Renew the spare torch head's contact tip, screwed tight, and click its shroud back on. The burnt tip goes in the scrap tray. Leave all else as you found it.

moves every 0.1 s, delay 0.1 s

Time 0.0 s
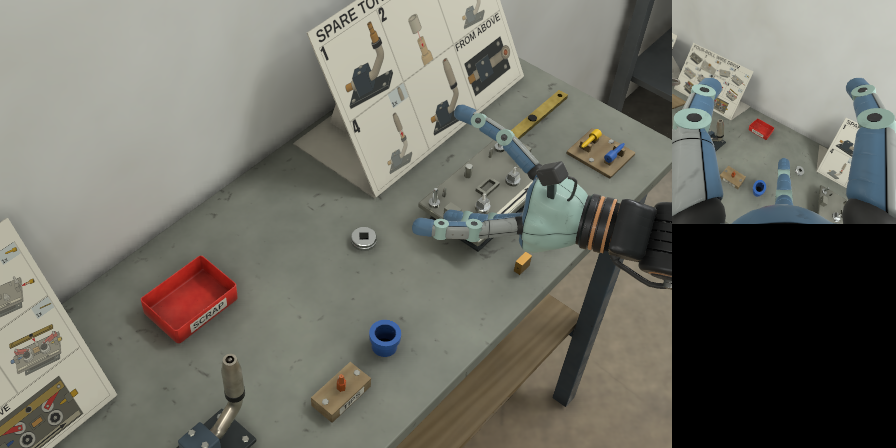C549 R531696433408506539539520590142t500418647i571541647m429541647e610636346

hold
B505500500
B519500500
B533500500
B540500500
B537500500
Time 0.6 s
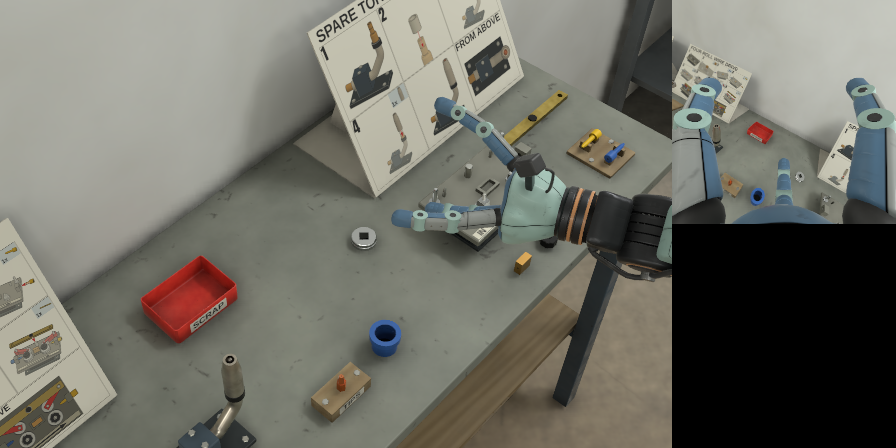C549 R520696438408506539539520590142t500418647i571541647m429541647e600636351

B523500500
hold
hold
hold
hold
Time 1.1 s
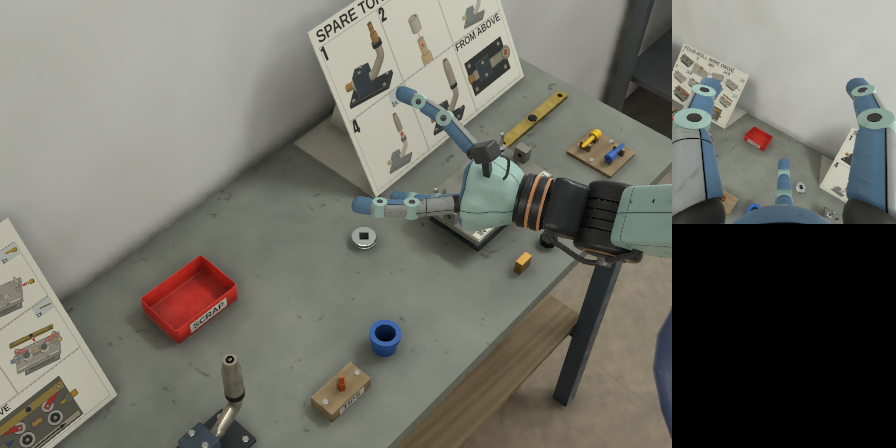C549 R516696440408506539539520590142t500418647i571541647m429541647e594636354

hold
hold
hold
R497503498500498497500t500505500i495497500m505497500
R492506497501497494500t500512500i490494500m510494500
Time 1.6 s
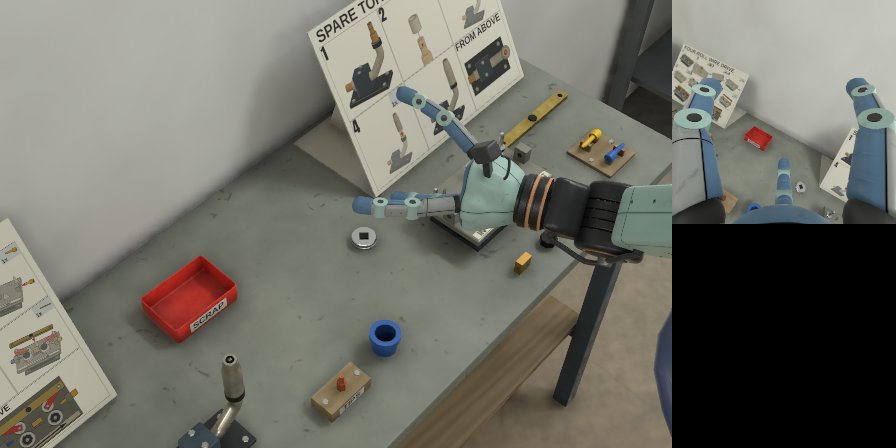C549 R515696440408507539539520590142t500418647i571541647m429541647e595636354

R488510495501494490500i490494500m510494500
R485513493502492486500t500509499i491495499m509495499
R483515492502492484500t500506500i491495500m509495500
R482515492502492484500t500506500i490495500m510495500
R482515492502491484500t500506500i490494500m510494500
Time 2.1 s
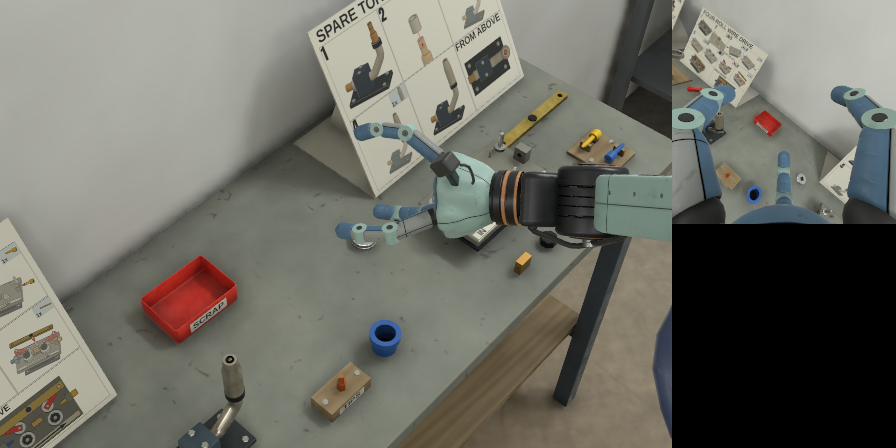C549 R507703437408527528531509595114t500433647i555532647m445532647e594636355

R482515491502491484500t500507500i490494500m510494500
R481516491501491484500t500508500i490494500m510494500
R481516491501491483500t500508500i490494500m510494500
R481515492502491483500t500508500i490494500m510494500
R481515492502491484500t500508500i490494500m510494500
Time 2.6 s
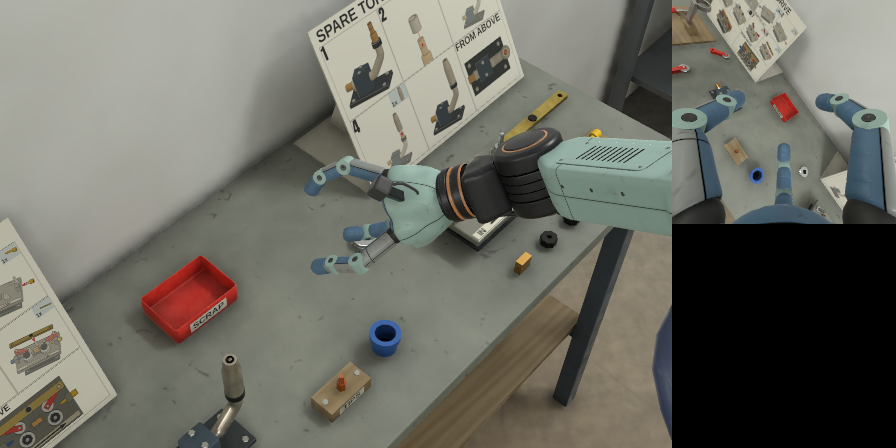C549 R496714431418556514514497599080t500446647i539522647m461522647e591637361

R481516491502491484500t500509500i489494500m511494500
R481516491502491484500t500511500i495497500m505497500
R481516491502491484500t500512500i495497500m505497500
R481516492502491484500t500512500
R481516492502491484500t500502500i495497499m505497499
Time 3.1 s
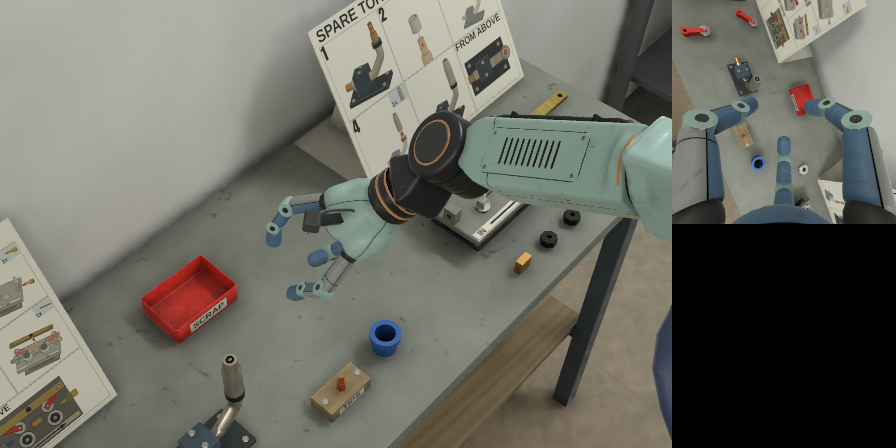C549 R487722427435576505497491600056t500460647i530517647m470517647e585639367

R481517491502491484500t500510497i484491494m516491494
R482517491502491484500t500505499i495497498m506497498
R482517492502491484500t500515496i486492494m514492494
R481518492502491483500t500499501i508505503m492505503
R481518492502492484500t500497502m491505503
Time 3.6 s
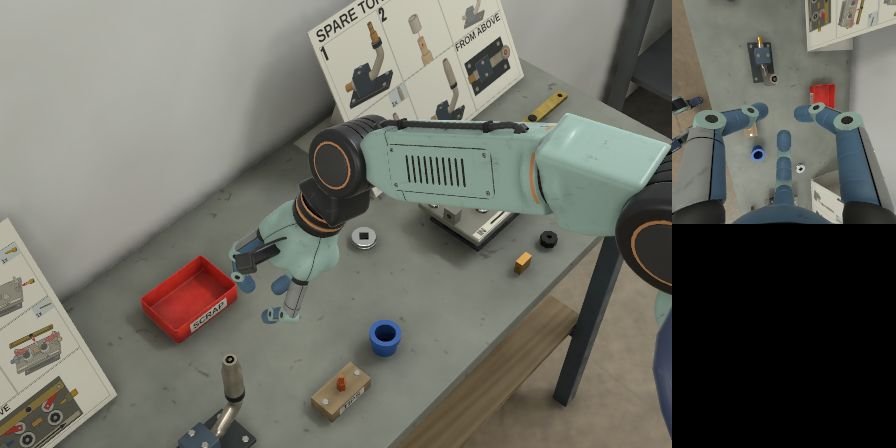C549 R477733421464593499476492597027t500474644i517510643m483510643e567646376

R481518491502492484500
R482519491502491484500
R482518492502491485500
R483517493501492486500
R488513494501494489500
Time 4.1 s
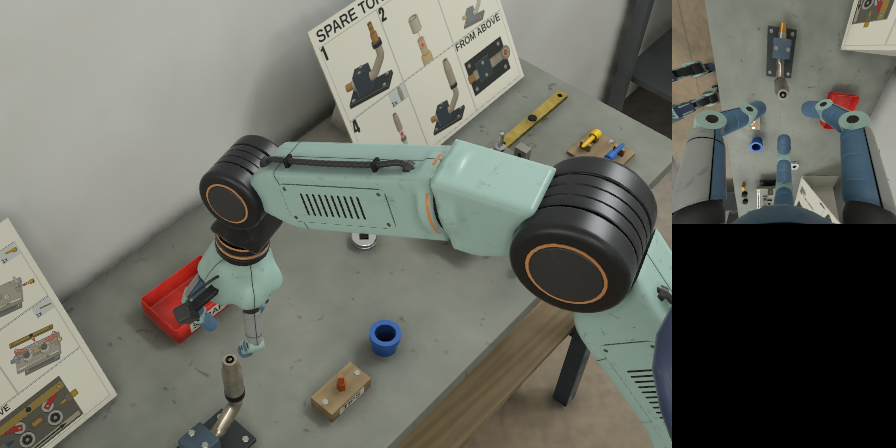C549 R468743417493600499459498591047t500468647i527516646m473516646e548659381

R492509496501496492500
R496504498
hold
hold
hold
hold
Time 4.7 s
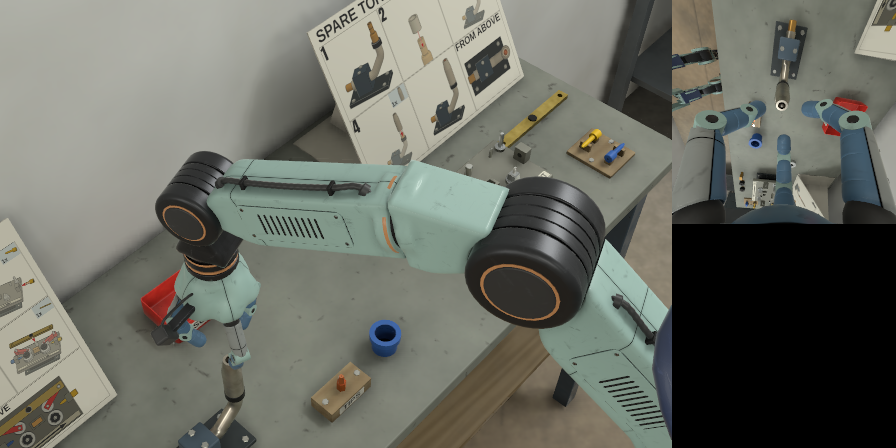C549 R466745416500600500456500590047t500468647i527516646m473516646e543663382

R500508499
R501516498
R501522498
R500525499
R500526499
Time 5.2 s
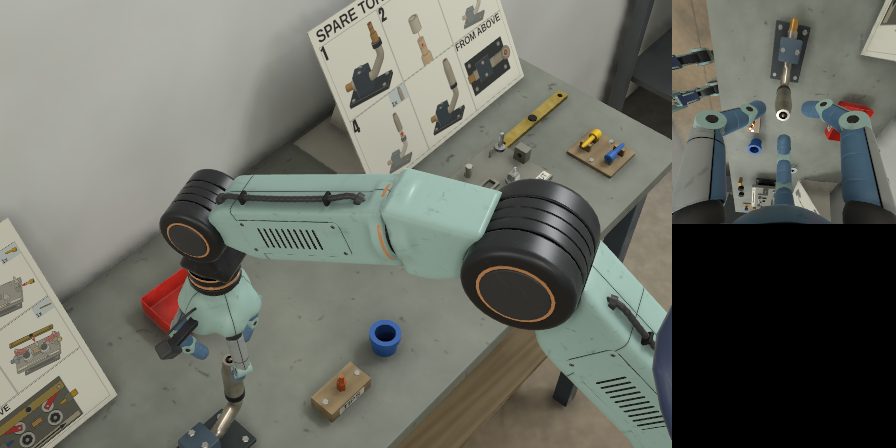C549 R466754415500600500456500590047t500468647i527516646m473516646e541665382

R501525499
R501521500
R500515500
R500508500
R500503500
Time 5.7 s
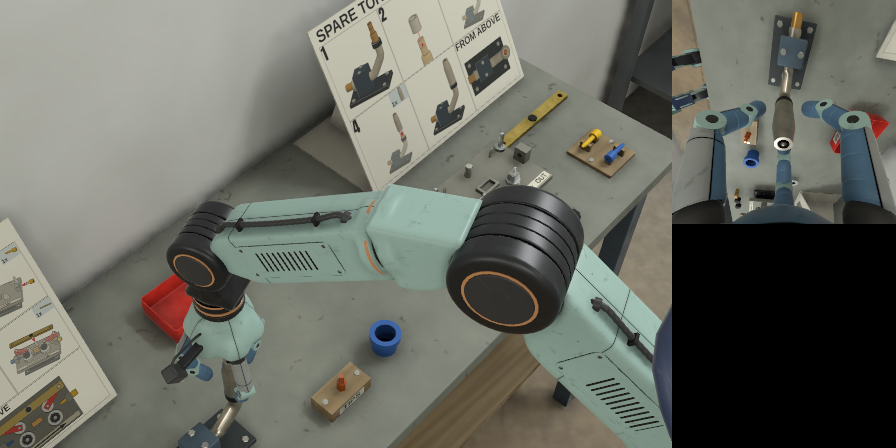C549 R466764415500600500456500590047t500468647i527516646m473516646e539668383

hold
Rt500506500i496498500m504498500
hold
Rt500506500i496497500
Rt500506500i496497500m504498500
Rt500506500i496497500m504498500
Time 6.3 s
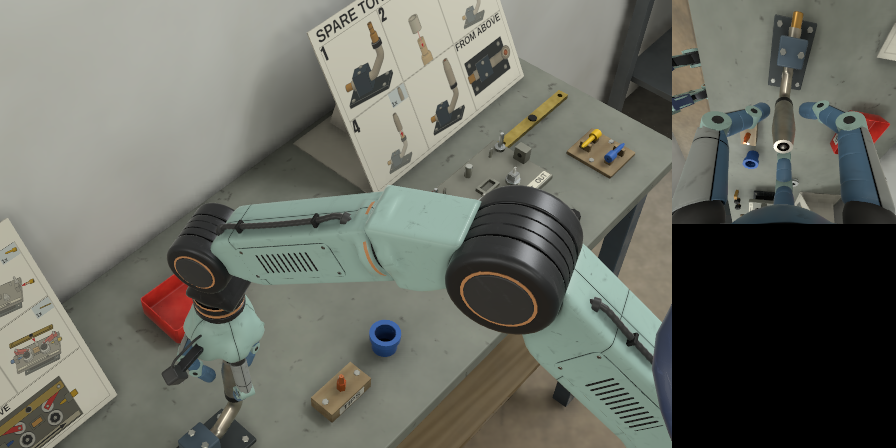C549 R466764415500600500456500590038t500474647i523514646m476514646e539668383

Rt500506500i496498500m504498500
Rt500506500i496498500m504498500
Rt500506500i496498500m504498500
Rt500501499i496498500m504498500
Rt500500499i496498500m504497500
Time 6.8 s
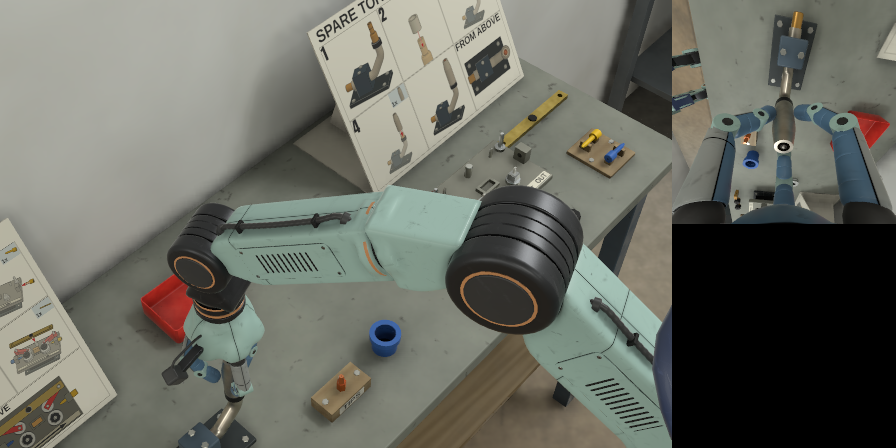C549 R466764415500600500456500590025t500482647i518511647m481511646e539668383

Ri496498500m499500500
Rt500509497i491495496m508495496
Rt500525487i474485482m527485482
Rt500531481i467481472m535480473
hold
Rt500528482m532480474
Ri468482474
hold
Rt500529481i466481471m534479472
Rt500534476i461478463m539476464
R500496501t500537472i459477457m541475458
R500494501
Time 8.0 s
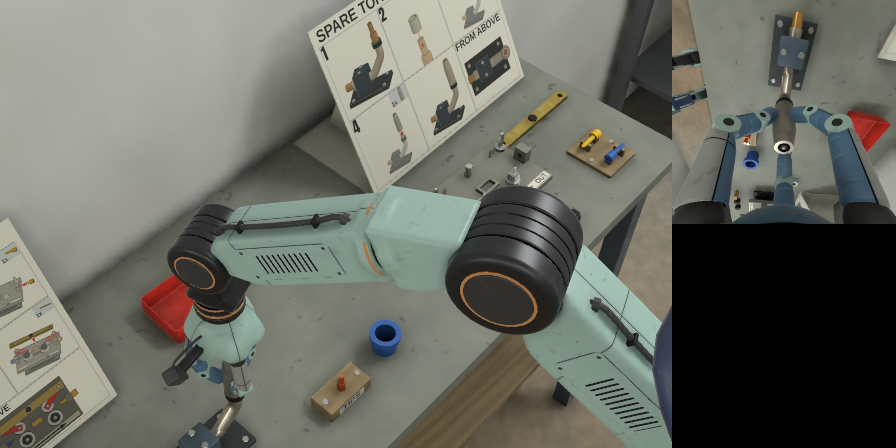C549 R466764415500600500456500590018t500484646i515508646m485510646e539668383

R500491500
R500489500
R500493500t500534475i461477461m540475461
R499495500t500530481i465479470m535478470
Rt500527483i468481474m532480474
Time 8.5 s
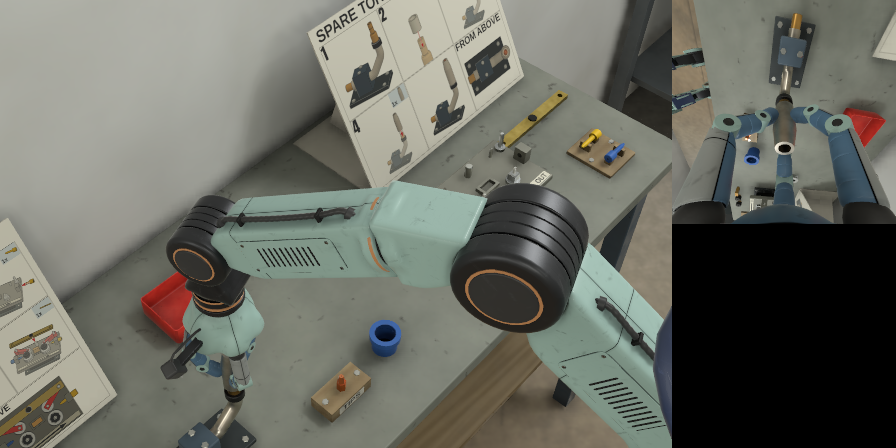C549 R466761415500600500456500590018t500484646i514508645m484510646e540667383

hold
R501499500t500529481i466480471m534478471
Rt500532478i463479466m537477466
Rt500535475i460477460m540475461
Rt500536473i459476457m541475458
R500495500t500532478i463478465m537477466
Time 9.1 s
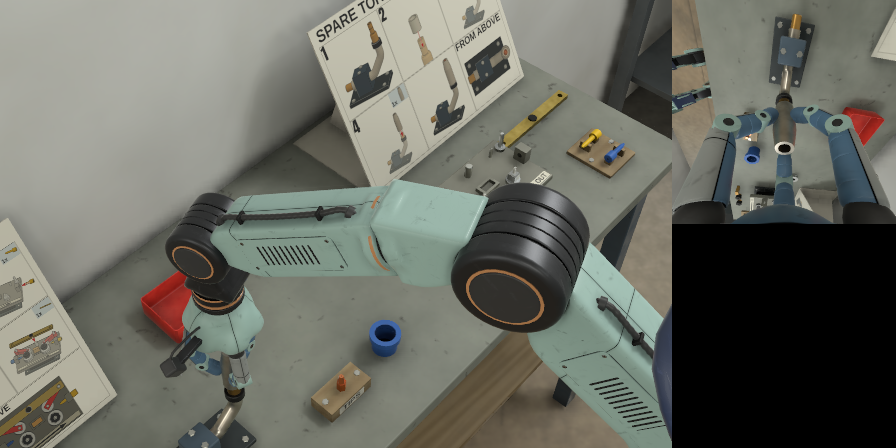C549 R466760415500600500456500590018t500484646i514509645m484510646e540666383

R500486500t500529482i466480471m534478472
R500473500500504500500t500526484i469482475m531480475
R499460501500512500500t500524485i470483477m530481477
R503462511500517500500t500523487i472484479m528482479
R510475528500519500500t500522487i473484480m527483480
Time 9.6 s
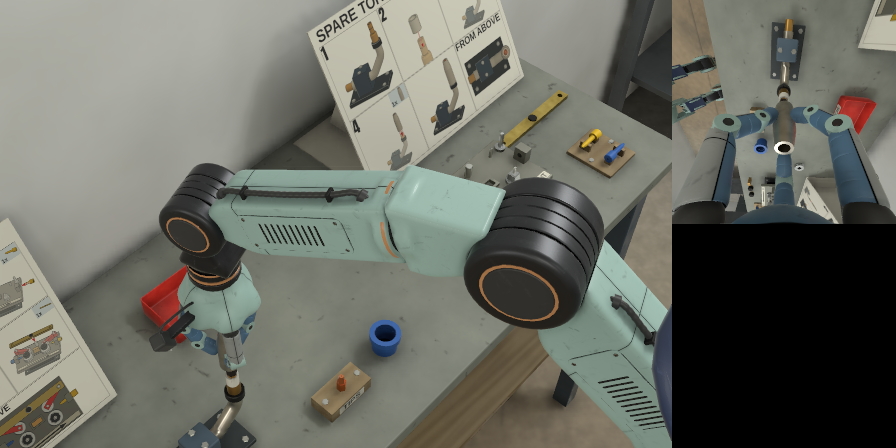C549 R466746416500600500467500594019t500484646i514509646m484510646e542664382

R514492541500520499500t500522488i474485481m526483481
R516503547500520499500t500521488i475485482m526484482
R515516544500519500500
R513528537501519500500
R510539526501519500500t500521489i476485483m525485483
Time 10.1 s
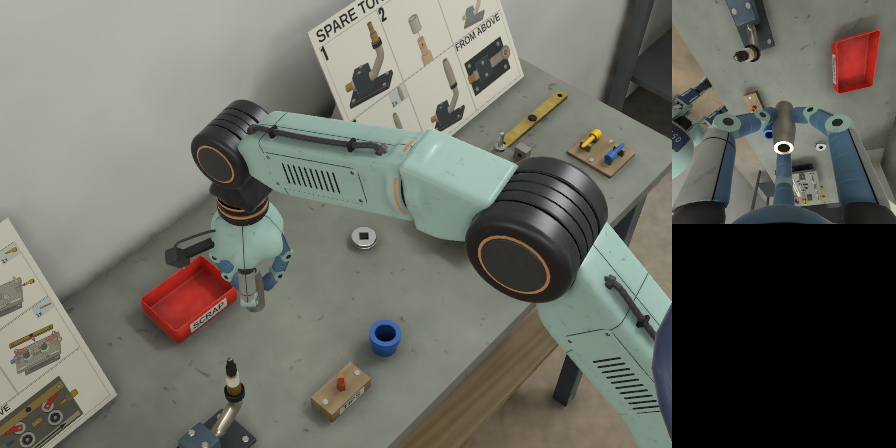C549 R473747438500600499503501600019t500483646i514509646m484509646e544666390

R505547513501519500500
R502551504501520500500i476486483
R501551500500519500500t500521489
R500548499500519500500
R500544500501519500500
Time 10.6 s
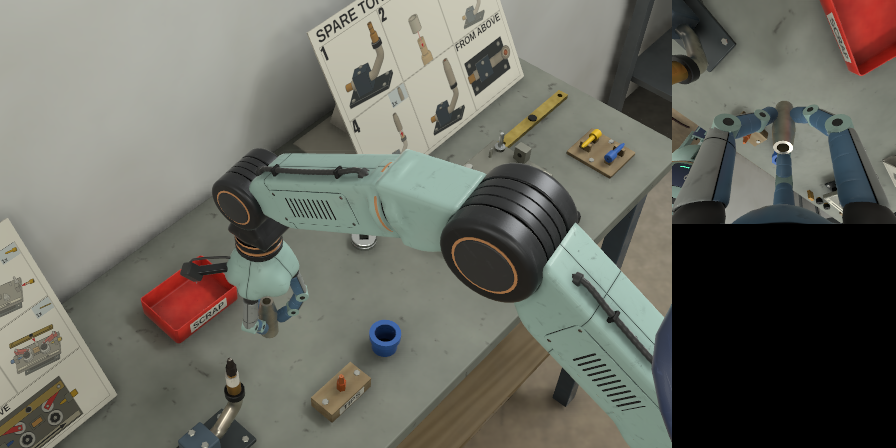C549 R476774443500600499539500592019t500483646i514508646m484509646e540675397

R500534499501515500500
R501522499
R500512500
R500506500500500501500
R500504500500509501500
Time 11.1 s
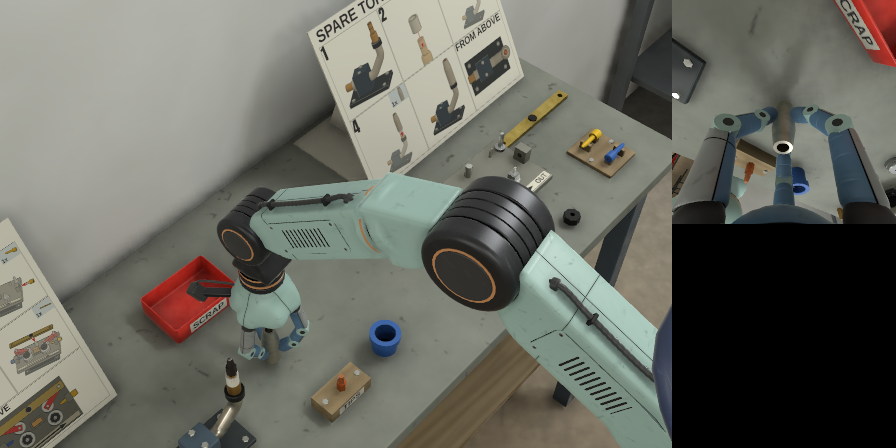C549 R475788443500600500555500584019t500483646i514508646m484509646e536682399

R500502500500524500500
R500501500500526500500
R500501500500514500500
hold
hold
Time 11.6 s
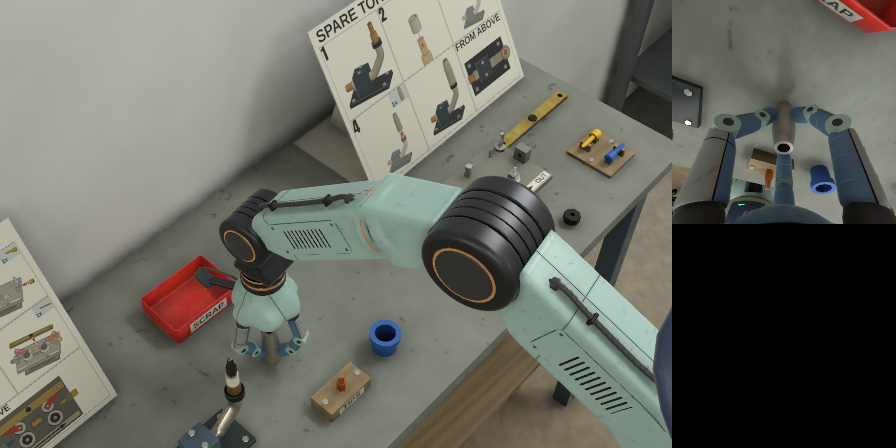C549 R475788443500600500577500564019t500483646i514508646m484510646e536682400

R500500500500500500500
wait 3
Rt500518491i480488487m521487487
Rt500508497i491494496m510494496
Rt500499500i501500500m499500500
Rt500497500i502501500m498501500
Rt500496500i504502500m496502500
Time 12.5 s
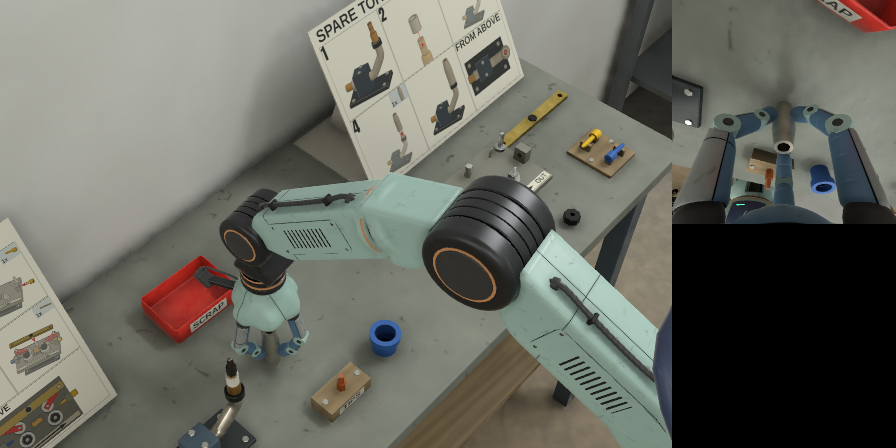C549 R475788443500600500577501564022t500482647i516509646m482510647e537682400

Rt500492500i507504500m494504500
Rm494504500
Rm497502500
Rt500499500
R500493500m501499500
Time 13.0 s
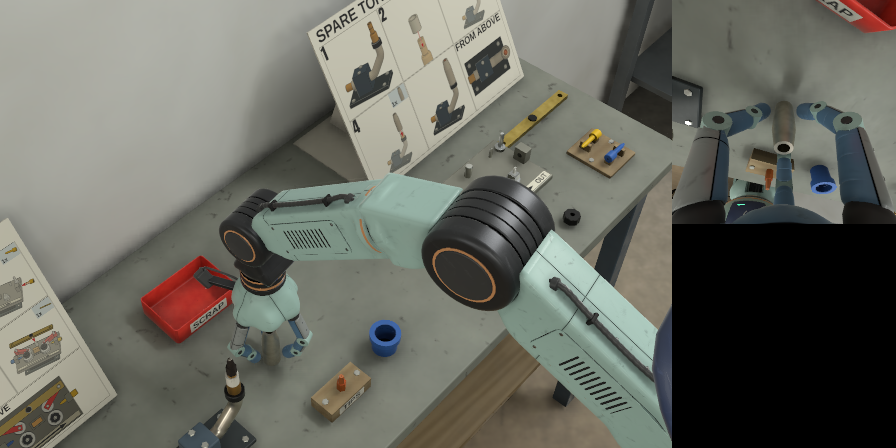C549 R475788443500600500577500564037t500473647i522513646m476514646e536682400

R500482500500499500500
R500468500500498500500
R500455500500498500500
R500449500500498499500
R499447498500498499500
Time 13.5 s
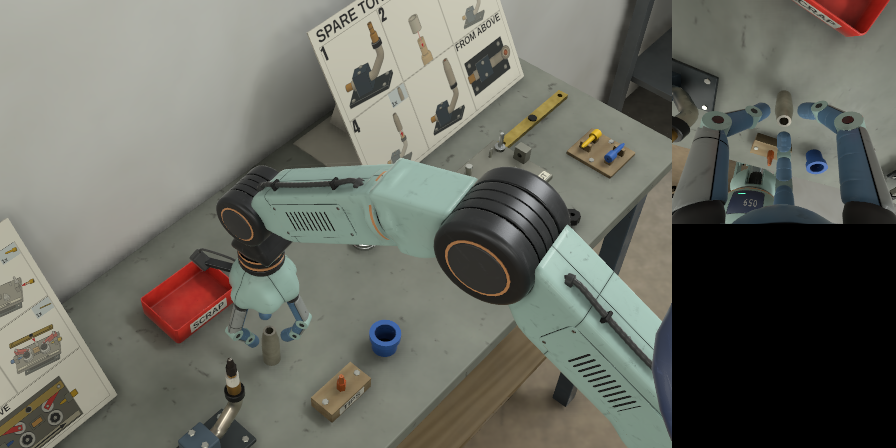C549 R476775443499600500575500566037t500473647i523513646m477513646e540676397

R496450490500498500500
R492454480500498500500
R488466467
R484479457500498499500
R483491453
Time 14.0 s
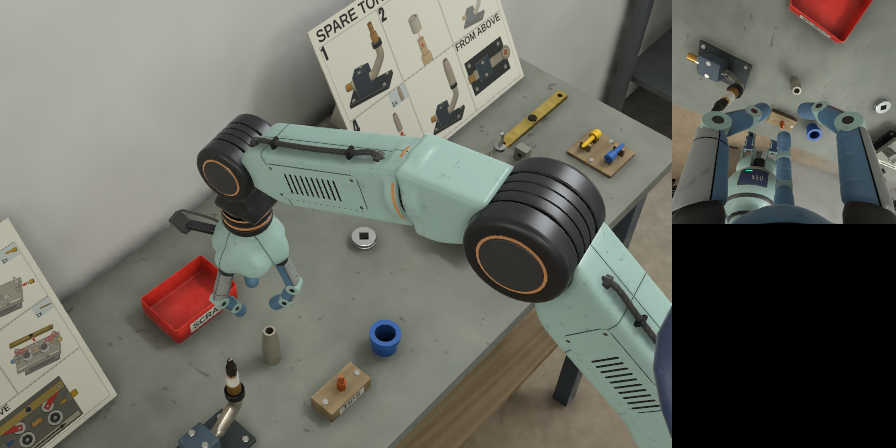C549 R473750434500600500573500568037t500473647i523513646m477513646e544666390

R485501456499498500500
R489513469
R495525486500498500500
R499528496500498500500
R500522499
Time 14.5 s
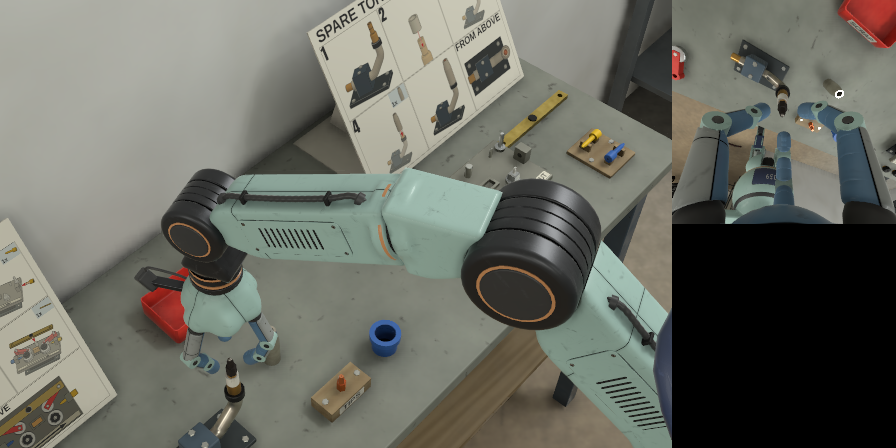C549 R466755415500600500570499571037t500473647i523513646m477513646e541665382

R500514500499499500500
hold
hold
Rt500504500i497499500m503499500
Rt500506500i496498500m504498500
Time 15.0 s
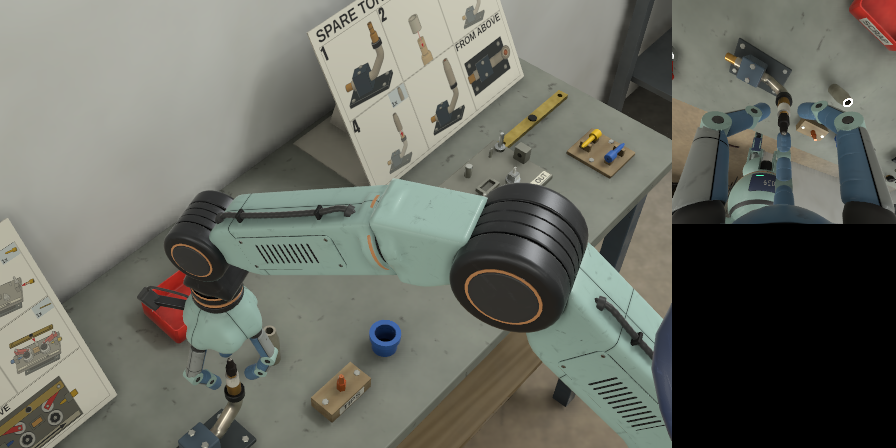C549 R466760415500600500569500572037t500473647i523513646m477513646e540667383

hold
Rt500506500i496498500m504498500
Rt500505500i496498500m504498500
Rt500505500i496498500m504498500
Rt500506500i496497500m504498500
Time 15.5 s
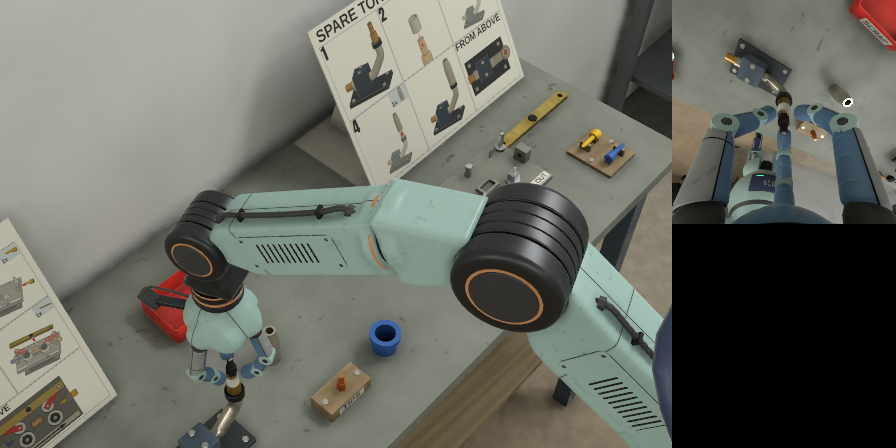C549 R466760415500600500569500572024t500482647i518511646m482510646e540667383

Rt500505500i496497500m504497500
Rt500505500i496497500m504497500
Ri496498500m504497500
Rt500500499i496498500m504498500
Ri496498500m501500500
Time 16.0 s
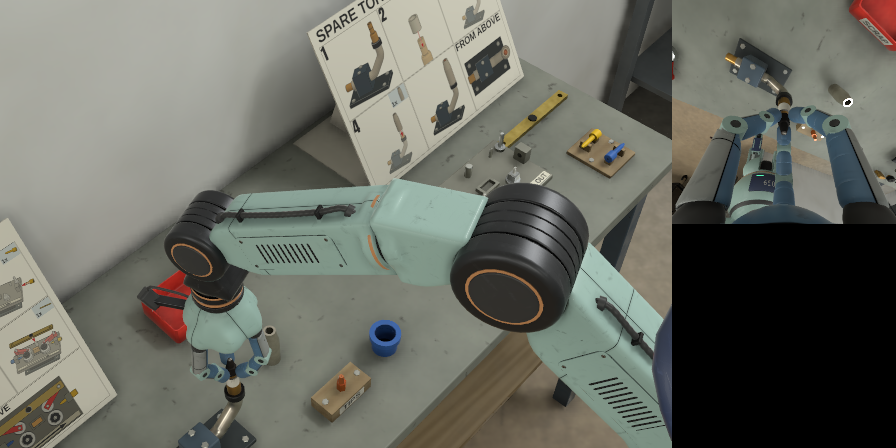C549 R466759415500600500569500572011t500488647i512507647m488507647e540667383

Ri495497500
Rt500507497i494496496m507496496
Rt500513494i487493491m515491491
Rt500515493i484491489m518489489
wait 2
R500500500500489500500
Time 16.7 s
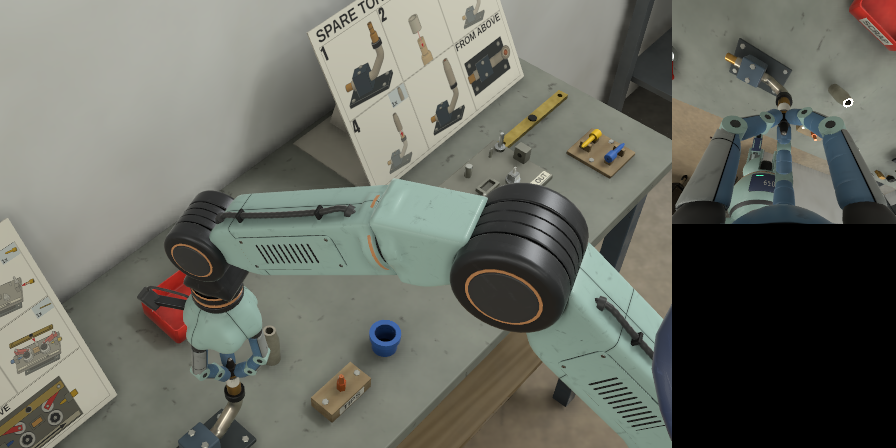C549 R466760415500600500569500572007t500489646i509505646m490506646e540667383

R500500500500477500500
R501500500500473500500
R501500500500473500500
R501500500500472500500t500514493i486488489m520492488
R501500500500471500500t500516491i485486487m524492485
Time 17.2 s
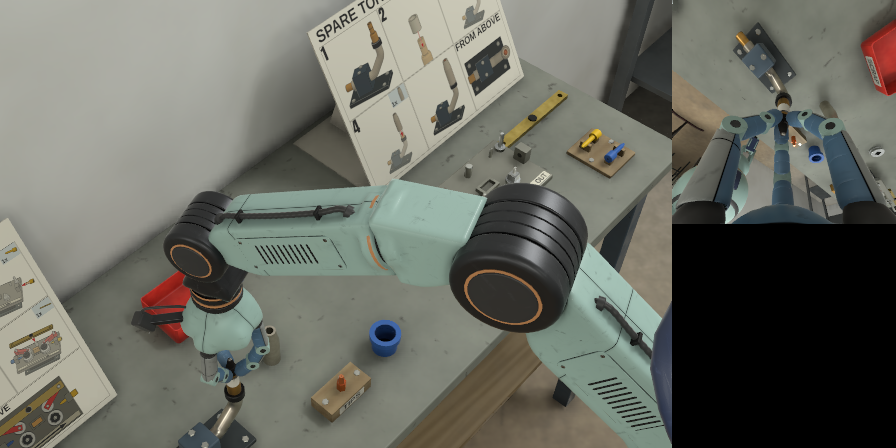C549 R466760415500600500534500594007t500489646i507508646m487503646e540667383

R502500500500462500500t500518490i483484486m526492484
R502500500499454500500t500519489i483483485m527491482
R501500500499450500500
R500500501500449500500i480485484m524489483
R500499501500449500500
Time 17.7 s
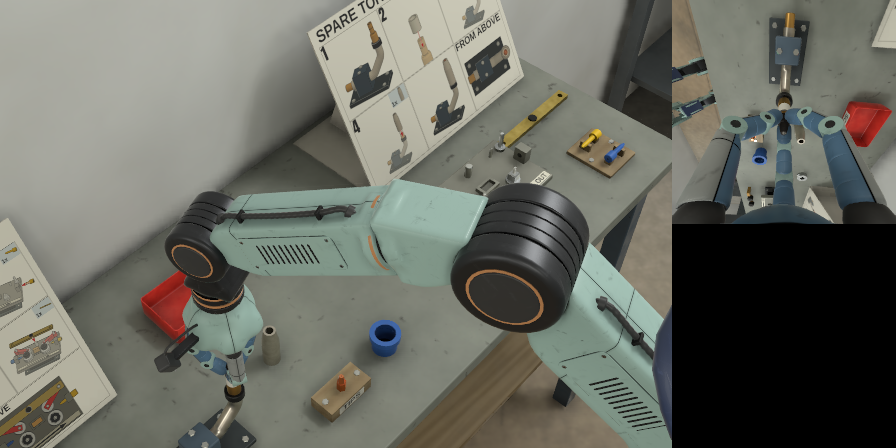C549 R466760415500600500456500590006t500489646i510504646m490506646e540667383

R500499501500449500500
R500500501499449500500
R500500501499449500500i478487484m522487484
R500499501500450501500
R500499500500449501500
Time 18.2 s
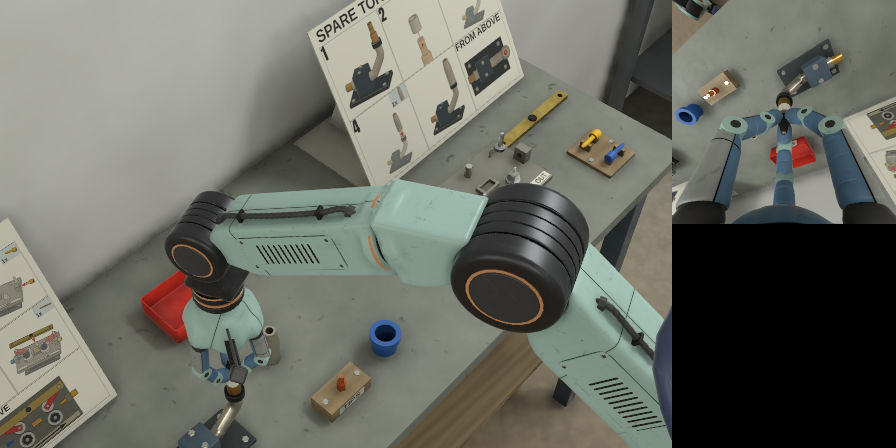C549 R466760415500600500401500515006t500489646i510504646m491506646e540667383

R500500500500450500500
R499500501500449500500
R499499501500449500500
R500499500500449500500
R500500500499449500500
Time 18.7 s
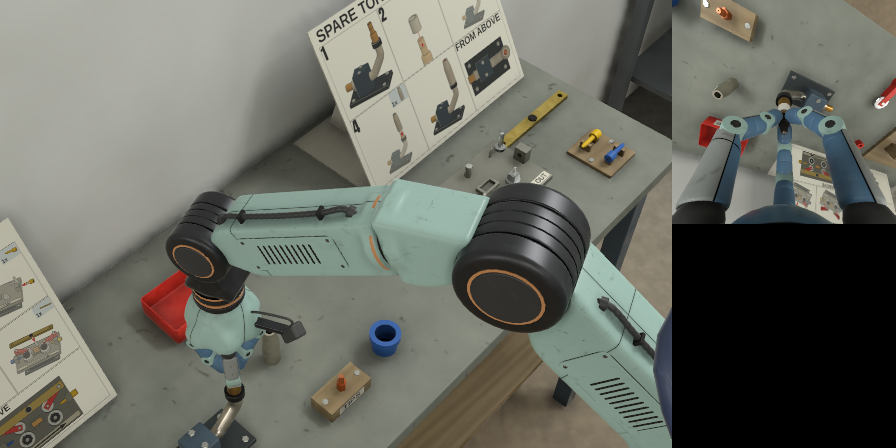C549 R466760415500600500438500421006t500489646i510504646m491506646e540666383

R499500500499450500500
R499499500500449500500
R500499500500449501500i477488483
R500500500500449501500m521486485
R500500500500449500500
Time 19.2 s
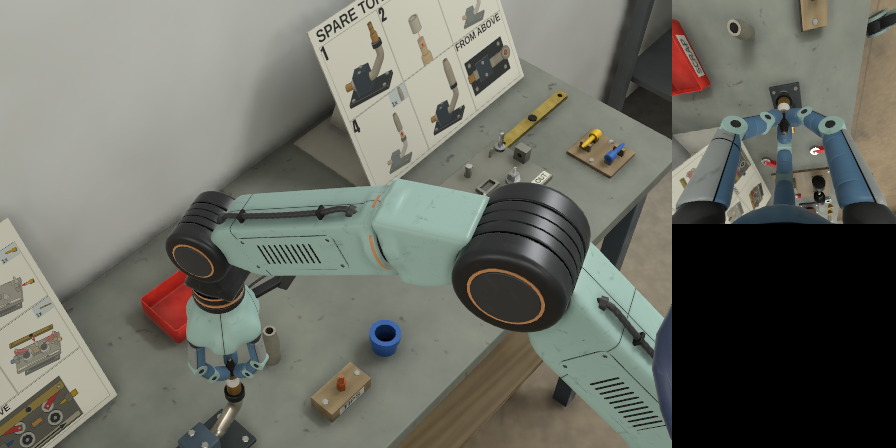C549 R466760415500600500519500402006t500489646i510505646m491506646e540666383

R499499500500449500500
R499500500499452500500t500514492i483490488m517489489
R500500500499470500500t500505498i494496497m506496497
R500500500500489500500t500499500i501500500m499500500
R500500500500497500500t500497500i503501500m497501500
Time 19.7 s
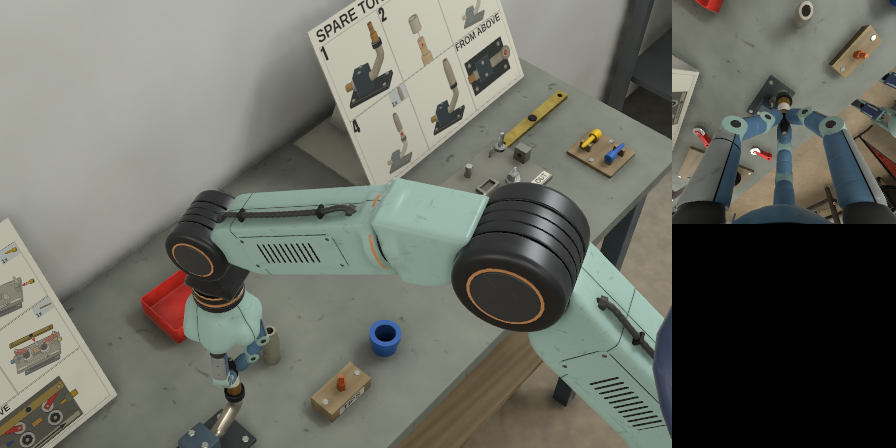C549 R466759415500600500581500441007t500489646i510506646m490506647e540666383

R500500500500502500500t500495500i504502500m496502500
R500500500500522500500t500494500i505503500m495503500
R500500500500542500500m496502500
R500500500501551500500i502502500m498501500
R500500500501554499500
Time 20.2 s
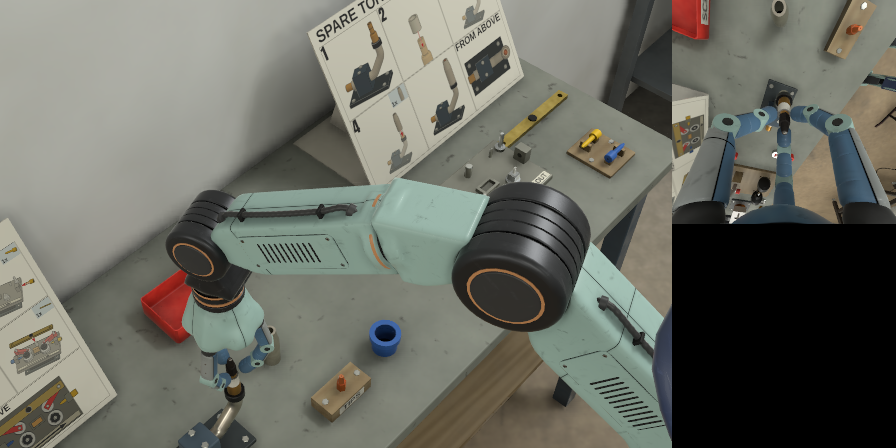C549 R466759415500600500551500414020t500482647i516509647m484509646e540666383

R500500500500554500500
R500500500500553500500
R500500500500553500500
R500500500500554500500
R500500500500554500500
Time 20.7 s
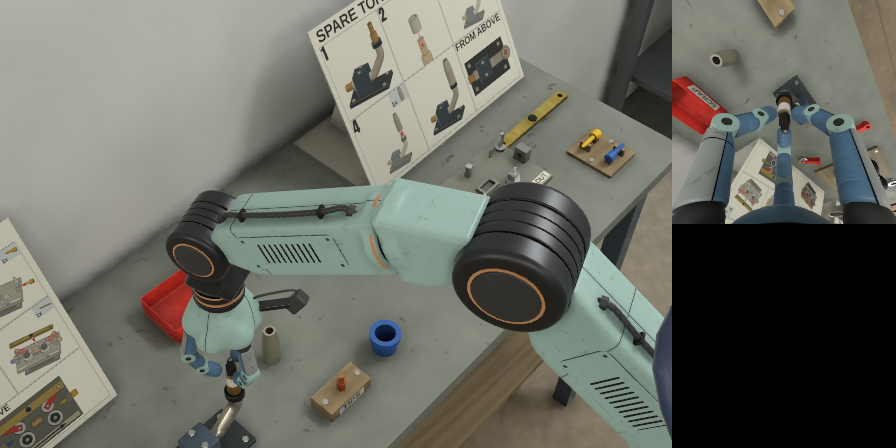C549 R466759415500600500454500411021t500482647i516509646m484509647e540666383

R500500500500553499500
R500500500500553499500
R500500500501553500500
R500500500501553500500
R500500500500553500500
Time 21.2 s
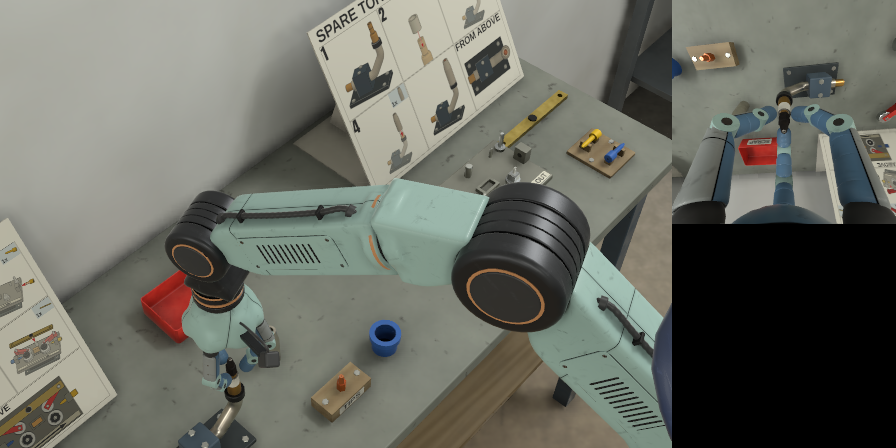C549 R466759415500600500400500491021t500482647i516509646m484509647e540666383

R500500500500553500500
R500500500500553500500
R500500500500553500500
R500500500500553500500
R500500500501554500500
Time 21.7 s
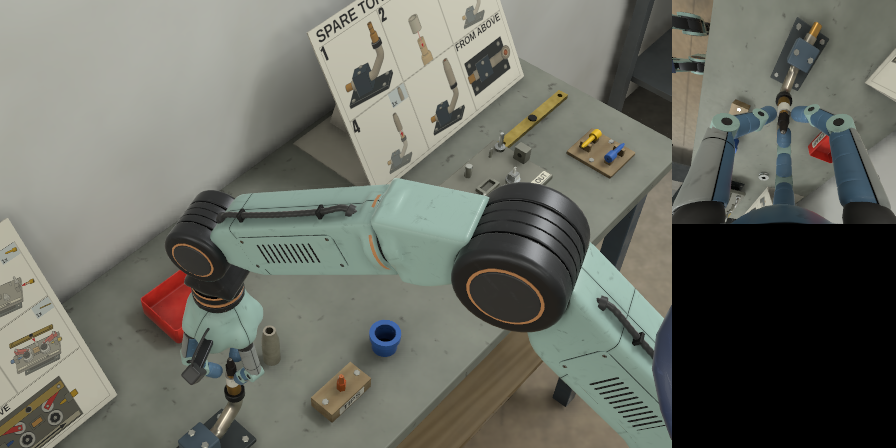C549 R466759415500600500447500585021t500482647i516509646m484509647e540666383

R500500500501554500500
R500500500500554500500
R500500500500553500500
R500500500500553500500
R500500500500553500500
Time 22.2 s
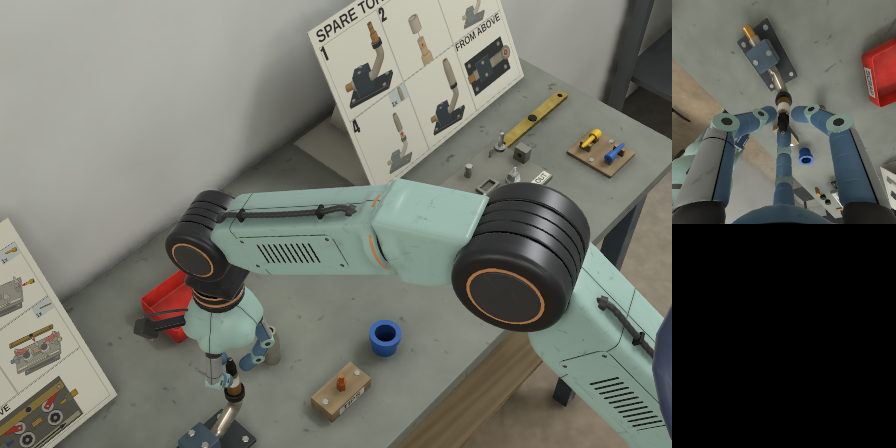C549 R466759415500600500544500590021t500482647i516509646m484509647e540666383

R500500500501553500500
R500500500501550500500t500505500i496498500m504498500
R500500500500532500500
Rt500505500i496497500m504497500
R500500500500502500500t500505500i496497500m504497500
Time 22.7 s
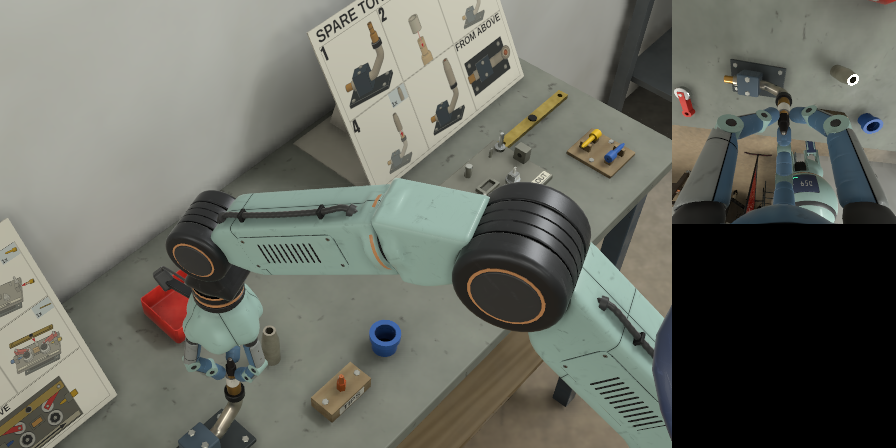C549 R466759415500600500591500542013t500486647i512507647m487507647e540666383

Rt500505500i496497500m504497500
R500500500500501500500t500500499i496498500m500500499
Rt500504498i496498498m505497497
Rt500511494i487493492m514492492
Rt500516492i483490488m519489488
Rm518490489
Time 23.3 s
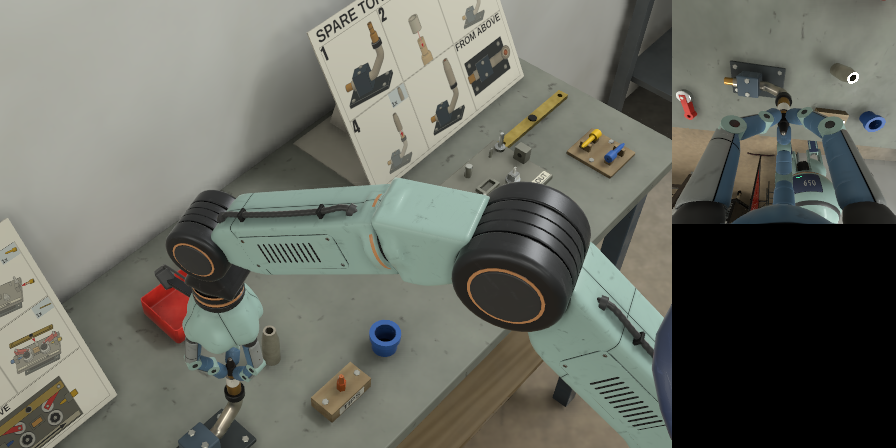C549 R466759415500600500591500541007t500489646i509505646m489506646e540666383

hold
R500500500500496500500t500513493i485491490m516490490
R500499500500478500500t500512494i486492491
R500499500500458500500m515491491
R500500500500448500500
R500500500500447500500t500514492i484491489m517490489
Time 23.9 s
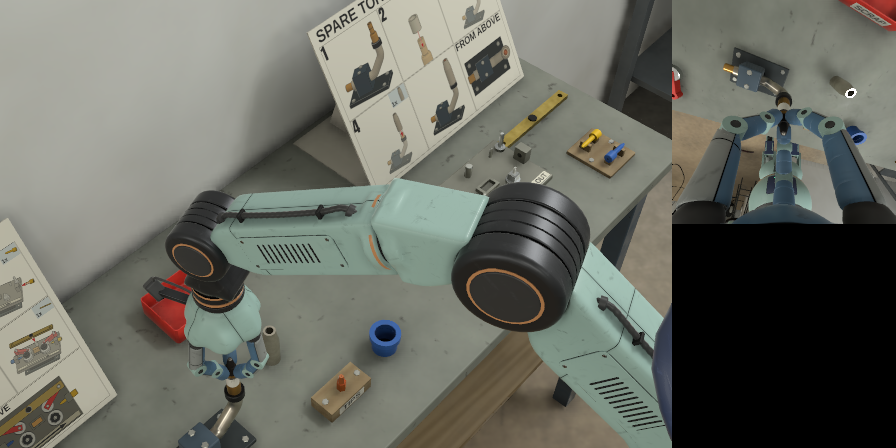C549 R466759415500600500574500568007t500489646i509505646m489506646e540666383

R501500500500447500500t500515492i483490488m519489488
R501499500499447500500t500516491i482489487m519488487
R500499500499447500500
R500499501500447500500t500515492i482490488m518489488
R500499501500447500500
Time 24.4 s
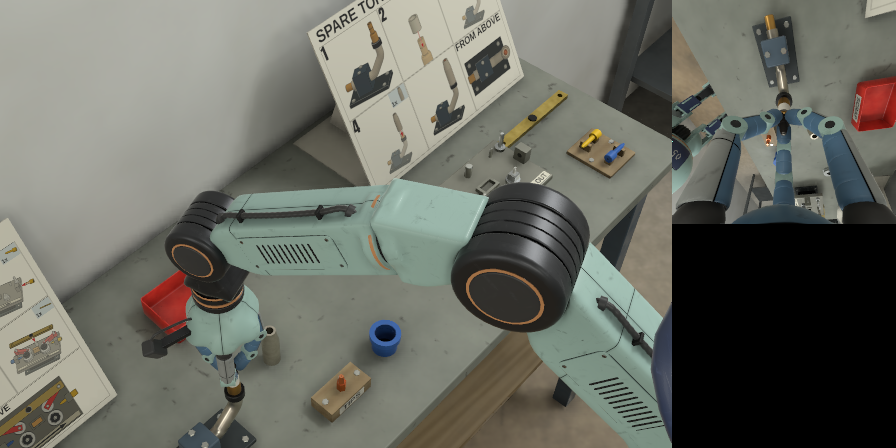C549 R466759415500600500472500596006t500489646i509505646m490506646e540666383

R500499501500447500500
R500499501499447500500
R500499501499447500500
R500500501500446500500
R500500501500447501500
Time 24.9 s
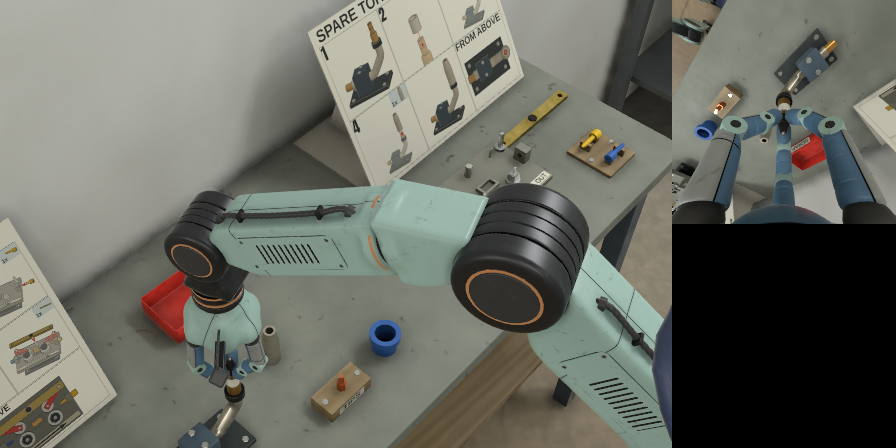C549 R466759415500600500404500528006t500489646i509505646m490506646e540666383

R500499501500447501500
R500499501500447500500
R499500501500447500500
R499500501499447500500
R499499501499447500500
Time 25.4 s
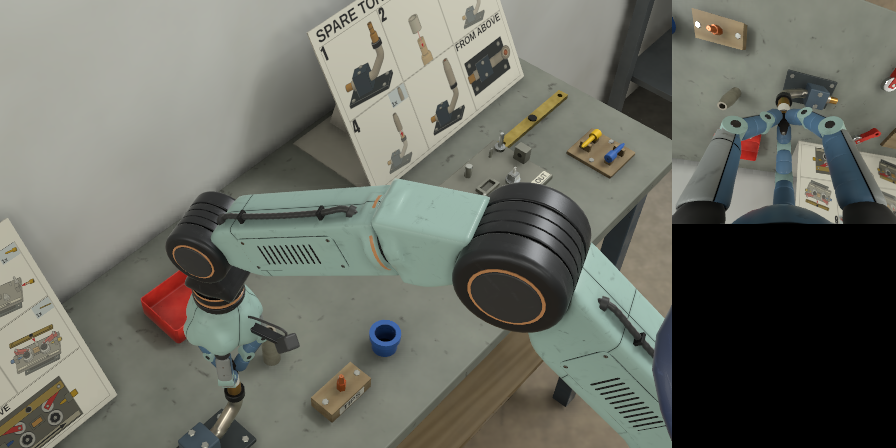C549 R466759415500600500419500442006t500489646i509505646m490506646e540666382

R499499501500446500500
R499500501500446501500
R499499500500446501500
R499499500500447500500
R499500500500447500500
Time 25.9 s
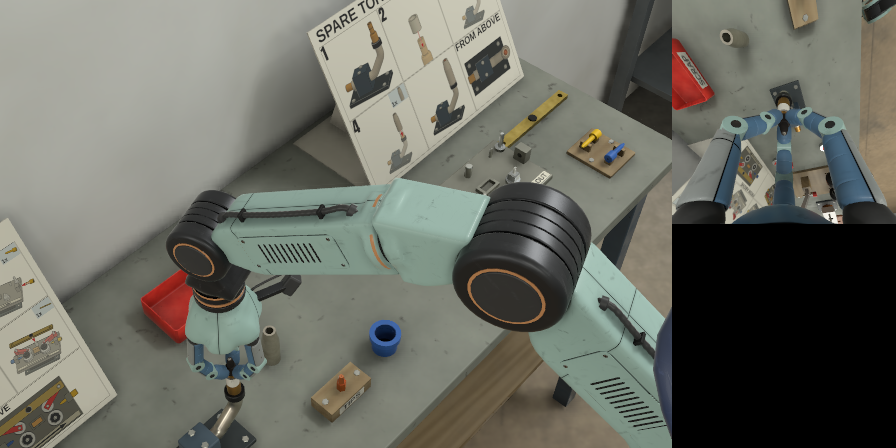C549 R466759415500600500516500401006t500489646i509505646m490506646e540666383

R499500500499447500500
R499499500499450500500t500511494i486491491m513491492
R499499500500469501500t500504498i495497497m505497497
R500500500500488501500t500499500i501501500m499501500
R500500500500497500500t500497500i503501500m497501500
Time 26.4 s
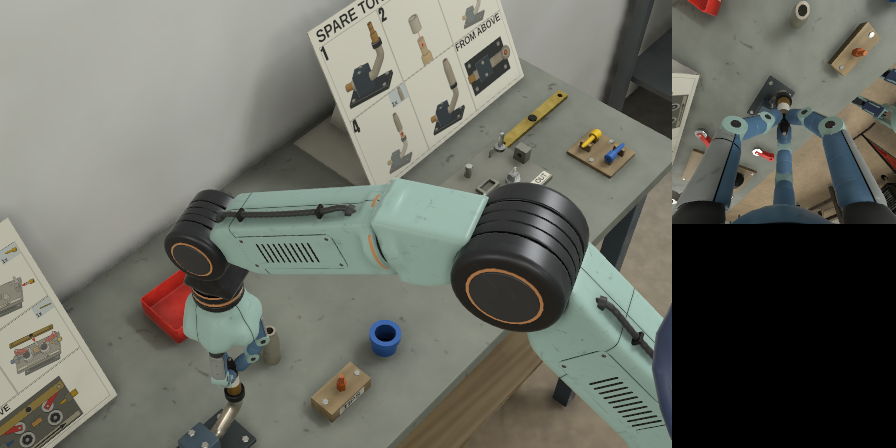C549 R466759415500600500581500441008t500489646i510506647m489507647e540666383

R500500500500502500500t500495500i504502500m496502500
R500500500500521500500t500493500i506503500m495503500
R500500500500542500500t500495500i504502500m497502500
R500500500500552500500
R500500499501553499500
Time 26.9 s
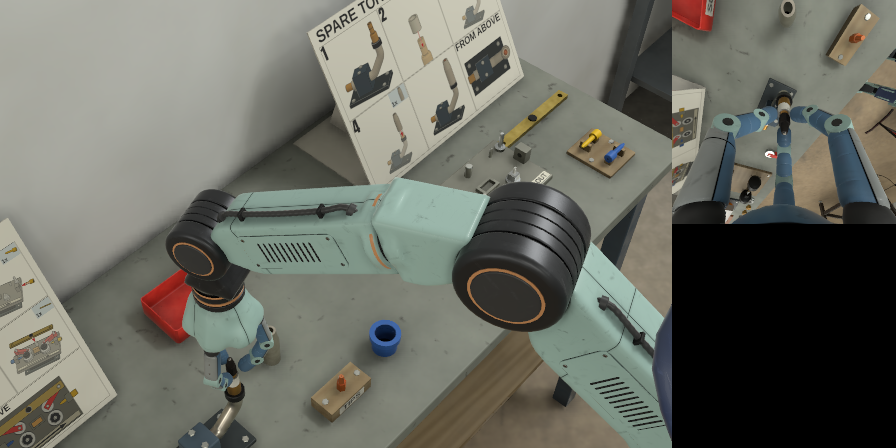C549 R466759415500600500559500420020t500482647i515509646m484509647e540666383

R500500499501553499500
R500500500500554500500
R500500501500553500500
R500500500500553500500
R500500500500553500500
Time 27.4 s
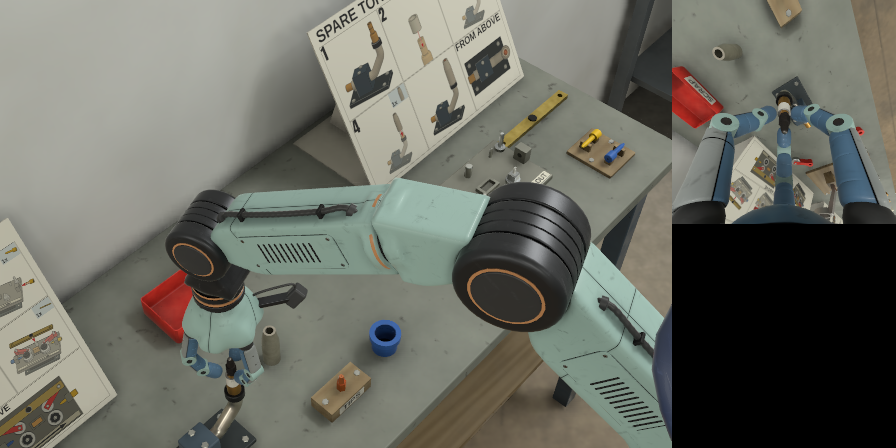C549 R466759415500600500455500411021t500481646i516509647m484510647e540666383

R500500500500553500500
R500500500500553499500
R500500500500553499500
R500500500501553500500
R500500500501553500500
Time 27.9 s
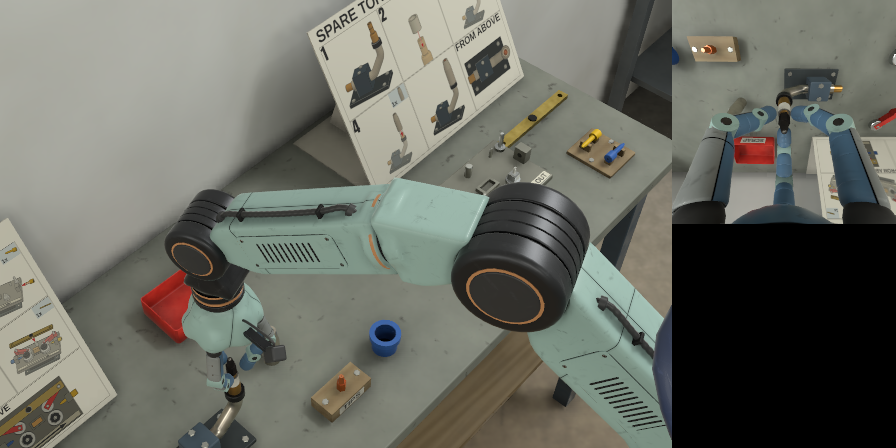C549 R466759415500600500402500481021t500481646i516509647m484510647e540666383

R500500500500553500500
R500500500500553500500
R500500500500553500500
R500500500501554500500
R500500500501554500500
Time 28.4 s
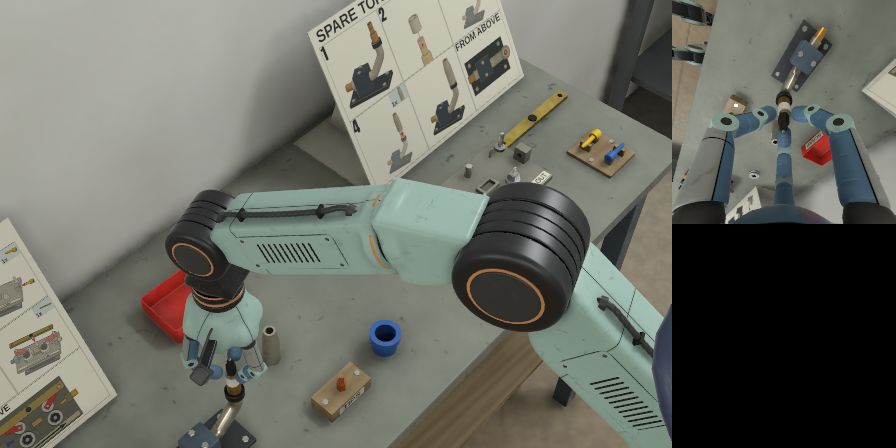C549 R466759415500600500431500572021t500481646i516509647m484510647e540666383

R500500500500553500500
R500500500500553500500
R500500500500553500500
R500500500500553500500
R500500500501553500500
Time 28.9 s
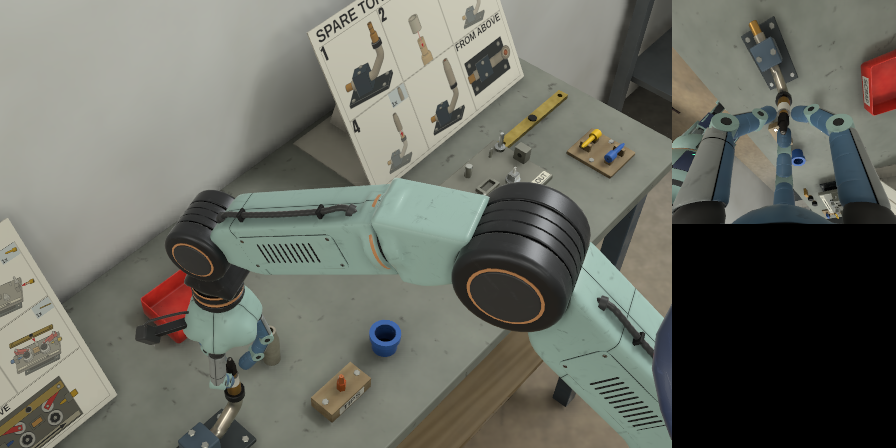C549 R466759415500600500525500597021t500481646i516509647m484510647e540666383

R500500500501554500500
R500500500500550500500t500505500i496498500m504497500
R500500500500531500500
R500500500500511500500t500505500i496498500m504497500
R500500500500502500500t500505500i495497500m505497500
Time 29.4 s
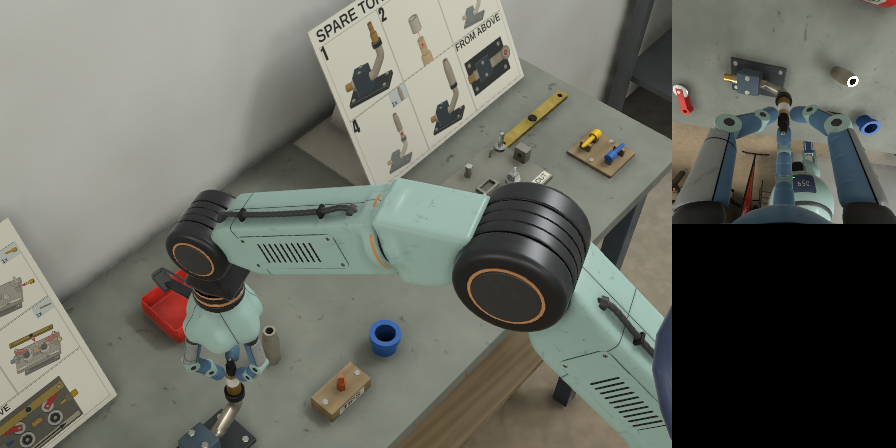C549 R466759415500600500591500542014t500485647i513508647m487507647e540666383

R500500500500501500500t500505500m505498500
Rt500501500i495497500m501500500
Rt500503498i496498497m505497497
Rt500509495i489494493m512493492
Rt500512494i486492491m515491491
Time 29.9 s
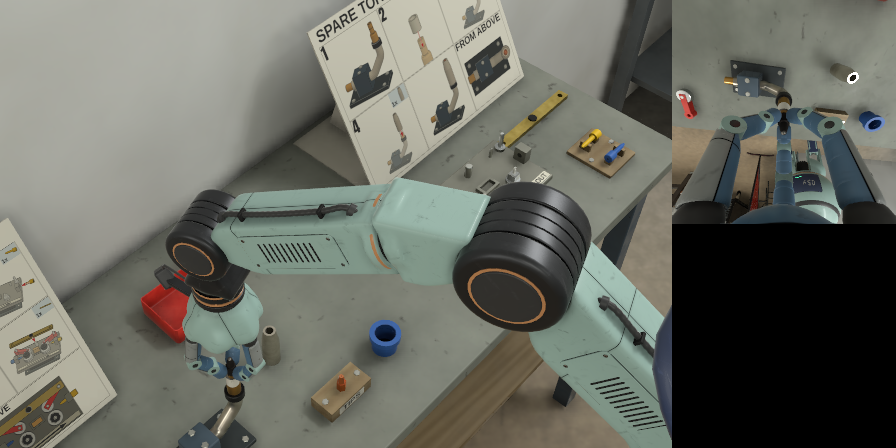C549 R466759415500600500591500541009t500488647i510506647m489506647e540666383

Ri487493492
Rt500510495
R500500500500497500500
R500499500500478500500
R500499500500458500500
R500500500500449500500t500511494i487492491m515491491
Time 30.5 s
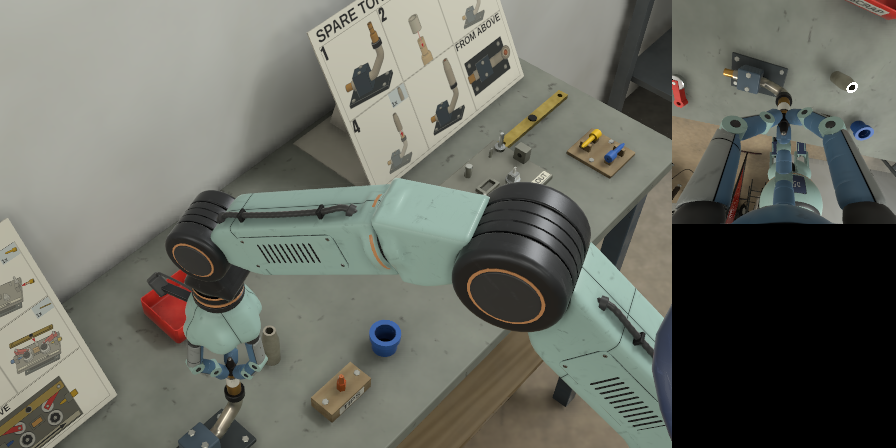C549 R466759415500600500579500561007t500489646i509506646m489506647e540666383

R501500500500447500500t500512493i485491490m517490489
R501499500499446500500t500514493i483490489m518489488
R500499500499447500500t500514492i482490488m519489488
R500499500500447500500
R500499500500447500500
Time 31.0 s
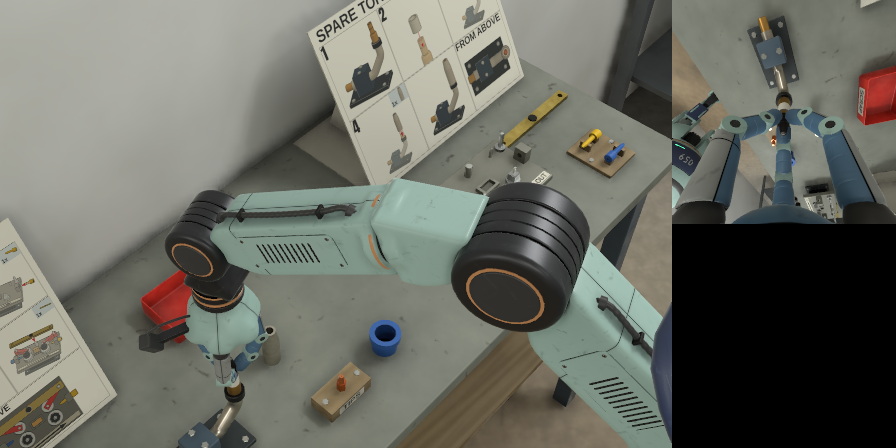C549 R466759415500600500482500598006t500489646i509505646m490505646e540666382

R500499501500446500500
R500499501499446500500
R500499501499447500500
R500499501500447500500
R500499501500447501500
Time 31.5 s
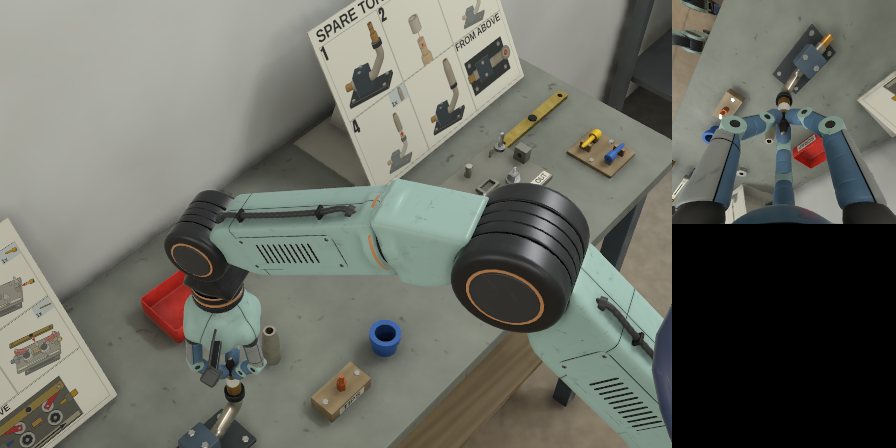C549 R466759415500600500411500546006t500489646i510505646m490505646e540666383

R500499501499447500500
R500499501500447500500
R500499501500447500500
R500499501500446500500
R500499501499447500500
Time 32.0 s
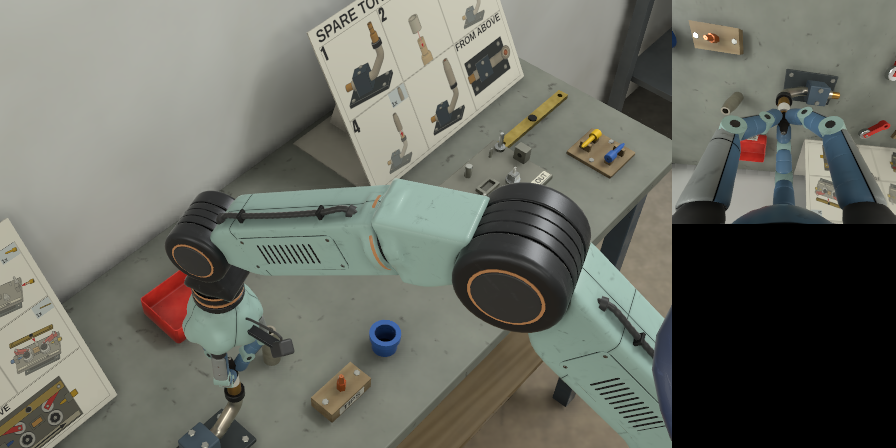C549 R466759415500600500413500450006t500489646i510505646m490506646e540666382

R500499501499447500500
R500499501500447501500
R500499500500446501500
R500499500500447500500
R499499500500447500500
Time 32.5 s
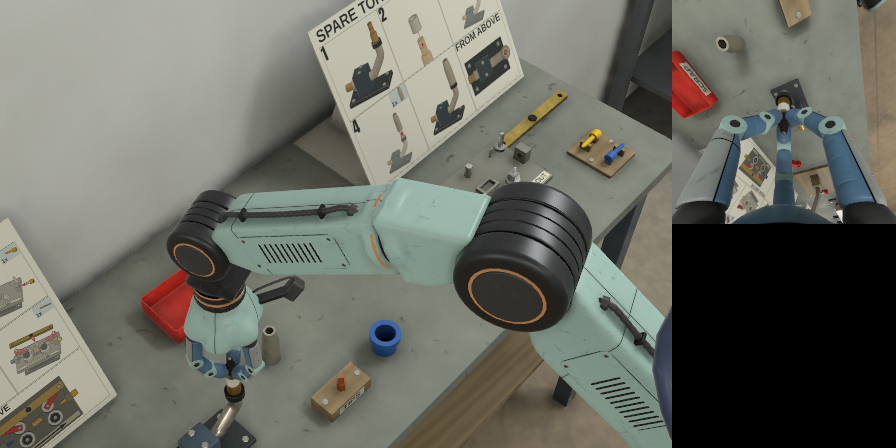C549 R466759415500600500496500400006t500489646i509505646m490506647e540666383

R499499500500447500500
R500499500500446500500
R500499500500450500500t500511494i486492491m514491491
R500499500500468500500t500504498i495497497m505497497
R500499500500488500500t500499500i501501500m499501500
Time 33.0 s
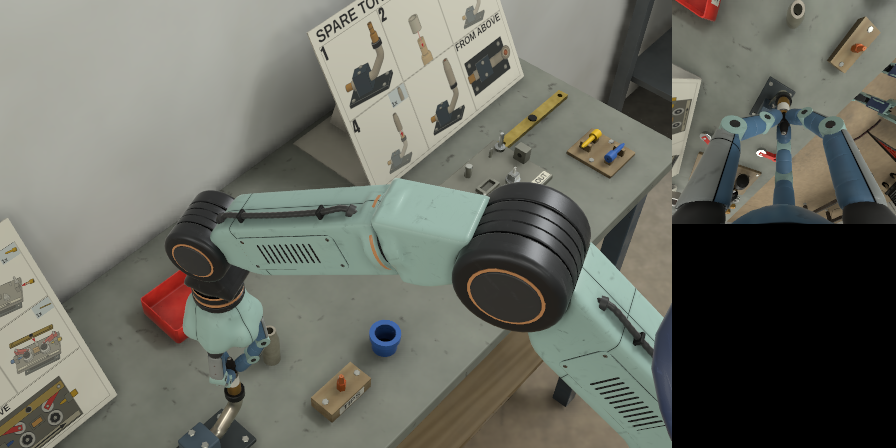C549 R466759415500600500578500438007t500489646i510505646m490506647e540666382

Rt500497500i503502500m498502500
R500500500500503500500t500495500i504502500m496502500
R500500500500522500500t500494500i505503500m495503500
R500500500500542500500t500496500i504502500m496502500
R500500500500551500500m498501500
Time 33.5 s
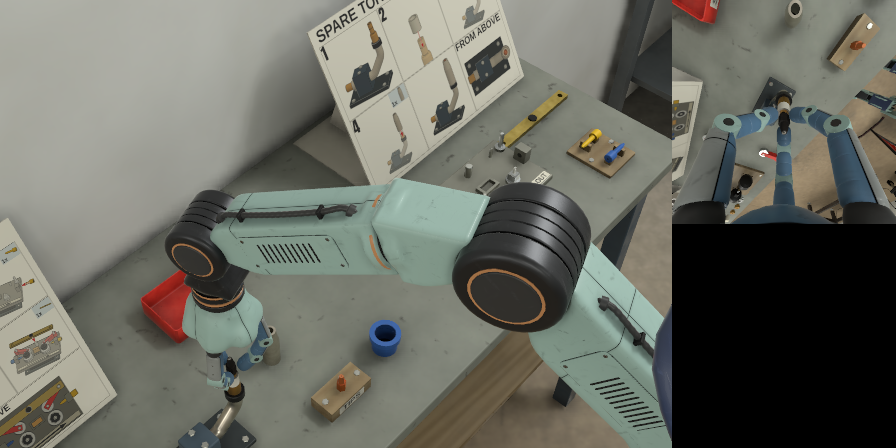C549 R466759415500600500566500425019t500483646i514508646m485509647e540666382

R500500500500553500500
R500500500500554500500
R500500500500553500500
R500501500500553500500
R500501500500553499500
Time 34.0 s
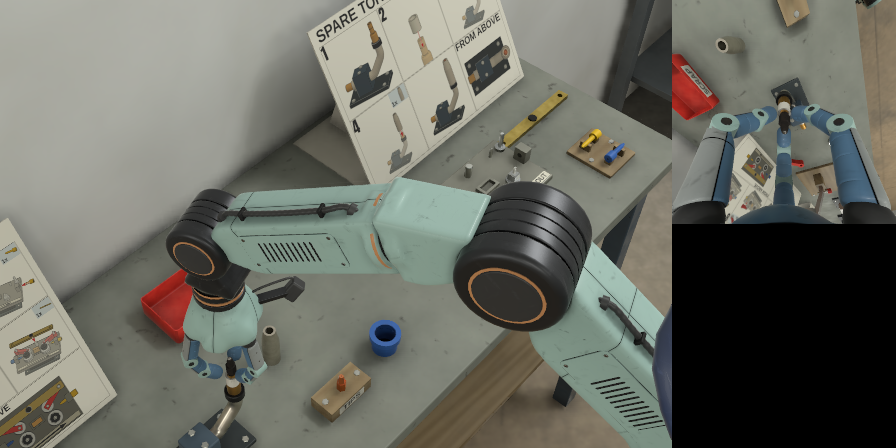C549 R466759415500600500474500404021t500482646i516509646m484509647e540666383

R500500500500554499500
R500500500501553500500
R500500500501553500500
R500500500500553500500
R500500500500554500500
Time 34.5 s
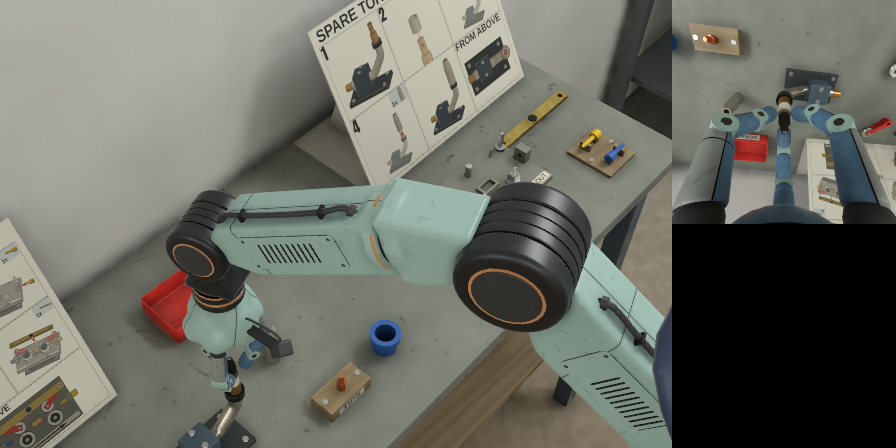C549 R466759415500600500404500471021t500482646i516509646m484509647e540666382

R500500500500553500500
R500500500500553500500
R500500500500553500500
R500500500500553500500
R500500500500553500500
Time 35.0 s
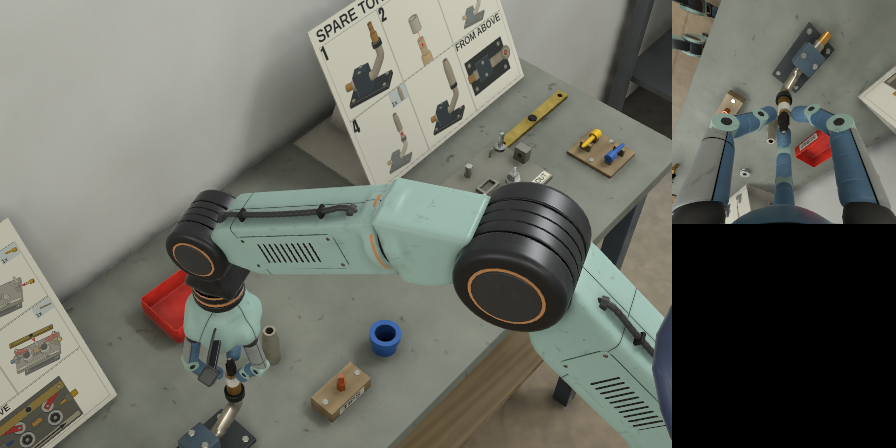C549 R466759415500600500425500566021t500482646i516509646m484509647e540666383

R500500500500553499500
R500500500500553499500
R500500500501554500500
R500499500501554500500
R500499500501553500500
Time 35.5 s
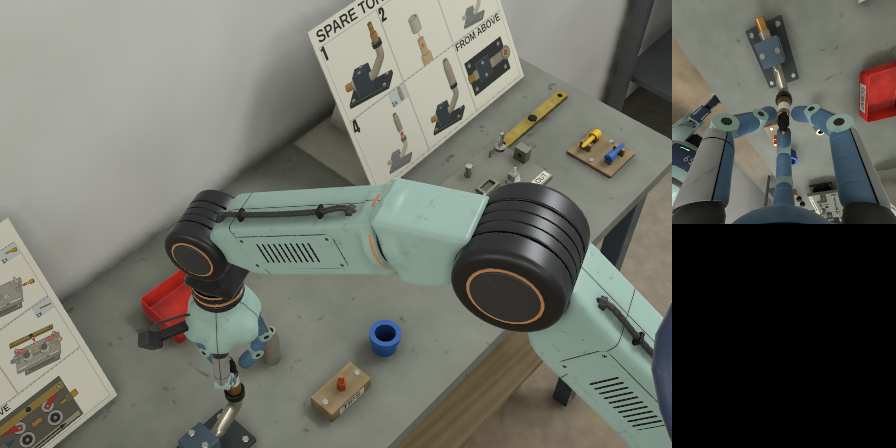C549 R466759415500600500525500597021t500482646i516509646m484509647e540666383

R500500500501553500500
R500500500500553500500
R500500500500549500500t500504500i496498500m505497500
R500500500500531500500
R500500500500511500500t500504500i496498500
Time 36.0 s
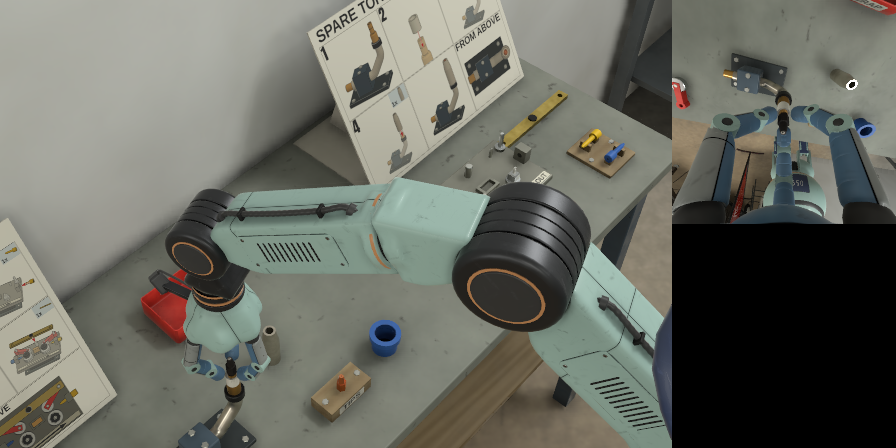C549 R466759415500600500589500546017t500484646i515508646m486508647e540666383

R500500500500503500500t500504500i496498500m505497499
Rt500504500i496498500m505497499
Rt500502500i496498500m501500499
R500500500500500500500t500501500i499499500m502499499
Rt500506497i492495495m509495495
Rt500511494i487492491m515491491
hold
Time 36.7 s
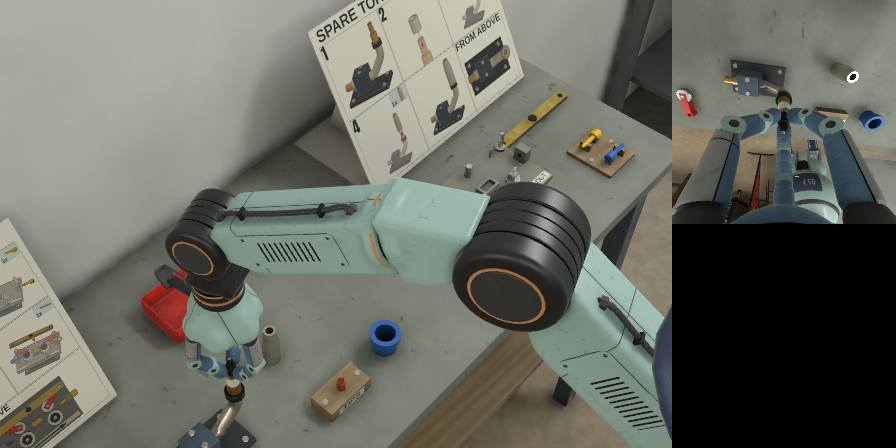C549 R466759415500600500591500541007t500488646i510506646m490506646e540666383

hold
R500500500500478500500
R500500500500456500500
R500499500500448500500t500510495i487493492m515492491
R500500500500447500500t500512494i485492491m516491490
R500500500499446501500t500513493i484490489m518489488
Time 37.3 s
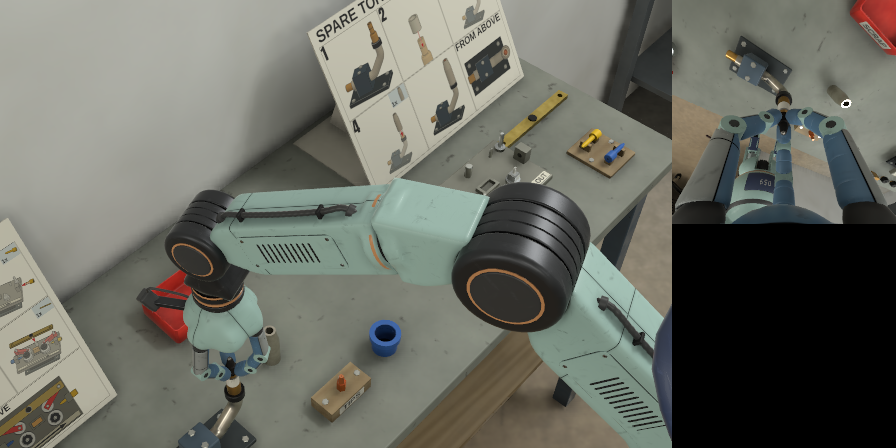C549 R466759415500600500550500587007t500488646i509506646m490506646e540666382

R500499500499447500500t500514492i483490488m519489487
R500499500500447500500
R500500500500446500500m518489488
R500499500499447500500
R500499500499447500500
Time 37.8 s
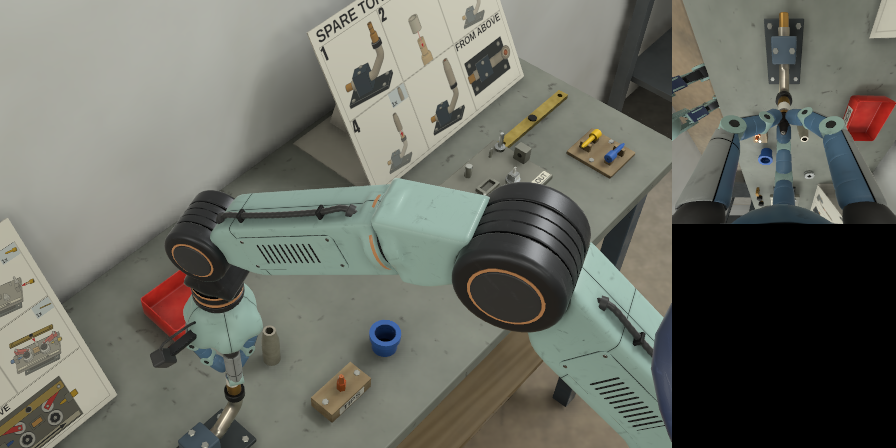C549 R466759415500600500463500593006t500489646i509506646m490505646e540666382

R500499500500447501500
R500499500500447501500
R500500500500447500500
R500500501500446499500
R500499501499446500500
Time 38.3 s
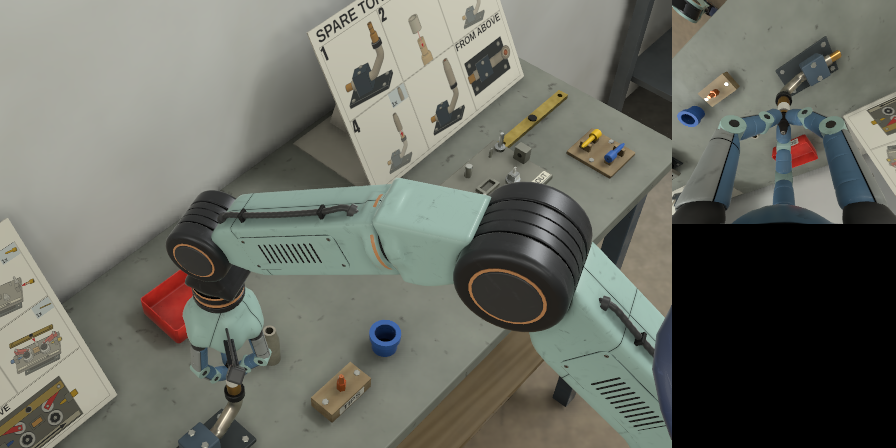C549 R466759415500600500402499518006t500489646i509505646m490505646e540666382

R500499501499448500500
R500499501500447500500
R500499500500446500500
R500499500500446500500
R500500501500447500500
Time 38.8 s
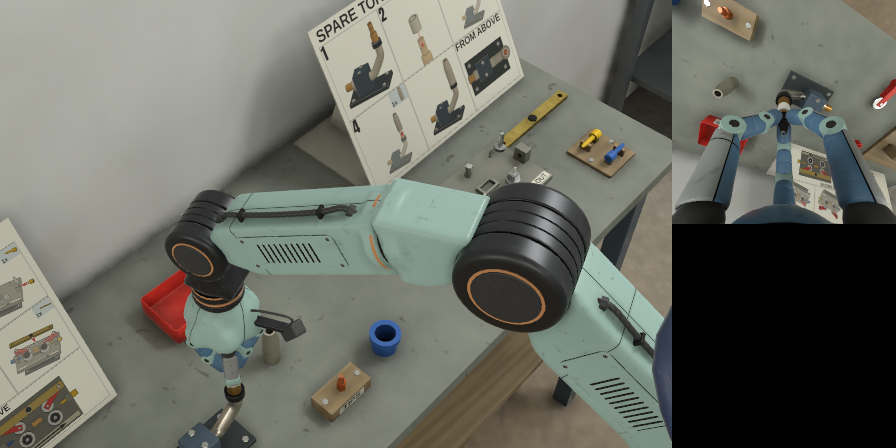C549 R466759415500600500432500427006t500489646i509506646m490505646e540666383

R500499501500447500500
R500499501499447500500
R500499500499446500500
R500499500500446501500
R500499500500447501500
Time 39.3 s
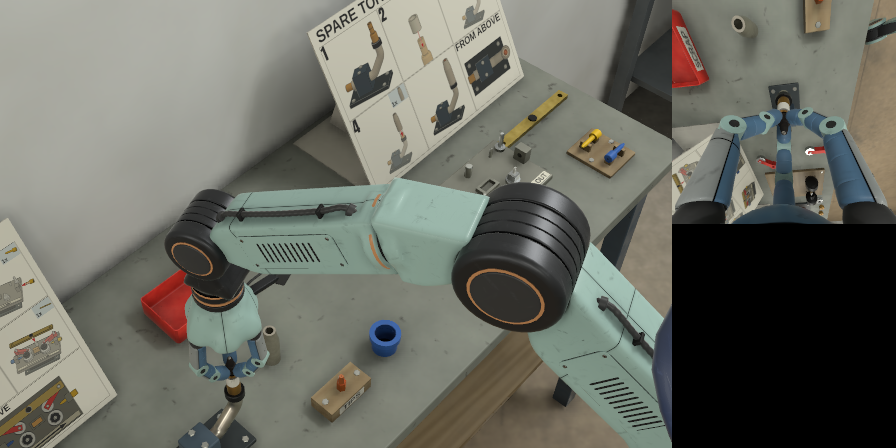C549 R466759415500600500536500407006t500489646i509506646m490505646e540666382

R500499500500451500500t500510495i487492492m514491492
R500500500500468500500t500504499i495497498m505497498
R500500500500488500500t500499500i501501500m499501500
R500500500500497500500t500497500i503502500m497502500
R500500500500503500500t500495499i504502499m496502499
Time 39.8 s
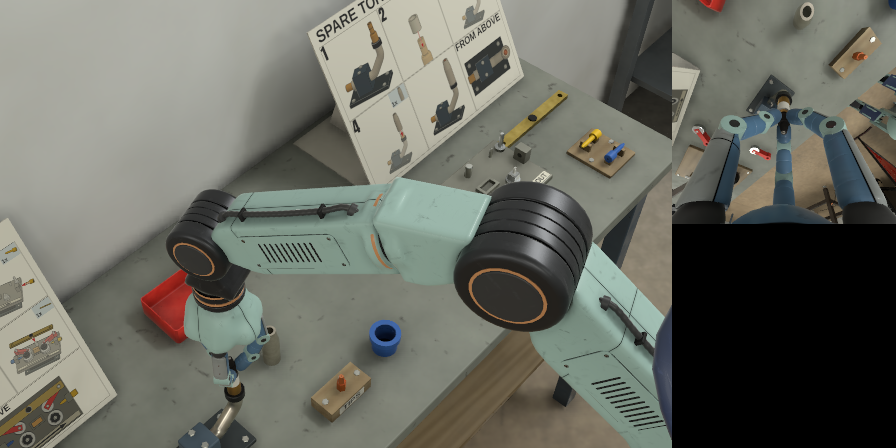C549 R466759415500600500581500442009t500488647i510506647m489506647e540666382

R500500500500522500500
R500500500500542500500i503501500m497502500
R500500500500551499500t500499501
R500500500500553499500t500499501i502501501
R500501500501554500500
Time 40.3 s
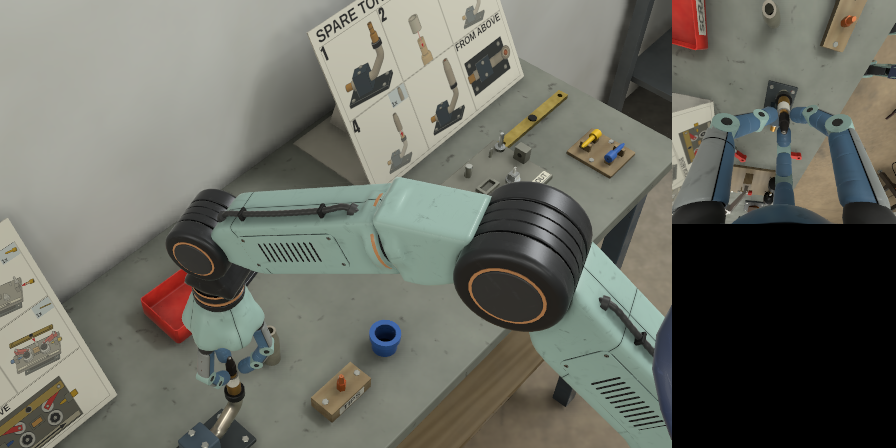C549 R466759415500600500542500409018t500483646i514508646m485509646e540666383

R500500500501553500500t500499500
R500500500500553500500
R500500500500553500500m499500500
R500500500500553500500
R500500500500553500500
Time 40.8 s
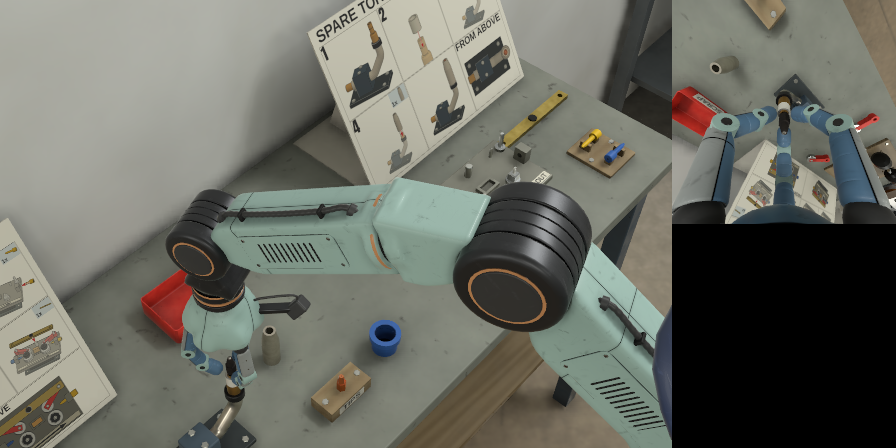C549 R466759415500600500438500422020t500482646i515509647m484509646e540666382

R500500500500554500500
R500500500500553499500
R500500500500552499500
R500500500501554500500
R500500500501554500500
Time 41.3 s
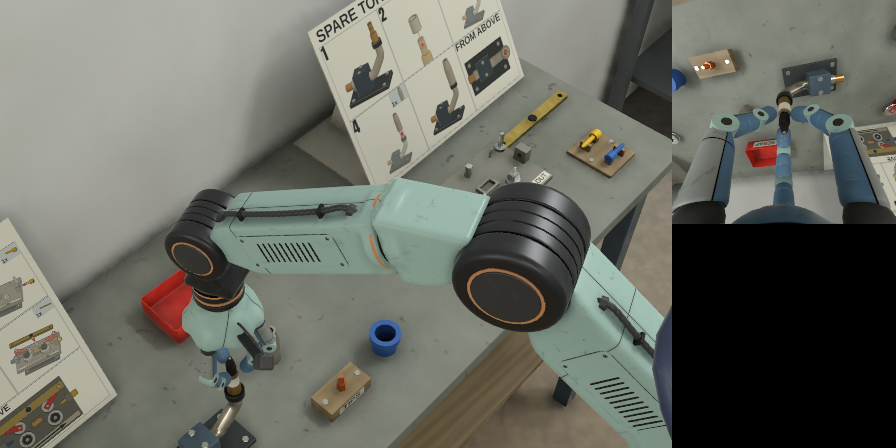C549 R466759415500600500400500500021t500482646i516509647m484509646e540666383

R500500500500553500500
R500500500500553500500
R500500500500553500500
R500500500501553500500
R500500500501553500500
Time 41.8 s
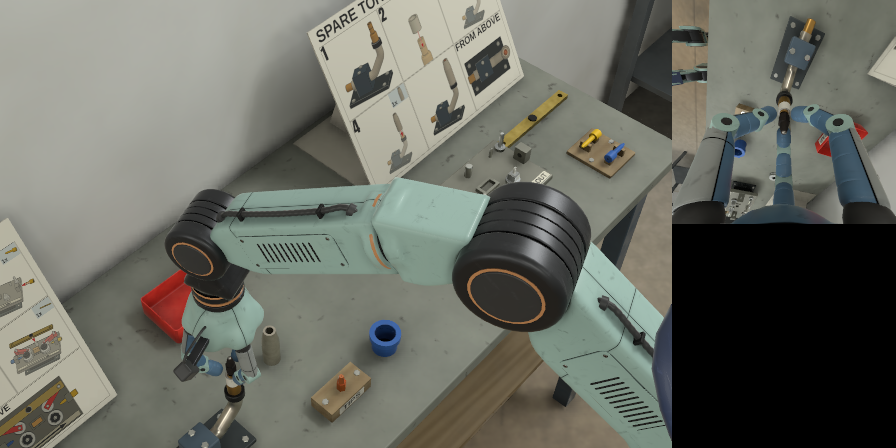C549 R466759415500600500447500585021t500482646i516509647m484509646e540666383

R500500500500554500500
R500500500500554500500
R500500500501553500500
R500500500501552500500
R500500500500553500500
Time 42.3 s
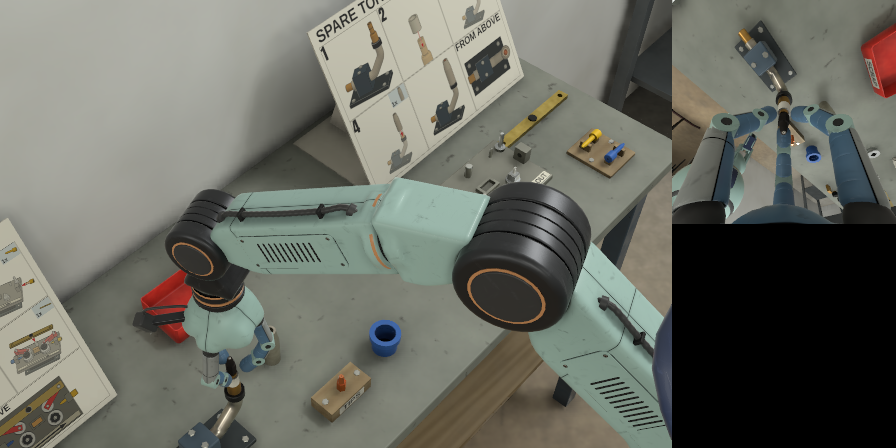C549 R466759415500600500544500590021t500482646i516509647m484509646e540666382

R500500500500550500500t500504500i496497500m504498500
R500500500500531500500
R500500500500512500500t500505500i496497500m504498500
Rt500505500i495498500m504498500
R500500500500501500500t500504500i495498500m504498500
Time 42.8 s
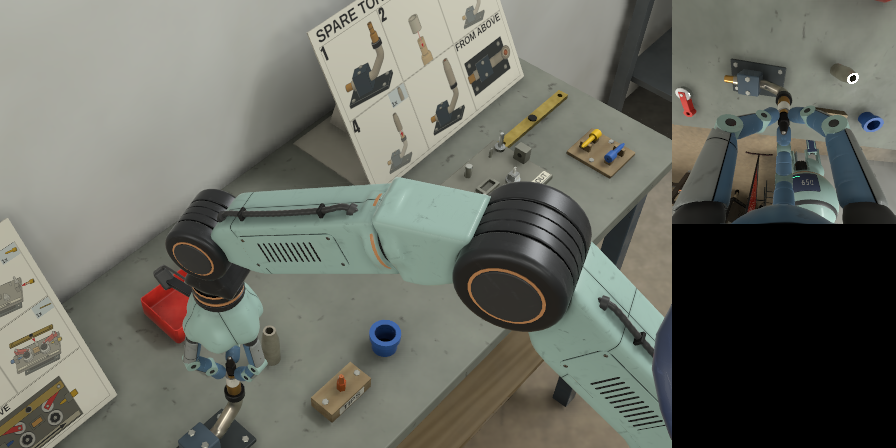C549 R466759415500600500591500542012t500486646i512506647m488507647e540666383

Rt500499500i497499500m504498500
Rt500503498i495497497m504498497
Rt500509495i488493492m511494493
Rt500515492i482490487m517490488
Rt500515492i481489487m518490488
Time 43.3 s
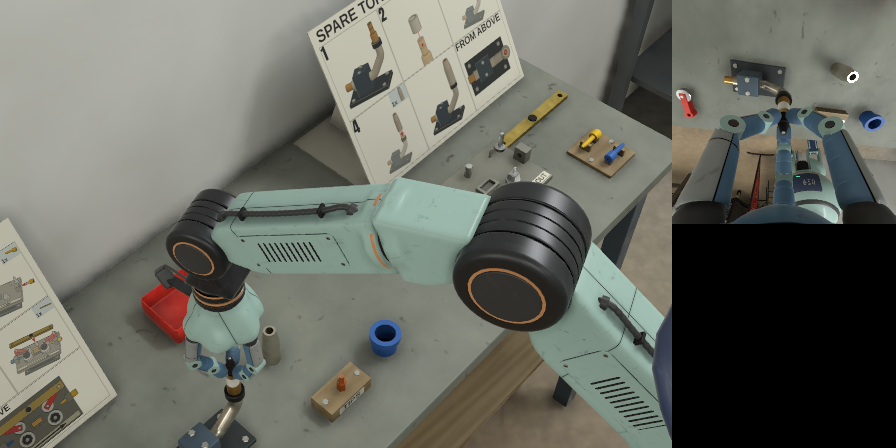C549 R466759415500600500591500541007t500488646i510505647m490506646e540666383

hold
Ri482489488
hold
hold
R500498500
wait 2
R500498499500479500500
R500498499500458500500
R500498500500450500500
R501498500500449500500
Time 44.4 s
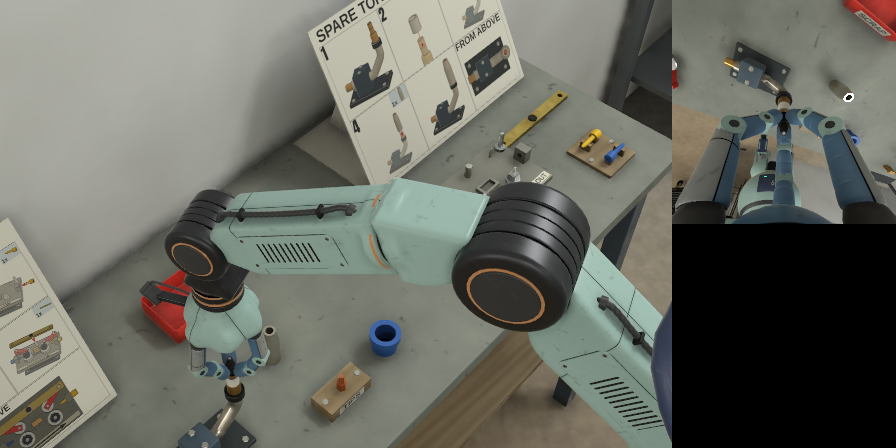C549 R466759415500600500568500574007t500489646i509505646m490506646e540666382

R501498500499449500500
R501498500499449500500
R501498500500450501500
R501498500500449501500
R501498500499449500500
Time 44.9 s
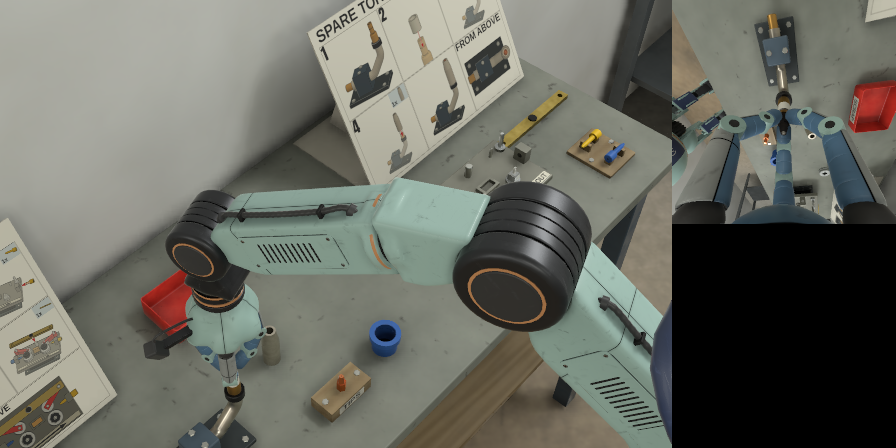C549 R466759415499600500478500598007t500489646i509505646m490506646e541666382

R500498500499450499500
R500498500500449500500
R501498500500449501500
R501498500500449500500
R500498500500449500500
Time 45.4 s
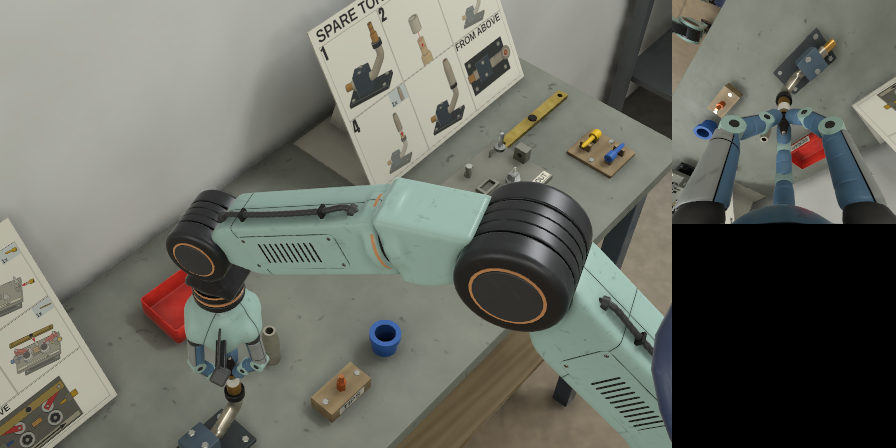C549 R466759415500600500407500537007t500489646i509505646m490506646e541666382

R500498500500449500500
R501498501500449500500
R500498501500449500500
R500497500499449500500
R500497500499449500500
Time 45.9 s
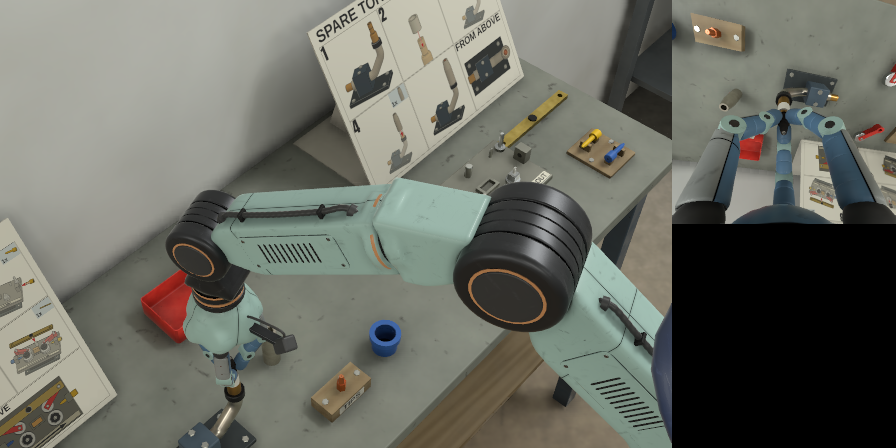C549 R466759415500600500416500445007t500489646i509505646m490506646e541666382

R500498500500449500500
R500497500500449500500
R500497500500449500500
R500498500500449501500
R500497500500449501500i482488487m517489489
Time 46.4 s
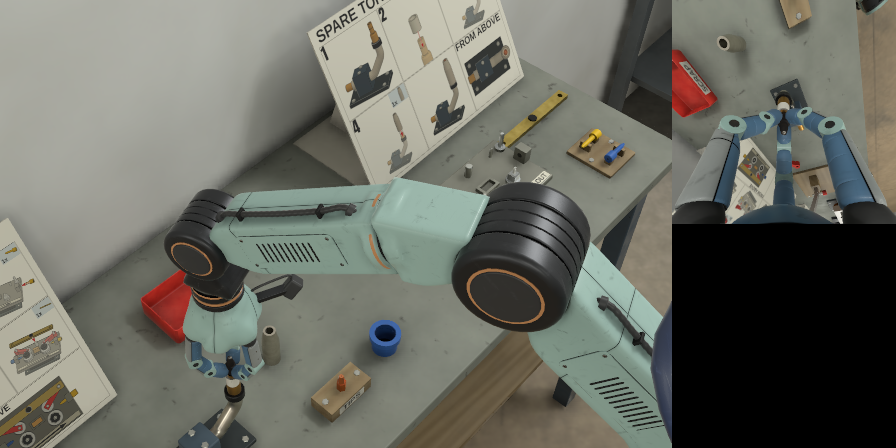C549 R466759415500600500497500400007t500489646i509505646m490506646e540666383

R500497500500449500500
R500497500500452500500
R500497500500470500500
R500498500
hold
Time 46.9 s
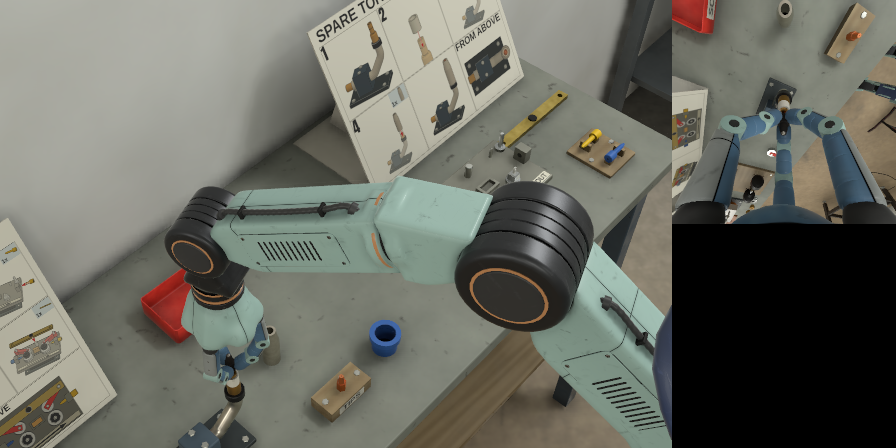C549 R466757415500600500566500425006t500489646i509505646m490505646e541666382

R501500500500500500500
hold
R500500500
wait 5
R500503500
R500505500t500510495i486491491m513492492
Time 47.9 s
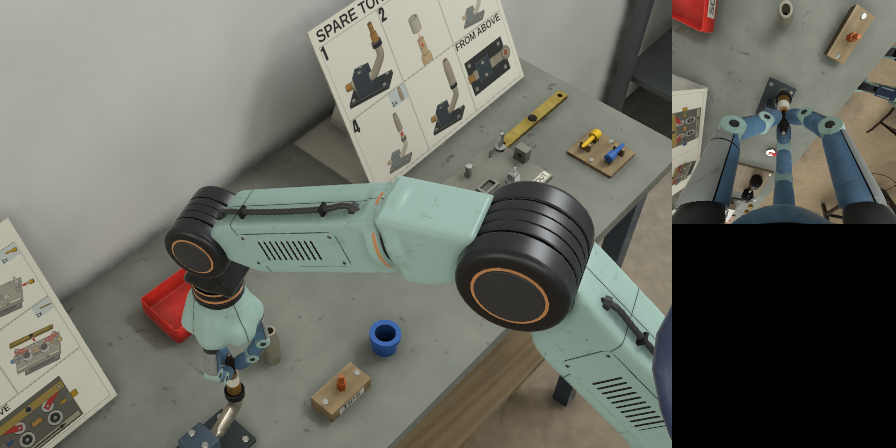C549 R466758415500600500566500425006t500489646i509505646m490505646e541666382

Rt500504498i495497497m505497497
R500501500500499500500t500499500i501500500m499500500
Rt500497500i503502500m497502500
R500499500500502500500t500495500i504502500m496502500
R500500500500518500500
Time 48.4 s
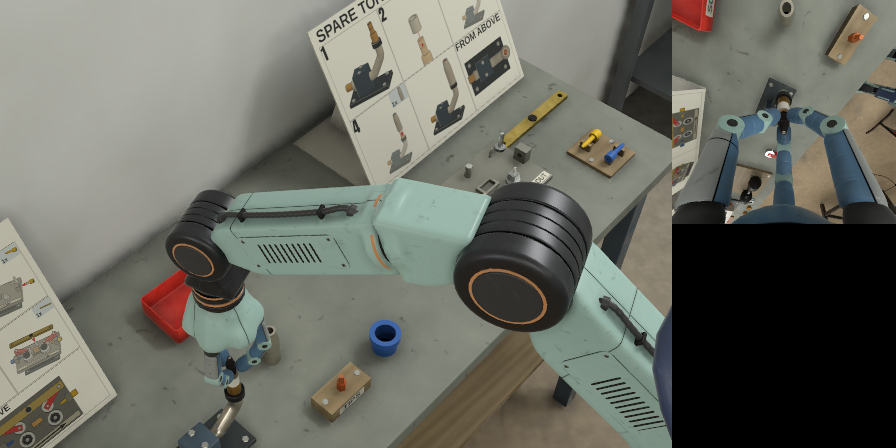C549 R466759415500600500566500425012t500486646i512506647m488507646e540666382

R500500500500536500500t500498500i503502500
R500500500500544500500t500499500i502502500m498501500
R500500500500546500500t500499500
R500500500500547500500i501501500m499501500
R500500500500546500500
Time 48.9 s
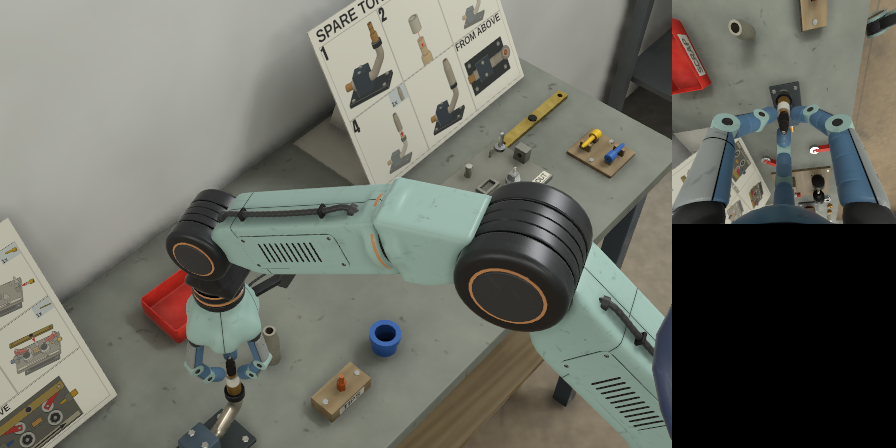C549 R466759415500600500502500400019t500483646i515509647m485509646e540666382

R500500500500546500500
R500500500500546499500
R500500500500546499500
R499500500500546500500
R500500500501546500500
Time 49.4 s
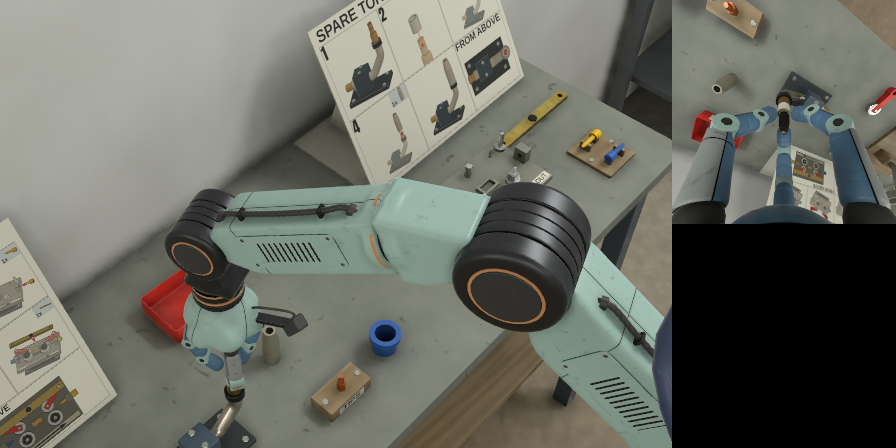C549 R466759415500600500424500435020t500482646i516509647m484509646e540666383

R500500500501542500500t500504500i496497500m504498500
R500500500500526500500
R500500500500510500500t500504500i496497500m504498500
Rt500504500i495497500m504498500
R500500500500501500500t500504500i495498500m504498500
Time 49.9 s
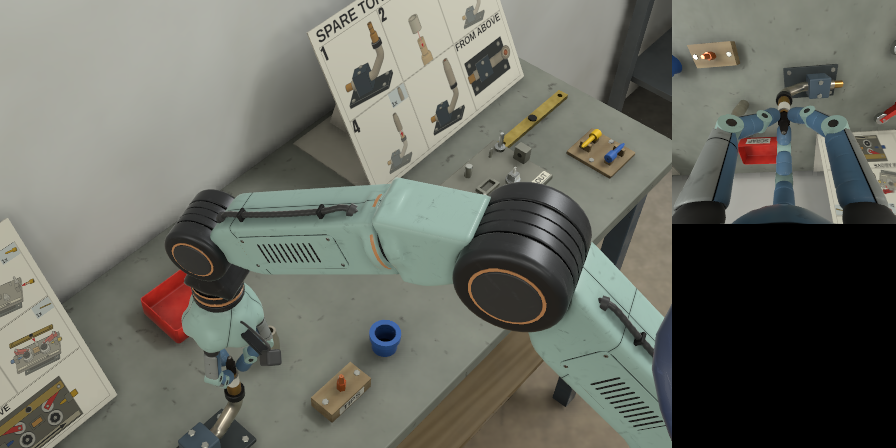C549 R466759415500600500402500479011t500487646i512506647m488507646e540666382

Rt500499500i499500499m504497500
R500500500500497500500t500503498i495497496m504497497
R500500500500481500500t500509495i487493492m511493492
R500500500499464500500t500511494i485492491m513493491
R500499500499456500500i486491492m514493492
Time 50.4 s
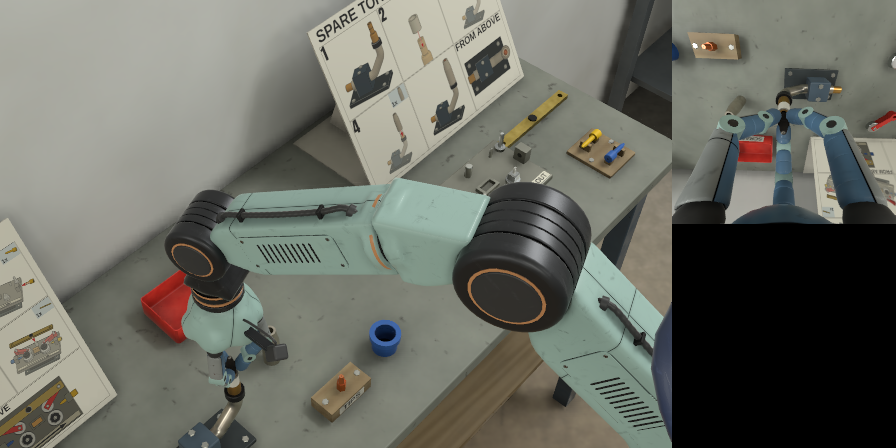C549 R466759415500600500408500461008t500488646i509506646m489505646e540666382

R500499501500454500500t500509496i489491493m514495493
R500499501500453501500t500510495i490488492m516496491
R500499500500454500500i491486492m516498492
R500499500500454500500t500509496i491484492m516500493
R500498500500454500500t500509495i491482491m517501492
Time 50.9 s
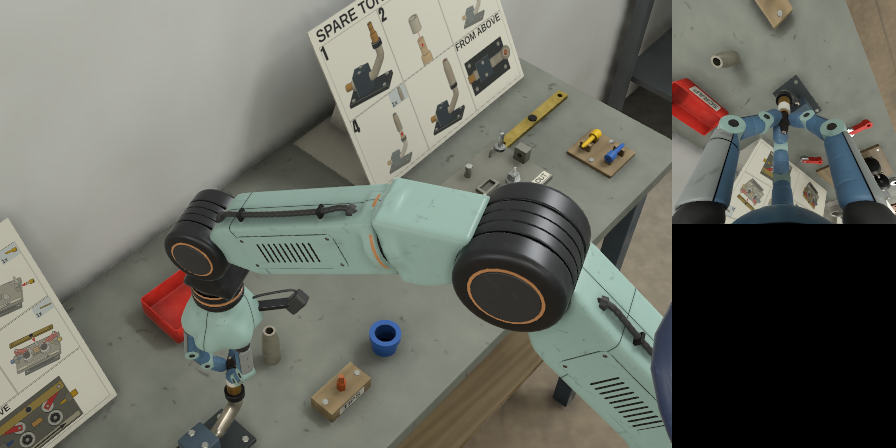C549 R466759415500600500470500405008t500488646i507510646m488501646e540666382

R501498500500453500500i493482492m515502493
R500499500499454500500t500509495m516502493
R500498500499454500500t500511494i493481491m518502492
R501498501500457501500t500513494i491478490m518503492
R502496501500472501500t499513493i490476487m519504491
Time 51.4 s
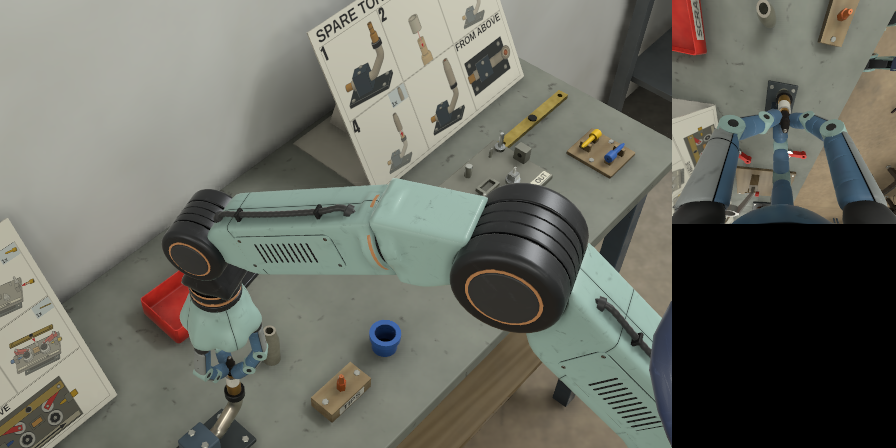C549 R465759415500600500559500419006t500489645i506511646m491500644e540666382

R502495501500490500500t499513493i491474487
Rm519506491
R501499501t499511494i488480488m512505495
Rt499508496i486485490m503503500
Ri484488490m495498503
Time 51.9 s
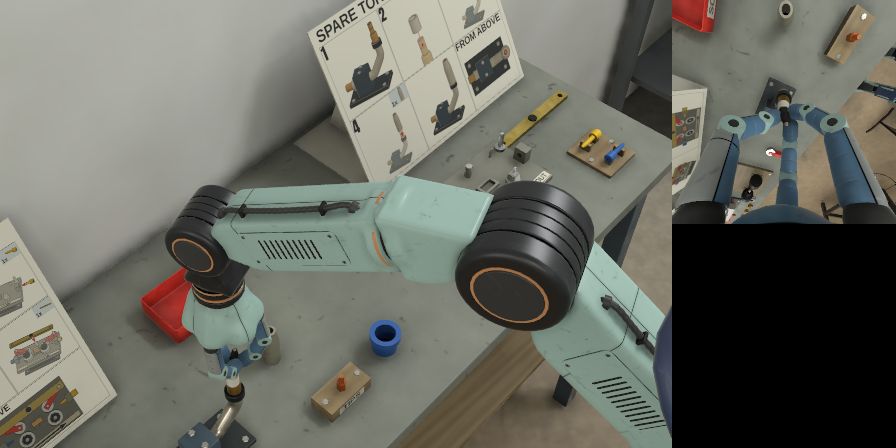C549 R466757415500600500566500425009t500488646i515504648m503509641e541666382

Rt500510495i482487488m493496503
R500502500i481486487
R500504500t500508496i487489491m499498500
R500504500t500503499i497495498m502500499
R500503500500499500500t500499500i503500501m502502499
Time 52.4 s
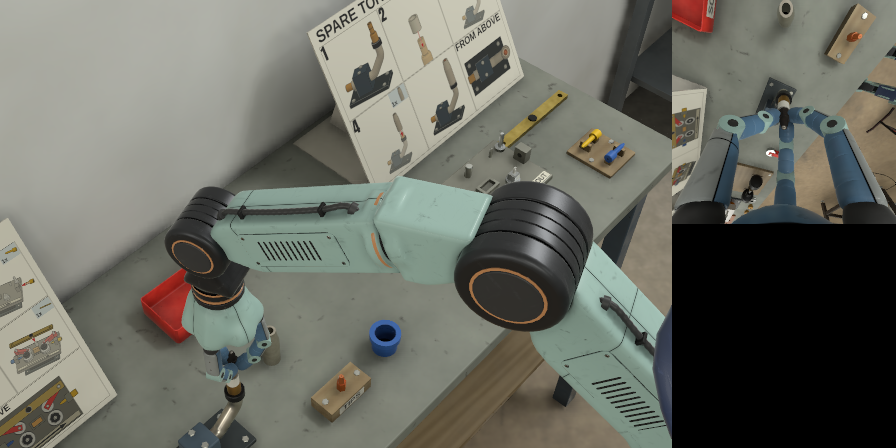C549 R466758415500600500566500425007t500487646i512506647m496506644e541666382

Rt500497500i505501501m500503499
R500503500500502500500t500495500i506501501m497504500
R500501500500518500500i504501500
R500499500500536500500t500499500m495502501
R500499500500545500500t500499500i500501499m493500502
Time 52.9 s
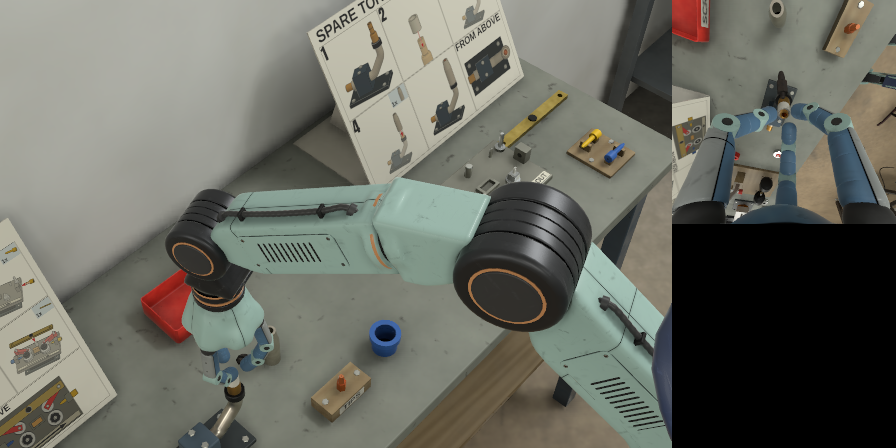C549 R466759415500600500551500414017t500482646i518508648m494510643e540666382

R500500500500546500500i499501499m492499502
R500500500500545500500i498501499m493499502
R500500500500546499500
R500500500500546499500m497500501
R500500500501547500500
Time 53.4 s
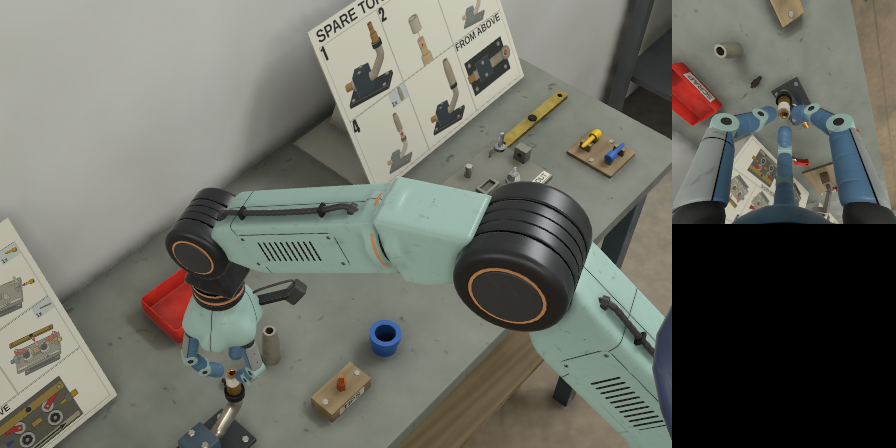C549 R466759415500600500460500408021t500481646i517509647m485509646e540666383

R500500500501546500500
R500500500500546500500
R500500500500546500500
R500500500500543500500t500504500i495498499m503498500
R500500500500526500500i495498499
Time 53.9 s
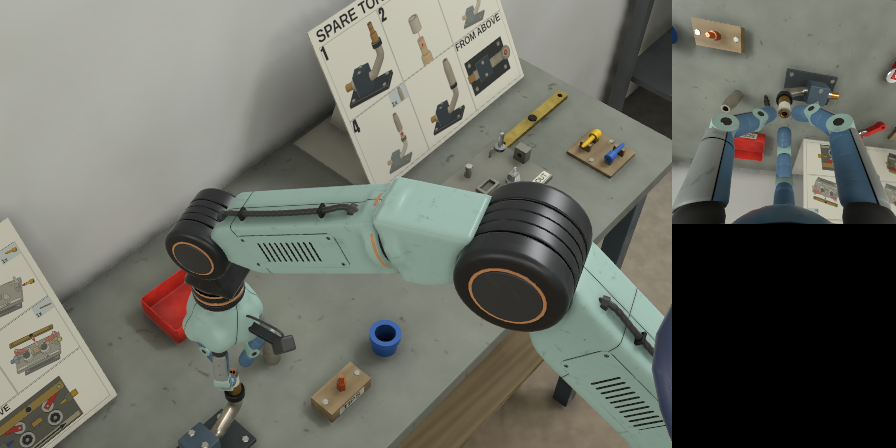C549 R466758415500600500404500471020t500482646i516509647m485509646e540666382

R500500500500510500500t500504500i495498500m503498500
Rt500504500i496498500m504498500
R500500500500501500500t500504500i497498500m504498500
Rt500504500i496497500m504498500
R500500500500497500500t500504500i496497500m504497500
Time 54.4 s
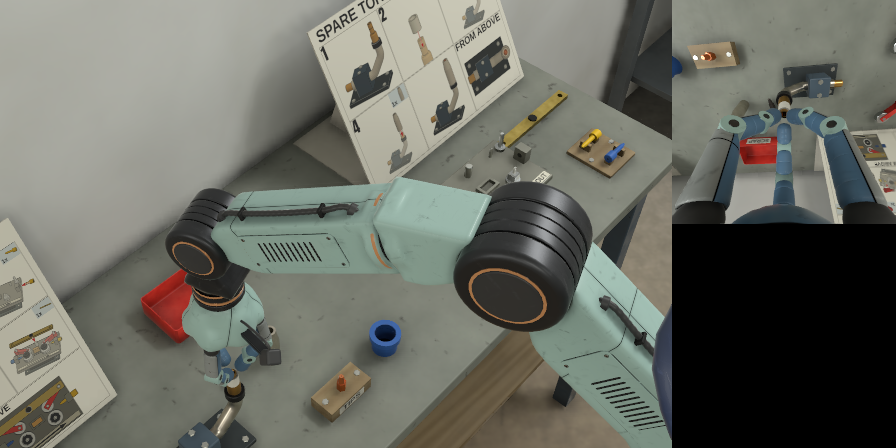C549 R466758415500600500402500480007t500489646i509506646m490506646e540666382

R500500500500481500500t500504500i496498500m504497500
R500500500500464500500t500505500i496498500m504497500
R500500500500456500500t500505500i496498500m504497500
R500500500500454500500t500504498i494497497m505497497
R500500500499454500500t500505497i493496496m507496496
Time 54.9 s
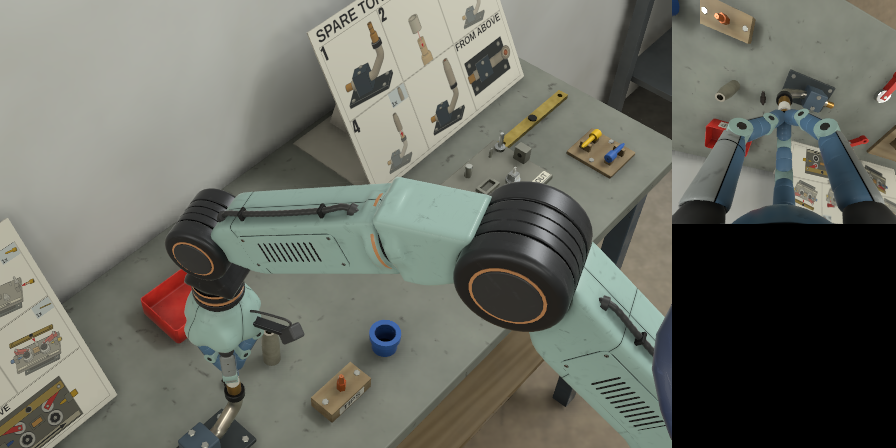C549 R466758415500600500426500433000t500493648i507504648m493504648e540666382

R500499500499454500500
R500499500500454500500t500505498
R500500500500454500500
R500500500500454500500
R500500500500454500500
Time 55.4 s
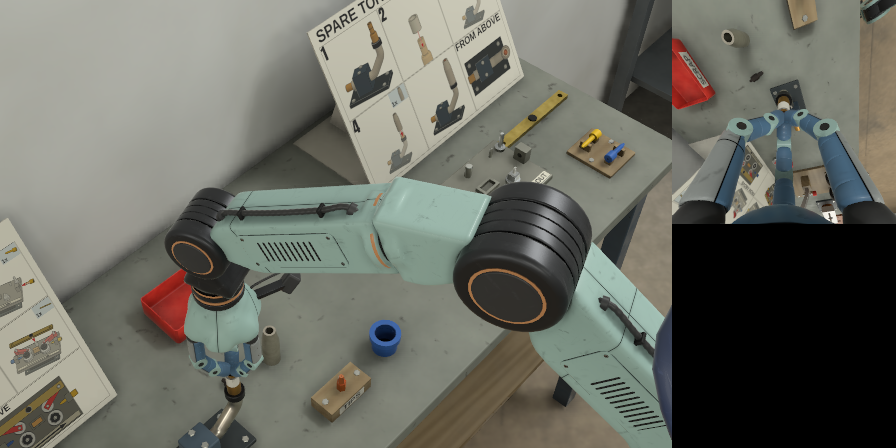C549 R466758415500600500505500400000t500493647i506504647m493504647e540666383

R500499500500454501500
R500499500499458500500
R500498500500473500500
R500498500
hold
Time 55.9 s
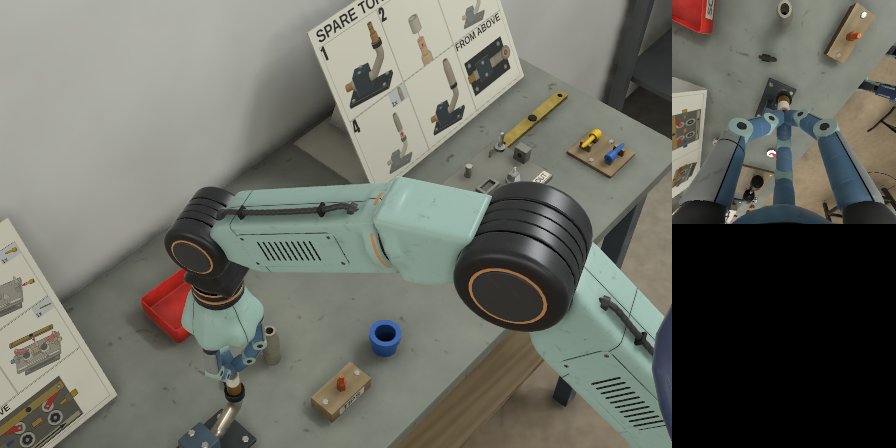C549 R466758415500600500566500425000t500493647i506504647m493504647e541666382

R500499500m506496497
Rt500504498
Ri494497497
hold
R500503500
R500505500
R500503500500499500500t500500499i498499498m502499498
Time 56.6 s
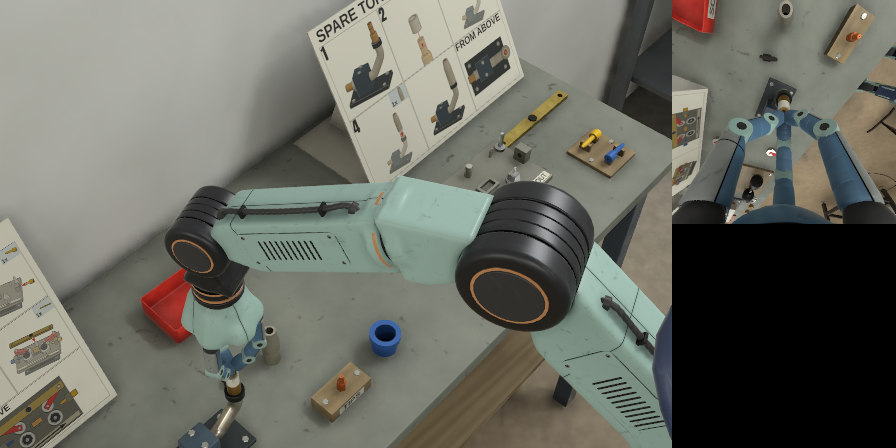C549 R466758415500600500566500425000t500493647i506504647m493504647e541666382

Rt500493499i505503499m495503499
R500500500500499500500t500489499i510506499m491505499
R500500500500502500500t500490500m491505500
R500500500500518500500
R500500500500536500500
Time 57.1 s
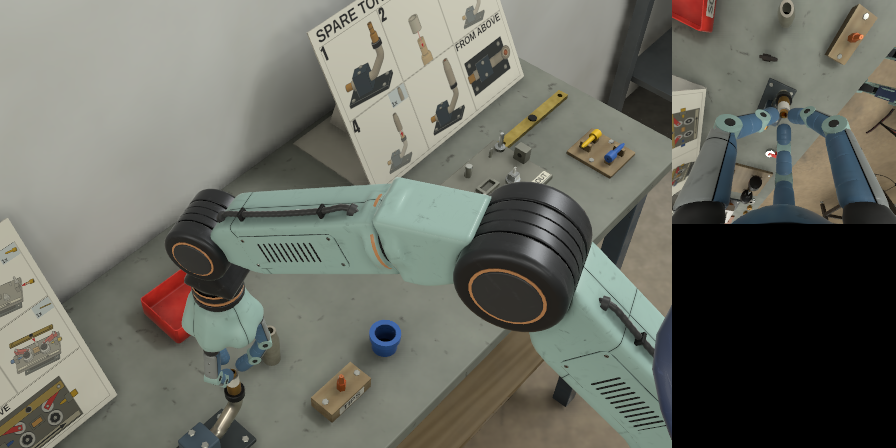C549 R466758415500600500566500425016t500483646i513508646m487507646e540666382

R500500500500545500500
R500500500500546500500
R500500500500546500500t500501500
R500500500500546500500
R500500500500546499500i500499500
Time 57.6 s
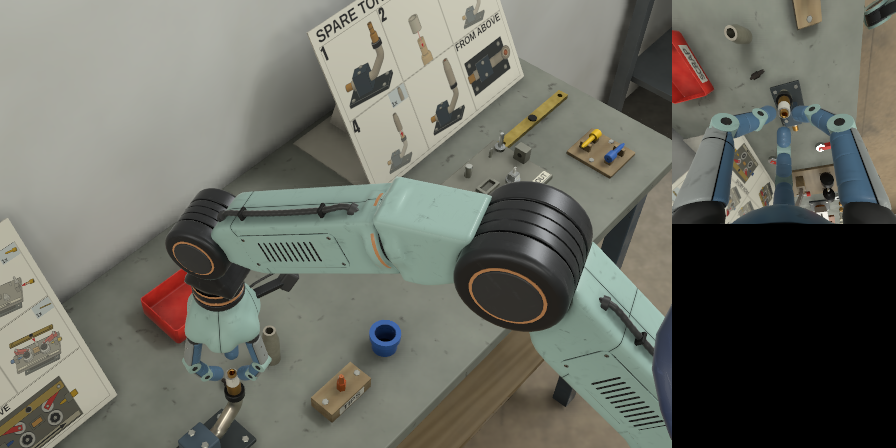C549 R466758415500600500493500400022t500481647i516510646m484509647e541666382

R500500500500546499500
R500500500500546500500
R500500500501546500500
R500500500501545500500
R500500500500543500500t500505500i496498500m505498500
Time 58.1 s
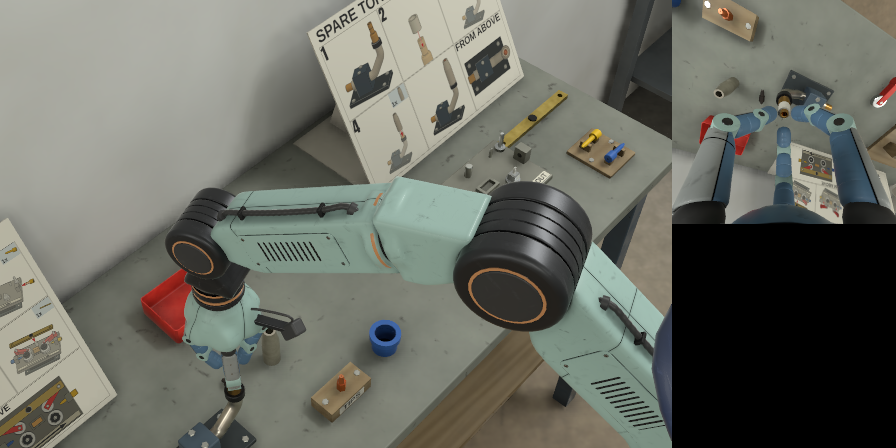C549 R466758415500600500414500449021t500482647i516509646m484509647e540666382

R500500500500527500500
R500500500500510500500t500505500i496498500m505497500
Rt500505500i496498500m505497500
R500500500500501500500t500505500i496498500m505497500
Rt500505500i496498500m505497500
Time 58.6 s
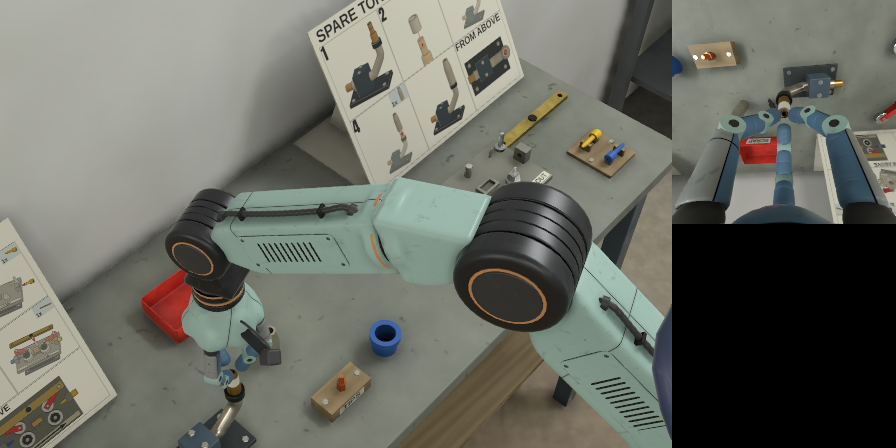C549 R466758415500600500402500480010t500488647i512507647m489507647e540666382

R500500500500497500500t500505500i496498500m505497500
R500500500500481500500t500505500i496498500m505497500
R500500500500463500500i495497500
R500500500499456500500t500503499i498499499m504497498
R500500500499454500500t500506497i494497497m507495496
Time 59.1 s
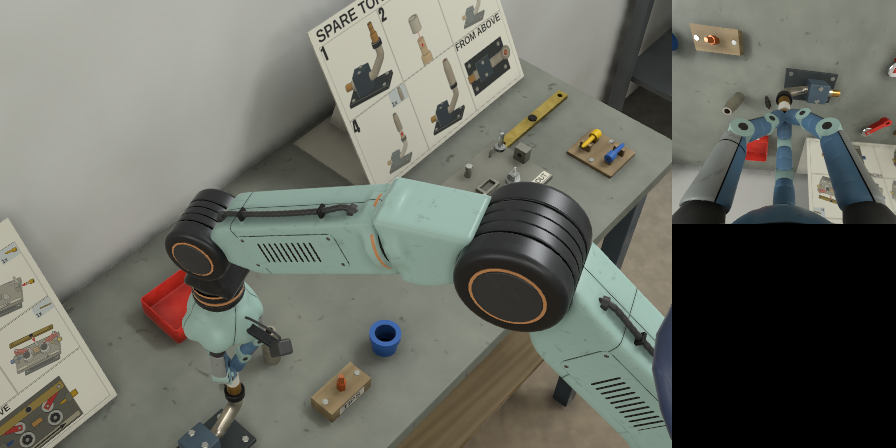C549 R466758415500600500416500446000t500493648i508505648m493504649e540666382

R500500500500454500500t500505497i495497497m506496496
R500499500500454500500t500506497i494497497m507495496
R500499500500454500500i494496497
R500500500500454500500m507495496
R500500500500454500500
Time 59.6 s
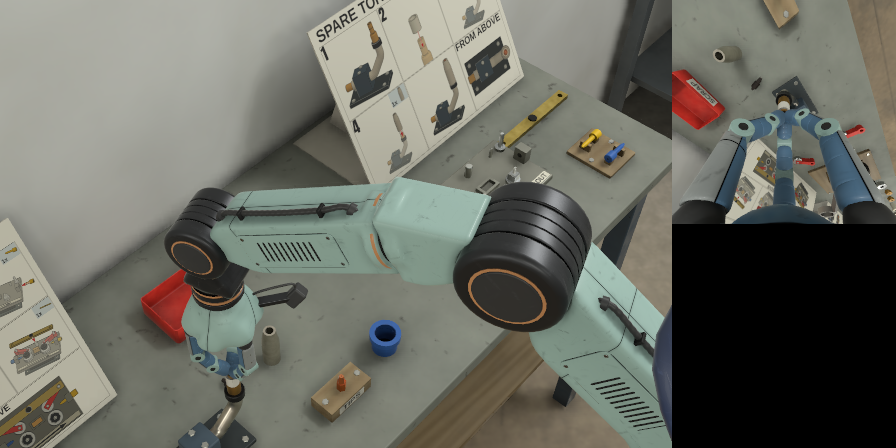C549 R466758415500600500478500402000t500494647i507504647m494504648e540666382

R500499500499454500500
R500499500499454500500t500505497m507496496
R500500500500457501500
R500498500500473501500
R500497500500491500500m506496496
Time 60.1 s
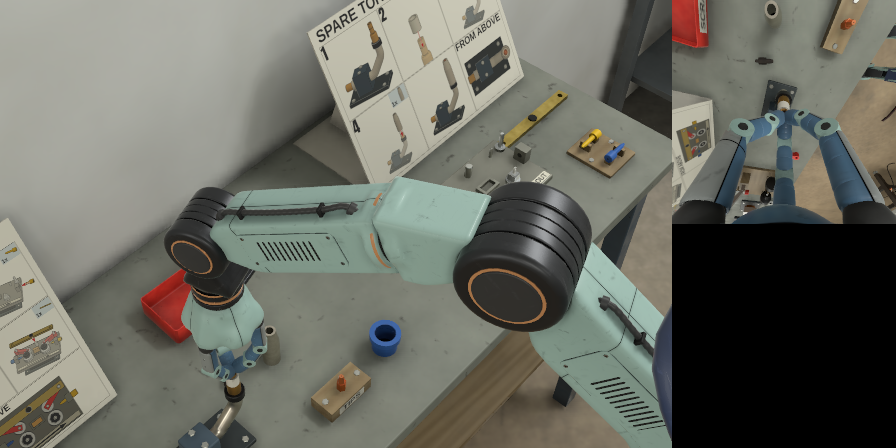C549 R466758415500600500563500423000t500493647i507504647m494504648e541666382

R500498500
hold
hold
Rt500501499i498499498m503499498
Rt500485504i514508505m485509505
Rt500460507i532518507m459524506
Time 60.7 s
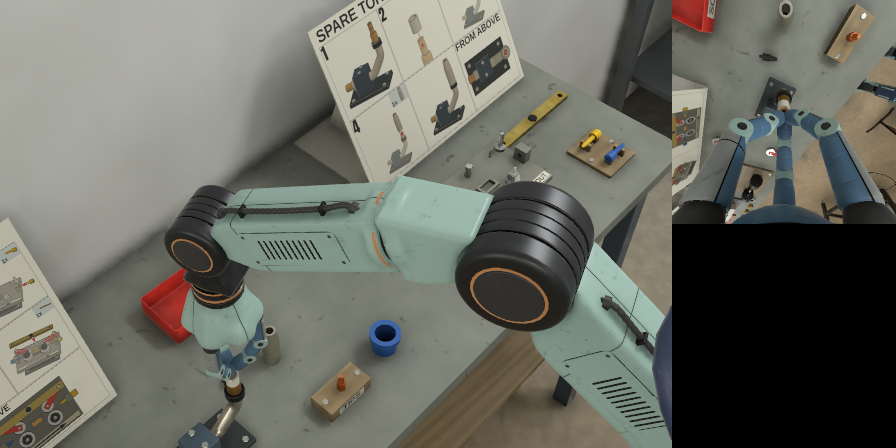C549 R466757415500600500566500425000t500493647i507504647m493505648e541666382

Rt500441503i553531502m446531502
Rt500447498i552530495m448529494
Rt500466495
Rt500480494
Rt500488496i507504497
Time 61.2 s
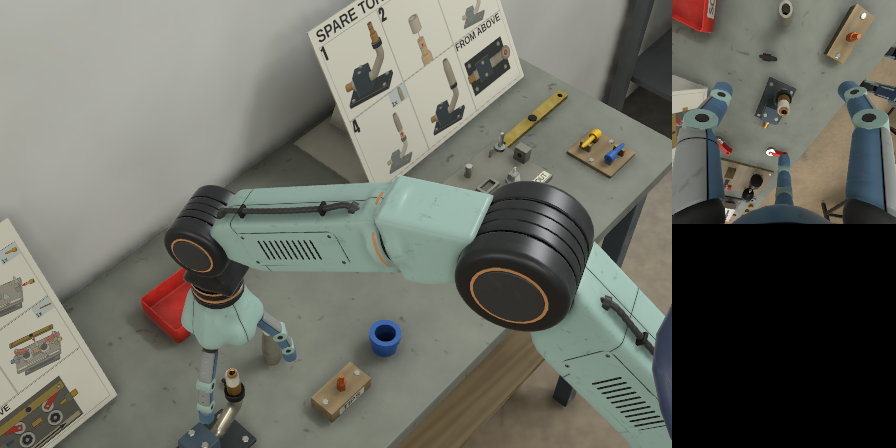C549 R466757415500600500566500425141t500423649i568540648m431540648e541666382

Rm498501499
hold
R499500502t500513500i490494500m510494500
R499500507499501500500
R499500510499502499500i490494500m509495500
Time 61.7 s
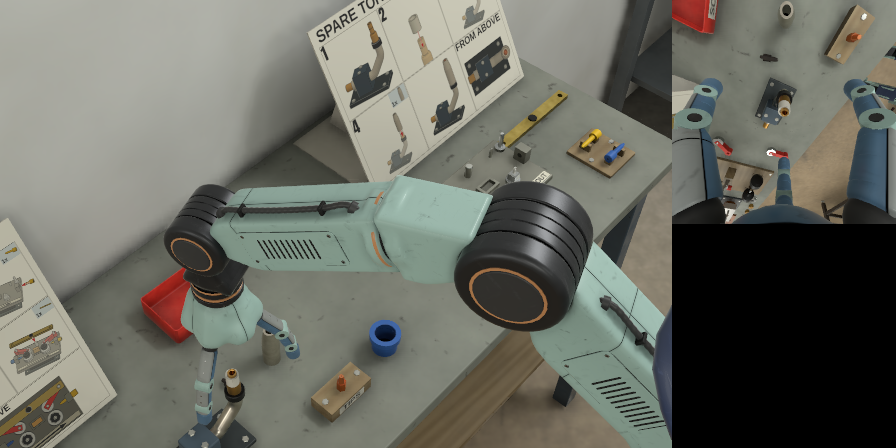C549 R466757416500600500566500425136t500424648i565538647m435538647e541666382

R498499511499502499500t500507499i491495499m509495499
R497499512499502499500t500506500i490495500m509495500
R498500512498503499500t500506500i490494500m509495500
R498499512t500506500i490494500m510494500
R498499511499502500500t500507500i490494500m510494500
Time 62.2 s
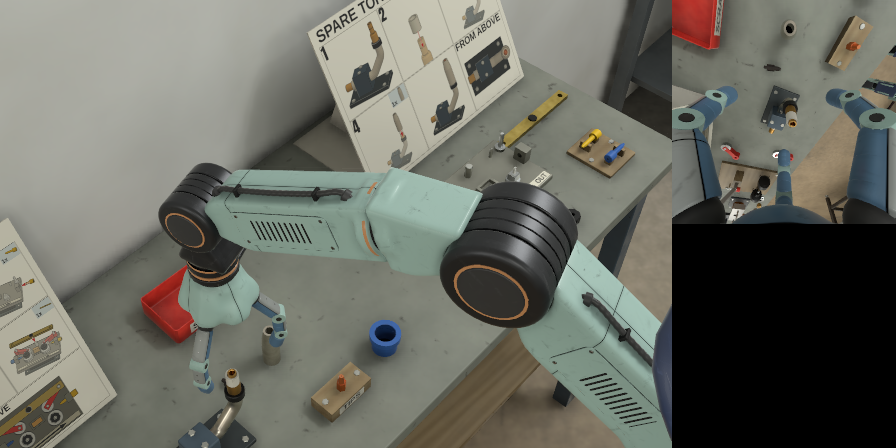C549 R465757423502600497562497422103t500437647i549528647m450529647e538671387

R498499511499503499500t500508500i490494500m510494500
R498500512499503499500t500509500i490494497m510494498
R498500512498502499500t500509500i490494493m510494494
R498499512498502499500t500509500i490494489m510494490
R498500511499502499500t500508500i490494489m511494488
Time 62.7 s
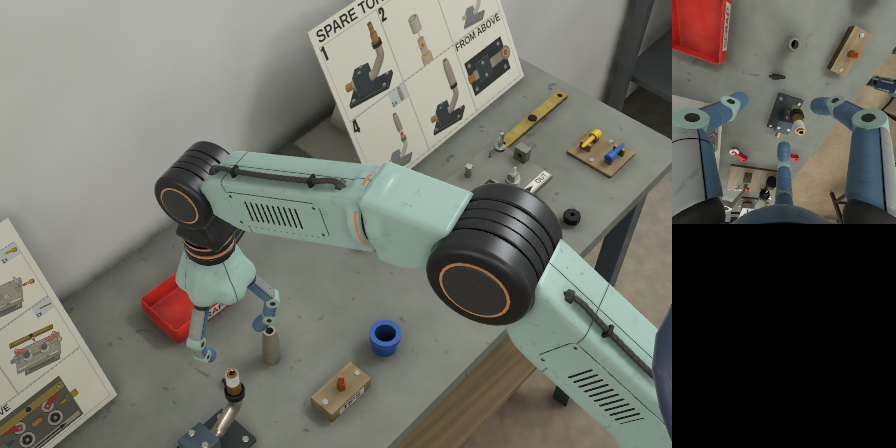C549 R464756428503600494559493419072t500449647i534520642m464520643e536675390

R498500510499502500500t500511493i490494492m510494491
R499500507t500512490i495497496m509495495
R500500504500501500500t500512488m503498499
R500505501t500512492i497499500m503498500
R500512500t500509495
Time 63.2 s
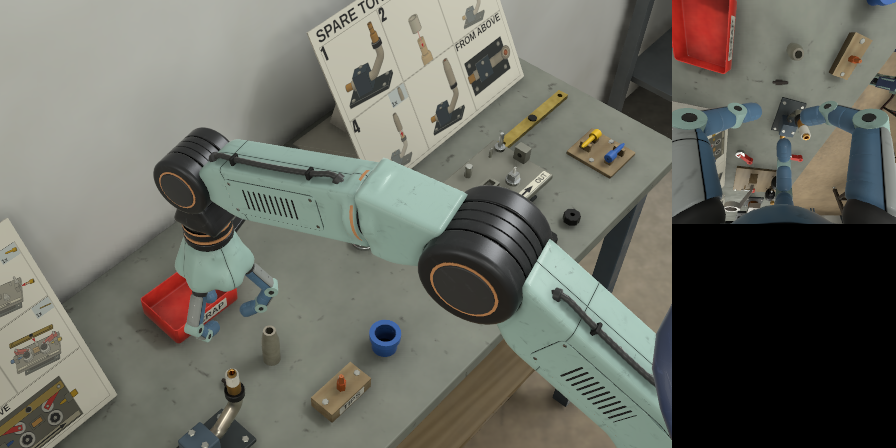C549 R463756432503600493556492418044t500466636i524514632m476514633e535679394

R500520500t500505500i499500500m501499500
R500526500t500497503i496497498m505497498
R500529500t500494502i500499500m501500500
R500529499t500503498m500501500
R500529499i501501501
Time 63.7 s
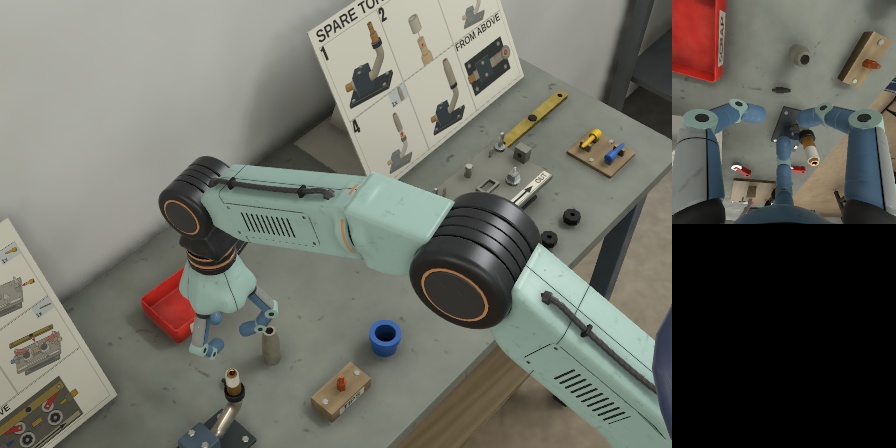C549 R463771432504600493556492418037t500469635i522512632m479512632e532683395

R500529500
R500527500m499500500
R500521500
R500514500
R500507500
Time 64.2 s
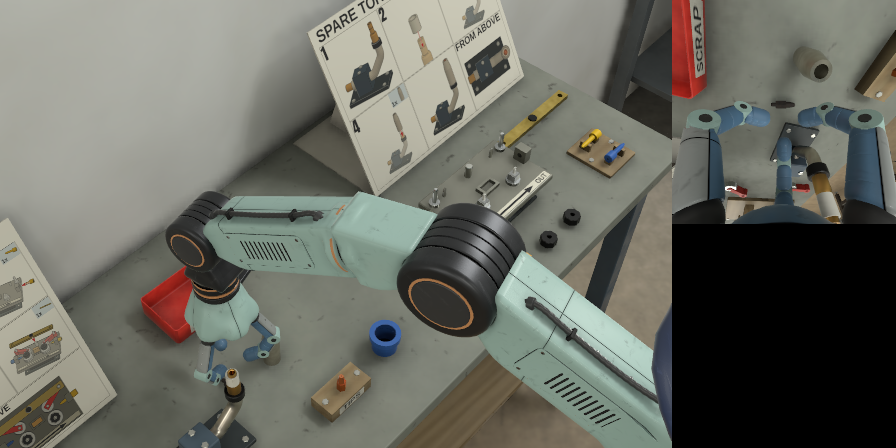C549 R463783432504600493556492418035t500475633i522513633m478513633e530688396

hold
hold
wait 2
R500509500500501500500
R500517499500503500500
R501522499500503499500
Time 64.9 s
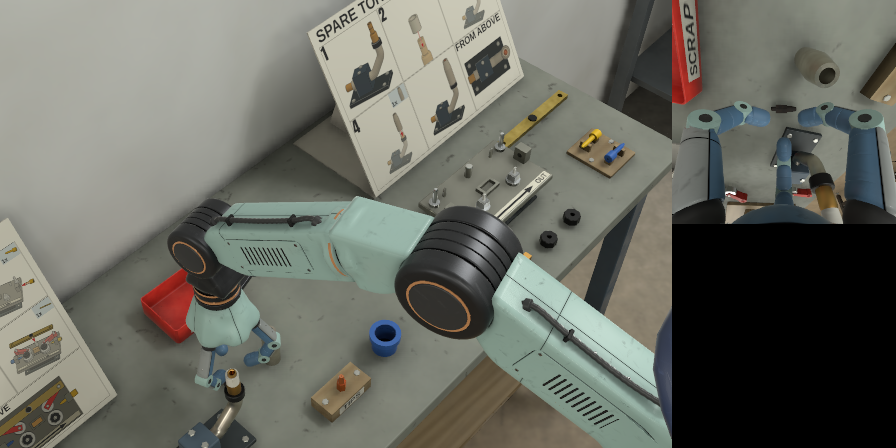C549 R463786432503600493555492417035t500475633i522513633m478513633e530689396

R501522499500503499500
R500518500
R500513500
R500506500
hold
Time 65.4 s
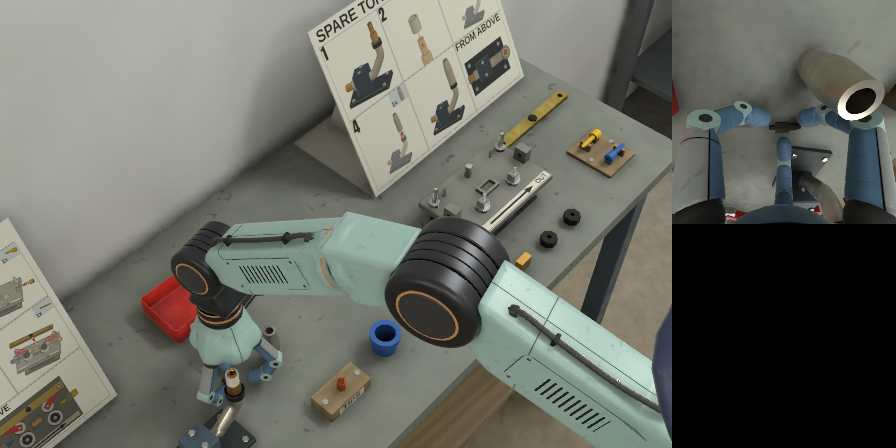C549 R463796432504600493552492415035t500475633i522513633m478513633e528695397

hold
R500500500
R500501500
R500503500
R500504500
R500503500
R500503499
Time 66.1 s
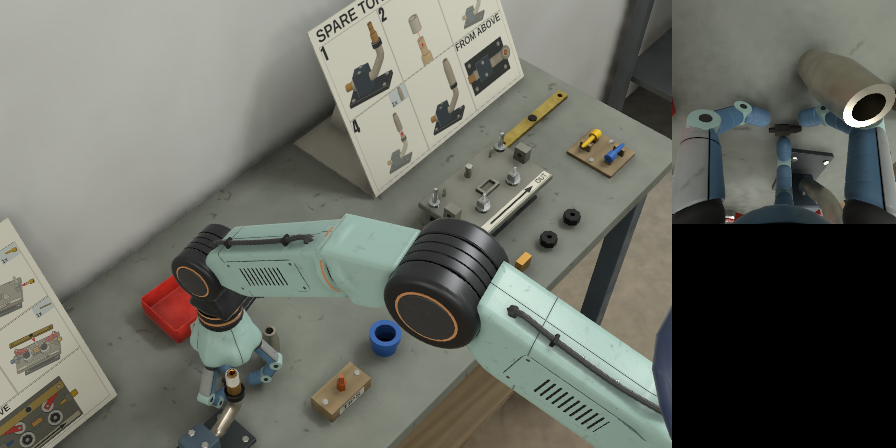C549 R463797432504600493552492415035t500475632i522513633m478513633e527695398

R500504499
R501503499500500500500t500499501
R501503499
hold
hold
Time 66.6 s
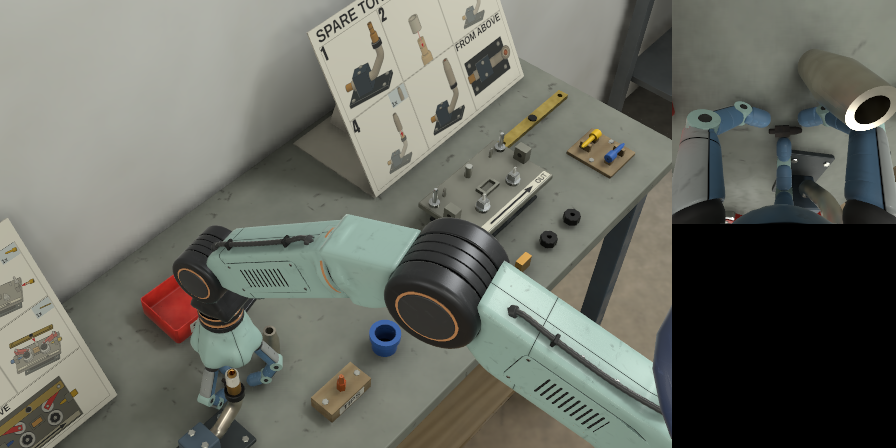C549 R463797432503600493552493415035t500475631i522513633m478513633e528695397

Rt500503501i496497500m504498500
Rt500504501
Ri496497500m504498500
Rt500502501i495498500m504497500
Rt500502501i495498500m504497500
Ri495498500m504497500
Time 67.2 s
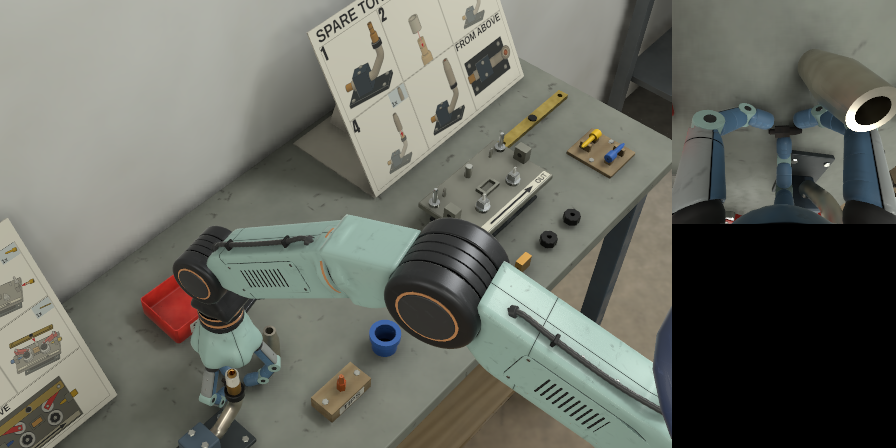C549 R463797432503600493552493415025t500479631i517510633m482510633e528695397

Rt500502501i496497500m505498500
Rt500503501i496497500m505498500
R500503500i500499500m500501500
Rt500499501i498500499m502499499
Rt500500499i496498497m505497497
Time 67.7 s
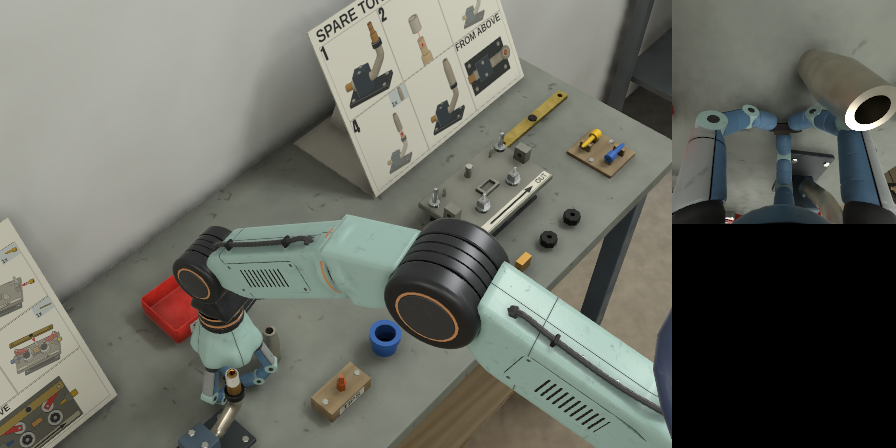C549 R463797432503600493552492415016t500483632i513507633m486508633e527695397

Rt500500499i495498496m506496496
Rt500501500i495498497m505497497
hold
hold
R500497500
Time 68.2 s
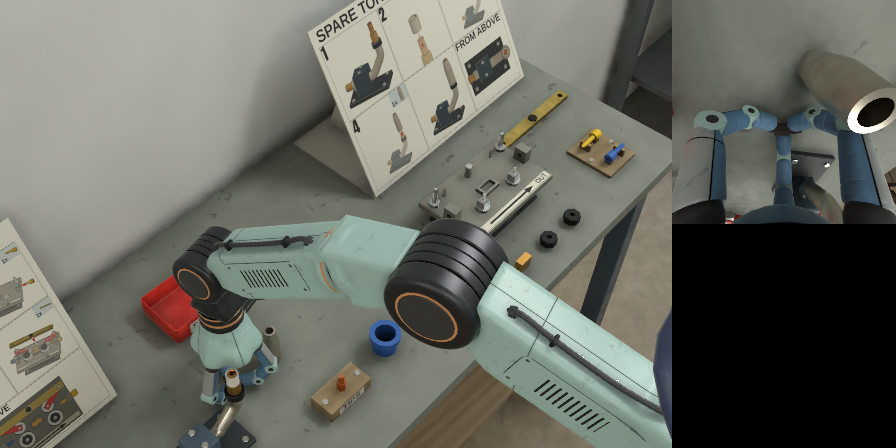C549 R463797432504600493552492415015t500483631i512506632m487507632e527695398

R500494500
R500491500i496499498
R500489500
R499481501t500502499
R497473503
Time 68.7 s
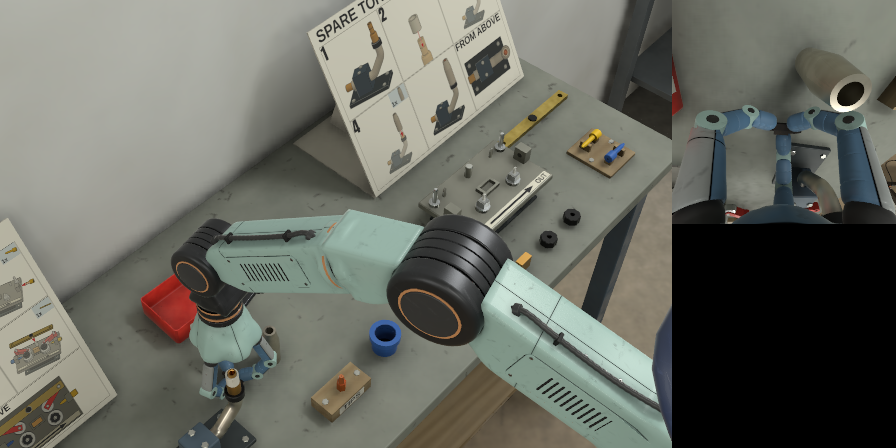C549 R463793432504600493552492415014t500482632i511506632m487507632e528693397

R495467506501500501500
R492465512502499502500
R488474523504497504500i497500499
R484486532506496507500
R482495538508495508500
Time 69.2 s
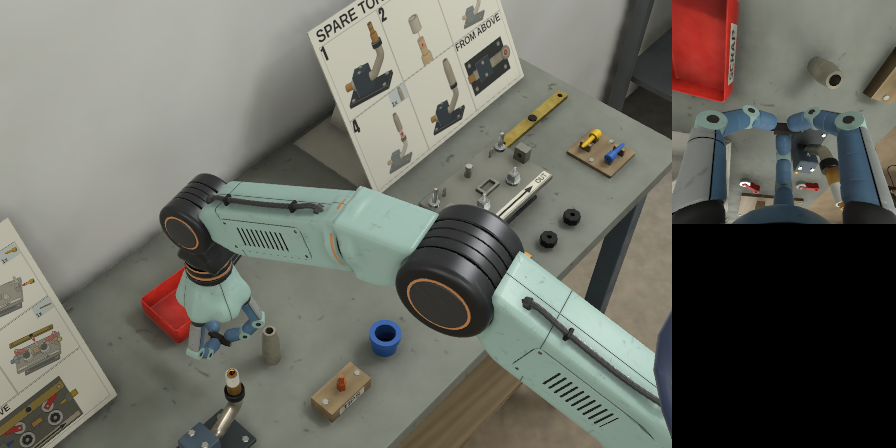C549 R458777440499600498555499416014t500483632i512506632m487507632e530690397

R482499539509495509500
R482500539509496509500
R482500538508496509500
R485501530507496508500
R490501521505497506500
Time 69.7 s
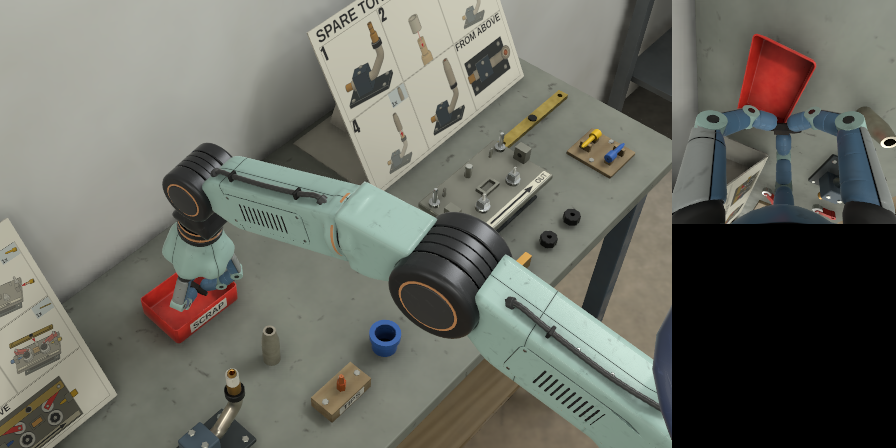C549 R448776460483598511560519423014t500483631i512506632m487507632e529700404

R495500511503499503500
R498500504
R499500501501500501500
hold
hold
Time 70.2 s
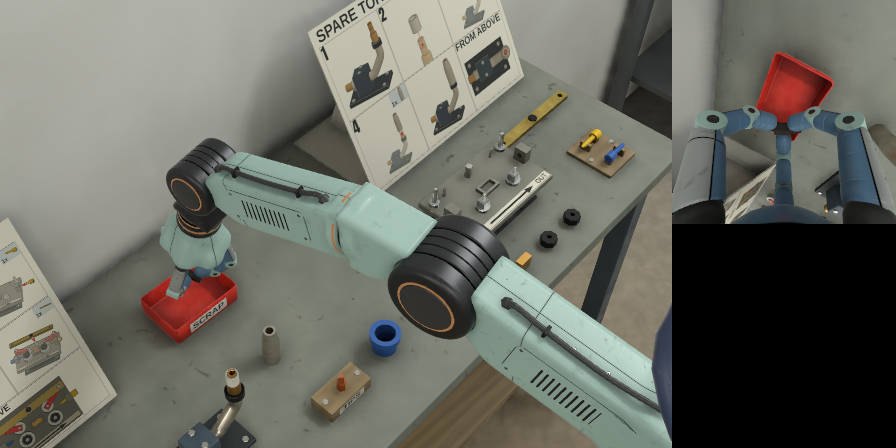C549 R446776465479597515561525425014t500483631i512506632m487507632e529703406

hold
R496508502t500502498
R493517505
R492525506
R493527506
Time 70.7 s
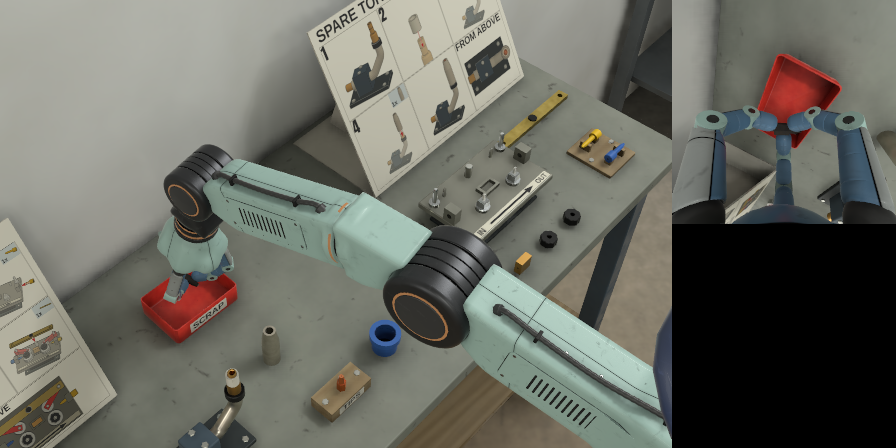C549 R444782467479597515561525425014t500483631i512506632m487507632e528712407

R496524503501500501500
R499517501m503498499
R500508500t500501500i499500500m501499500
Rt500499500i501501500m499501500
Rt500496500i503502500m497502499
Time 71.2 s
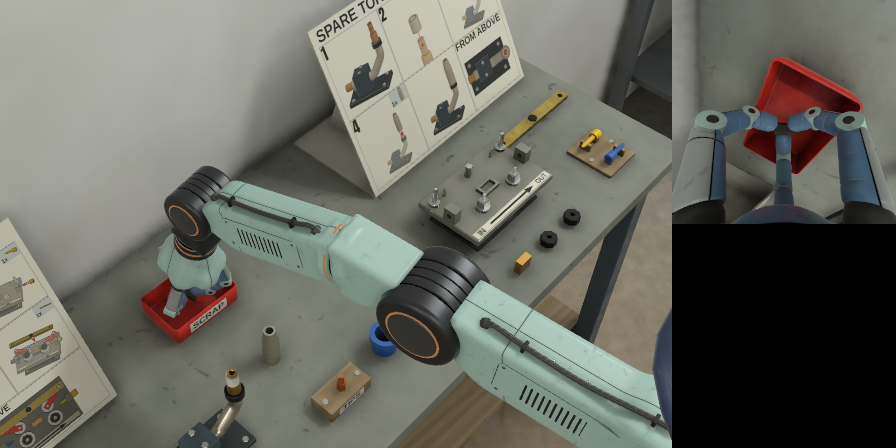C549 R443790467478596516560526425015t500483631i512507633m486507633e527719408

Ri503502500
Rt500499501i505503500m497502500
Rt500500501
Rt500500501
Rm499501500
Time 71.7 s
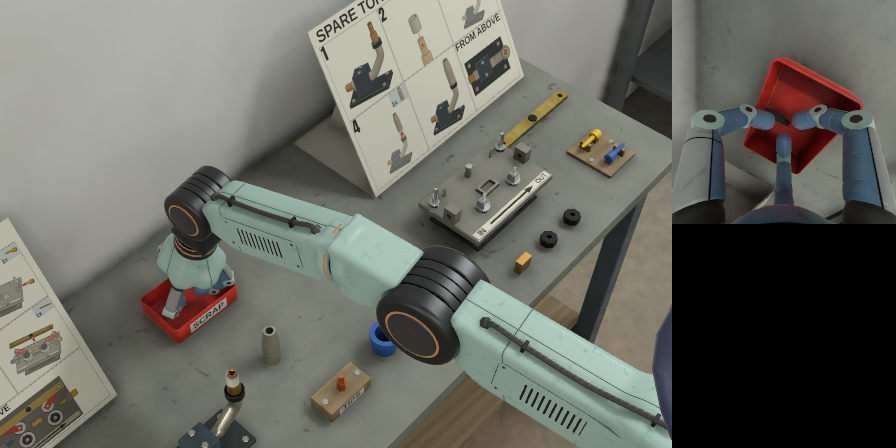C549 R443790467478596516560526425023t500480632i517510632m483509632e527718408

Rt500500501
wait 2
R501490499
R503478498
R504465497500503503500
R506458496501506505500t500495500i504502500m496502500
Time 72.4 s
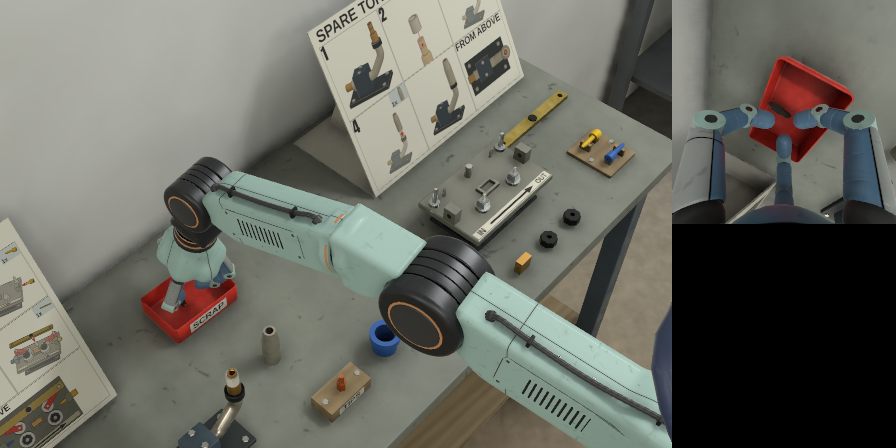C549 R444784467477596516560527424025t500480633i517510632m482510632e527713407

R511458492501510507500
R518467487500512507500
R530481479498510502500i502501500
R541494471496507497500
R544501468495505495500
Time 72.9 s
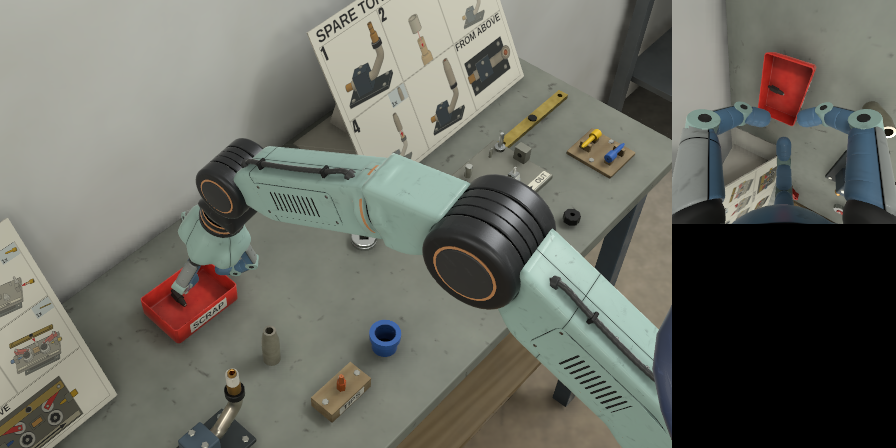C549 R454767459472594520543531415034t500475633i521512632m479512632e537682400

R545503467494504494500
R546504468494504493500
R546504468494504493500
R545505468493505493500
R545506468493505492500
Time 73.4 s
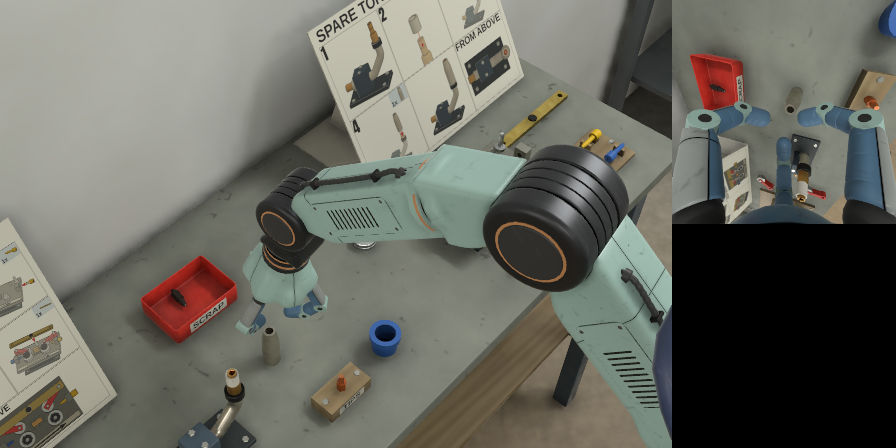C549 R479769442482598513538519409034t500475633i522512633m478512632e548663391

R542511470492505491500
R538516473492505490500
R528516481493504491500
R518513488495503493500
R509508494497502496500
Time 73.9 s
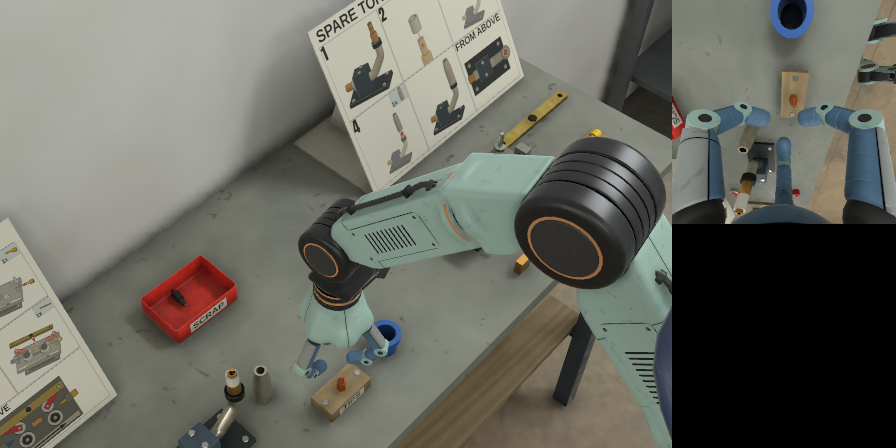C549 R500776428498600501530502405034t500475633i522512633m478512632e554657388

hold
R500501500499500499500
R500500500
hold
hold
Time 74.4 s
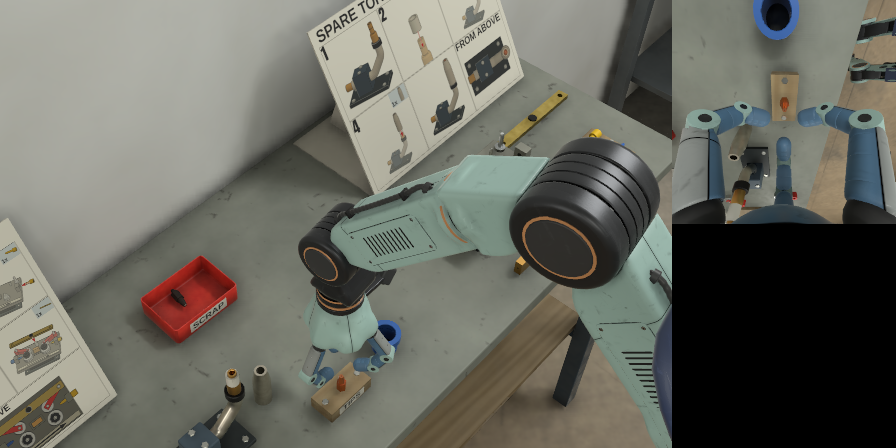C549 R501777427500600500530500405034t500475633i522512633m478512632e553658388

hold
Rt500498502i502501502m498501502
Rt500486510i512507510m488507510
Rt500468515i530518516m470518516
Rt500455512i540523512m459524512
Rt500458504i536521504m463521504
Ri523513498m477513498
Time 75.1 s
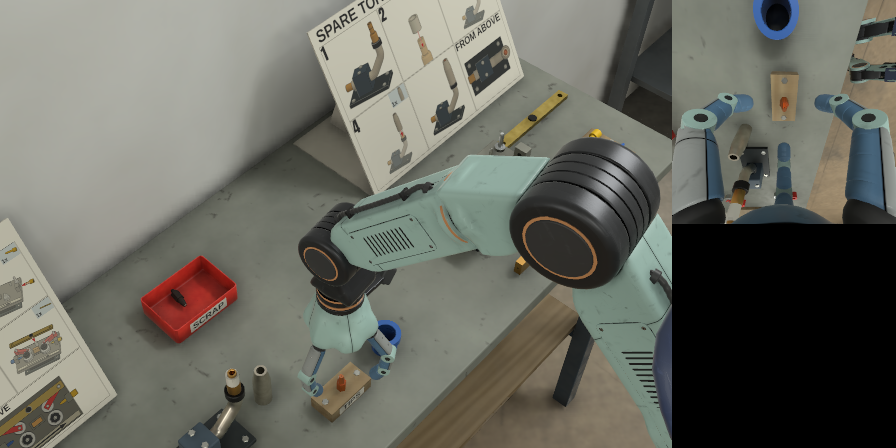C549 R501777427500600500530500405095t500445648i548528648m452528648e553658388

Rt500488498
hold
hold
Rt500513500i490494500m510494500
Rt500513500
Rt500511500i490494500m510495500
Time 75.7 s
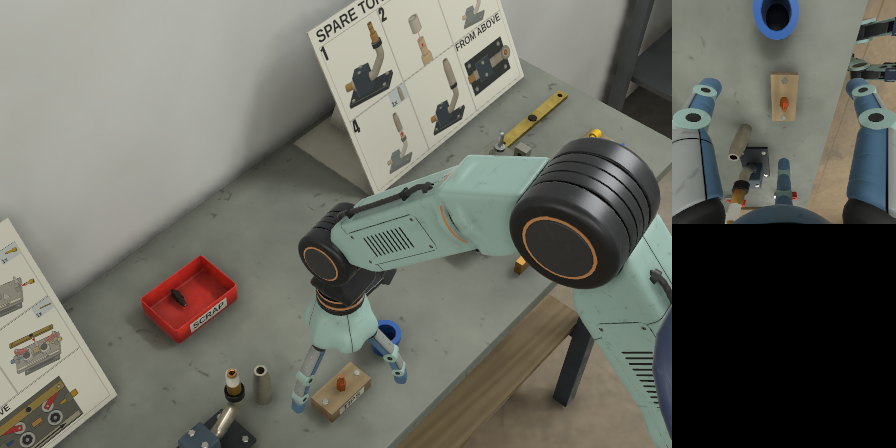C549 R501777427500600500530500405142t500421647i568540647m432539647e553658388

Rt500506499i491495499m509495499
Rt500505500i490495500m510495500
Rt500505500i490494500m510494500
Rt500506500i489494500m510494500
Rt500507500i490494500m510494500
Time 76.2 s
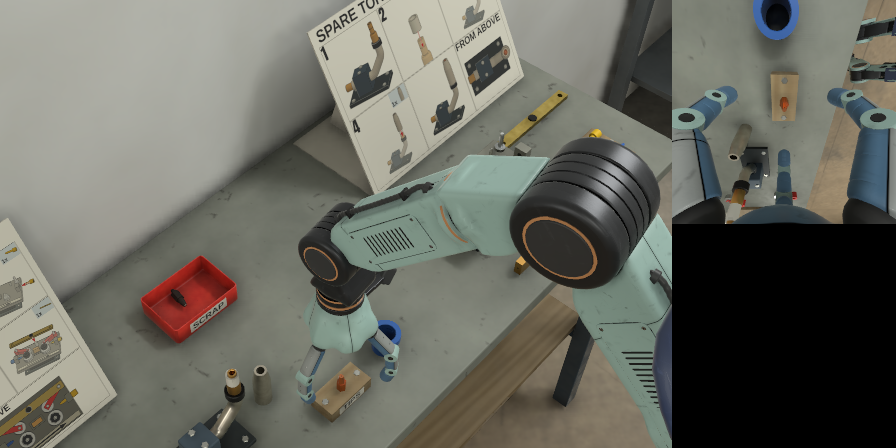C549 R501777427500600500530500405104t500436647i550529647m450529647e553658388

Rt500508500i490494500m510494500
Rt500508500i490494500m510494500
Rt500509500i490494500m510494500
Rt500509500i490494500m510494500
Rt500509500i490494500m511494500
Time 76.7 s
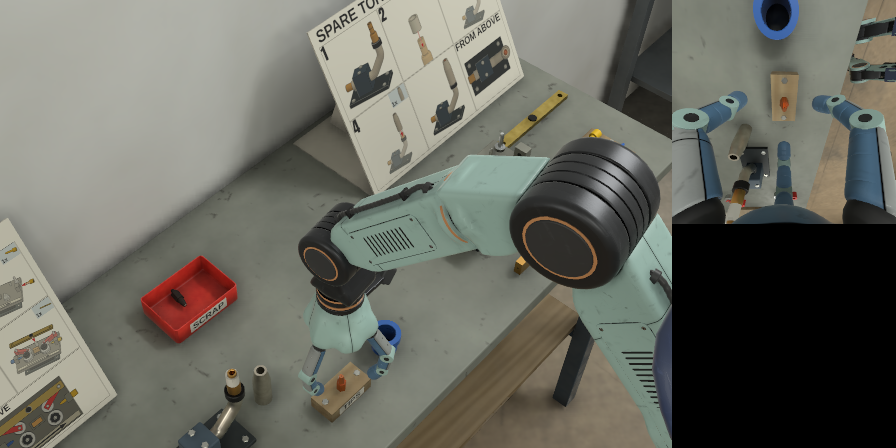C549 R501777427500600500530500405073t500449647i535520647m464521647e553658388

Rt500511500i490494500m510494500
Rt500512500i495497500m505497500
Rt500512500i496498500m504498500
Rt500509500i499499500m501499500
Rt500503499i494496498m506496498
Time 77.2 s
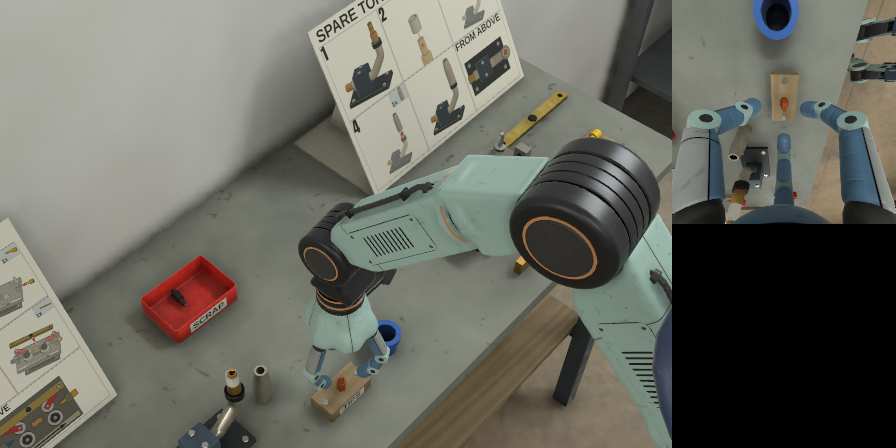C549 R501777427500600500530500405048t500464647i526515647m474515647e553658388

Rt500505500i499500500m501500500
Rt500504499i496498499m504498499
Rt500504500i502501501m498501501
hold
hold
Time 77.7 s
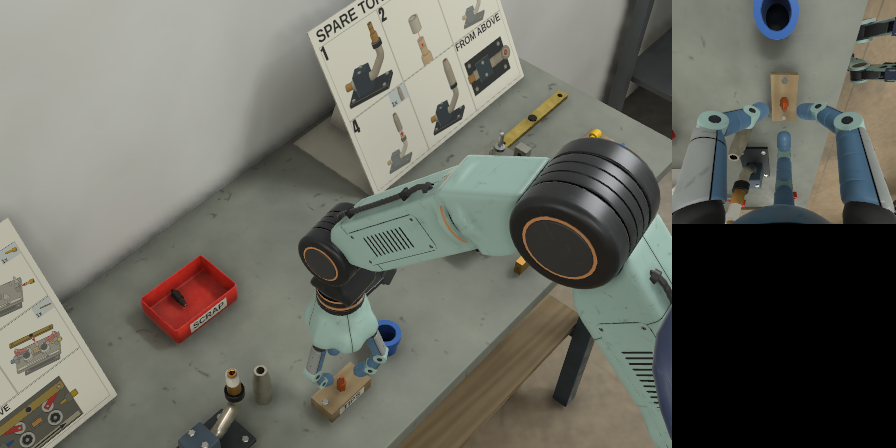C549 R501777427500600500530500405038t500472646i523513646m477513647e553658388

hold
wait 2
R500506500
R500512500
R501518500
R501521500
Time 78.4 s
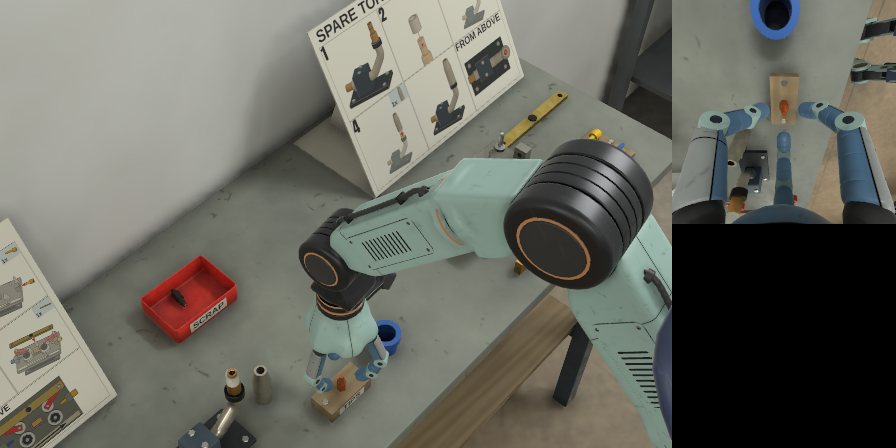C549 R501780427500600500530500405039t500472646i524514647m476514647e552659389

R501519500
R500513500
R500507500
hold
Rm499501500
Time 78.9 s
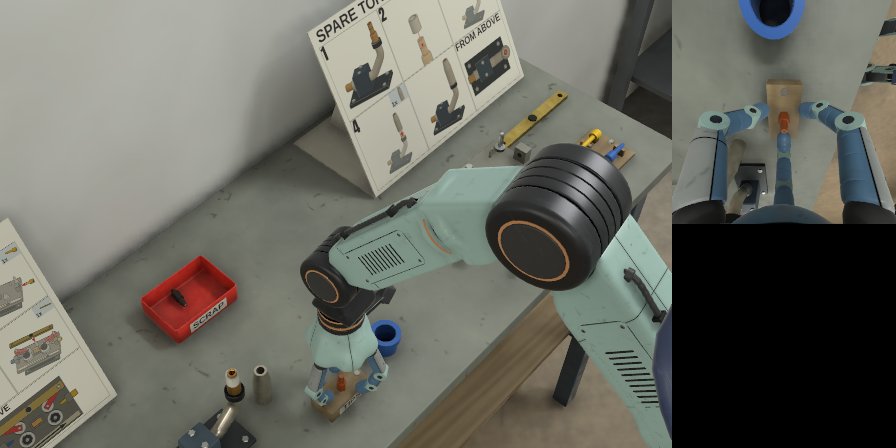C549 R501788427500600500530500405039t500472646i524514647m477513646e549663391

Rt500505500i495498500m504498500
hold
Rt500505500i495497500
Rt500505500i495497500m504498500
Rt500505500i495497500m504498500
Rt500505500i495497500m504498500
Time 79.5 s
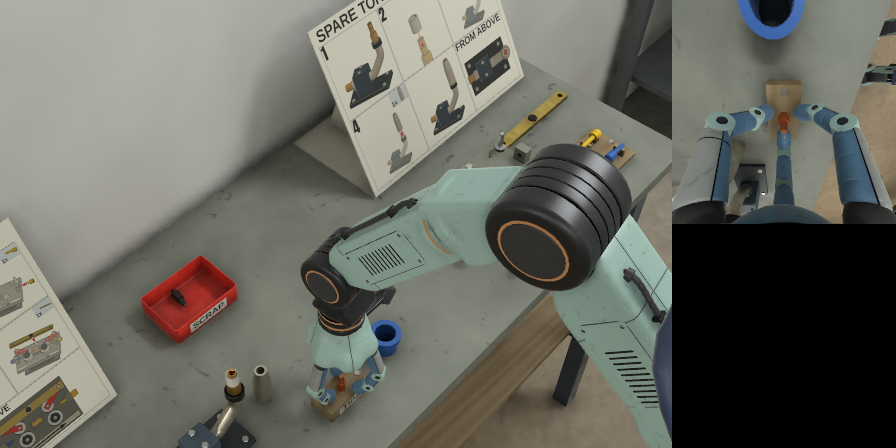C549 R501788427500600500530500405028t500478646i519511647m481511646e549663391

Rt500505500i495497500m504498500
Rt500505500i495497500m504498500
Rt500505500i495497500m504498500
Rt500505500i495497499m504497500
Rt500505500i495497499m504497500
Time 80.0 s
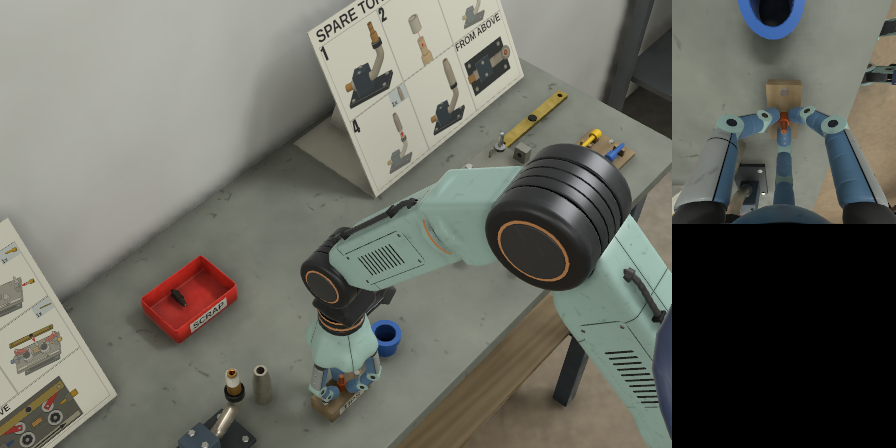C549 R501788427500600500530500405013t500486647i512507647m486508647e549663391

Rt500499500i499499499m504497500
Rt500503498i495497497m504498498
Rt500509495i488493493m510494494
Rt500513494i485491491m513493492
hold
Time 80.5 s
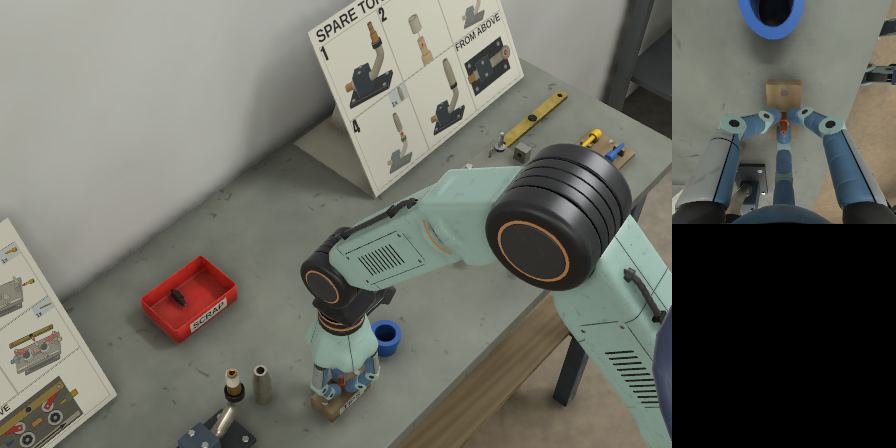C549 R501788427500600500530500405008t500488647i510506647m489506647e549663391

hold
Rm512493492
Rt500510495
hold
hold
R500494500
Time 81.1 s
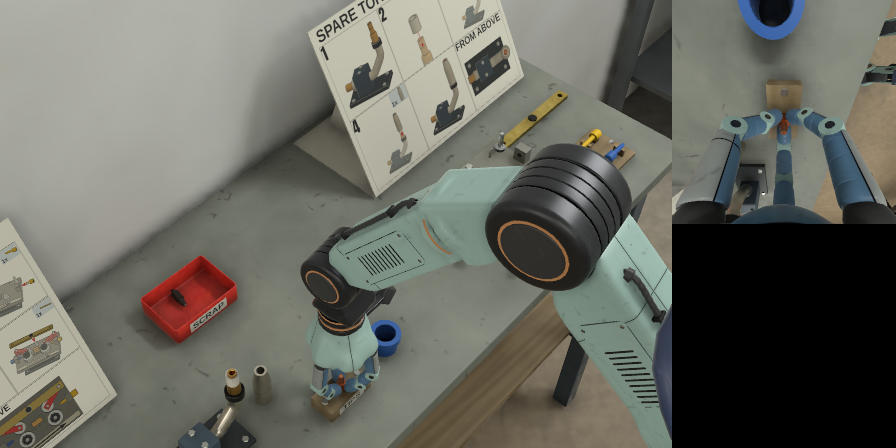C549 R501788427500600500530500405007t500489646i509506647m490506646e549663391

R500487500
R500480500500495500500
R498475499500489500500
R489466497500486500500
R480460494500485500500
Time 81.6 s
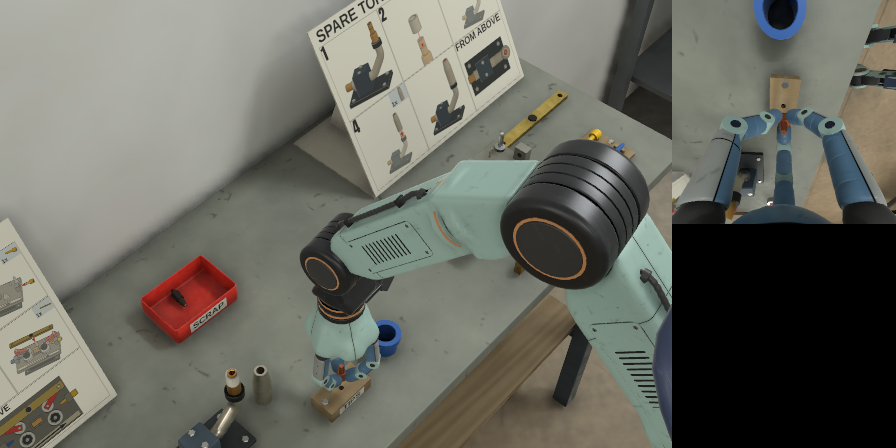C549 R500778427500600500540500408007t500489646i509506647m489506646e553658387

R474458492500486500500
R471460490500486500500t500512493i485490490m514492491
R465465489500486500500t500514493i483489489m516491490
R460473487499486500500t500515492i482488488m517490489
R456484486499486500500i482488487
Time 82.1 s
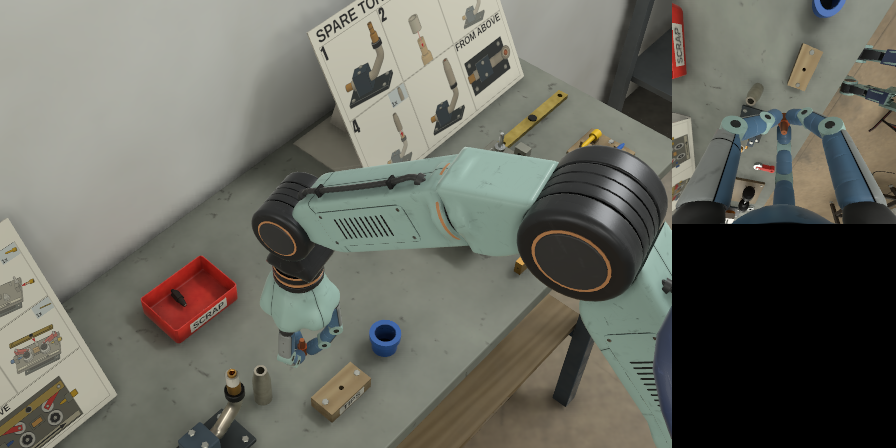C549 R486758422500600501561501421007t500489646i509506647m490506646e553656383

R456493486500486500500
R467499489500486500500
R478501492500487500500
R489501497500492501500t500512493i485489490m515491491
R496501499t500510495i487491492m512493493
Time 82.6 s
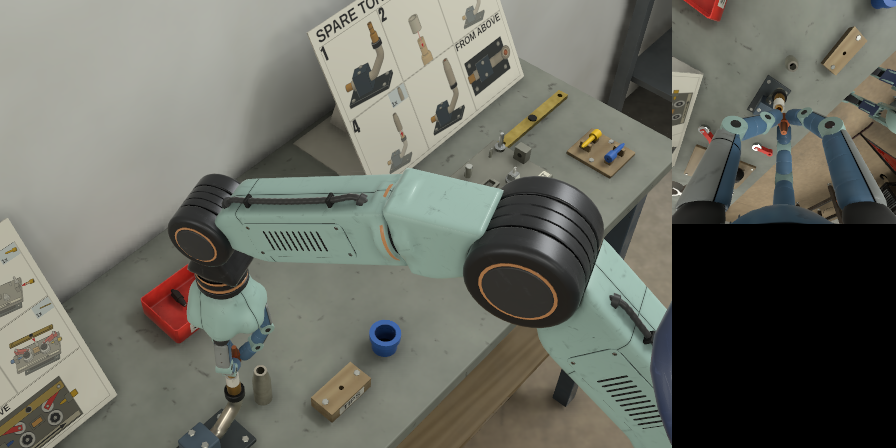C549 R467754416501600500580500439006t500489646i509506646m490506646e542664382

R500500500
hold
hold
R500505500
R500510500
R499511501
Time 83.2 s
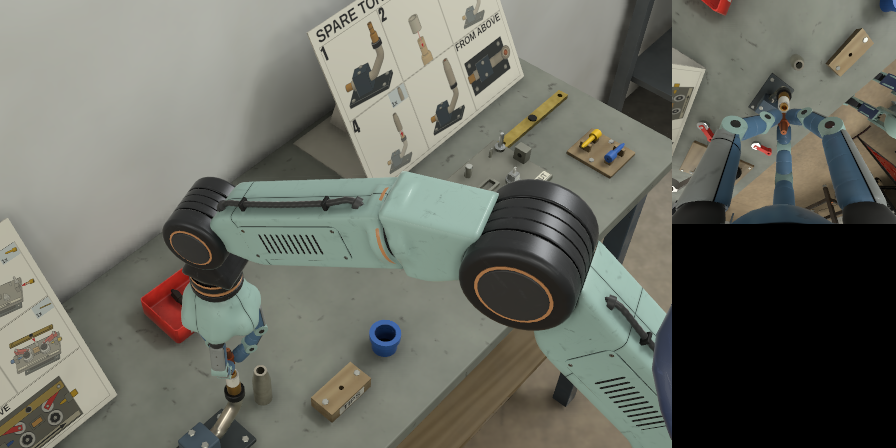C549 R466755415500600500581500441007t500489646i509506647m490506646e541665382

R500508501
R500506500
R500505500
hold
Rt500512494i485490491m514491492
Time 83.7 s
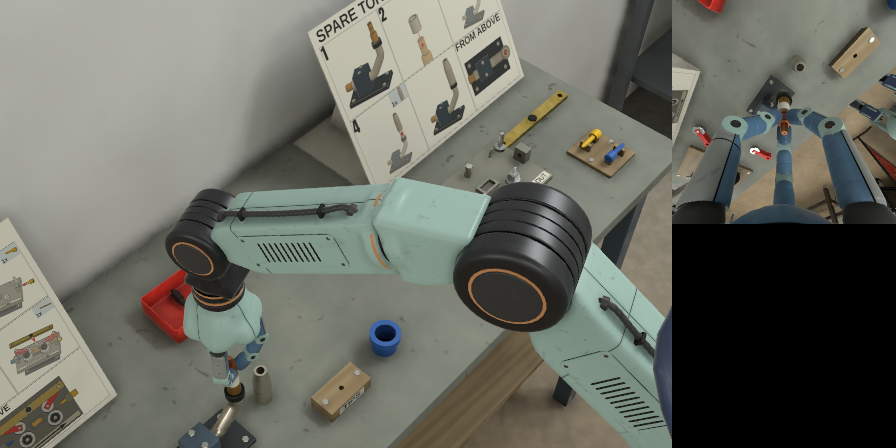C549 R466759415500600500581500441007t500489646i509506647m490506646e540666383

Rt500513493i484489489m515490490
Rt500515492i482487487m517489489
R499502500500504500500
R499502500500522500500
R500502500500541500500
R500502500500549500500
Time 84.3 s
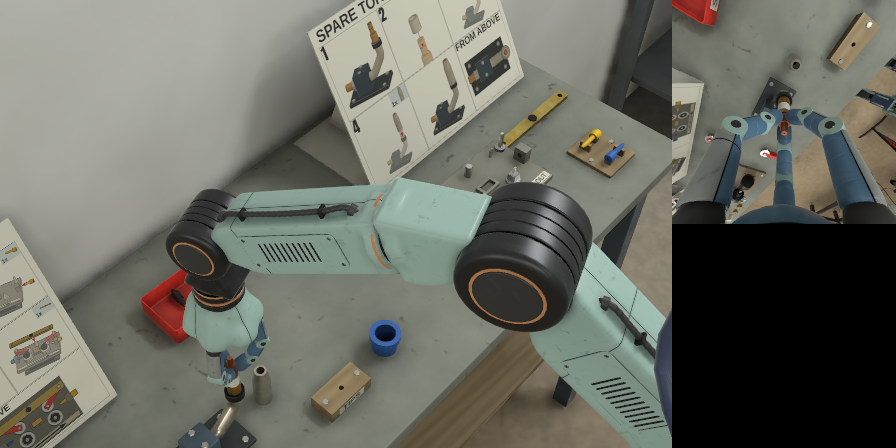C549 R466759415500600500558500419006t500490646i509505646m490506646e540666382

R500502500500551500500
R500502500500553500500
R499502500500552499500
R499502500500552499500
R500502500500552500500
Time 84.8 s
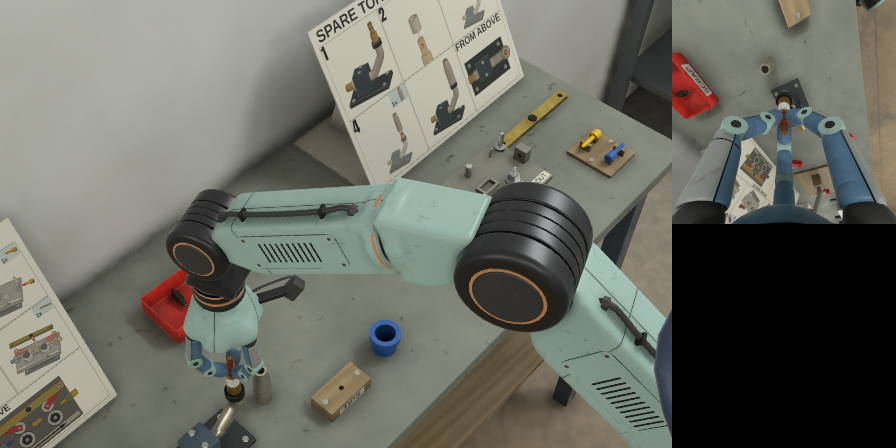C549 R466759415500600500466500406006t500489646i509505646m490506646e540666382

R500502500500552500500
R499502500500552500500
R499502500500553500500
R500502500500553500500i481489488
R500502500500552499500
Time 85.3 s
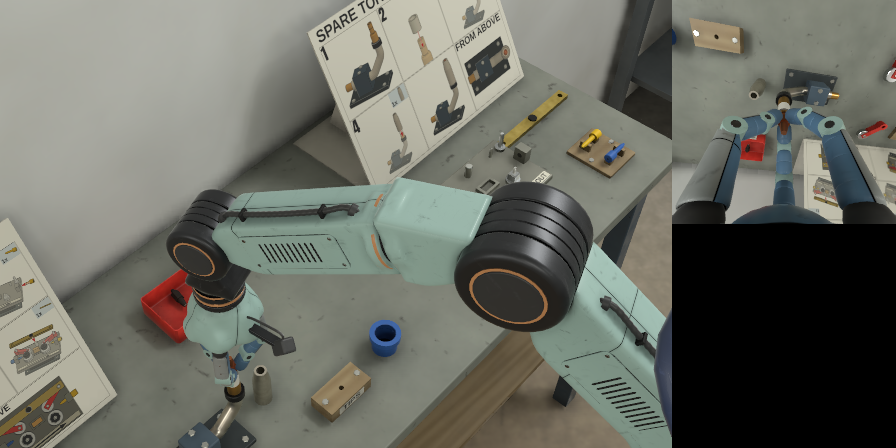C549 R466759415499600500403500476006t500489646i509505646m490506646e541666382

R499502500500552499500
R499502500500552500500
R500502500501552500500
R500502500501553500500
R500502500500552500500
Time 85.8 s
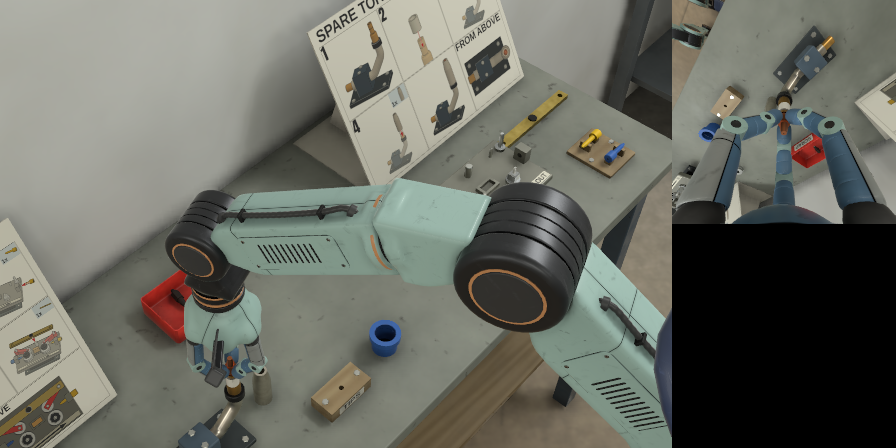C549 R466759415500600500419500559006t500489646i509505646m490506646e540666382

R500502501500552500500
R500502501500552500500
R500502500500552500500
R500502500500552500500
R500502500500552499500
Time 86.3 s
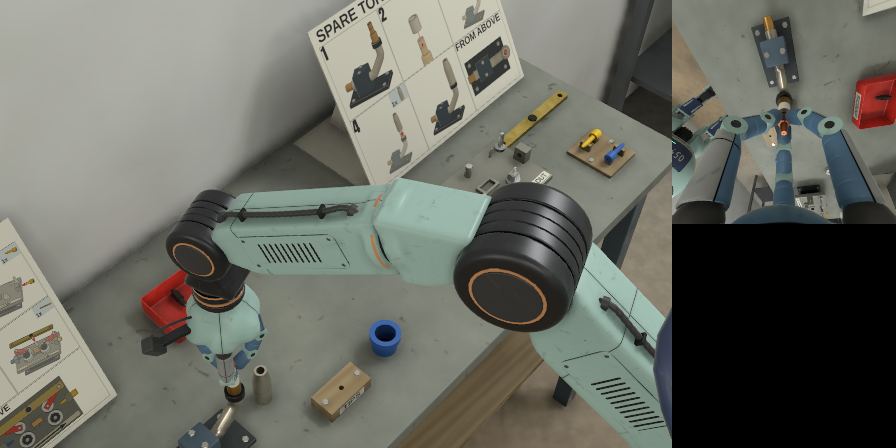C549 R466759415499600500504500600006t500489646i509505646m490506646e540666382

R500502500500552499500
R500502500500552500500
R500502500501552500500
R500502500501553499500
R500502500500552499500
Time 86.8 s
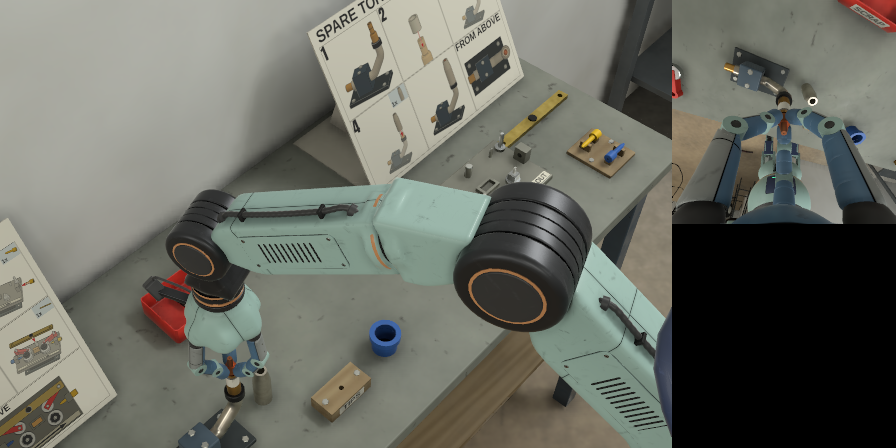C549 R466759415500600500585500553006t500489646i509505646m490506646e540666382

R500502500500552500500
R500502500500549500500t501511494i486491491m512491492
R500502499500531500500t500504498i495497497m504497497
R500502499500513500500t500499500i501500500m499501500
Rt500497500i503502500m497502500
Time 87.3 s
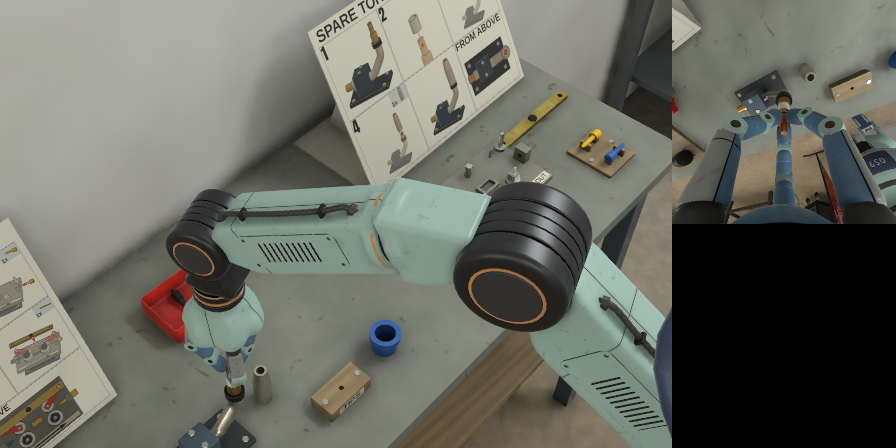C549 R466759415499600500598501480008t500489646i510506647m489507646e540666383

R500502500500498499500t500495500i504502500m496502500
R500501500500479499500t500493500i506503500m494503501
R500500500500458500500t500495500i504503500m497501501
R500499500499448501500
R500499500499447500500i501501500
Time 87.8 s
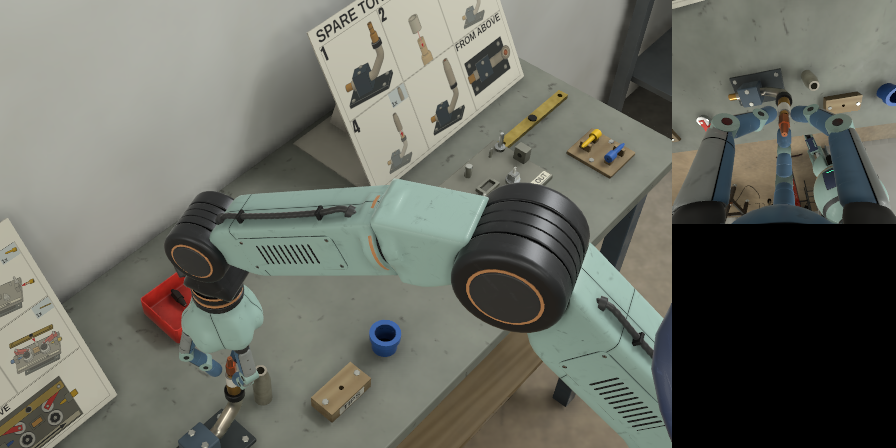C549 R466759415500600500598500520021t500481647i516509647m484509647e540666382

R500500500500447500500
R500500500500447500500
R500500500499447500500
R500500500499446500500
R500500500500447501500
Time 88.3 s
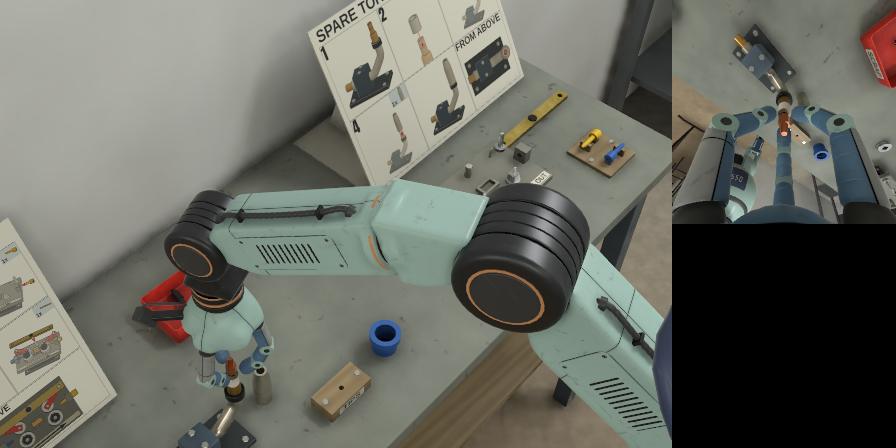C549 R466759415500600500535500594022t500481646i516510647m484509647e540666383

R500499500500447501500
R500500500499447500500
R500500500499447500500
R500500500500446500500
R500500500500446500500
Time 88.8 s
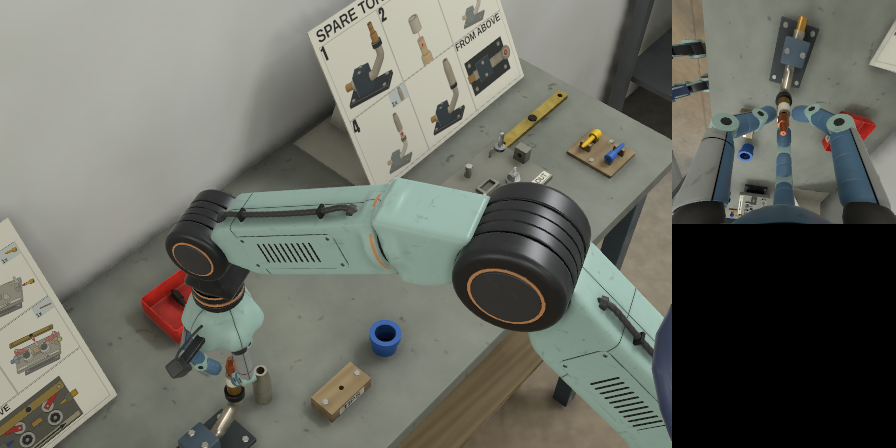C549 R466759415500600500440500580022t500481646i516510647m484509647e540666383

R500500500500447500500
R500500500500447500500
R500500500500447500500
R500500500499447500500
R500500500499447500500
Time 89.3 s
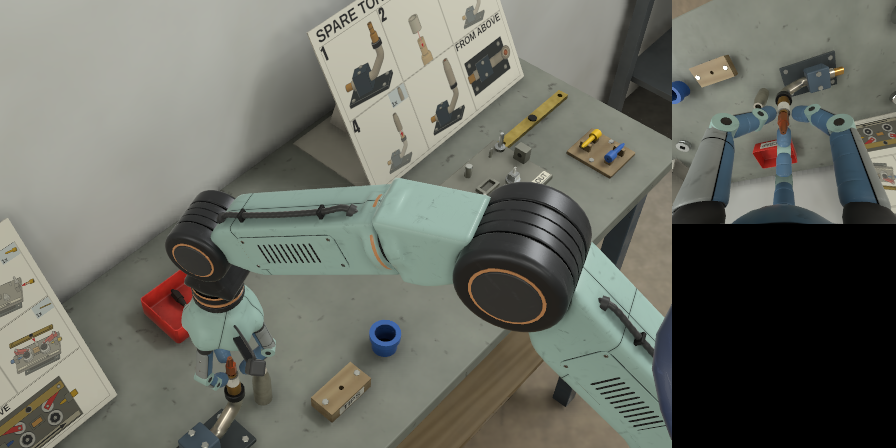C549 R466759415500600500400500492022t500481646i516510647m484509647e540666382

R500500500500446500500
R500500500500446500500
R500499500500446500500
R500500500500447500500
R500500500500447500500
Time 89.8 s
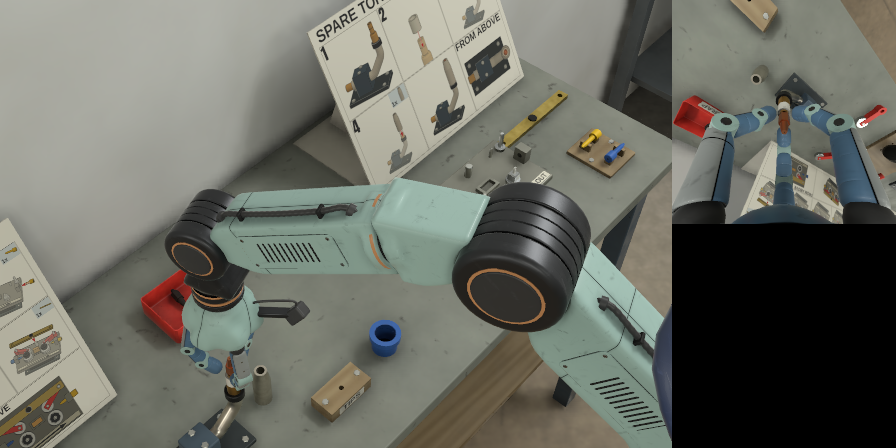C549 R466759415500600500454500411022t500481646i516510647m484509647e540666383

R500500500500447500500
R500499500500450500500t500505500i496497500m505497500
R500500500500469500500
R500500500500488500500t500505500i495497500m505497500
Rt500505500i495497500m505497500
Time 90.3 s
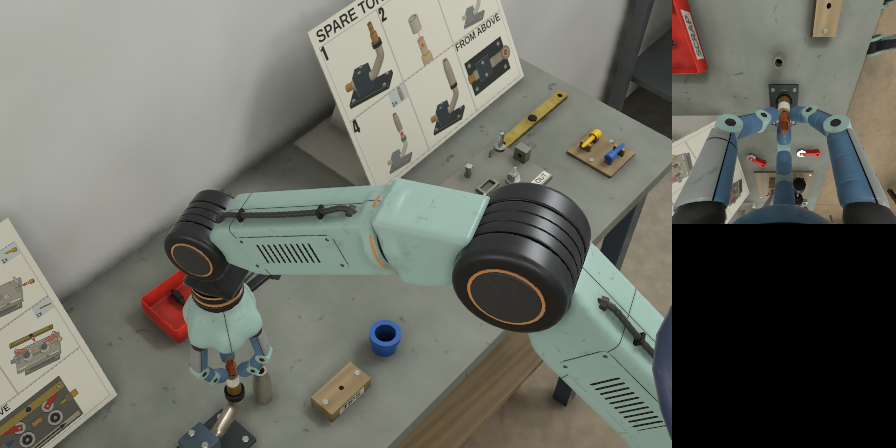C549 R466759415500600500530500405014t500485647i513508647m488507647e540666382

Rt500505500i495497500m505497500
R500500500500500500500t500501500i499499499m502499499
R500500500500499500500t500505497i492496495m509495494
Rt500511493i485492490m516491489
Rt500515491i480489487m520488486
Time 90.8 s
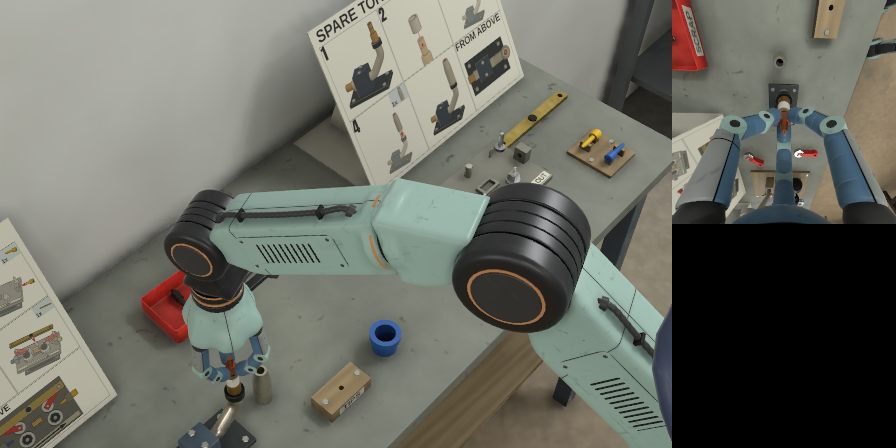C549 R466759415500600500532500405008t500488647i511506647m490506647e540666382

Rt500514492m519489487
hold
Ri482490488
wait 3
R500498500
hold
hold
R500498500500522500500
R500499500500545500500
R500499500500553500500
R501498500500553500500
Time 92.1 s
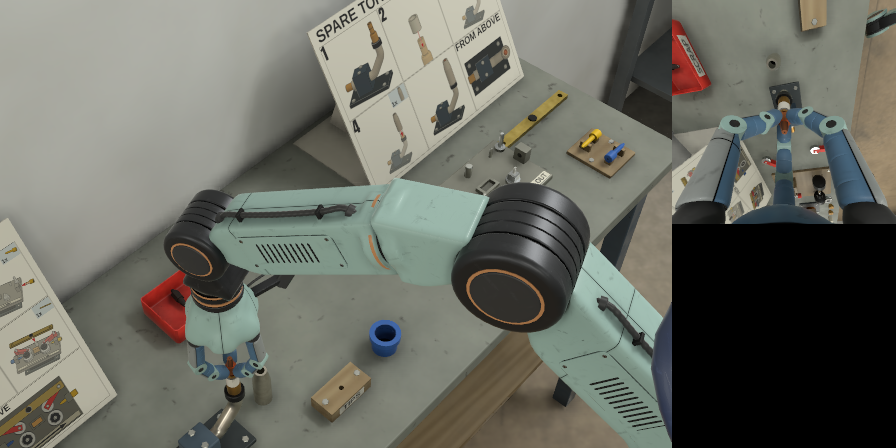C549 R466759415500600500499500400007t500489646i510506646m491505647e540666382

R500498500501553500500
R500499500501553500500
R500499500500554500500
R500498500500553500500
R500498500500553500500
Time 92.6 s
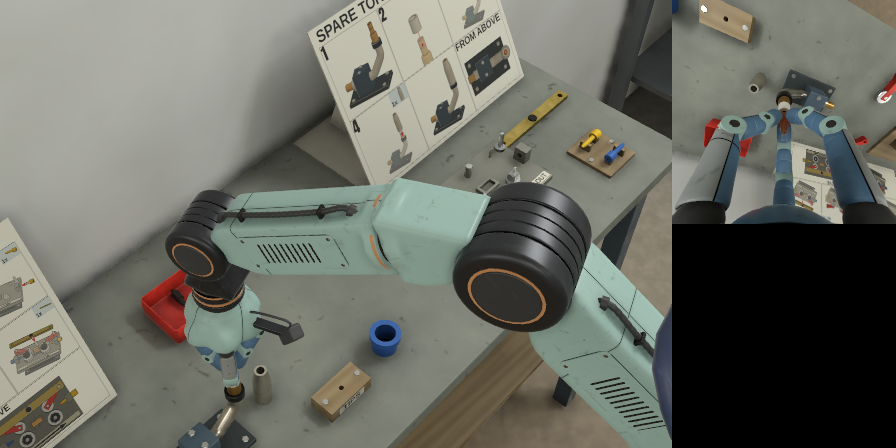C549 R466759415500600500410500457006t500489646i510505646m491505646e540666383

R500499500500553500500
R500499500500554500500
R500498500500553500500
R500498500500553500500
R500499500501553500500
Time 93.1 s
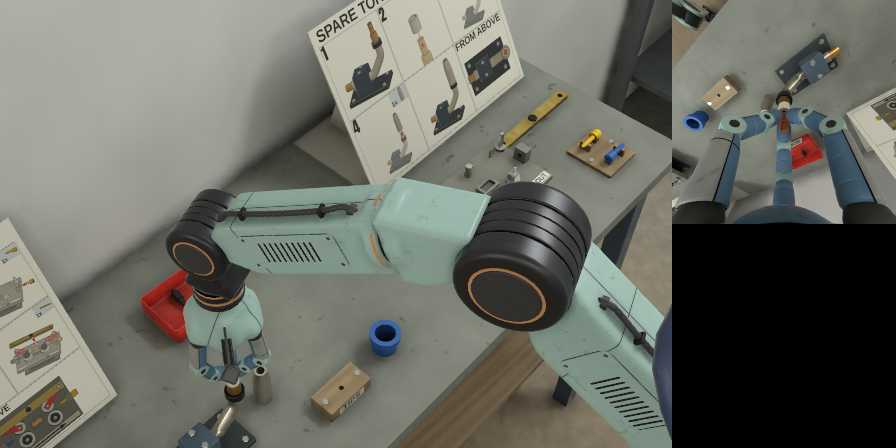C549 R466759415500600500410500543007t500489646i510505646m491505647e540666383

R500499500501553499500
R500498500500553500500
R499498500500553500500
R500499500500553500500
R500499500501553500500
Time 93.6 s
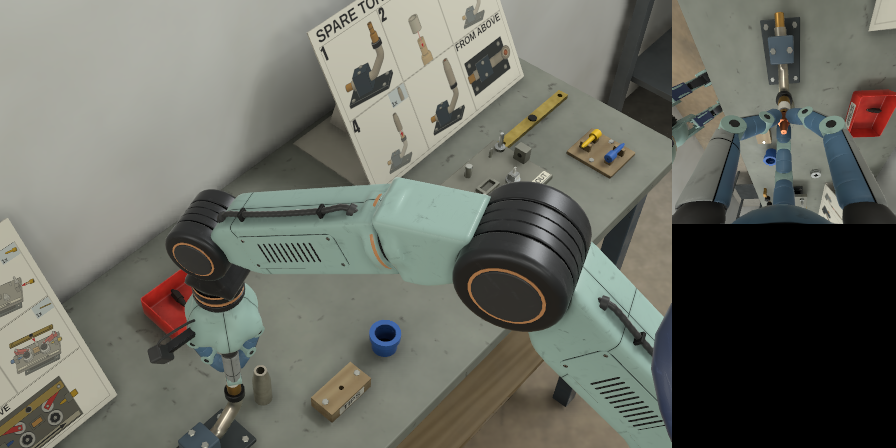C549 R466759415500600500489500599007t500489646i510505646m491505647e540666383

R499498500501554500500
R499498500500553500500
R500499500500553500500
R500499500501553500500
R500498500501552500500
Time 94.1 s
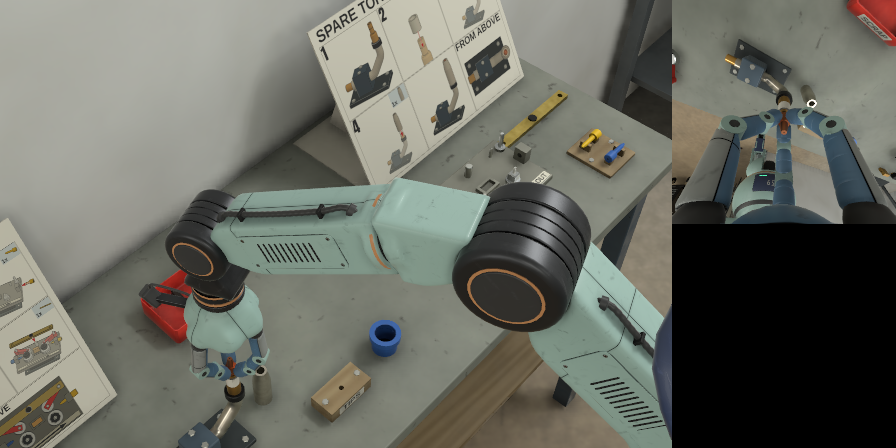C549 R466759415500600500584500554006t500489646i510505646m491505647e540666382

R500498501500553500500
R500499501500550500500t500510495i486493492m514491491
R500498501500531500500t500504498i495497497m505497497
R500498500500512500500t500499500i501500500m499501500
R500499500500503500500t500497500i503501500m498502500
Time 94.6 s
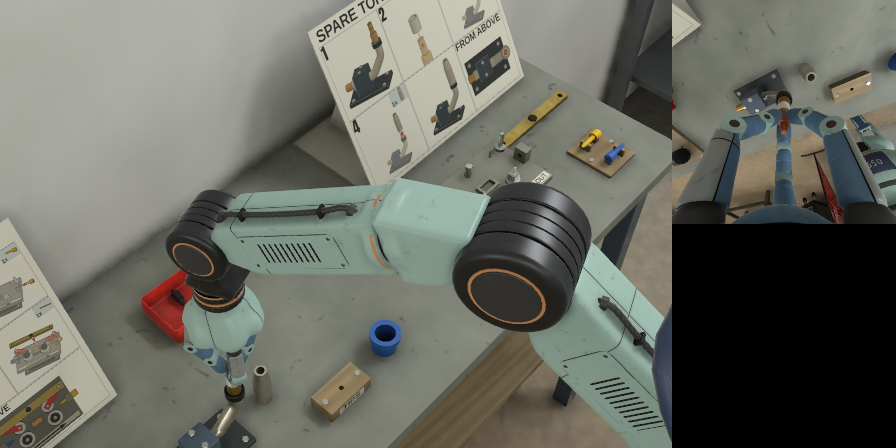C549 R466759415500600500598500481007t500488646i510506646m490505647e540666383

R500499500500498500500t500495500i504502500m496502500
R500500500500478500500t500494500i505503500m495503499
R500500500500457500500t500496500i503502500
R500500500500448500500
R500500500500447500500
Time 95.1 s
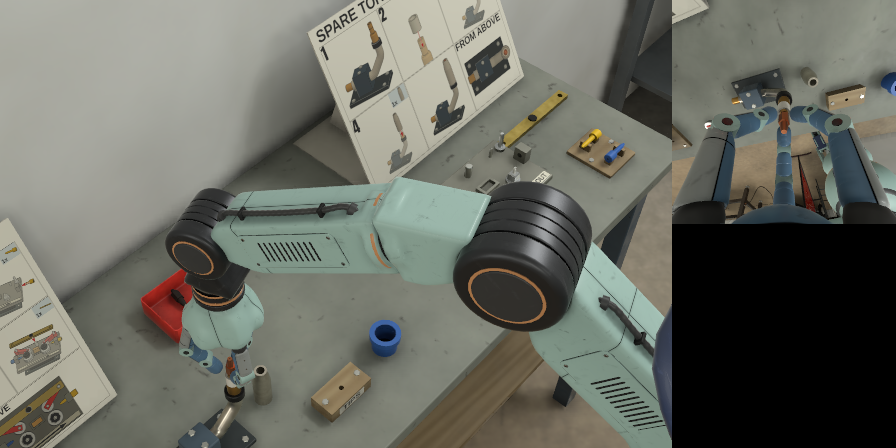C549 R466759415500600500599500511020t500482646i516509646m485509646e540666383

R500501500500447500500
R500501500500447500500
R500500500499447500500
R500499500499447500500
R500500500500447500500
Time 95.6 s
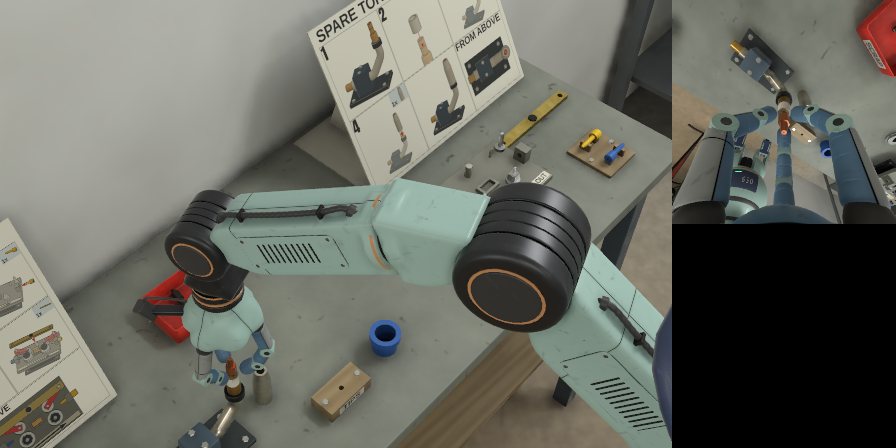C549 R466759415500600500535500594021t500482646i516509646m484510646e540666383

R500500500500447500500
R500500500499447500500
R500500501499447500500
R500500500499447500500
R500500500500447500500
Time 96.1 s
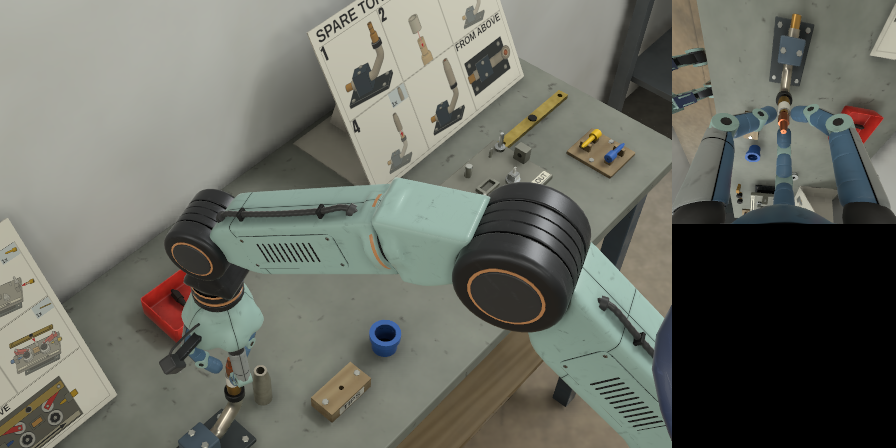C549 R466759415500600500440500580021t500482646i516509646m484510646e540666383

R500500500500447500500
R500500500499447500500
R500500500499446500500
R500500500500447501500
R500500500500448501500
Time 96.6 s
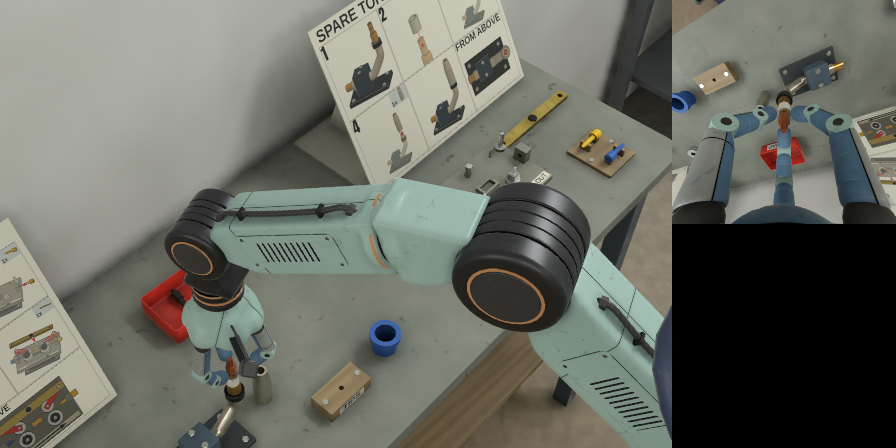C549 R466759415500600500400500501021t500482646i516509646m484510646e540666383

R500500500500447500500
R500500500500446499500
R500500500500447500500
R500500500499447500500
R500500500499447500500
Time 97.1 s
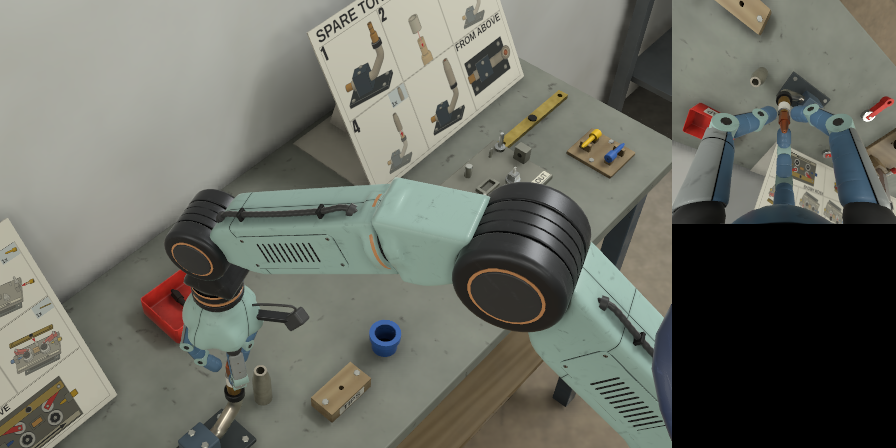C549 R466759415500600500445500416021t500482646i516509646m484510646e540666382

R500500500500447500500
R500500500500451501500t500504500i496498500m504498500
R500500499500469500500
R500500500500488500500t500504500i496498500m504498500
Rt500504500i496498500m504497500
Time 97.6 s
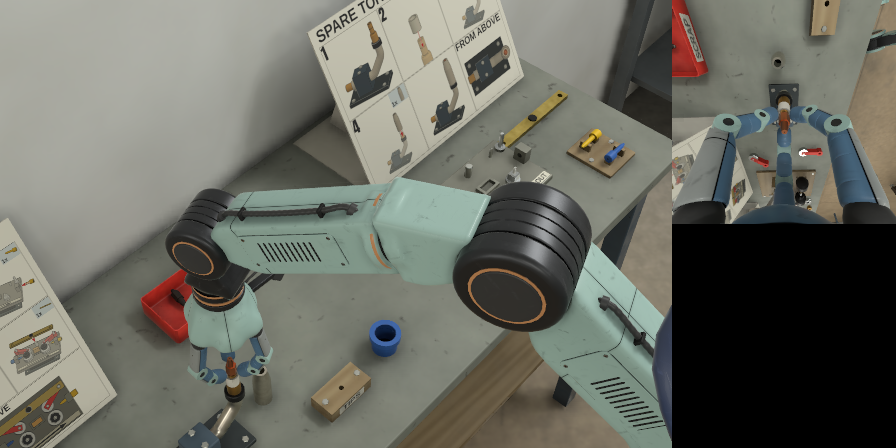C549 R466759415500600500530500405015t500485646i513507647m486508646e540666383

R500500500500499500500t500504500i496498500m504497500
Rt500504500i499500500m504497500
R500500500t500502499i496498498m503498498
Rt500507496i489494494m510495494
Rt500510494i485491491m513493491
Ri486492492
Rm512493493
R500499500500503500500
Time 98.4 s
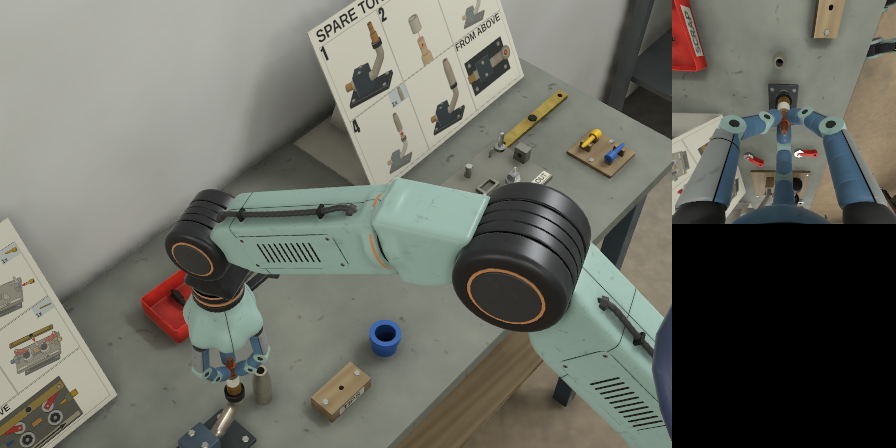C549 R466759415500600500531500405007t500489646i510506646m490506646e540666383

R500499500500522500500
R500499500500542500500
R500499500501552500500i486492491m513493492
R500499500501554500500t500511494i484491490m515492491
R500499500500553500500t500512493i483490488m516491489
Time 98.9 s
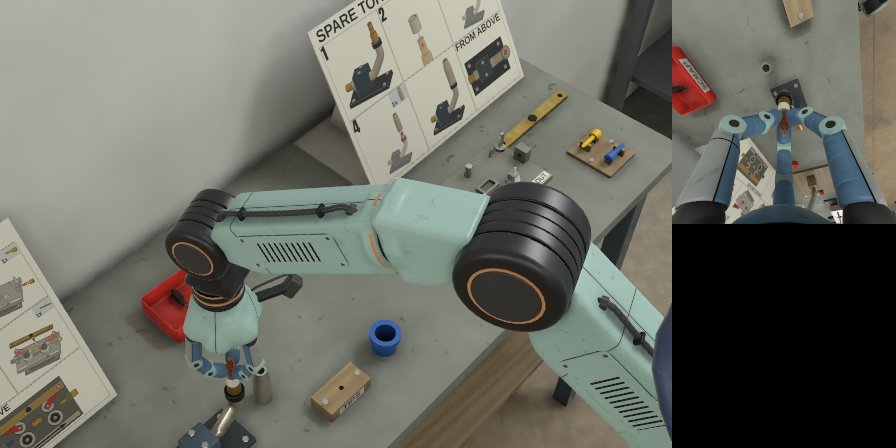C549 R466759415500600500469500405007t500489646i510506646m490506646e540666382

R500499500500553500500t500513493i482490488m517490489
R500499500500553500500
R500499500500553500500
R500499500500553500500
R500499500501554499500
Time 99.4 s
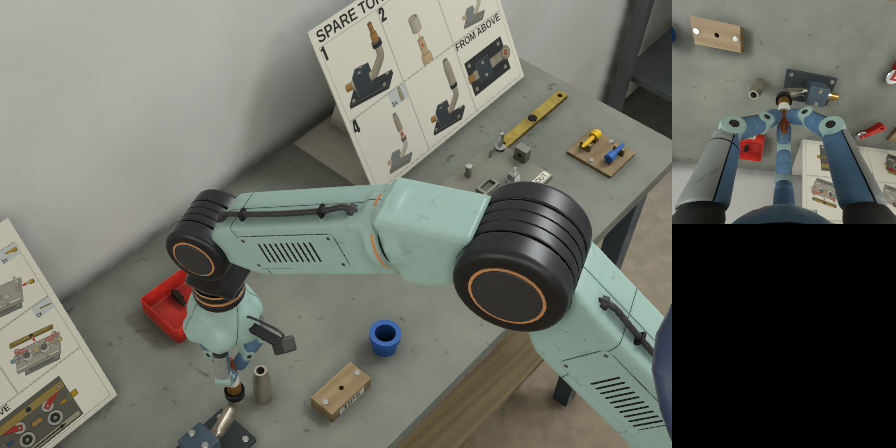C549 R466759415500600500403500475007t500489646i510505646m490506646e540666383

R500499500500553499500
R500499500500553500500
R500499500501553500500
R500499500501553500500
R500499500500553500500
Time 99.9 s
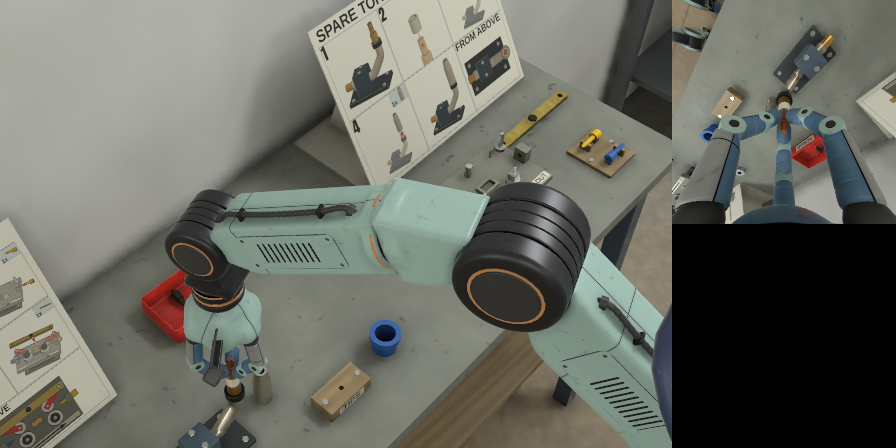C549 R466759415500600500427500568007t500489646i510505646m490505646e540666382

R500499500500553500500
R500499500501553500500
R500499500501554500500
R500499500500554500500
R500499500500553500500
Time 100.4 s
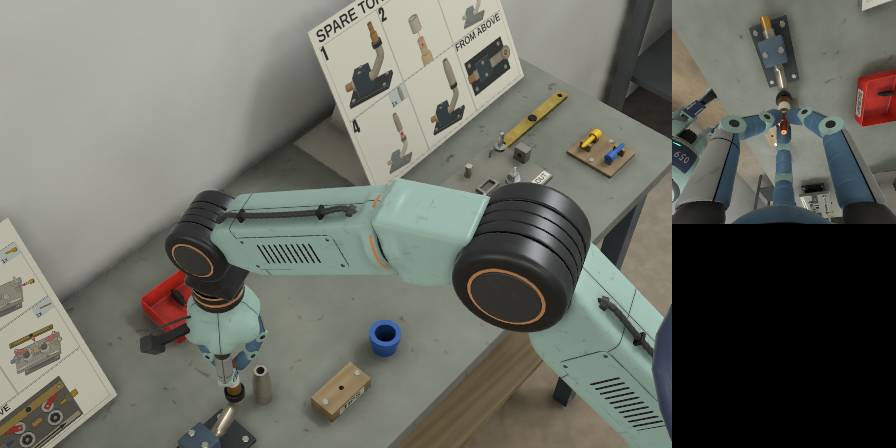C549 R466759415500600500519500598007t500489646i510505646m490505646e540666383

R500499500501553500500
R500499500501553500500
R500499500500553500500
R500499500500554500500
R500499500500553500500
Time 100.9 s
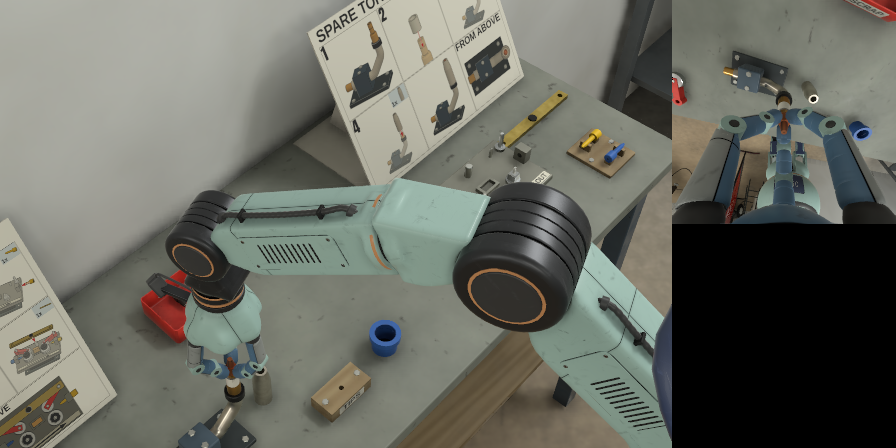C549 R466759415500600500593500536007t500489646i510505646m490506646e540666383

R500499500500549500500t500510495i486492492m513493492
R500499500500532500500t500503499i495497498m505497498
R500499500500512500500t500499500i501500500m499500500
R500499500500503499500t500497500i503501500m497501500
R500500500500497499500t500495499i504502499m496502499
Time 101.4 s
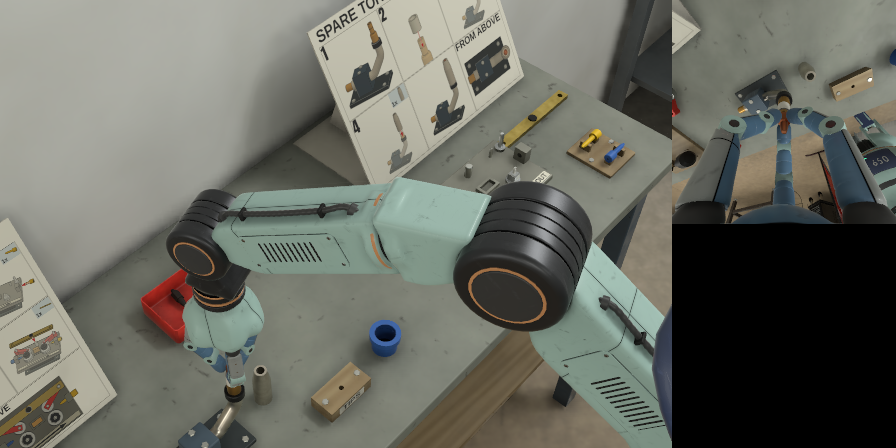C549 R466759415500600500598500478010t500487646i511506647m489506647e540666383

R500500500500478500500
R500500500500458501500t500498500i503502500
R500500500500448501500t500499501m498501501
R500500500500447500500t500499501
R500500500500447500500m499501501
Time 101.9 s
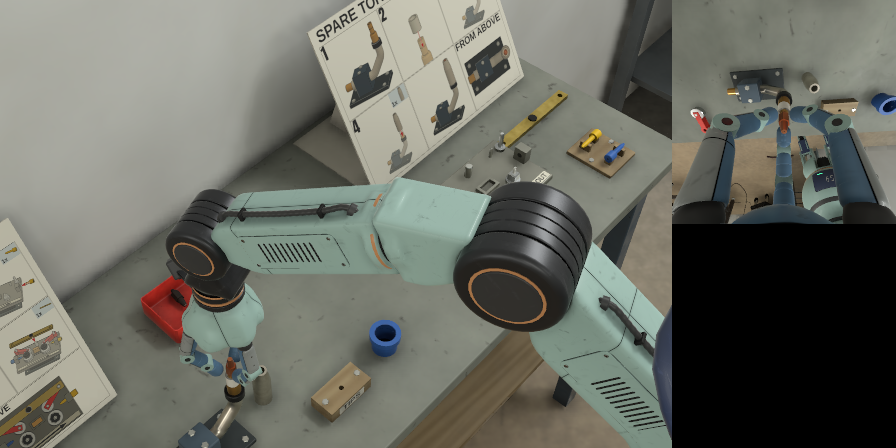C549 R466759415500600500595500530018t500483646i515508646m485508646e540666382

R500501500499447500500t500499500i501501500
R500500500499447500500
R500500500500447500500
R500500500500447500500
R500500500500447500500
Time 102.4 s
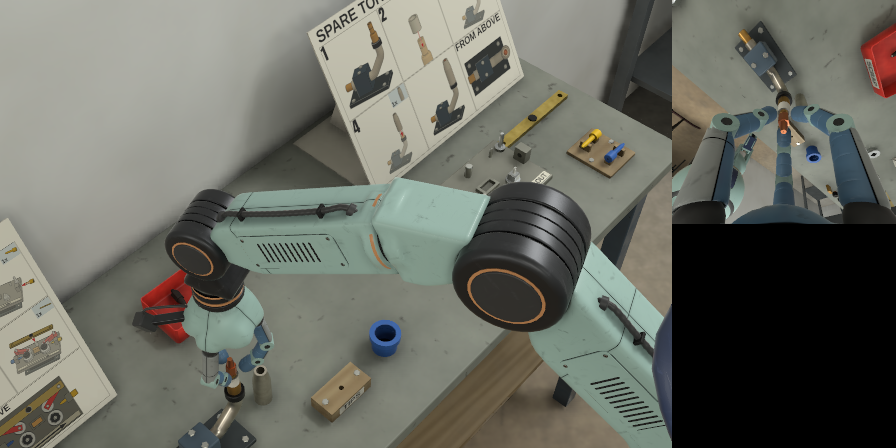C549 R466759415500600500525500597020t500482646i516509646m485509647e540666382

R500500501499447500500
R500500500499447500500
R500500500500447500500
R500500500500447500500
R500500500499447500500
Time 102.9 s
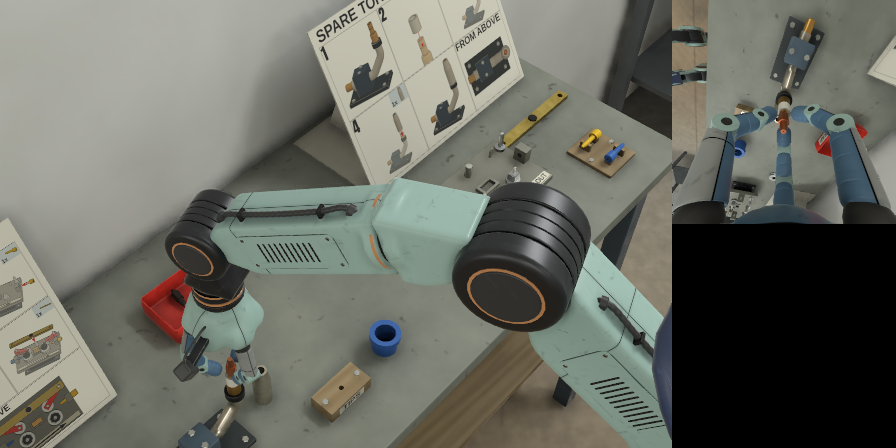C549 R466759415500600500431500573020t500482646i516509646m485509647e540666382

R500500500499447500500
R500500500500447500500
R500500500500448500500
R500500500500447500500
R500500500499446500500
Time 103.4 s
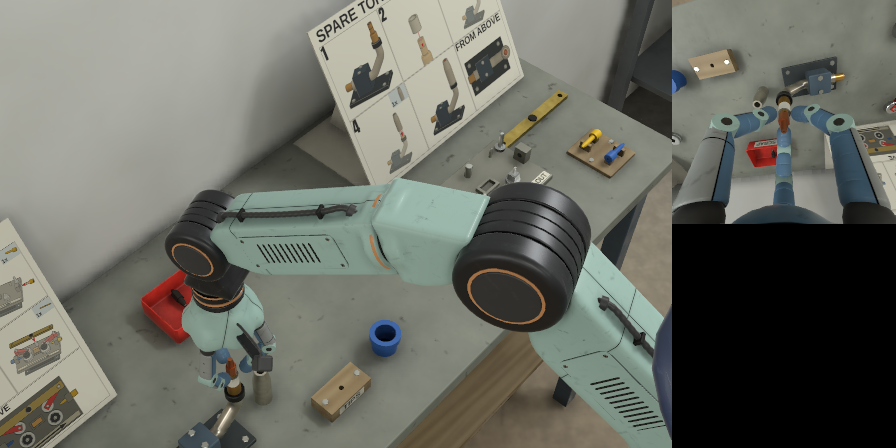C549 R466759415500600500402500482020t500482646i516509646m485509647e540666382

R500500500499447500500
R500500500500447500500
R500500500500447501500
R500500500500447500500
R500500500500447500500
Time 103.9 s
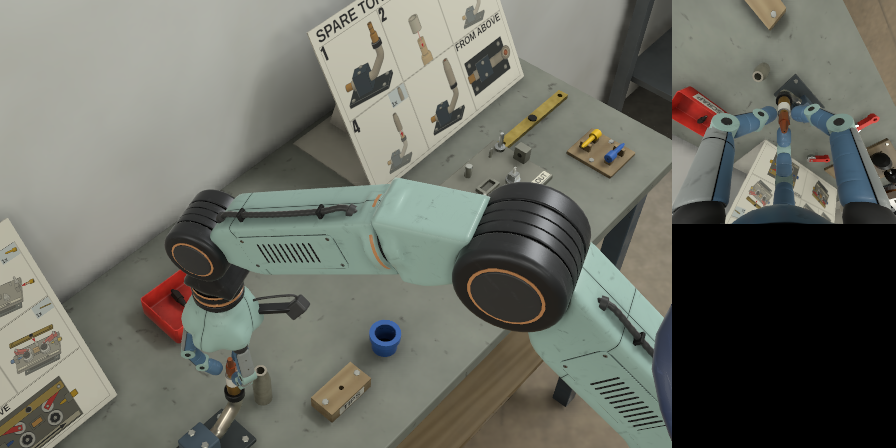C549 R466759415500600500472500404020t500482646i516509646m485509647e540666383

R500500500499450500500t500504500i496498500m504498500
R500500500500469500500
R500500500500489500500t500504500m505497500
Rt500504500i496498500m505497500
R500500500500500500500t500504500i496498500m505497500
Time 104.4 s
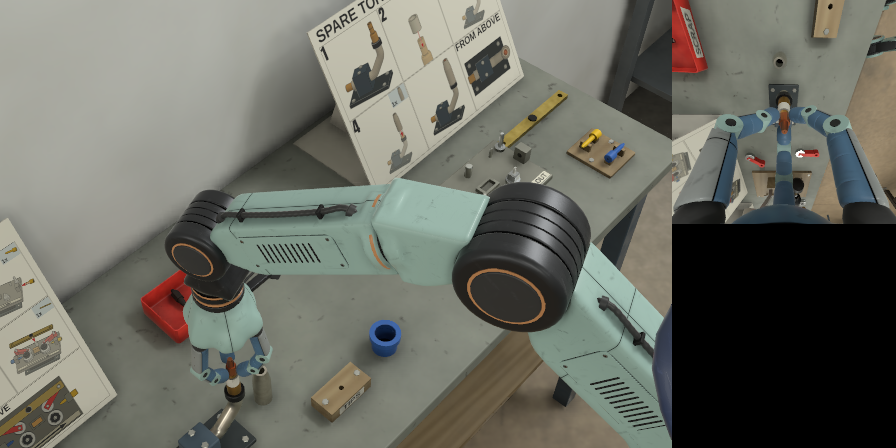C549 R466759415500600500531500405012t500486646i513507646m488507647e540666383

R500500500500499500500t500504500i496498500m500500499
Rt500502499i497498498m505497497
Rt500508496i490494494m512493493
Rt500510494i487492491m516491491
hold
Rm514492492
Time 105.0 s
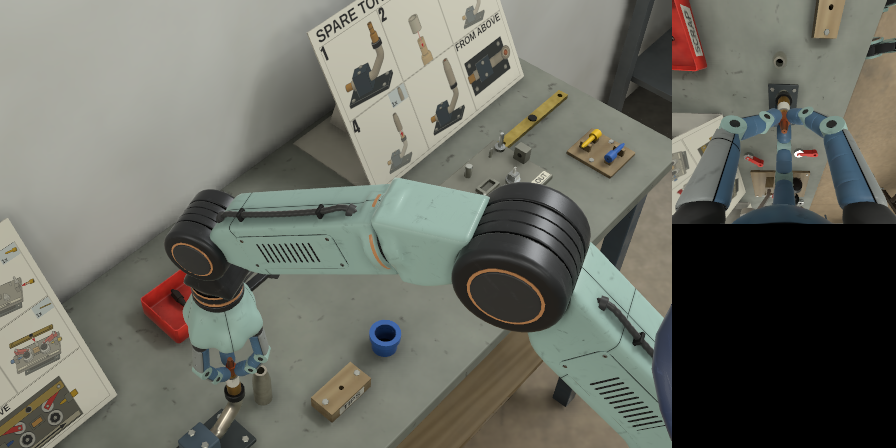C549 R466759415500600500531500405007t500489646i510506646m490506647e540666383

R500499500500504500500
R500499500500522500500
R500500500501542500500
R500500500501551500500t500510495i487493492m514491491
R500499500500553500500t500512494i485492491m516490490
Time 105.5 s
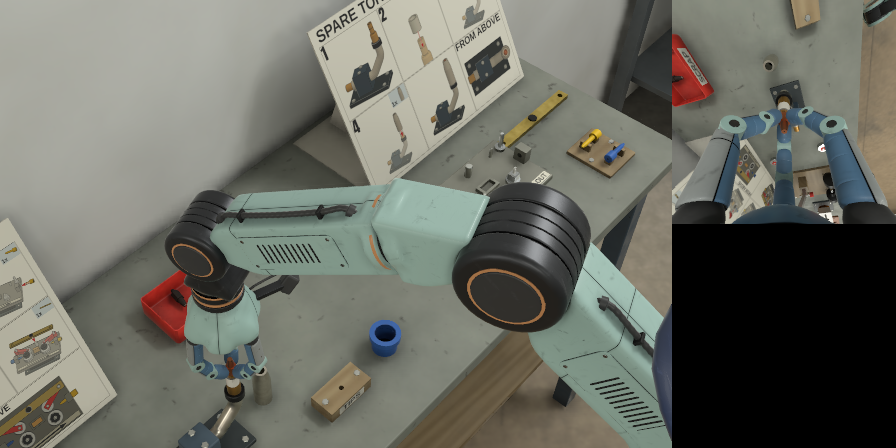C549 R466759415500600500489500401007t500488646i510505646m491506647e540666382

R500499500500554500500t500513493i483491489m518489488
R500500500500553500500t500514492i482491488
R500500500500553500500
R500499500500553500500m518489488
R500499500500554499500
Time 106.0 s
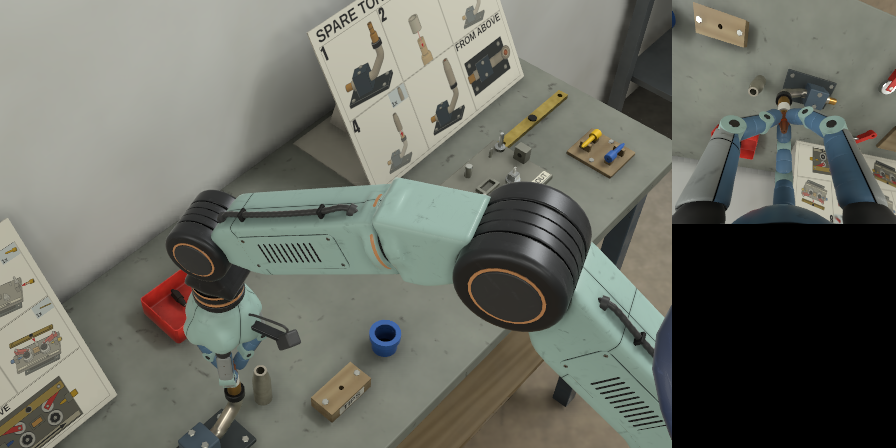C549 R466759415500600500410500456007t500489646i510505646m491505646e540666383

R500499500500553499500
R500499500501553500500
R500499500501553500500
R500499500500553500500
R500499500500553500500
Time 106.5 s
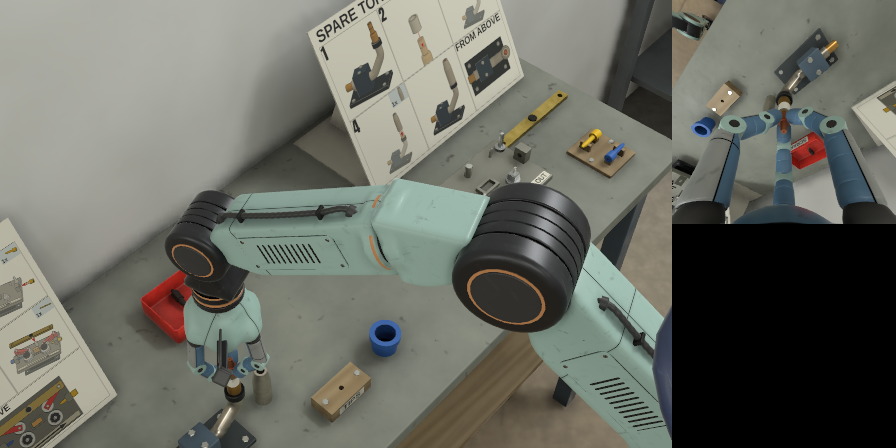C549 R466759415500600500420500560006t500489646i510505646m491505646e540666383

R500499500500554500500
R500499500501554500500
R500499500501553500500
R500499500500553500500
R500499500500554500500
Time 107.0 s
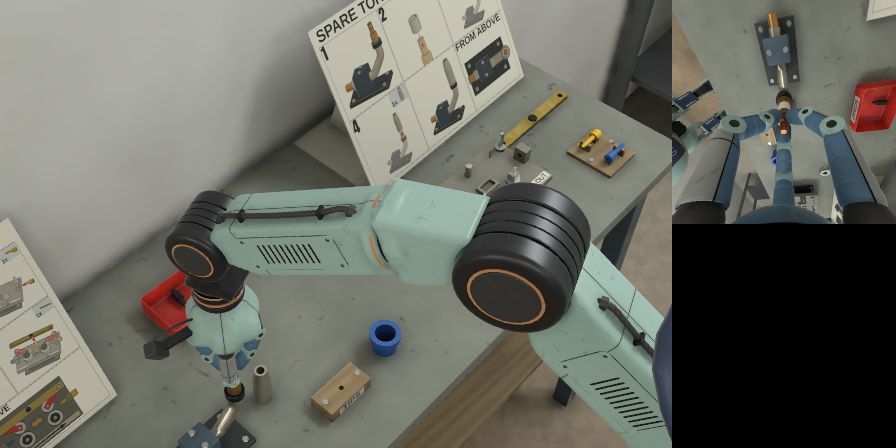C549 R466759415500600500498500600007t500489646i510505646m491505646e540666382

R499499500501554500500
R500499500501553500500
R500499500500553500500
R500500500500553500500
R500499500501553500500
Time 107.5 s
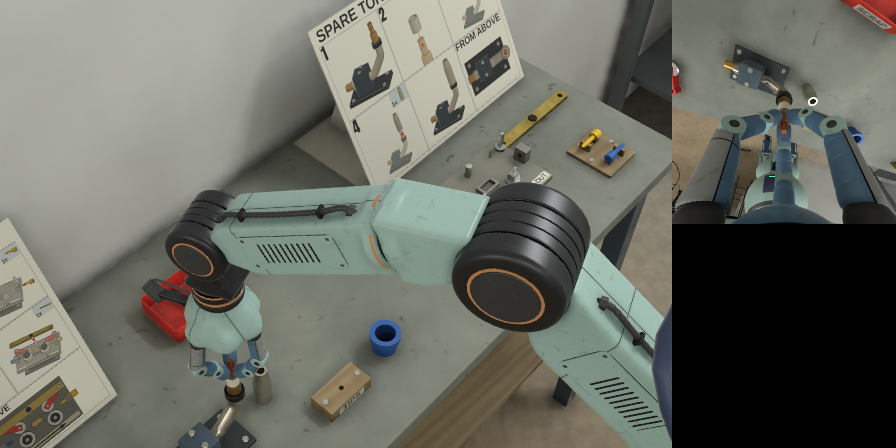C549 R466759415500600500584500555006t500489646i510506646m491505647e540666383

R500499500501554500500
R500499500500550500500t500511494i487493492m514491491
R500499501500531500500t500504499i495498498m505497498
R500499501500512500500t500499500i501500500m499500500
R500500500500503500500t500497500i503501500m498501500
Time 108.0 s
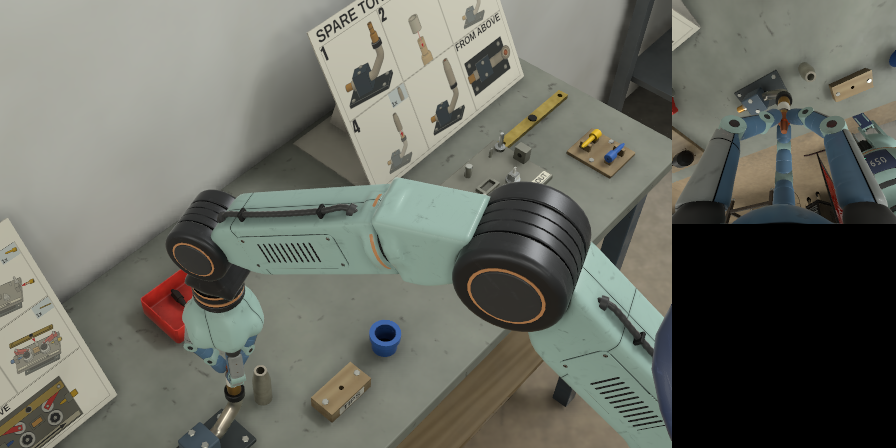C549 R466759415500600500598500479009t500488647i511506646m489506647e540666383

R500500500500497500500t500495499i504502499m496502499
R500500500500479500500t500494500i505503500m494503499
R500500500500460500500t500496500i503502500
R500500500500452500500t500498501i502501501m497502500
R500500500500450500500m500501500
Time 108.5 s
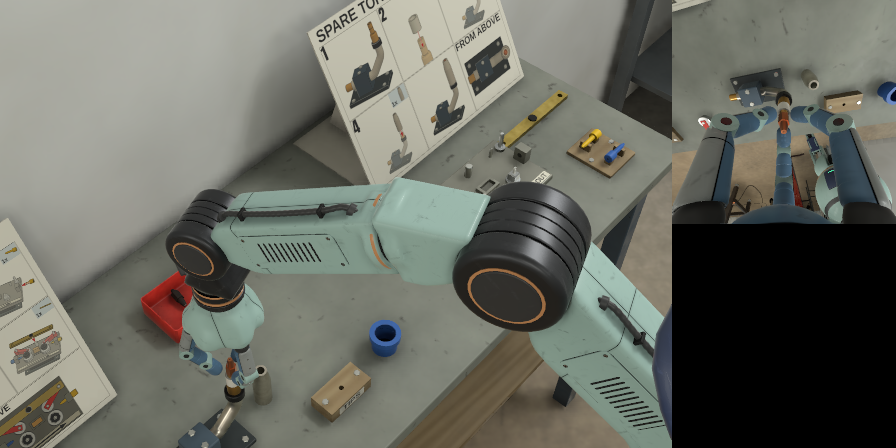C549 R466759415500600500596500527021t500482646i515509646m483509646e540666383

R500500500500450500500
R500500500500450500500
R500500500499450500500
R500500500499450500500
R500500500500449500500
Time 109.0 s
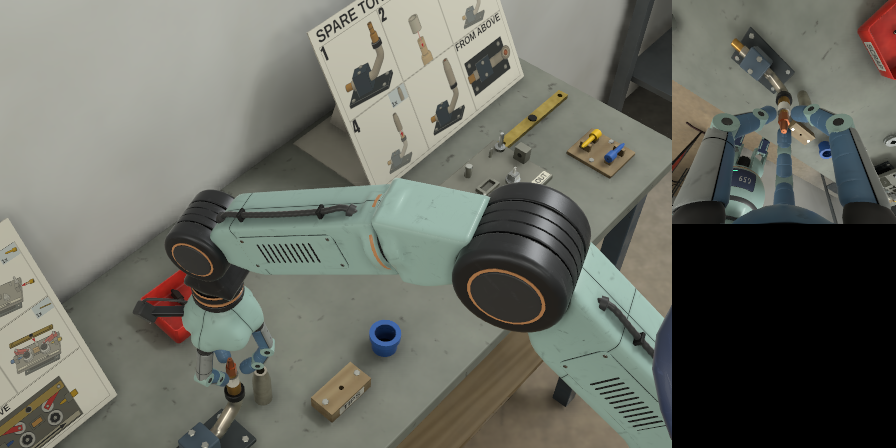C549 R466759415500600500533500594021t500481647i516509647m484510646e540666383

R500500500500450500500
R500500500499450500500
R500500500499450500500
R500500500500450500500
R500500500500450500500
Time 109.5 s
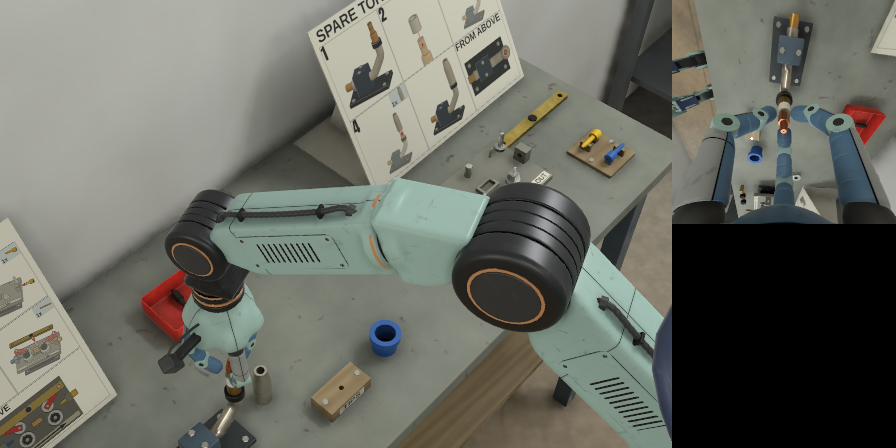C549 R466759415500600500451500587021t500481647i516509647m484510646e540666383

R500500500499450500500
R500500500499450500500
R500500500500449500500
R500500500500450500500
R500500500499450500500
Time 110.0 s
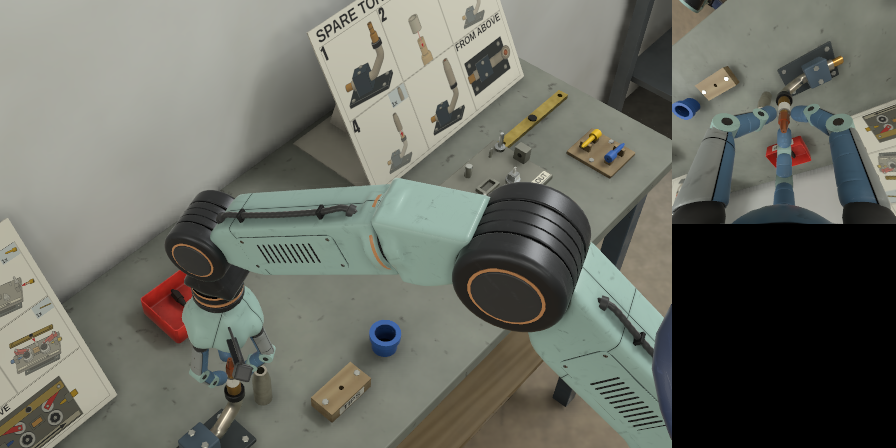C549 R466759415500600500401500510021t500481647i516509647m484510646e540666382

R500500500499449500500
R500500500500450500500
R500500500500453500500t500505500i496498500m503498500
R500500500500471500500
R500500500500489500500t500506500i495498500m503497500
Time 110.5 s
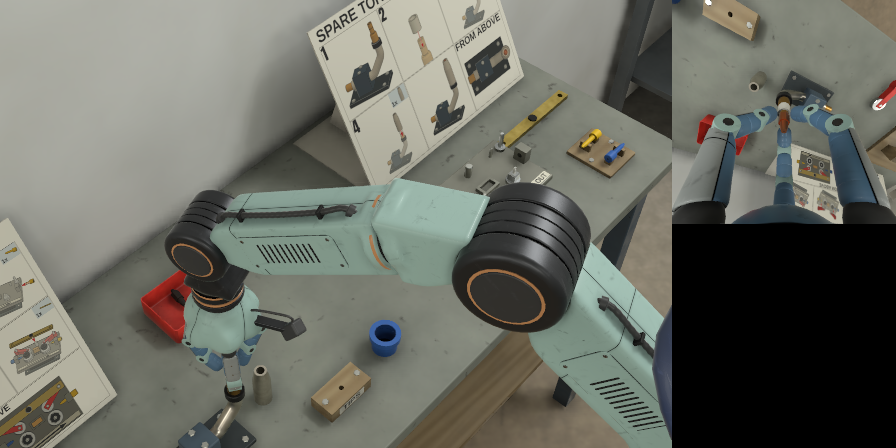C549 R466759415500600500430500429018t500484647i515508647m485509646e540666382

R500500500t500506500i495498500m504497500
Rt500505500i495498500
R500500500500500500500t500500499i500500499m504498500
R500500500500499500500t500504498i496497498m503498499
Rt500510495i489493493m510494494
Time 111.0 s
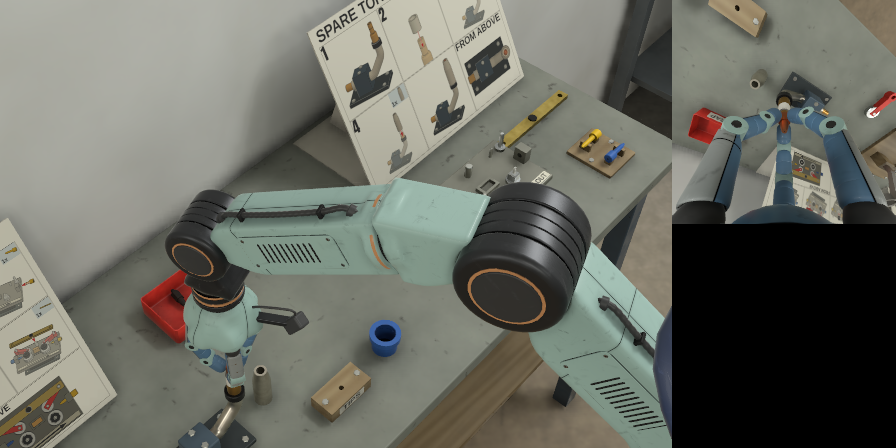C549 R466759415500600500433500425010t500488647i511507647m489506647e540666382

Rt500513493i485491491m513493491
Rt500512494m513493492
hold
R499500500500504500500t500513493i484490490m514492491
R499500500500522500500t500514493i483490489m515491490
R500500500500541500500
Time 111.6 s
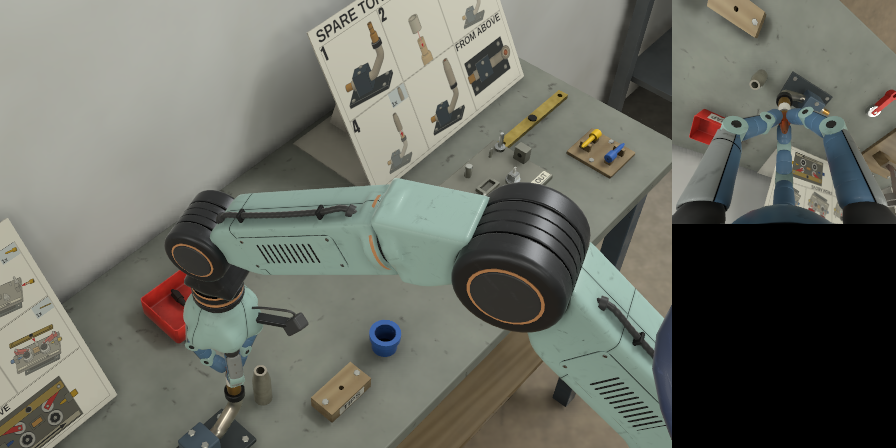C549 R466759415500600500428500430007t500489646i510506646m490506646e540666383

R500500500500549500500t500516491i480489487m517489488
R499500500501552500500t500518490i478487485m520488486
R499500500501551500500t500519489i476486483m522487484
R499500500500551500500i477486483
R499499500500552500500
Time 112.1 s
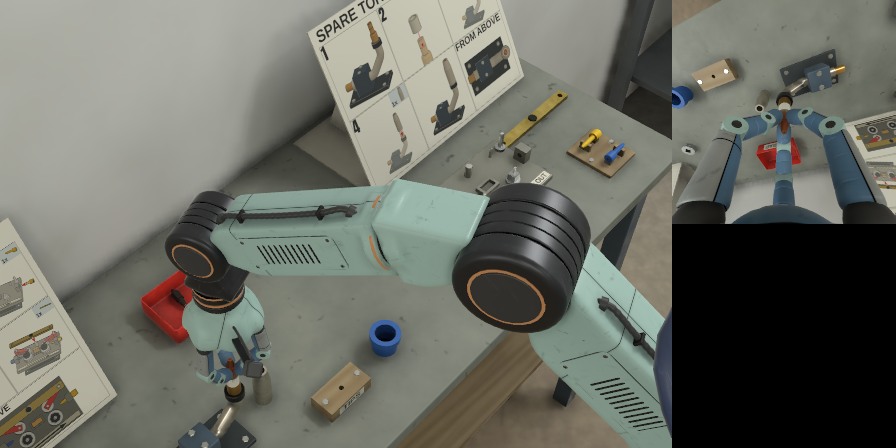C549 R466759415500600500403500526006t500490647i509506646m490505646e540666383

R500499500501551500500
R500500501501551500500
R500500501500552500500
R500499501500552500500
R500500501501552500500
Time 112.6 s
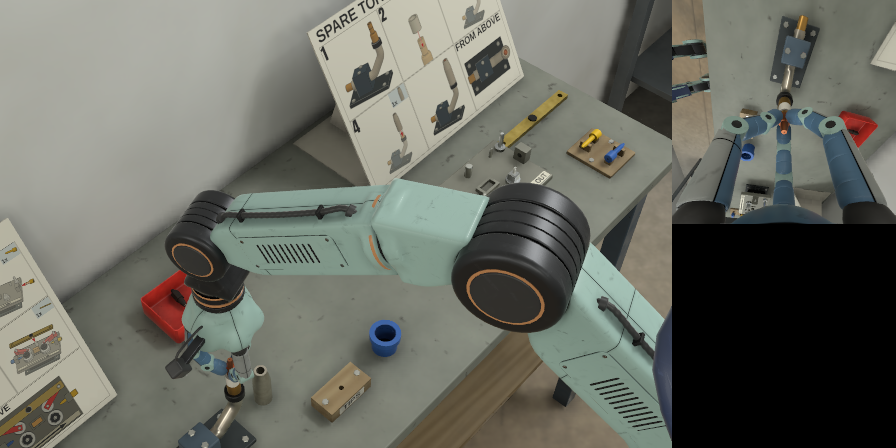C549 R466759415500600499467501595006t500490647i510506646m490505646e540666383

R500500500501551500500
R500499500501552500500
R500500501500552500500
R500500501500549500500
R500499501501535500500
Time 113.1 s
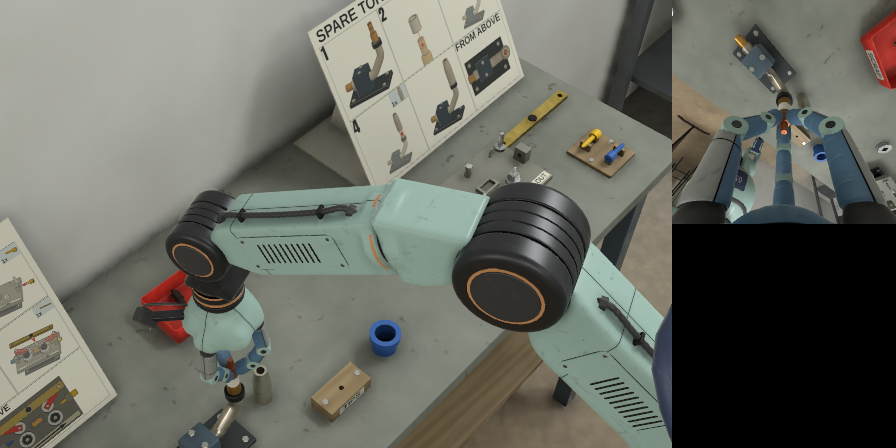C549 R466759415500600500559501581006t500490647i509506646m490505646e540666383

R500499500501521500500
R500500500500514500500
R500500501500513500500t500517490i480488486m519489487
R500499501500513499500t500514493i484490490m515490490
R500499500500513499500t500516491i481489488m517489488
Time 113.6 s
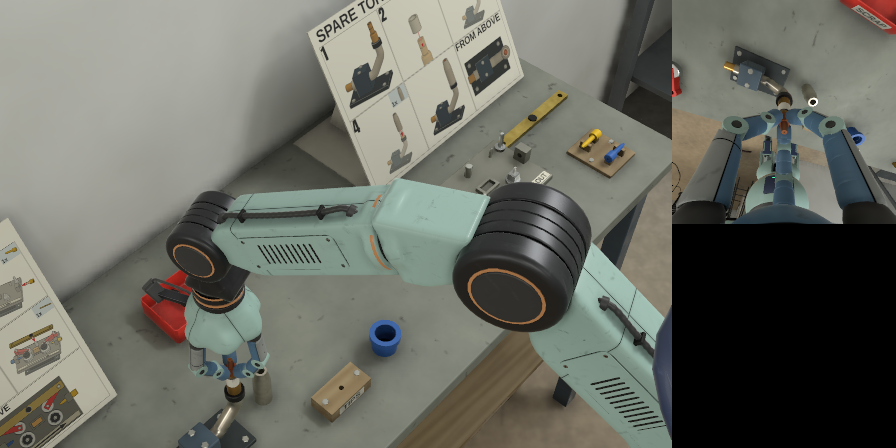C549 R466759415500600500580500560006t500490647i510505646m490506646e540666383

R500500501500509500500t500518490i479488485m519488486
R500500501500506500500t500520488i476487483m521486484
R500500501500505500500
R500500501500504500500
R500499501500504500500t500519489
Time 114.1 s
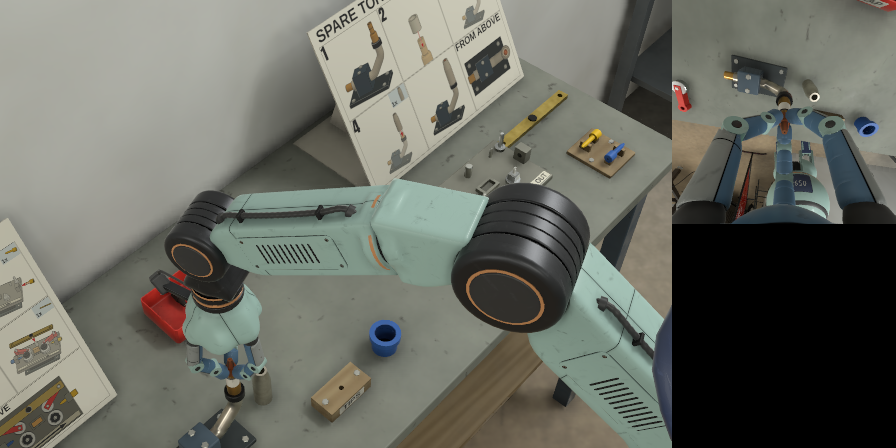C549 R466759415500600500588500548006t500490646i510505646m490506646e540666383

R500499501500505500500
R500500501500504500500
R500500501500504500500
R500499501500505500500
R500499501500505500500
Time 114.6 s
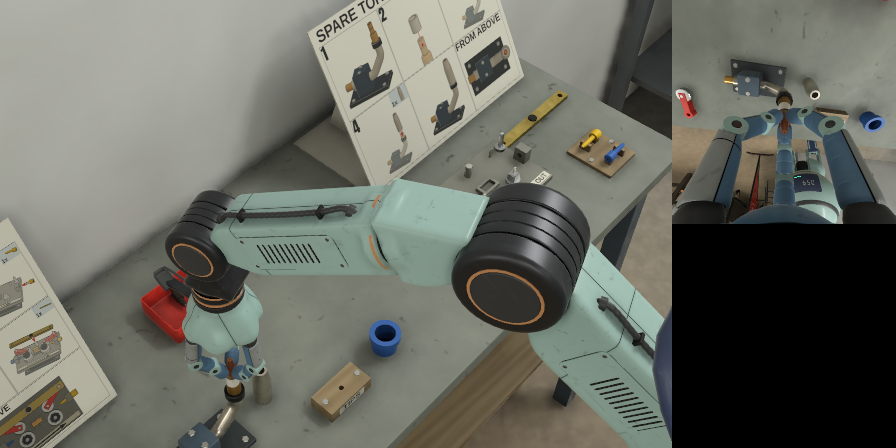C549 R466759415500600500591500541006t500490646i510505646m491506646e540666383

R500500501500504500500i476488483m520484484
R500500501500504500500
R500499501500505500500
R500500500500498500500
hold
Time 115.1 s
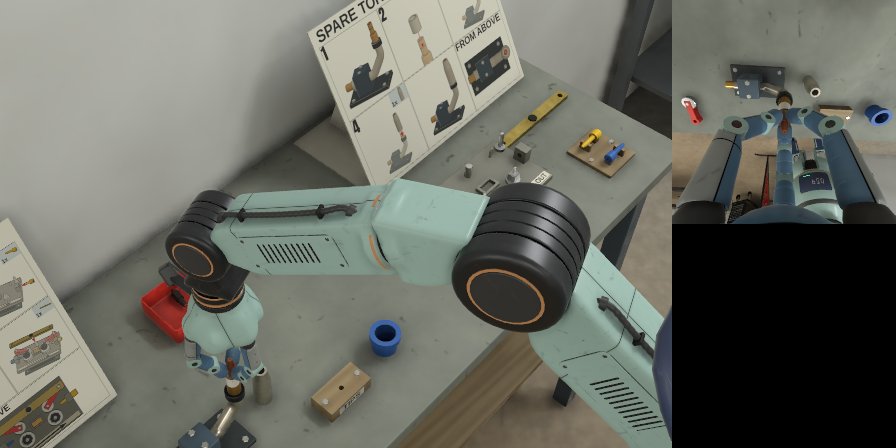C549 R466759415500600500594500534006t500490646i510505646m491506646e540666383

hold
Ri475489483
hold
R500500500500503500500
R500500500500508500500
R500500500500511500500
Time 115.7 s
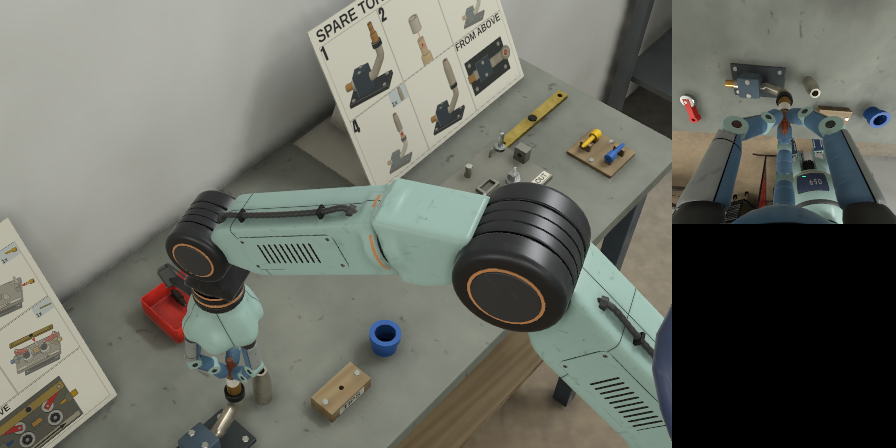C549 R466759415500600500595500532006t500490646i510505646m491506646e540666383

R500500500500512500500
R500500500500512500500t501519489m519483484
R500500500500512500500
R500500500500512499500
R500500501500513499500
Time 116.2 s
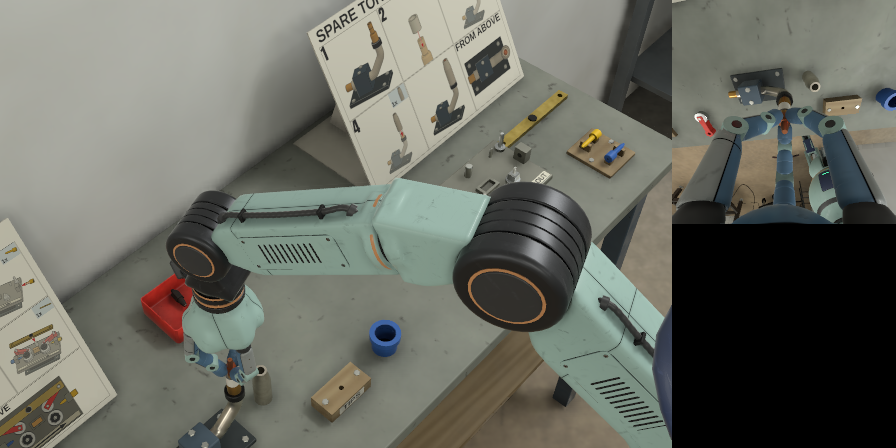C549 R466759415500600500599501513006t500490647i511504646m491507646e540666383

R500500501500510500500t501519489i474491483m518482484
hold
R500500500500498500500
Rt501519489i473493483m517480484
hold
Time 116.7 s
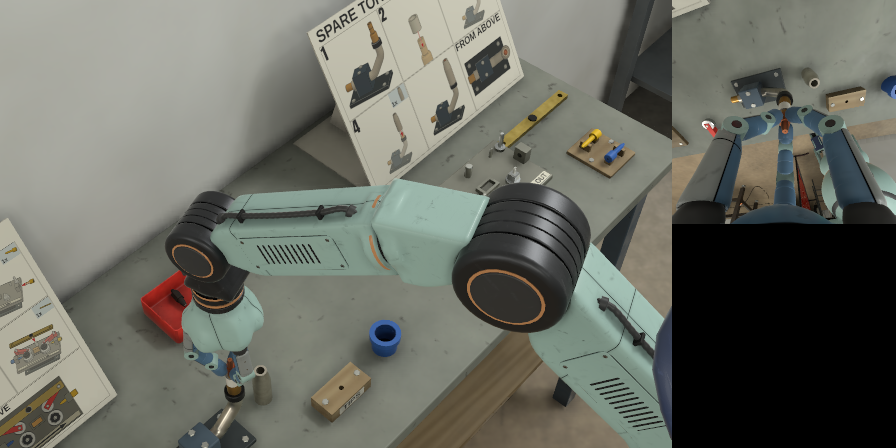C549 R466759415500600500600500505006t500490646i511504646m492507645e540666382

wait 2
R500500501500499500500t501512494i483494491m511487491
R500500501500497500500t500502499i497499499m502498499
R500500500500496500500t500498500i501501500m499501500
R500500500500497500500t500496500i503502500m497502500
R500500501500497500500t500492500i506504500m493503500
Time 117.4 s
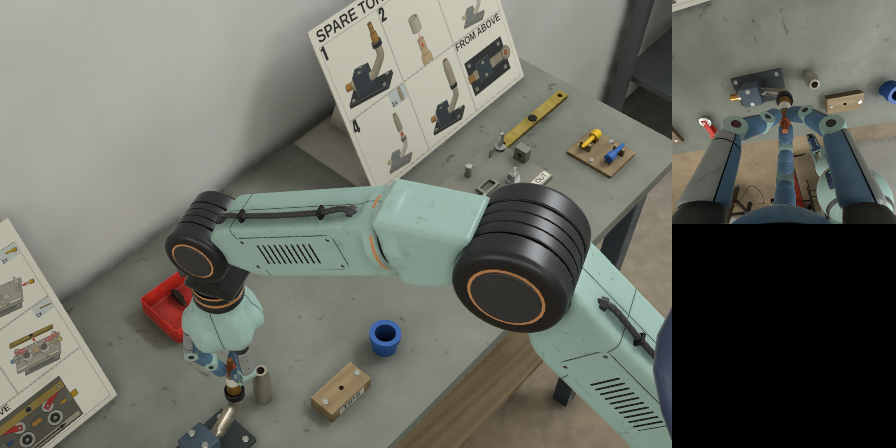C549 R466759415500600500600500510010t500488647i513505647m490509646e540666382

R501500502500497500500t500479499i516511499m481509500
R506499508498498501500t500483500i513510500m484507501
R511499515495499503500t500490500i509507500m489504501
R515500522494500504500t500498500
R517503525493500505500m499500500
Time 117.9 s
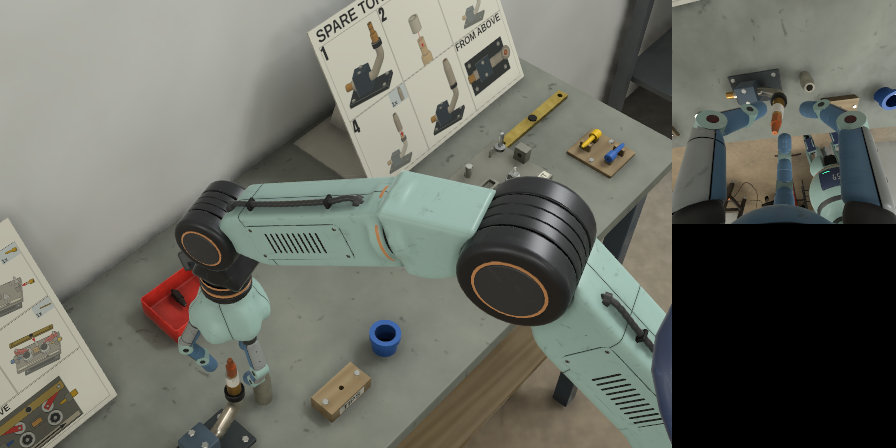C549 R468759418498600497599503513045t500469647i526515647m474516647e542665385

R513517519494500504500
R507530511
R503530504499500501500
R501522501
R501512500
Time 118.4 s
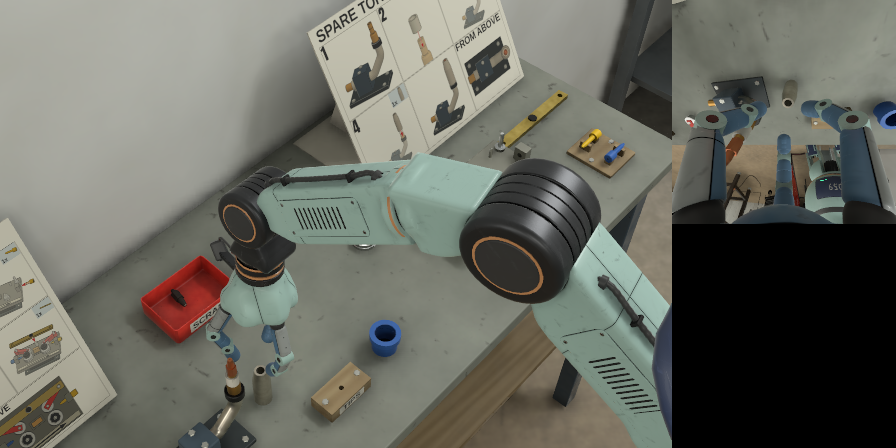C549 R474769427492599488599509513046t500469647i527515647m473516647e543668392

hold
R500501499
hold
R500500500
hold
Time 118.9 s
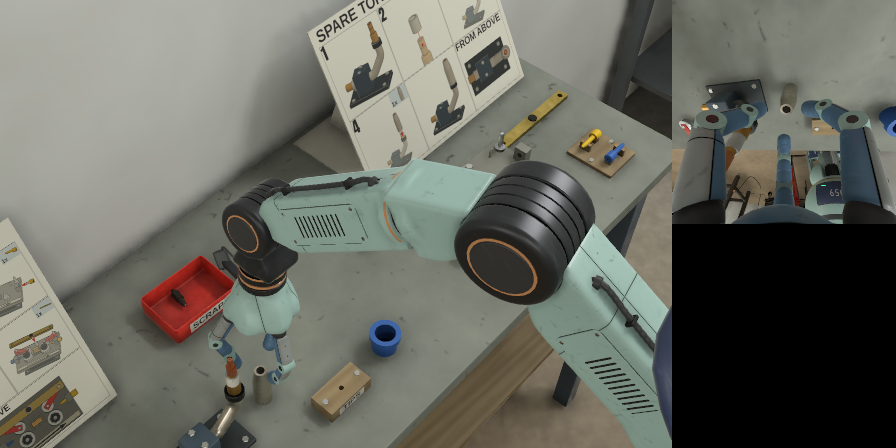C549 R474772427492599489599509513046t500469647i527515647m473516647e542669392

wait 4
R500501500
hold
hold
hold
R500506500
R500514500
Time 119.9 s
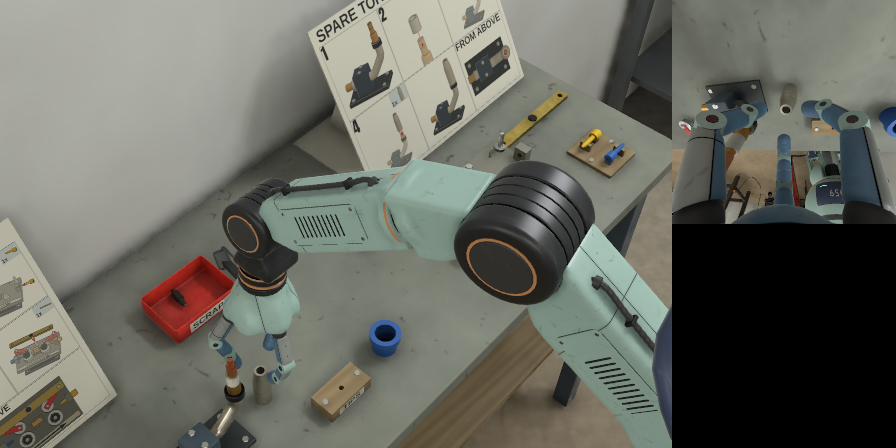C549 R474773427492599489599509513046t500469647i527515647m473516647e542669392

R499520501
R499523501
R500522500
R501520500
R500516500
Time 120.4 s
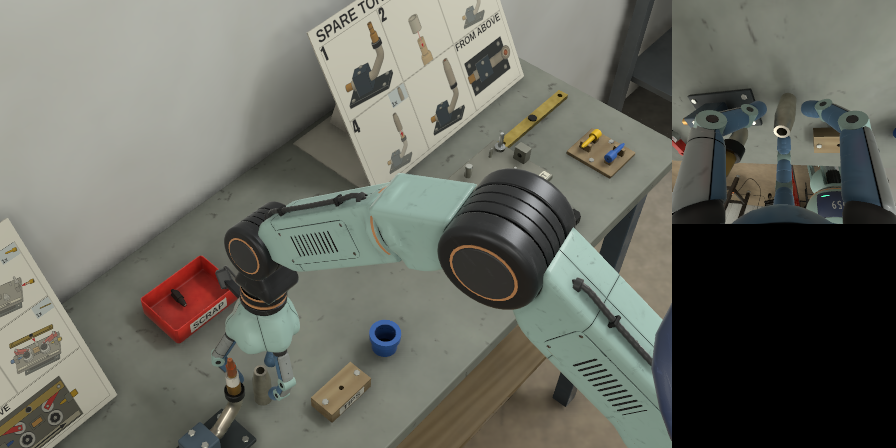C549 R474784427492599488599509513046t500469647i527515647m473516647e539674394

R500513500
R500507500
hold
hold
Rt500505500i495498500m504497500
hold
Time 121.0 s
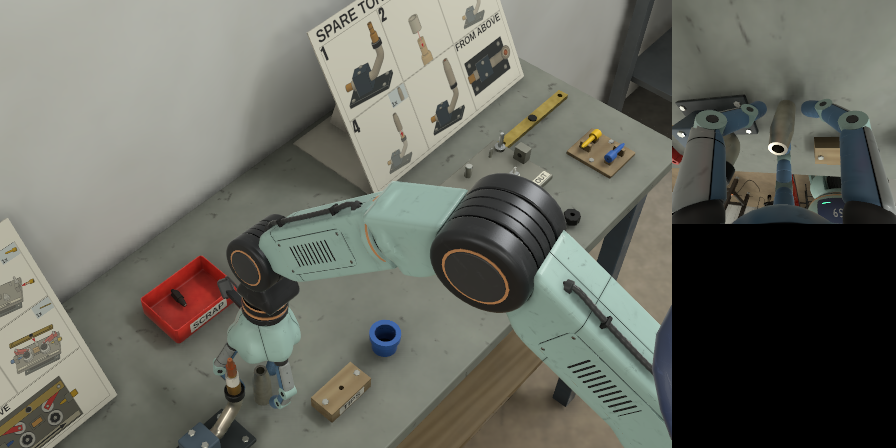C549 R474788427492599489599509513046t500469647i527515647m473516647e538676395

Rt500505500i495498500m504497500
Rt500505500i495497500m505498500
Rt500505500i496497500m505498500
Rt500505500i496497500m505498500
Rt500505500i495497500m505497500
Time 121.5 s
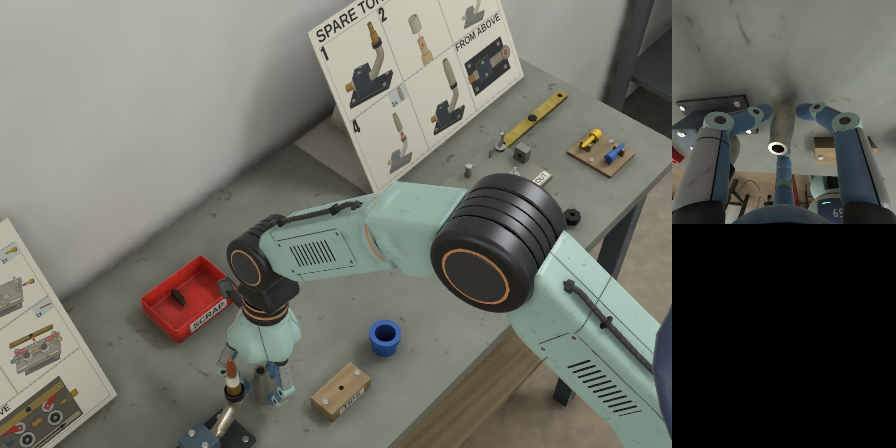C549 R474788427492599489599509513030t500478647i520511647m480512647e538676395

Rt500505500i495497500m505497500
Rt500505500i495497500m505497500
Rt500504498i495497497m505497497
Rt500513493i484491490m516490490
Rt500521488i474485482m525485482
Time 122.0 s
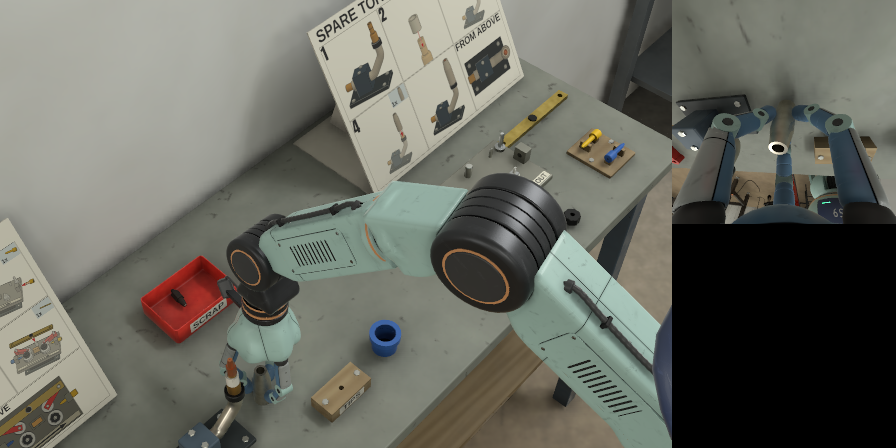C549 R474788427492599489599509513022t500481647i516509647m484510647e538676395

Rt500523487i472484480m528484480
hold
hold
R500492500
R500482500t500521488
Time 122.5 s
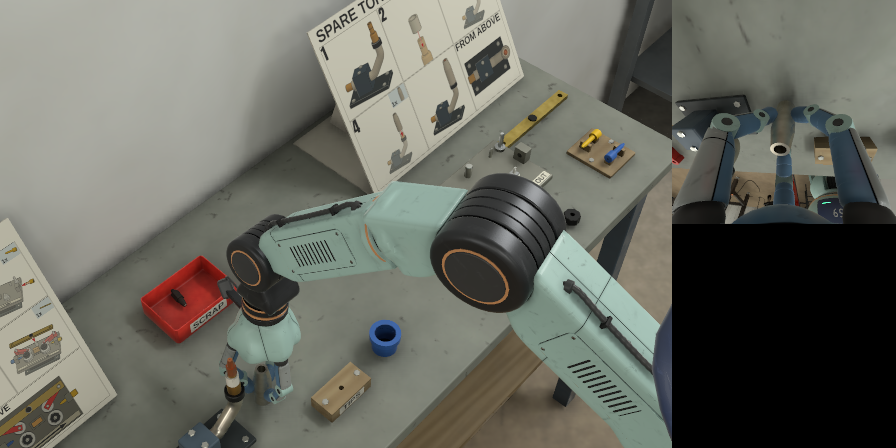C549 R474788427492599489599509513019t500483646i515509646m485509646e538676395

R500470500
R500461500
R499455501
R500453501
R500452500
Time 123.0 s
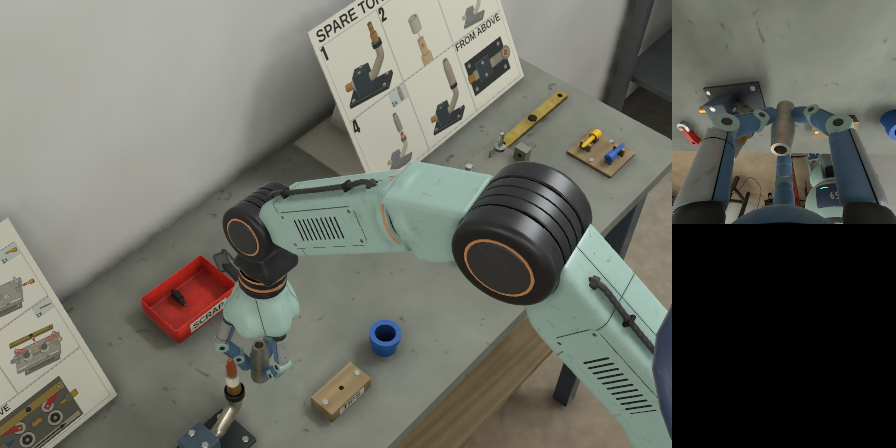C549 R474769427492599489599510513019t500483646i515509646m485509646e544667391

R499453499
R498455498
R496458495
R489473483
R482490473
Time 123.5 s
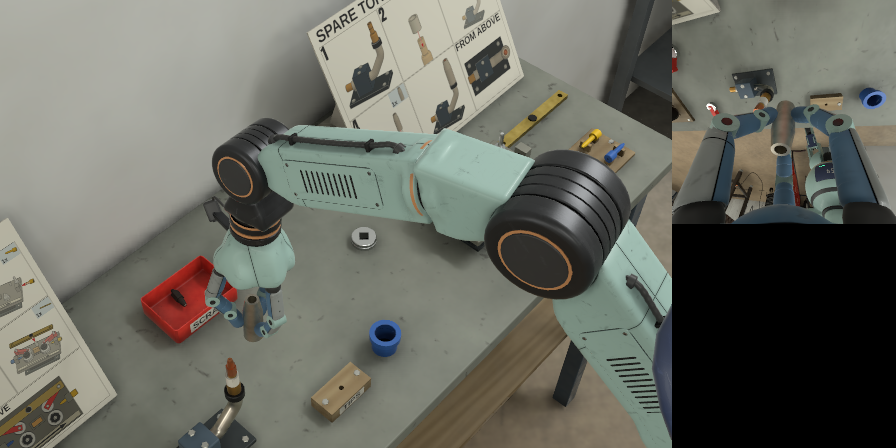C549 R473746426492599489599510513019t500483646i515509646m485509646e548661388

R483500475
R488502483
R495501492
hold
R500499500
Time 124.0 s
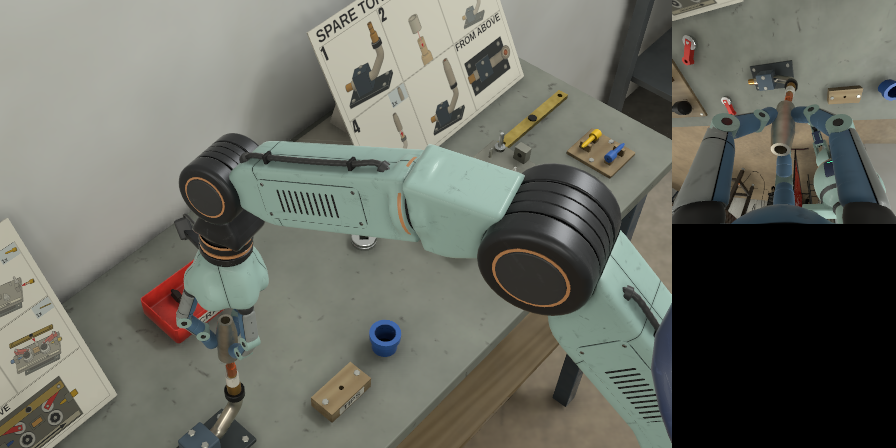C549 R466744415492599489599509513019t500483646i515509646m485509646e546662384

R499500500
hold
R500500500
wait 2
R500507500502500499500t500530480i464478467m537479467
R500516499504500497500t500534476i460476461m540477461
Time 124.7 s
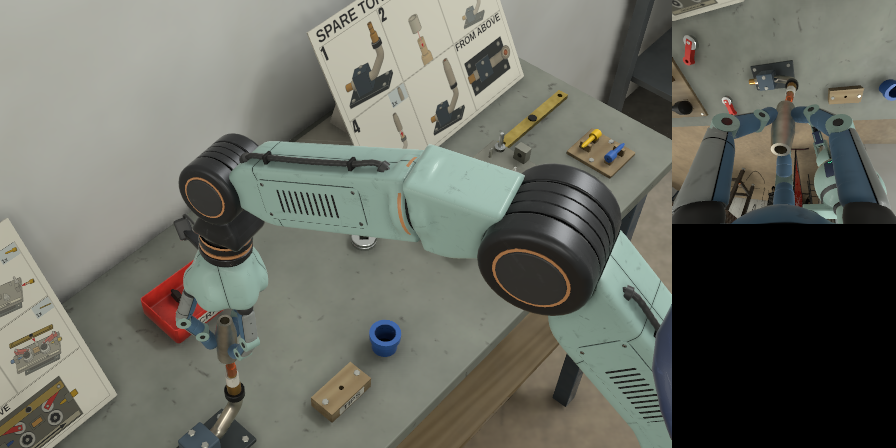C549 R466744415492599489599509513019t500483646i515509646m485509646e546662384

R500522499504500497500i460476460m541476460
R500523500503500499500
R501520500
R500516500
R500514500
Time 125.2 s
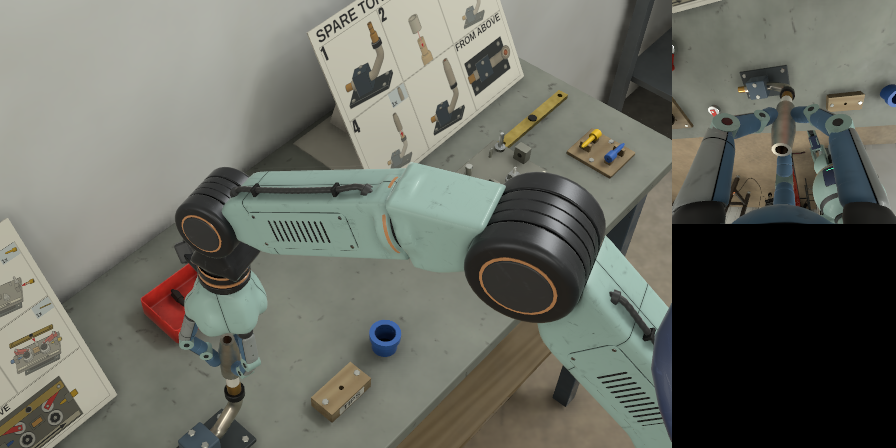C549 R466755415495600494599506513018t500484645i515509646m486509645e543664384

R500514499
R500514500
R501514500
R501511500
R500508500
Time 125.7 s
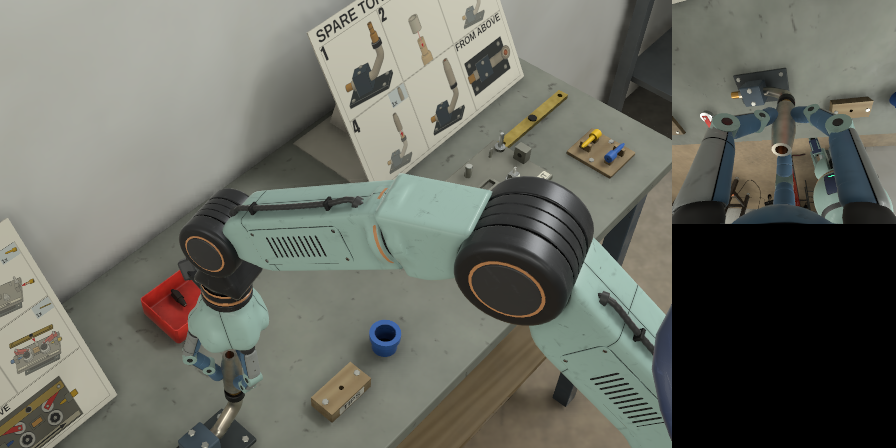C549 R466764415495600494599506513018t500484645i515509646m486509645e541667385

R500507500
R500508500
R500510500
R500512500
hold
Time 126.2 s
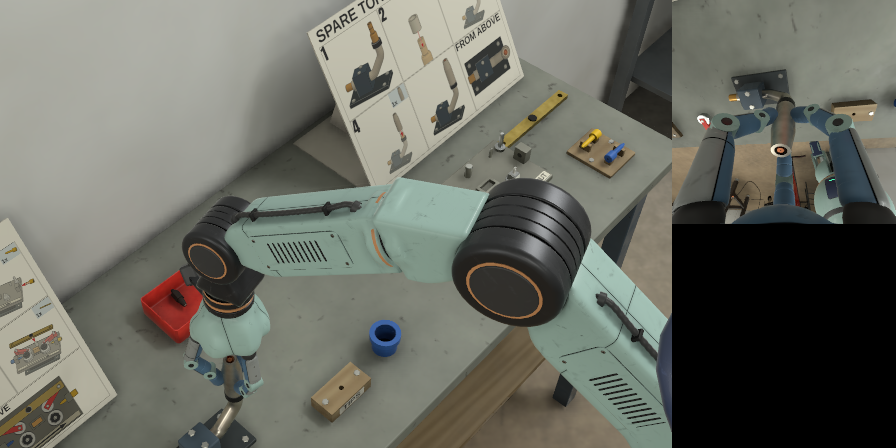C549 R466765415494600494599506513018t500484645i515508645m485509645e540667385

hold
R500507500
R500503500
R500499500
R500496500
R500496500
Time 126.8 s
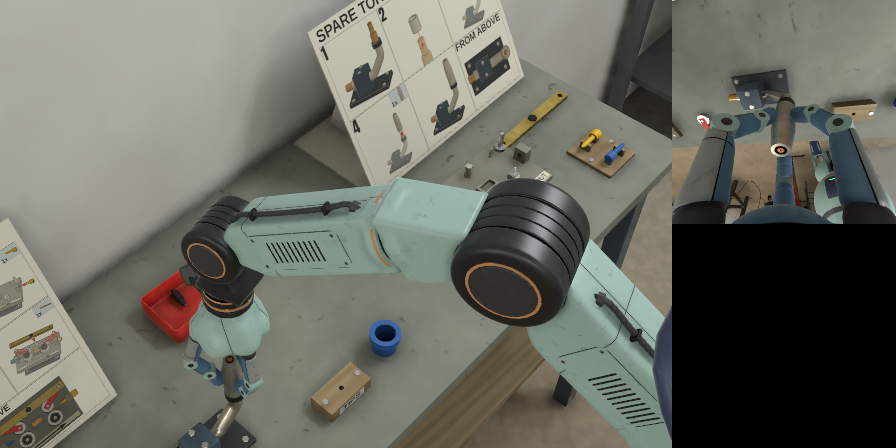C549 R466765415495600494599506513018t500484645i515508645m486509645e540667385

hold
hold
R501499500
hold
hold
hold
R500499500
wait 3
Rt500525484i468482475m531481475
R501498500t500508497i489494495m511494495
R501497500t500499500i501500500m499500500
Rt500497500i503501500m498502500
Rt500497499i503502499m497502499
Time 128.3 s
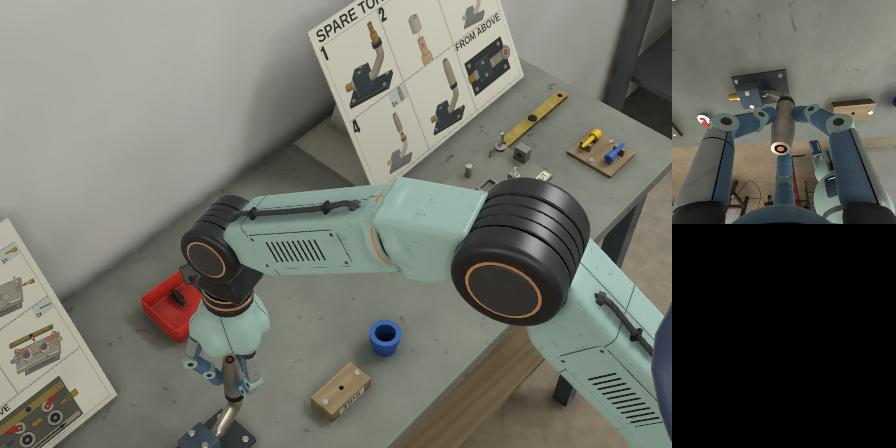C549 R466765415495600494599506513021t500482646i516509646m484510646e541667385

hold
hold
hold
R500498500t500492501i507504501m492504501
R500489500t500479501i518510501m482510501
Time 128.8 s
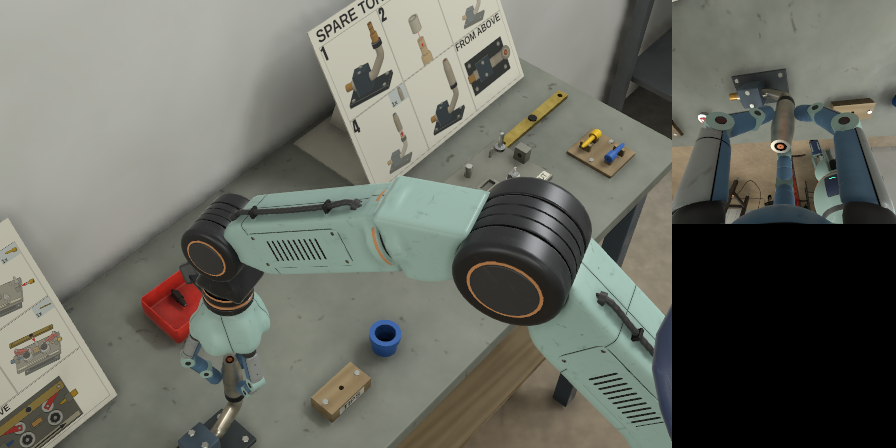C549 R466764415495600494599506513028t500479645i519511645m481512645e541667385

R500477499t500480501i517510501
R504464498501500502500
R510458495502500506500m495503500
R519464492505500511500
R526475488507500515500
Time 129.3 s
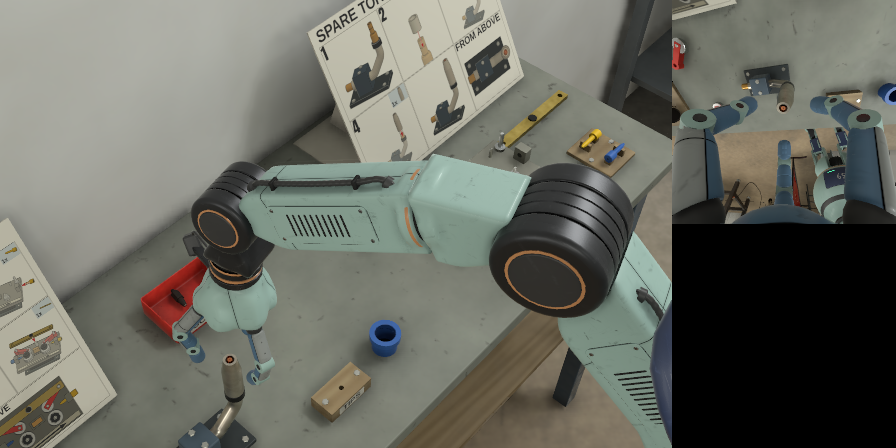C549 R470746413485599498598515513069t500457646i537521647m464521646e553655379

R529480487507500516500m499500500
R527483488507500515500
R520488491505500511500
R513492494503500507500
R505496498501500503500
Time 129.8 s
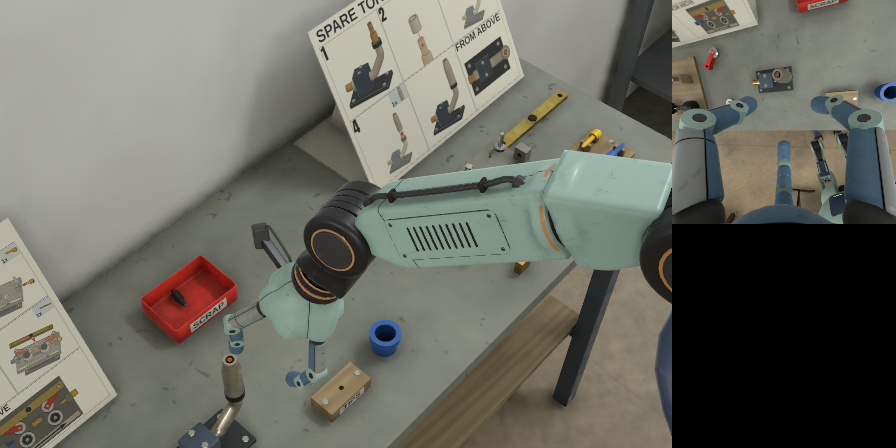C549 R482738408462592509592536516069t500457646i537521647m463521646e575641368

hold
R500501500500500500500
hold
R500500500
hold
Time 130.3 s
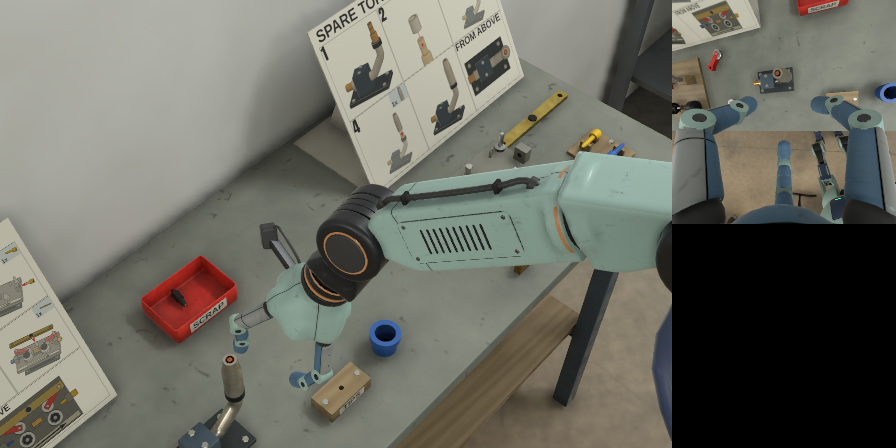C549 R482738408461592509591537516069t500457646i537521647m463521646e575641368

hold
hold
hold
hold
hold
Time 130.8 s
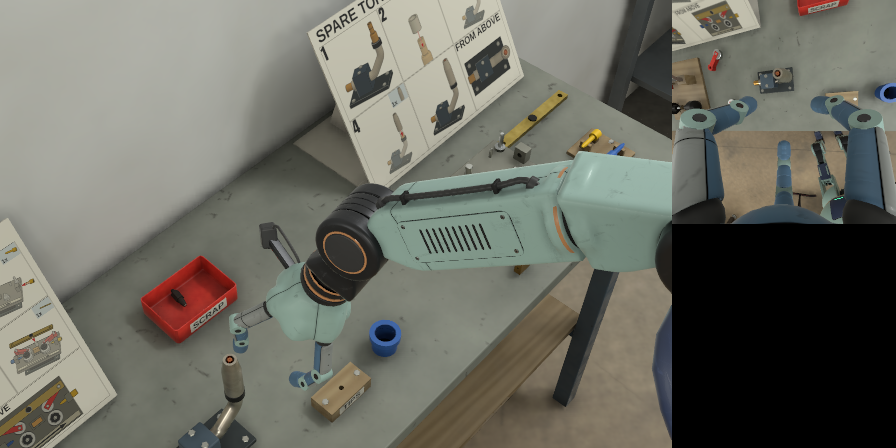C549 R482738408461592509591537516069t500457646i537521647m463521646e575641368

hold
hold
hold
hold
hold
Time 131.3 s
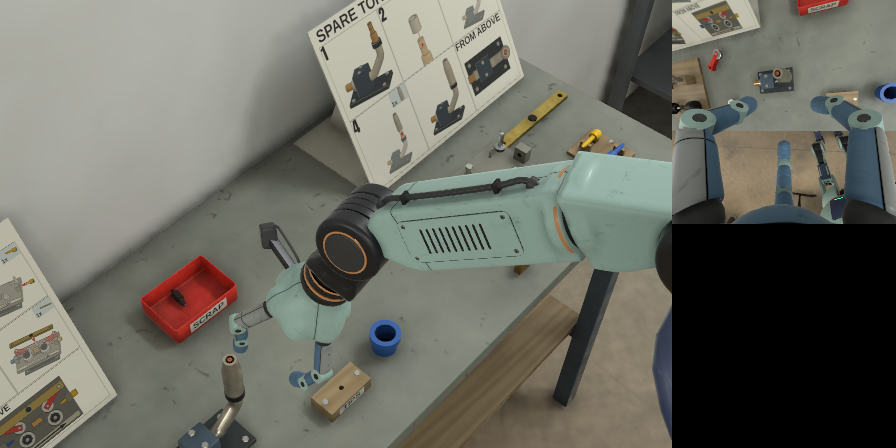C549 R482738408461592509591537516069t500457646i537521647m463521646e575641368

done
